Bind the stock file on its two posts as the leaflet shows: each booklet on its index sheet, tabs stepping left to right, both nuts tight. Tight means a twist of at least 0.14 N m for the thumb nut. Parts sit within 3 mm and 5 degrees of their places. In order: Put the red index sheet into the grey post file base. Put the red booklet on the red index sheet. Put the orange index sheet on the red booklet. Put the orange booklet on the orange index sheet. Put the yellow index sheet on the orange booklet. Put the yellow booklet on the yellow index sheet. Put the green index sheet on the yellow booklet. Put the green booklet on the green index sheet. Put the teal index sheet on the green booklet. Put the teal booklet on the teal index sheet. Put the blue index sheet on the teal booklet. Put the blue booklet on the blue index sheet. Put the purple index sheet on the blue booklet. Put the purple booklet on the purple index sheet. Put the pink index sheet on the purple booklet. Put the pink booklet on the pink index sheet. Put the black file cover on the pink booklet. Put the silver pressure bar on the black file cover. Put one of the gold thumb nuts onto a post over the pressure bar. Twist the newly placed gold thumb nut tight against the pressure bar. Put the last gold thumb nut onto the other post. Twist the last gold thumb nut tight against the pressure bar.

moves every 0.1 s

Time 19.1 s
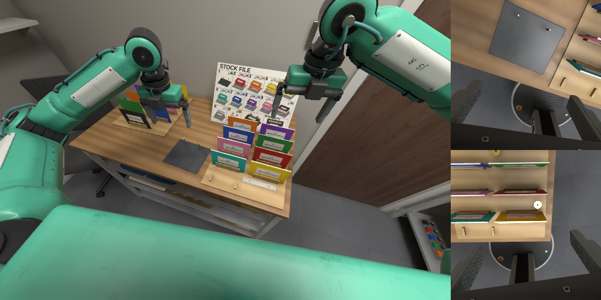C552 R547570332500600499599500484110e628547299 L454586347500600500599500484110e374571321

R500499499 L500499499
R500497499 L500497499
R501492499e500494500 L500492499e501493501
R501485499e500487500 L501485499e501486501
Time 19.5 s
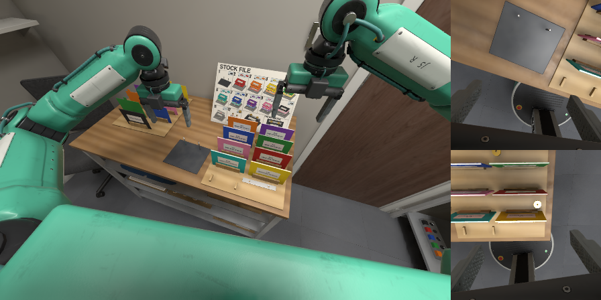C552 R547570332500600499599500484110e628547299 L454586347500600500599500483110e374572321

R500478498e500481501 L501478498e502481501
R500473498e499477501 L500472498e502477502
R500475498e499478501 L500474498e502478502
R500478499e499480501 L500477499e501480501
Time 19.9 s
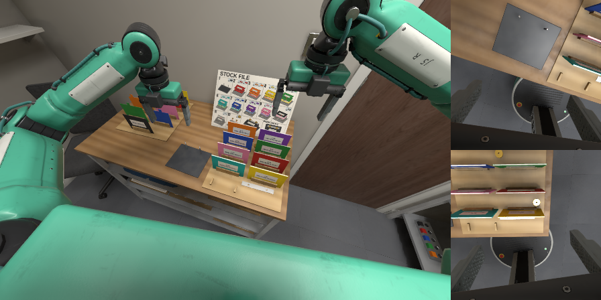C552 R547568332500600499599500484110e628547299 L454584346500600500599500483110e374571322

R500479499e500481501 L501479499e501480501
R501478499e500480500 L500479499e500480500
R501478498e500480500 L500479499e501480501
R500482498e500483500 L500481499e500483500
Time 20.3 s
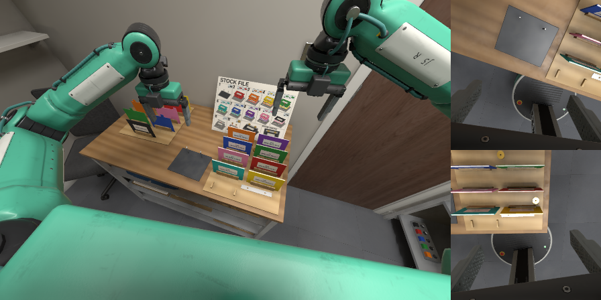C552 R547568332500600499599500484110e628547299 L454584347500600500599500483110e374571322

R500481499e499482501 L501480499e502482501
R500479499e500480501 L501478499e501479501
R500477499e500479500 L500477499e500479500
R500479498e500480500 L500479498e500480500
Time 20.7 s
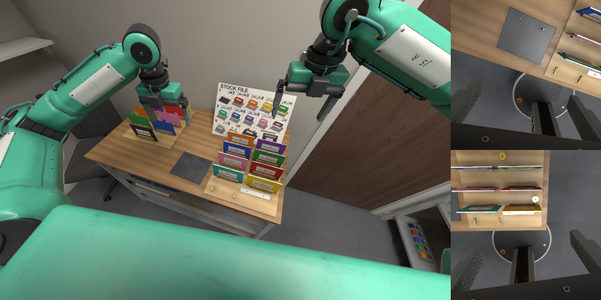C552 R547569332500600499599500484110e628547299 L454585347501600500599500483110e374572321

R501483498e500483500 L500483498e500482500
R501489499e501488500 L501489499e500487499
hold
hold
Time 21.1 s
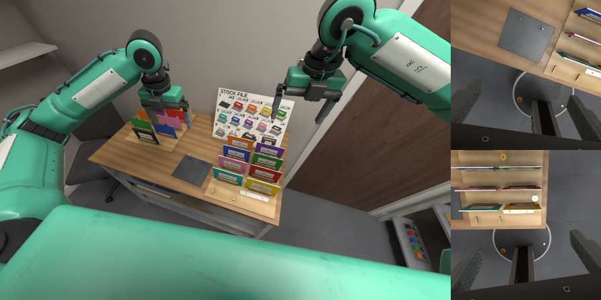C552 R547572332500600499599500484110e628548299 L454588347500600500599500483110e374572321

hold
hold
L500498498
B500502499
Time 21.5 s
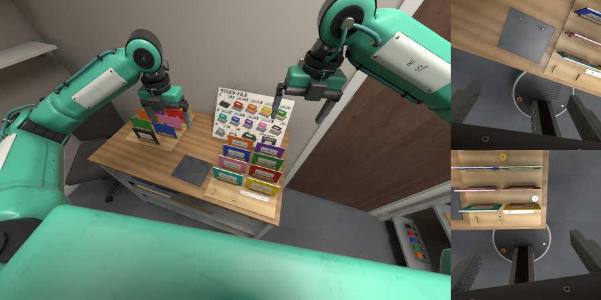C552 R547571332500600499599500484110e628548299 L454587347500600500599500483110e374572321

R500499498 B500508495
B499517489
B499527483
B499537478
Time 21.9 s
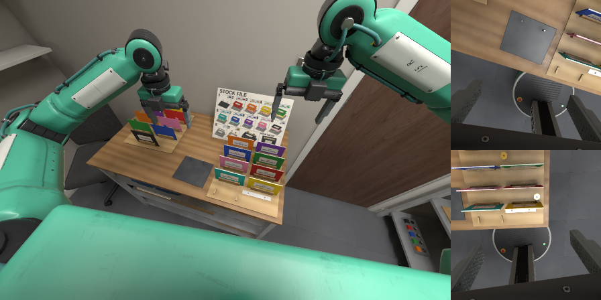C552 R547571332499600499599500484110e628548300 L454587347500600500599500484110e374572320

B499546473
B499553468
B500559463
B500565460
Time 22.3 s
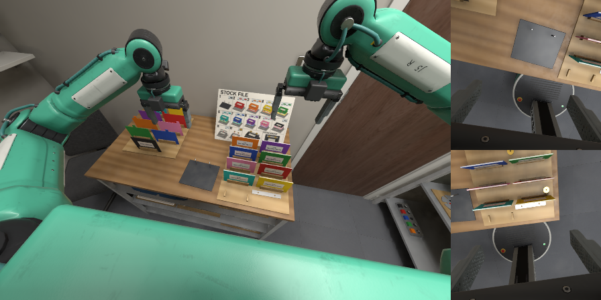C552 R547571332500600499599500484110e630548301 L454587347500600500599500484110e375572319

B500569458
B500571456
B500573455
B499573456
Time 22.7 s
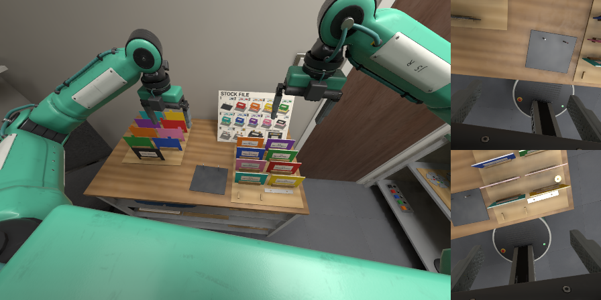C552 R547571332500600499599500484110e631548301 L454587347500600500599500483110e376572319

B499571457
B500567459
B500563461
B499557465
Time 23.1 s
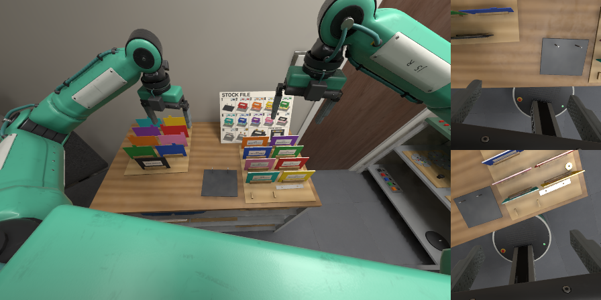C552 R548571332500600499599500484110e631548300 L454587347501600500599499483110e376572319

B499549470
B499541475
B499533480
B499523485
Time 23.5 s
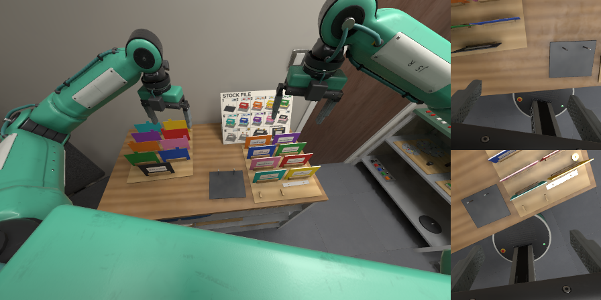C552 R548571332500600499599500484110e630548299 L455587347501600500599499483110e376572320

B500513492
hold
hold
hold
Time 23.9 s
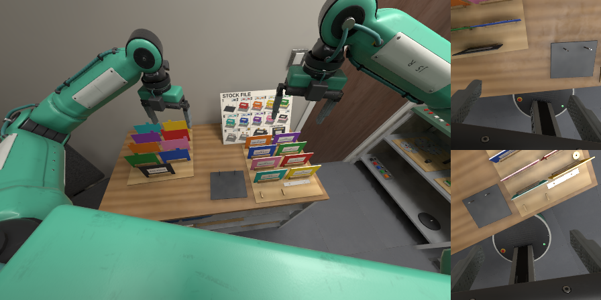C552 R548571332500600499599500484110e629548299 L454587346500600500599500483110e374572321

hold
hold
hold
hold
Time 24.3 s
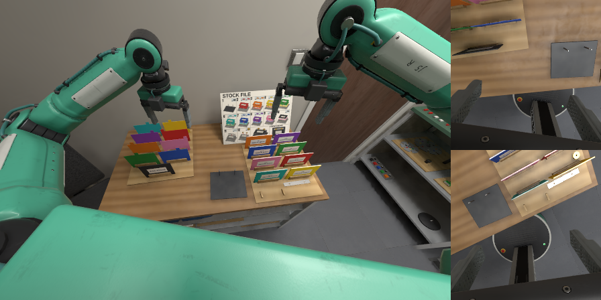C552 R547571332500600499599500484110e628547299 L454587347501600500599499483110e374572321

hold
R490507504500507510460e506498494 L500500500500501500460
R478513510500514520460e511509491 L498502503500502500460e496495498
R470513513500518527460e511523490 L497503505500503500460e495492497
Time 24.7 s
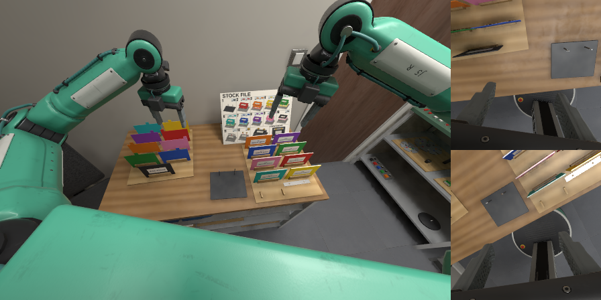C552 R541575335482598500594517472072e630548297 L453588348500600500598500482070e373571321

R467509512499519530460 L497503506500503500460e496492498
R467502512498519531460 L497504507500504500460e496495498
R470496512498519532500 L495505507500505500475e496495497
R473489510497518532500 L494505508500506500500e496495497
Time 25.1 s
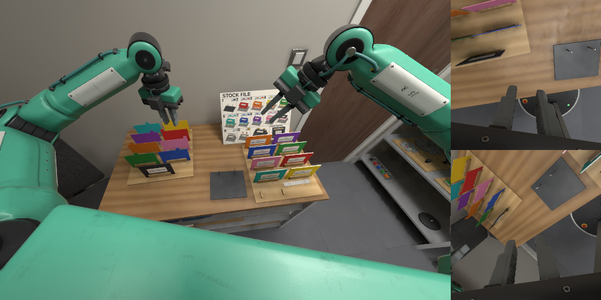C552 R528575340443582508568552448024e634561293 L452590351501600499597499475024e371568319

R475484507495516532500 L494506509501506500500e496494497
R478477503492512533500 L494507511501507500500e496493497
R480471498490509534500 L493508512500508500500e496490497
R484465493489506535500 L492508514500508500500e497488498
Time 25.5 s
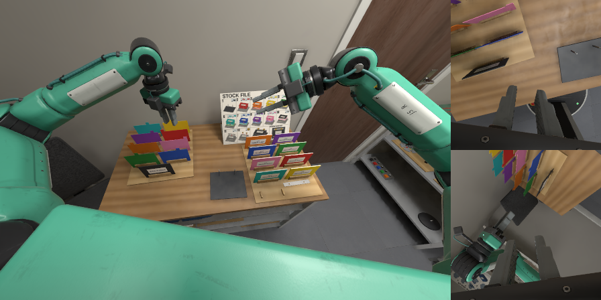C552 R519566342414550511530567432024e637573288 L449594356500600500594500465024e369565317

R487460490489503535500 L492508514500508500500e498490499
R493454490489500535500 L492508514500509500500e497495498
R498450492489499536500 L492509514501509500500
R506448496490500536500 L492509515501509500500
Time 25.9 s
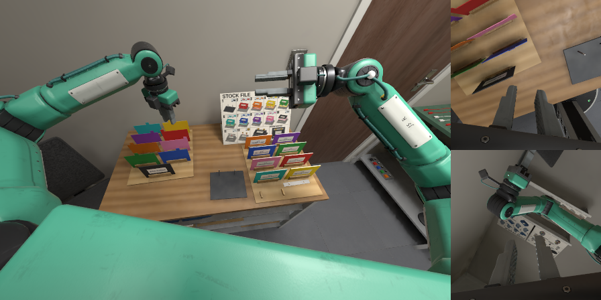C552 R517547339400505508496561421024e636587284 L446598363500600500589500454024e367563316

R513449500491501536500 L492509514500509500500
R521448504491502536500 L492509514500509500500
R528450508491503536500 L492509514501509500500
R536453511491503536500 L492509515501509500500
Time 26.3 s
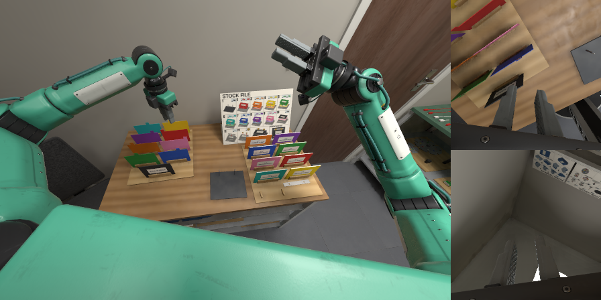C552 R527526342410458514467541415024e628605282 L442602369501600500582499442024e367564316

R543457514491504536500 L492509515500508500500
R550462517491504536500 L492509514500509501500
R555468520490505536500 L492509514500509501500
R560476523489506536500 L492509514501509500500
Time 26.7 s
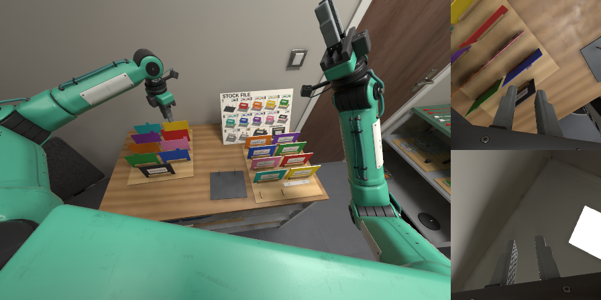C552 R547512350442424528449508414024e612622281 L439606376500600499574500432024e368566317

R563484525489506535500 L492509514501509500500
R564496529487506534500 L492508514501509500500
R563507534484505533500 L493508515500509500500
R553521542479502528500 L493509515500509500500
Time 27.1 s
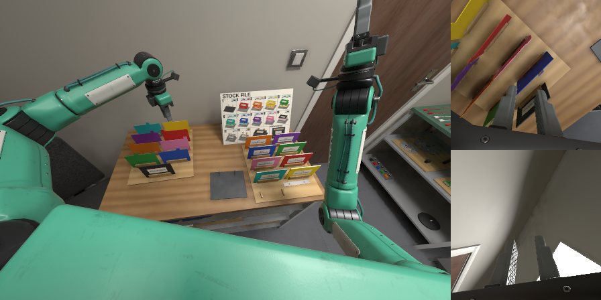C552 R570511361478414545447472420024e593632282 L436610382500600500565500424024e369567317

R539533548475498522500 L493509514500508500500
R514542548471492512500 L493510513501508500500
R492549545470486503500 L494510513501509500500
R478554539469483496500 L494510512500509501500
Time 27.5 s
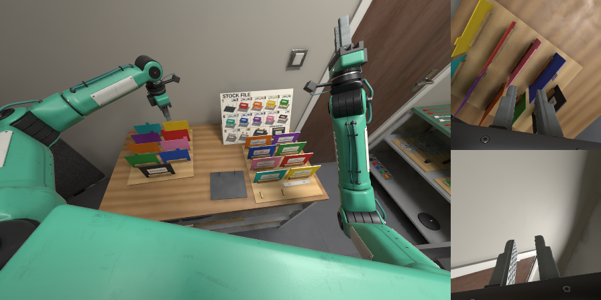C552 R575530383484438576464431437024e605629278 L432615389501600500554500416024e370568318

R472558533468482493500e580445489 L494511512500509501500
R473563527467484492500e572435492 L493512513501509500500
R476567521466486492500 L493513512501509500500
R484570515465490492500 L493513511500509500500
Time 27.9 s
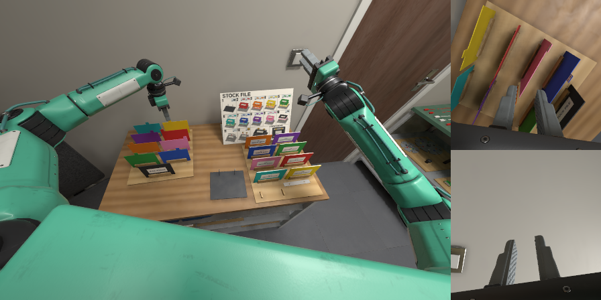C552 R564556394461479590467412466024e633605274 L429620394500600500543500410024e372570320

R493572509464494493500 L494514510500509500500
R504573504463499493500 L494515510500509500500
R511572500463502493500e514449506 L495515510501508500500
R517571496464505494500 L495515509501508500500
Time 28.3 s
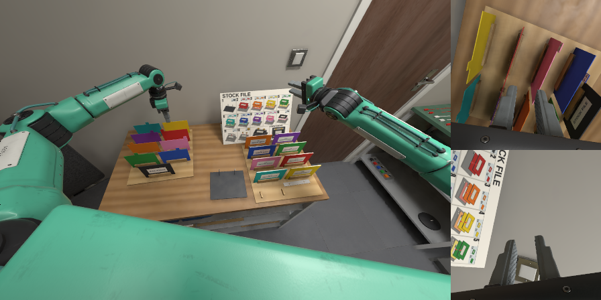C552 R566586396461529587460409512024e645580274 L427627399500600500531500405024e374572321

R519568492465508495500 L495514508501508500500
R519564486464509497500 L495514506500508500500
R517560480464509499500 L497513506500507500500
R513556472464508500500 L497512505500506501500
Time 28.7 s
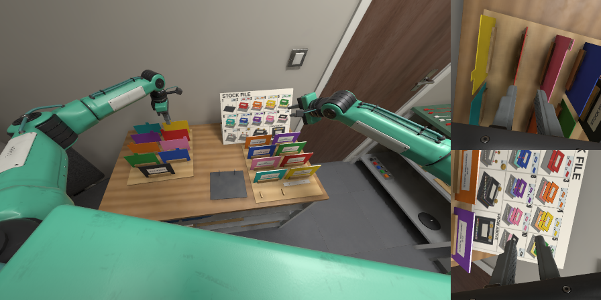C552 R574613390473570566462429559024e645574277 L425633402500600500521500402024e376574322

R510550467465508501500 L498510504500506501500
R511544462465509500500 L498509503501504500500
R514539459466511498500 L498508503501502500500
R521532459468513494500e494496510 L497507502500501500500
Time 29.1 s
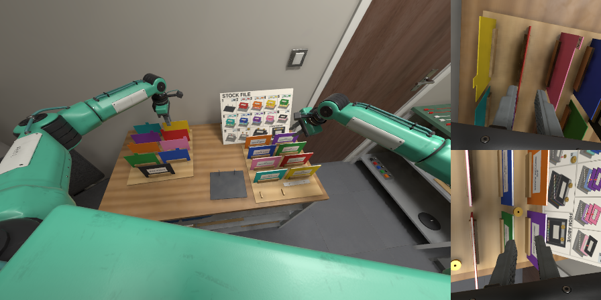C552 R578629376479592533470461587024e643574280 L424637404500600500516500401024e377576323

R528526461471515490500e494495510 L498505501
R530518467477515488500e495493509 L499504501
R526511473483512488500e496495507 L500503501
R516504484491507492500
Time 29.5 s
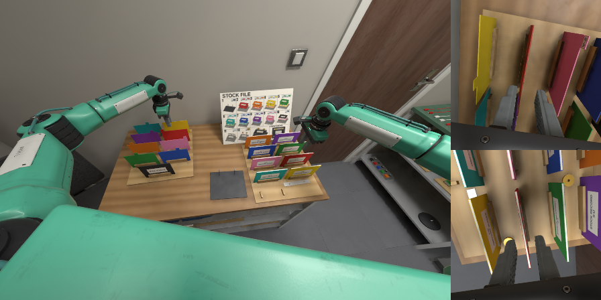C552 R589638362496600503486497599024e642571282 L424639405500600500515500401024e378577323

R506501494
R501500499
R500499500500500499500
L500499499
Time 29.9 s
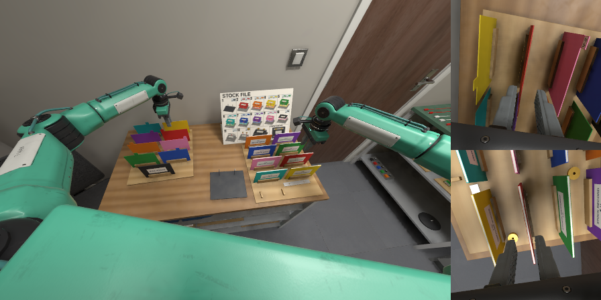C552 R591638361500600500488500599024e641571283 L424639405500600500515500401024e378577323

R500499499
hold
hold
L500498498
R500499498 L500498497
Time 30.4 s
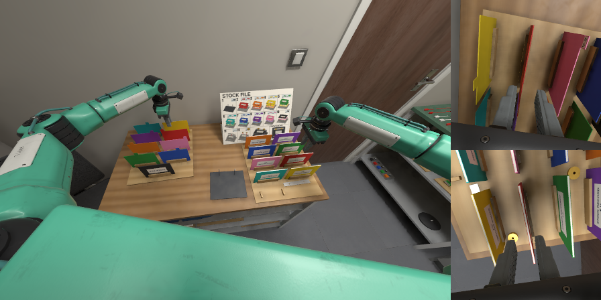C552 R591638361500600500488500599024e641571283 L424639405500600500515500401024e378577323

hold
hold
hold
L505510501
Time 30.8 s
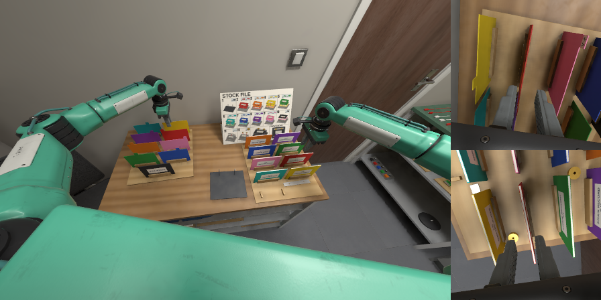C552 R591638361500600500488500599024e642571283 L424639404500600500515500401024e378577323

L509521503
L508530502
L503532500
L501530498
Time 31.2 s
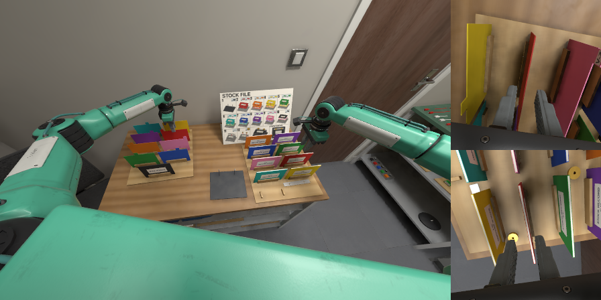C552 R591638360500600500488500599024e641571283 L426652405500600499515499401024e382582324

L499524498
L500513499
hold
hold
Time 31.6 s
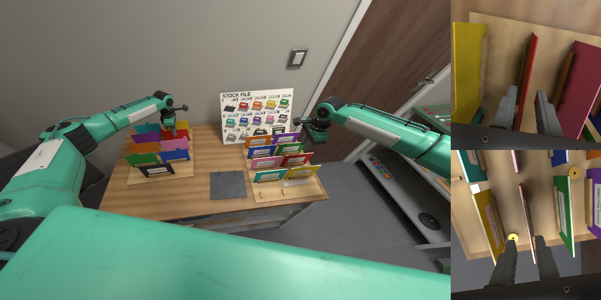C552 R591638361500600500488500599024e642571283 L427657405500600500515500401024e383585324

hold
L500498499501500500476
hold
hold
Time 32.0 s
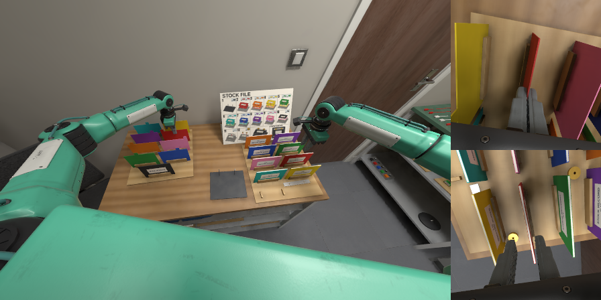C552 R591638361500600500488500599024e642571283 L427657406500600501515501401001e383585324

hold
L500497498
L500486498
L500472498e497488501
L501457496503500500500e490481499
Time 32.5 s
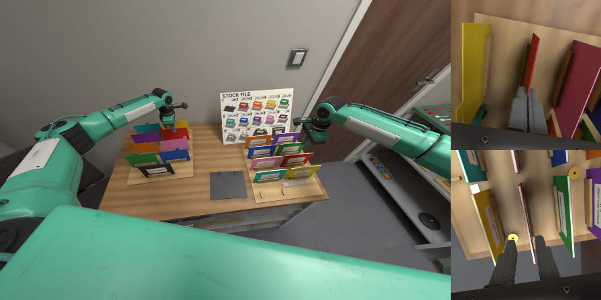C552 R591638360500600500488500599024e642571282 L427652405500600501515501401000e381582324

L501449493507500501500
L504446488512501501500
L509449483516501501500
L519460475517501502500
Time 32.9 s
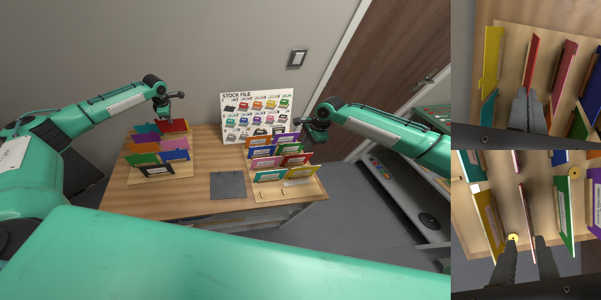C552 R591638360500600500488500599024e642571283 L428631401498598517514517403000e371574318

L529473468516501502500
L536489464515501502500
L538499463514501501500e497504496
L539505462514501501500e502507500
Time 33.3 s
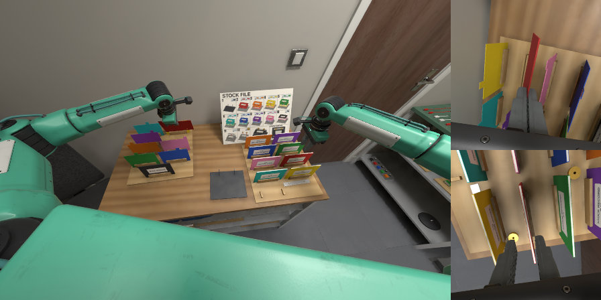C552 R591638361500600500488500599024e641571283 L440624390496593537513537408000e367574314

L538505462515501501500
L539507461515502502500
L538507462515501502500
L539508463515501502500
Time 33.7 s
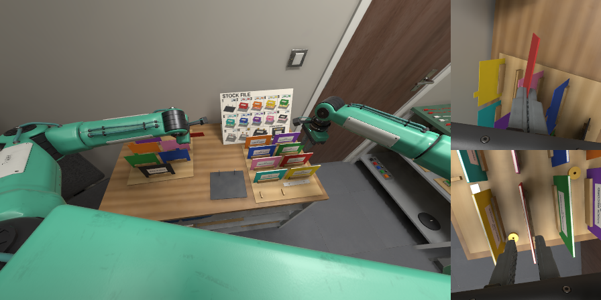C552 R591638361500600500488500599024e641571283 L457627372494581558510559420000e371580316

R500499499 L539508463515501501500
L539508463516501501500e535527518
L539508463516501502500
L539509463516501502500
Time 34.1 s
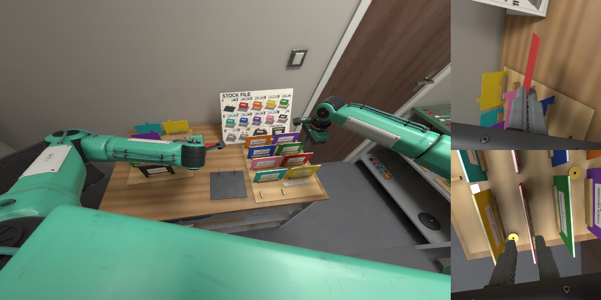C552 R591638361500600500488500599024e641571283 L471630359494568573508573433000e385591323

L538509464516501502500
L531508470513501502500
L524506477510501501500
L520505482509501501500
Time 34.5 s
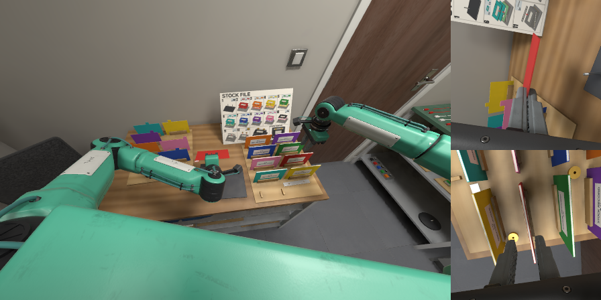C552 R590638361500600500488500599024e641571283 L486634345493550586505586450000e402604326

L522507480509501501500e524544480
L526515476511501501500e523565460
L528525472514500501500e525566452
L525533476515501502500e520552453
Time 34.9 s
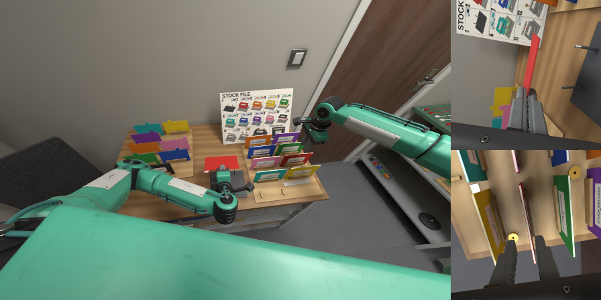C552 R591638361500600500488500599024e641571283 L497641336493536593504593464000e413625314

L519537481514501502500e511542454
L511533488509501501500e503531461
L505524493505501500500e500520471
L501512497502501500500e498509485
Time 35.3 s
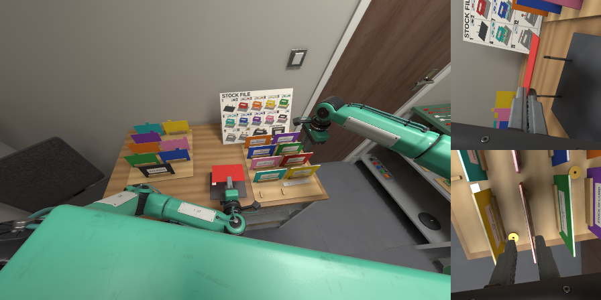C552 R591638361500600500488500599024e641571283 L503654331493523597502597477000e416639298

hold
L499500500
hold
hold
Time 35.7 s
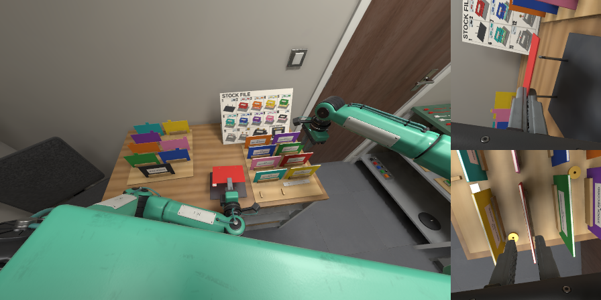C552 R591638361500600500488500599024e641571283 L503655331493523597501597478000e416640297

hold
L499500500
L498500500
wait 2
R499500499
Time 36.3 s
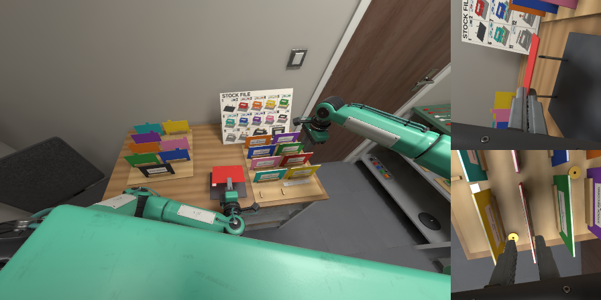C552 R591638361500600500488500599024e641571283 L503655331493523597501597478000e416639297

R500509499 L499502500e500503495
R502518500 L498506500500499500500e499505490
R503525500 L498508499500498500500e500507488
R503526501500499500500 L499507499e500506488
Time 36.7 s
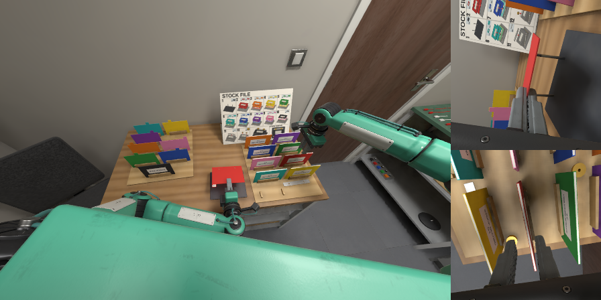C552 R592645361500600500488500599024e641574283 L502658331492523597502597477000e415641294

R501528500 L499506499e499506488
R500527500 L498505500e498505489
R500524499 L499505499e499505489
R499518499 L499505499e500505490
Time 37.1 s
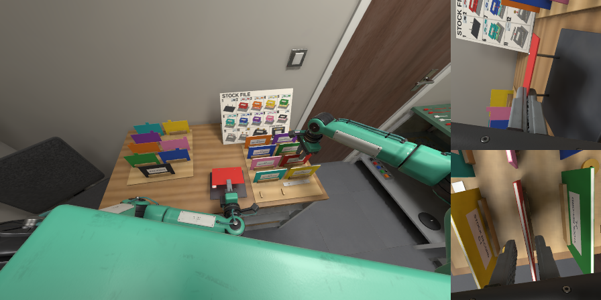C552 R592657361500600499487500599024e639579284 L502661331491523597502597477000e415644289

R499510499
L499501499501500500500
hold
hold
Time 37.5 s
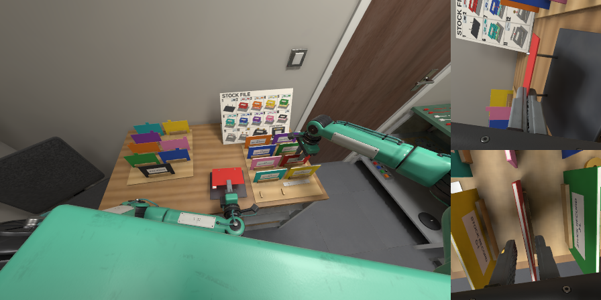C552 R592659361500600500487500599024e638580284 L502661331491522597502598478000e415644287

hold
hold
R498498500
hold
R498498500
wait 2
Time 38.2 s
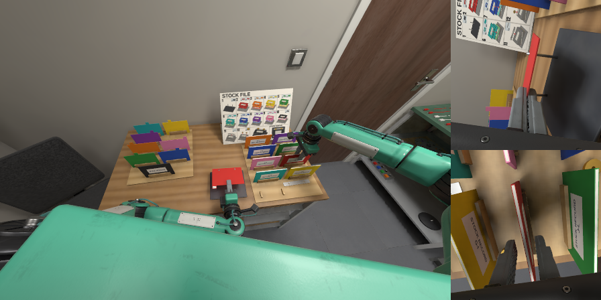C552 R592659362500600500487500599024e638580284 L502661331491522597502598478000e415644287

hold
R499499499501500500476 L499508499e500504490
L499518499e499508481
R499498499500500500500 L499523499e500507483
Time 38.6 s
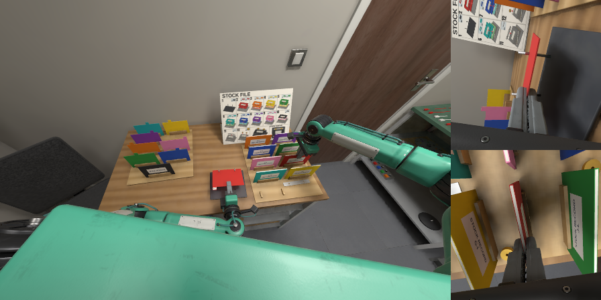C552 R592659362500600501487499599003e638580284 L502666331491522597502598478000e414646283

R499498499 L499520499500500500537
L499512499
L499505499
hold
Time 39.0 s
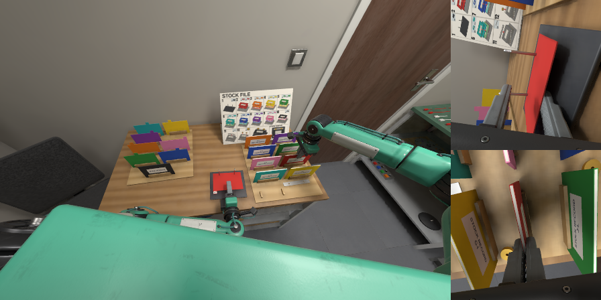C552 R592659362500600500487500599003e638580284 L502671331491522597502598478037e415647281

R499497499 L499499497
R499487499 L500498487
R499473499 L499496476499500499500
R499461501504500500500 L492489475495500499500
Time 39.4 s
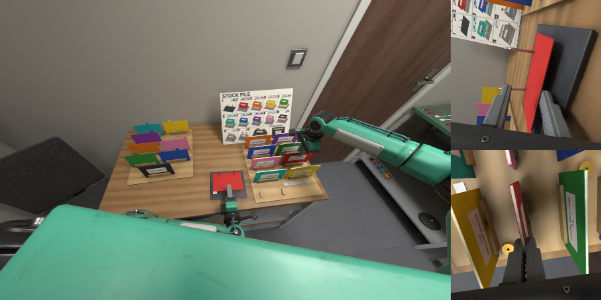C552 R592652362500600500487499599003e639578284 L502670325491523597502597477037e415648278

R496456504508500501500 L482483483491499499500e482500487
R485460505513501501500 L473477503487499499500e473495490
R472469503517501502500 L467475522485499498487
R461483494519500502500 L464473532485499498500
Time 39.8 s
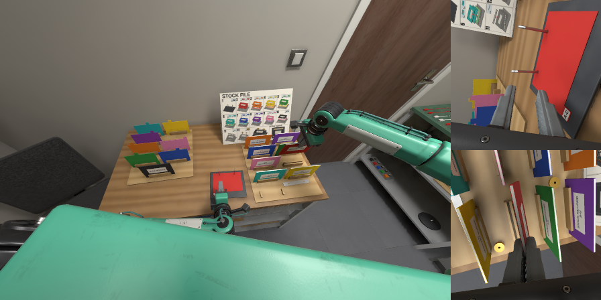C552 R585638364498598521488479597003e643573280 L491661329491542590504591458024e405646275

R454493484519500502500 L463473533486499498500
R452498479518501502500 L462475531486499498500
R451498478518501502500e497513500 L460478530485499498500
R450499478519500502500e493516504 L457482529485499498500
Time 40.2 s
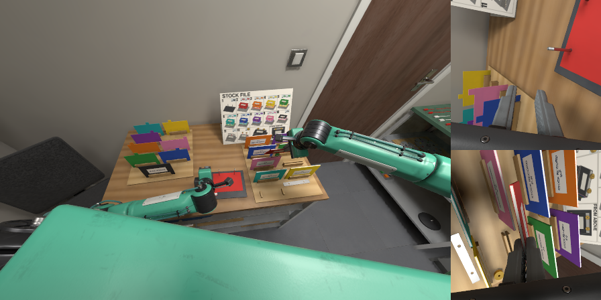C552 R565637356496589546490454588003e644577278 L475651342492560579507580440024e392638282

R450501479519500502500 L454485528485499498500
R451502480519500502500 L452489526485499498500
R451502480518500502500 L451493524485499498500
R452502480519501502500 L449497522485499498500e461461504
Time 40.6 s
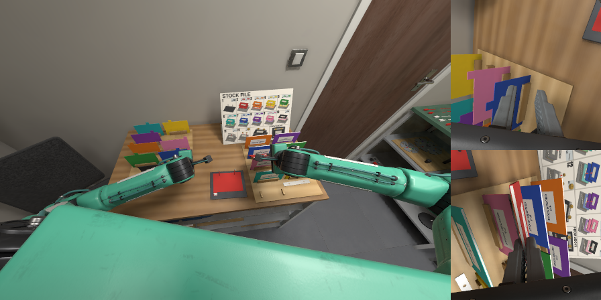C552 R545638347494573568492432573003e638588281 L456647353493576565510565425024e376625285

R451502481519501502500 L448499522484499498500e463460502
R451503482519500502500 L448499521484499498500
R452504483519500502500e459539513 L449499521485500498500
R452505482520501502500e456539512 L449499520485500499500
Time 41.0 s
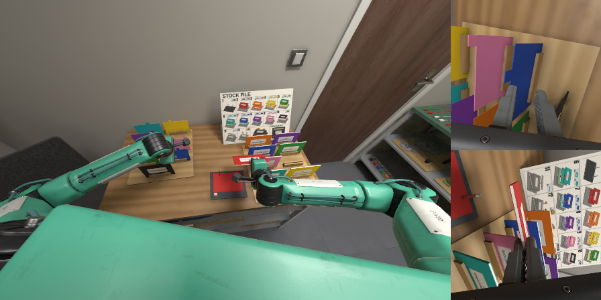C552 R525639340493552585495415552003e624605287 L434647362495589546512546412024e362608284

R452507483520501502500 L449499520485499499500
R456514484518501501500 L450498520485499498500
R461522483517500501500 L450498520485499498500
R471531483516500502500e467529493 L450498520485499498500
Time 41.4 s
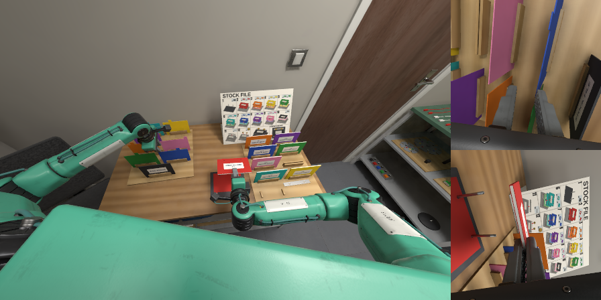C552 R507647334493529595497404529003e605621288 L413647371497597526514526404024e356598284

R481535485515500502500e474524491 L450497520485499498500
R489531489510500501500 L451497520485499499500
R493523492505500500500 L454497519486500499500
R497511495502500500500 L464497515489500499500
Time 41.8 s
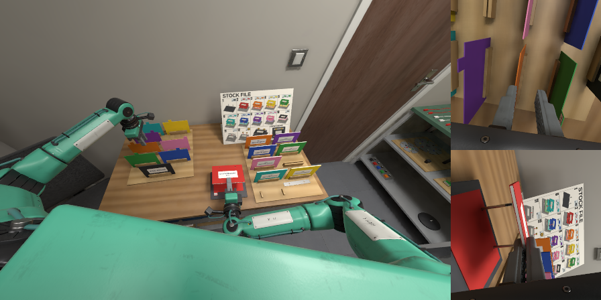C552 R502658330493517598499401517003e597629284 L393646379500600505515505401024e357594289

R500503498 L474497509493499500500
L487498504497499501500
L496498500
hold
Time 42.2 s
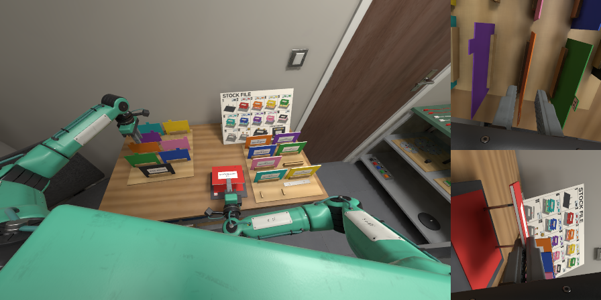C552 R502659330493516598499401516003e597629284 L388646381500600500516500401024e358594292

hold
L501499499500500500500
hold
R502500499
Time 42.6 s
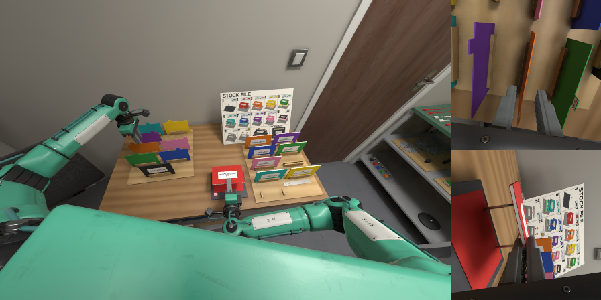C552 R502659330493516598499401516003e597629284 L388646381500600500516500401024e358594292

hold
R502500499
hold
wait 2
R501502499 L500511499
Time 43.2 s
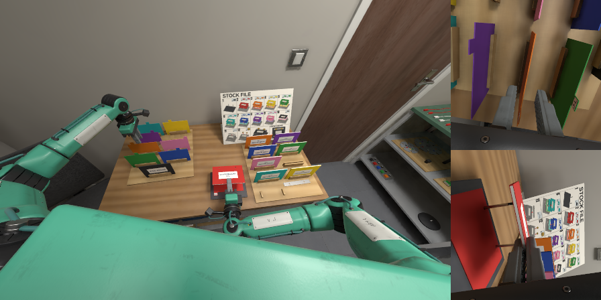C552 R503659330493516598499401516003e597629284 L388646381500600500516500401024e358594292

R501506499500499500500 L500523499
R501507499 L500528499
R501506499 L500523499
R501506499 L501513499
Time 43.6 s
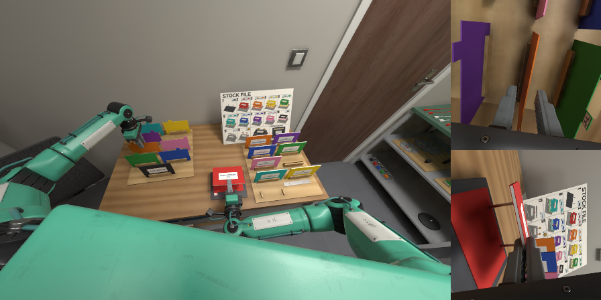C552 R503662330493517598499401517003e597630283 L388656381500600500516500401024e360598292

R500505498
R500503499 L501498499
hold
R501499499
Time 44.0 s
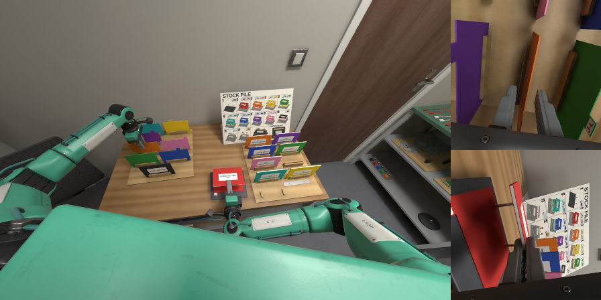C552 R503663330493517598499401517003e597630283 L388657381500600500516500401024e360598292

L501499499
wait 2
L502498498
L503498498
hold
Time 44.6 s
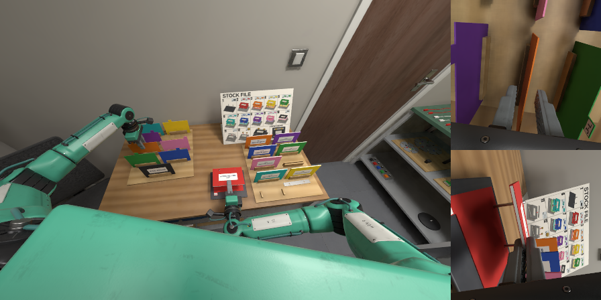C552 R503663330493517598499401517003e597630283 L389657381500600500516500401024e360598292

hold
hold
R501506499e497500502 L501498499500500500476
R501513499e496502500
R501516499e496503498
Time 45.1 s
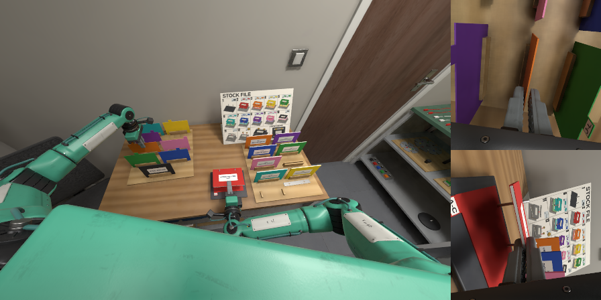C552 R503666330493516598499401516003e596630283 L389657381500600500516500401001e360598292

R501514499500500500540
R500508499500500500540
R500503499500500500540
hold
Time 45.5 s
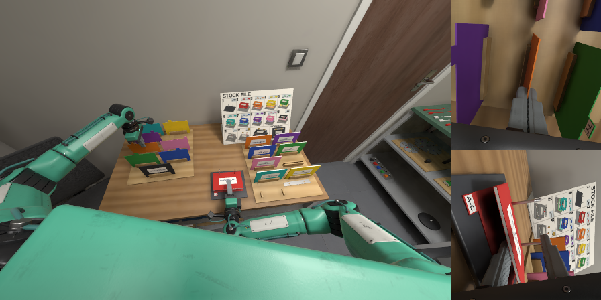C552 R503670330493516598498401516044e595632282 L389657381500600501516500401000e360598292

hold
hold
R501499498 L500497498
R502499491 L500486498
R502498483 L501471499500500500500
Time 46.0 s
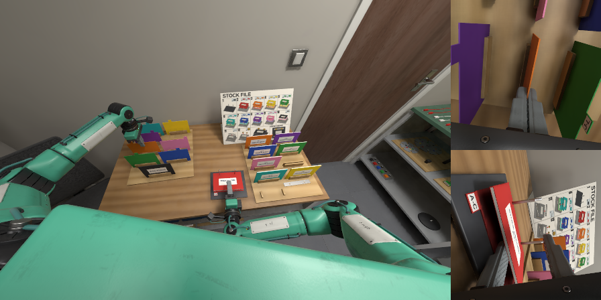C552 R503670327493517598498401517044e596632281 L389654381500600500516500401000e360598292

R503497473498500500500 L501456500503500501500
R504495471496500500500e506503493 L502447502507500501500
R507489486492500499500e511494501 L505444503511501501500
R509482507488500499480e515486509 L511446503513501501500
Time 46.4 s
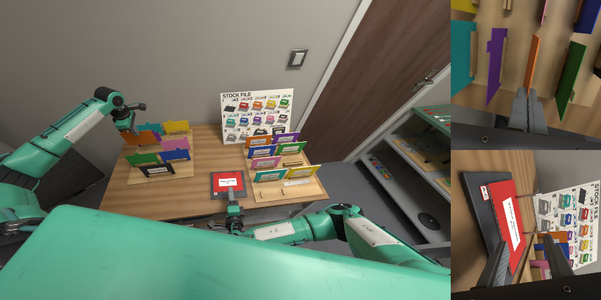C552 R505667321493525597498403525044e598633279 L390633383499599512515512402000e356591291

R510479522486500499500e517480514 L525458497514501502500
R510481526486500499500e515479516 L540471489514501502500
R510481526486499499500e513478517 L548485481514501501500
R510482526486499498500e513477517 L549495477513501501500
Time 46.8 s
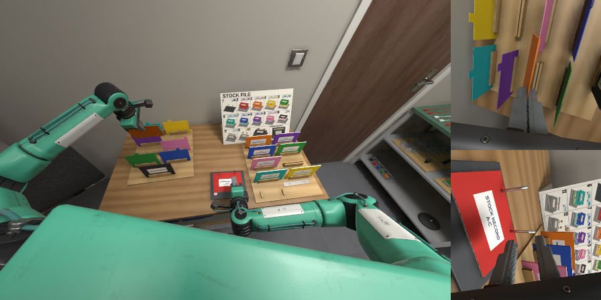C552 R509660331493545589496410544024e605624285 L406623377496595532513532406000e353587287

R510482527486499498500e511476517 L550501475513501501500
R511484527486500499500e511476517 L550501475513501501500
R513485527486500499500 L551502475513501501500
R514486527486500499500 L551502476513501501500
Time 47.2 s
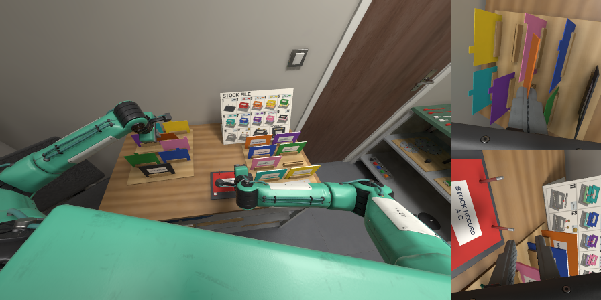C552 R513653343493562578493421561024e609614291 L426624368495587549511550414000e355593287

R515488528486500499500 L551502476513501501500
R516490527486500499500 L550503476513501501500
R517492527485499499500 L550503476514501501500
R517493527485499499500 L551504476514501502500
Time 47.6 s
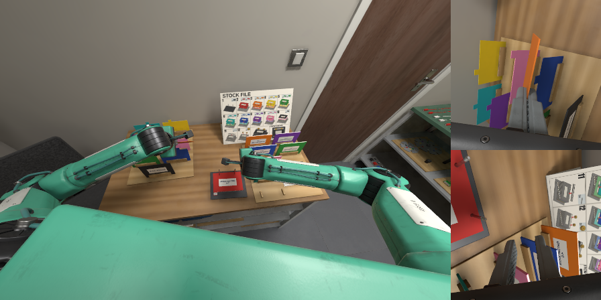C552 R520650355494577564491436576024e613605296 L447625358494575565510566425000e364606291

R518494528486500499500 L551504476514501502500
R519496527486500498500 L551504477513501502500
R520497527486499498500e501478511 L551504477514501501500
R520498526486499499500 L551504477514501501500
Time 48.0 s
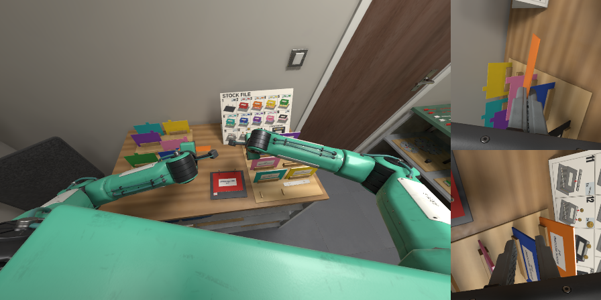C552 R526649365496587549490451587024e614596300 L465627350493563577507577437000e381622295

R520498527486500499500 L551505477514501502500
R519498526486500499500 L550507478514501502500
R519497526486500499500 L547514479514501501500e544529492
R520497526486499498500 L543522479513501501500e539535472
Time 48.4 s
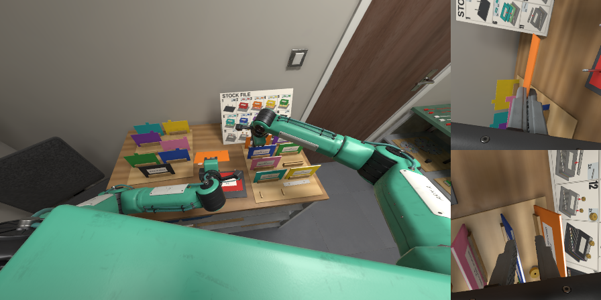C552 R535649378497596527489472595024e611590305 L487633340493545589505589456000e401635295

R520497526486499498500 L535532480513501502500e528533462
R519497526486500498500 L528539481513501502500
R518497525487500498500 L522543484512501501500
R516498522488500499500 L519542486511501501500
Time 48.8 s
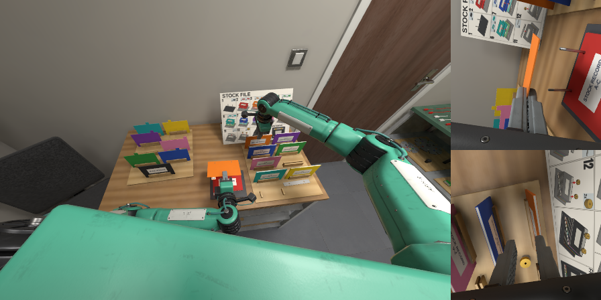C552 R542648388499600510487490599024e603586311 L498647334492530595503595470000e410645283

R513498517491500499500 L515534489508501501500
R509498512494500499500 L511524491504501500500
R505498506 L505512495
L502504498500501500500
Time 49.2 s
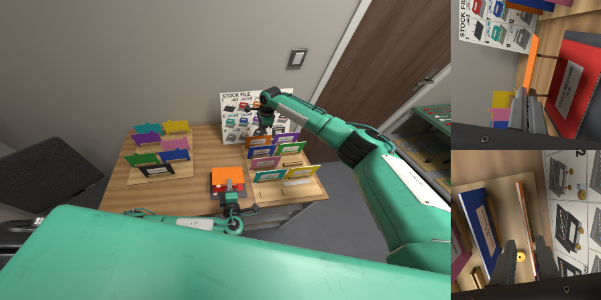C552 R546648393500600500487500599024e596584315 L502658331493523597502597477000e414648278

hold
hold
L499499499
hold
R499499499 L498499499
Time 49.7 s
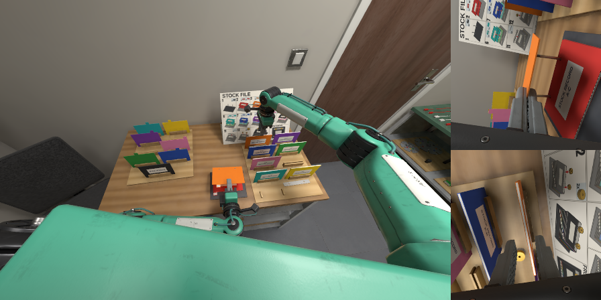C552 R546648393500600500487500599024e596584315 L503658331494523597501597477000e413647279

R498498498
hold
hold
hold
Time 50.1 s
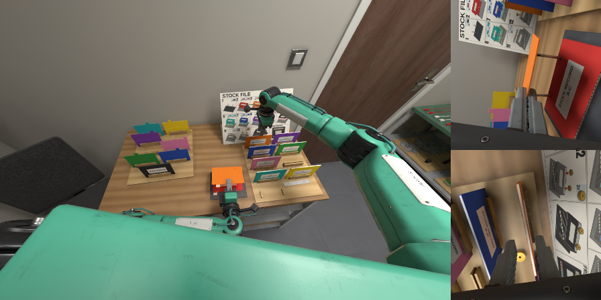C552 R546647393500600500487500599024e596584315 L502658331494523597501597477000e413647279

R501511500 L500502501501499500500
R501523501 L500504502501498500500
R500528500 L501505501500498500500e505500503
R500523499 L500505500
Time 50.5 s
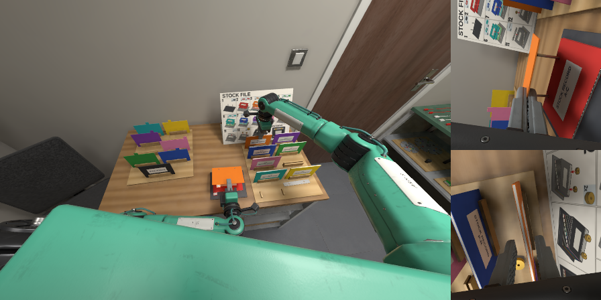C552 R546656394500600500487500599024e594587314 L502660331491522597502597478000e414648279

R500513499 L500505499
L499505499
R499499499
L500501500
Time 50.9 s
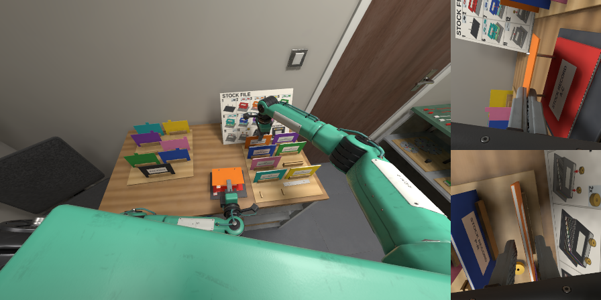C552 R546659394500600500487500599024e593589314 L502662331492522597502597478000e414648279

hold
hold
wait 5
R500499499500500500476 L500509500
L500518500
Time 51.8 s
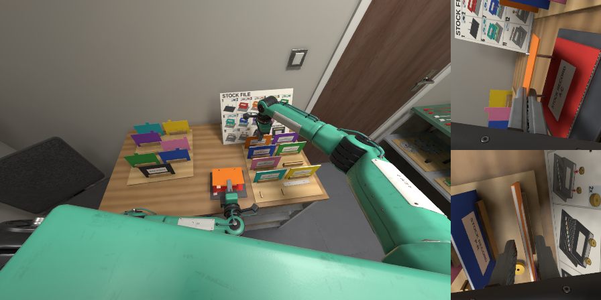C552 R546659394500600500487500599024e593589314 L503662331492522597502597478000e414648278

L500523500
L500520500500500500526
L500513500
hold
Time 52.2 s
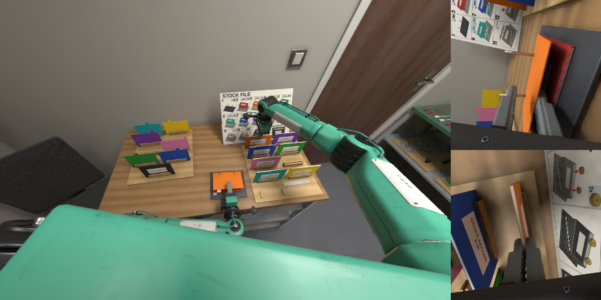C552 R546659394500600500487500599003e593589314 L503671332492522597502598478026e415649277

hold
R500497499 L500499496
R500488498 L500498487
R500477498 L500496477499500500500e501502494
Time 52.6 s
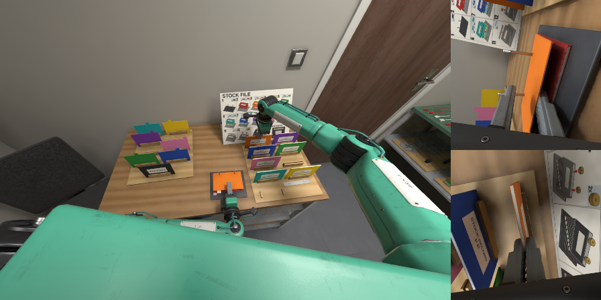C552 R546657394500600500487500599003e594588314 L503671330492522597502597478026e415649275

R500465499503500500500e510483502 L496491477495500499500
R500459499506500501500 L489485486491499499500
R498459499510500501500 L482481509488499499500
R495465498514500501500 L478479529486499498503
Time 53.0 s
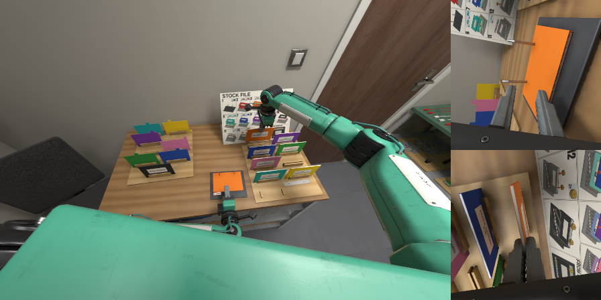C552 R546642394499600508487492599003e601582314 L499666325491534594503594467026e411648275

R489470492516500502500 L475478540485499498500
R483476483517501502500 L475477539484499498495
R479485473517501502500 L476477538485499498500e483483526
R476493467517500502500 L476477538485499498500
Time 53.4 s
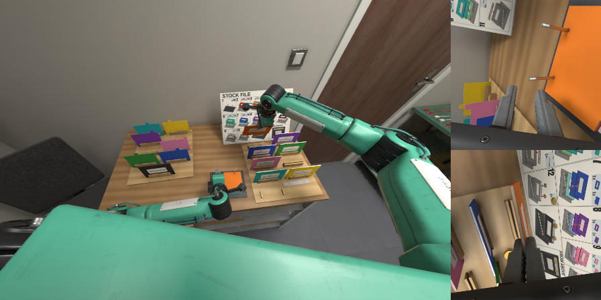C552 R540632388497595532489468594003e611581308 L489657342492554584507584447024e402642283

R476500464517500502500 L475477539485499498500
R477503464517500502500 L475477539484499498500
R477505462516501502500e507516489 L474478539484499498500
R477505463516501502500e503517491 L474480539484499499500
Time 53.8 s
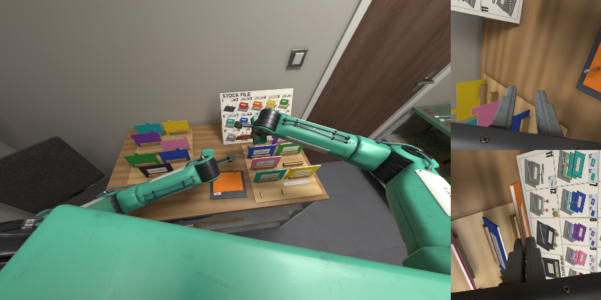C552 R530633373495584554491445583003e617587302 L478648358493572569509570429024e397634293

R476506464517500502500 L472483539485499498500
R477507464517500501500 L471486539485499498500
R477507465517501501500 L469491539484499498500
R477507465517501501500 L468494539484499498500
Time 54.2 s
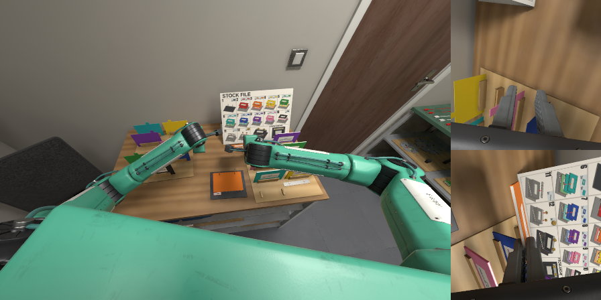C552 R521636358494568573493427568003e615597299 L467642375494586552512552415024e394626302

R476508466517500502500 L466498538485499498500
R476508466517500502500 L466501538485500498500
R477511467517501502500e480529493 L466503537485499498500
R479516468518501502500e479529492 L466503537485499499500
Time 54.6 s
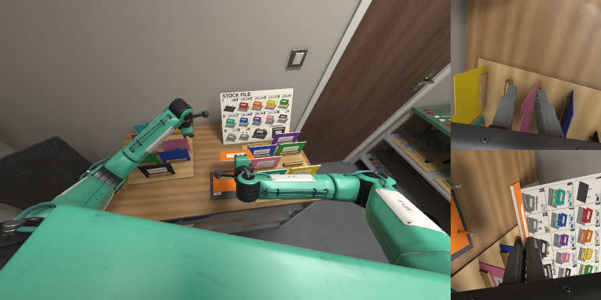C552 R511640345493549587495413548003e608610296 L453643391497595531514531406024e393619310

R482523469518500502500e479530488 L465503537485499499500
R485529472517500501500e480530485 L466502537485499498500
R489532477516501501500e482527484 L466502537485499498500
R492532481514501501500e484523485 L466502537486499499500
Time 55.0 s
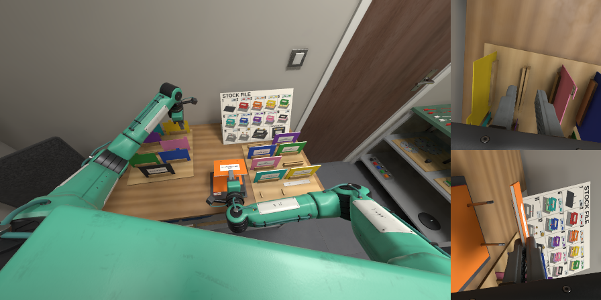C552 R504651334493526596498403526003e599622290 L438644407500600509515509402024e399610320

R495527486510500501500e489516489 L466502537491500500500
R497518490 L468501535
R499509494 L474500528500500501500
R500502497 L482499520
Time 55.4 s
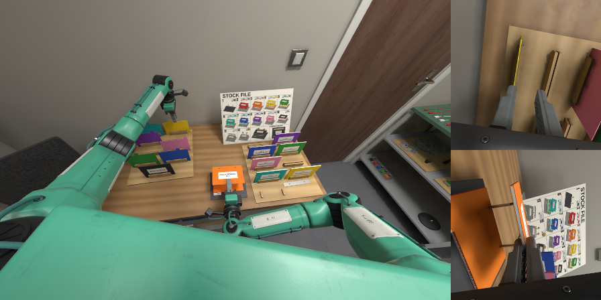C552 R502660329493517598499401517003e596627286 L427646420501600499515499401024e406598330

R501500499501500500500 L491499511
hold
R501499499
hold
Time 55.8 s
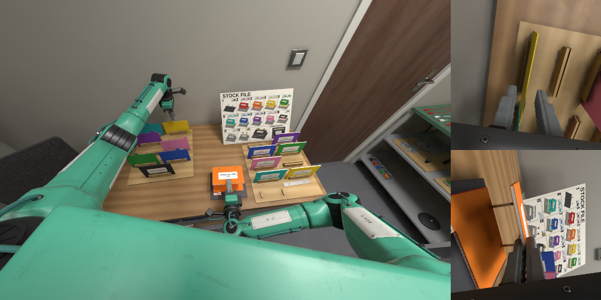C552 R502660329493516598499401516003e596627286 L423646425500600500515500401024e408596332

hold
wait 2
R502499500 L502498498
hold
hold
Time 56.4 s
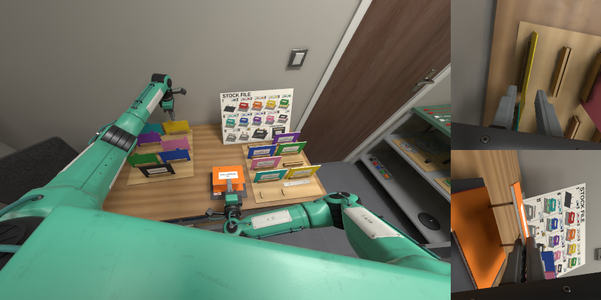C552 R503660329493516598499401516003e596627286 L423646424500600500515500401024e408596332

hold
R500501498 L501510497
R500503497 L501522496
R500504497 L501528496
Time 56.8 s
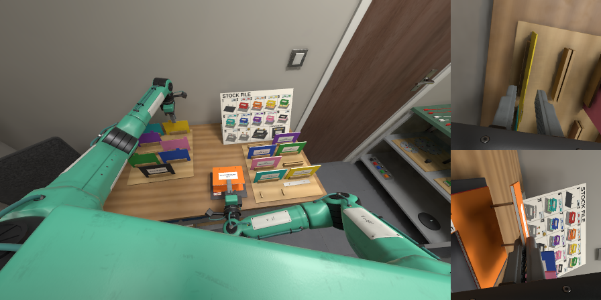C552 R503661329493516598499401516003e596628286 L423651424500600500516500401024e408598332

R500505498 L501523498
R501505499 L502514498
R501505499
R501503499
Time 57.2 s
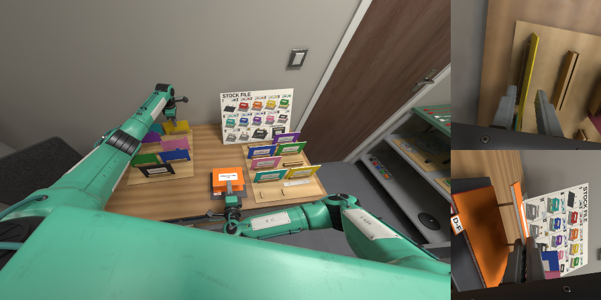C552 R503663329493516598498401516003e595628285 L424658424500600500515500401024e410600331

hold
hold
hold
R500506499 L500498499500500500476
R500513499
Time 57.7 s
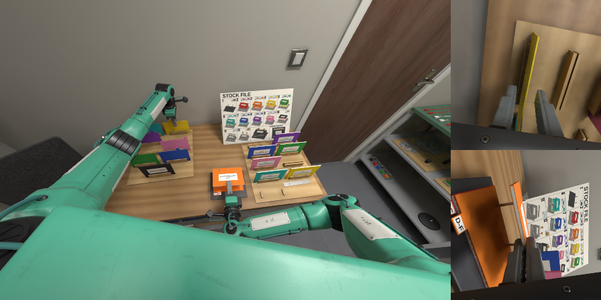C552 R503664329493516598499401516003e595629285 L423657424500600500516500401023e410600331

R500516499
R501514499500499500530e497502500
R501509499
R501503499500500500500
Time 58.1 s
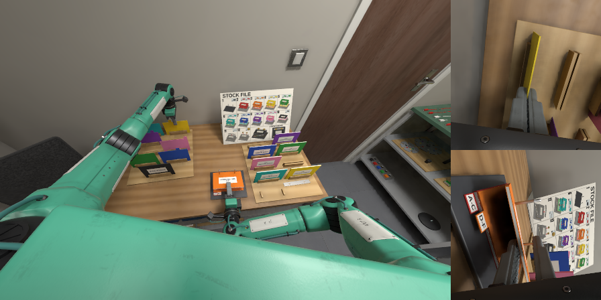C552 R502670329492516598499401516018e594630284 L423657424500600500516500401000e410600331

hold
R501499498 L501496498
R501499491 L501486498
R502498483 L501473498501500500500
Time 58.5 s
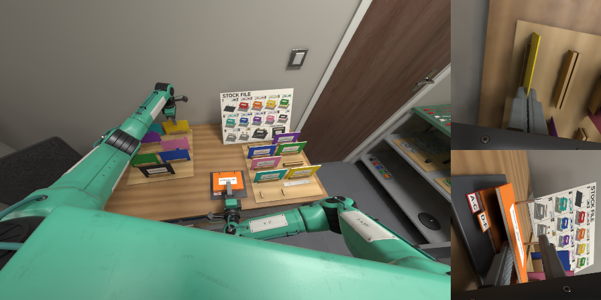C552 R502670328493516598499401516033e594631283 L423656424500600500516500401000e409599331

R504497473498500500500 L502458500504500500500
R507495469495500500500e508502492 L503450501507500501500
R514490476491500499500e517494497 L510449497510500502500
R523486489488500499491e528485501 L519456490513501502500
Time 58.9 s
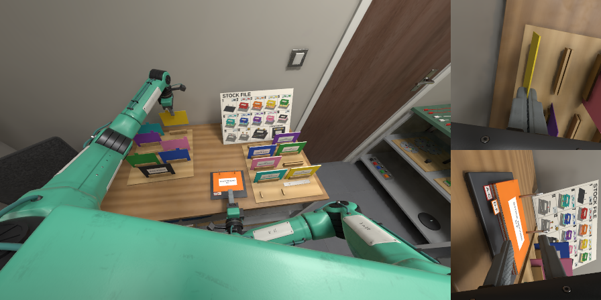C552 R505668317493523597498403523033e598631280 L425637424499600510516510402000e403598330

R529483501487500499500 L527470478514501501500
R530483508486499499500 L532483467514501501500
R530484510486499498500 L534493460513501501500
R531484510486500498500 L534497459513501501500
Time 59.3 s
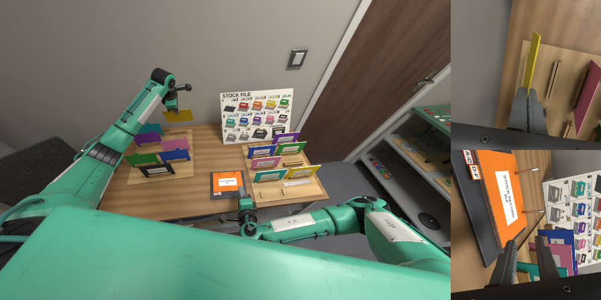C552 R517662320492543590496410542024e612622281 L436628413497595530514530406000e394606320

R532486510486500499500e534467503 L534500459512501501500
R533487511486500499500 L535500458512501501500
R533489511486500499500 L535500458513501501500
R533490509486500498500 L534500458513501501500
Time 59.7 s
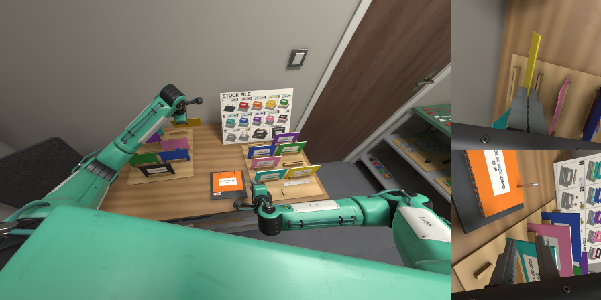C552 R529657324493558581494419558024e626608281 L448628398495589545512545412000e390614311

R534491509486499498500 L534501458513501501500
R534492510486499499500e528461494 L534501459513501502500
R535494511486500499500 L534501459513501502500
R535494511486500498500 L534501459513501501500
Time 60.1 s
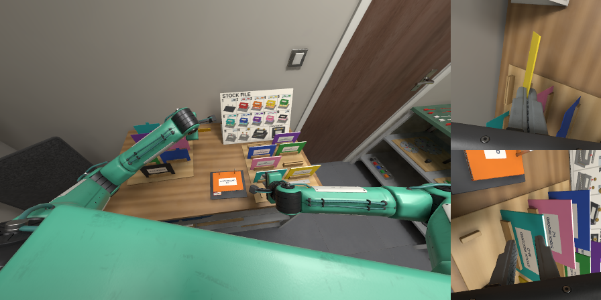C552 R545654329494575566492434575024e638593278 L464628380493577563510563423000e391621306

R535495510486500498500 L534501459513501501500
R535495509485499499500 L534501459513501502500
R535495510485500499500 L534501460514501502500
R535495510486500498500 L534502460514501501500
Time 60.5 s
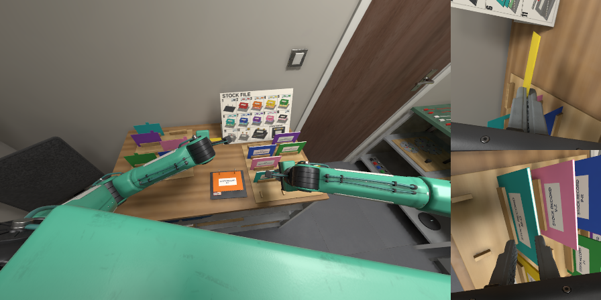C552 R559652333495587549490451587024e645580274 L478629363493564577507577437000e398629302

R534496509486500498500 L533504460514501501500
R534495509486499499500e507475496 L532508460514501502500
R534494509485499499500e506478497 L530515462514501502500
R534494509485500498500 L527524465513501501500
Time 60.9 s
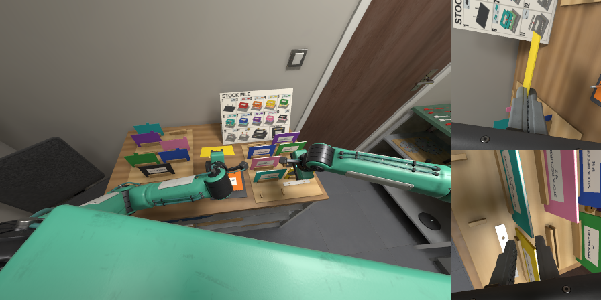C552 R573651338496595530488470595024e649571271 L491633347492547588505588454000e407637297

R534494509486500498500 L521533471513501501500e511519474
R533494509486500498500 L516539474513501501500e507520467
R532494509486500498500 L514541477512501501500
R528494508488499499500 L512539479511501501500
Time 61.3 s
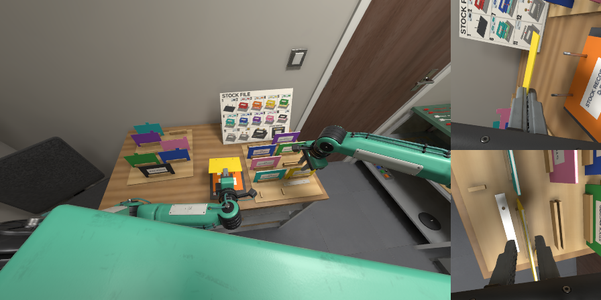C552 R588648342499600510487490599024e649566271 L499648336493530595503595470000e411644286

R522495506491499499500 L509531484508501501500
R515497503494500499500 L506522488504501501500
R507497501 L503510494
R502498500
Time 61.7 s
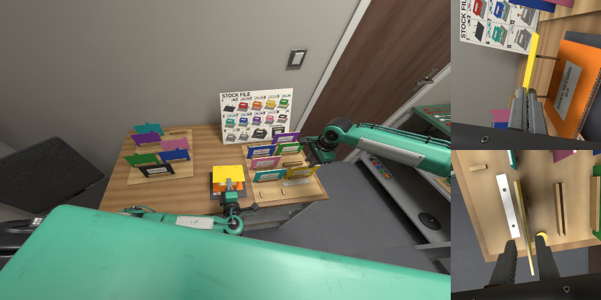C552 R595647344499600500487500599024e649565272 L502658331493522597501598478000e413647281

L499500499
hold
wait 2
R498499499 L498499500
R497499499 L497500500
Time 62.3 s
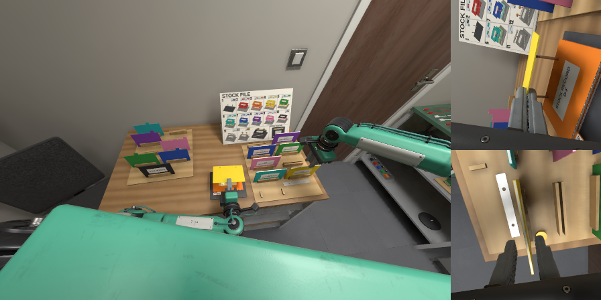C552 R595647344499600500487500599024e649565272 L502658331493522597501597478000e413647281

hold
hold
hold
R499512499 L498500496500498500500
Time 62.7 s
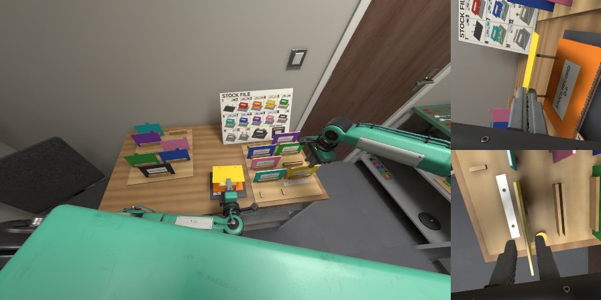C552 R594647344499600500487500599024e649565272 L502658331493522597501597478000e413647281

R498524498 L498501494500497500500
R498529498e494510508 L498503495
R499524499500500499500 L499504498
R499514499 L498505499
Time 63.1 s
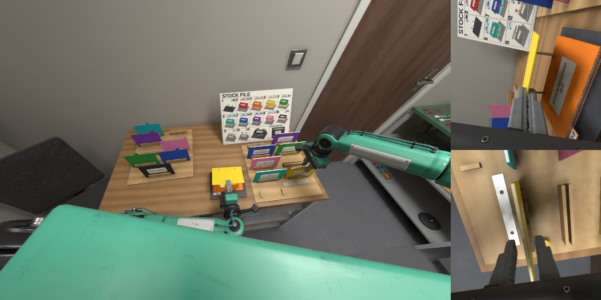C552 R594658344500600500487500599024e647569274 L502660330491523597502597477000e414648279

R498505498 L499505499
R499499499
hold
hold
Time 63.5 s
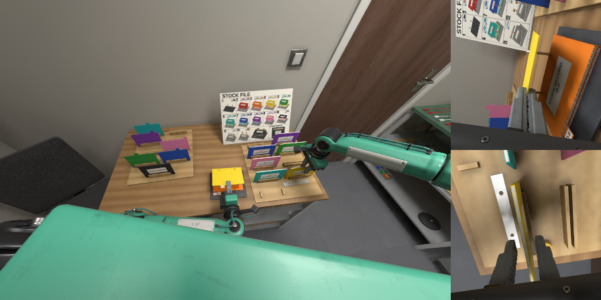C552 R594660343500600500487500599024e647570275 L502661330491523597502597478000e414648279

hold
R499499500500500500476 L498509499
L499518499e500501500
L499523499
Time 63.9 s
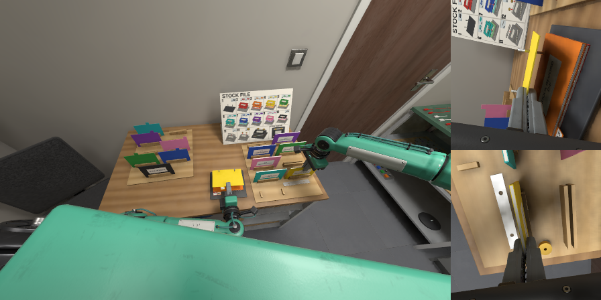C552 R594660343500600500487500599003e647570275 L502666330491522597502597478000e414648279

L499520500500500499515
L499512499
L499504499500500500500
hold
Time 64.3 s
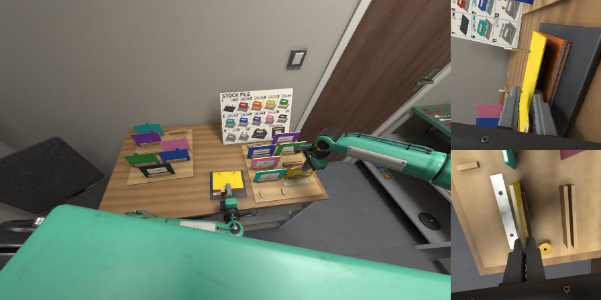C552 R594659343500600500487500599003e647570275 L502671330491522597502597478015e414648278

R499496499 L499499497
R499486499 L499498487
R499473499 L500497474
R498460500504500500500 L497494463497500499500e498506476
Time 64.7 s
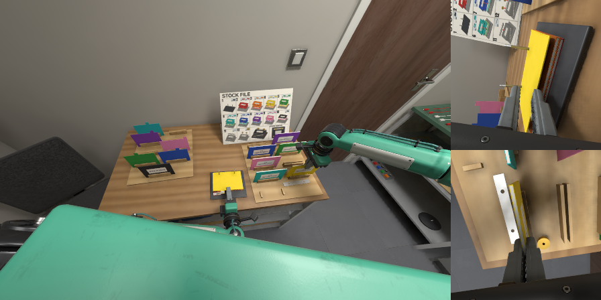C552 R594653343500600500487500599003e648568273 L502670323491523597502597477015e414649275

R496452502508500501500 L491489461494500499500e491506468
R489452504513500502500 L478482482490499499500
R480459506517501502500 L467476509487499498509
R467472504519501502500 L460473526485499498500
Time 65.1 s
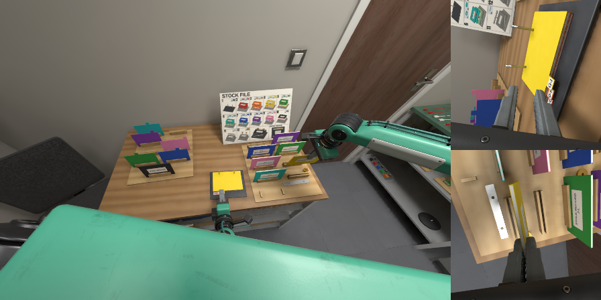C552 R590636346498598517488483598003e651562268 L494664318491536593504593465021e406649268

R456484499518501502500e499502502 L459473527484499498500
R449495492518500502500e495507509 L459472526484499498500
R448500488519500502500e492513513 L461472525485499498500
R448504487519500502500e488520518 L461472525485499498500
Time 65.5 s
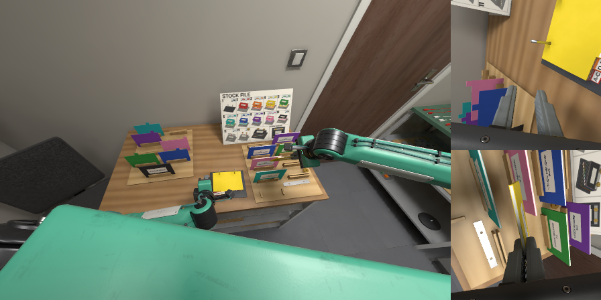C552 R569633343496589546490454588003e650565270 L476651330491558581507581442024e392641274

R449504489519501502500 L461472525485499498500
R448506490519501502500 L459473525485499498500e470472520
R448506490519500502500 L458476524484499498500
R448506491519500502500 L456480523484499498500
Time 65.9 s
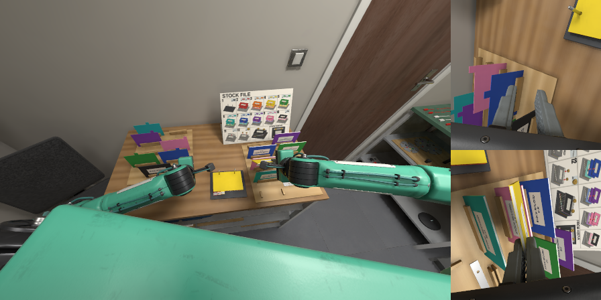C552 R550635339495576565492435575003e642577281 L461642339493573568510568427024e380630281

R448507491519501502500 L453484522484499498500
R448507491519501502500e456543529 L451490520485499499500
R447508492520500502500 L449495518485499498500
R448508493520500502500 L448502516484499498500
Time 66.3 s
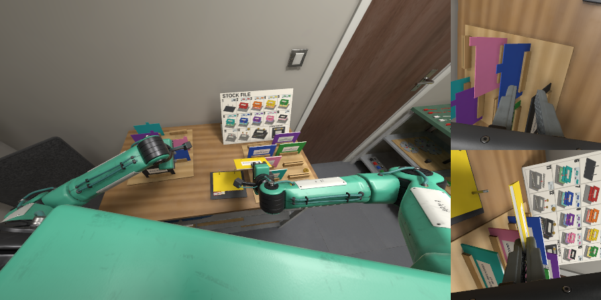C552 R526639336493552585495415552003e625596292 L439637349494588547513548413024e365615281

R449510492519501502500e446542517 L447506514484499498500
R453516492518501502500e448538512 L447509513484500498500
R459525491518500501500e452536504 L448510513485500498500
R470533490516500501500e462533496 L448509512485499498500
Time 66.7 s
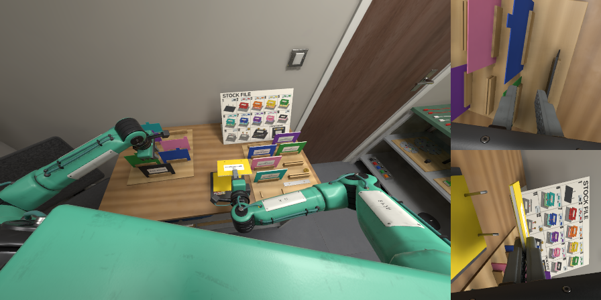C552 R508647333493528596497404528003e604613297 L417641355497596526514526405024e354600276

R480536489514500502500e470528491 L449509512485499498500
R488532491509500501500 L449509512485499498500
R493523493505500500500 L453508511486499499500
R498512497 L462506509489499499500
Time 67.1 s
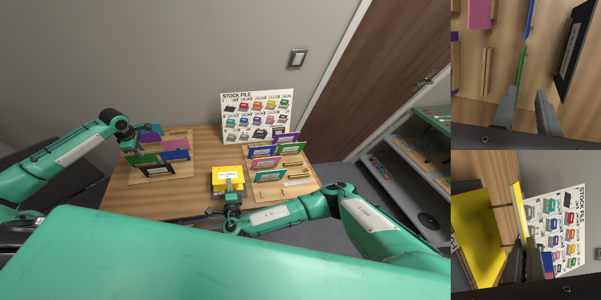C552 R502659330493517598499401517003e594622293 L397645361500600505516505401024e351593276

R500504498 L473504506492500500500
L486502502
hold
hold
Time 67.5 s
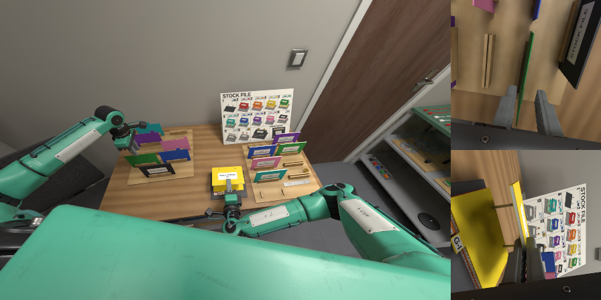C552 R502660330493517598499401517003e594623293 L391646362500600500515500401024e351593278

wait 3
R501499499
R502499499 L502498499
hold
hold
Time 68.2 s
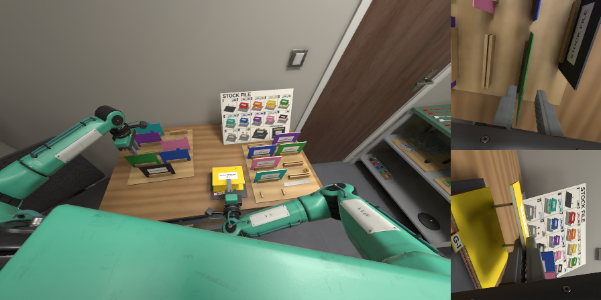C552 R503660330493517598499401517003e594623293 L392646362500600500516500401024e351593278

R501499499
hold
R501500500 L500505499
R501502501 L500517500
R501504501 L500525500
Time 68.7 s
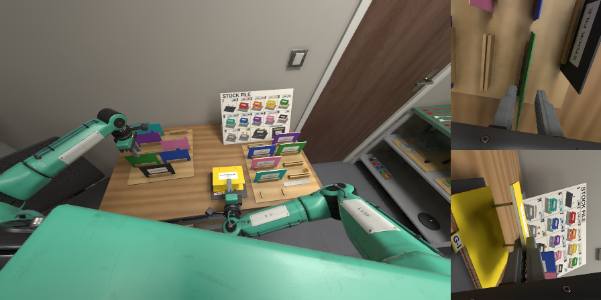C552 R503661330493517598499401517003e594623293 L391651362500600500516500401024e352595278

R500505500 L501526500
R500505499 L500518499
R501505498 L501508498500500500500
R501504499
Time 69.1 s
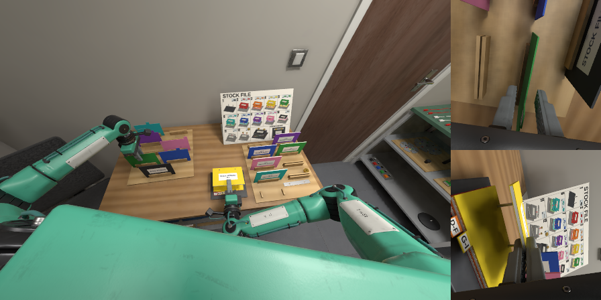C552 R503663330493517598498401517003e594624292 L391658362500600500516500401024e353598277

R501502499
hold
hold
R501506499 L501499499500500500476
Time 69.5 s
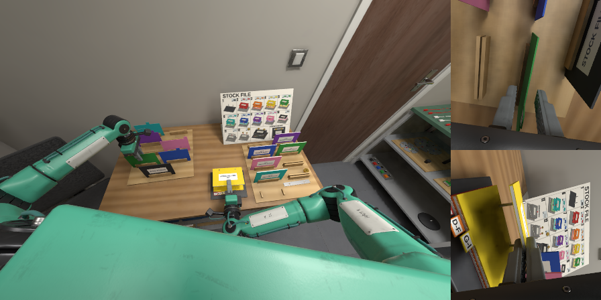C552 R503664330493517598499401517003e593624292 L391658362500600500516500401024e353598277

R501513499e496503499
R501516499e495504499
R500514499500500500519e496504498
R501509499
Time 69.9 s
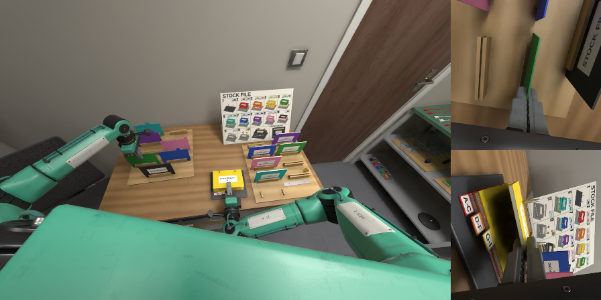C552 R503670330493517598499401517015e592626291 L391658363500600500516500401001e353598277

hold
hold
R501499497 L500496499
R501498490 L500485499
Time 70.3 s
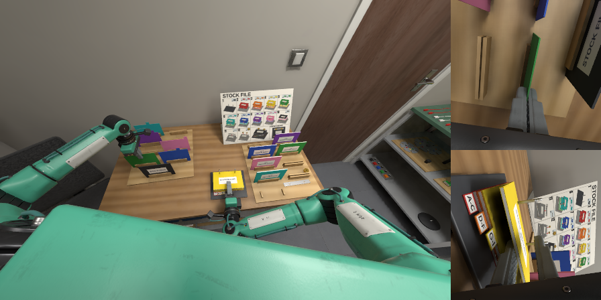C552 R503670330493517598499401517022e592626290 L391657363500600500516500401001e353598277

R502497480 L501471499
R506494471497499500500 L501457502
R510490471494499500500e518507483 L501448506
R515481490490500499500e525497490 L504445511501499500500
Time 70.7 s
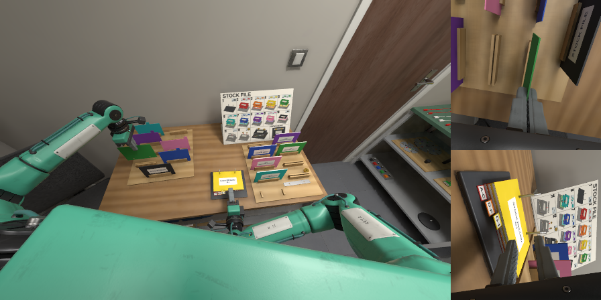C552 R506667320493523597498403523022e596628286 L391639365500600500516500401001e352593280

R519475512487500499505e529482503 L510448512502500500500
R521471526485500499500e529470513 L525459505507501501500
R521472527485500499497e528467514 L539472495513501502500
R522471526485499498500e527465514 L549487486516501502500e501508495
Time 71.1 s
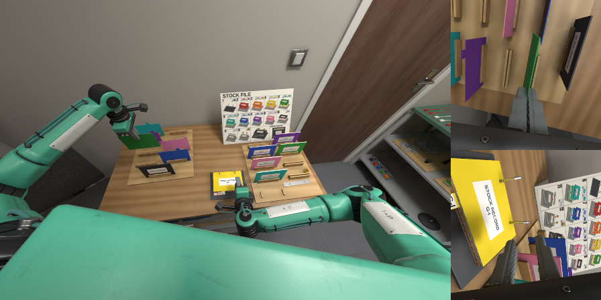C552 R514657329493543590496410543024e608619288 L403624365498599513515513402001e353591283

R523472525485499498500e527464512 L551497481517501501500e504514495
R525474526485500499500e527463510 L553504480517501501500
R527478527485500499500 L553505481517501501500
R531482527485499499500 L553506481516501502500
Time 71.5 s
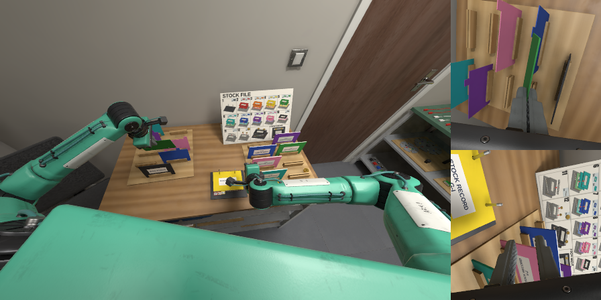C552 R524647341493562578494422562024e619603293 L424626358496593537513537408001e355598282

R533486527485499499500 L552506481516501502500
R536490526485500499500 L553507481517501502500
R537493524485500498500 L552508481517502501500
R539498523485500498500 L552508482516502501500
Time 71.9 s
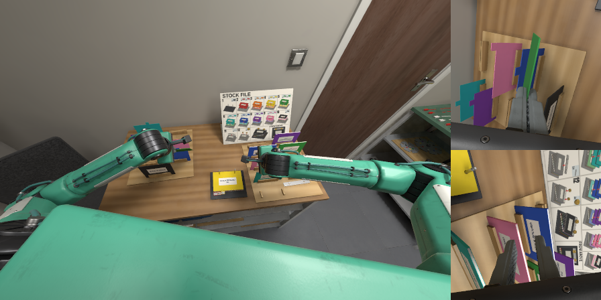C552 R539643352495577563491437577024e629589291 L445629351495581558511558419001e365611285

R539501522485499499500 L552508482516501502500
R540502522485499499500e514474495 L552509483517501502500
R540503521485500499500 L552509484517501502500
R540503521485500498500 L551510484517501502500
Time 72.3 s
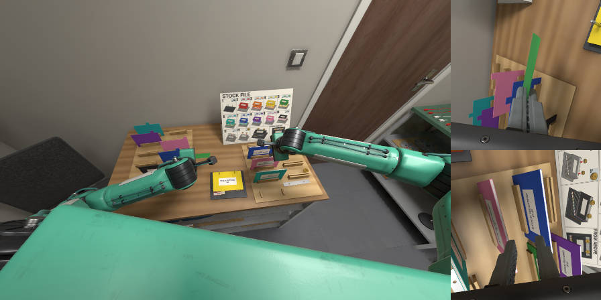C552 R555645361496589545490455589024e635579289 L467634344493566575508575435001e382627288

R539503521484499498500 L552510484518501502500
R540502521484499498500 L551511484518501502500
R540502520485500499500 L550512484517501501500
R539502520485500498500 L547518484517502501500e539519496
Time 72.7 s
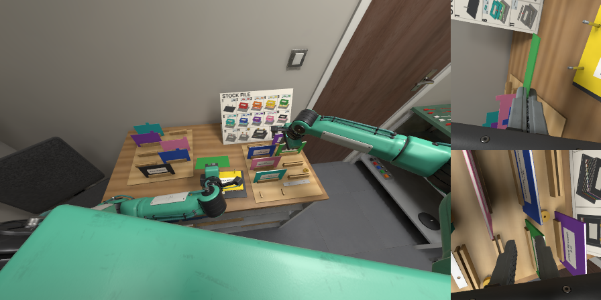C552 R572647370497597524488476596024e635574290 L488639338493545589505589455001e401639287

R538502520485500498500 L542525484517502502500e533516495
R536501520486500498500 L533533485515501502500e524513492
R533501518488500498500 L523537486513501501500e517510489
R525500514491499499500 L514533488509501500500e510506490
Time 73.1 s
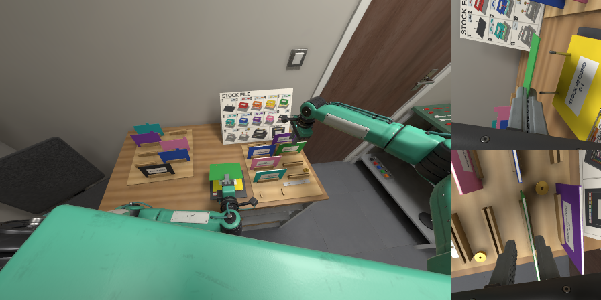C552 R586648378499600504487496599024e631572295 L500653332493525596502597475001e411645284

R517500509494500499500 L508525491505501500500
R509499504497500499500 L503512496
L500504498
L499499499500500500500
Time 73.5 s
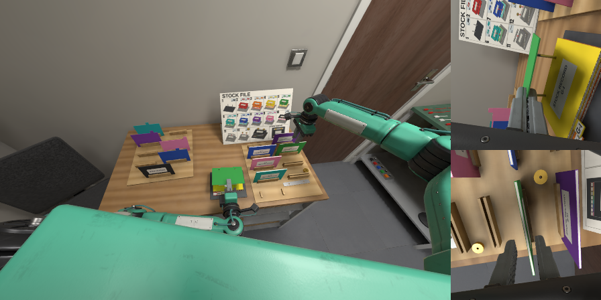C552 R590648380499600500487500599024e628572297 L502658330493523597502597477001e413646281

hold
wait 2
R498498499
L498499500
hold
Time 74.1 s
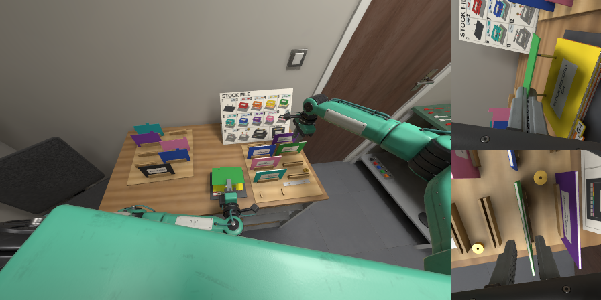C552 R589648380500600500487500599024e628572297 L502658331493523597502597477001e413646281

hold
R499499499
hold
R499506499 L499501500
R499518499 L500503501500499500500
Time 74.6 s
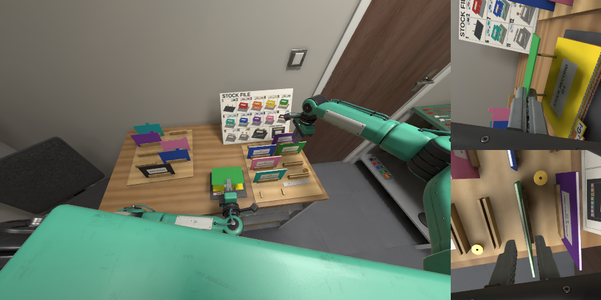C552 R589649380500600500487500599024e628573298 L502658331493523597502597477001e413646282

R499526499 L500505502
R500526499 L500505501
R500518499 L499505500
R499508499 L499505498
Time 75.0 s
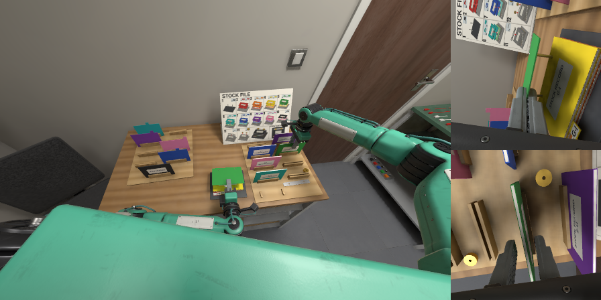C552 R589659380500600500487500599024e626578298 L502661332492523597502597477001e413647281

L499504498
hold
hold
hold
R499499499500500500476 L500508500
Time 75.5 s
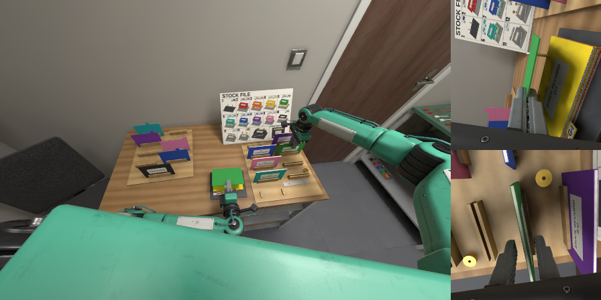C552 R589659380500600500487500599024e626578298 L502662331492523597502597477001e413647281

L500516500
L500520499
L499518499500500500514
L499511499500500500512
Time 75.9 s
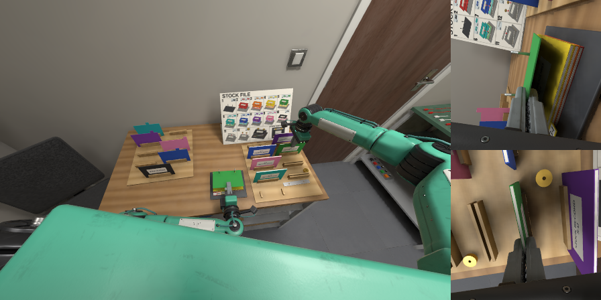C552 R589660380500600500487500599003e626578298 L502669332492523597502597478013e414648279

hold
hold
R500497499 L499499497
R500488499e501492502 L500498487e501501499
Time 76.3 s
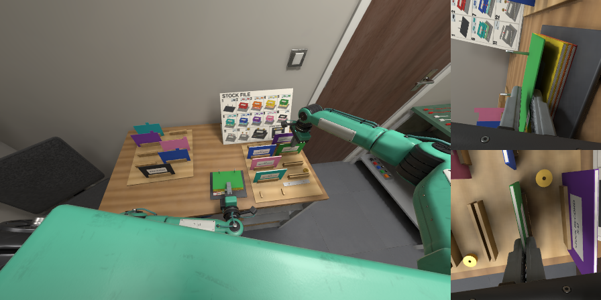C552 R589659380500600500487500599003e626578298 L502670331492523597502597477013e414648278

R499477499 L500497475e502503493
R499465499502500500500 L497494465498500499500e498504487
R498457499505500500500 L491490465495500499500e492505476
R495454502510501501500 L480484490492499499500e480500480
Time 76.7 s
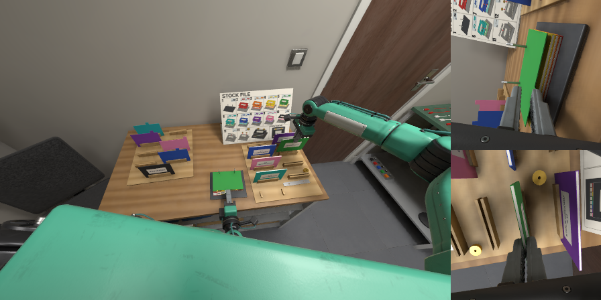C552 R589647380500600503487497599004e629571296 L501668319492526596503597474013e412649273

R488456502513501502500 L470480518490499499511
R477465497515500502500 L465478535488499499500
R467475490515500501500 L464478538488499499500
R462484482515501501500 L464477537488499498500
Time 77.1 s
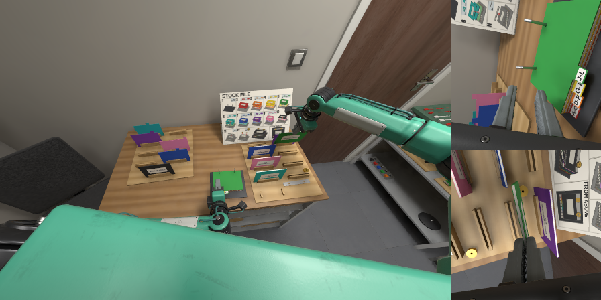C552 R581633380498597524488476596003e636567291 L488660330492542590504591459024e400644274

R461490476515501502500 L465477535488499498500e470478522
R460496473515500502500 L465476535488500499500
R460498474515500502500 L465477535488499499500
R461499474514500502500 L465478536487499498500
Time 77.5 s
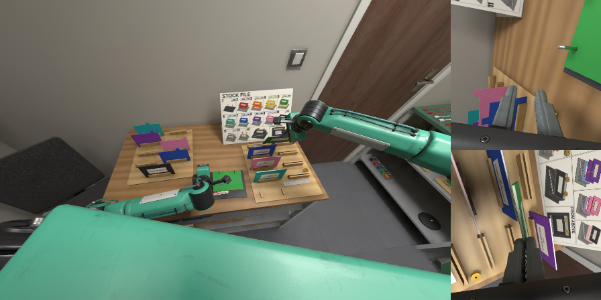C552 R565630370496590544490456589003e639569287 L474650345492557582507582443024e388635283

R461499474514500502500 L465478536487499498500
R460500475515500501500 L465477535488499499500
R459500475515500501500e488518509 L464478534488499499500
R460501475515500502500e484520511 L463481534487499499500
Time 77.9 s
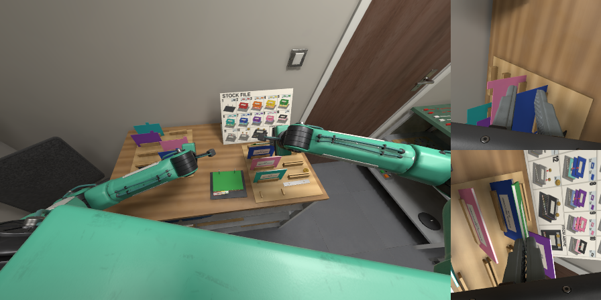C552 R549630360495578562491438578003e636576288 L459641360493571570509570430024e378624290

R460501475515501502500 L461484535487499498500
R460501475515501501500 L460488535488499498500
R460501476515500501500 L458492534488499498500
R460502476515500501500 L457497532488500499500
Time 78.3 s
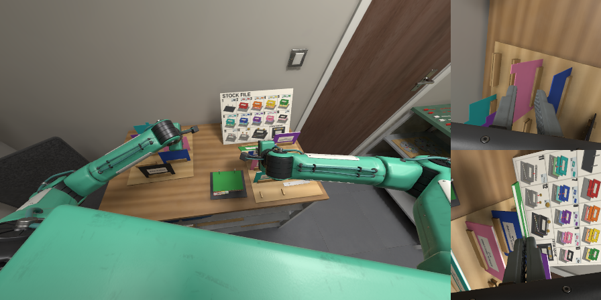C552 R534630351494565576493424565003e627587294 L445636373494581558511558419024e371613294

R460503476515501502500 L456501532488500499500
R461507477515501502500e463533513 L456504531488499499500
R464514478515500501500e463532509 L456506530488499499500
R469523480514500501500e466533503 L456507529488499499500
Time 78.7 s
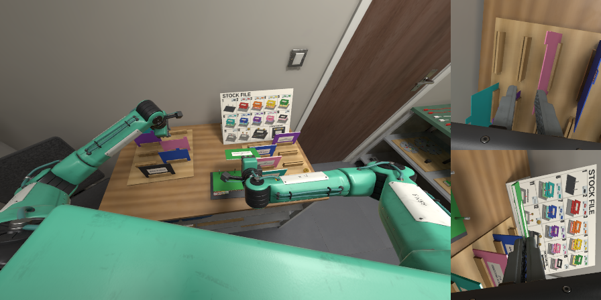C552 R517634341493545589496411545003e613601299 L425638388496591540513540409024e368606297

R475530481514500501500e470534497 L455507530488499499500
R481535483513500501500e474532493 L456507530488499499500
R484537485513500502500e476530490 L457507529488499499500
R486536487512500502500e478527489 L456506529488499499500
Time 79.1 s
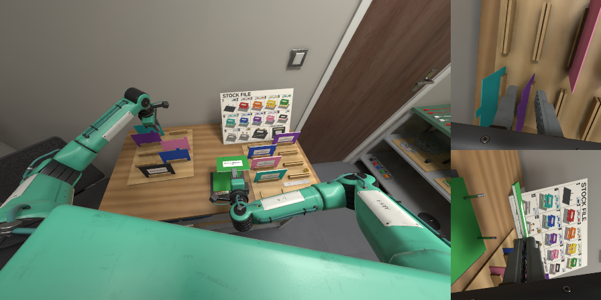C552 R507647334493527596498404527003e601614296 L406641401498597523515523404024e371602304

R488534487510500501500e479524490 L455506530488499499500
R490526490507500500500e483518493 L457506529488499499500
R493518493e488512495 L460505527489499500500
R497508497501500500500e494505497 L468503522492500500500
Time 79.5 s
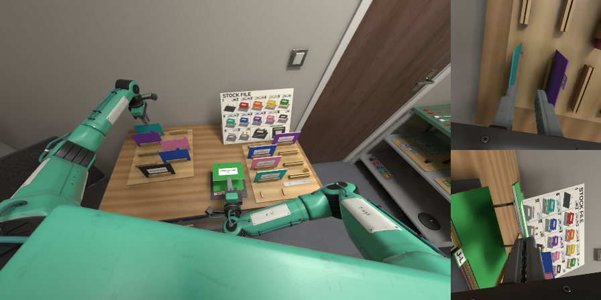C552 R503659330493517598498401517003e594622293 L388645414500600505516505401024e381595317

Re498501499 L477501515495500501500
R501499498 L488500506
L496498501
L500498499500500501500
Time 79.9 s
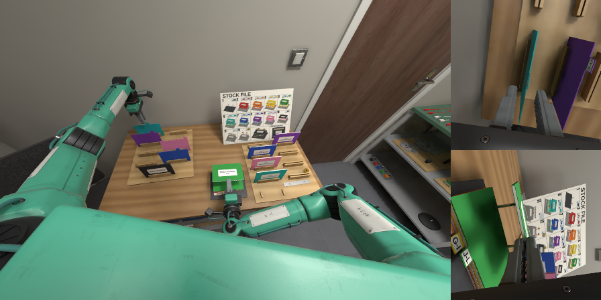C552 R502660330493517598498401517003e594623292 L382646418500600500516500401024e387591324

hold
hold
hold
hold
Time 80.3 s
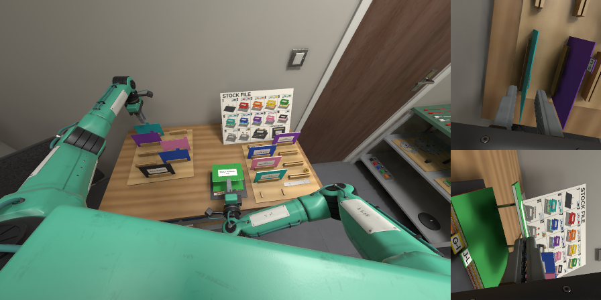C552 R502660330493517598498401517003e594623292 L382646418500600500516500401024e387590324

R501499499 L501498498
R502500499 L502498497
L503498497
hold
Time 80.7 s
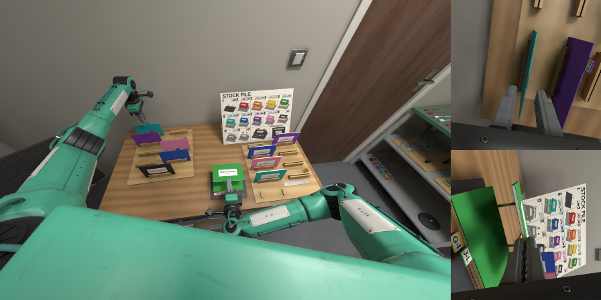C552 R503660330493517598498401517003e594623292 L382646418500600500516500401024e387591324

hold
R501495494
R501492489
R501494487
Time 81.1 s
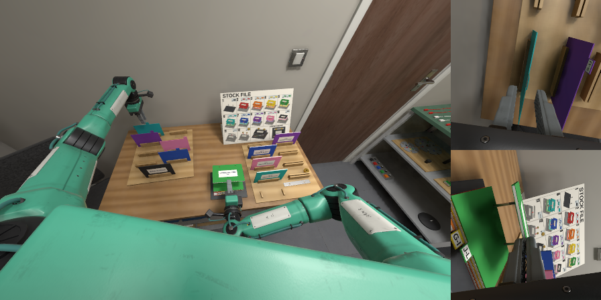C552 R503658327493517598499401517003e594623292 L382646418500600500516500401024e387591324

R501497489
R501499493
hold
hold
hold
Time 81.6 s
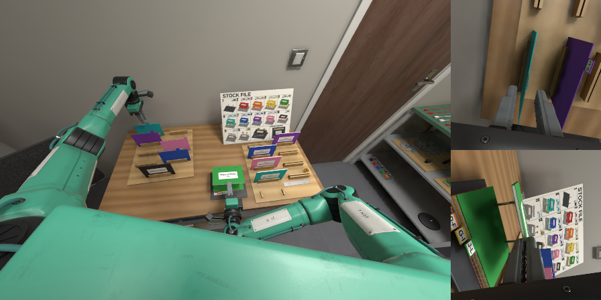C552 R503658325493517598498401517003e594624291 L382646418500600500516500401024e387591324

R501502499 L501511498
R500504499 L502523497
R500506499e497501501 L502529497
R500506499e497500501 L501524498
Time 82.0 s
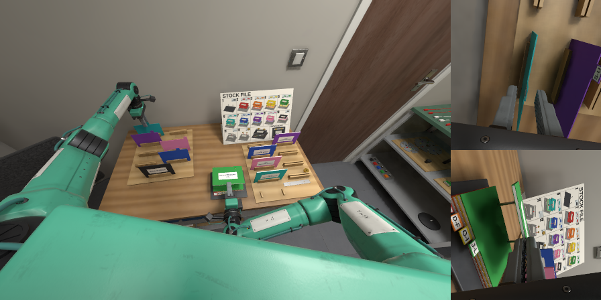C552 R503659325493517598499401517003e594625291 L383652417500600500516500401024e389593324

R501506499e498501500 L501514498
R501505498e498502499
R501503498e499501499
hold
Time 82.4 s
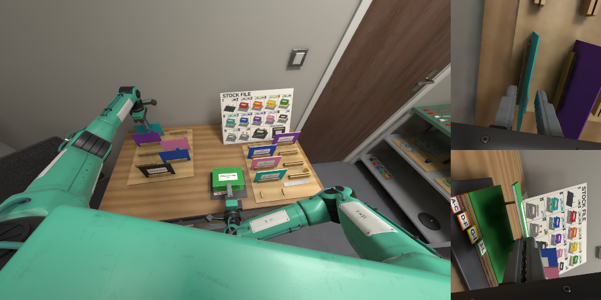C552 R503662325493517598499401516003e593625290 L383657417500600500516500401024e390595324

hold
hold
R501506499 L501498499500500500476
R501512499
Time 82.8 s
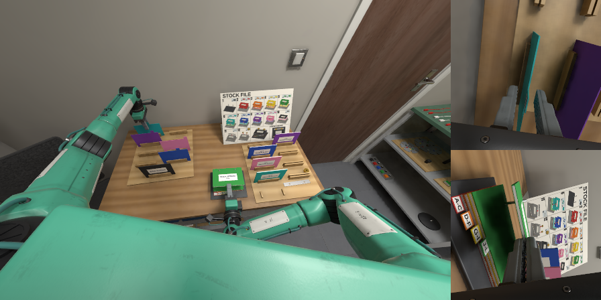C552 R503664325493517598498401517003e593625290 L383658417500600500516500401011e390595324

R501515499
R500513499500500500514
R500508499500500500512
hold
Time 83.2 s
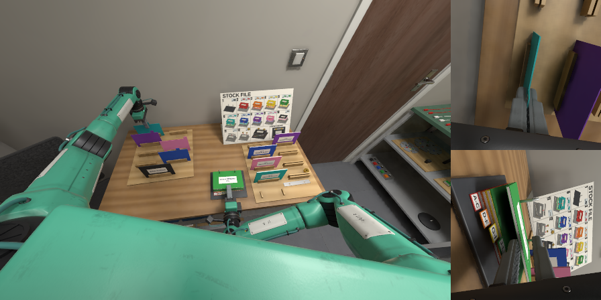C552 R503669325493517598498401517015e592627288 L383658418500600500516500401001e390594324

R501499499
R501499498 L501496498
R502499493 L501485498
R502498486e502507491 L501472497501500500500
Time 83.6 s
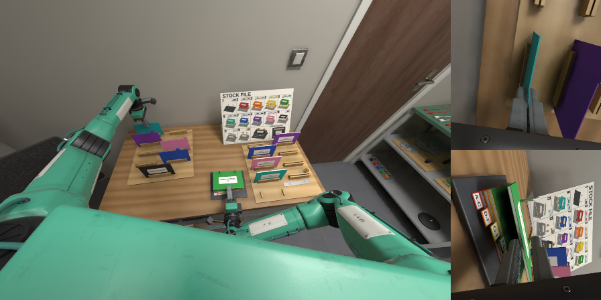C552 R503669323493517598498401517015e593628287 L383654417500600500516500401001e389594324

R502498478e505512483 L501457496503500500500
R503497473499501500500 L502448494506500501500
R506495475494500500500 L505445491509501501500
R509494482490500499509 L511449486511501501500
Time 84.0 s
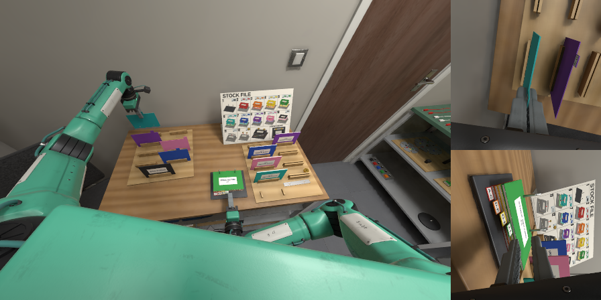C552 R505667314493523597498403522015e595632282 L384634415499599510515510402001e379592318

R512491493488500499500 L522459480512501501500
R514490500488500499500 L533470474512501501500
R515488505488499499500 L540483470511501501500
R515488507488499499500 L544493468511501500500
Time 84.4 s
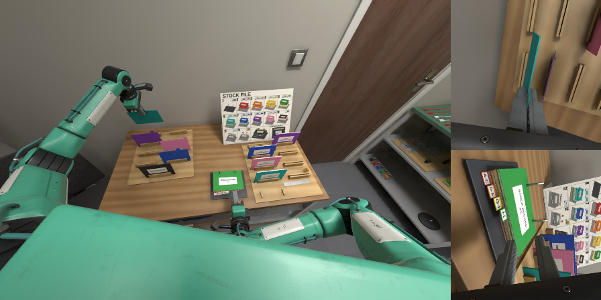C552 R509664314493537593496407537024e603628282 L395623406497597525514525404001e368594307

R514488508488500499500 L545500467511501500500e485508476
R514489507488500499500 L545501467511501500500
R514489507488500499500e517481508 L545502467511501501500
R515490507488500499500 L546502467512501501500
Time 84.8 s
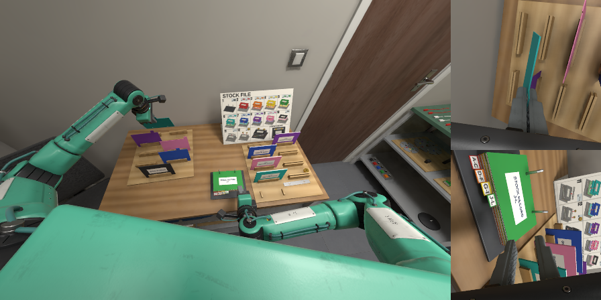C552 R516659318494555583495417555024e610621284 L415624392495590543512543410001e363597297

R515490507488500499500 L546502467512501501500
R516490507487499499500 L545502467511501500500
R516490507487499499500 L545503467511501501500
R516491508488500499500 L545503468511501501500
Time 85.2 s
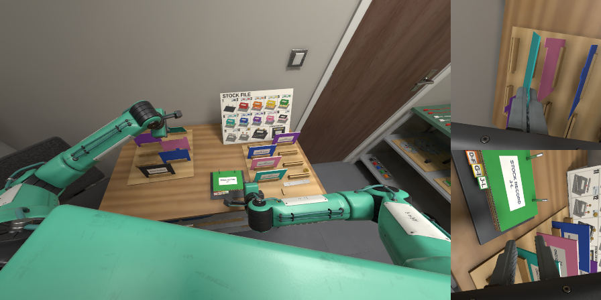C552 R521656321494568573493427567024e617613286 L431625380494583556511556418001e363602294

R516492508488500499500 L545503468512501501500
R517492508488500499500 L545503468512501501500
R517492507488499499500 L545503468512501501500
R517493507488500499500 L546503468512501501500
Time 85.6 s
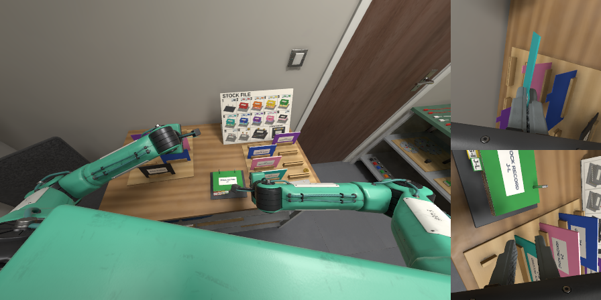C552 R528653325495581559491441580024e623605287 L451626366494570571509571430001e370612294

R517494508488500499500 L546504468512501501500
R517494508488500499500 L545504468512501502500
R518494508487499499500e511477503 L545504469512500502500
R518494508487499498500 L545504469512500501500
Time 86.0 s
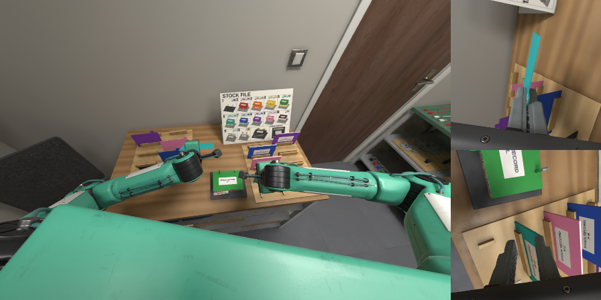C552 R535650329496590543490457590024e628597288 L470628353493557582507582443001e385625295

R518495508488500498500 L545504469512501501500
R517496508488500499500 L544506469512501501500
R517497508488500499500 L543512470512501501500
R518496508488499499500 L540520473512501501500e536528477
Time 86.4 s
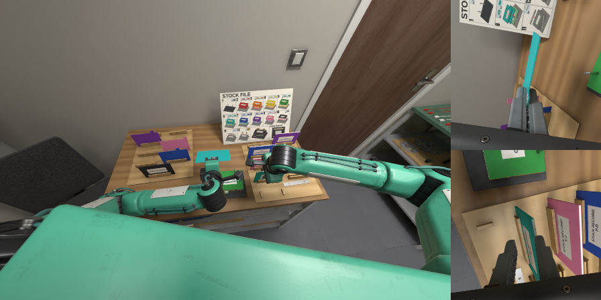C552 R542649332498596526489473596024e631590288 L488633341493542590505591458001e402637293

R518497508487499499500 L534531477512501502500e527531460
R517497508487500499500 L527539480511501502500e518524461
R516497507488500499500 L520542483511501501500e510513475
R516497508489500499500 L517542487510501501500e508508486
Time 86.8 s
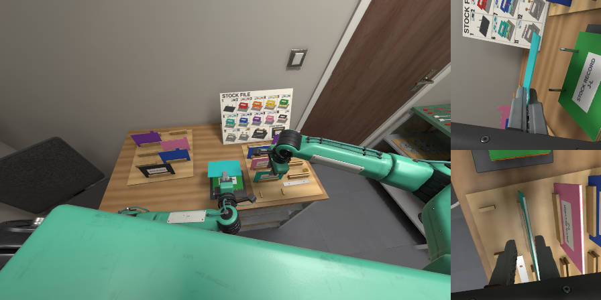C552 R550648336499600509488491599024e633586289 L499649333493527596502596473001e410646280

R514497507491500499500 L513535490507501500500e508506491
R510498505493500499500 L510525493504501500500
R505498502 L504512496
L501504498
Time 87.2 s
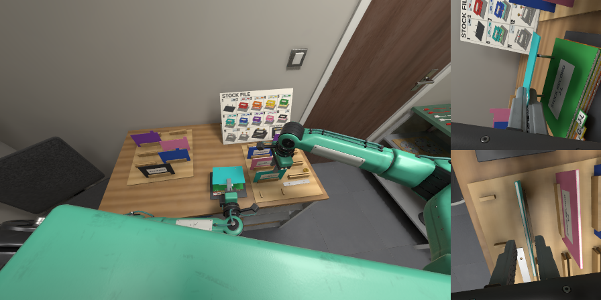C552 R553648338499600500488500599024e633584289 L502658331493522597502598478001e413648276

hold
hold
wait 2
L498499500
R498500499 L498500500
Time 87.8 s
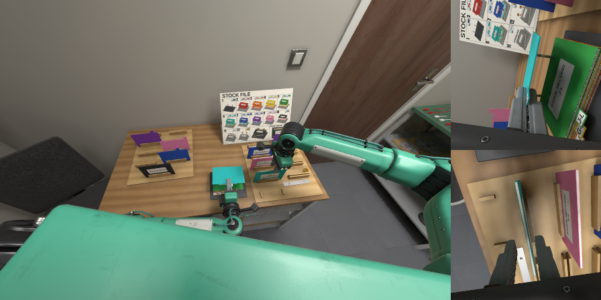C552 R553648338499600501488499599024e633584289 L502658331493522597502598478001e413648276

L498500500
hold
hold
hold
R499511500 L500501500500499500500
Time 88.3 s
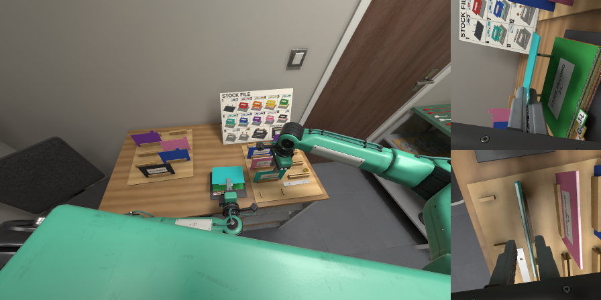C552 R553648338499600501488499599024e633584290 L502658331493522597502598478001e412648276

R499523500499499499500 L500503500500498500500
R499527500 L500505500500498500500
R500522500 L499505499
R500513499 L499505499
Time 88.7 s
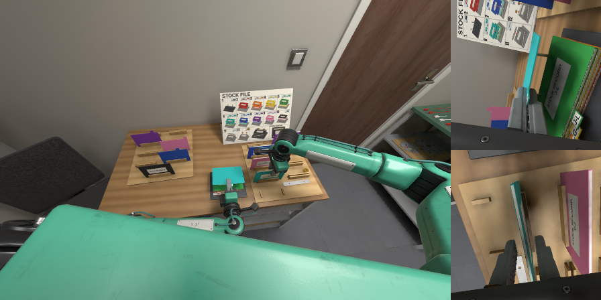C552 R553658338500600499487501599024e631588289 L502660331491522597502597478001e414649276

R499505498 L499505499
hold
hold
hold
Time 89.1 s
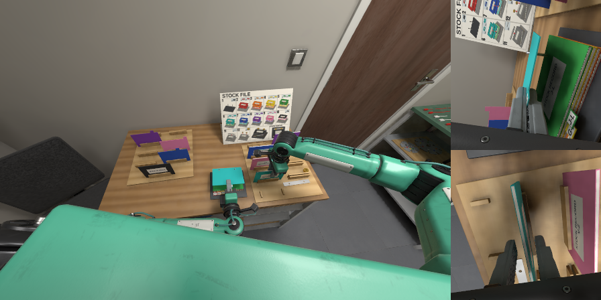C552 R553659338500600500487500599024e631589289 L502661332491522597502597478001e414649275

R500499500500500500476 L499507499
L499514499
L499517499
L500515499500500500514
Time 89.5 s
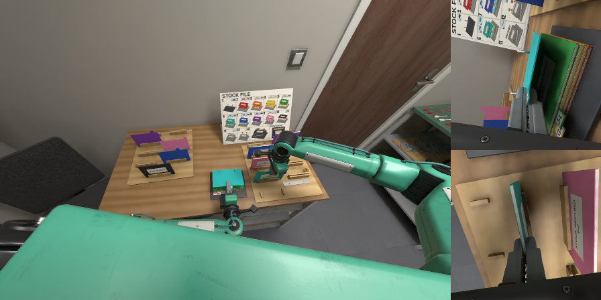C552 R553659338500600500487500599003e631589289 L502666332491522597502598478001e414649274

L500509499500500500512
hold
hold
R499496499 L499499497
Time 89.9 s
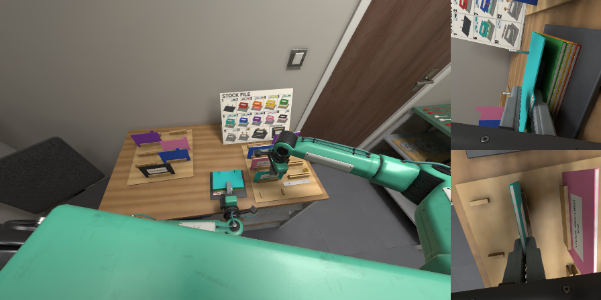C552 R553659338500600500487500599003e631589289 L502669331491522597502598478013e414649274

R499485499 L500498487e500500498
R499472498501500500500 L500497475e501502492
R499463495505500501500 L499495463497500499500e499504484
R499460492510500501500 L496491460493500499500e496504481
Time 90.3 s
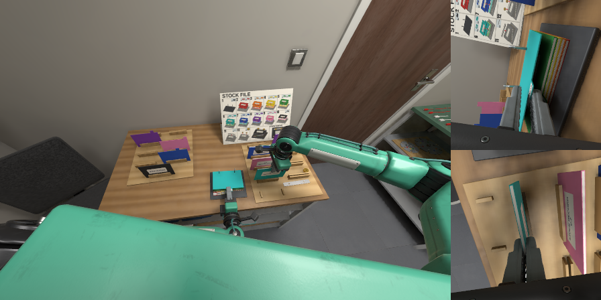C552 R553650338500600502487498599003e633585289 L502668322491524597502597476013e414650270

R493465491515501501500 L485480480488499498500e487498491
R487475490518501502500 L475472505484499498511e479493504
R479486492519501502500 L468468522481499498500e476490513
R474495493519501502500 L468468525481499498500e479489516
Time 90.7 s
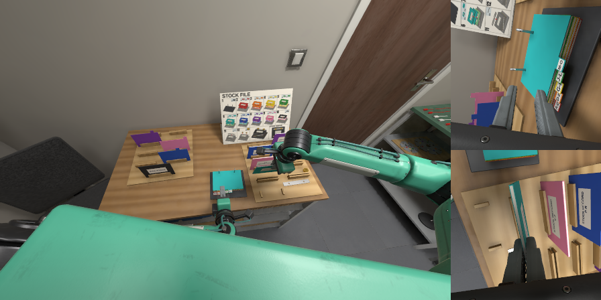C552 R549639335498596526489474596003e636583286 L493658321492544589505590456024e406648270

R470500493519500502500 L469467525482499498500e484488518
R470502492520500502500 L469467524482499498500e487488519
R471503492520500502500 L468469524481498498500e488488521
R471505493520501502500 L466473525481498498500e488487521
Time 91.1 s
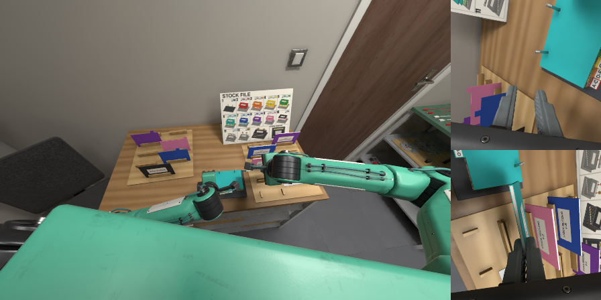C552 R537640332495585552490448585003e631591288 L481645332492567574508574434024e400643277

R471506494520501502500 L465478526481499498500e487486520
R470506495520501502500 L462484527481499498500
R470506495520500502500 L461490529481499498500
R471507496520500502500e472527505 L460497530481499498500
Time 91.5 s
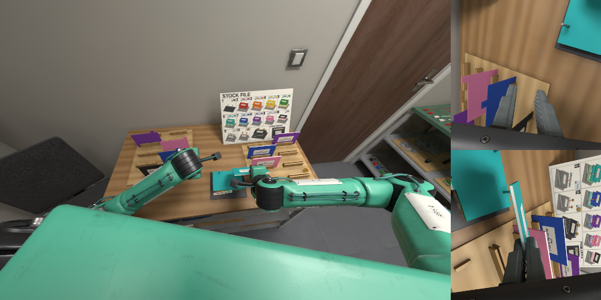C552 R525643330494567574493426567003e621603290 L465638343494585553511553416024e394637284

R472508496520501502500e471526505 L460504530481499498500
R471508497520501502500 L460509529481499498500e473475515
R471511498520501502500 L461511529482499498500e463462521
R472515499520501502500 L460511529482499498500e462454523
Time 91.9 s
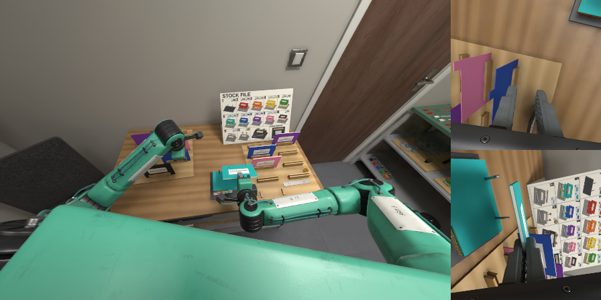C552 R513647329493544590496410543003e608614292 L449641356496596528513528405024e383627291

R474521499520500501500 L461511527482499497500e467455521
R477524499519500501500 L464510525483499497500e475459520
R483524498514500501500 L471507520486499498500e487473516
R490519498508500501500 L481504514491499499500e497487510
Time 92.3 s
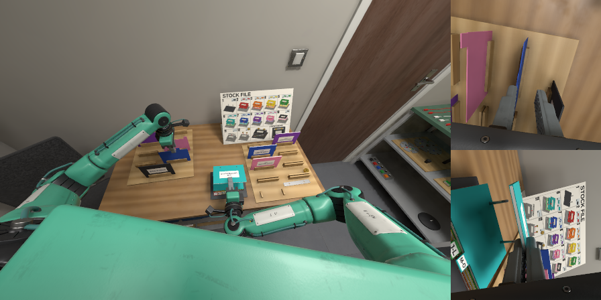C552 R503656329494519598498402519003e596624290 L435645367500600504515504401024e373611298

R496511499 L491501506e502497505
L498499501499500500500e502500502
R501500499
hold
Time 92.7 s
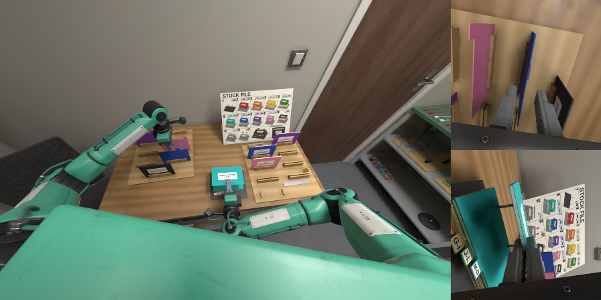C552 R502659329493517598499401517003e594626289 L432646369500600500516500401024e373610299

hold
hold
R502499499 L502499499
L502499498
R502499499 L502499498
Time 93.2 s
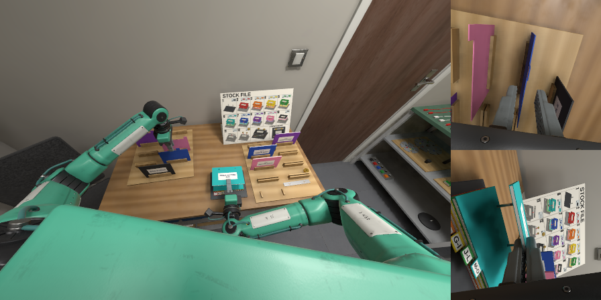C552 R502659329493517598499401517003e595626289 L432646369500600500516500401024e373610299

hold
hold
hold
R501501501 L500511499
R501504503 L499523499
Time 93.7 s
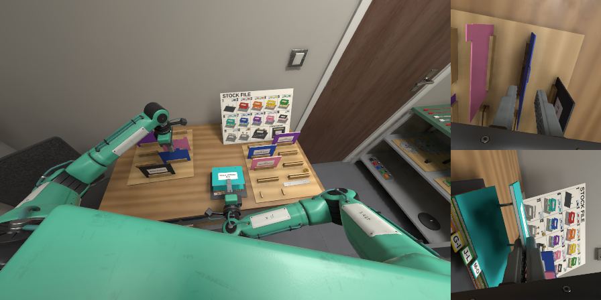C552 R502660329493517598499401517003e595626289 L432648369500600500516500401024e373610299

R501506503 L499527499
R501506500 L500522499
R501506499500499500500 L501513498
R501505499 L501504498
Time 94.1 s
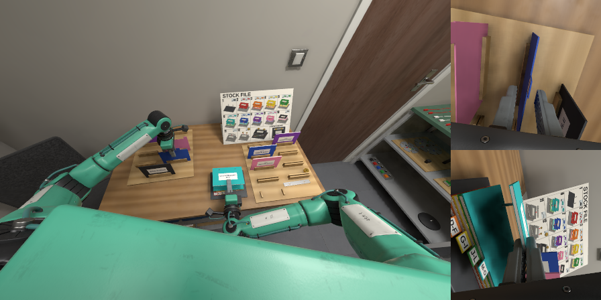C552 R503663330493517598498401517003e595626289 L432658369500600500516500401024e374613297

R501503499
hold
hold
hold
R500504499 L501498499500500500476
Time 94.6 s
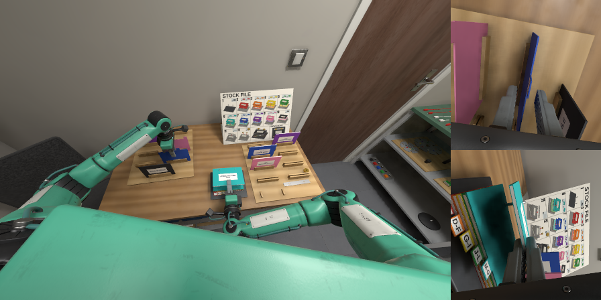C552 R503664330493517598498401517003e595626288 L432658369500600500516500401024e373613297

R500509499
R501512499
R501510499500500500514
R501506499500500500512
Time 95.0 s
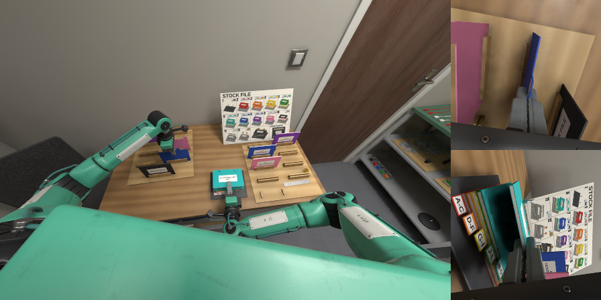C552 R503668330493517598498401517006e594628287 L432658369500600500516500401000e373613297

hold
hold
R501499497e499498503 L501497498
R501498487 L501486498
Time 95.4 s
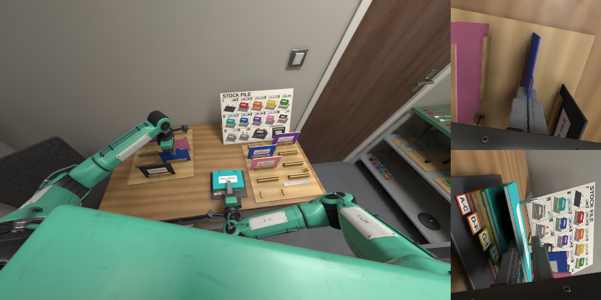C552 R503669330493517598498401517015e594628287 L432657369500600501516501401000e373613296

R502497477 L501473498500500500500
R507493474495500500500 L502460496504500501500
R511488479489500499500 L504456493508500501500
R514483499484500499500e521483507 L514462487513501502500
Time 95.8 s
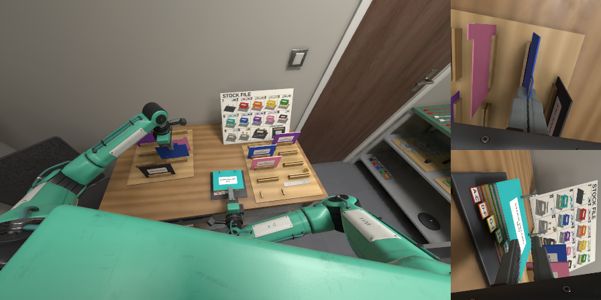C552 R505666321493524597498403524015e597628285 L433644367499600506516506401000e371609298

R515481519482499498509e523474515 L524474483517501502500
R516480530482499498500e523469518 L534488479519502502500
R516480530481500498500e522469516 L538497477519501502500
R516480528481500499500e519468515 L541502476519501502500
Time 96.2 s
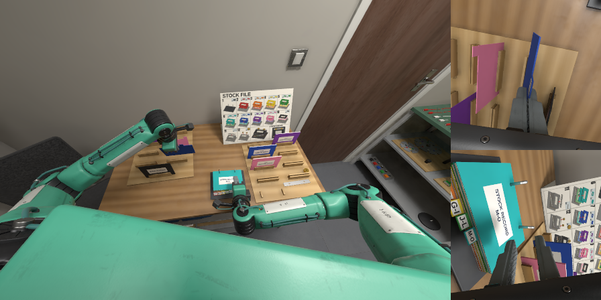C552 R511659331493549587495413549024e606617291 L445637360496595532513532406000e371611295

R515480527481499499500e518467515 L541503477519501502500
R516480528481499498500e517466515 L540504477519502502500
R517481528481499498500e515466514 L539505478519502502500
R519483528481500498500e514466512 L539506478519502502500
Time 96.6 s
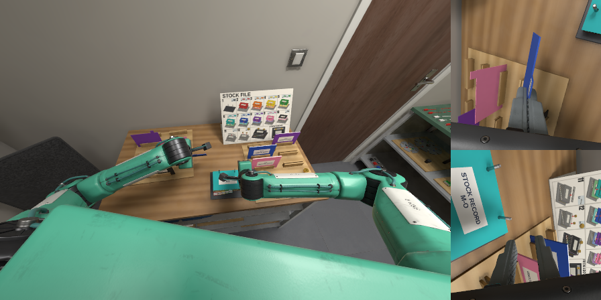C552 R517651343494571570492429570024e613603297 L461639351494583556510556418000e379621294

R521486527481500498500e512468510 L539506479519501502500
R523488527481500498500e511470509 L539506479519501502500
R524491527481499499500e508473508 L539507480519501502500
R526493527481499499500 L539508481520501502500
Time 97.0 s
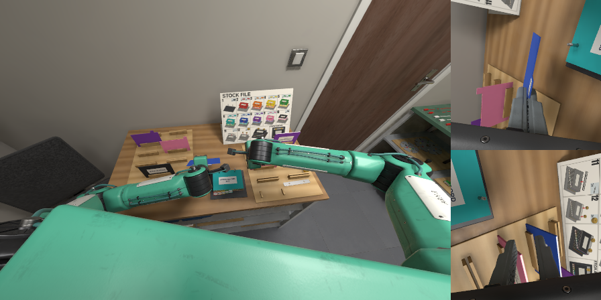C552 R526646355496587549490451587024e617591301 L477642342493564576507576436000e391631293

R527496527481500498500 L539508481520501502500
R528499525481500498500 L538510481519502502500
R528500525481499498500 L537513483519502502500e532520487
R529503524482499498500 L534520485519501502500e529521479
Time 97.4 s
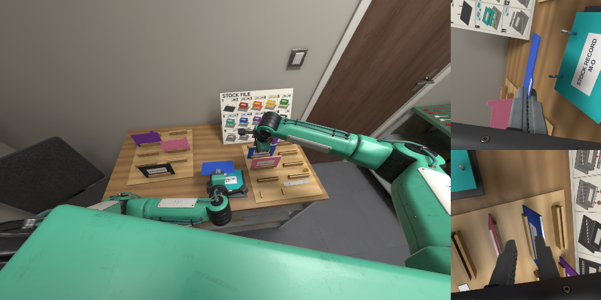C552 R538646366498597523488477597024e617584303 L492647335493541591504591459000e405640289

R528503523483500498500 L529525486518501502500
R524503518485500499500 L520525490512501501500
R517501513489500499500 L511520495507501501500
R509500507 L504511497
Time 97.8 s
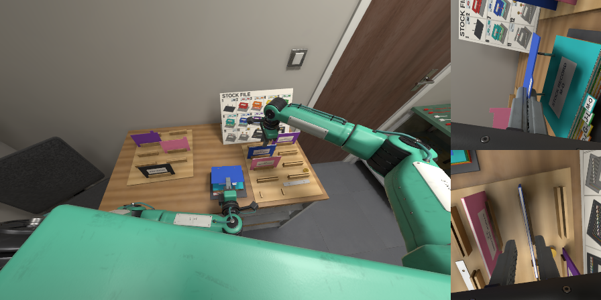C552 R548647374499600501487498599024e613582307 L502657331493523597502597477000e413646283

R503499502499500499500 L501504498
hold
R500499498500500500500
hold
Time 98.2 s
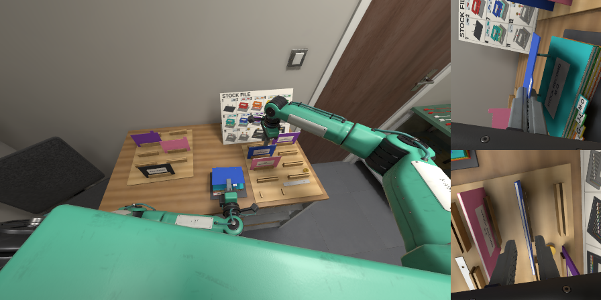C552 R549647375500600500487500599024e612581307 L502658331493523597501597477000e413646283

hold
hold
R499499499 L499499500
R498500499 L498499500
hold
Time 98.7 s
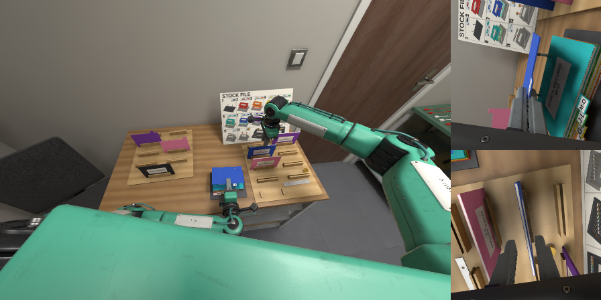C552 R548648375499600500487500599024e612582307 L502658331493523597501597477000e413646283

L499499499
hold
hold
R501511499 L500501499
R501522500 L501502500500499500500
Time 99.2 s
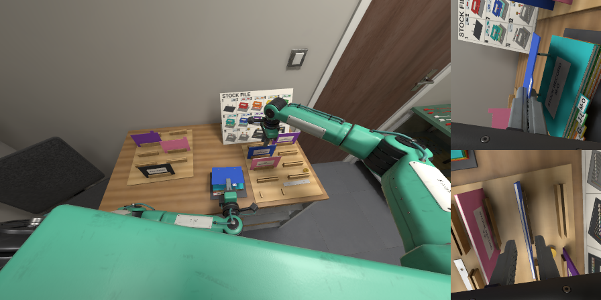C552 R549651375500600500487500599024e612582307 L502659331493523597501597477000e413646283

R500527499 L501504500
R500523500 L501505500
R500514499 L500505499
R499504499 L500504498
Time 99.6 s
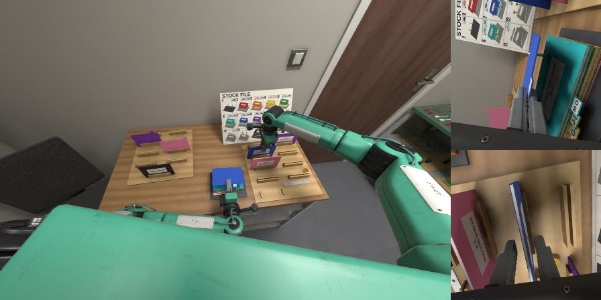C552 R549659375499600500487500599024e610587307 L502661331492523597501597477000e414646282

hold
L499501499
hold
hold
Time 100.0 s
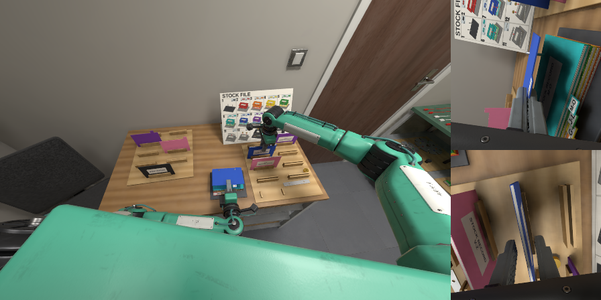C552 R549659375499600500487500599024e610587307 L502662331492523597501597477000e413646282

R500499499500500499476 L500505499
L500511499
L500513499
L499511499500500500514
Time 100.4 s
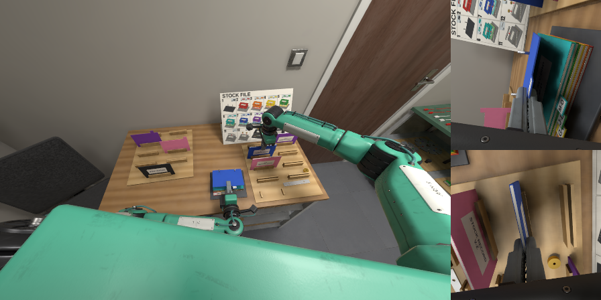C552 R549659375500600500487500599003e610587307 L502666331492523597501597477000e414647281

L499507499500500500512
hold
hold
R499497499 L500499497
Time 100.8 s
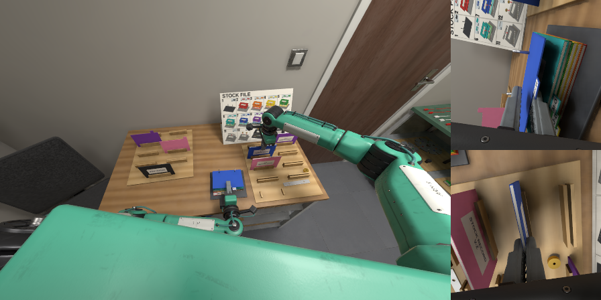C552 R549659375500600500487500599003e610587307 L502667331492523597501597477012e414647280

R499489499 L501499487e502501499
R499479499 L501497475
R500468498502500501500 L498495464498500499500e499507477
R500462496504500501500 L493492461495500499500e492511457
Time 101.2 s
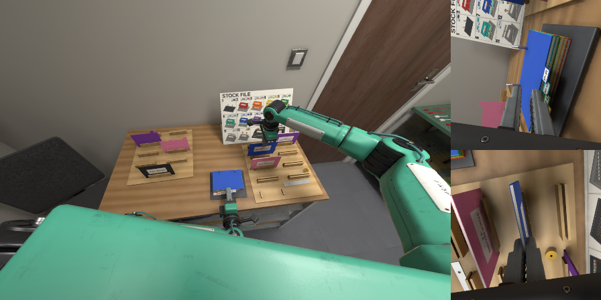C552 R549650375500600502487498599003e612584307 L502666320492525596502597475012e414648276

R499464492509500501500 L479487482492499499500e479504462
R495471487513501501500 L466482510489499499512
R490479484515501501500 L459480528487499499500
R484486482515500502500e516497489 L459481531487499498500
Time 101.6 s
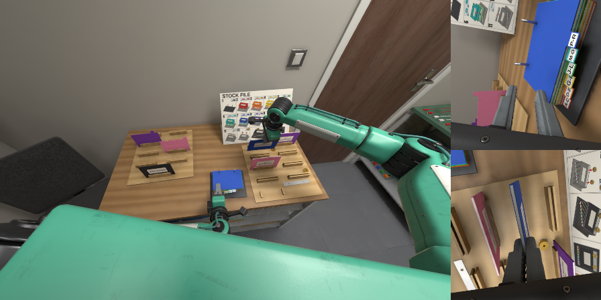C552 R546639370498598520488480597003e620580303 L488659325492541591504591459024e402647268

R480491479515500502500 L460481530487499498500
R479495476516501502500 L460480529487499498500
R478498475516501502500 L460480528487499499500
R478500476516500501500 L460480528487499499500e467472520
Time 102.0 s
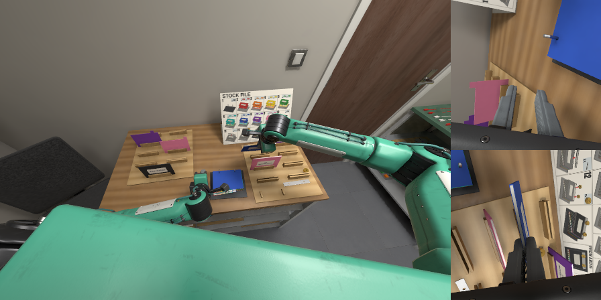C552 R537637361496591542490458590003e624582299 L472652337492558581506582443024e388638274

R478500477516500501500 L460481528487499499500
R477501478515500502500 L459482529487499499500
R477501478515500502500 L458485529486499498500
R478501477516501501500 L458487529486499498500
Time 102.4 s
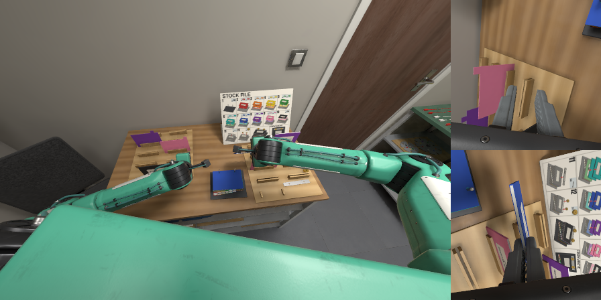C552 R528638352495579561491439578003e622588298 L455645349493572569509569428024e374625281

R479502477516501501500 L458490529486499499500
R478502478516500502500 L457493529487499499500
R478503479516500502500 L457496529487499498500
R478504479516501501500e480523502 L457499530487499498500
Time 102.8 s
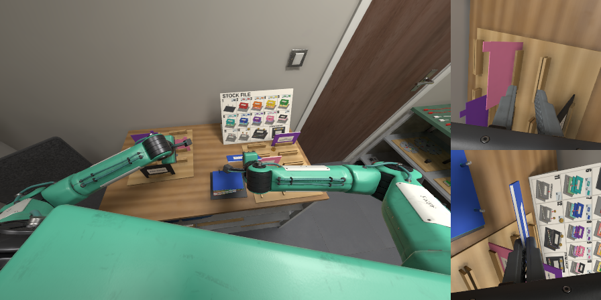C552 R519639343493563577494422563003e617598297 L437642362494584554511554417024e363611283

R478504480516501501500e477523503 L457501530486499498500
R478506481516500501500e477524501 L457502530486499499500
R479511481516500502500e476525498 L458503529487499499500
R480516482516501502500e475526496 L458502529487499499500
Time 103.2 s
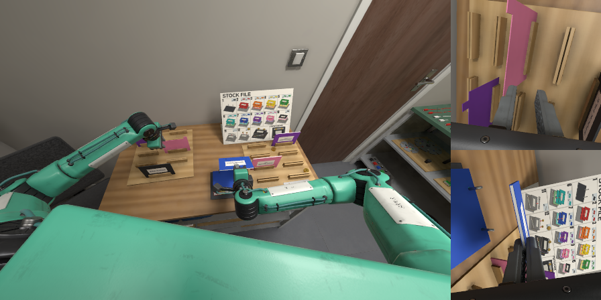C552 R511641337493546589495411546003e607608298 L421643373495592538513538408024e359603286

R483521484516501501500 L457502529487499498500
R485526486516500501500 L457502529487499498500
R489529489515500502500 L458502529487499499500
R492529491513500502500 L459501529487499499500
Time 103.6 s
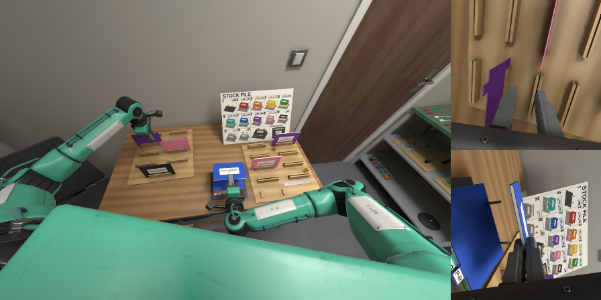C552 R504654331493522597498403522003e598619294 L401645388498599517515517403024e362600293

R495523494509500501500e487513494 L459501528487499499500
R496516496 L461501526489500499500
R498508498501500500500 L469500520491500500500
R500503498 L478499514494500501500
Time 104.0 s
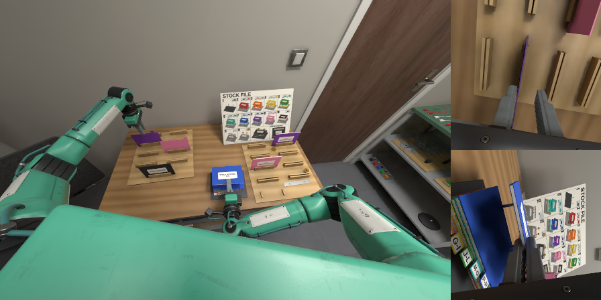C552 R502660329493517598499401517003e594624291 L387646398501600501515501401024e369598304

L489499507
hold
hold
hold
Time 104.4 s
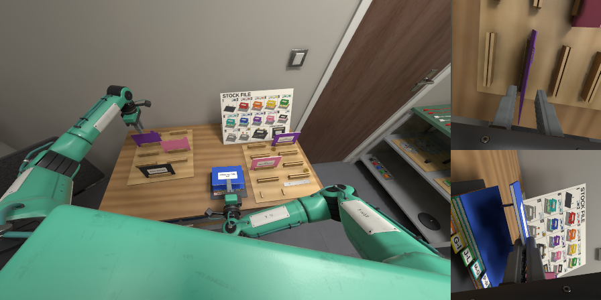C552 R502660329493517598499401517003e594624292 L385646399500600500515500401024e370597307

hold
hold
L502498499
R502499499
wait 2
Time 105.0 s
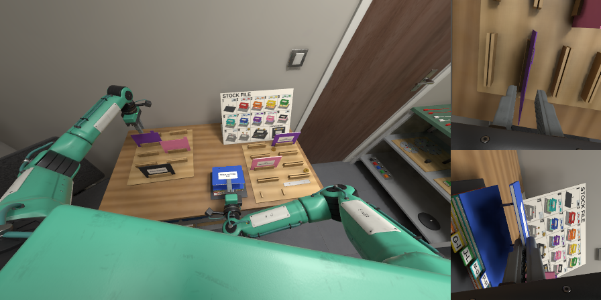C552 R503660330493517598499401517003e594624292 L385646399500600500515500401024e371597307

hold
R501500499 L502510498
R501502498 L502522498
R501504498 L502528498
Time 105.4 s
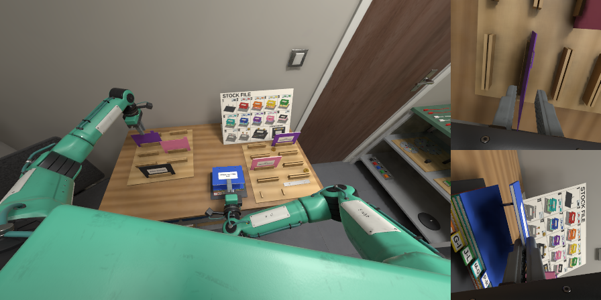C552 R503660329493517598499401517003e594624291 L385651399500600500515500401024e371599307

R501505499 L501524499
R501506499 L501513499
R501506498
hold
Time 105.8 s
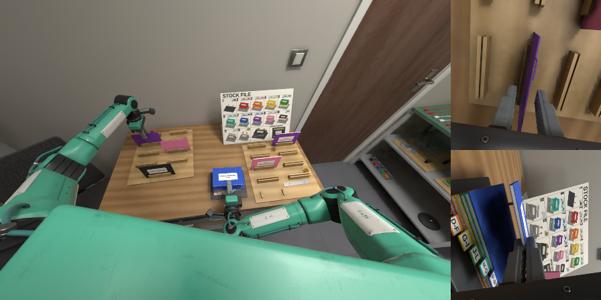C552 R503663329493517598499401517003e594625290 L386658399500600500515500401024e373601306

hold
hold
R500506500 L501499499500499500476
R500512499501500500514
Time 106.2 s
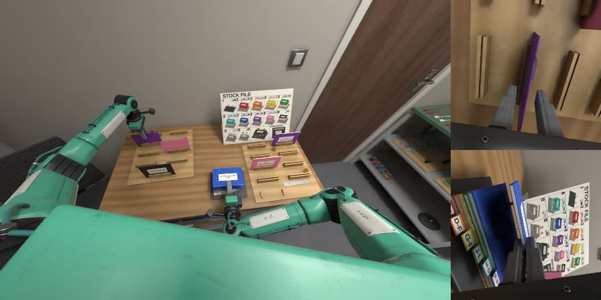C552 R503664329493517598499401517003e594625290 L385658399500600500516500401021e373601306

R501510499501500500512 L501499498500500500500
hold
hold
R501499497 L500496499
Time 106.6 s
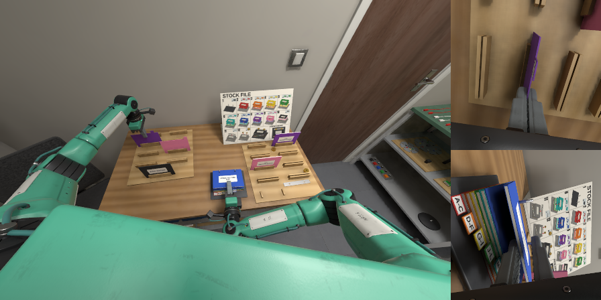C552 R503667329493516598499401516015e593626289 L386658399500600500516500401000e373601306

R501498489e500500501 L500485499
R502498480499500500500e501502498 L501471498
R506495473497500500500e506502494 L502457497503500500500
R511493473494500499500e516505485 L502448494507500501500
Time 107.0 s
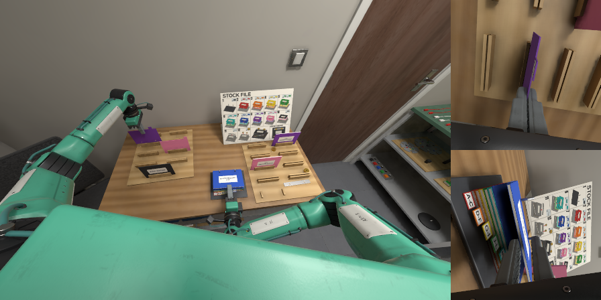C552 R504666323493518598499402518015e594627288 L386648399500600502516502401000e370598305

R518488493491500499500e527498486 L506445490511501501500
R523485516488500499509e533484498 L512448486513501501500
R525483531487499499500e533472509 L524460482513501501500
R525483534486499499500e530468513 L537476477513501501500
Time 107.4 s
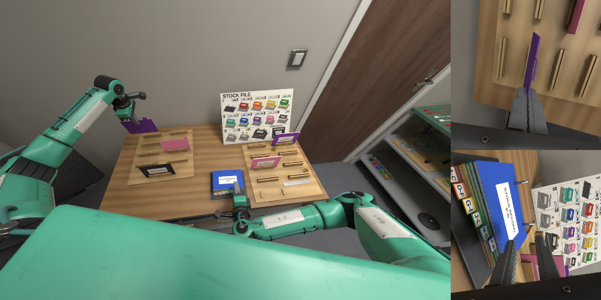C552 R512661327493534594497406534024e606622286 L390627394498598519514519403000e361593298

R525483533486500499500e528466513 L545491473513501501500
R525483532486500499500 L547500471513501501500
R525483531486500499500 L547506471513501501500
R525483531486499499500 L547508471513501501500
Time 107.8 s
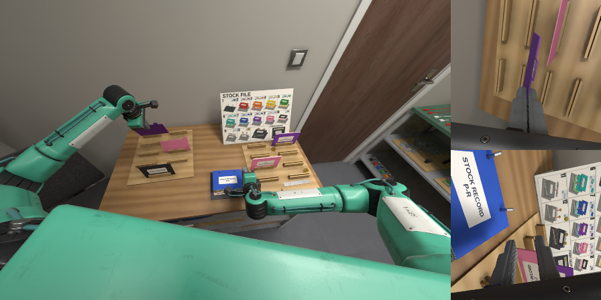C552 R522655340493552585495415552024e617608290 L409626383496593537513538408000e356594289

R525483531486499499500 L548509471513501501500
R526483531486500498500e518462509 L548508472513501501500
R526484531486500498500e515462509 L548509472513501501500
R527485531486499499500e514464506 L547509472513501501500
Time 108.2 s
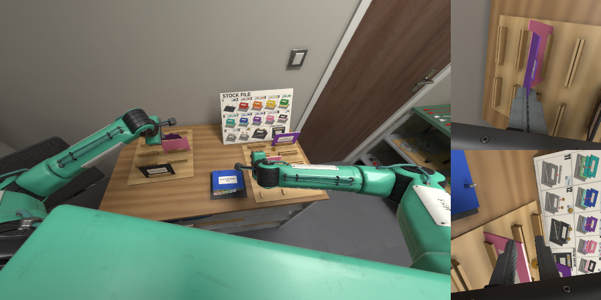C552 R532648354494568573492427568024e625593294 L428630372494584554511555417000e358601286

R529488530485500499500e513467504 L548509472513501501500
R530490530486500499500e509470504 L548509472513501502500
R532493529486500499500 L548510473513501502500
R533495528486499499500 L547510473514501501500
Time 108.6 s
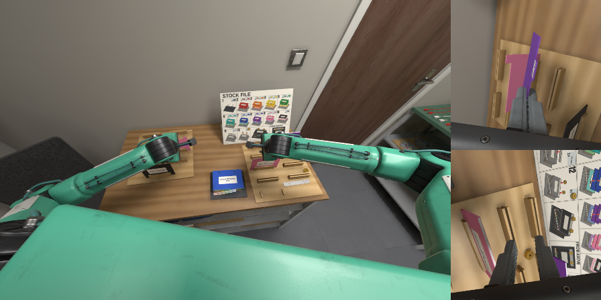C552 R544645366495582557491443581024e629580295 L447635360493572569509569428000e368615286

R534497527485499499500 L547510473514501501500
R534499526486500498500 L547510473514501502500
R535501525486500498500 L548511474514501502500
R535503525486500499500 L547512475514501501500
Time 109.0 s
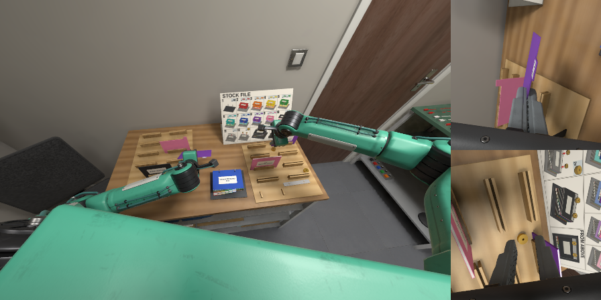C552 R558644378497592539489461591024e629574297 L467639350493557582506582443000e383630284

R536503525486500499500 L547512475514501501500e541529495
R536502525486500498500 L548512474514501501500e542526495
R535502524486499498500 L547512475514501502500e542523494
R534502524486499498500 L546514476514501502500e541521492
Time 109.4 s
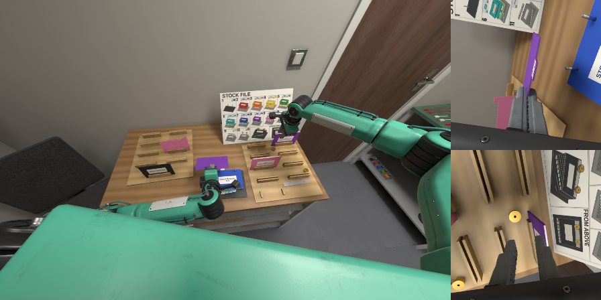C552 R573646389498598519488481597024e624572301 L486645340493540592504592461000e400642281

R533502523487500498500 L541520478513501501500e536517491
R530501521489500498500 L535526481511501501500e529514491
R523500515492500499500 L523526487508501501500
R515500510495500499500 L513521492505501500500
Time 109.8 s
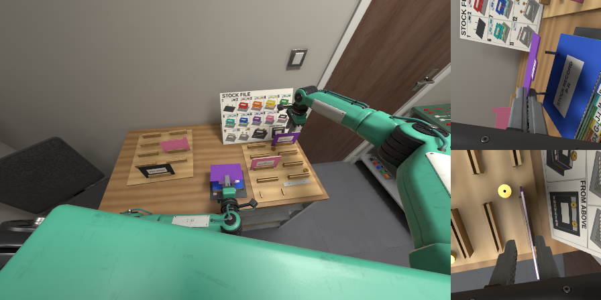C552 R585647398499600503487497599024e614572309 L501654332493524597502597476000e412648277

R508499505497500499500 L505512496
R502499501
hold
hold
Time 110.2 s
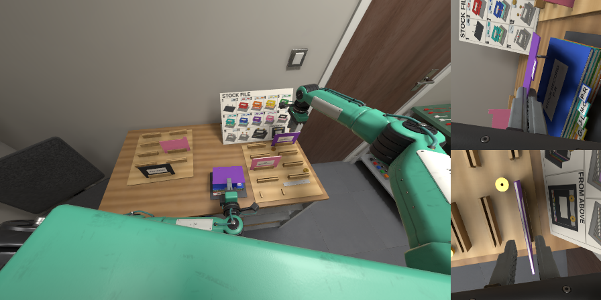C552 R588647399500600500487500599024e611572310 L502658331493523597502597477000e413648276

hold
hold
R498498499 L498500500
hold
hold
L499499499
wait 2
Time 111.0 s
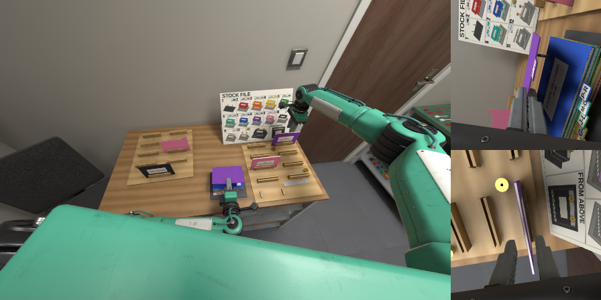C552 R587647399500600500487500599024e611572310 L502658332493523597502597477000e413648276

R499511498 L499501499500499500500
R499524498 L499503499500498500500
R499529498 L499505499
R500524499 L499506499
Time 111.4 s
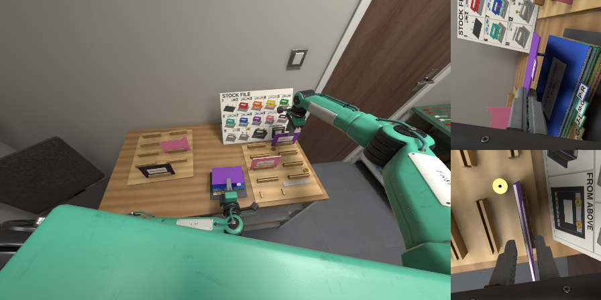C552 R587654399500600500487500599024e609577311 L502659332492523597502597477000e413649276

R500513499 L499506499
R499504499 L499505499
hold
hold
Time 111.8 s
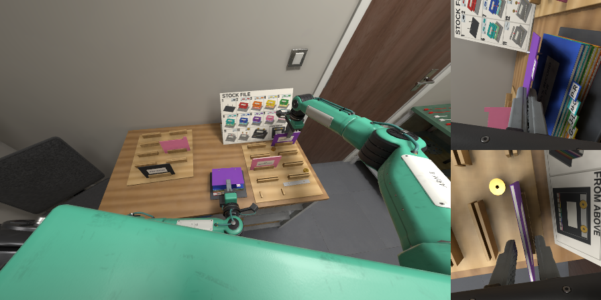C552 R587659399500600500487500599024e607579311 L502661332492523597502597477000e413649275

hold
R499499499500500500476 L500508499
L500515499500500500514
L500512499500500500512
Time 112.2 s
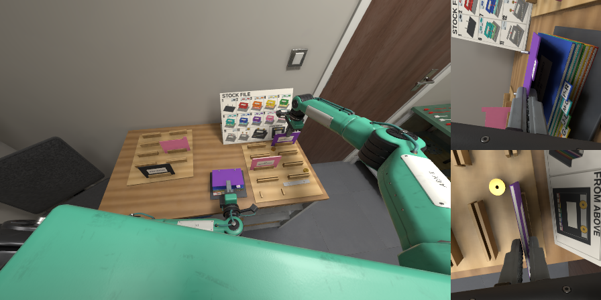C552 R587659399500600500487500599003e607579311 L502665331492523597502597477011e413649274

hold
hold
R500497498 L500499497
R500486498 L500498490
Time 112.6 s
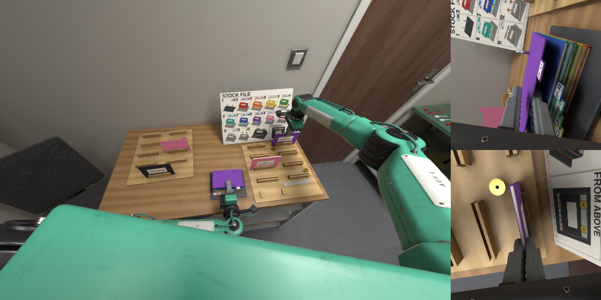C552 R587659399500600500487500599003e607579311 L502666331492523597502597477012e414649274

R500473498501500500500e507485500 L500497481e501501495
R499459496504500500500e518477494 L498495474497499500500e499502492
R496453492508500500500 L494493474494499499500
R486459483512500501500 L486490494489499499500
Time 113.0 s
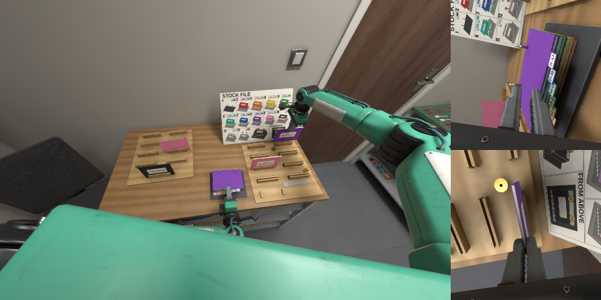C552 R587645398500600506487494599004e616571307 L501664322491527596503596473012e413650270

R474471474515500502500 L479488519486499499512
R465486468516501502500 L476487534485499498500
R461494467516501503500 L475488535485499498500e480487520
R460499466516500503500 L474488533484499498500
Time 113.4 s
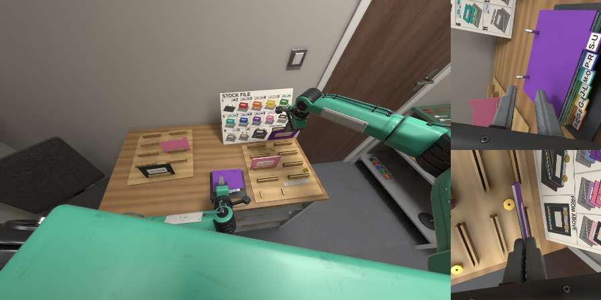C552 R574637386498596528489472595003e630568297 L492660333491547588505588454024e405646275

R460499465516500502500 L473488532484499498500
R459501464516500502500e508508490 L472489531484499498500
R459501465516500502500 L471490530485499498500
R460501466516500502500 L469492530484499498500
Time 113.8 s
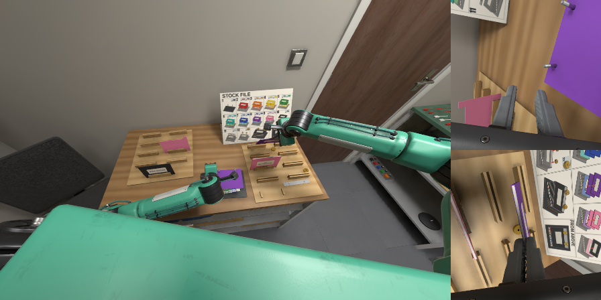C552 R558637372496587550490450586003e635571291 L481655346492566575508575435024e398640282

R460502466516501502500 L468492529484499498500
R459503467517501501500 L467493527484499498500
R459504467517500501500 L466494526485499498500
R459504467517500502500 L465494525484499498500
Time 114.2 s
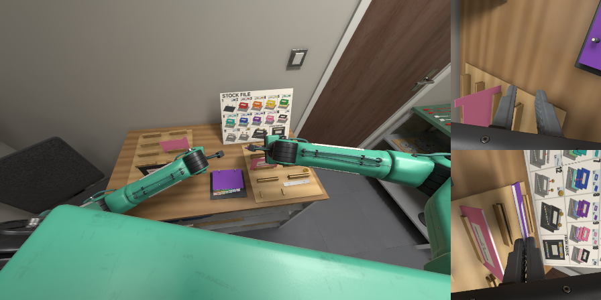C552 R544638360495574567492433574003e631582292 L469653357493580560511561421024e390633288

R459503467518500502500 L465494525484499498500
R459504468518500502500e471537508 L466494525484499498500
R459504468518501502500e466538509 L465494525484499498500
R458505469518501502500e461539508 L465494525484499498500
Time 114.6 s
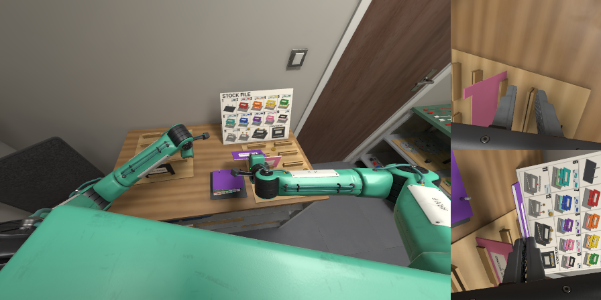C552 R525640345493553585495415553003e620598295 L453650369495593538514538408024e385626294

R459507469518501501500e458540505 L465494524485499498500
R461514471517500501500e458539501 L466493524485499498500
R465523474516500501500e460538497 L467492524485500498500
R473532480515500502500e466533493 L469492522485500499500
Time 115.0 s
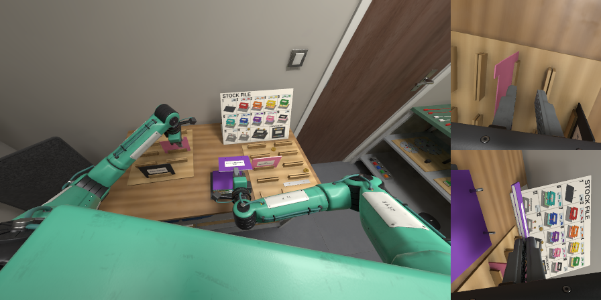C552 R509646334493531595497405531003e603614295 L439648379499599516515516402024e384619301

R481536486514500502500e473528490 L471493520487499499500
R489531490510500501500e481520491 L478494515490499499500
R494523493505500500500 L485495511494499500500e499485513
R498512496 L493496505497500500500e497488508
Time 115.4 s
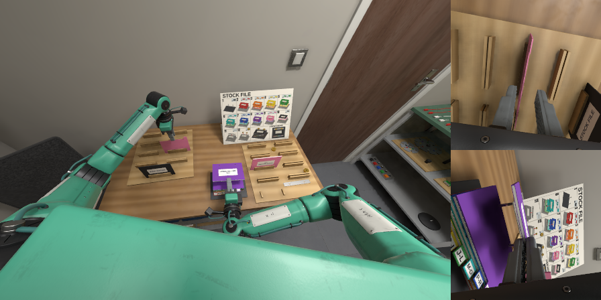C552 R503658329493517598499401517003e594624291 L430646386500600501516501401024e385614307

L497498501
hold
hold
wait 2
R501499500 L502499498
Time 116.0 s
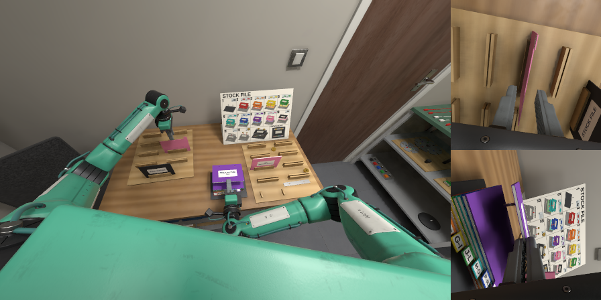C552 R502660329493517598498401516003e594624291 L429646387500600500516500401024e384612308

R502499500
L502499498
hold
hold
L501498499
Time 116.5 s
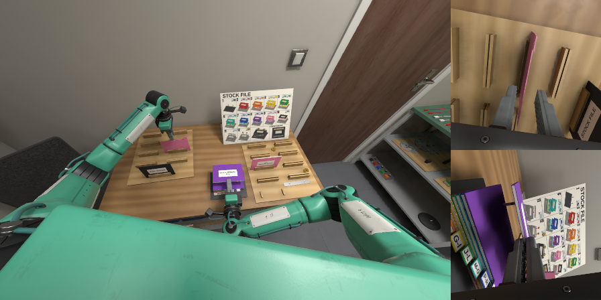C552 R503660329493517598498401516003e594624291 L429646387500600500516500401024e384612308

R501499497 L501505499
R501499493 L501517498
R501499490 L501526498
R500499490 L501526498
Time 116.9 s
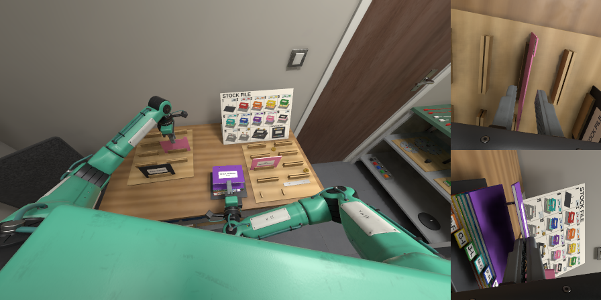C552 R503660327493517598499401516003e594625291 L429654387500600499516499401024e384614307

R500501492 L501518499
R500503495501499500500 L501508499
R501505498
R501506499
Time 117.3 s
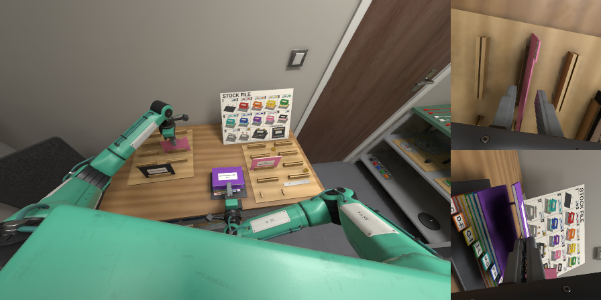C552 R503661326492515598498401515003e594626290 L429658387500600500516500401024e385616306

R501505499499500500500
hold
hold
hold
R501504499 L500498499501500500476
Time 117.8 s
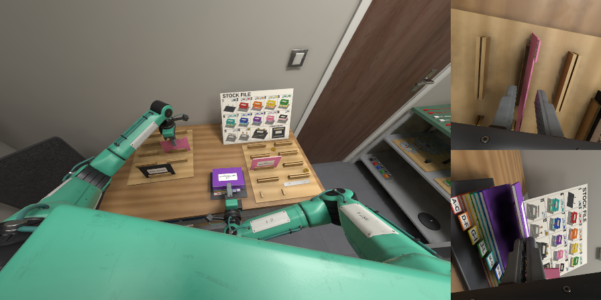C552 R503663326492517598498401517003e594626289 L429658387500600500516500401024e385616306

R501508499500500500514
R501507499500500500512
L501499498
hold
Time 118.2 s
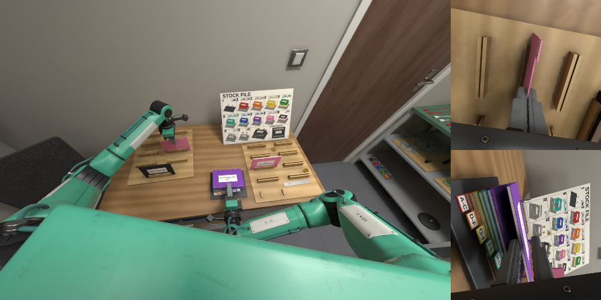C552 R503665326492517598498401517015e594627288 L429657387500600501516501401000e384616305

R501499497 L501497498
R502498488 L501486498
R503497477e504508488 L501472498
R508496471495500500500e513510481 L502458495504500501500
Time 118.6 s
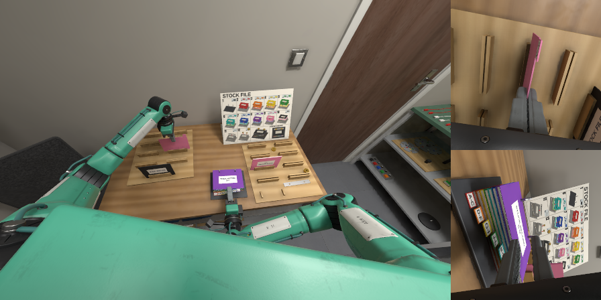C552 R503665320492517598498402517015e595628286 L429650386500600501516501401000e384614306

R513494475489500499500e520504484 L505454491508500502500
R518493492485500498500e525491496 L516462483513501502500
R521492511483500498509e528480506 L528475476517501502500
R523492521482500498500e530474510 L537491470519501502500
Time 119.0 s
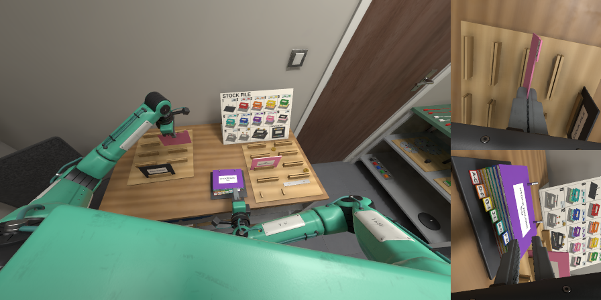C552 R510663318493536593496407536016e604626283 L435637381497598518515519403000e379613304

R523491522481499498500e529472510 L540499468519501502500
R523491521481499499500e527470510 L541502467519502502500
R523491521481500499500 L542503466519502502500
R523491521482500498500 L542504467519502501500
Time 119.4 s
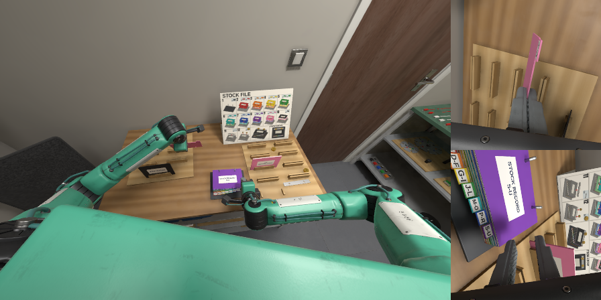C552 R519659327493560580494420560024e615614287 L451638368495589545512545412000e380620297

R523491521482500498500 L542505468519501501500
R523491520481500498500 L541506468519501502500
R524492520481499498500 L541507468519501502500
R523491520481499498500 L540507470519502502500
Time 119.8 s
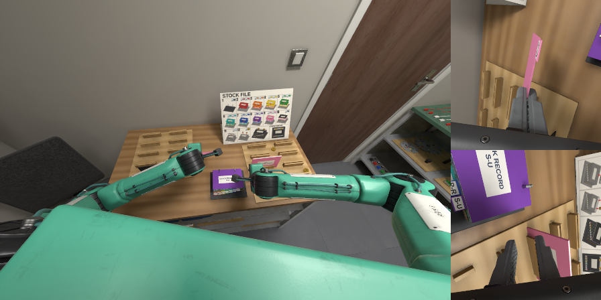C552 R529656337495581558490441580024e623602290 L470641353494571570509570429000e387629292

R523491519481500498500 L540507471519502502500
R522491519481500498500e509470509 L539508471519501503500
R522491519481500498500 L539509471520501502500
R523491519481500498500 L539510472520501502500
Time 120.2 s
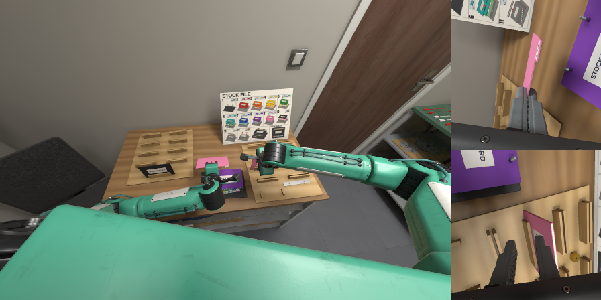C552 R539652346497594534489465593024e626590294 L486645342493549587505587451000e399639287

R523491519481500499500 L538513474519501502500
R523490519482499499500 L535519477518501502500e527514491
R522490518482499498500 L529525480517502502500e522511492
R518491516484499498500 L520525486512502502500e515508493
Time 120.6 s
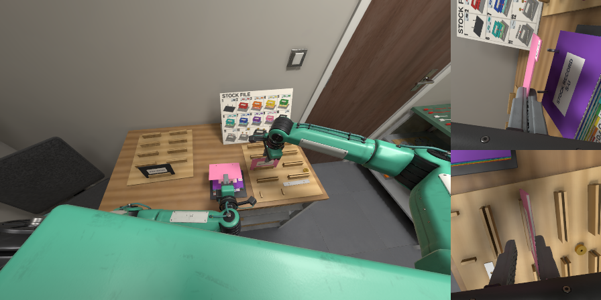C552 R547649353499599512487488598024e626583297 L499652334493528596502596472000e410645283

R513492513488500499500 L511521491507501501500e510505494
R507494506493500499500 L504511496
R503497501
R500499499
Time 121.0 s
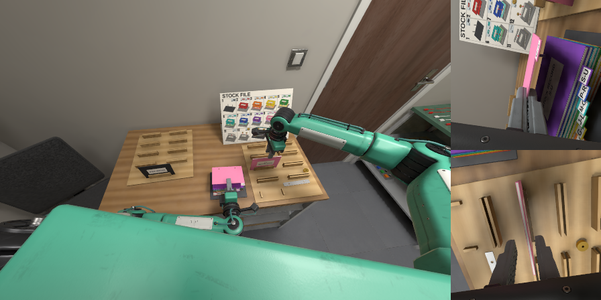C552 R551647356500600500487500599024e624580299 L502658331493522597501598478000e413647281

hold
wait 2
R499500499 L499500500
L498500500
R499500499
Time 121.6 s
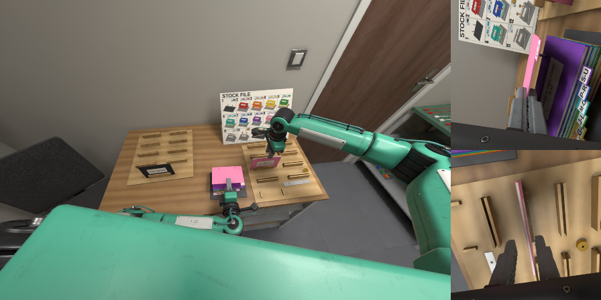C552 R551648356500600500487500599024e624580299 L502658332493522597501597478000e413647281

hold
hold
hold
R500511499 L500501499500499500500
R499523500 L501502499
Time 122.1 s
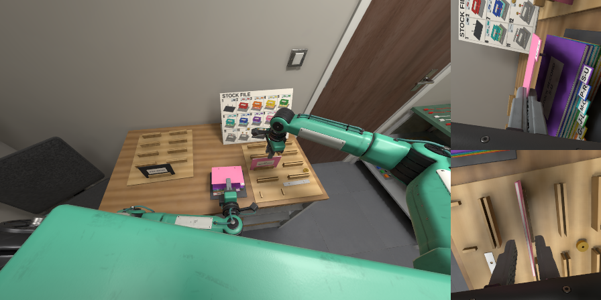C552 R551649357500600500487500599024e624581299 L502659332493522597501597478000e413647281

R499528500 L502504499
R499524500 L501505499
R500514499 L500505499
L499504499
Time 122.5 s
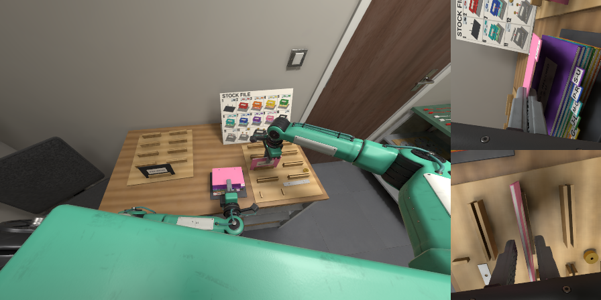C552 R551659357500600500487500599024e622586299 L502661332492522597501597478000e414647280

L499502499
hold
hold
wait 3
R500498499
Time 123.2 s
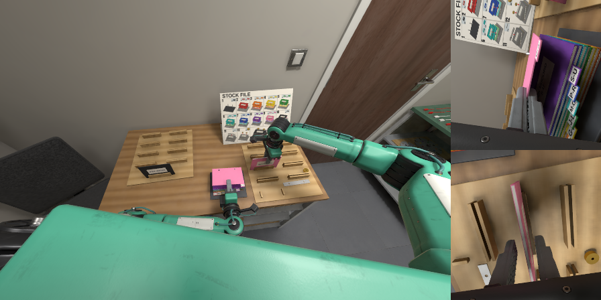C552 R551659357500600500487500599024e622586299 L502662332492522597501597478000e414647280

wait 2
R499499499
hold
R499499499500500500476 L500500499
L500505499
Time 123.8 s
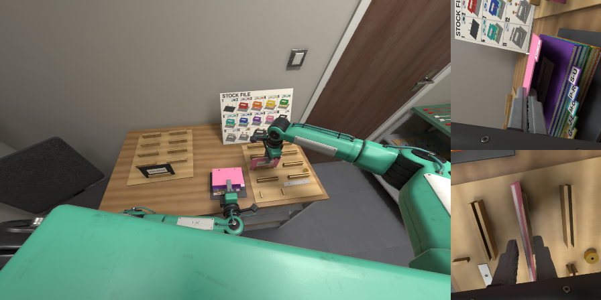C552 R551659357500600500487500599009e622586299 L502662332492522597501597478000e414647280

L500509499500500500515
L499507499500500500512
hold
L499500499
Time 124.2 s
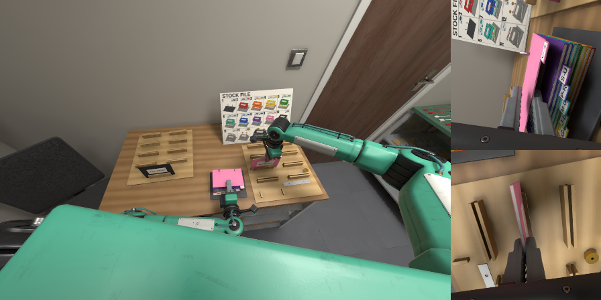C552 R551659357500600500487500599003e622586299 L502664332492522597501597478012e414647279

R500497499 L500500497
R500486499 L500499488
R499472498501500500500 L500497477
R499462495505501501500e511482498 L493495469495499499500e495503488
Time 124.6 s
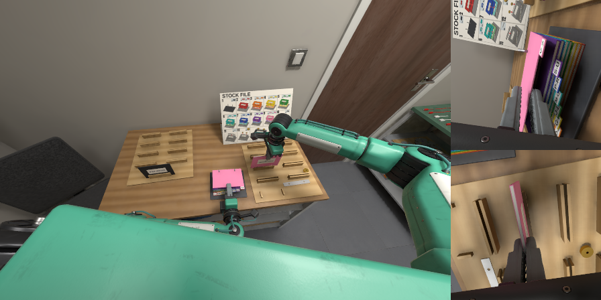C552 R551652356500600501487499599003e623584299 L502664325492523597501597477012e414648276

R499459492510501501500 L484493470490499498500e486503479
R494465489515500501500 L471493486485499498500e473498477
R487475486518500502500 L461492504483499498512e464491487
R480487484519501502500 L456491515482499498500e460484501
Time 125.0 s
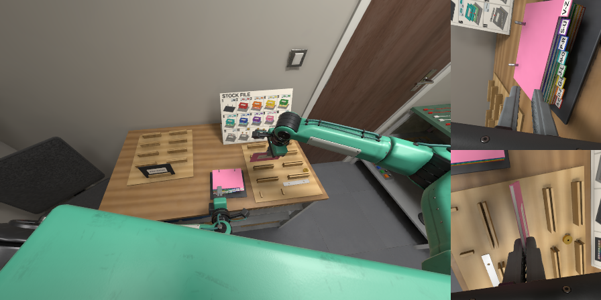C552 R548639352498597524488476596003e630578295 L489661322492544589505590456024e404647270

R476495483519501502500 L456491516482499498500e461481507
R473500482519500502500 L457491516482499498500e462479508
R472502482520500502500 L456491515482499498500e462476509
R472504482520501502500 L456491514482498498500e462473509
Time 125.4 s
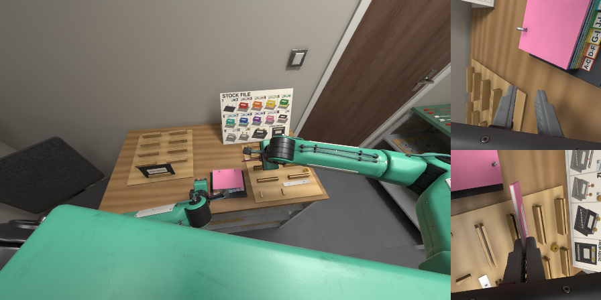C552 R537639345496587550490450586003e629583294 L472658329493566575508575434024e387638272

R472505483519501502500 L456491513482498498500e463471509
R472506483519500502500 L456492513482499498500
R472507484520500501500 L456492513481499498500
R472507485520501502500 L457491513481499498500
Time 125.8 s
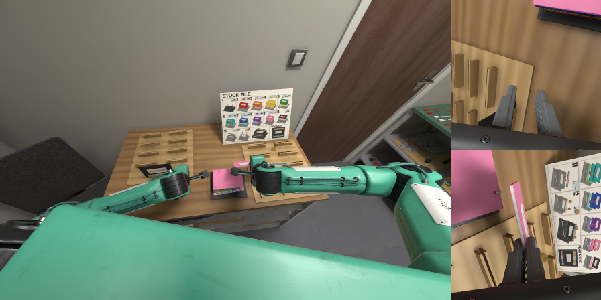C552 R527642339494572569492431572003e623595295 L456655334494582558511558419024e372625275

R472507485520501502500 L457491512481499498500
R472508486520501502500 L457492512482499498500
R472509486521500502500 L456492512481498498500
R473512487520500502500e469529499 L457491512481499498500
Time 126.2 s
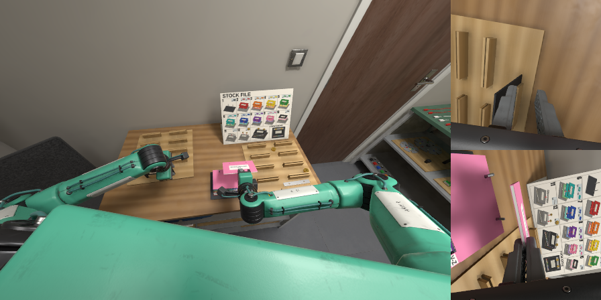C552 R514646333493546588495411546003e611609295 L436651340496595531514531406024e359609277

R474515488520501502500e468527499 L458490512482499498500
R476520490520501502500e467527497 L459490512482499498500
R478525491519500502500 L460490511483499498500
R484524493514500501500 L468492508486499498500
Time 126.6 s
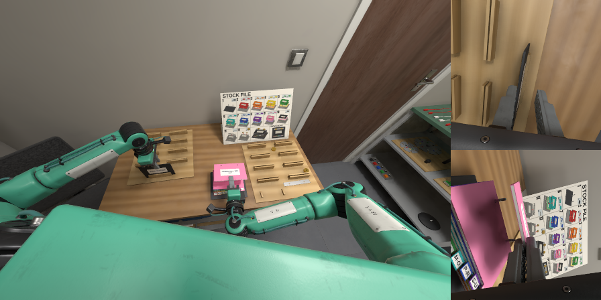C552 R504655329493521598499402521003e598620293 L419647345499600506515506401024e352596278

R490519495508500501500 L478494505491499499500
R496511497 L490496502
R500504498501500500500 L497498500499500500500
hold
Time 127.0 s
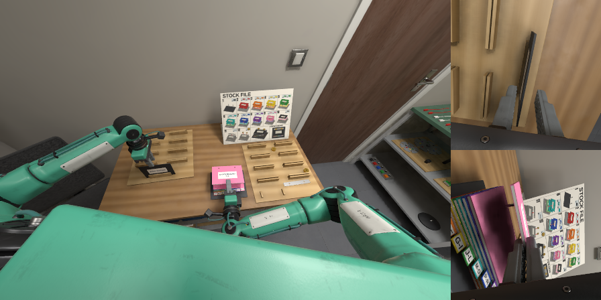C552 R502659329493516598499401516003e594625291 L414646347500600500516500401024e351593278

hold
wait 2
R501499500 L502499498
R502499500
L502499498
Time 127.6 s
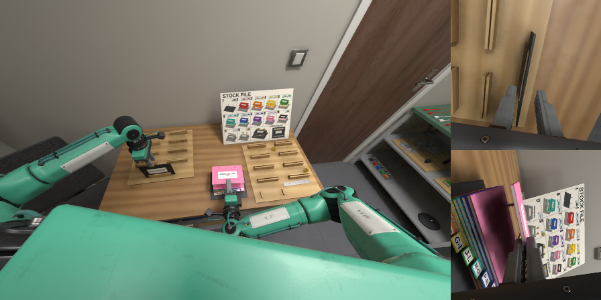C552 R502659329494516598499401516003e594625291 L415646347500600500516500401024e351594278

hold
hold
hold
R501501498500499500500 L500511500
R502504497 L500523500
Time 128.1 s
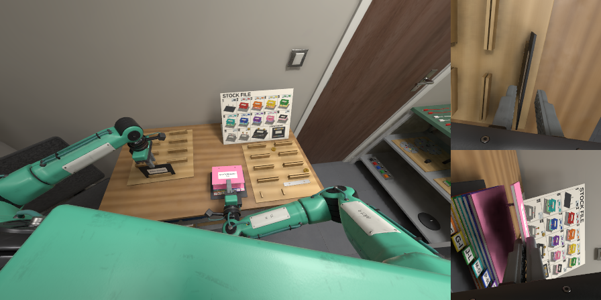C552 R502660329493516598499401516003e594624291 L415650347500600500516500401024e351594278

R502505497500499500500 L500527499
R502506498 L500522499
R501506499 L501513499500501501500
R501505499e498500501
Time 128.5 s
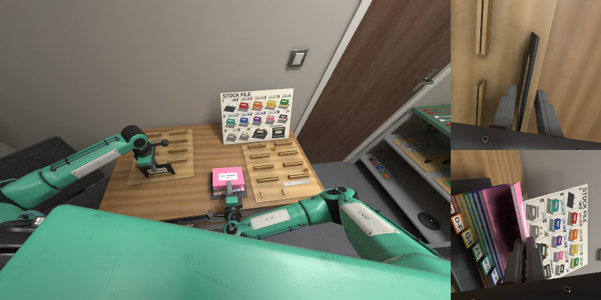C552 R503662328492517598499401516003e595625290 L415657347500600500515500401024e353598277

R501502499e498499502 L501499499500500500500
R501500499 L500499499
hold
hold
R501501499 L501499499500500500476
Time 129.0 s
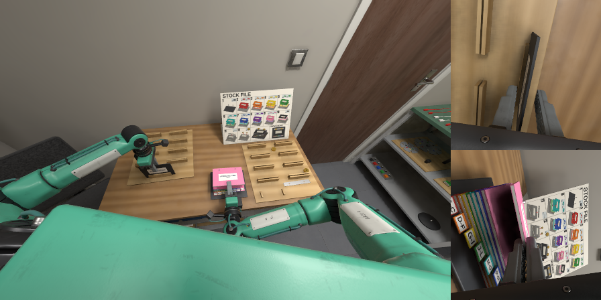C552 R503663328492517598499401516003e594625290 L415658347500600500515500401024e353598277

R501502499500500500514
R501501499500500500512
R500500499
hold
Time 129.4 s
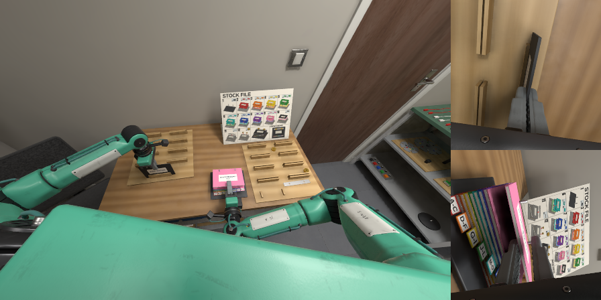C552 R503664328492517598499401517015e594625290 L415658347500600500516500401002e353598277

R501499497 L501496498
R502498487 L501485498
R504498476 L501472499500500500500
R509498468495500500500e508503492 L501460502504500501500
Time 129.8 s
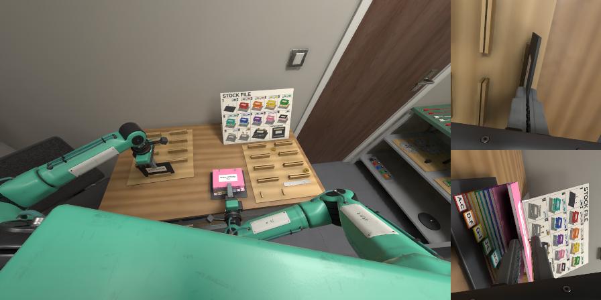C552 R503664323492517598499401517015e595627288 L415652347500600500516500401002e352596277

R516500469489500499500e520503485 L503456506509501501500
R525501484485499498500e534497481 L515463507514501502500
R533503500482499498513 L529474506518501502500
R537502509481499498500 L542488499520501502500
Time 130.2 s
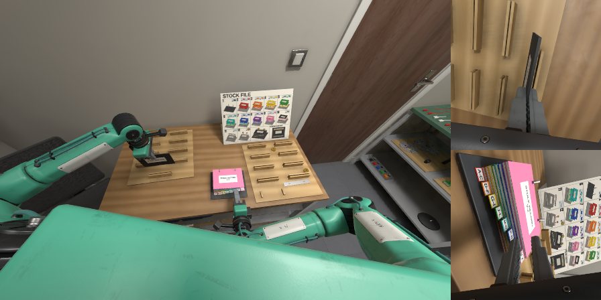C552 R513665317492536593496407536018e607625283 L420638350498598518514518403002e352593280

R537503511481499498500 L548498492520501502500
R536502510482499498500 L550503487520501502500
R536502510482500498500e535466501 L551503486520502502500
R536502509482500498500e532464501 L551504487519502502500
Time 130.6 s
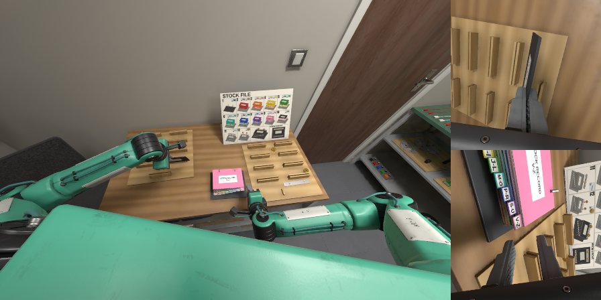C552 R525666321492557582493418557028e622613281 L437638347495591542512542410002e360607282

R537502509481499498500e531462499 L551504488519501502500
R537502508481499498500 L550505489520501502500
R537502509481499498500 L550506489520501502500
R536502508481499497500 L550506489520501502500
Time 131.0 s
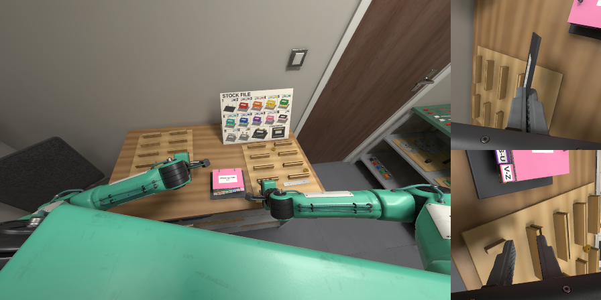C552 R542667325494579561490439578028e634597280 L460641341493573568509568427002e376625285

R536501508481500497500 L549507490520501502500
R535501508481500498500 L549508491520501502500
R536501508481499498500 L549508491520502502500
R536501507481499498500e510469501 L549509491520502502500e542521501
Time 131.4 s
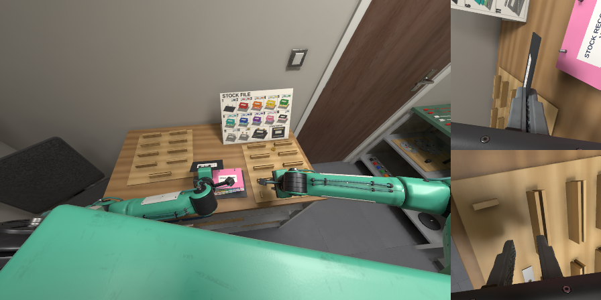C552 R557668329496593537487462592028e641584279 L481645338492551586506586449002e395638284

R536500507481500498500 L547512491520502502500e540518501
R535500508481500498500 L542520490519501502500e536515497
R534500507481499498500 L534526488517501502500e530513493
R529499506484499498500 L523525488512501501500e520509493
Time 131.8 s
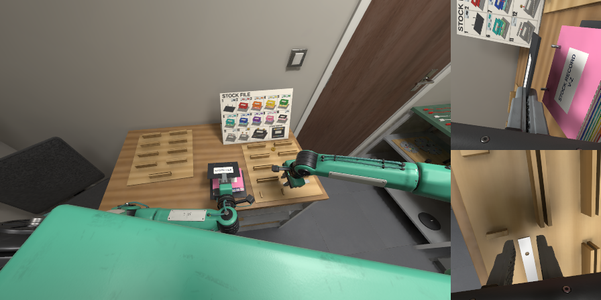C552 R570669332498599515486485598028e643575279 L497651334492529595502596471002e410645283

R522498504488500498500 L513520491506501500500
R511498502494500499500 L505511494502501500500
hold
hold
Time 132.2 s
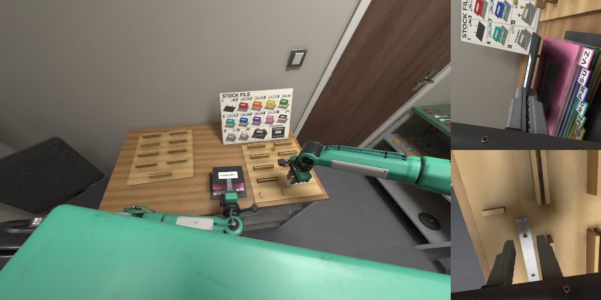C552 R578668334499600500485500599028e643573280 L502659331493521598501598479002e413647281

hold
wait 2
L498499500
R498500499 L497499501
hold
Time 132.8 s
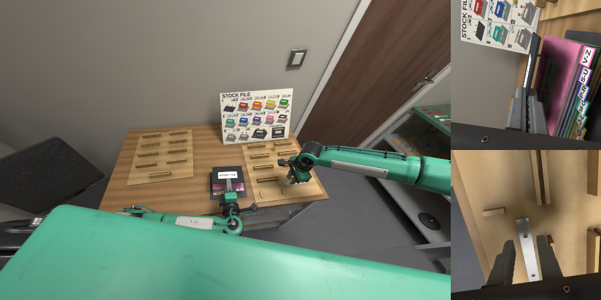C552 R578669334500600501485499599028e643573280 L502658332493521598501598479002e412646281

hold
hold
R497509498 L500501497500499500500
R495520497 L500502496500498500500
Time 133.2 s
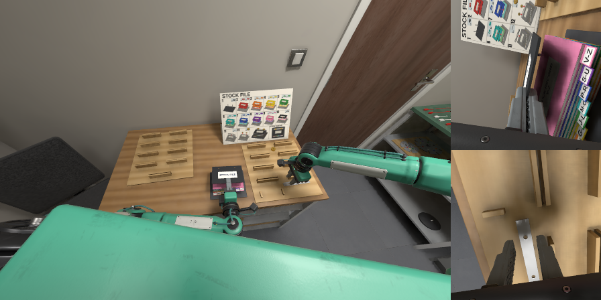C552 R577670334500600501485499599028e643574281 L502659332493521598501598479002e413647281

R496525497 L500504497
R499522499 L500505499
R500516500 L499505499
R499510499 L499505499
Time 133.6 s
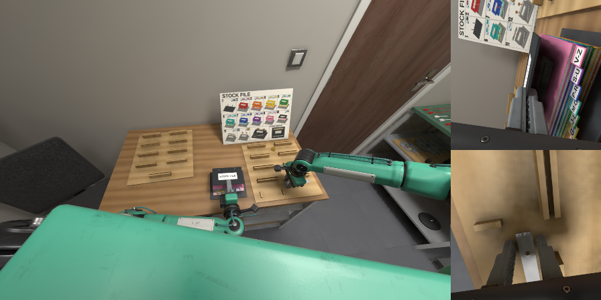C552 R577679333500600500485500599028e640579282 L502661331492521597502598479002e414647280

hold
R499504499500500500500
hold
hold
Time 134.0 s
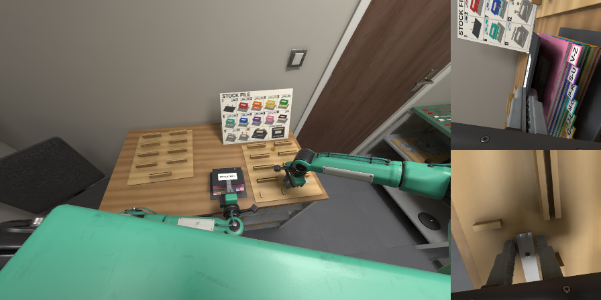C552 R577680334500600500485500599028e640579283 L502662331491521597502598479002e414647280

hold
hold
R499502499501500500472 L499501499
R499500499 L499503500500500500515
L499502500500500500512
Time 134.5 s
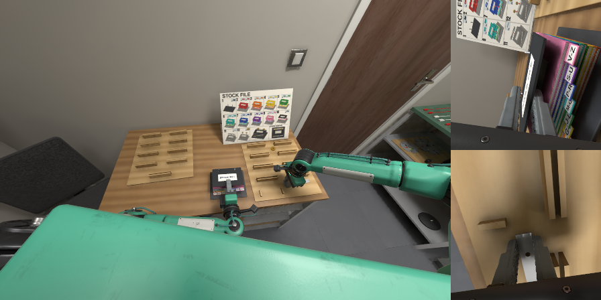C552 R577679333500600500485500599019e640579282 L502663331491521597501598479017e414647280

hold
L500499499
R499498499 L500499497
R499487499 L500499488
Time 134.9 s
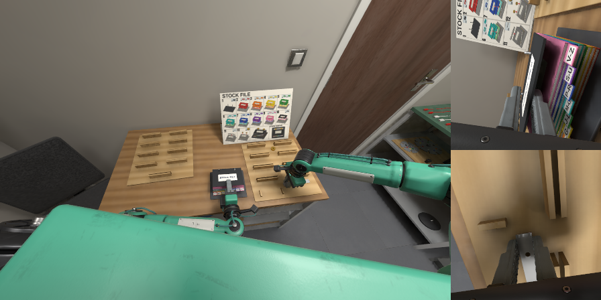C552 R577679333500600500485500599019e640579282 L502663331491521597502598479014e414647279

R499474499 L499497478
R497459499 L493494472498500499500e495506477
R492452499500501500500e504477501 L484491476495499499500e486504474
R477458502 L472488496493499499500
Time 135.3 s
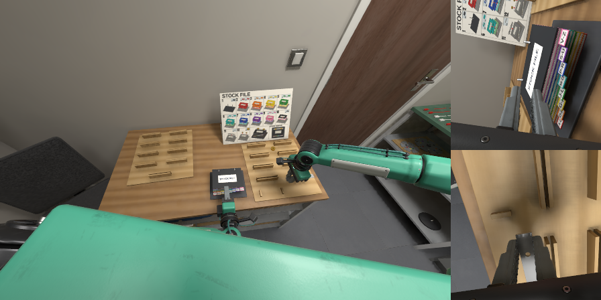C552 R575663334500600501486499599019e643572281 L498660321491526596502597474014e411649272

R462470505499501500500 L463487517492499499516
R450485507499501499500 L459487529491499499500
R446493507 L459486530491499499500e463480514
R445498506500501500500 L459485527492499499500e463477515
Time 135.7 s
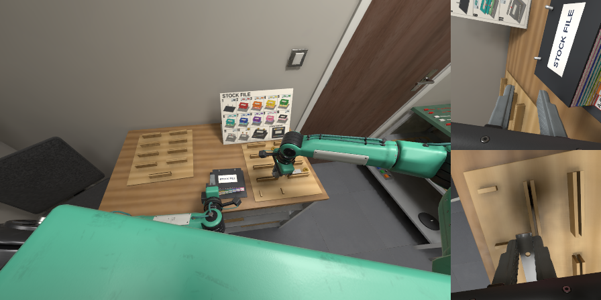C552 R558657336501600500487500599019e634571292 L484655331491536593504593464030e397643274

R446498505500502501500 L458486525492499499500
R446498505e461507532 L457486523491499499500
R446498505501501500500e458506531 L456486522491499499500
R446498507501501500500e456506529 L455487520491499499500
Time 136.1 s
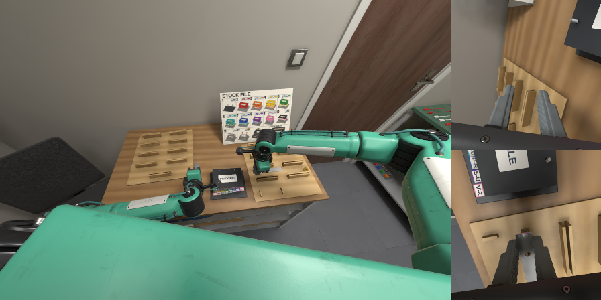C552 R533657339500600500489500599019e618574306 L464649342491549586506587451030e380631278

R446499506e454508526 L453488517492499500500
R446498506500502500500e454507523 L452488514492499500500
R447498506e454507520 L452488512491499499500
R447498506e452507518 L452488510491499499500
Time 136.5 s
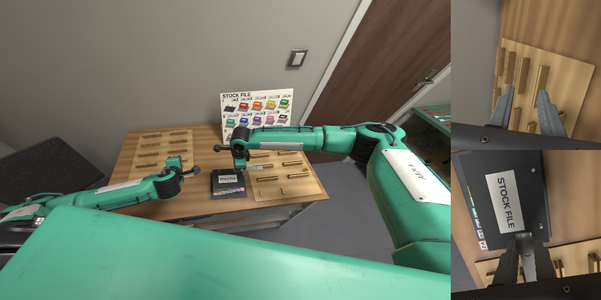C552 R513657341501600500491500600019e599577315 L447645348490558581507581442030e363614278

R448499505501501501500e451507515 L452488509491499499500
R450501505e452507512 L453488508492499499500
R455506505501501500500 L457489507492499499500
R469512503500501500500 L466492505494499499500
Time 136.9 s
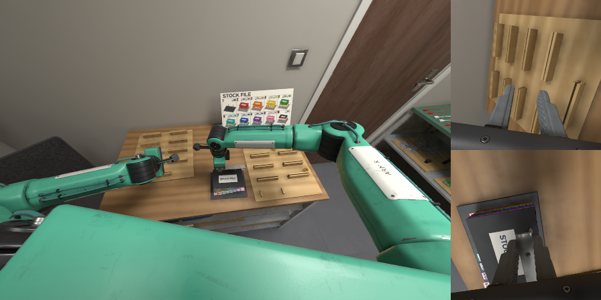C552 R491659344501600500493500600019e580580321 L426640352490569572510573432030e349591275

R485514501 L477493504496500500500
R497510500 L489496501
hold
hold
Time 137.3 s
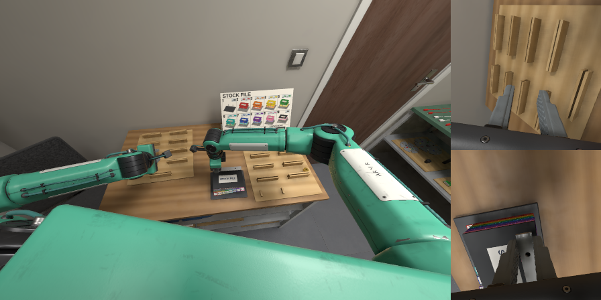C552 R488662345500600500493500600019e575583321 L421639353490571570509571430030e346582273

hold
hold
hold
L502499498
R502499499 L503499498
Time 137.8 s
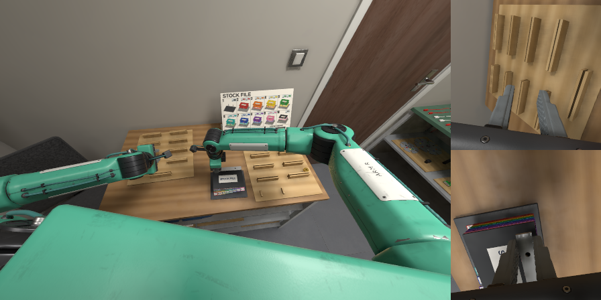C552 R488662345500600500493500600019e575583321 L422639353490571570509571430030e346582273

hold
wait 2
R501499499
R501501500
R501504502
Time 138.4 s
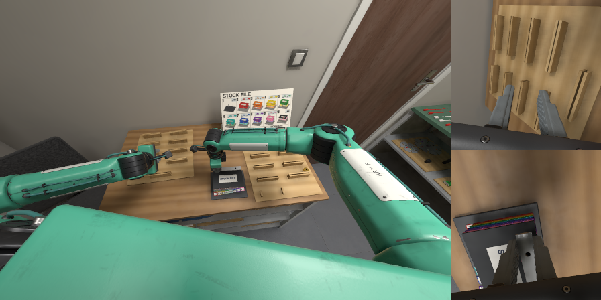C552 R488662345500600500493500600019e576583321 L422639353490571570509571430030e346583273

R501505502
R501505500
R501504499
R501505499
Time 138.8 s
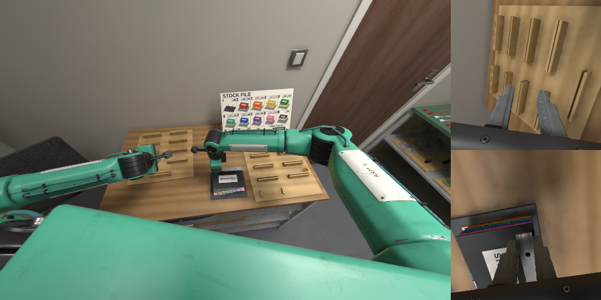C552 R489665346500600500493500600019e575585320 L422639353490571570509571430030e346583273

R501505499
R501505499
R501505499
R501504498
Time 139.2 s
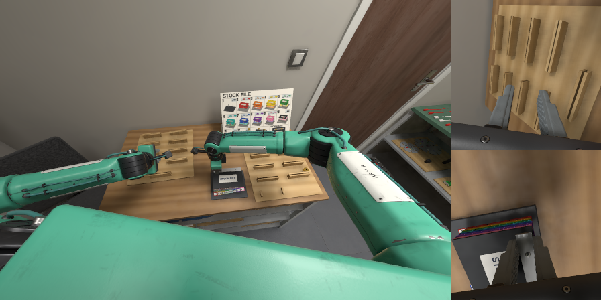C552 R488667346500600500493500600019e575586320 L422639353490571570509571430030e346583273

hold
R501500499
hold
R501500499500500500500
R501500499500500500515
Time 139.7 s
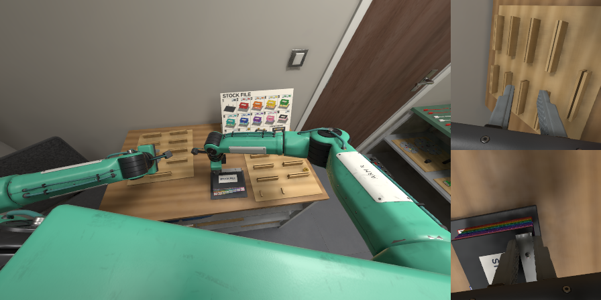C552 R489668346500600500493500600021e574586320 L422639353490571570509571430030e346583273

R501500499500500500509
R501494499500499500503
R501482499500497500500
R508475503501494500500
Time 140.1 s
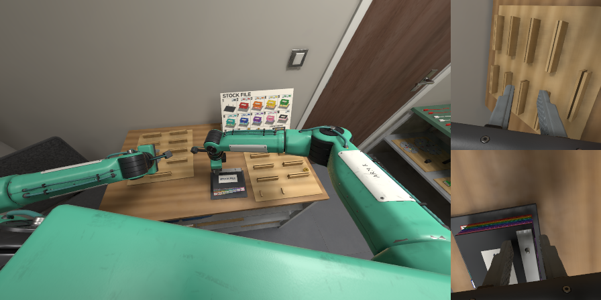C552 R489664346500600500490500600034e575585320 L422639353490571570509571430030e346583273

R524478511501489500500e519482502
R539486518500485500500e529483499
R547493523499483500500
R549498524500482500500
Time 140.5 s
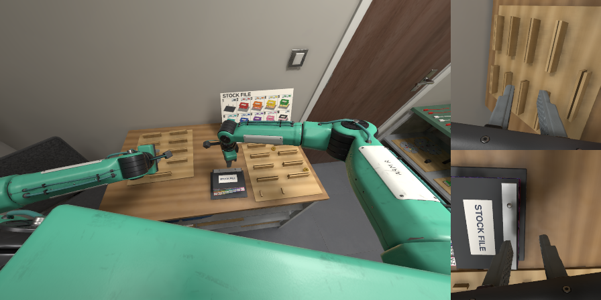C552 R502659353500600500472500596034e586578320 L422639353490571570509571430030e346583273

R549499524500483500500
R549499524500483500500
R549498524500483500500e526492492
R549499524501482500500
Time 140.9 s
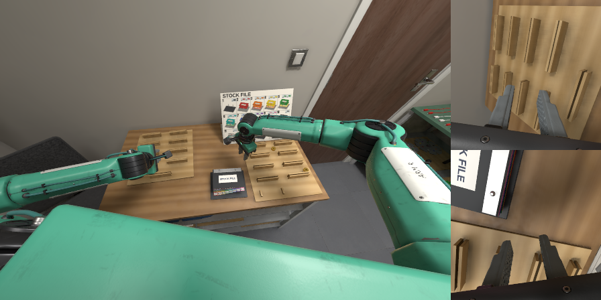C552 R524659364500600500447500585034e598576316 L422639353490571570509571430030e346583273

R550499525501482499500
R549500523500483499500
R549501524500483500500
R549504524500483500500
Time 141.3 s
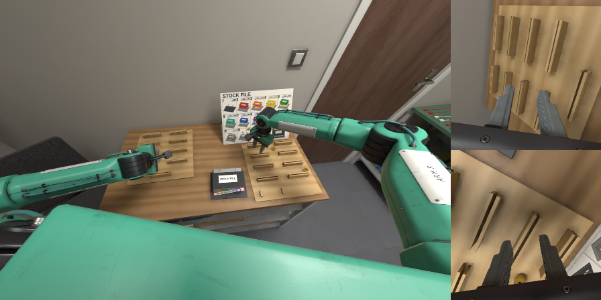C552 R544660375500600500427500568034e607575312 L422639353490571570509571430030e346583273

R548508523501483500500e509503495
R547511523501483499500e506504495
R545514521501483499500e502507498
R540515519500485500500e499509498
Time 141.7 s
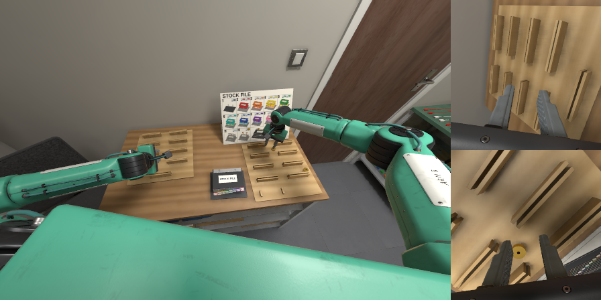C552 R563665384500600500413500549034e610576310 L422639353490571570509571430030e345582273

R531512514500489500500
R519507509501493500500
R509503503
hold
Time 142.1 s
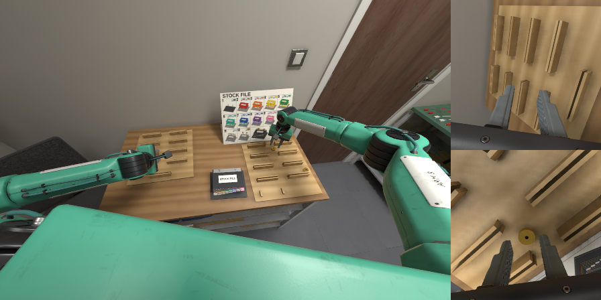C552 R570668388500600500409500541034e610579310 L422639353490571570509571430030e345582273

hold
hold
R502511502
R503522504
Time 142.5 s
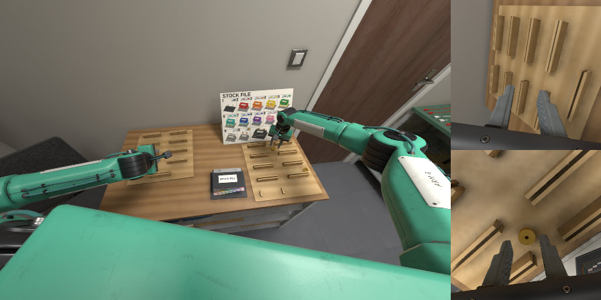C552 R570671389500600501409500541034e609579310 L422639353490570570509571430030e345582273

R503526503
R501521501500500500500
R501512499
R500504498
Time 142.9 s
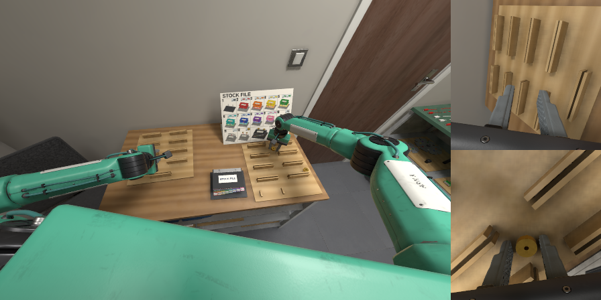C552 R571679389500600500409500541034e605585310 L422639353490571570509571430030e345582273

hold
R501499498500500500466
R501499499
hold
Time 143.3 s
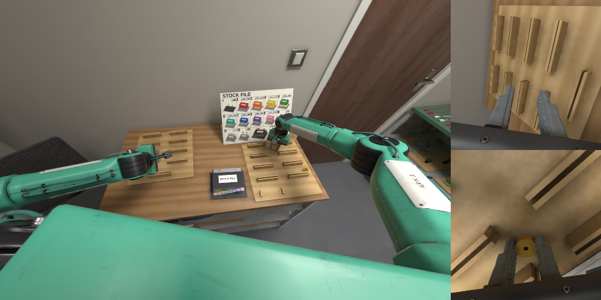C552 R571679389500600500409500541025e605585310 L422639353490571570509571430030e345582273

hold
R500497499
R500488498500499500500
R500477498500498500500e506486501
R496466495500492500500e510479501
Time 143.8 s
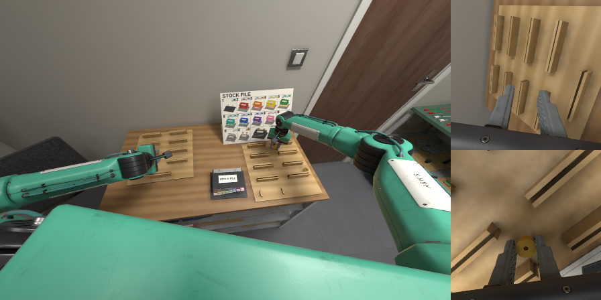C552 R571674389500600500408500540025e607583310 L422639353490571570509571430030e345582273

R490460491500486500500e511477501
R482462485500482500500
R474468480500481500500
R468477475500480500500
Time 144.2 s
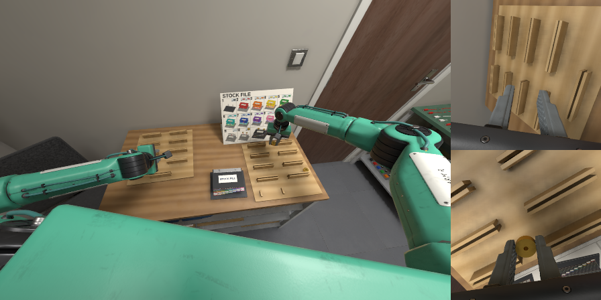C552 R565661385500600501402500521025e612573310 L422639353490570570509571430030e345582273

R465484473499481500500
R463491471499481500500
R462496470500481500500e493496505
R462498470500481500500e491496506
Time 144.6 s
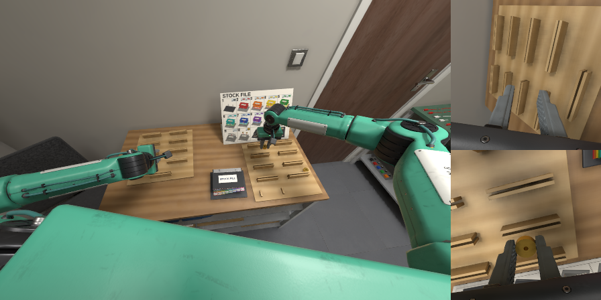C552 R548655373500600500401501490025e612571310 L422639353490571570509571430030e345582273

R463498471500481500500e488499507
R462498471499481500500e488501506
R462498471499481500500e486501507
R462498470500481500500e483499509
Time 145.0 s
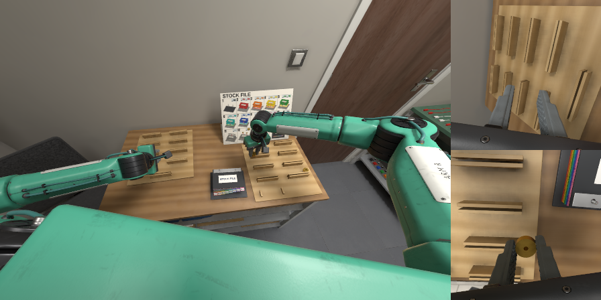C552 R535655362501600500406501467025e607570313 L422639353490571570509571430030e346583273

R463498471500481500500
R463499471500482500500
R465501472500483501500
R474506479500486501500
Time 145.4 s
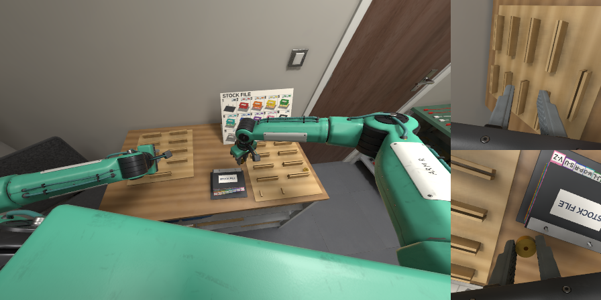C552 R517655350500600500420501440025e600570317 L422639353490571570509571430030e346583273

R484510487500491500500
R493507494500496500500
hold
R501499498
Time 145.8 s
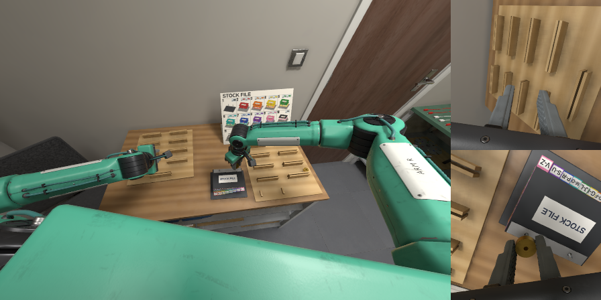C552 R512658346500600500425500434025e596572318 L422639353490571570509571430030e346583273

hold
R501500499
R500502500
R500504501
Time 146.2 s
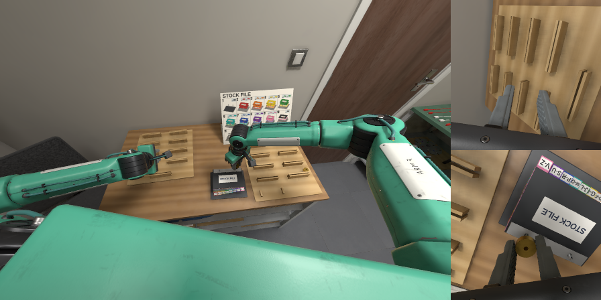C552 R512658346500600500425500434025e596573318 L422639353490571570509571430030e346583273

R500504501
R499504501
R499504500
R500505500
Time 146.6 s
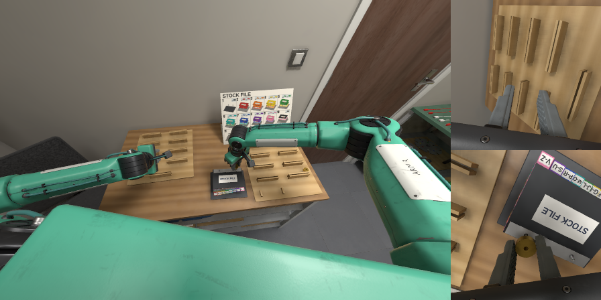C552 R512660347500600500425500434025e595574318 L422639353490571570509571430030e346583273

R500505500
R500505499
R501505498
R501505498
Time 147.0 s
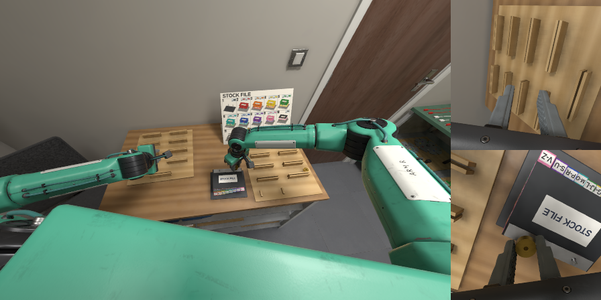C552 R512663347500600500425500434025e595576318 L422639353490571570509571430030e346583273

R501505499
R500505499
R501505499
hold
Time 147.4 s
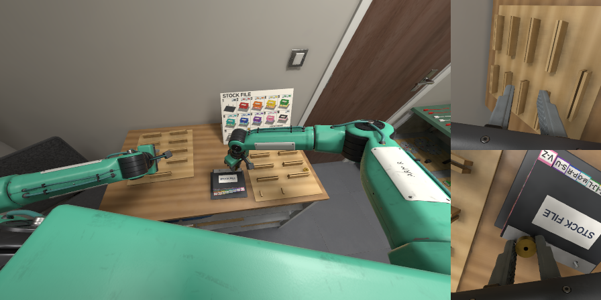C552 R512665347500600501425500434025e595577318 L422639353490571570509571430030e346583273

hold
R502501498499522500500e498503500
R502500498499545500500
R502500499500556500500
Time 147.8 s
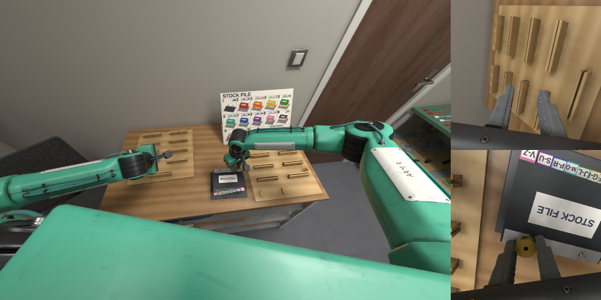C552 R512665347500600500413500450025e595578317 L422639353490571570509571430030e346583273

R502500499500554501500
R502500499500542501500e500508498
R502500499500529500500
R502500499500521500500
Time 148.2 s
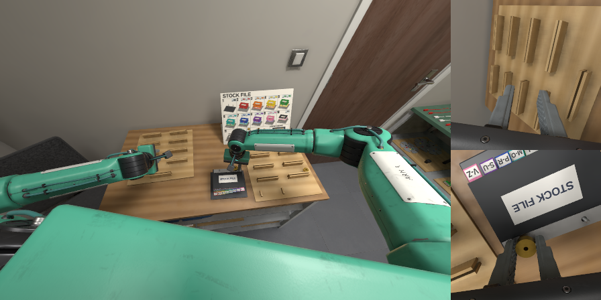C552 R512665347500600500402500518025e595581316 L422639353490571570509571430030e346583273

R502500499500519501500
R502500499500519500500
R502500499500522500500
R502500499500534501500
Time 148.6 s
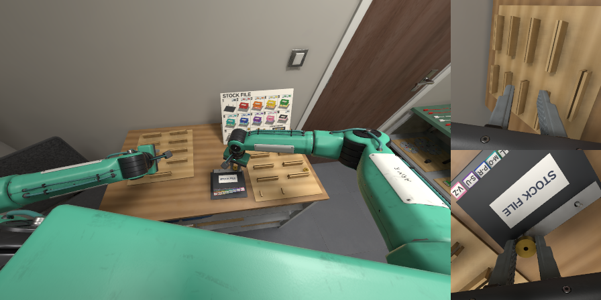C552 R512665347500600500411500545025e595583316 L422639353490571570509571430030e346583273

R502500499500548501500e501509497
R502500499500556501500
R502500499500557501500
R503500499500557501500
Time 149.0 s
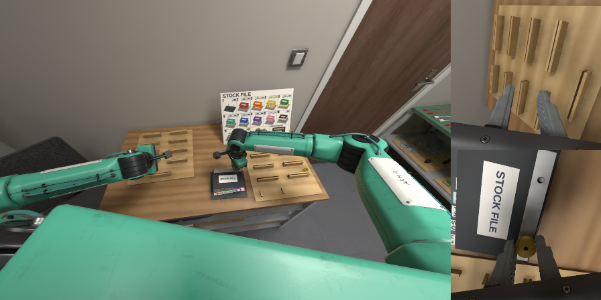C552 R512665347500600500464500593025e596588314 L422639353490571570509571430030e346583273

R503500499500555501500e501512495
R503500499500542500500
R503500499500528500500
R503500499500521500500
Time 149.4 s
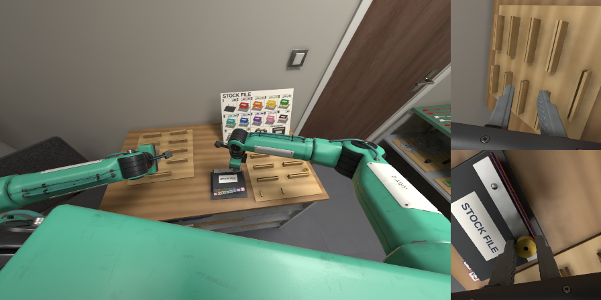C552 R512665347500600500524500597025e597592312 L422639353491571570509571430030e346583273

R503500499500519500500
R503500499500519500500
R503500499500521500500
R503500499500534500500
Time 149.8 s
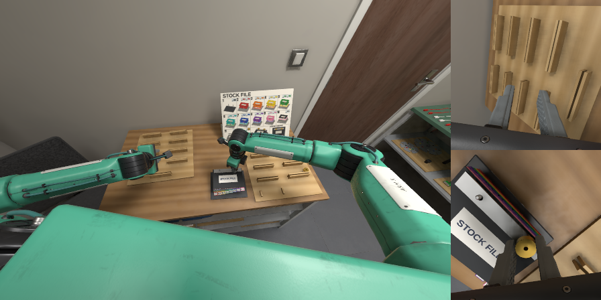C552 R512665348500600500550500587025e597594311 L422639353490571570509571430030e346583273

R503500498500548500500e499511495
R503500498500555500500
R503500498499557501500
R503500498499557501500e498517492
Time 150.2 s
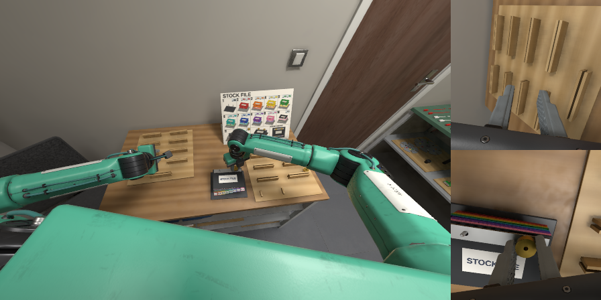C552 R512665347500600501595500531025e596600308 L422639353491571570509571430030e346583273

R503501498500557501500
R503501498500557501500
R503501498500557501500e496517491
R503501498499557501500
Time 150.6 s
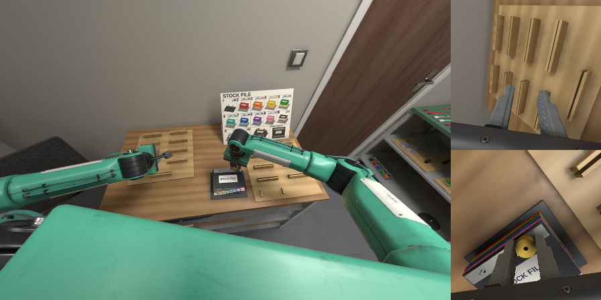C552 R512665348500600501588500452025e595607305 L422639353490571570509571430030e346583273

R503501498499553501515
R503500498500535500507
hold
R500498499500502500500
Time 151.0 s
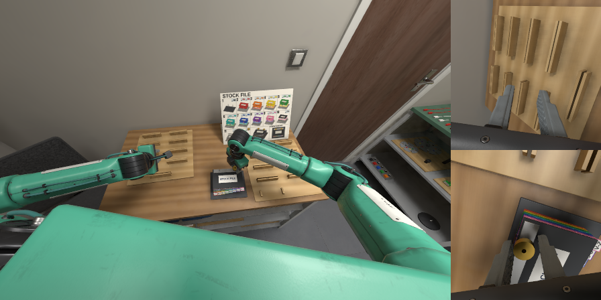C552 R512666347500600500554500416032e593612302 L422639353490571570509571430030e346583273

R500499499500496500500
R500499499500477500500
R501499499500456500500e505483510
R501499499500445500500
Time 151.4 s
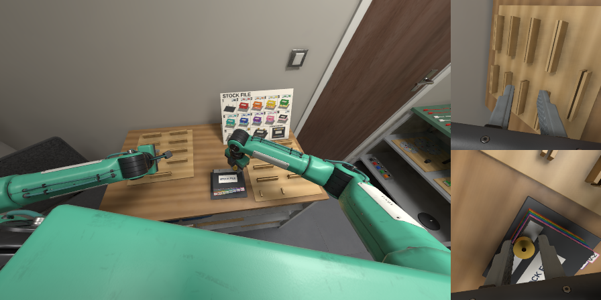C552 R512665347500600500577500436032e594609304 L422639353490571570509571430030e346583273

R501499499500443500500
R500499499500442500500
R500498499500442500500e502480510
R500498499500442499500
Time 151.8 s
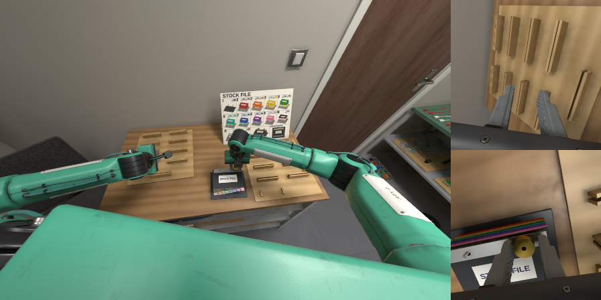C552 R512665347500600500599500513032e596601308 L422639353490570570509571430030e346583273

R501499499500442499500
R500500499500442500500
R501499499500442500500e500483508
R501499499500442500500
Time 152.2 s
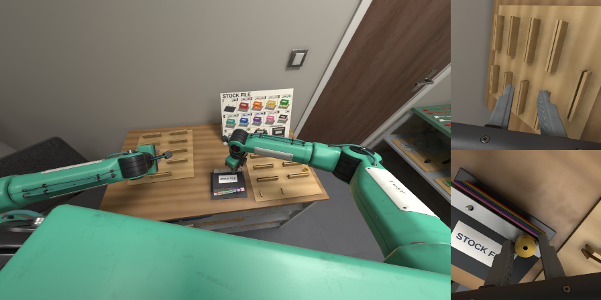C552 R512666347500600500557500582032e596595311 L422639353490571570509571430030e346583273

R501498499500443499500
R500499499500443499500
R500499499500442500500e498487506
R501499499500442500500
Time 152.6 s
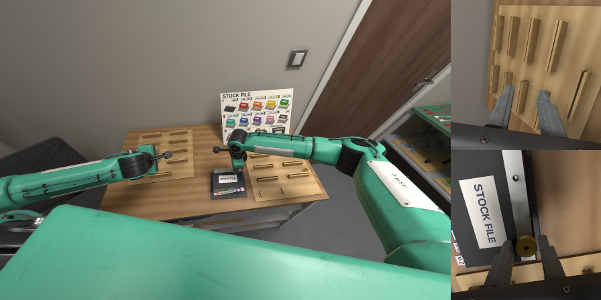C552 R512666347500600500478500598032e596589313 L422639353490571570509571430030e346583273

R501499499500442500500
R501499499501443500500e497486506
R501499499501443500500
R501498499501442499500
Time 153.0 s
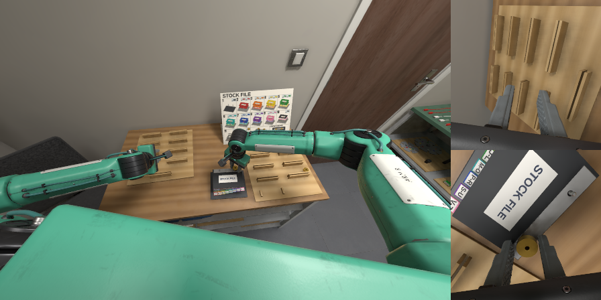C552 R512665347500600500413500550032e596583316 L422639353490571570509571430030e346583273

R500499499500442499500
R500499499500442499500
R501499499500446500500e497488504
R501498499500465500500
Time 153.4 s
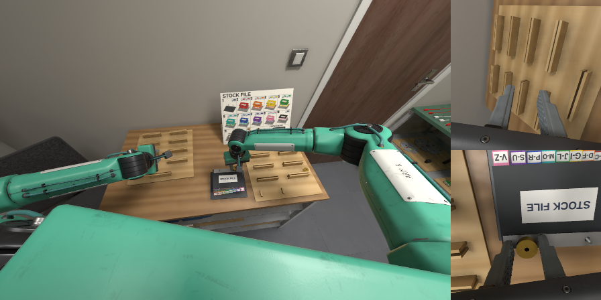C552 R512665347501600500402501480032e595578317 L422639353490571570509571430030e346583273

R501499499500487500500
hold
hold
R500498499500523500480
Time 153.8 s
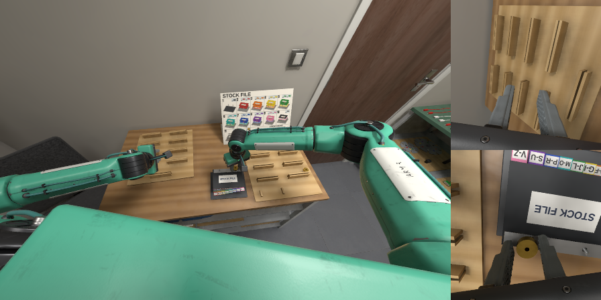C552 R512665347500600500408500460032e594578317 L422639353490571570509571430030e346583273

R500498499500546501500
R501499499500557501500
R501499499500558501500e501510497
R501499499500558501500
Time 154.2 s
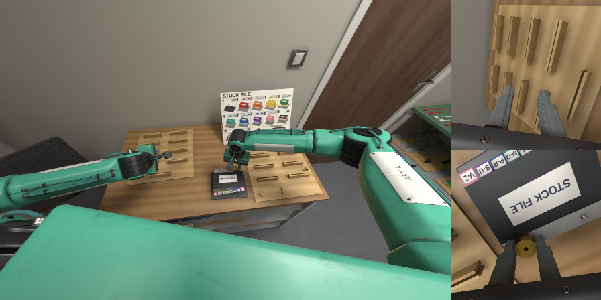C552 R512665347500600500402500521025e595582316 L422639353490571570509571430030e346583273

R501499499500558501500
R502499499500558501500
R502499499500556501500
R502499499500543501500e501508497
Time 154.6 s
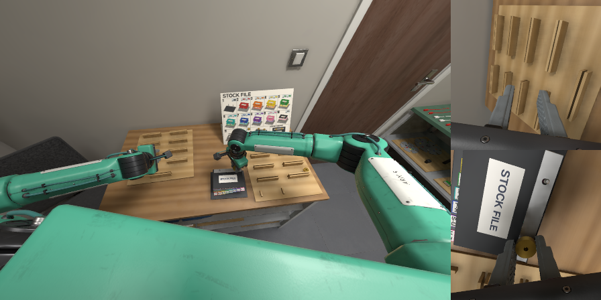C552 R512665347500600500457500590025e596587314 L422639353491571570509571430030e346583273

R502499499500529500500
R502499499501520500500
R502499499501519500500
R502499499500519500500
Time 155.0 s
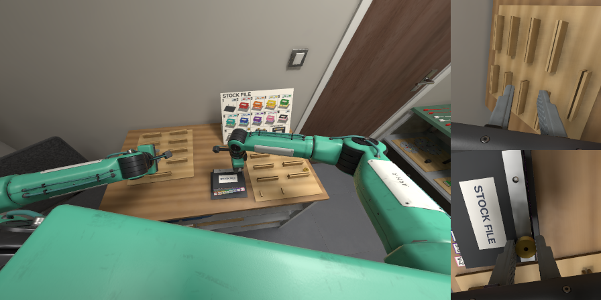C552 R512665347500600500492500600025e596589313 L422639353490571570509571430030e346583273

R502499499500522500500
R502499499500534500500
R502499498500548500500e500509496
R502499498500556501500
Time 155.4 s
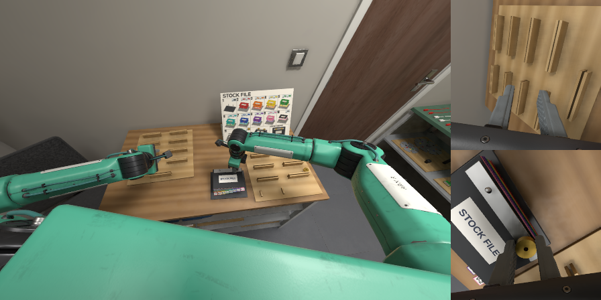C552 R512665347500600500530500595025e596592312 L422639353490571570509571430030e346583273

R502499498500558501500
R502499498500558500500
R502499498500557500500
R502499498500558501500e498515493
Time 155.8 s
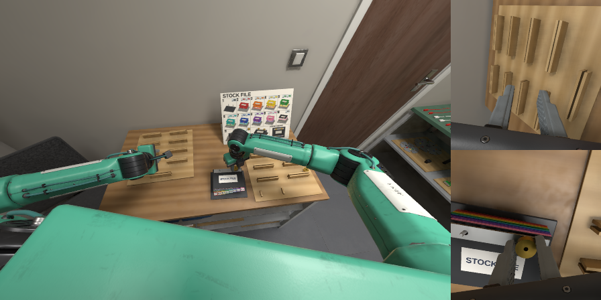C552 R512665347500600500594499533025e596599309 L422639353490571570509571430030e346583273

R502499498500558501500
R502499498500558501500
R501499498500557501500
R501499498500557501500e495517491
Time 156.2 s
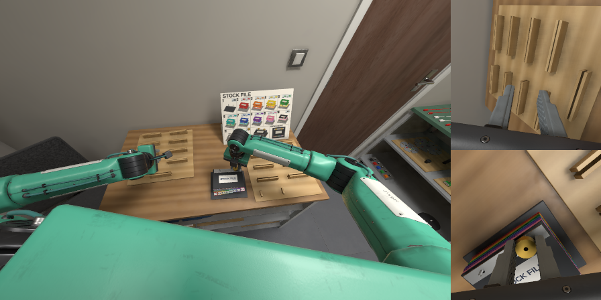C552 R512665347501600500588499453025e595607305 L422639353490571570509571430030e346583273

R501499498500554501515
R501499498500535501507
R501499498500514501500
hold
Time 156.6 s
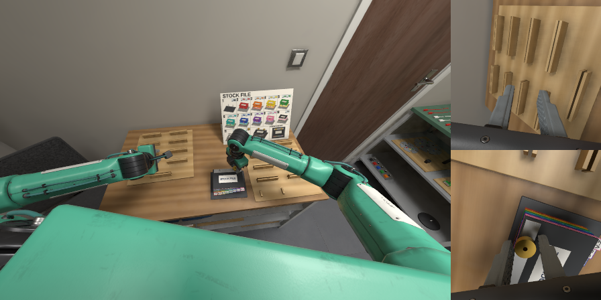C552 R512665347500600500553500415032e593611303 L422639353490570570509571430030e346583273

R500500499500496500500
R500500499501476500500
R500499499501455500500e505484509
R501498499500445500500
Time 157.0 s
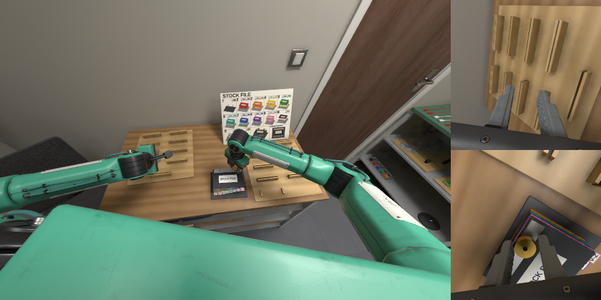C552 R512666347500600501577500436032e594608304 L422639353490571570509571430030e346583273

R501498499500443500500
R501499499500442500500e502482510
R500499499500442499500
R500499499500443499500
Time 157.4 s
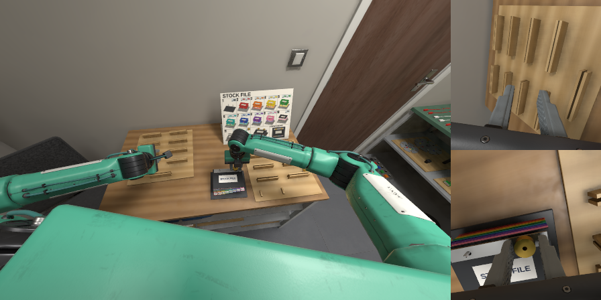C552 R512665347500600500599500513032e596601308 L422639353490571570509571430030e346583273

R500499499500442499500e500483509
R501499499500442500500
R501498499500442500500
R501499499500442499500e499484507
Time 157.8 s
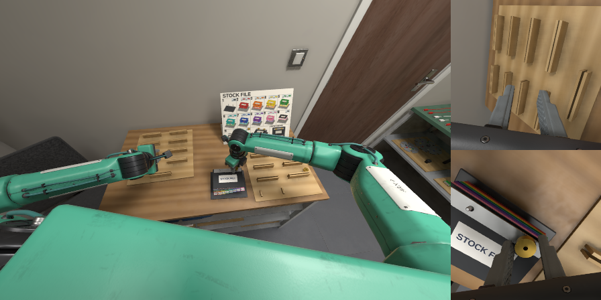C552 R512665347500600500557500582032e597594311 L422639353490571570509571430030e346583273

R500499499500442499500
R500499499500443499500
R501499499500443500500
R501499499500442500500e498485506
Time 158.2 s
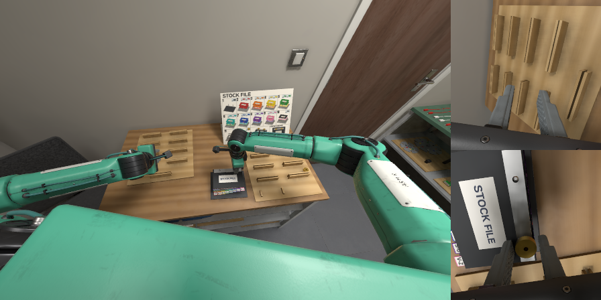C552 R512665347500600500478500598032e596588313 L422639353490571570509571430030e346583273

R501499499500442500500
R501498499500443499500
R501499499500443499500
R501499499501442500500e497487505
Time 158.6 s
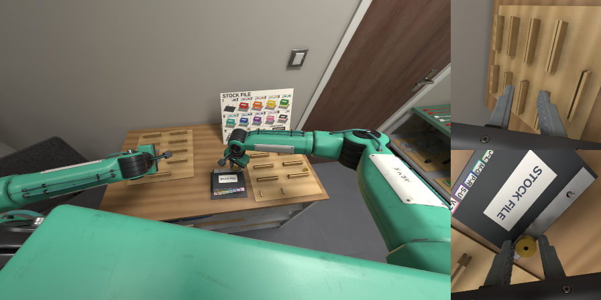C552 R512665347501600500413501550032e595583316 L422639353490571570509571430030e346583273

R501499499500442500500
R501498499500442500500
R500499499500446500500
R500499499501465500500
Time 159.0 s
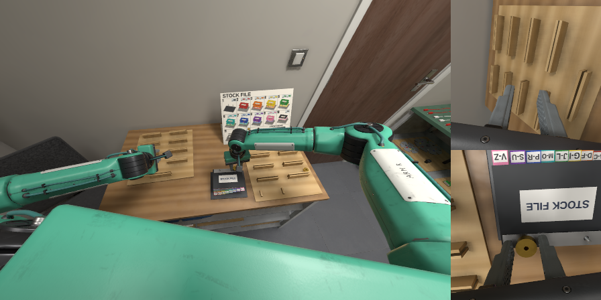C552 R512665347500600500404500471032e595578317 L422639353490571570509571430030e346583273

hold
R501499498500498500500
hold
hold
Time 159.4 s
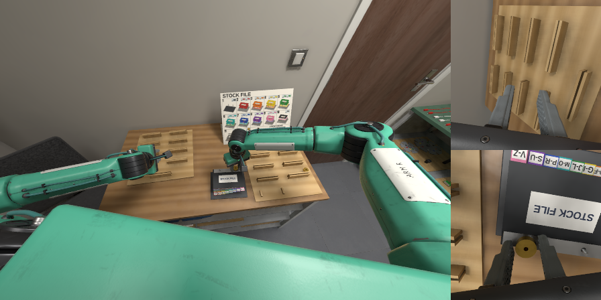C552 R512665347500600500408500460032e594578317 L422639353490571570509571430030e346583273

R501499499500523500480e499502500
R501499499500546501500
R501499499500557501500
R501499500500558501500
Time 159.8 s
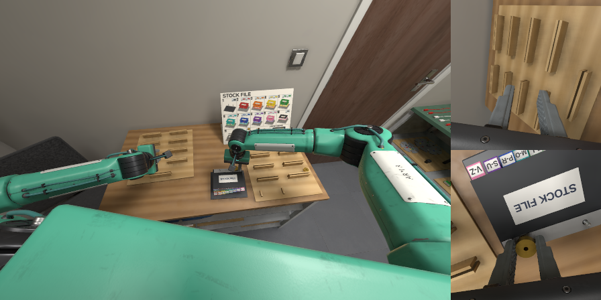C552 R512665347500600500401500510025e595580316 L422639353490571570509571430030e346583273

R501499500500558501500e500510497
R501499500500558501500
R501499499500558501500
R501499499500558501500
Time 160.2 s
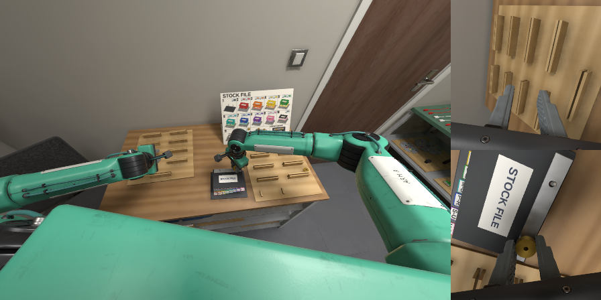C552 R512665347500600500449501586025e596585315 L422639353490571570509571430030e346583273

R502499499500558501500e500512496
R502499499501558501500
R502499499501558501500
R502499499500558501500e499514495
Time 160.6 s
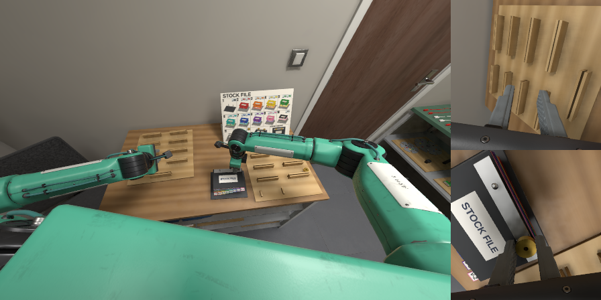C552 R512665347500600500520500598025e597591312 L422639353491571570509571430030e346583273

R502499499500558500500
R502499499500557500500
R502499499500558501500
R502499498500558501500e498515494
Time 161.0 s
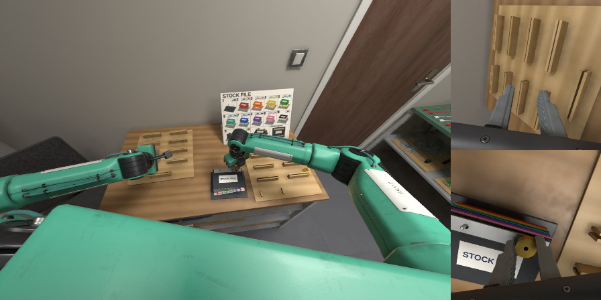C552 R512665347500600500585500552025e596597310 L422639353491571570509571430030e346583273

R502499498500558501500
R502499498500558501500
R501499498500558501500e496517492
R501499498500557501500
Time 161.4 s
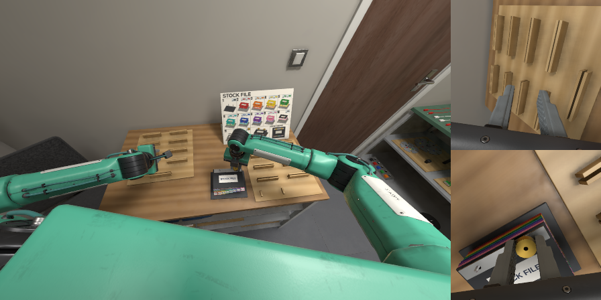C552 R512665347501600500593499462025e596604306 L422639353490571570509571430030e346583273

R501500498500558501500
R501500498500554501515e495517491
R501500498500534501507
R501499498500514501500
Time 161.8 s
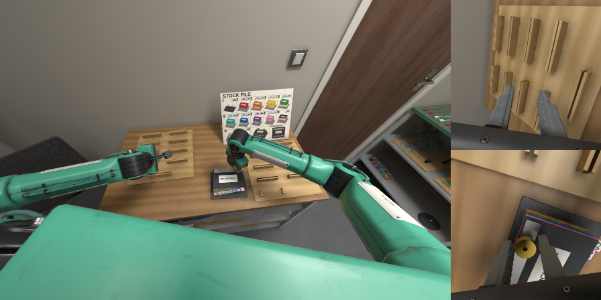C552 R512665347501600500554499416032e594610303 L422639353490570570509571430030e346583273

R500499499
R500499499501496500500
R500499499500476500500
R500499499500456500500
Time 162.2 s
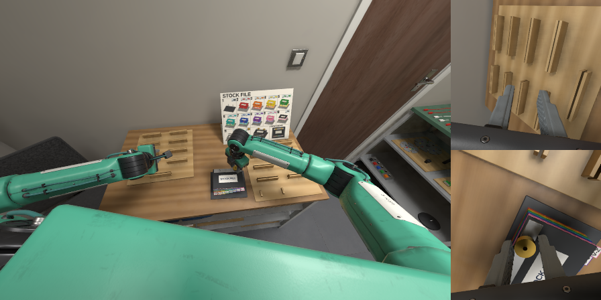C552 R512665347500600500570500429032e594609304 L422639353490571570509571430030e346583273

R501499499500445500500e504481510
R501499499500442500500
R501498499500442500500
R500499499500442499500
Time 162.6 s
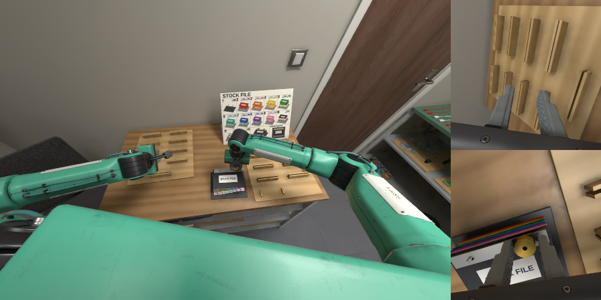C552 R512665347500600500600500493032e596602307 L422639353490571570509571430030e346583273

R500499499500442499500e500482510
R500499499500442500500
R501499499500443500500
R501499499500443500500e499484507
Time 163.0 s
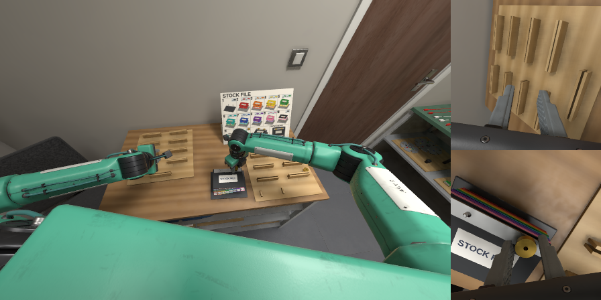C552 R512665347500600500566500575032e596595310 L422639353490571570509571430030e346583273

R501498499500442499500
R500498499500442499500
R500499498500442500500
R501499499500442500500e498486506
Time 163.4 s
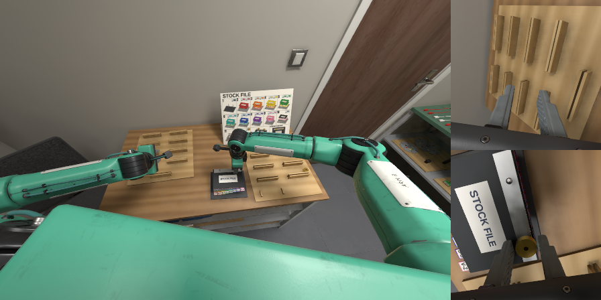C552 R512665347500600500488500599032e596589313 L422639353490571570509571430030e346583273

R501499499500443500500
R500499500501443500500
R501499499501442500500e496487506
R501499499500442499500
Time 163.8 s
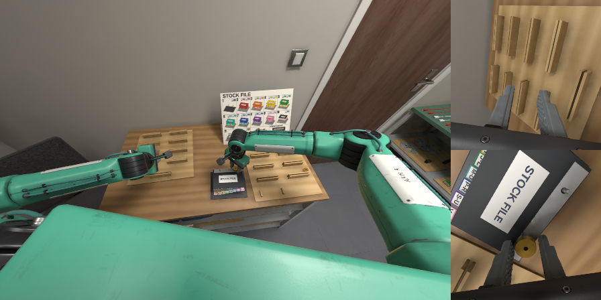C552 R512665348500600500419500558032e596584315 L422639353490571570509571430030e346583273

R501499499500442499500
R501499499500443500500
R501498499500442500500
R501499499500446500500e496489504
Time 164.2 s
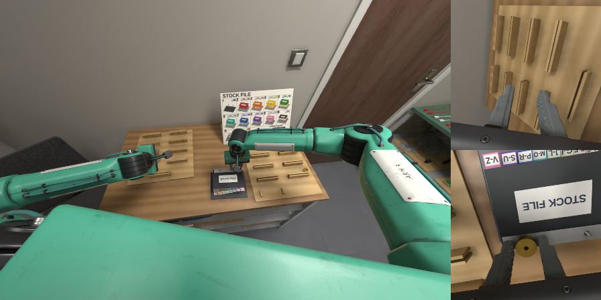C552 R512665347500600500402500480032e595580317 L422639353490571570509571430030e346583273

R500499499501465500500
hold
R500499498500498500500
hold
hold
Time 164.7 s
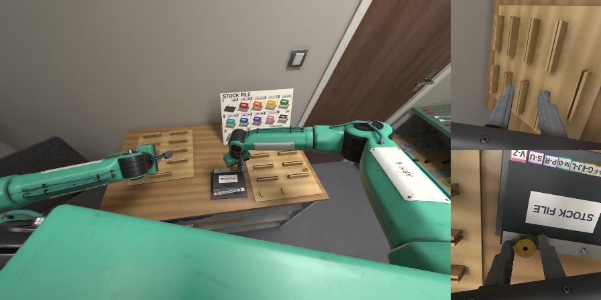C552 R512666347500600500408500460032e594577318 L422639353490571570509571430030e346583273

R501499500500523500480
R501499499500546501500
R501499499500558501500
R501499499500558501500e501510497
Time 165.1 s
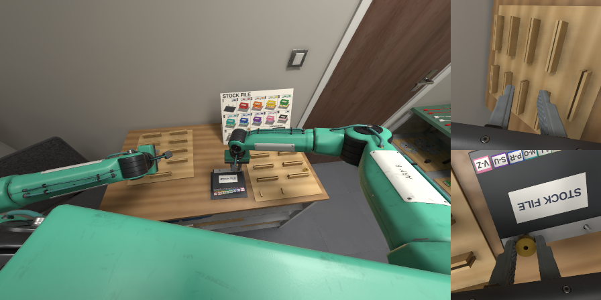C552 R512665347500600500401500511025e595581316 L422639353490571570509571430030e346583273

R501499499500558501500
R501499499500558501500
R501499499500558501500e502512496
R501499499500558501500
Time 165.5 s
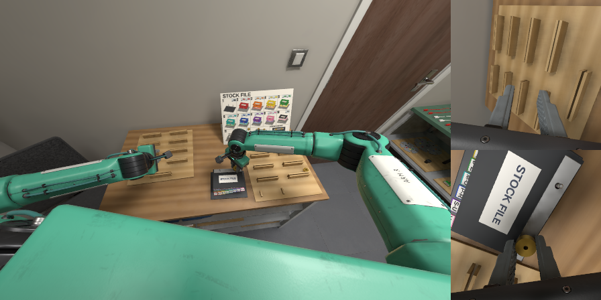C552 R512665347501600500441501581025e596585315 L422639353490571570509571430030e346583273

R501499499500557501500
R501499499501558501500
R501499499501558501500e501512495
R501499499501558501500
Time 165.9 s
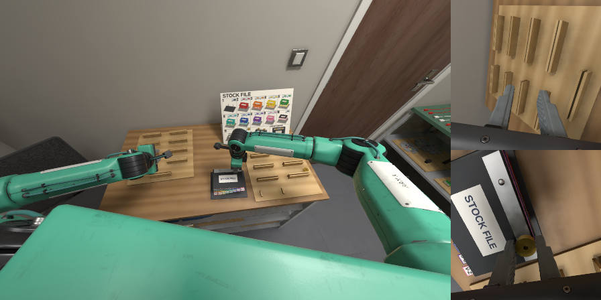C552 R512665347500600500519500598025e596590313 L422639353490571570509571430030e346583273

R501499499500558501500
R501499499500557501500
R501500499501557501500e499514494
R501500499500558501500
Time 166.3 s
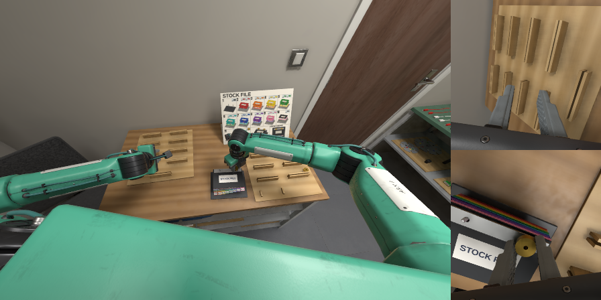C552 R512665347500600500585500552025e596596310 L422639353490571570509571430030e346583273

R501500500500558501500
R501500500500558501500e497516493
R501500500500558501500
R502500500500558501500
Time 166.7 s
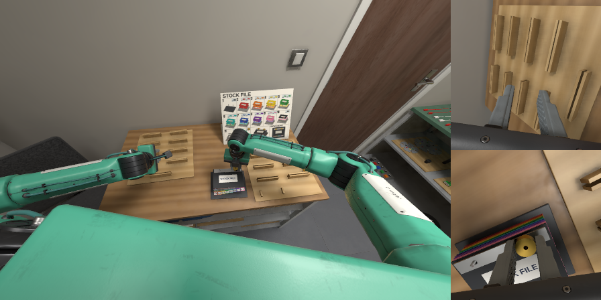C552 R512665348501600500596499472025e596603307 L422639353490571570509571430030e346583273

R502500499501558501500
R502500499501554501515e496516491
R502500499501535501507
hold
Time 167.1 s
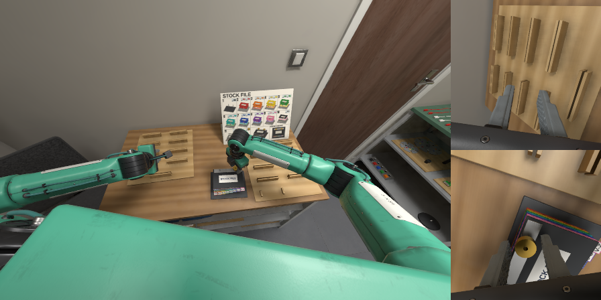C552 R512666348500600500555500416034e594610303 L422639353490571570509571430030e346583273

R500499499500502500500
R500499499500496500500
R500499499500477500500
R501499499500456500500
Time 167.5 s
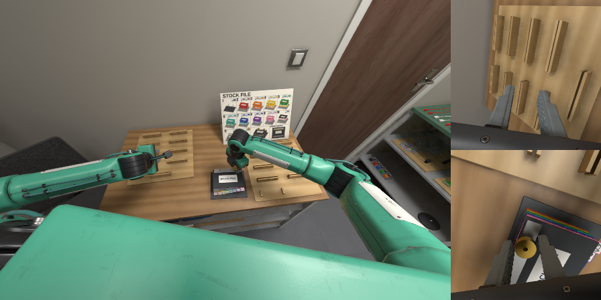C552 R512666347500600500563500422032e595609304 L422639353490571570509571430030e346583273

R501498499500444500500e503481511
R500499499500442500500
R500499499500442499500
R500499498500442499500e501482509
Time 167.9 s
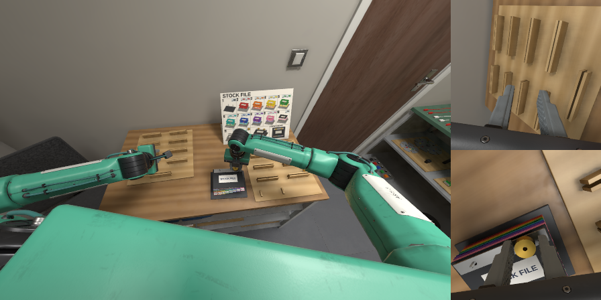C552 R512665348500600500600500492032e596602308 L422639353490571570509571430030e346583273

R500499499500442500500
R501499499500442500500
R501499499500443499500
R501498499500442499500e499483508
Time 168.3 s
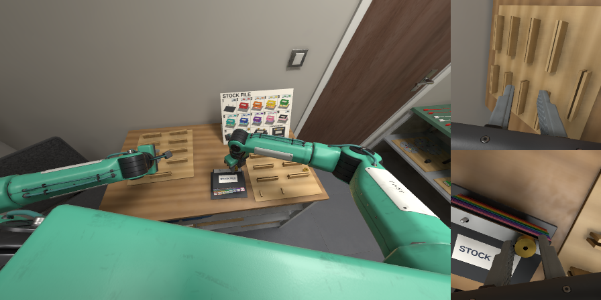C552 R512666347500600500573500568032e596595311 L422639353490571570509571430030e346583273

R501499499500442500500
R500499499500442500500
R500499498500442500500e498487506
R500498499500442499500
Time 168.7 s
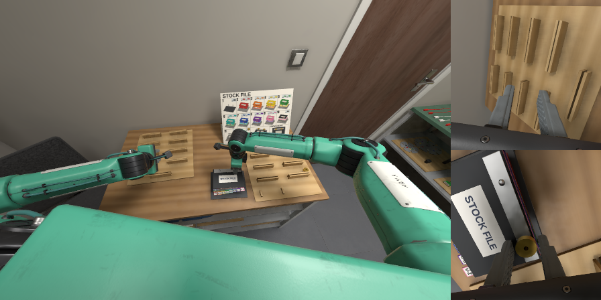C552 R512665347500600500499500600032e596589313 L422639353490571570509571430030e346583273

R501499499500442499500
R501499500501442500500e498487505
R501499499500443500500
R501499499500443500500
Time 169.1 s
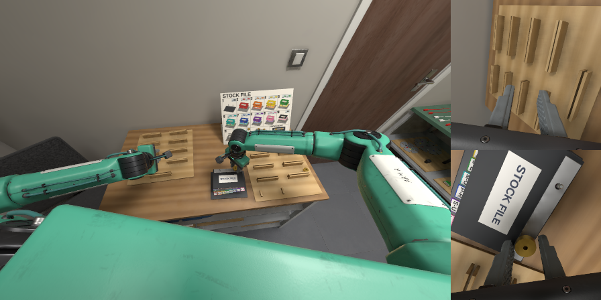C552 R512665348500600500433500574032e596583315 L422639353490570570509571430030e346583273

R501499499500442500500e496488505
R501499499501442500500
R501498499501442499500
R500499498500446499500
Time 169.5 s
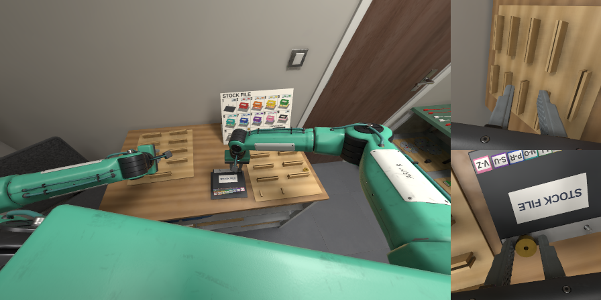C552 R512665347500600500400500490032e595579317 L422639353490571570509571430030e346583273

R500499499500465500500
hold
hold
R501499499500500500500
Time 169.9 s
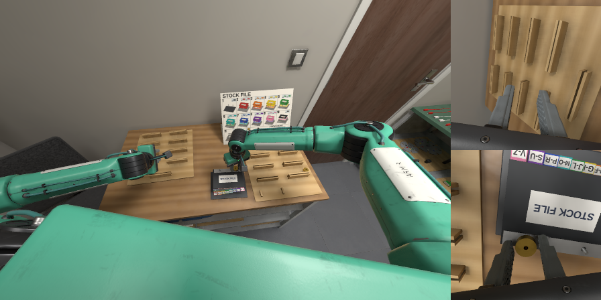C552 R512665348500600500408500460032e594578317 L422639353490571570509571430030e346583273

hold
hold
R501499499500523500480e499502500
R501499499500546501500
R501499499500557501500
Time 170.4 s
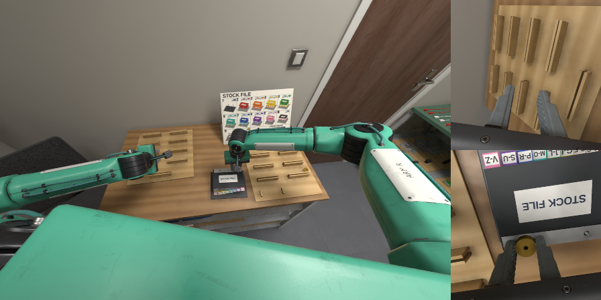C552 R512665347500600500401500490025e595579317 L422639353490571570509571430030e346583273

R501499499500558501500e501510497
R501499499500558501500
R501499499500558501500
R501499499500558501500
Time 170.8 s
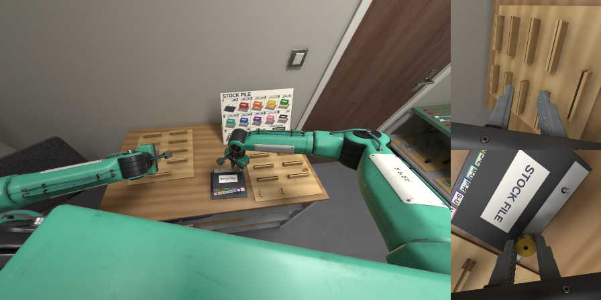C552 R512665347501600500433500574025e596583315 L422639353490571570509571430030e346583273

R501499499500558501500e501512496
R501499499500558501500
R501499499501558501500
R501499499501558501500e500513495
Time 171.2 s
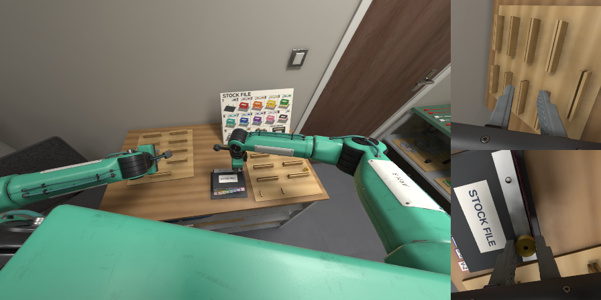C552 R512665347501600500499500600025e596589313 L422639353490571570509571430030e346583273

R501499499500558501500
R501500499500558501500
R501500499501557501500
R501500499500557501500e499514494
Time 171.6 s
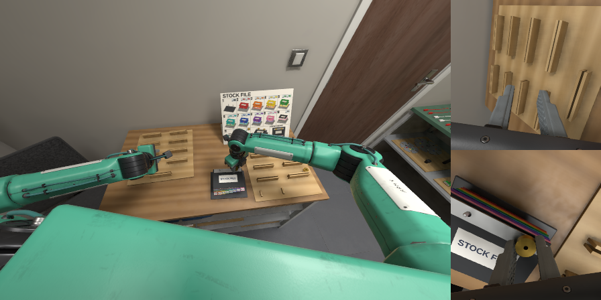C552 R512665347500600500580500561025e597595311 L422639353490571570509571430030e346583273

R501500499500558501500
R501500499500558500500
R501500499500558501500e497516493
R502500499500558501500
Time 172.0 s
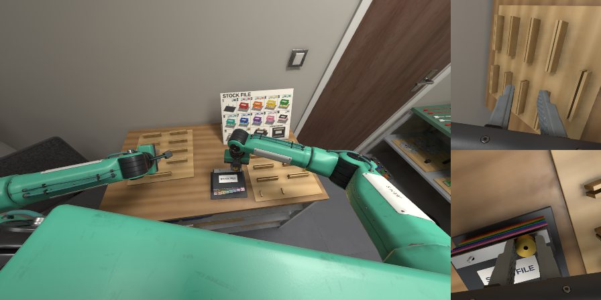C552 R512666347500600500598500482025e596601308 L422639353490571570509571430030e346583273

R502500499500558501500
R502500499500557501500
R502500499500554501515e496516492
R502500499501535501507
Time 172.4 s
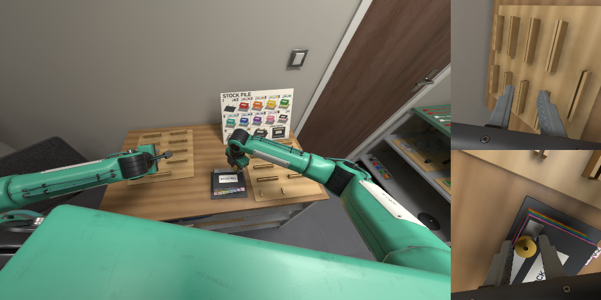C552 R512666348500600500557500418039e595608304 L422639353491571570509571430030e346583273

R501500499501514500500
R500499499500502500500
R499499499500496500500
R500499499500477500500
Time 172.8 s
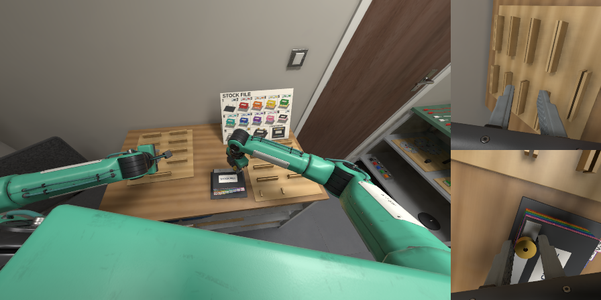C552 R512666348500600500557500418032e594609304 L422639353490571570509571430030e346583273

R501498499500455500500
R501498499500444500500e504481510
R500499498500442500500
R500499499500443500500
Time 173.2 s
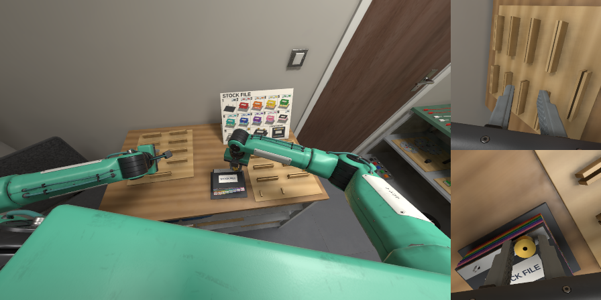C552 R512666347500600500598500482032e596603307 L422639353490571570509571430030e346583273

R500499499500443500500e501483509
R501499499500442499500
R501499499500442499500
R501499499500442500500e499484507
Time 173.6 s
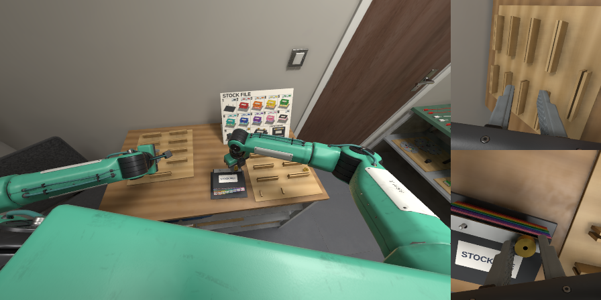C552 R512665347500600500580500561032e596596310 L422639353490571570509571430030e346583273

R501499499500442500500
R501499499500443500500
R500499499500443499500
R500499499501442499500e497485507
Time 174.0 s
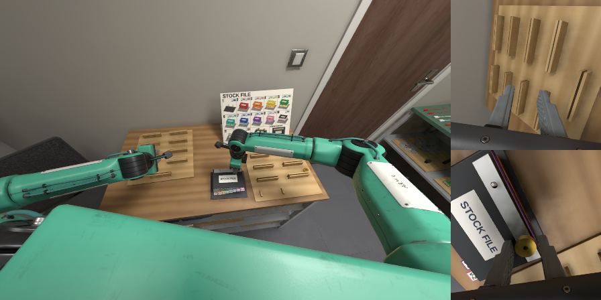C552 R512666348500600500510500600032e596590313 L422639353490571570509571430030e346583273

R500498499501442500500
R501499498500442500500
R501499499500443499500
R501499499500442499500e496486506
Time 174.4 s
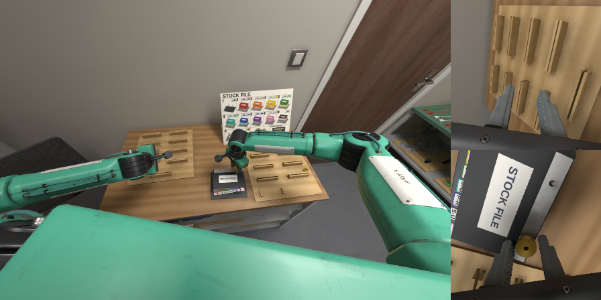C552 R512666347500600500441500581032e596585315 L422639353490571570509571430030e346583273

R501499499500442500500
R501499499500442500500
R501499499500443500500
R500499499500442499500e495487505
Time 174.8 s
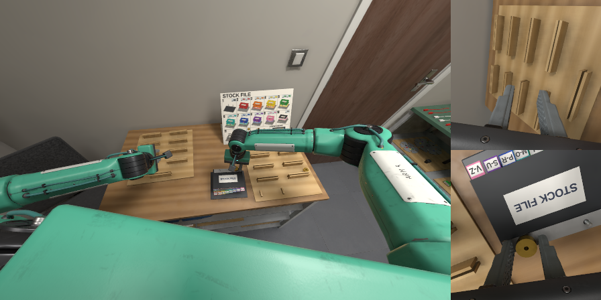C552 R512666347500600500401500511032e595580316 L422639353490571570509571430030e346583273

R500499499501446500500
R500498499501465500500
R501499499500486500500
hold
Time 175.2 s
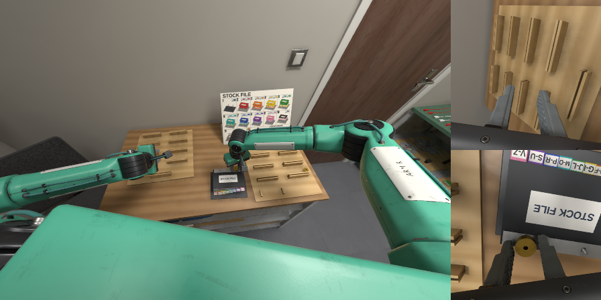C552 R512666348500600500408500460032e594577318 L422639353490571570509571430030e346583273

hold
R501499499500524500480
R501499499500547501500
R502499499500557501500e502510497
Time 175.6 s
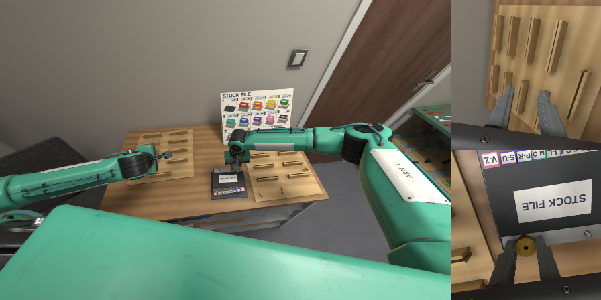C552 R512666347500600500400500491024e595579317 L422639353490571570509571430030e346583273

R502499499500557501500
R501499499500558500500
R501499499500558501500
R501499499500558501500e501511496
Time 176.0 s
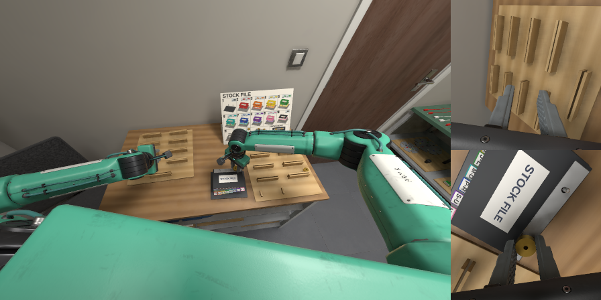C552 R512666347500600500433500574024e596583315 L422639353490571570509571430030e346583273

R501499499500558501500
R501500499500558501500
R501500499500558501500e501514495
R501500499500558501500
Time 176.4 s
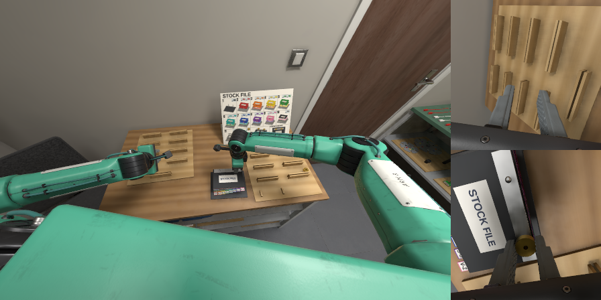C552 R512666348500600500509500600024e596588313 L422639353490571570509571430030e346583273

R501500499500555501500
R501500499500542500500e499509497
R501500499500528500500
R501500499500521500500
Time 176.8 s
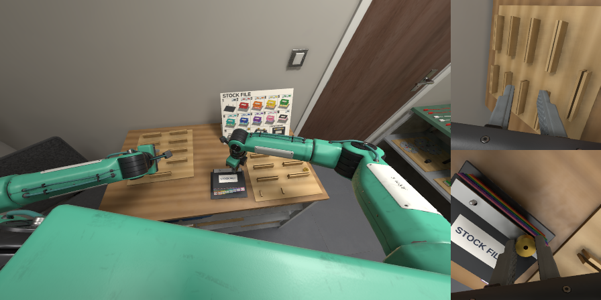C552 R512665347500600500560500580024e597592312 L422639353490571570509571430030e346583273

R501500499500519500500
R501500499500519500500
R501500500500522500500
R501500500500535501500
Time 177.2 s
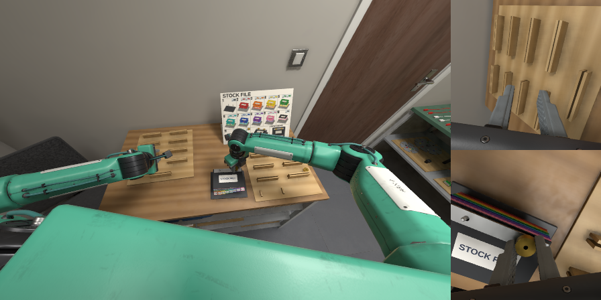C552 R512665347500600500582500558024e596595311 L422639353490570570509571430030e346583273

R501500500501546501500e499511495
R501499499500487500500
hold
hold
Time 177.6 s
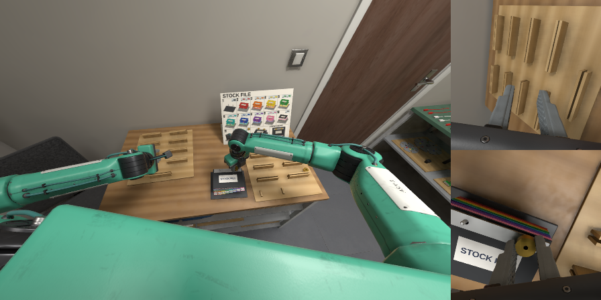C552 R512666347500600500582500557024e596595311 L422639353490571570509571430030e346583273

hold
hold
R501499499500513500500
R501499499500526500500
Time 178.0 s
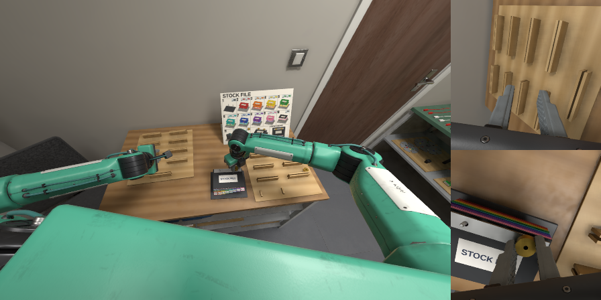C552 R512666347500600500587500550024e597596310 L422639353490571570509571430030e346583273

R501499499500532500500
R501499499500531500500
R501499499500520500500
R501499499500509500500
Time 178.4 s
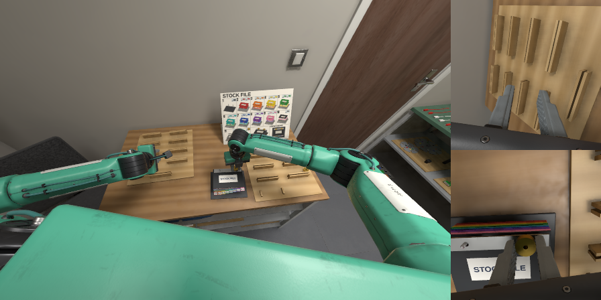C552 R512666347500600499598500519024e596599309 L422639353490571570509571430030e346583273

hold
hold
R501499500500501500514
R501499500500501500511
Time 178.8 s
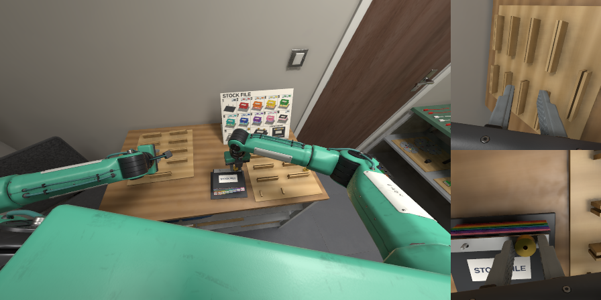C552 R512666348500600499598500518038e596599309 L422639353490571570509571430030e346583273

R501499499
hold
R501497498
R501486499
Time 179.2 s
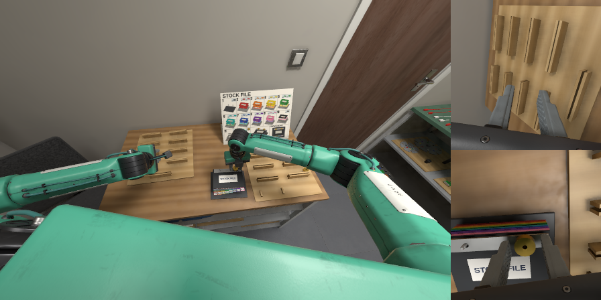C552 R512665347500600499598500517035e596599309 L422639353490571570509571430030e346583273

R505475499501500500507
R522476500
R542484501e533486491
R555492502e541487485
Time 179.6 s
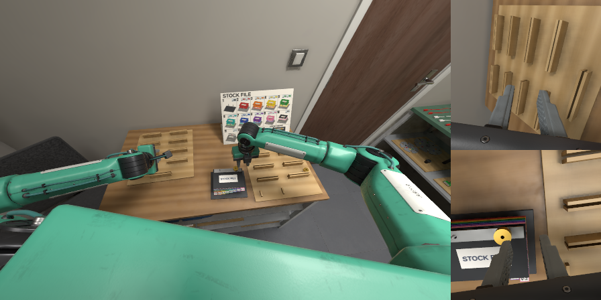C552 R523657348500600500598500518035e604595307 L422639353491571570509571430030e346583273

R558496503500499500500e541489481
R557499503e538492478
R557499503500499500500e536491477
R556500502500499500500
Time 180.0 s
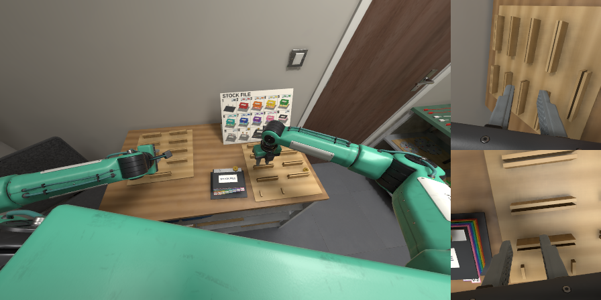C552 R547656350500600500598500519035e621590298 L422639353490571570509571430030e346582273

R557499502500499500500
R558499502
R558499503500499499500
R557502502e524490477
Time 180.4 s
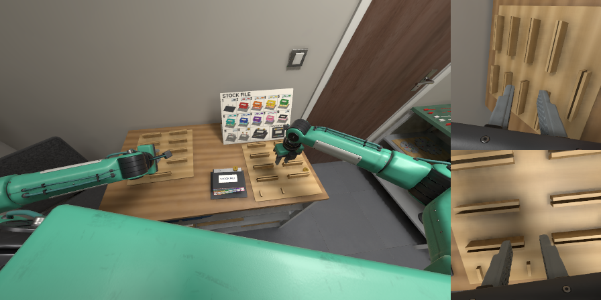C552 R570656351500600500598500520035e634587287 L422639353490570570509571430030e345582273

R556505502500499500500e521491478
R556509503e518495478
R555513503500499500500e515497480
R552517502e511499484
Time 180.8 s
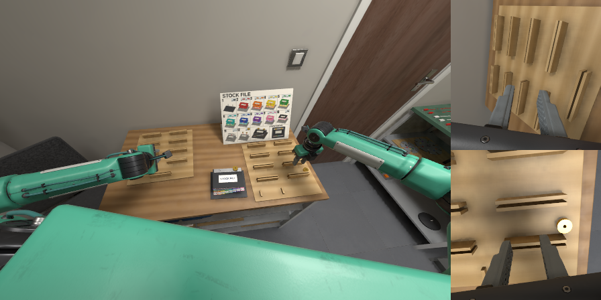C552 R593661353500600500598500522035e642584278 L422639353490571570509571430030e345582273

R548519502
R538516501
R527511501
R513505500501499499500
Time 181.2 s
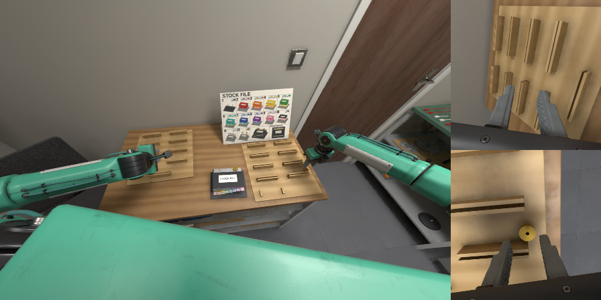C552 R607667353500600500598500522035e645585273 L422639353490570570509571430030e345582273

hold
R500499499
hold
R500501499
R498511498
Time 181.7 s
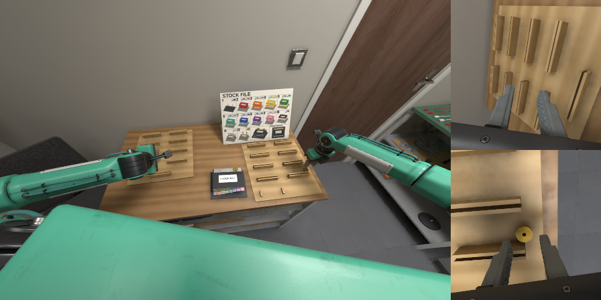C552 R607668353501600500597499522035e645585272 L422639353490570570509571430030e345582273

R497522496
R498526497
R499522498
R500512499
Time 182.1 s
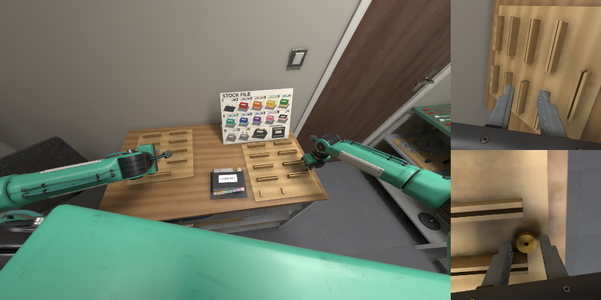C552 R606677353501600500597499522035e643589273 L422639353490571570509571430030e345583273

R500504499
hold
R500499499500500500465
hold
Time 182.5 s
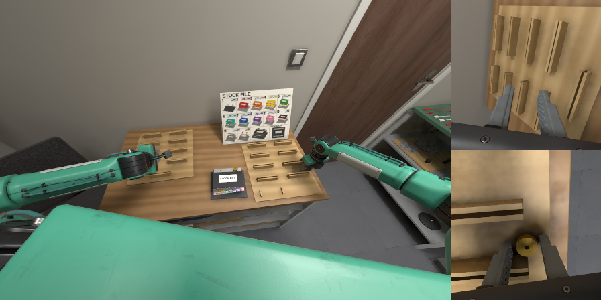C552 R606678353501600500597499522027e643590273 L422639353490570570509571430030e345582273

hold
hold
R500497499
R500488499
R498477499500499500500
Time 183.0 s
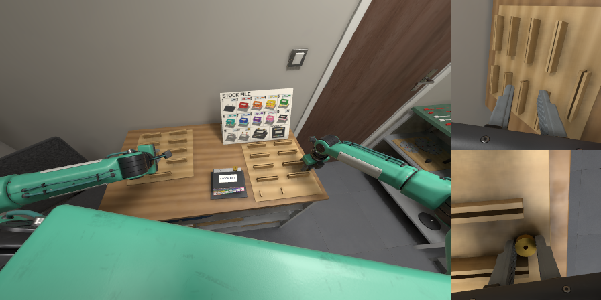C552 R606677353501600500597499522025e643589273 L422639353490571570509571430030e345582273

R491467499500494500500e504485502
R481462498500489500500e503483505
R468463497500487500500
R458469496499486500500
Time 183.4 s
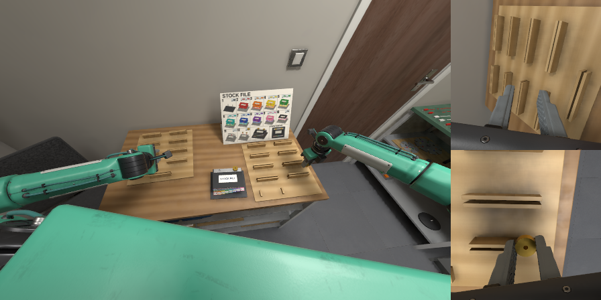C552 R599663352501600501594499535025e644583274 L422639353490571570509571430030e345583273

R452477497499486500500
R449484497500486500500
R447491496500486500500e482503524
R446495496500486500500e479502527
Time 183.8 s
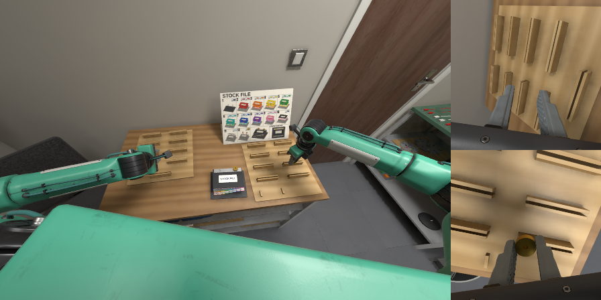C552 R581656351501600500586499551025e639583282 L422639353490571570509571430030e345583273

R446498496500486501500
R446499495500486501500
R447498495500486500500
R447498496500486500500
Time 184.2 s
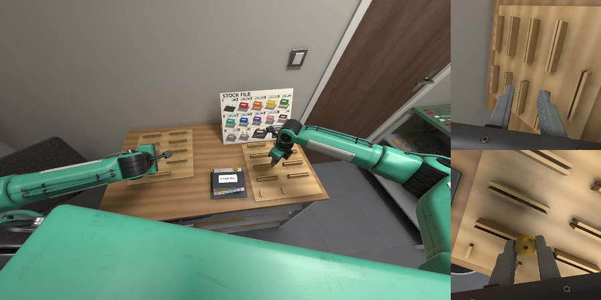C552 R556655350500600500572500569025e629586293 L422639353490571570509571430030e345583273

R447499496500486500500
R446499496500485500500e465504527
R447499496500485500500e463502526
R447498496500486500500e461502525
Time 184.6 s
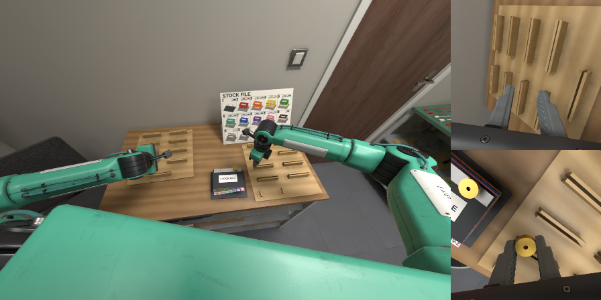C552 R537655349501600500558500581025e615587304 L422639353490571570509571430030e345582273

R447498495500486501500
R447498495500486501500
R447498496500486500500
R448499496500486500500
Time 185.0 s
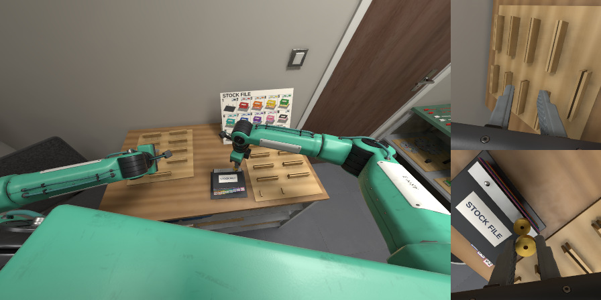C552 R514654347500600500541500591025e598589313 L422639353490571570509571430030e346582273

R449499496501486500500
R453501496501488501500e457500512
R466506497500491501500
R480509498500494500500
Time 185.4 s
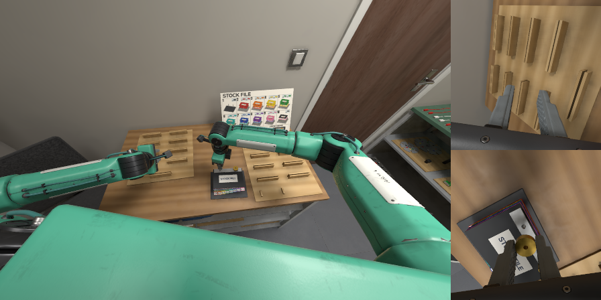C552 R493656346500600500522500598025e581590318 L422639353490570570509571430030e346583273

R492507498
R498502498
hold
hold
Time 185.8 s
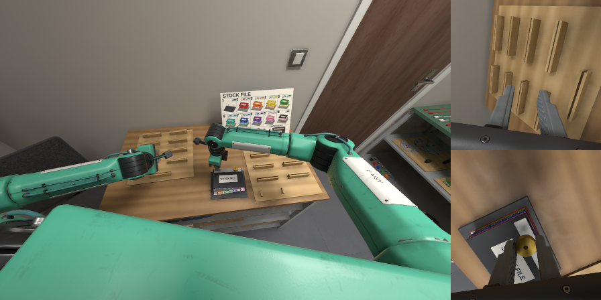C552 R490658346501600500520500598025e578591318 L422639353490571570509571430030e346583273

R501499499
R502501499
R504503500
R505504499
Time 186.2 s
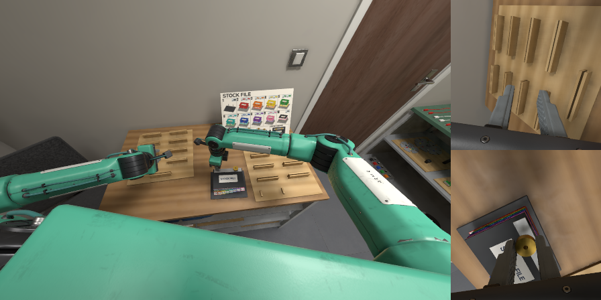C552 R491659346501600500520500598025e579591317 L422639353490571570509571430030e346583273

R504504499
R504504499
R504504500
R503504499
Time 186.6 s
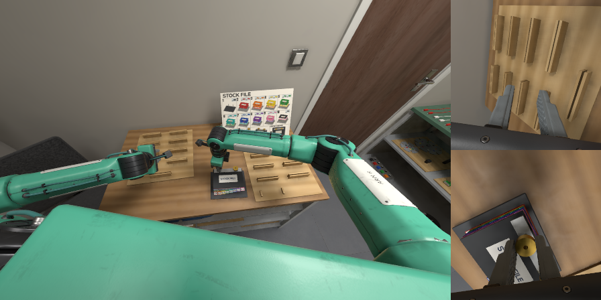C552 R492661346501600500520500598025e580592317 L422639353490571570509571430030e346583273

R501505499
R501505499
R501505499
R501505499
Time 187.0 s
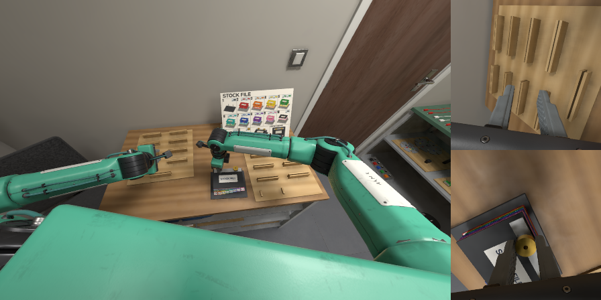C552 R492663346501600500520500598025e580593316 L422639353490571570509571430030e346583273

R501505499
hold
hold
R501500498500520500500
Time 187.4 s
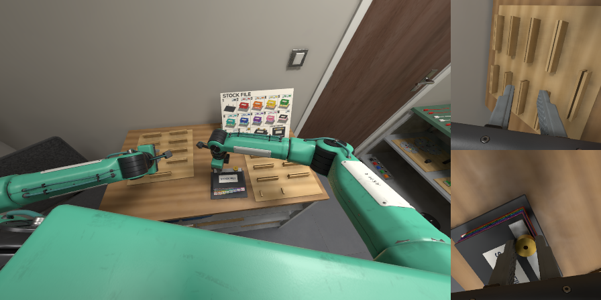C552 R492665346500600500520500598025e580594316 L422639353490571570509571430030e346583273

R501500498500541500500
R501500498500551501500e499512495
R501500498500552501500
R501500498500552500500
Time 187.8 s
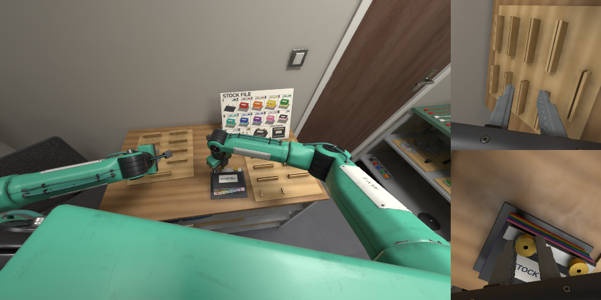C552 R492665346500600500580500560025e579598314 L422639353490571570509571430030e346583273

R501500498500552500500
R501500498500552501500
R501500498500552501500e497515492
R501500498500552501500
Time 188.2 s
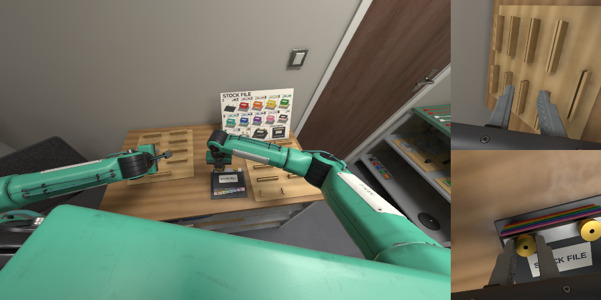C552 R492665346501600500599499490025e579605311 L422639353490571570509571430030e346583273

R501500498500552501500
R501500498500552501500
R501500498500552501500e494517490
R501500498500552501500
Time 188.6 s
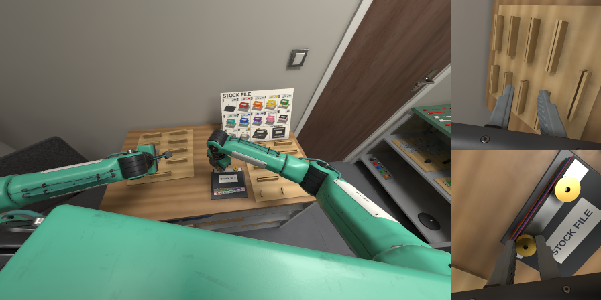C552 R492665346501600500567500425025e577612307 L422639353490571570509571430030e346583273

R501500498500549501515
R502500498500532501507
hold
R501498500501495500500
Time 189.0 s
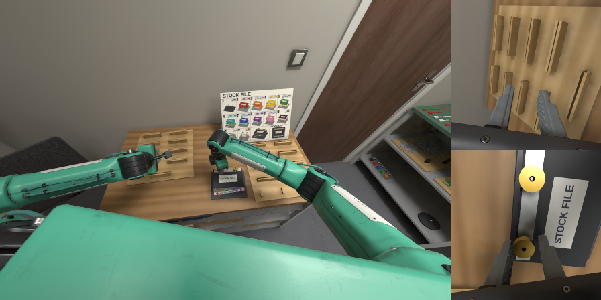C552 R492665346500600500535500406032e575617304 L422639353490570570509571430030e346583273

R500498500501486500500e501492506
R500499500500482500500
R501499499500482500500
R501499499500482500500
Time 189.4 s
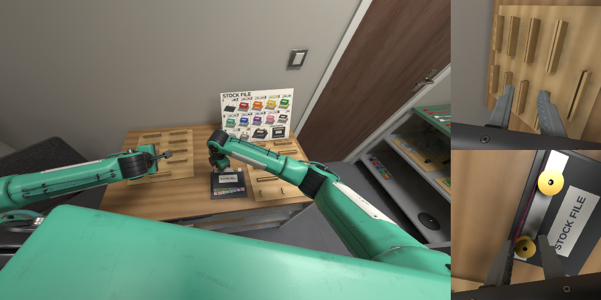C552 R492665346500600500557500418032e576615305 L422639353490571570509571430030e346583273

R501498499500480500500
R501499499500468500500
R500499499500455500500e504483511
R500499499500448500500
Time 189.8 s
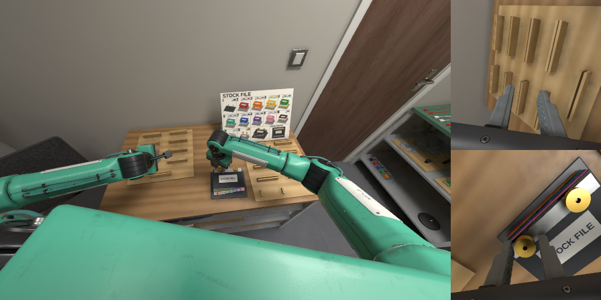C552 R492665346500600500590500457032e577610308 L422639353490571570509571430030e346583273

R501499499500446499500
R501499498500446499500
R500498499500447500500e501482510
R501499499500447500500
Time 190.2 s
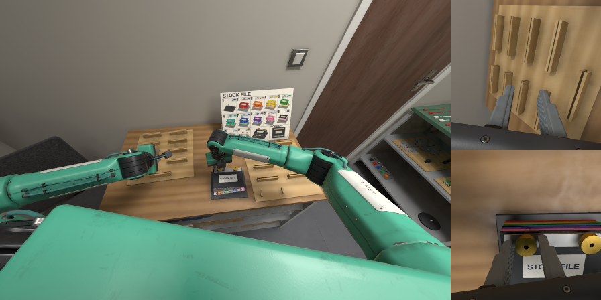C552 R492665346500600500595500532032e579603312 L422639353490570570509571430030e346583273

R501499499500446500500
R501499499500446499500
R501498499500447499500e498483508
R500499499500447500500
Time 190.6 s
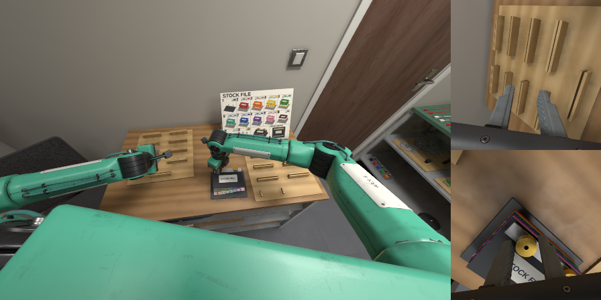C552 R492665346500600500554500584032e579597315 L422639353490570570509571430030e346583273

R501499499500446500500
R501499499500446499500
R501498499500446499500
R500499498500446500500e497486506
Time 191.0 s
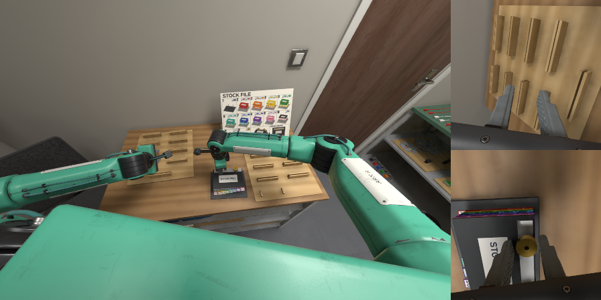C552 R492665346501600500471500596032e579591317 L422639353490571570509571430030e346583273

R500499499500446500500
R500499499500447500500
R501499499500447499500
R501498499500446500500
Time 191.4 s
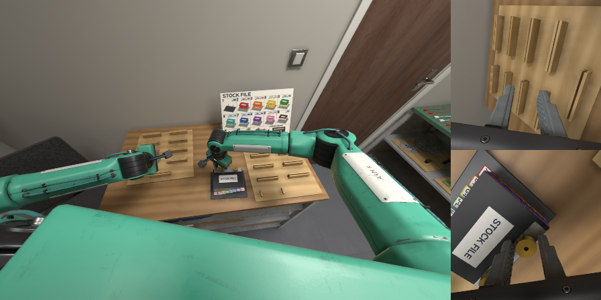C552 R492665346500600500418500557032e578586319 L422639353490571570509571430030e346583273

R501499499500446500500e497488504
R501499499500446500500
R500499499501446500500
R500499499500447500500
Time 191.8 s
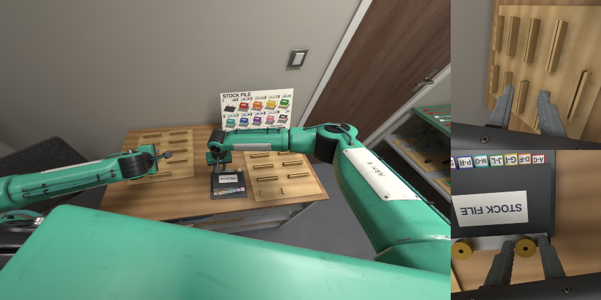C552 R492665346500600500404500473032e578582321 L422639353490571570509571430030e346583273

R501499499500450499500
R501499499500468500500e498494502
R501498499500487500500
hold
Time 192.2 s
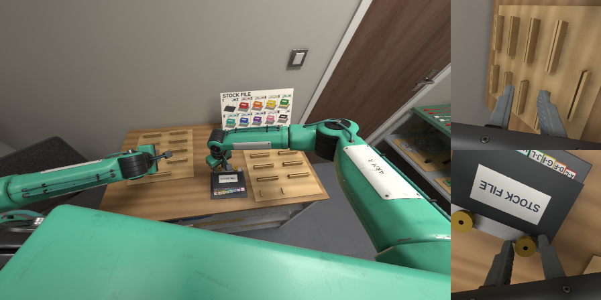C552 R492665346500600500421500439032e577579321 L422639353490571570509571430030e346583273

hold
R501500499500522501480
R501500499500543501500
R501500499500553500500e501510497
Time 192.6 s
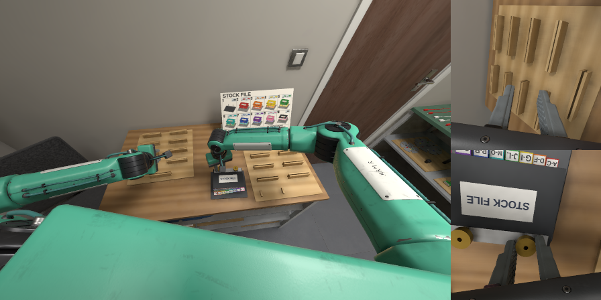C552 R492665346500600500404500473024e578581321 L422639353490571570509571430030e346583273

R501500498500554500500
R501500498500555500500
R501500498500554501500e501510497
R501500498500554501500
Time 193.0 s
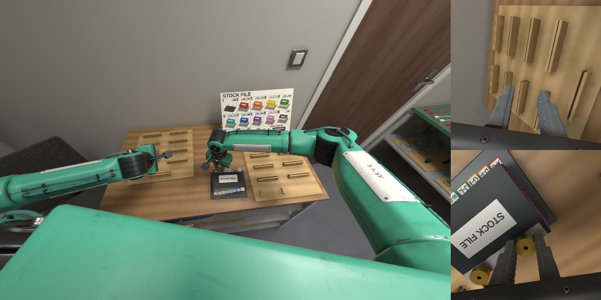C552 R492665346500600500412500548024e578585320 L422639353490571570509571430030e346583273

R501500498500552500500
R501500498500540500500
R501500498500526501500
R501500498500519501500e498502500
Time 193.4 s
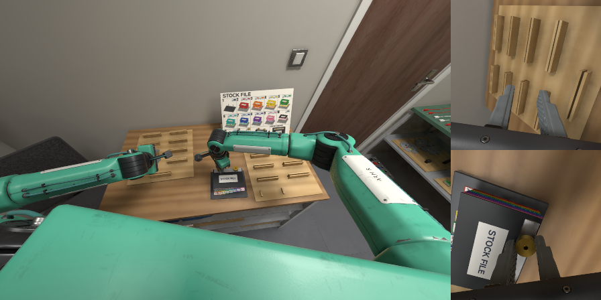C552 R492665346500600500445500584024e579589318 L422639353490571570509571430030e346583273

R501500498500517500500
R501500498500517500500
R501500498500520500500
R501500498500532500500
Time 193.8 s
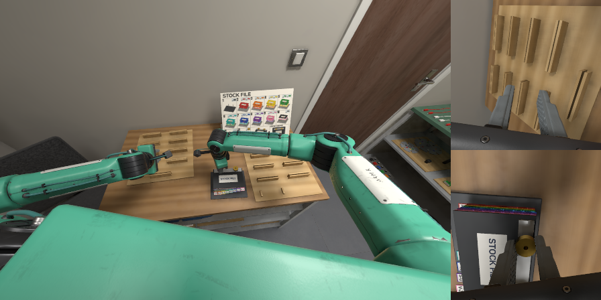C552 R492665346501600500474500597024e579590318 L422639353490571570509571430030e346583273

R501500498500545501500
R501500498500552501500
R501500498500554501500e499513495
R501500498500554501500
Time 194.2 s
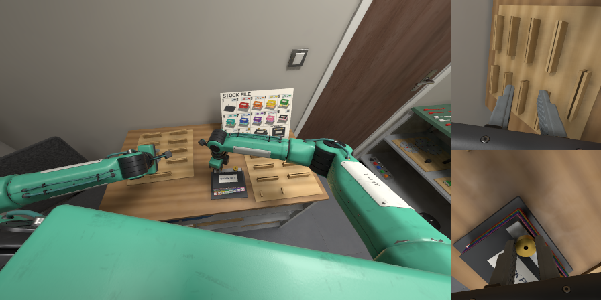C552 R492665346500600500546500589024e579595316 L422639353490571570509571430030e346583273

R501500498500554500500
R501500499500554500500
R501500499500553501500
R501500499500553501500e498514493
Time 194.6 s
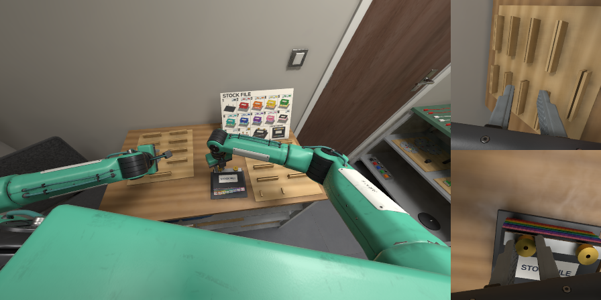C552 R492665346500600500595500532024e579601313 L422639353490571570509571430030e346583273

R501500499500554501500
R502500498500554501500
R502500498500554501500
R502500498500554501500e495517491
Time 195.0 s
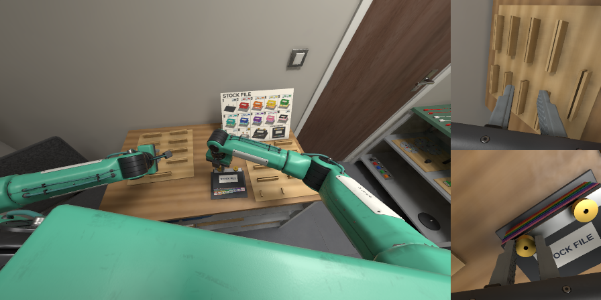C552 R492665346500600500594500465024e578608309 L422639353491571570509571430030e346583273

R502500498500554500500
R502500498500554501500
R502500498500551501515
R502500498500532500508e495510494
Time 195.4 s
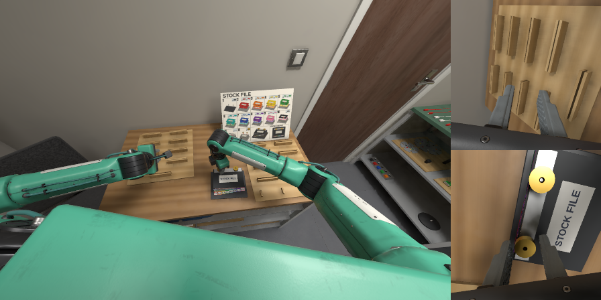C552 R492665346500600499538499407039e576615305 L422639353490571570509571430030e346583273

R501500499501513500500
hold
R500499499500496500500
R500499499500478500500
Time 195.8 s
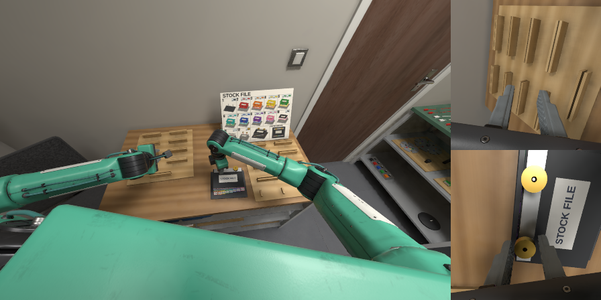C552 R492665346501600500538500408032e575616304 L422639353490571570509571430030e346583273

R500499499500459500500
R501498499500448500500e505480512
R501498499500446500500
R501498500500446500500
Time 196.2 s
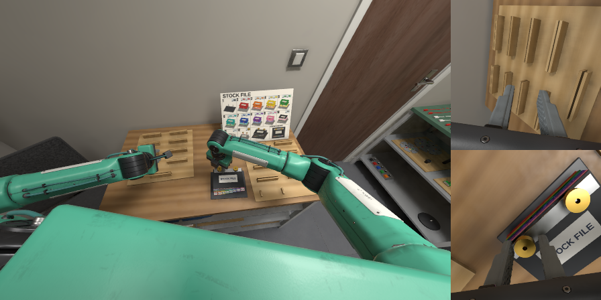C552 R492665346500600500590500457032e578610308 L422639353490571570509571430030e346583273

R501500499500447500500
R501499499500447499500e502482511
R500499499500446499500
R500498499500446500500
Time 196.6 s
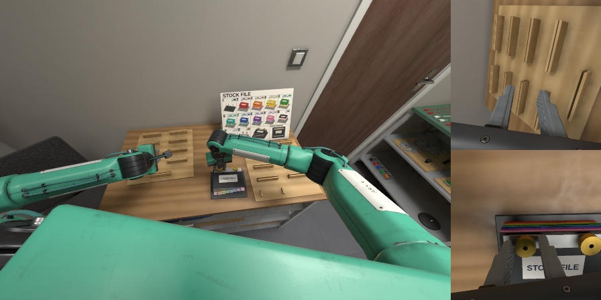C552 R492665346500600500595499532032e579602312 L422639353490571570509571430030e346583273

R501498499499446500500
R501499499500447499500e499483508
R501499499500447499500
R500499498500446500500
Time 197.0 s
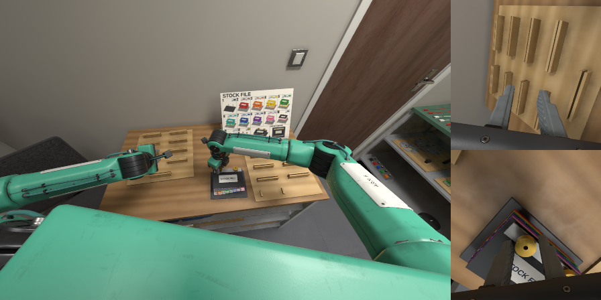C552 R492665346501600500546500589032e579596315 L422639353490571570509571430030e346583273

R500499499500446500500
R501499499500447500500e498486506
R501498499500447500500
R501499499500446500500
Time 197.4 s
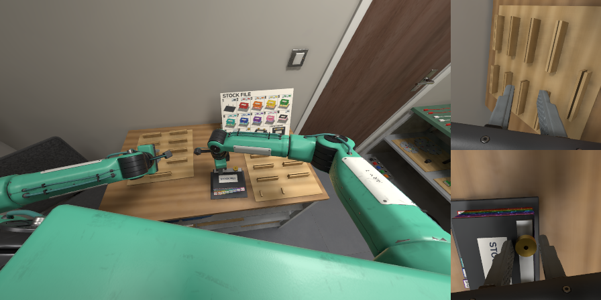C552 R492665346500600500471500596032e579591318 L422639353490571570509571430030e346583273

R500499499500446499500
R500499499500446499500e496487505
R501498499500447500500
R501499499500447500500
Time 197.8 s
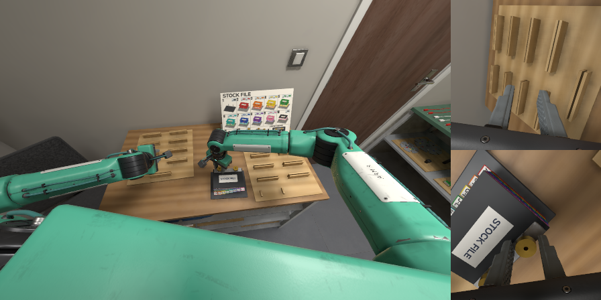C552 R492665346500600500413501549032e578586319 L422639353490571570509571430030e346583273

R501499499500447500500
R500499499500446500500e496488504
R501499499501446500500
R501498499501446500500
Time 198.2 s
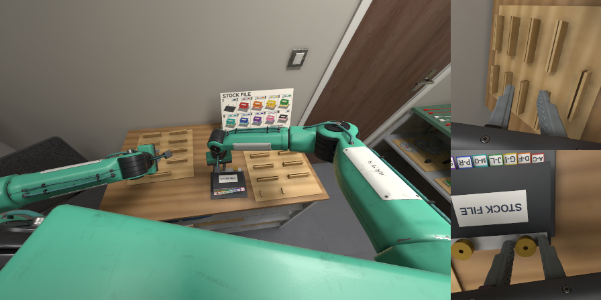C552 R492665346500600500403500474032e577581321 L422639353490571570509571430030e346583273

R501499498500450500500
R501499499500468500500
R501499499500487500500
hold
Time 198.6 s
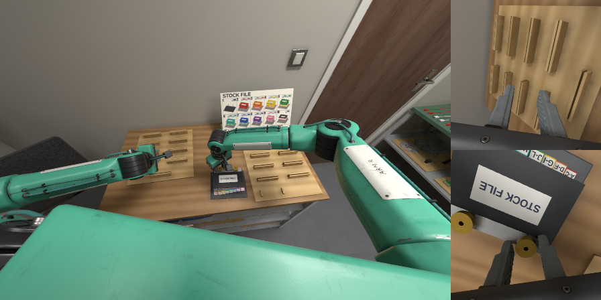C552 R492665346500600500421500439032e577580321 L422639353490571570509571430030e346583273

hold
R501499499500522500480
R501500499500543500500e498506499
R501500499500553501500
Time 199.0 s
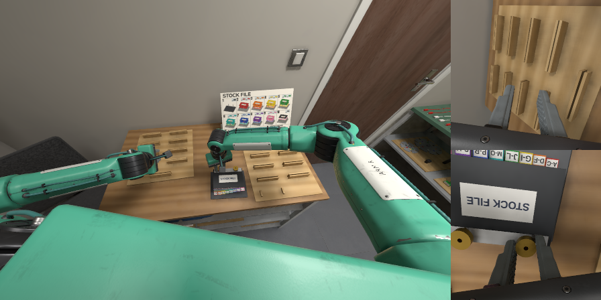C552 R492665346500600500406500465025e577581321 L422639353490571570509571430030e346583273

R501500499500554501500
R501500499500555501500
R501500499500554500500e500509497
R501500499500554501500
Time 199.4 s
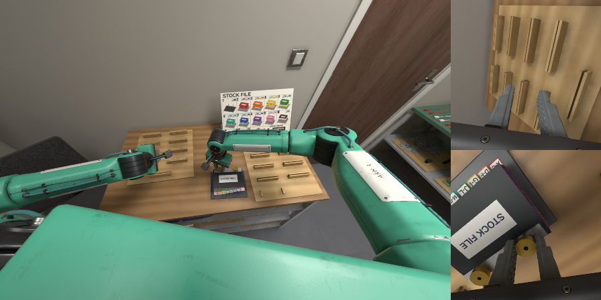C552 R492665346501600500413501549025e578585320 L422639353490570570509571430030e346583273

R501500499500554501500
R501500499500553501500e499511497
R502500499500554500500
R502500499500554500500
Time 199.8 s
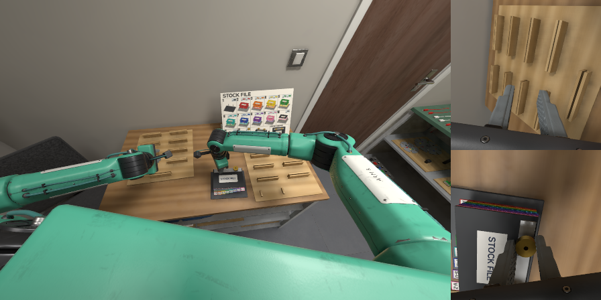C552 R492665346501600500472500596025e579589318 L422639353491571570509571430030e346583273

R502500499500554501500
R502500499500554501500
R502500499500554500500e499512495
R502500499500554500500
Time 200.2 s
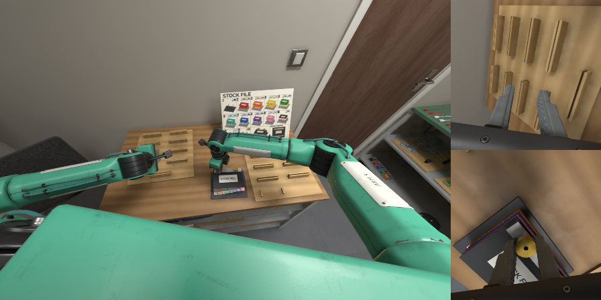C552 R492665346500600500538500592025e579595316 L422639353490571570509571430030e346583273

R502500499500551500500
R502500498500539500500
R502500498500526500500
R502500498500519500500
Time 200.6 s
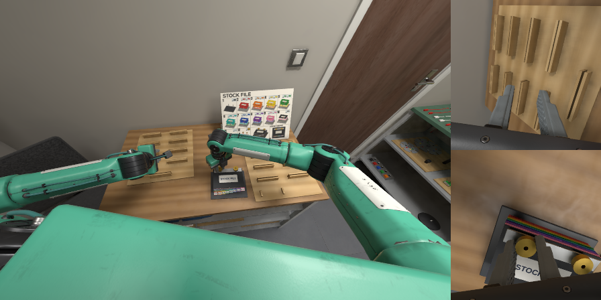C552 R492665346500600500584500554025e579599314 L422639353490571570509571430030e346583273

R502500498500518500500e499503499
R502500498500518500500
R502500498500520500500
R502500498500532500500
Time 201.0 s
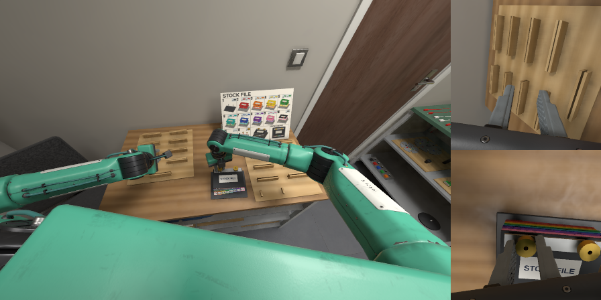C552 R492665346500600500596500528025e579601313 L422639353490571570509571430030e346583273

R502500498500545501500
R502500498500552501500e497515492
R502500498500553501500
R502500498500554501500
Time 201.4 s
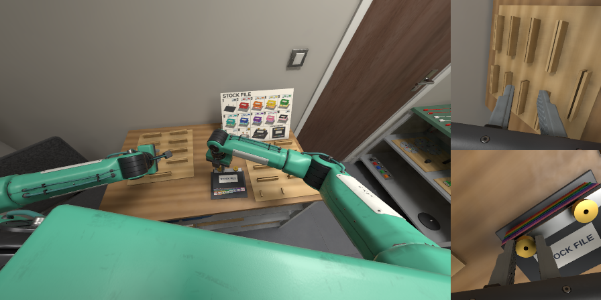C552 R492665346500600500590500456025e578607310 L422639353490571570509571430030e346583273

R501500498500554501500
R501500498500554500500e494517490
R501500498500550500515
R501500498500532501507
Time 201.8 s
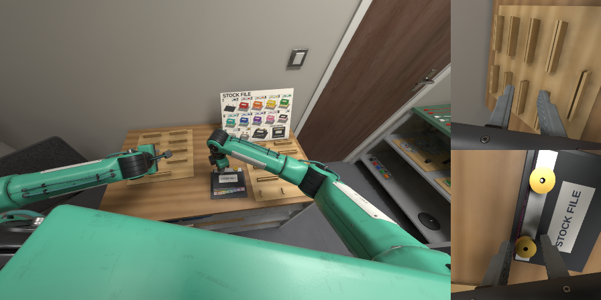C552 R492665346501600499538499408040e576614306 L422639353490571570509571430030e346583273

hold
R501499500501502500500
hold
hold
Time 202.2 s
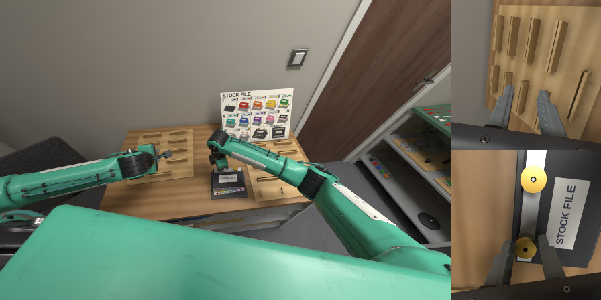C552 R492665346500600500534500406032e575616305 L422639353490571570509571430030e346583273

R500499499500496500500
R500499499500478500500
R501498499500459500500e505484510
R501498499500449500500
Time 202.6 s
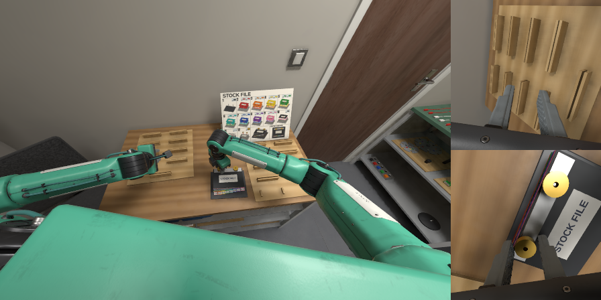C552 R492665346500600500567500426032e576613307 L422639353490570570509571430030e346583273

R501499499500447500500
R500499498500446500500e503482511
R501498499500446500500
R501499499500446499500
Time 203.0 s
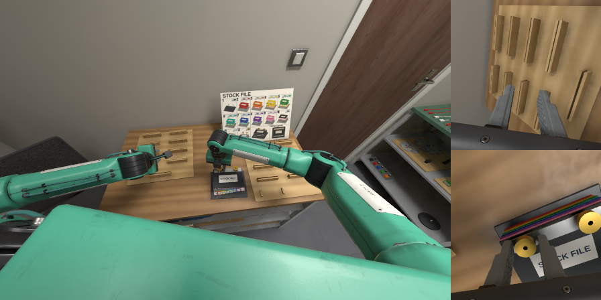C552 R492665346500600500600500493032e579605311 L422639353490571570509571430030e346583273

R501499499500446499500
R500499499500447500500e500483509
R501499499500447500500
R501499499500446500500
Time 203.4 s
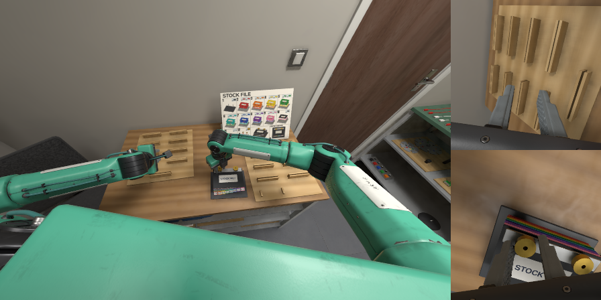C552 R492665346500600500576500564032e579599314 L422639353490571570509571430030e346583273

R501498499500446499500
R501499499500446499500e497484507
R500499499500447500500
R500499499500446500500
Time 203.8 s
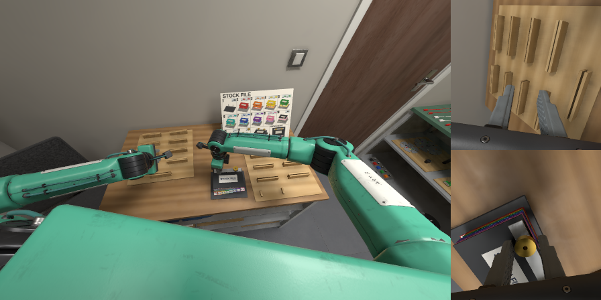C552 R492665346500600500510500600032e579593317 L422639353490571570509571430030e346583273

R501499498500446499500
R501498499500446499500
R500499499500446500500e498487505
R500499499500447500500
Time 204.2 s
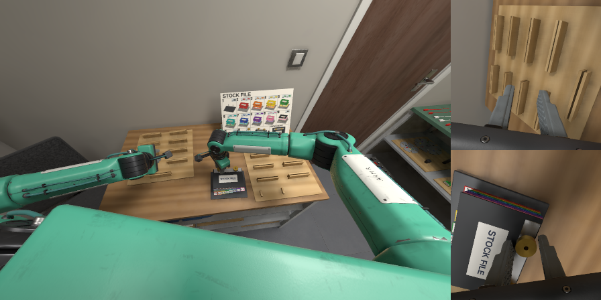C552 R492665346500600500437500578032e579588319 L422639353490571570509571430030e346583273

R501499499500447500500
R501499499500446499500
R501498499500446500500e497488504
R500498499500447500500
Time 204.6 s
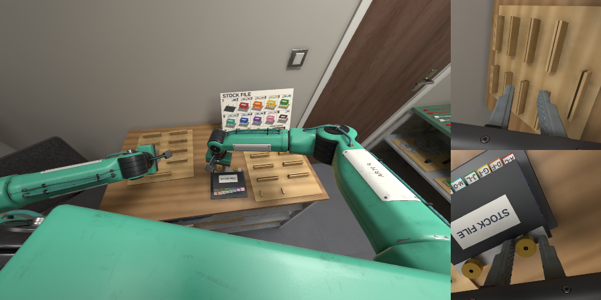C552 R492665346500600500401500512032e578583320 L422639353490570570509571430030e346583273

R501499499500447500500
R501500499500446500500
R501499499501450500500e497492503
R501499499501468500500
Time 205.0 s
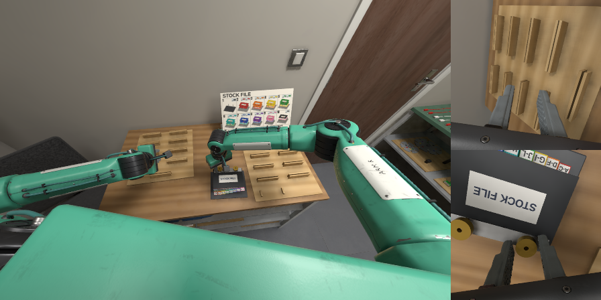C552 R492665346500600500417500444032e577580321 L422639353490571570509571430030e346583273

R501498499500487500500
R501499498
hold
hold
hold
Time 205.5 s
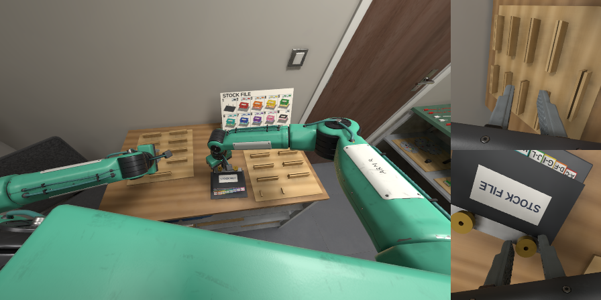C552 R492665346500600500420500440032e577579322 L422639353490571570509571430030e346583273

R501499499500522500480
R501500499500543500500
R501500499500553501500e500508498
R501500499500554501500
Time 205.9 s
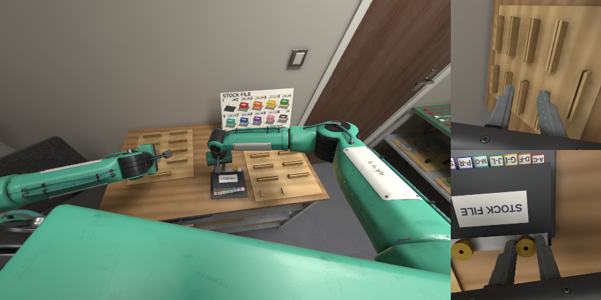C552 R492665346500600500400500493024e578581321 L422639353490570570509571430030e346583273

R501500499500554500500
R501500499500554500500
R501500499500554501500
R501500499500554501500e500510497
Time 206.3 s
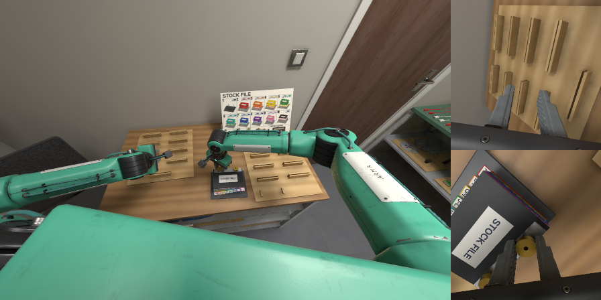C552 R492665346500600500424500565024e578586319 L422639353490571570509571430030e346583273

R501500499500554501500
R502500499500554500500
R502500499500553501500
R502500499501554501500e501513495
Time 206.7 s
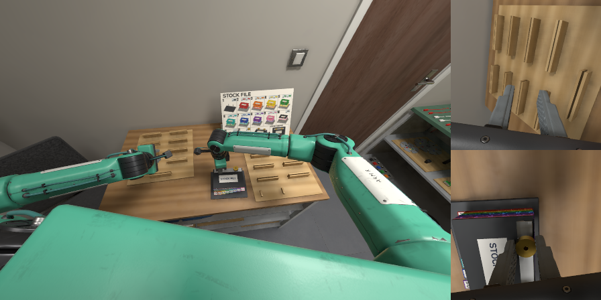C552 R492665346500600500490500600024e579590318 L422639353491571570509571430030e346583273

R502500499500554500500
R502500499500554500500
R502500499500554500500e499513495
R502500499500554500500
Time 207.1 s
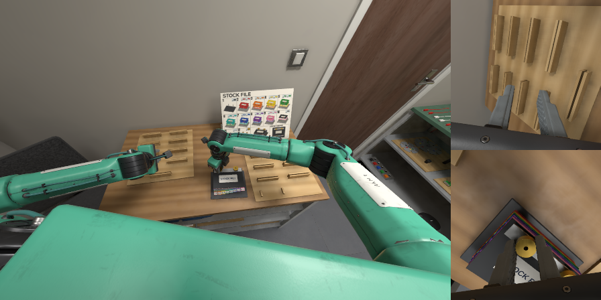C552 R492665346500600500563500578024e579595316 L422639353491571570509571430030e346583273

R502500498500553500500
R502500498500554501500
R502500498500554501500e498515493
R502500498500554500500
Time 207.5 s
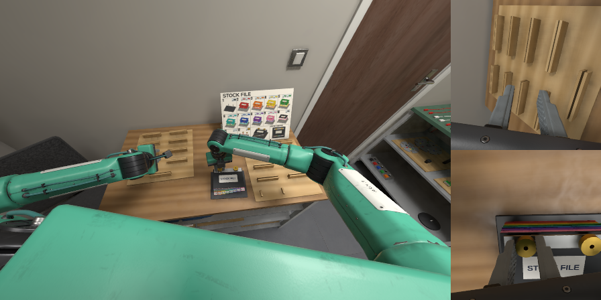C552 R492665346500600500599500512024e579602313 L422639353490571570509571430030e346583273

R502500498500554500500
R502500498500554501500e496517491
R502500498500554501500
R502500498500553501500
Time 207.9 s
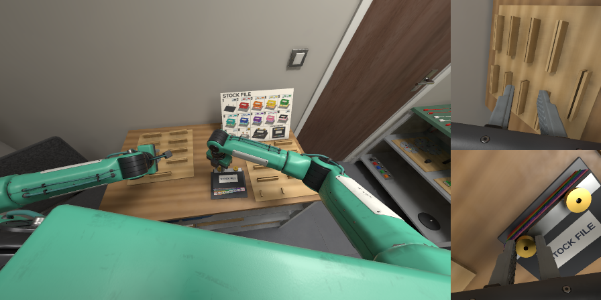C552 R492665346500600500580500439024e578608309 L422639353490571570509571430030e346583273

R502500498500553501500e494517490
R502501498500550501515
R502501498500533500508
R501500499500513500500
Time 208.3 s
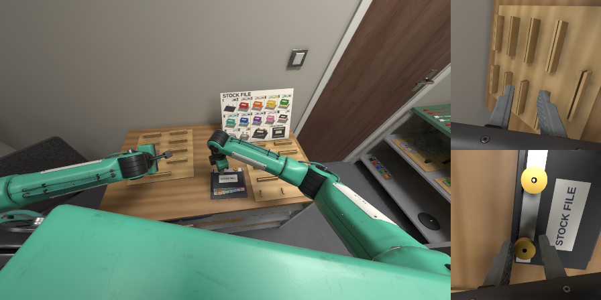C552 R492666346501600500534499406032e576615305 L422639353490571570509571430030e346583273

R500498500
R500499499500496501500
R500499499500478500500
R501499499500459500500e504484510
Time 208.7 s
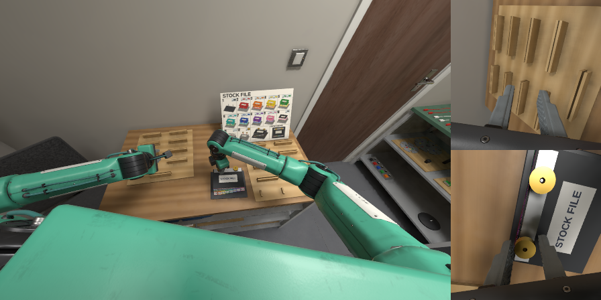C552 R492665346500600500552500414032e576614306 L422639353490571570509571430030e346583273

R501498499500448500500
R501499499500447500500
R500499499500446500500
R500499499500447500500e502482511
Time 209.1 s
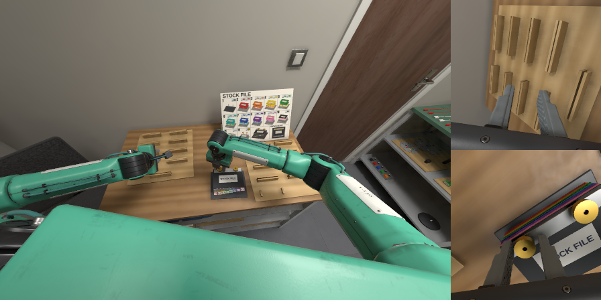C552 R492666346500600500597500475032e578607310 L422639353490571570509571430030e346583273

R500498499500446500500
R501498499500446500500
R501499499500446500500
R501499499500447499500e500483508
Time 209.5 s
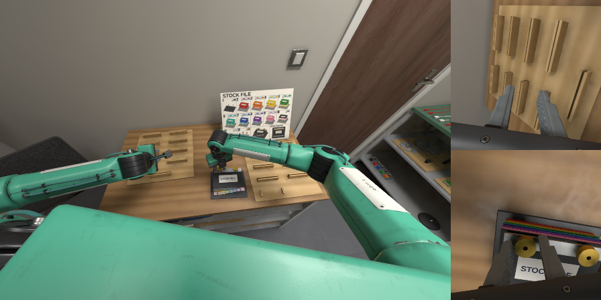C552 R492665346500600500591500541032e579600313 L422639353490571570509571430030e346583273

R501499499500447499500
R500498499500446500500
R501499499500446500500
R501499498500447500500e498484507
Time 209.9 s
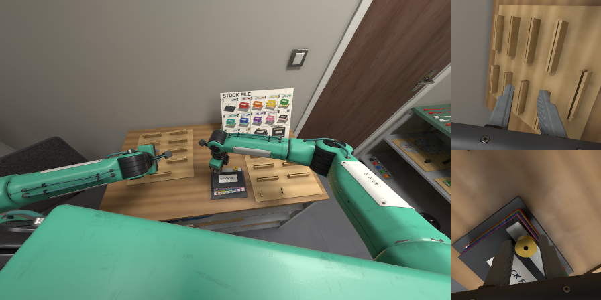C552 R492665346500600500528500596032e579594316 L422639353490571570509571430030e346583273

R501499499500447500500
R500499499500446499500
R500499499500446499500
R500499499500446500500
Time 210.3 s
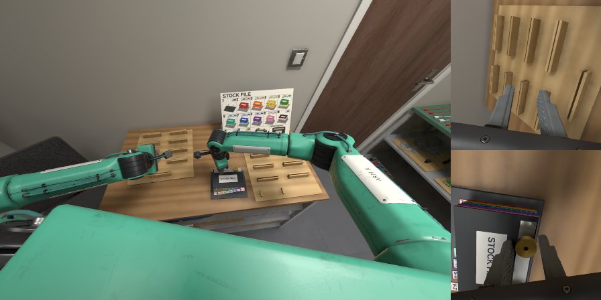C552 R492665346501600500462501593032e578589318 L422639353490571570509571430030e346583273

R501499499500447500500e498488504
R501499499500447500500
R501498499501446500500
R501499499500446500500
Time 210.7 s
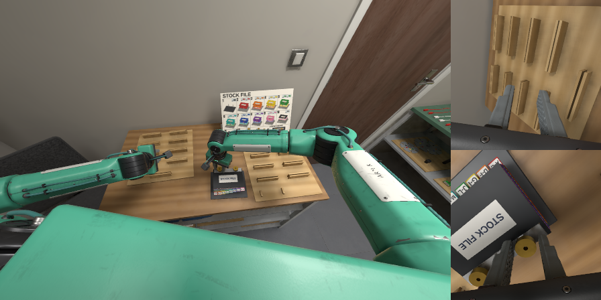C552 R492665346500600500405500531032e578584320 L422639353490571570509571430030e346583273

R501499499500446500500e496490504
R500499499500446500500
R501498499500447500500
R501499498500450500500
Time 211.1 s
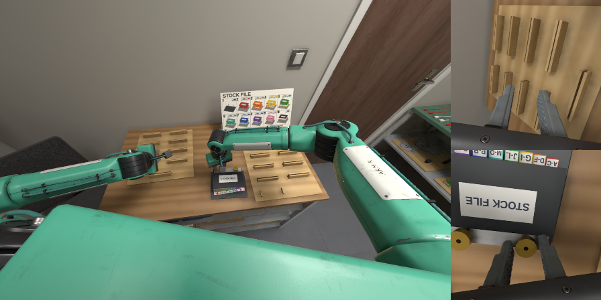C552 R492665346500600500410500457032e577580321 L422639353490571570509571430030e346583273

R501499499501468500500
R501499499501487500500
hold
hold
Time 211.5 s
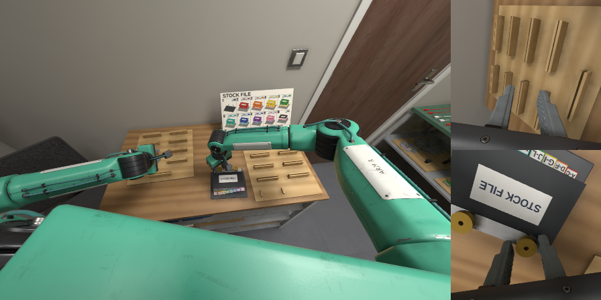C552 R492665346500600500420500439032e577579321 L422639353490571570509571430030e346583273

R501499499500522500480e498501500
R501499499500543500500
R501499499500553501500
R501499499500554501500e502510497
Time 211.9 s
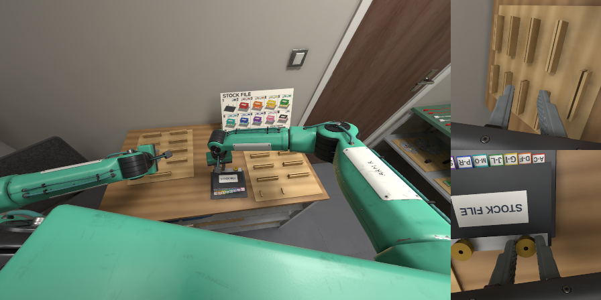C552 R492665346500600500400500493024e578581321 L422639353490571570509571430030e346583273

R501499499500554501500
R501499499500554501500
R501499499500554501500e501509497
R501499499500554501500
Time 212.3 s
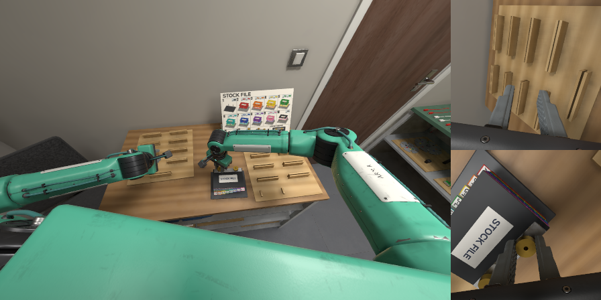C552 R492665346500600500424500565024e578585319 L422639353490571570509571430030e346583273

R501499499500554501500
R501499499500551501500
R501499499500539500500e501507497
R501499499500526500500
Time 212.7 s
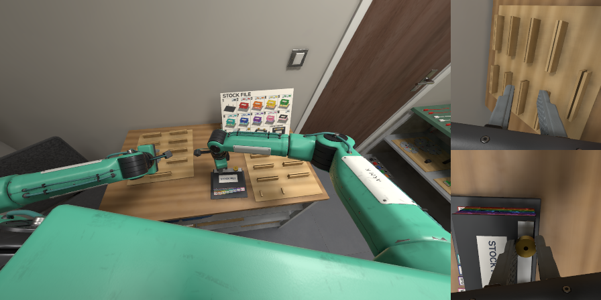C552 R492665346500600500477500597024e579589318 L422639353490571570509571430030e346583273

R501499499500520500500
R501499499500518500500
R502499499500518500500
R502499499501520500500
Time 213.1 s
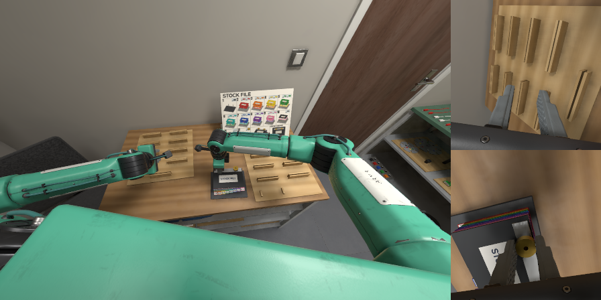C552 R492665346500600500504500600024e579591317 L422639353490571570509571430030e346583273

R502500499501532500500
R502500499500545500500e499510496
R502500499500552501500
R502500499500553501500
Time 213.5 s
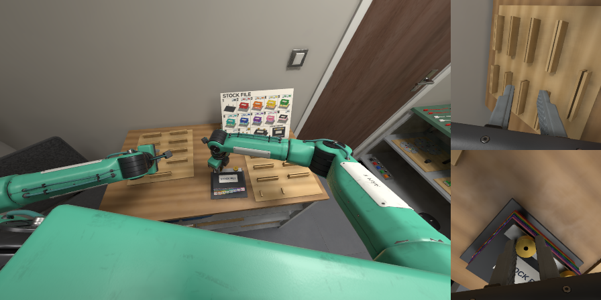C552 R492665346500600500563500578024e579595316 L422639353490571570509571430030e346583273

R502500499500554500500e499513494
R502500498500554500500
R502500498500554501500
R502500498500554501500
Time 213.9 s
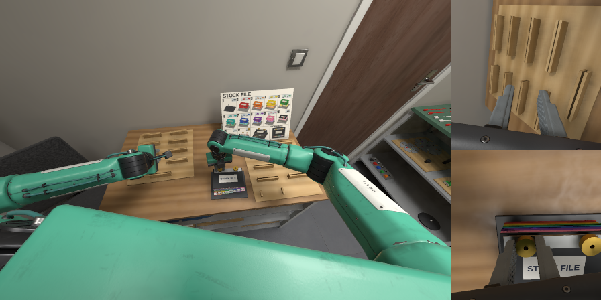C552 R492665346500600500599500512024e579601313 L422639353491571570509571430030e346583273

R502500498500554501500e497515493
R502500498500553501500
R501500498500553501500
R501500498500554501500
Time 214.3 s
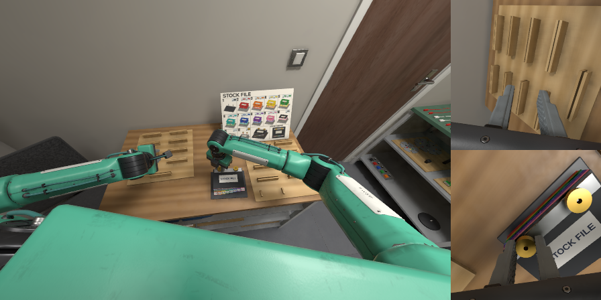C552 R492665346500600500580500440024e578608309 L422639353490571570509571430030e346583273

R502500498500554501500e494517490
R502500498500550501515
R502500498500532500508
R501500499500513500500
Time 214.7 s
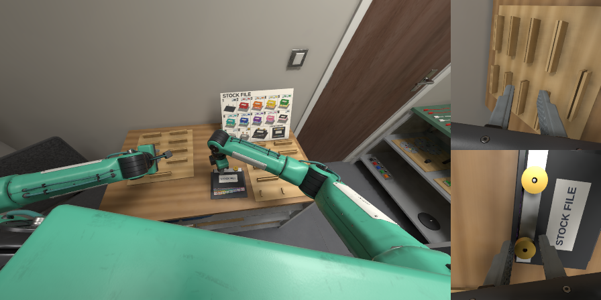C552 R493666346501600500534499406032e576614305 L422639353490570570509571430030e346583273

R500499499
R500499499501496500500
R500499499501478500500
R500499499500459500500e504484510
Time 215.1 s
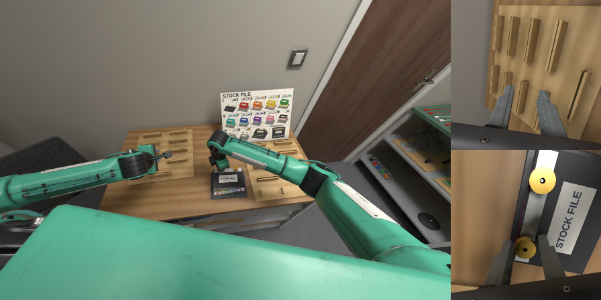C552 R492666346501600500544500410032e576614306 L422639353490571570509571430030e346583273

R500498499500448500500
R501498499500446500500
R501499499500446500500
R501499499500446500500e502482511
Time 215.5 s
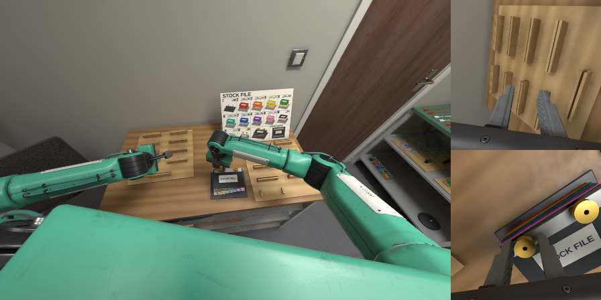C552 R492666346500600500597500474032e578607310 L422639353490571570509571430030e346583273

R501499499500447499500
R501499499500447499500
R500499499499446500500
R500498499500446500500e499483508
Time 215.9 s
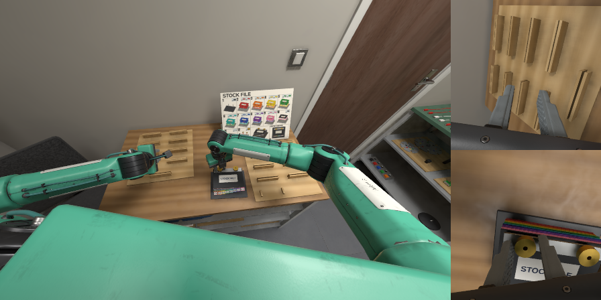C552 R492666346500600500587500549032e579600314 L422639353490570570509571430030e346583273

R501498499500446500500
R501498499500447499500
R501499499500447499500
R500499499500446500500e498486506
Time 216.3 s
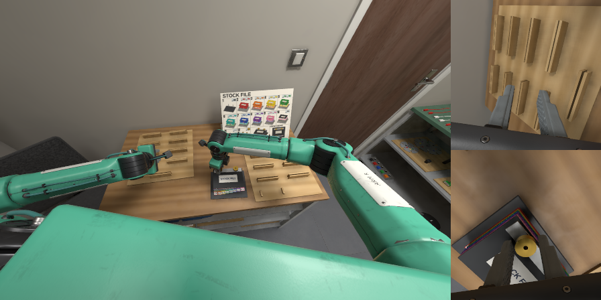C552 R492666346501600500529500596032e579594316 L422639353490571570509571430030e346583273

R500499499500446500500
R501499499500446500500
R501499498500446500500
R501499499500447499500e497487505
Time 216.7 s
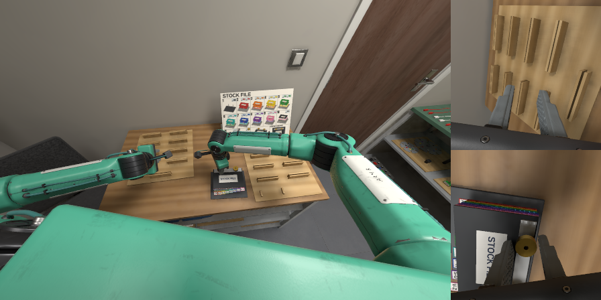C552 R492666346500600500454500589032e579589318 L422639353490571570509571430030e346583273

R500499499501446499500
R500498499500446500500
R501499499500446500500
R501499499500447500500e496489504
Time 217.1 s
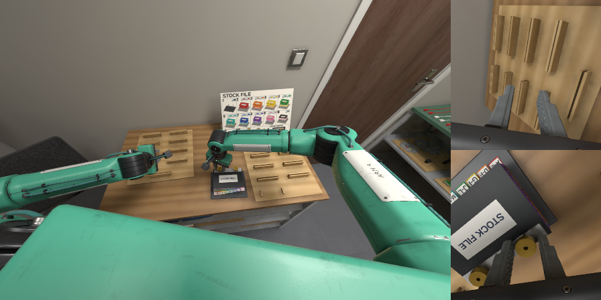C552 R492666346500600500405500531032e578584320 L422639353490571570509571430030e346583273

R501499499500447500500
R500498499500447500500
R501499498500446499500
R501499499500449500500
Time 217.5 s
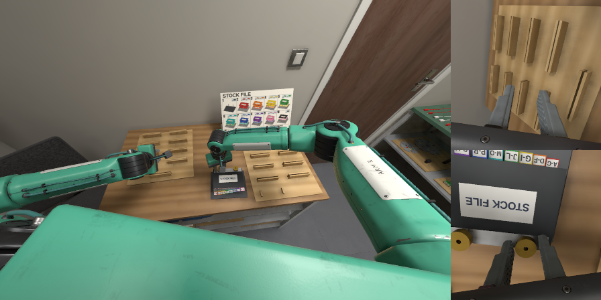C552 R492665346501600500410501456032e577580321 L422639353490571570509571430030e346583273

R501499499500468500500e497494502
R501499499500488500500
hold
hold
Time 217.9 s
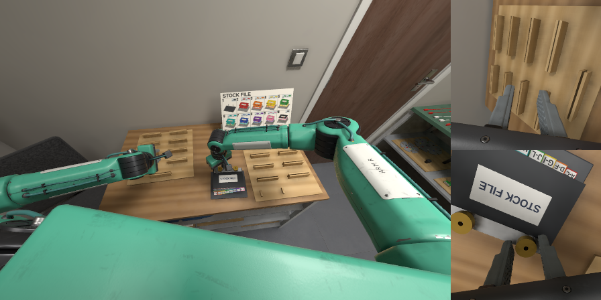C552 R492665346501600500420500440032e577578322 L422639353490571570509571430030e346583273

R501499499501521501480
R501499499501543501500
R501500499500553500500
R501500499499554500500e499508498
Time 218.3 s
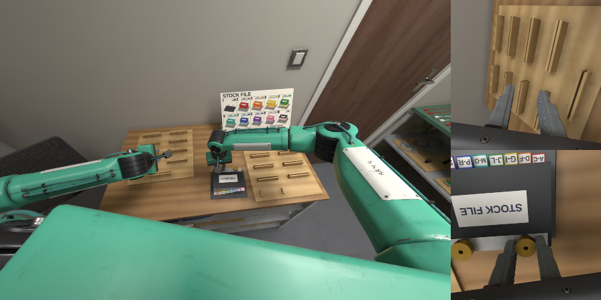C552 R492665346501600500400501493025e577581321 L422639353490571570509571430030e346583273

R501500499500554501500
R501500499500554501500
R501500499500554501500
R501500499500554501500e500510497
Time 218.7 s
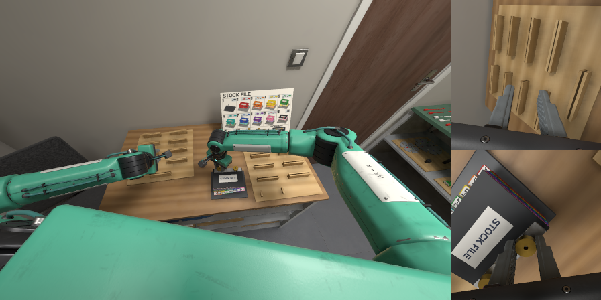C552 R492665346501600500424501565025e578585320 L422639353490571570509571430030e346583273

R501500499500554501500
R501500499501554501500
R501500499501553501500
R501500499500554501500e501513495
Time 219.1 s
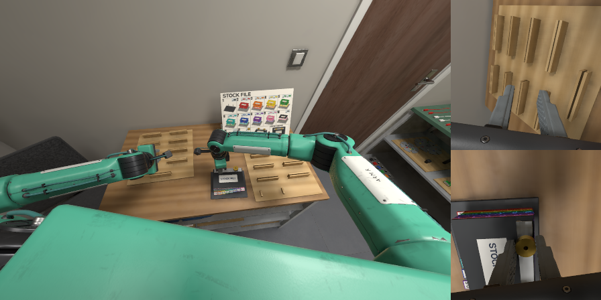C552 R492665346501600500481500598025e579590318 L422639353490571570509571430030e346583273

R501500499500554501500
R501500499501554501500
R501500499500553500500e499512495
R501500499500554500500
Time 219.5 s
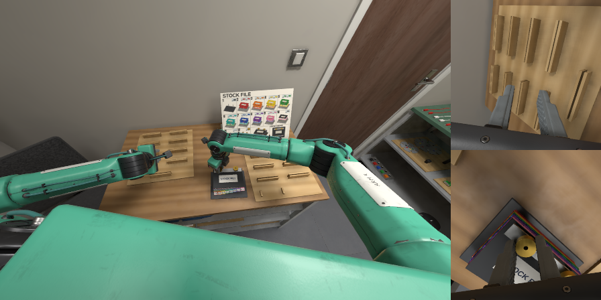C552 R492665346501600500562500578025e579595316 L422639353490571570509571430030e346583273

R501500499500554500500
R501500499500554501500
R501500499501553501500e499514493
R501500499501552501500
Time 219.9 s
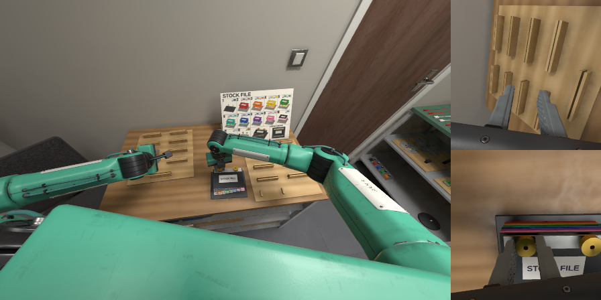C552 R492666346500600500599500514025e579601313 L422639353490571570509571430030e346583273

R501499499500487500500
hold
hold
hold
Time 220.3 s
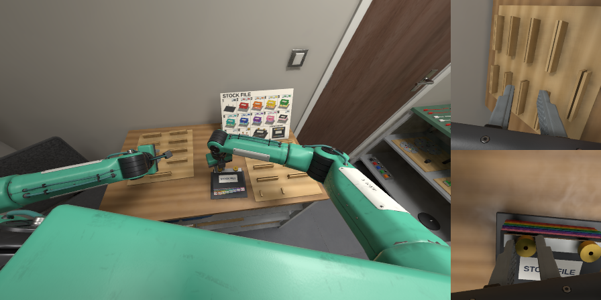C552 R492666346500600500594500533024e579600313 L422639353490571570509571430030e346583273

hold
R501499499500513500500
R501499499500526500500
R501499499500533500500
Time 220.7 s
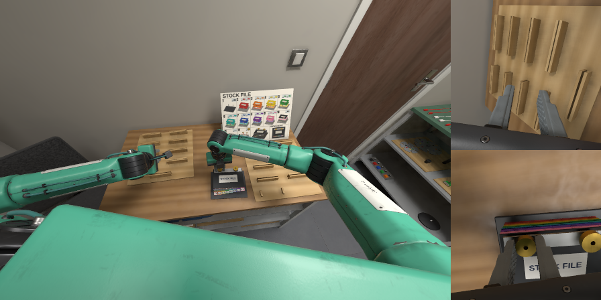C552 R492666346500600500599500510024e579602313 L422639353490571570509571430030e346583273

R501499499500530500500
R501499499500520500500
hold
hold
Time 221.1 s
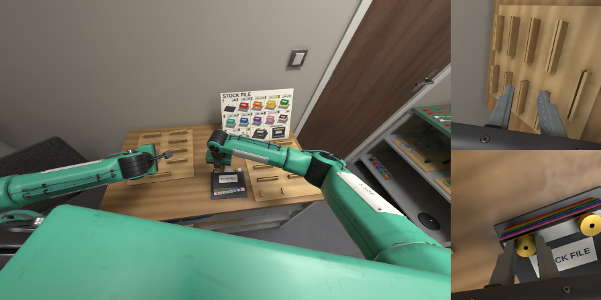C552 R492666346501600500599499487024e578605311 L422639353490571570509571430030e346583273

hold
R501499499500511500500
R501499499500520500500e498504498
R501499499500517500500
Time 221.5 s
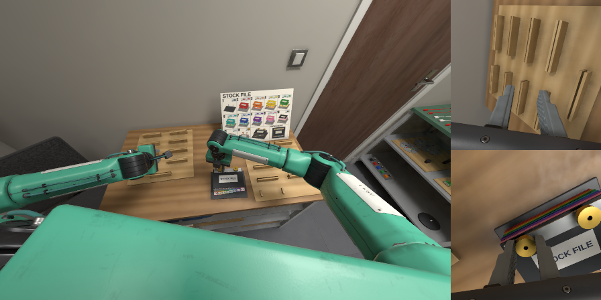C552 R492665346501600500596499472025e578606311 L422639353490571570509571430030e346583273

hold
hold
hold
R501499499500502500516
hold
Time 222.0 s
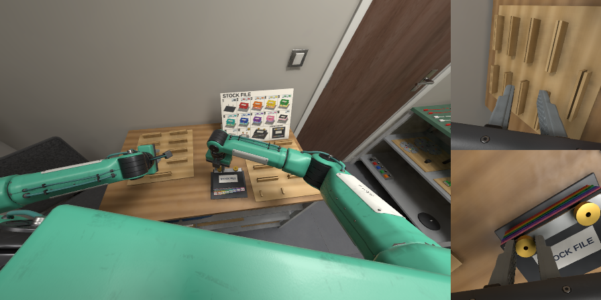C552 R492666346501600500595499469024e578606310 L422639353490571570509571430030e346583273

hold
hold
R500492499
R500479498
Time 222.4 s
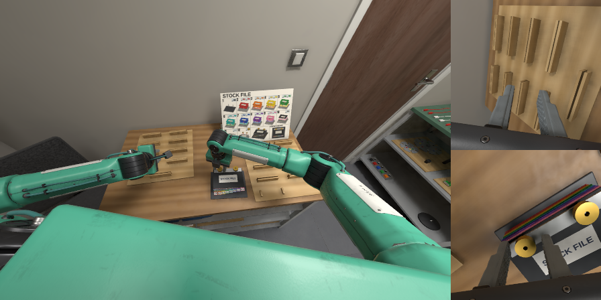C552 R492665346501600499595499468040e578606311 L422639353490571570509571430030e346583273

R503465497
R510455495
R521455489e523482504
R533463482e535486498
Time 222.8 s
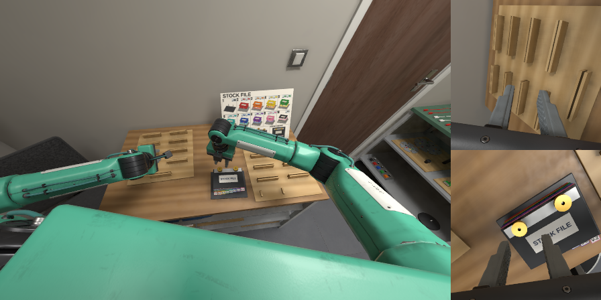C552 R496649344501600500595499468040e583600313 L422639353491571570509571430030e346583273

R543474477e543492491
R548480475e547495486
R549483474e548494483
R549484474
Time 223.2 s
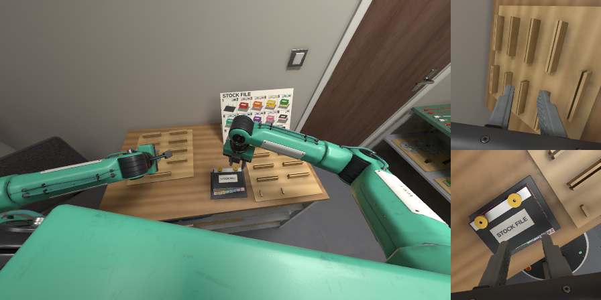C552 R514639335500600500595500468040e602597307 L422639353491571570509571430030e346583273

R549484474
R548485474
R543486476
R536489481
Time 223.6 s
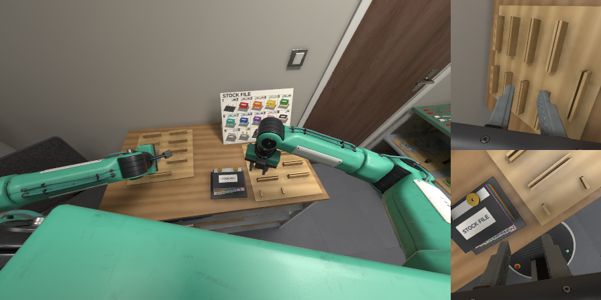C552 R531633326500600500595500468040e620594297 L422639353491570570509571430030e346582273

R524493487
R511496494
hold
R500500499
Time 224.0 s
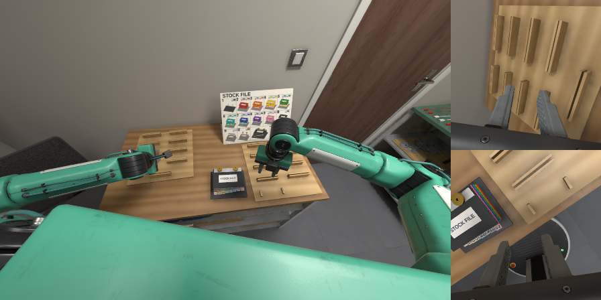C552 R539631322500600500595499468040e625592293 L422639353490571570509571430030e345582273

hold
hold
hold
R501500498
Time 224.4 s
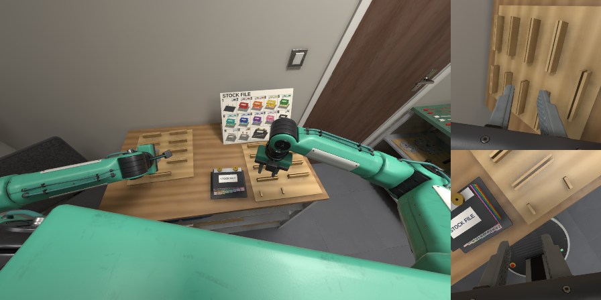C552 R539631322501600499595499468040e625592293 L422639353490571570509571430030e345582273

hold
hold
R501499499
hold
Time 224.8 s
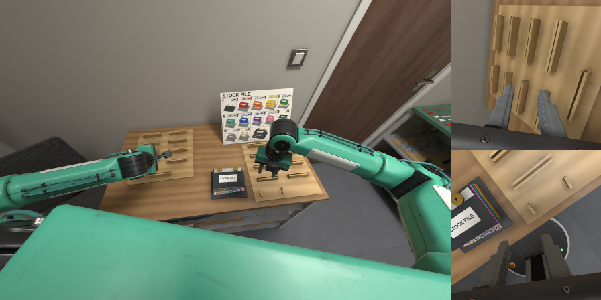C552 R539631322501600499595499468040e625592293 L422639353490571570509571430030e345582273

done
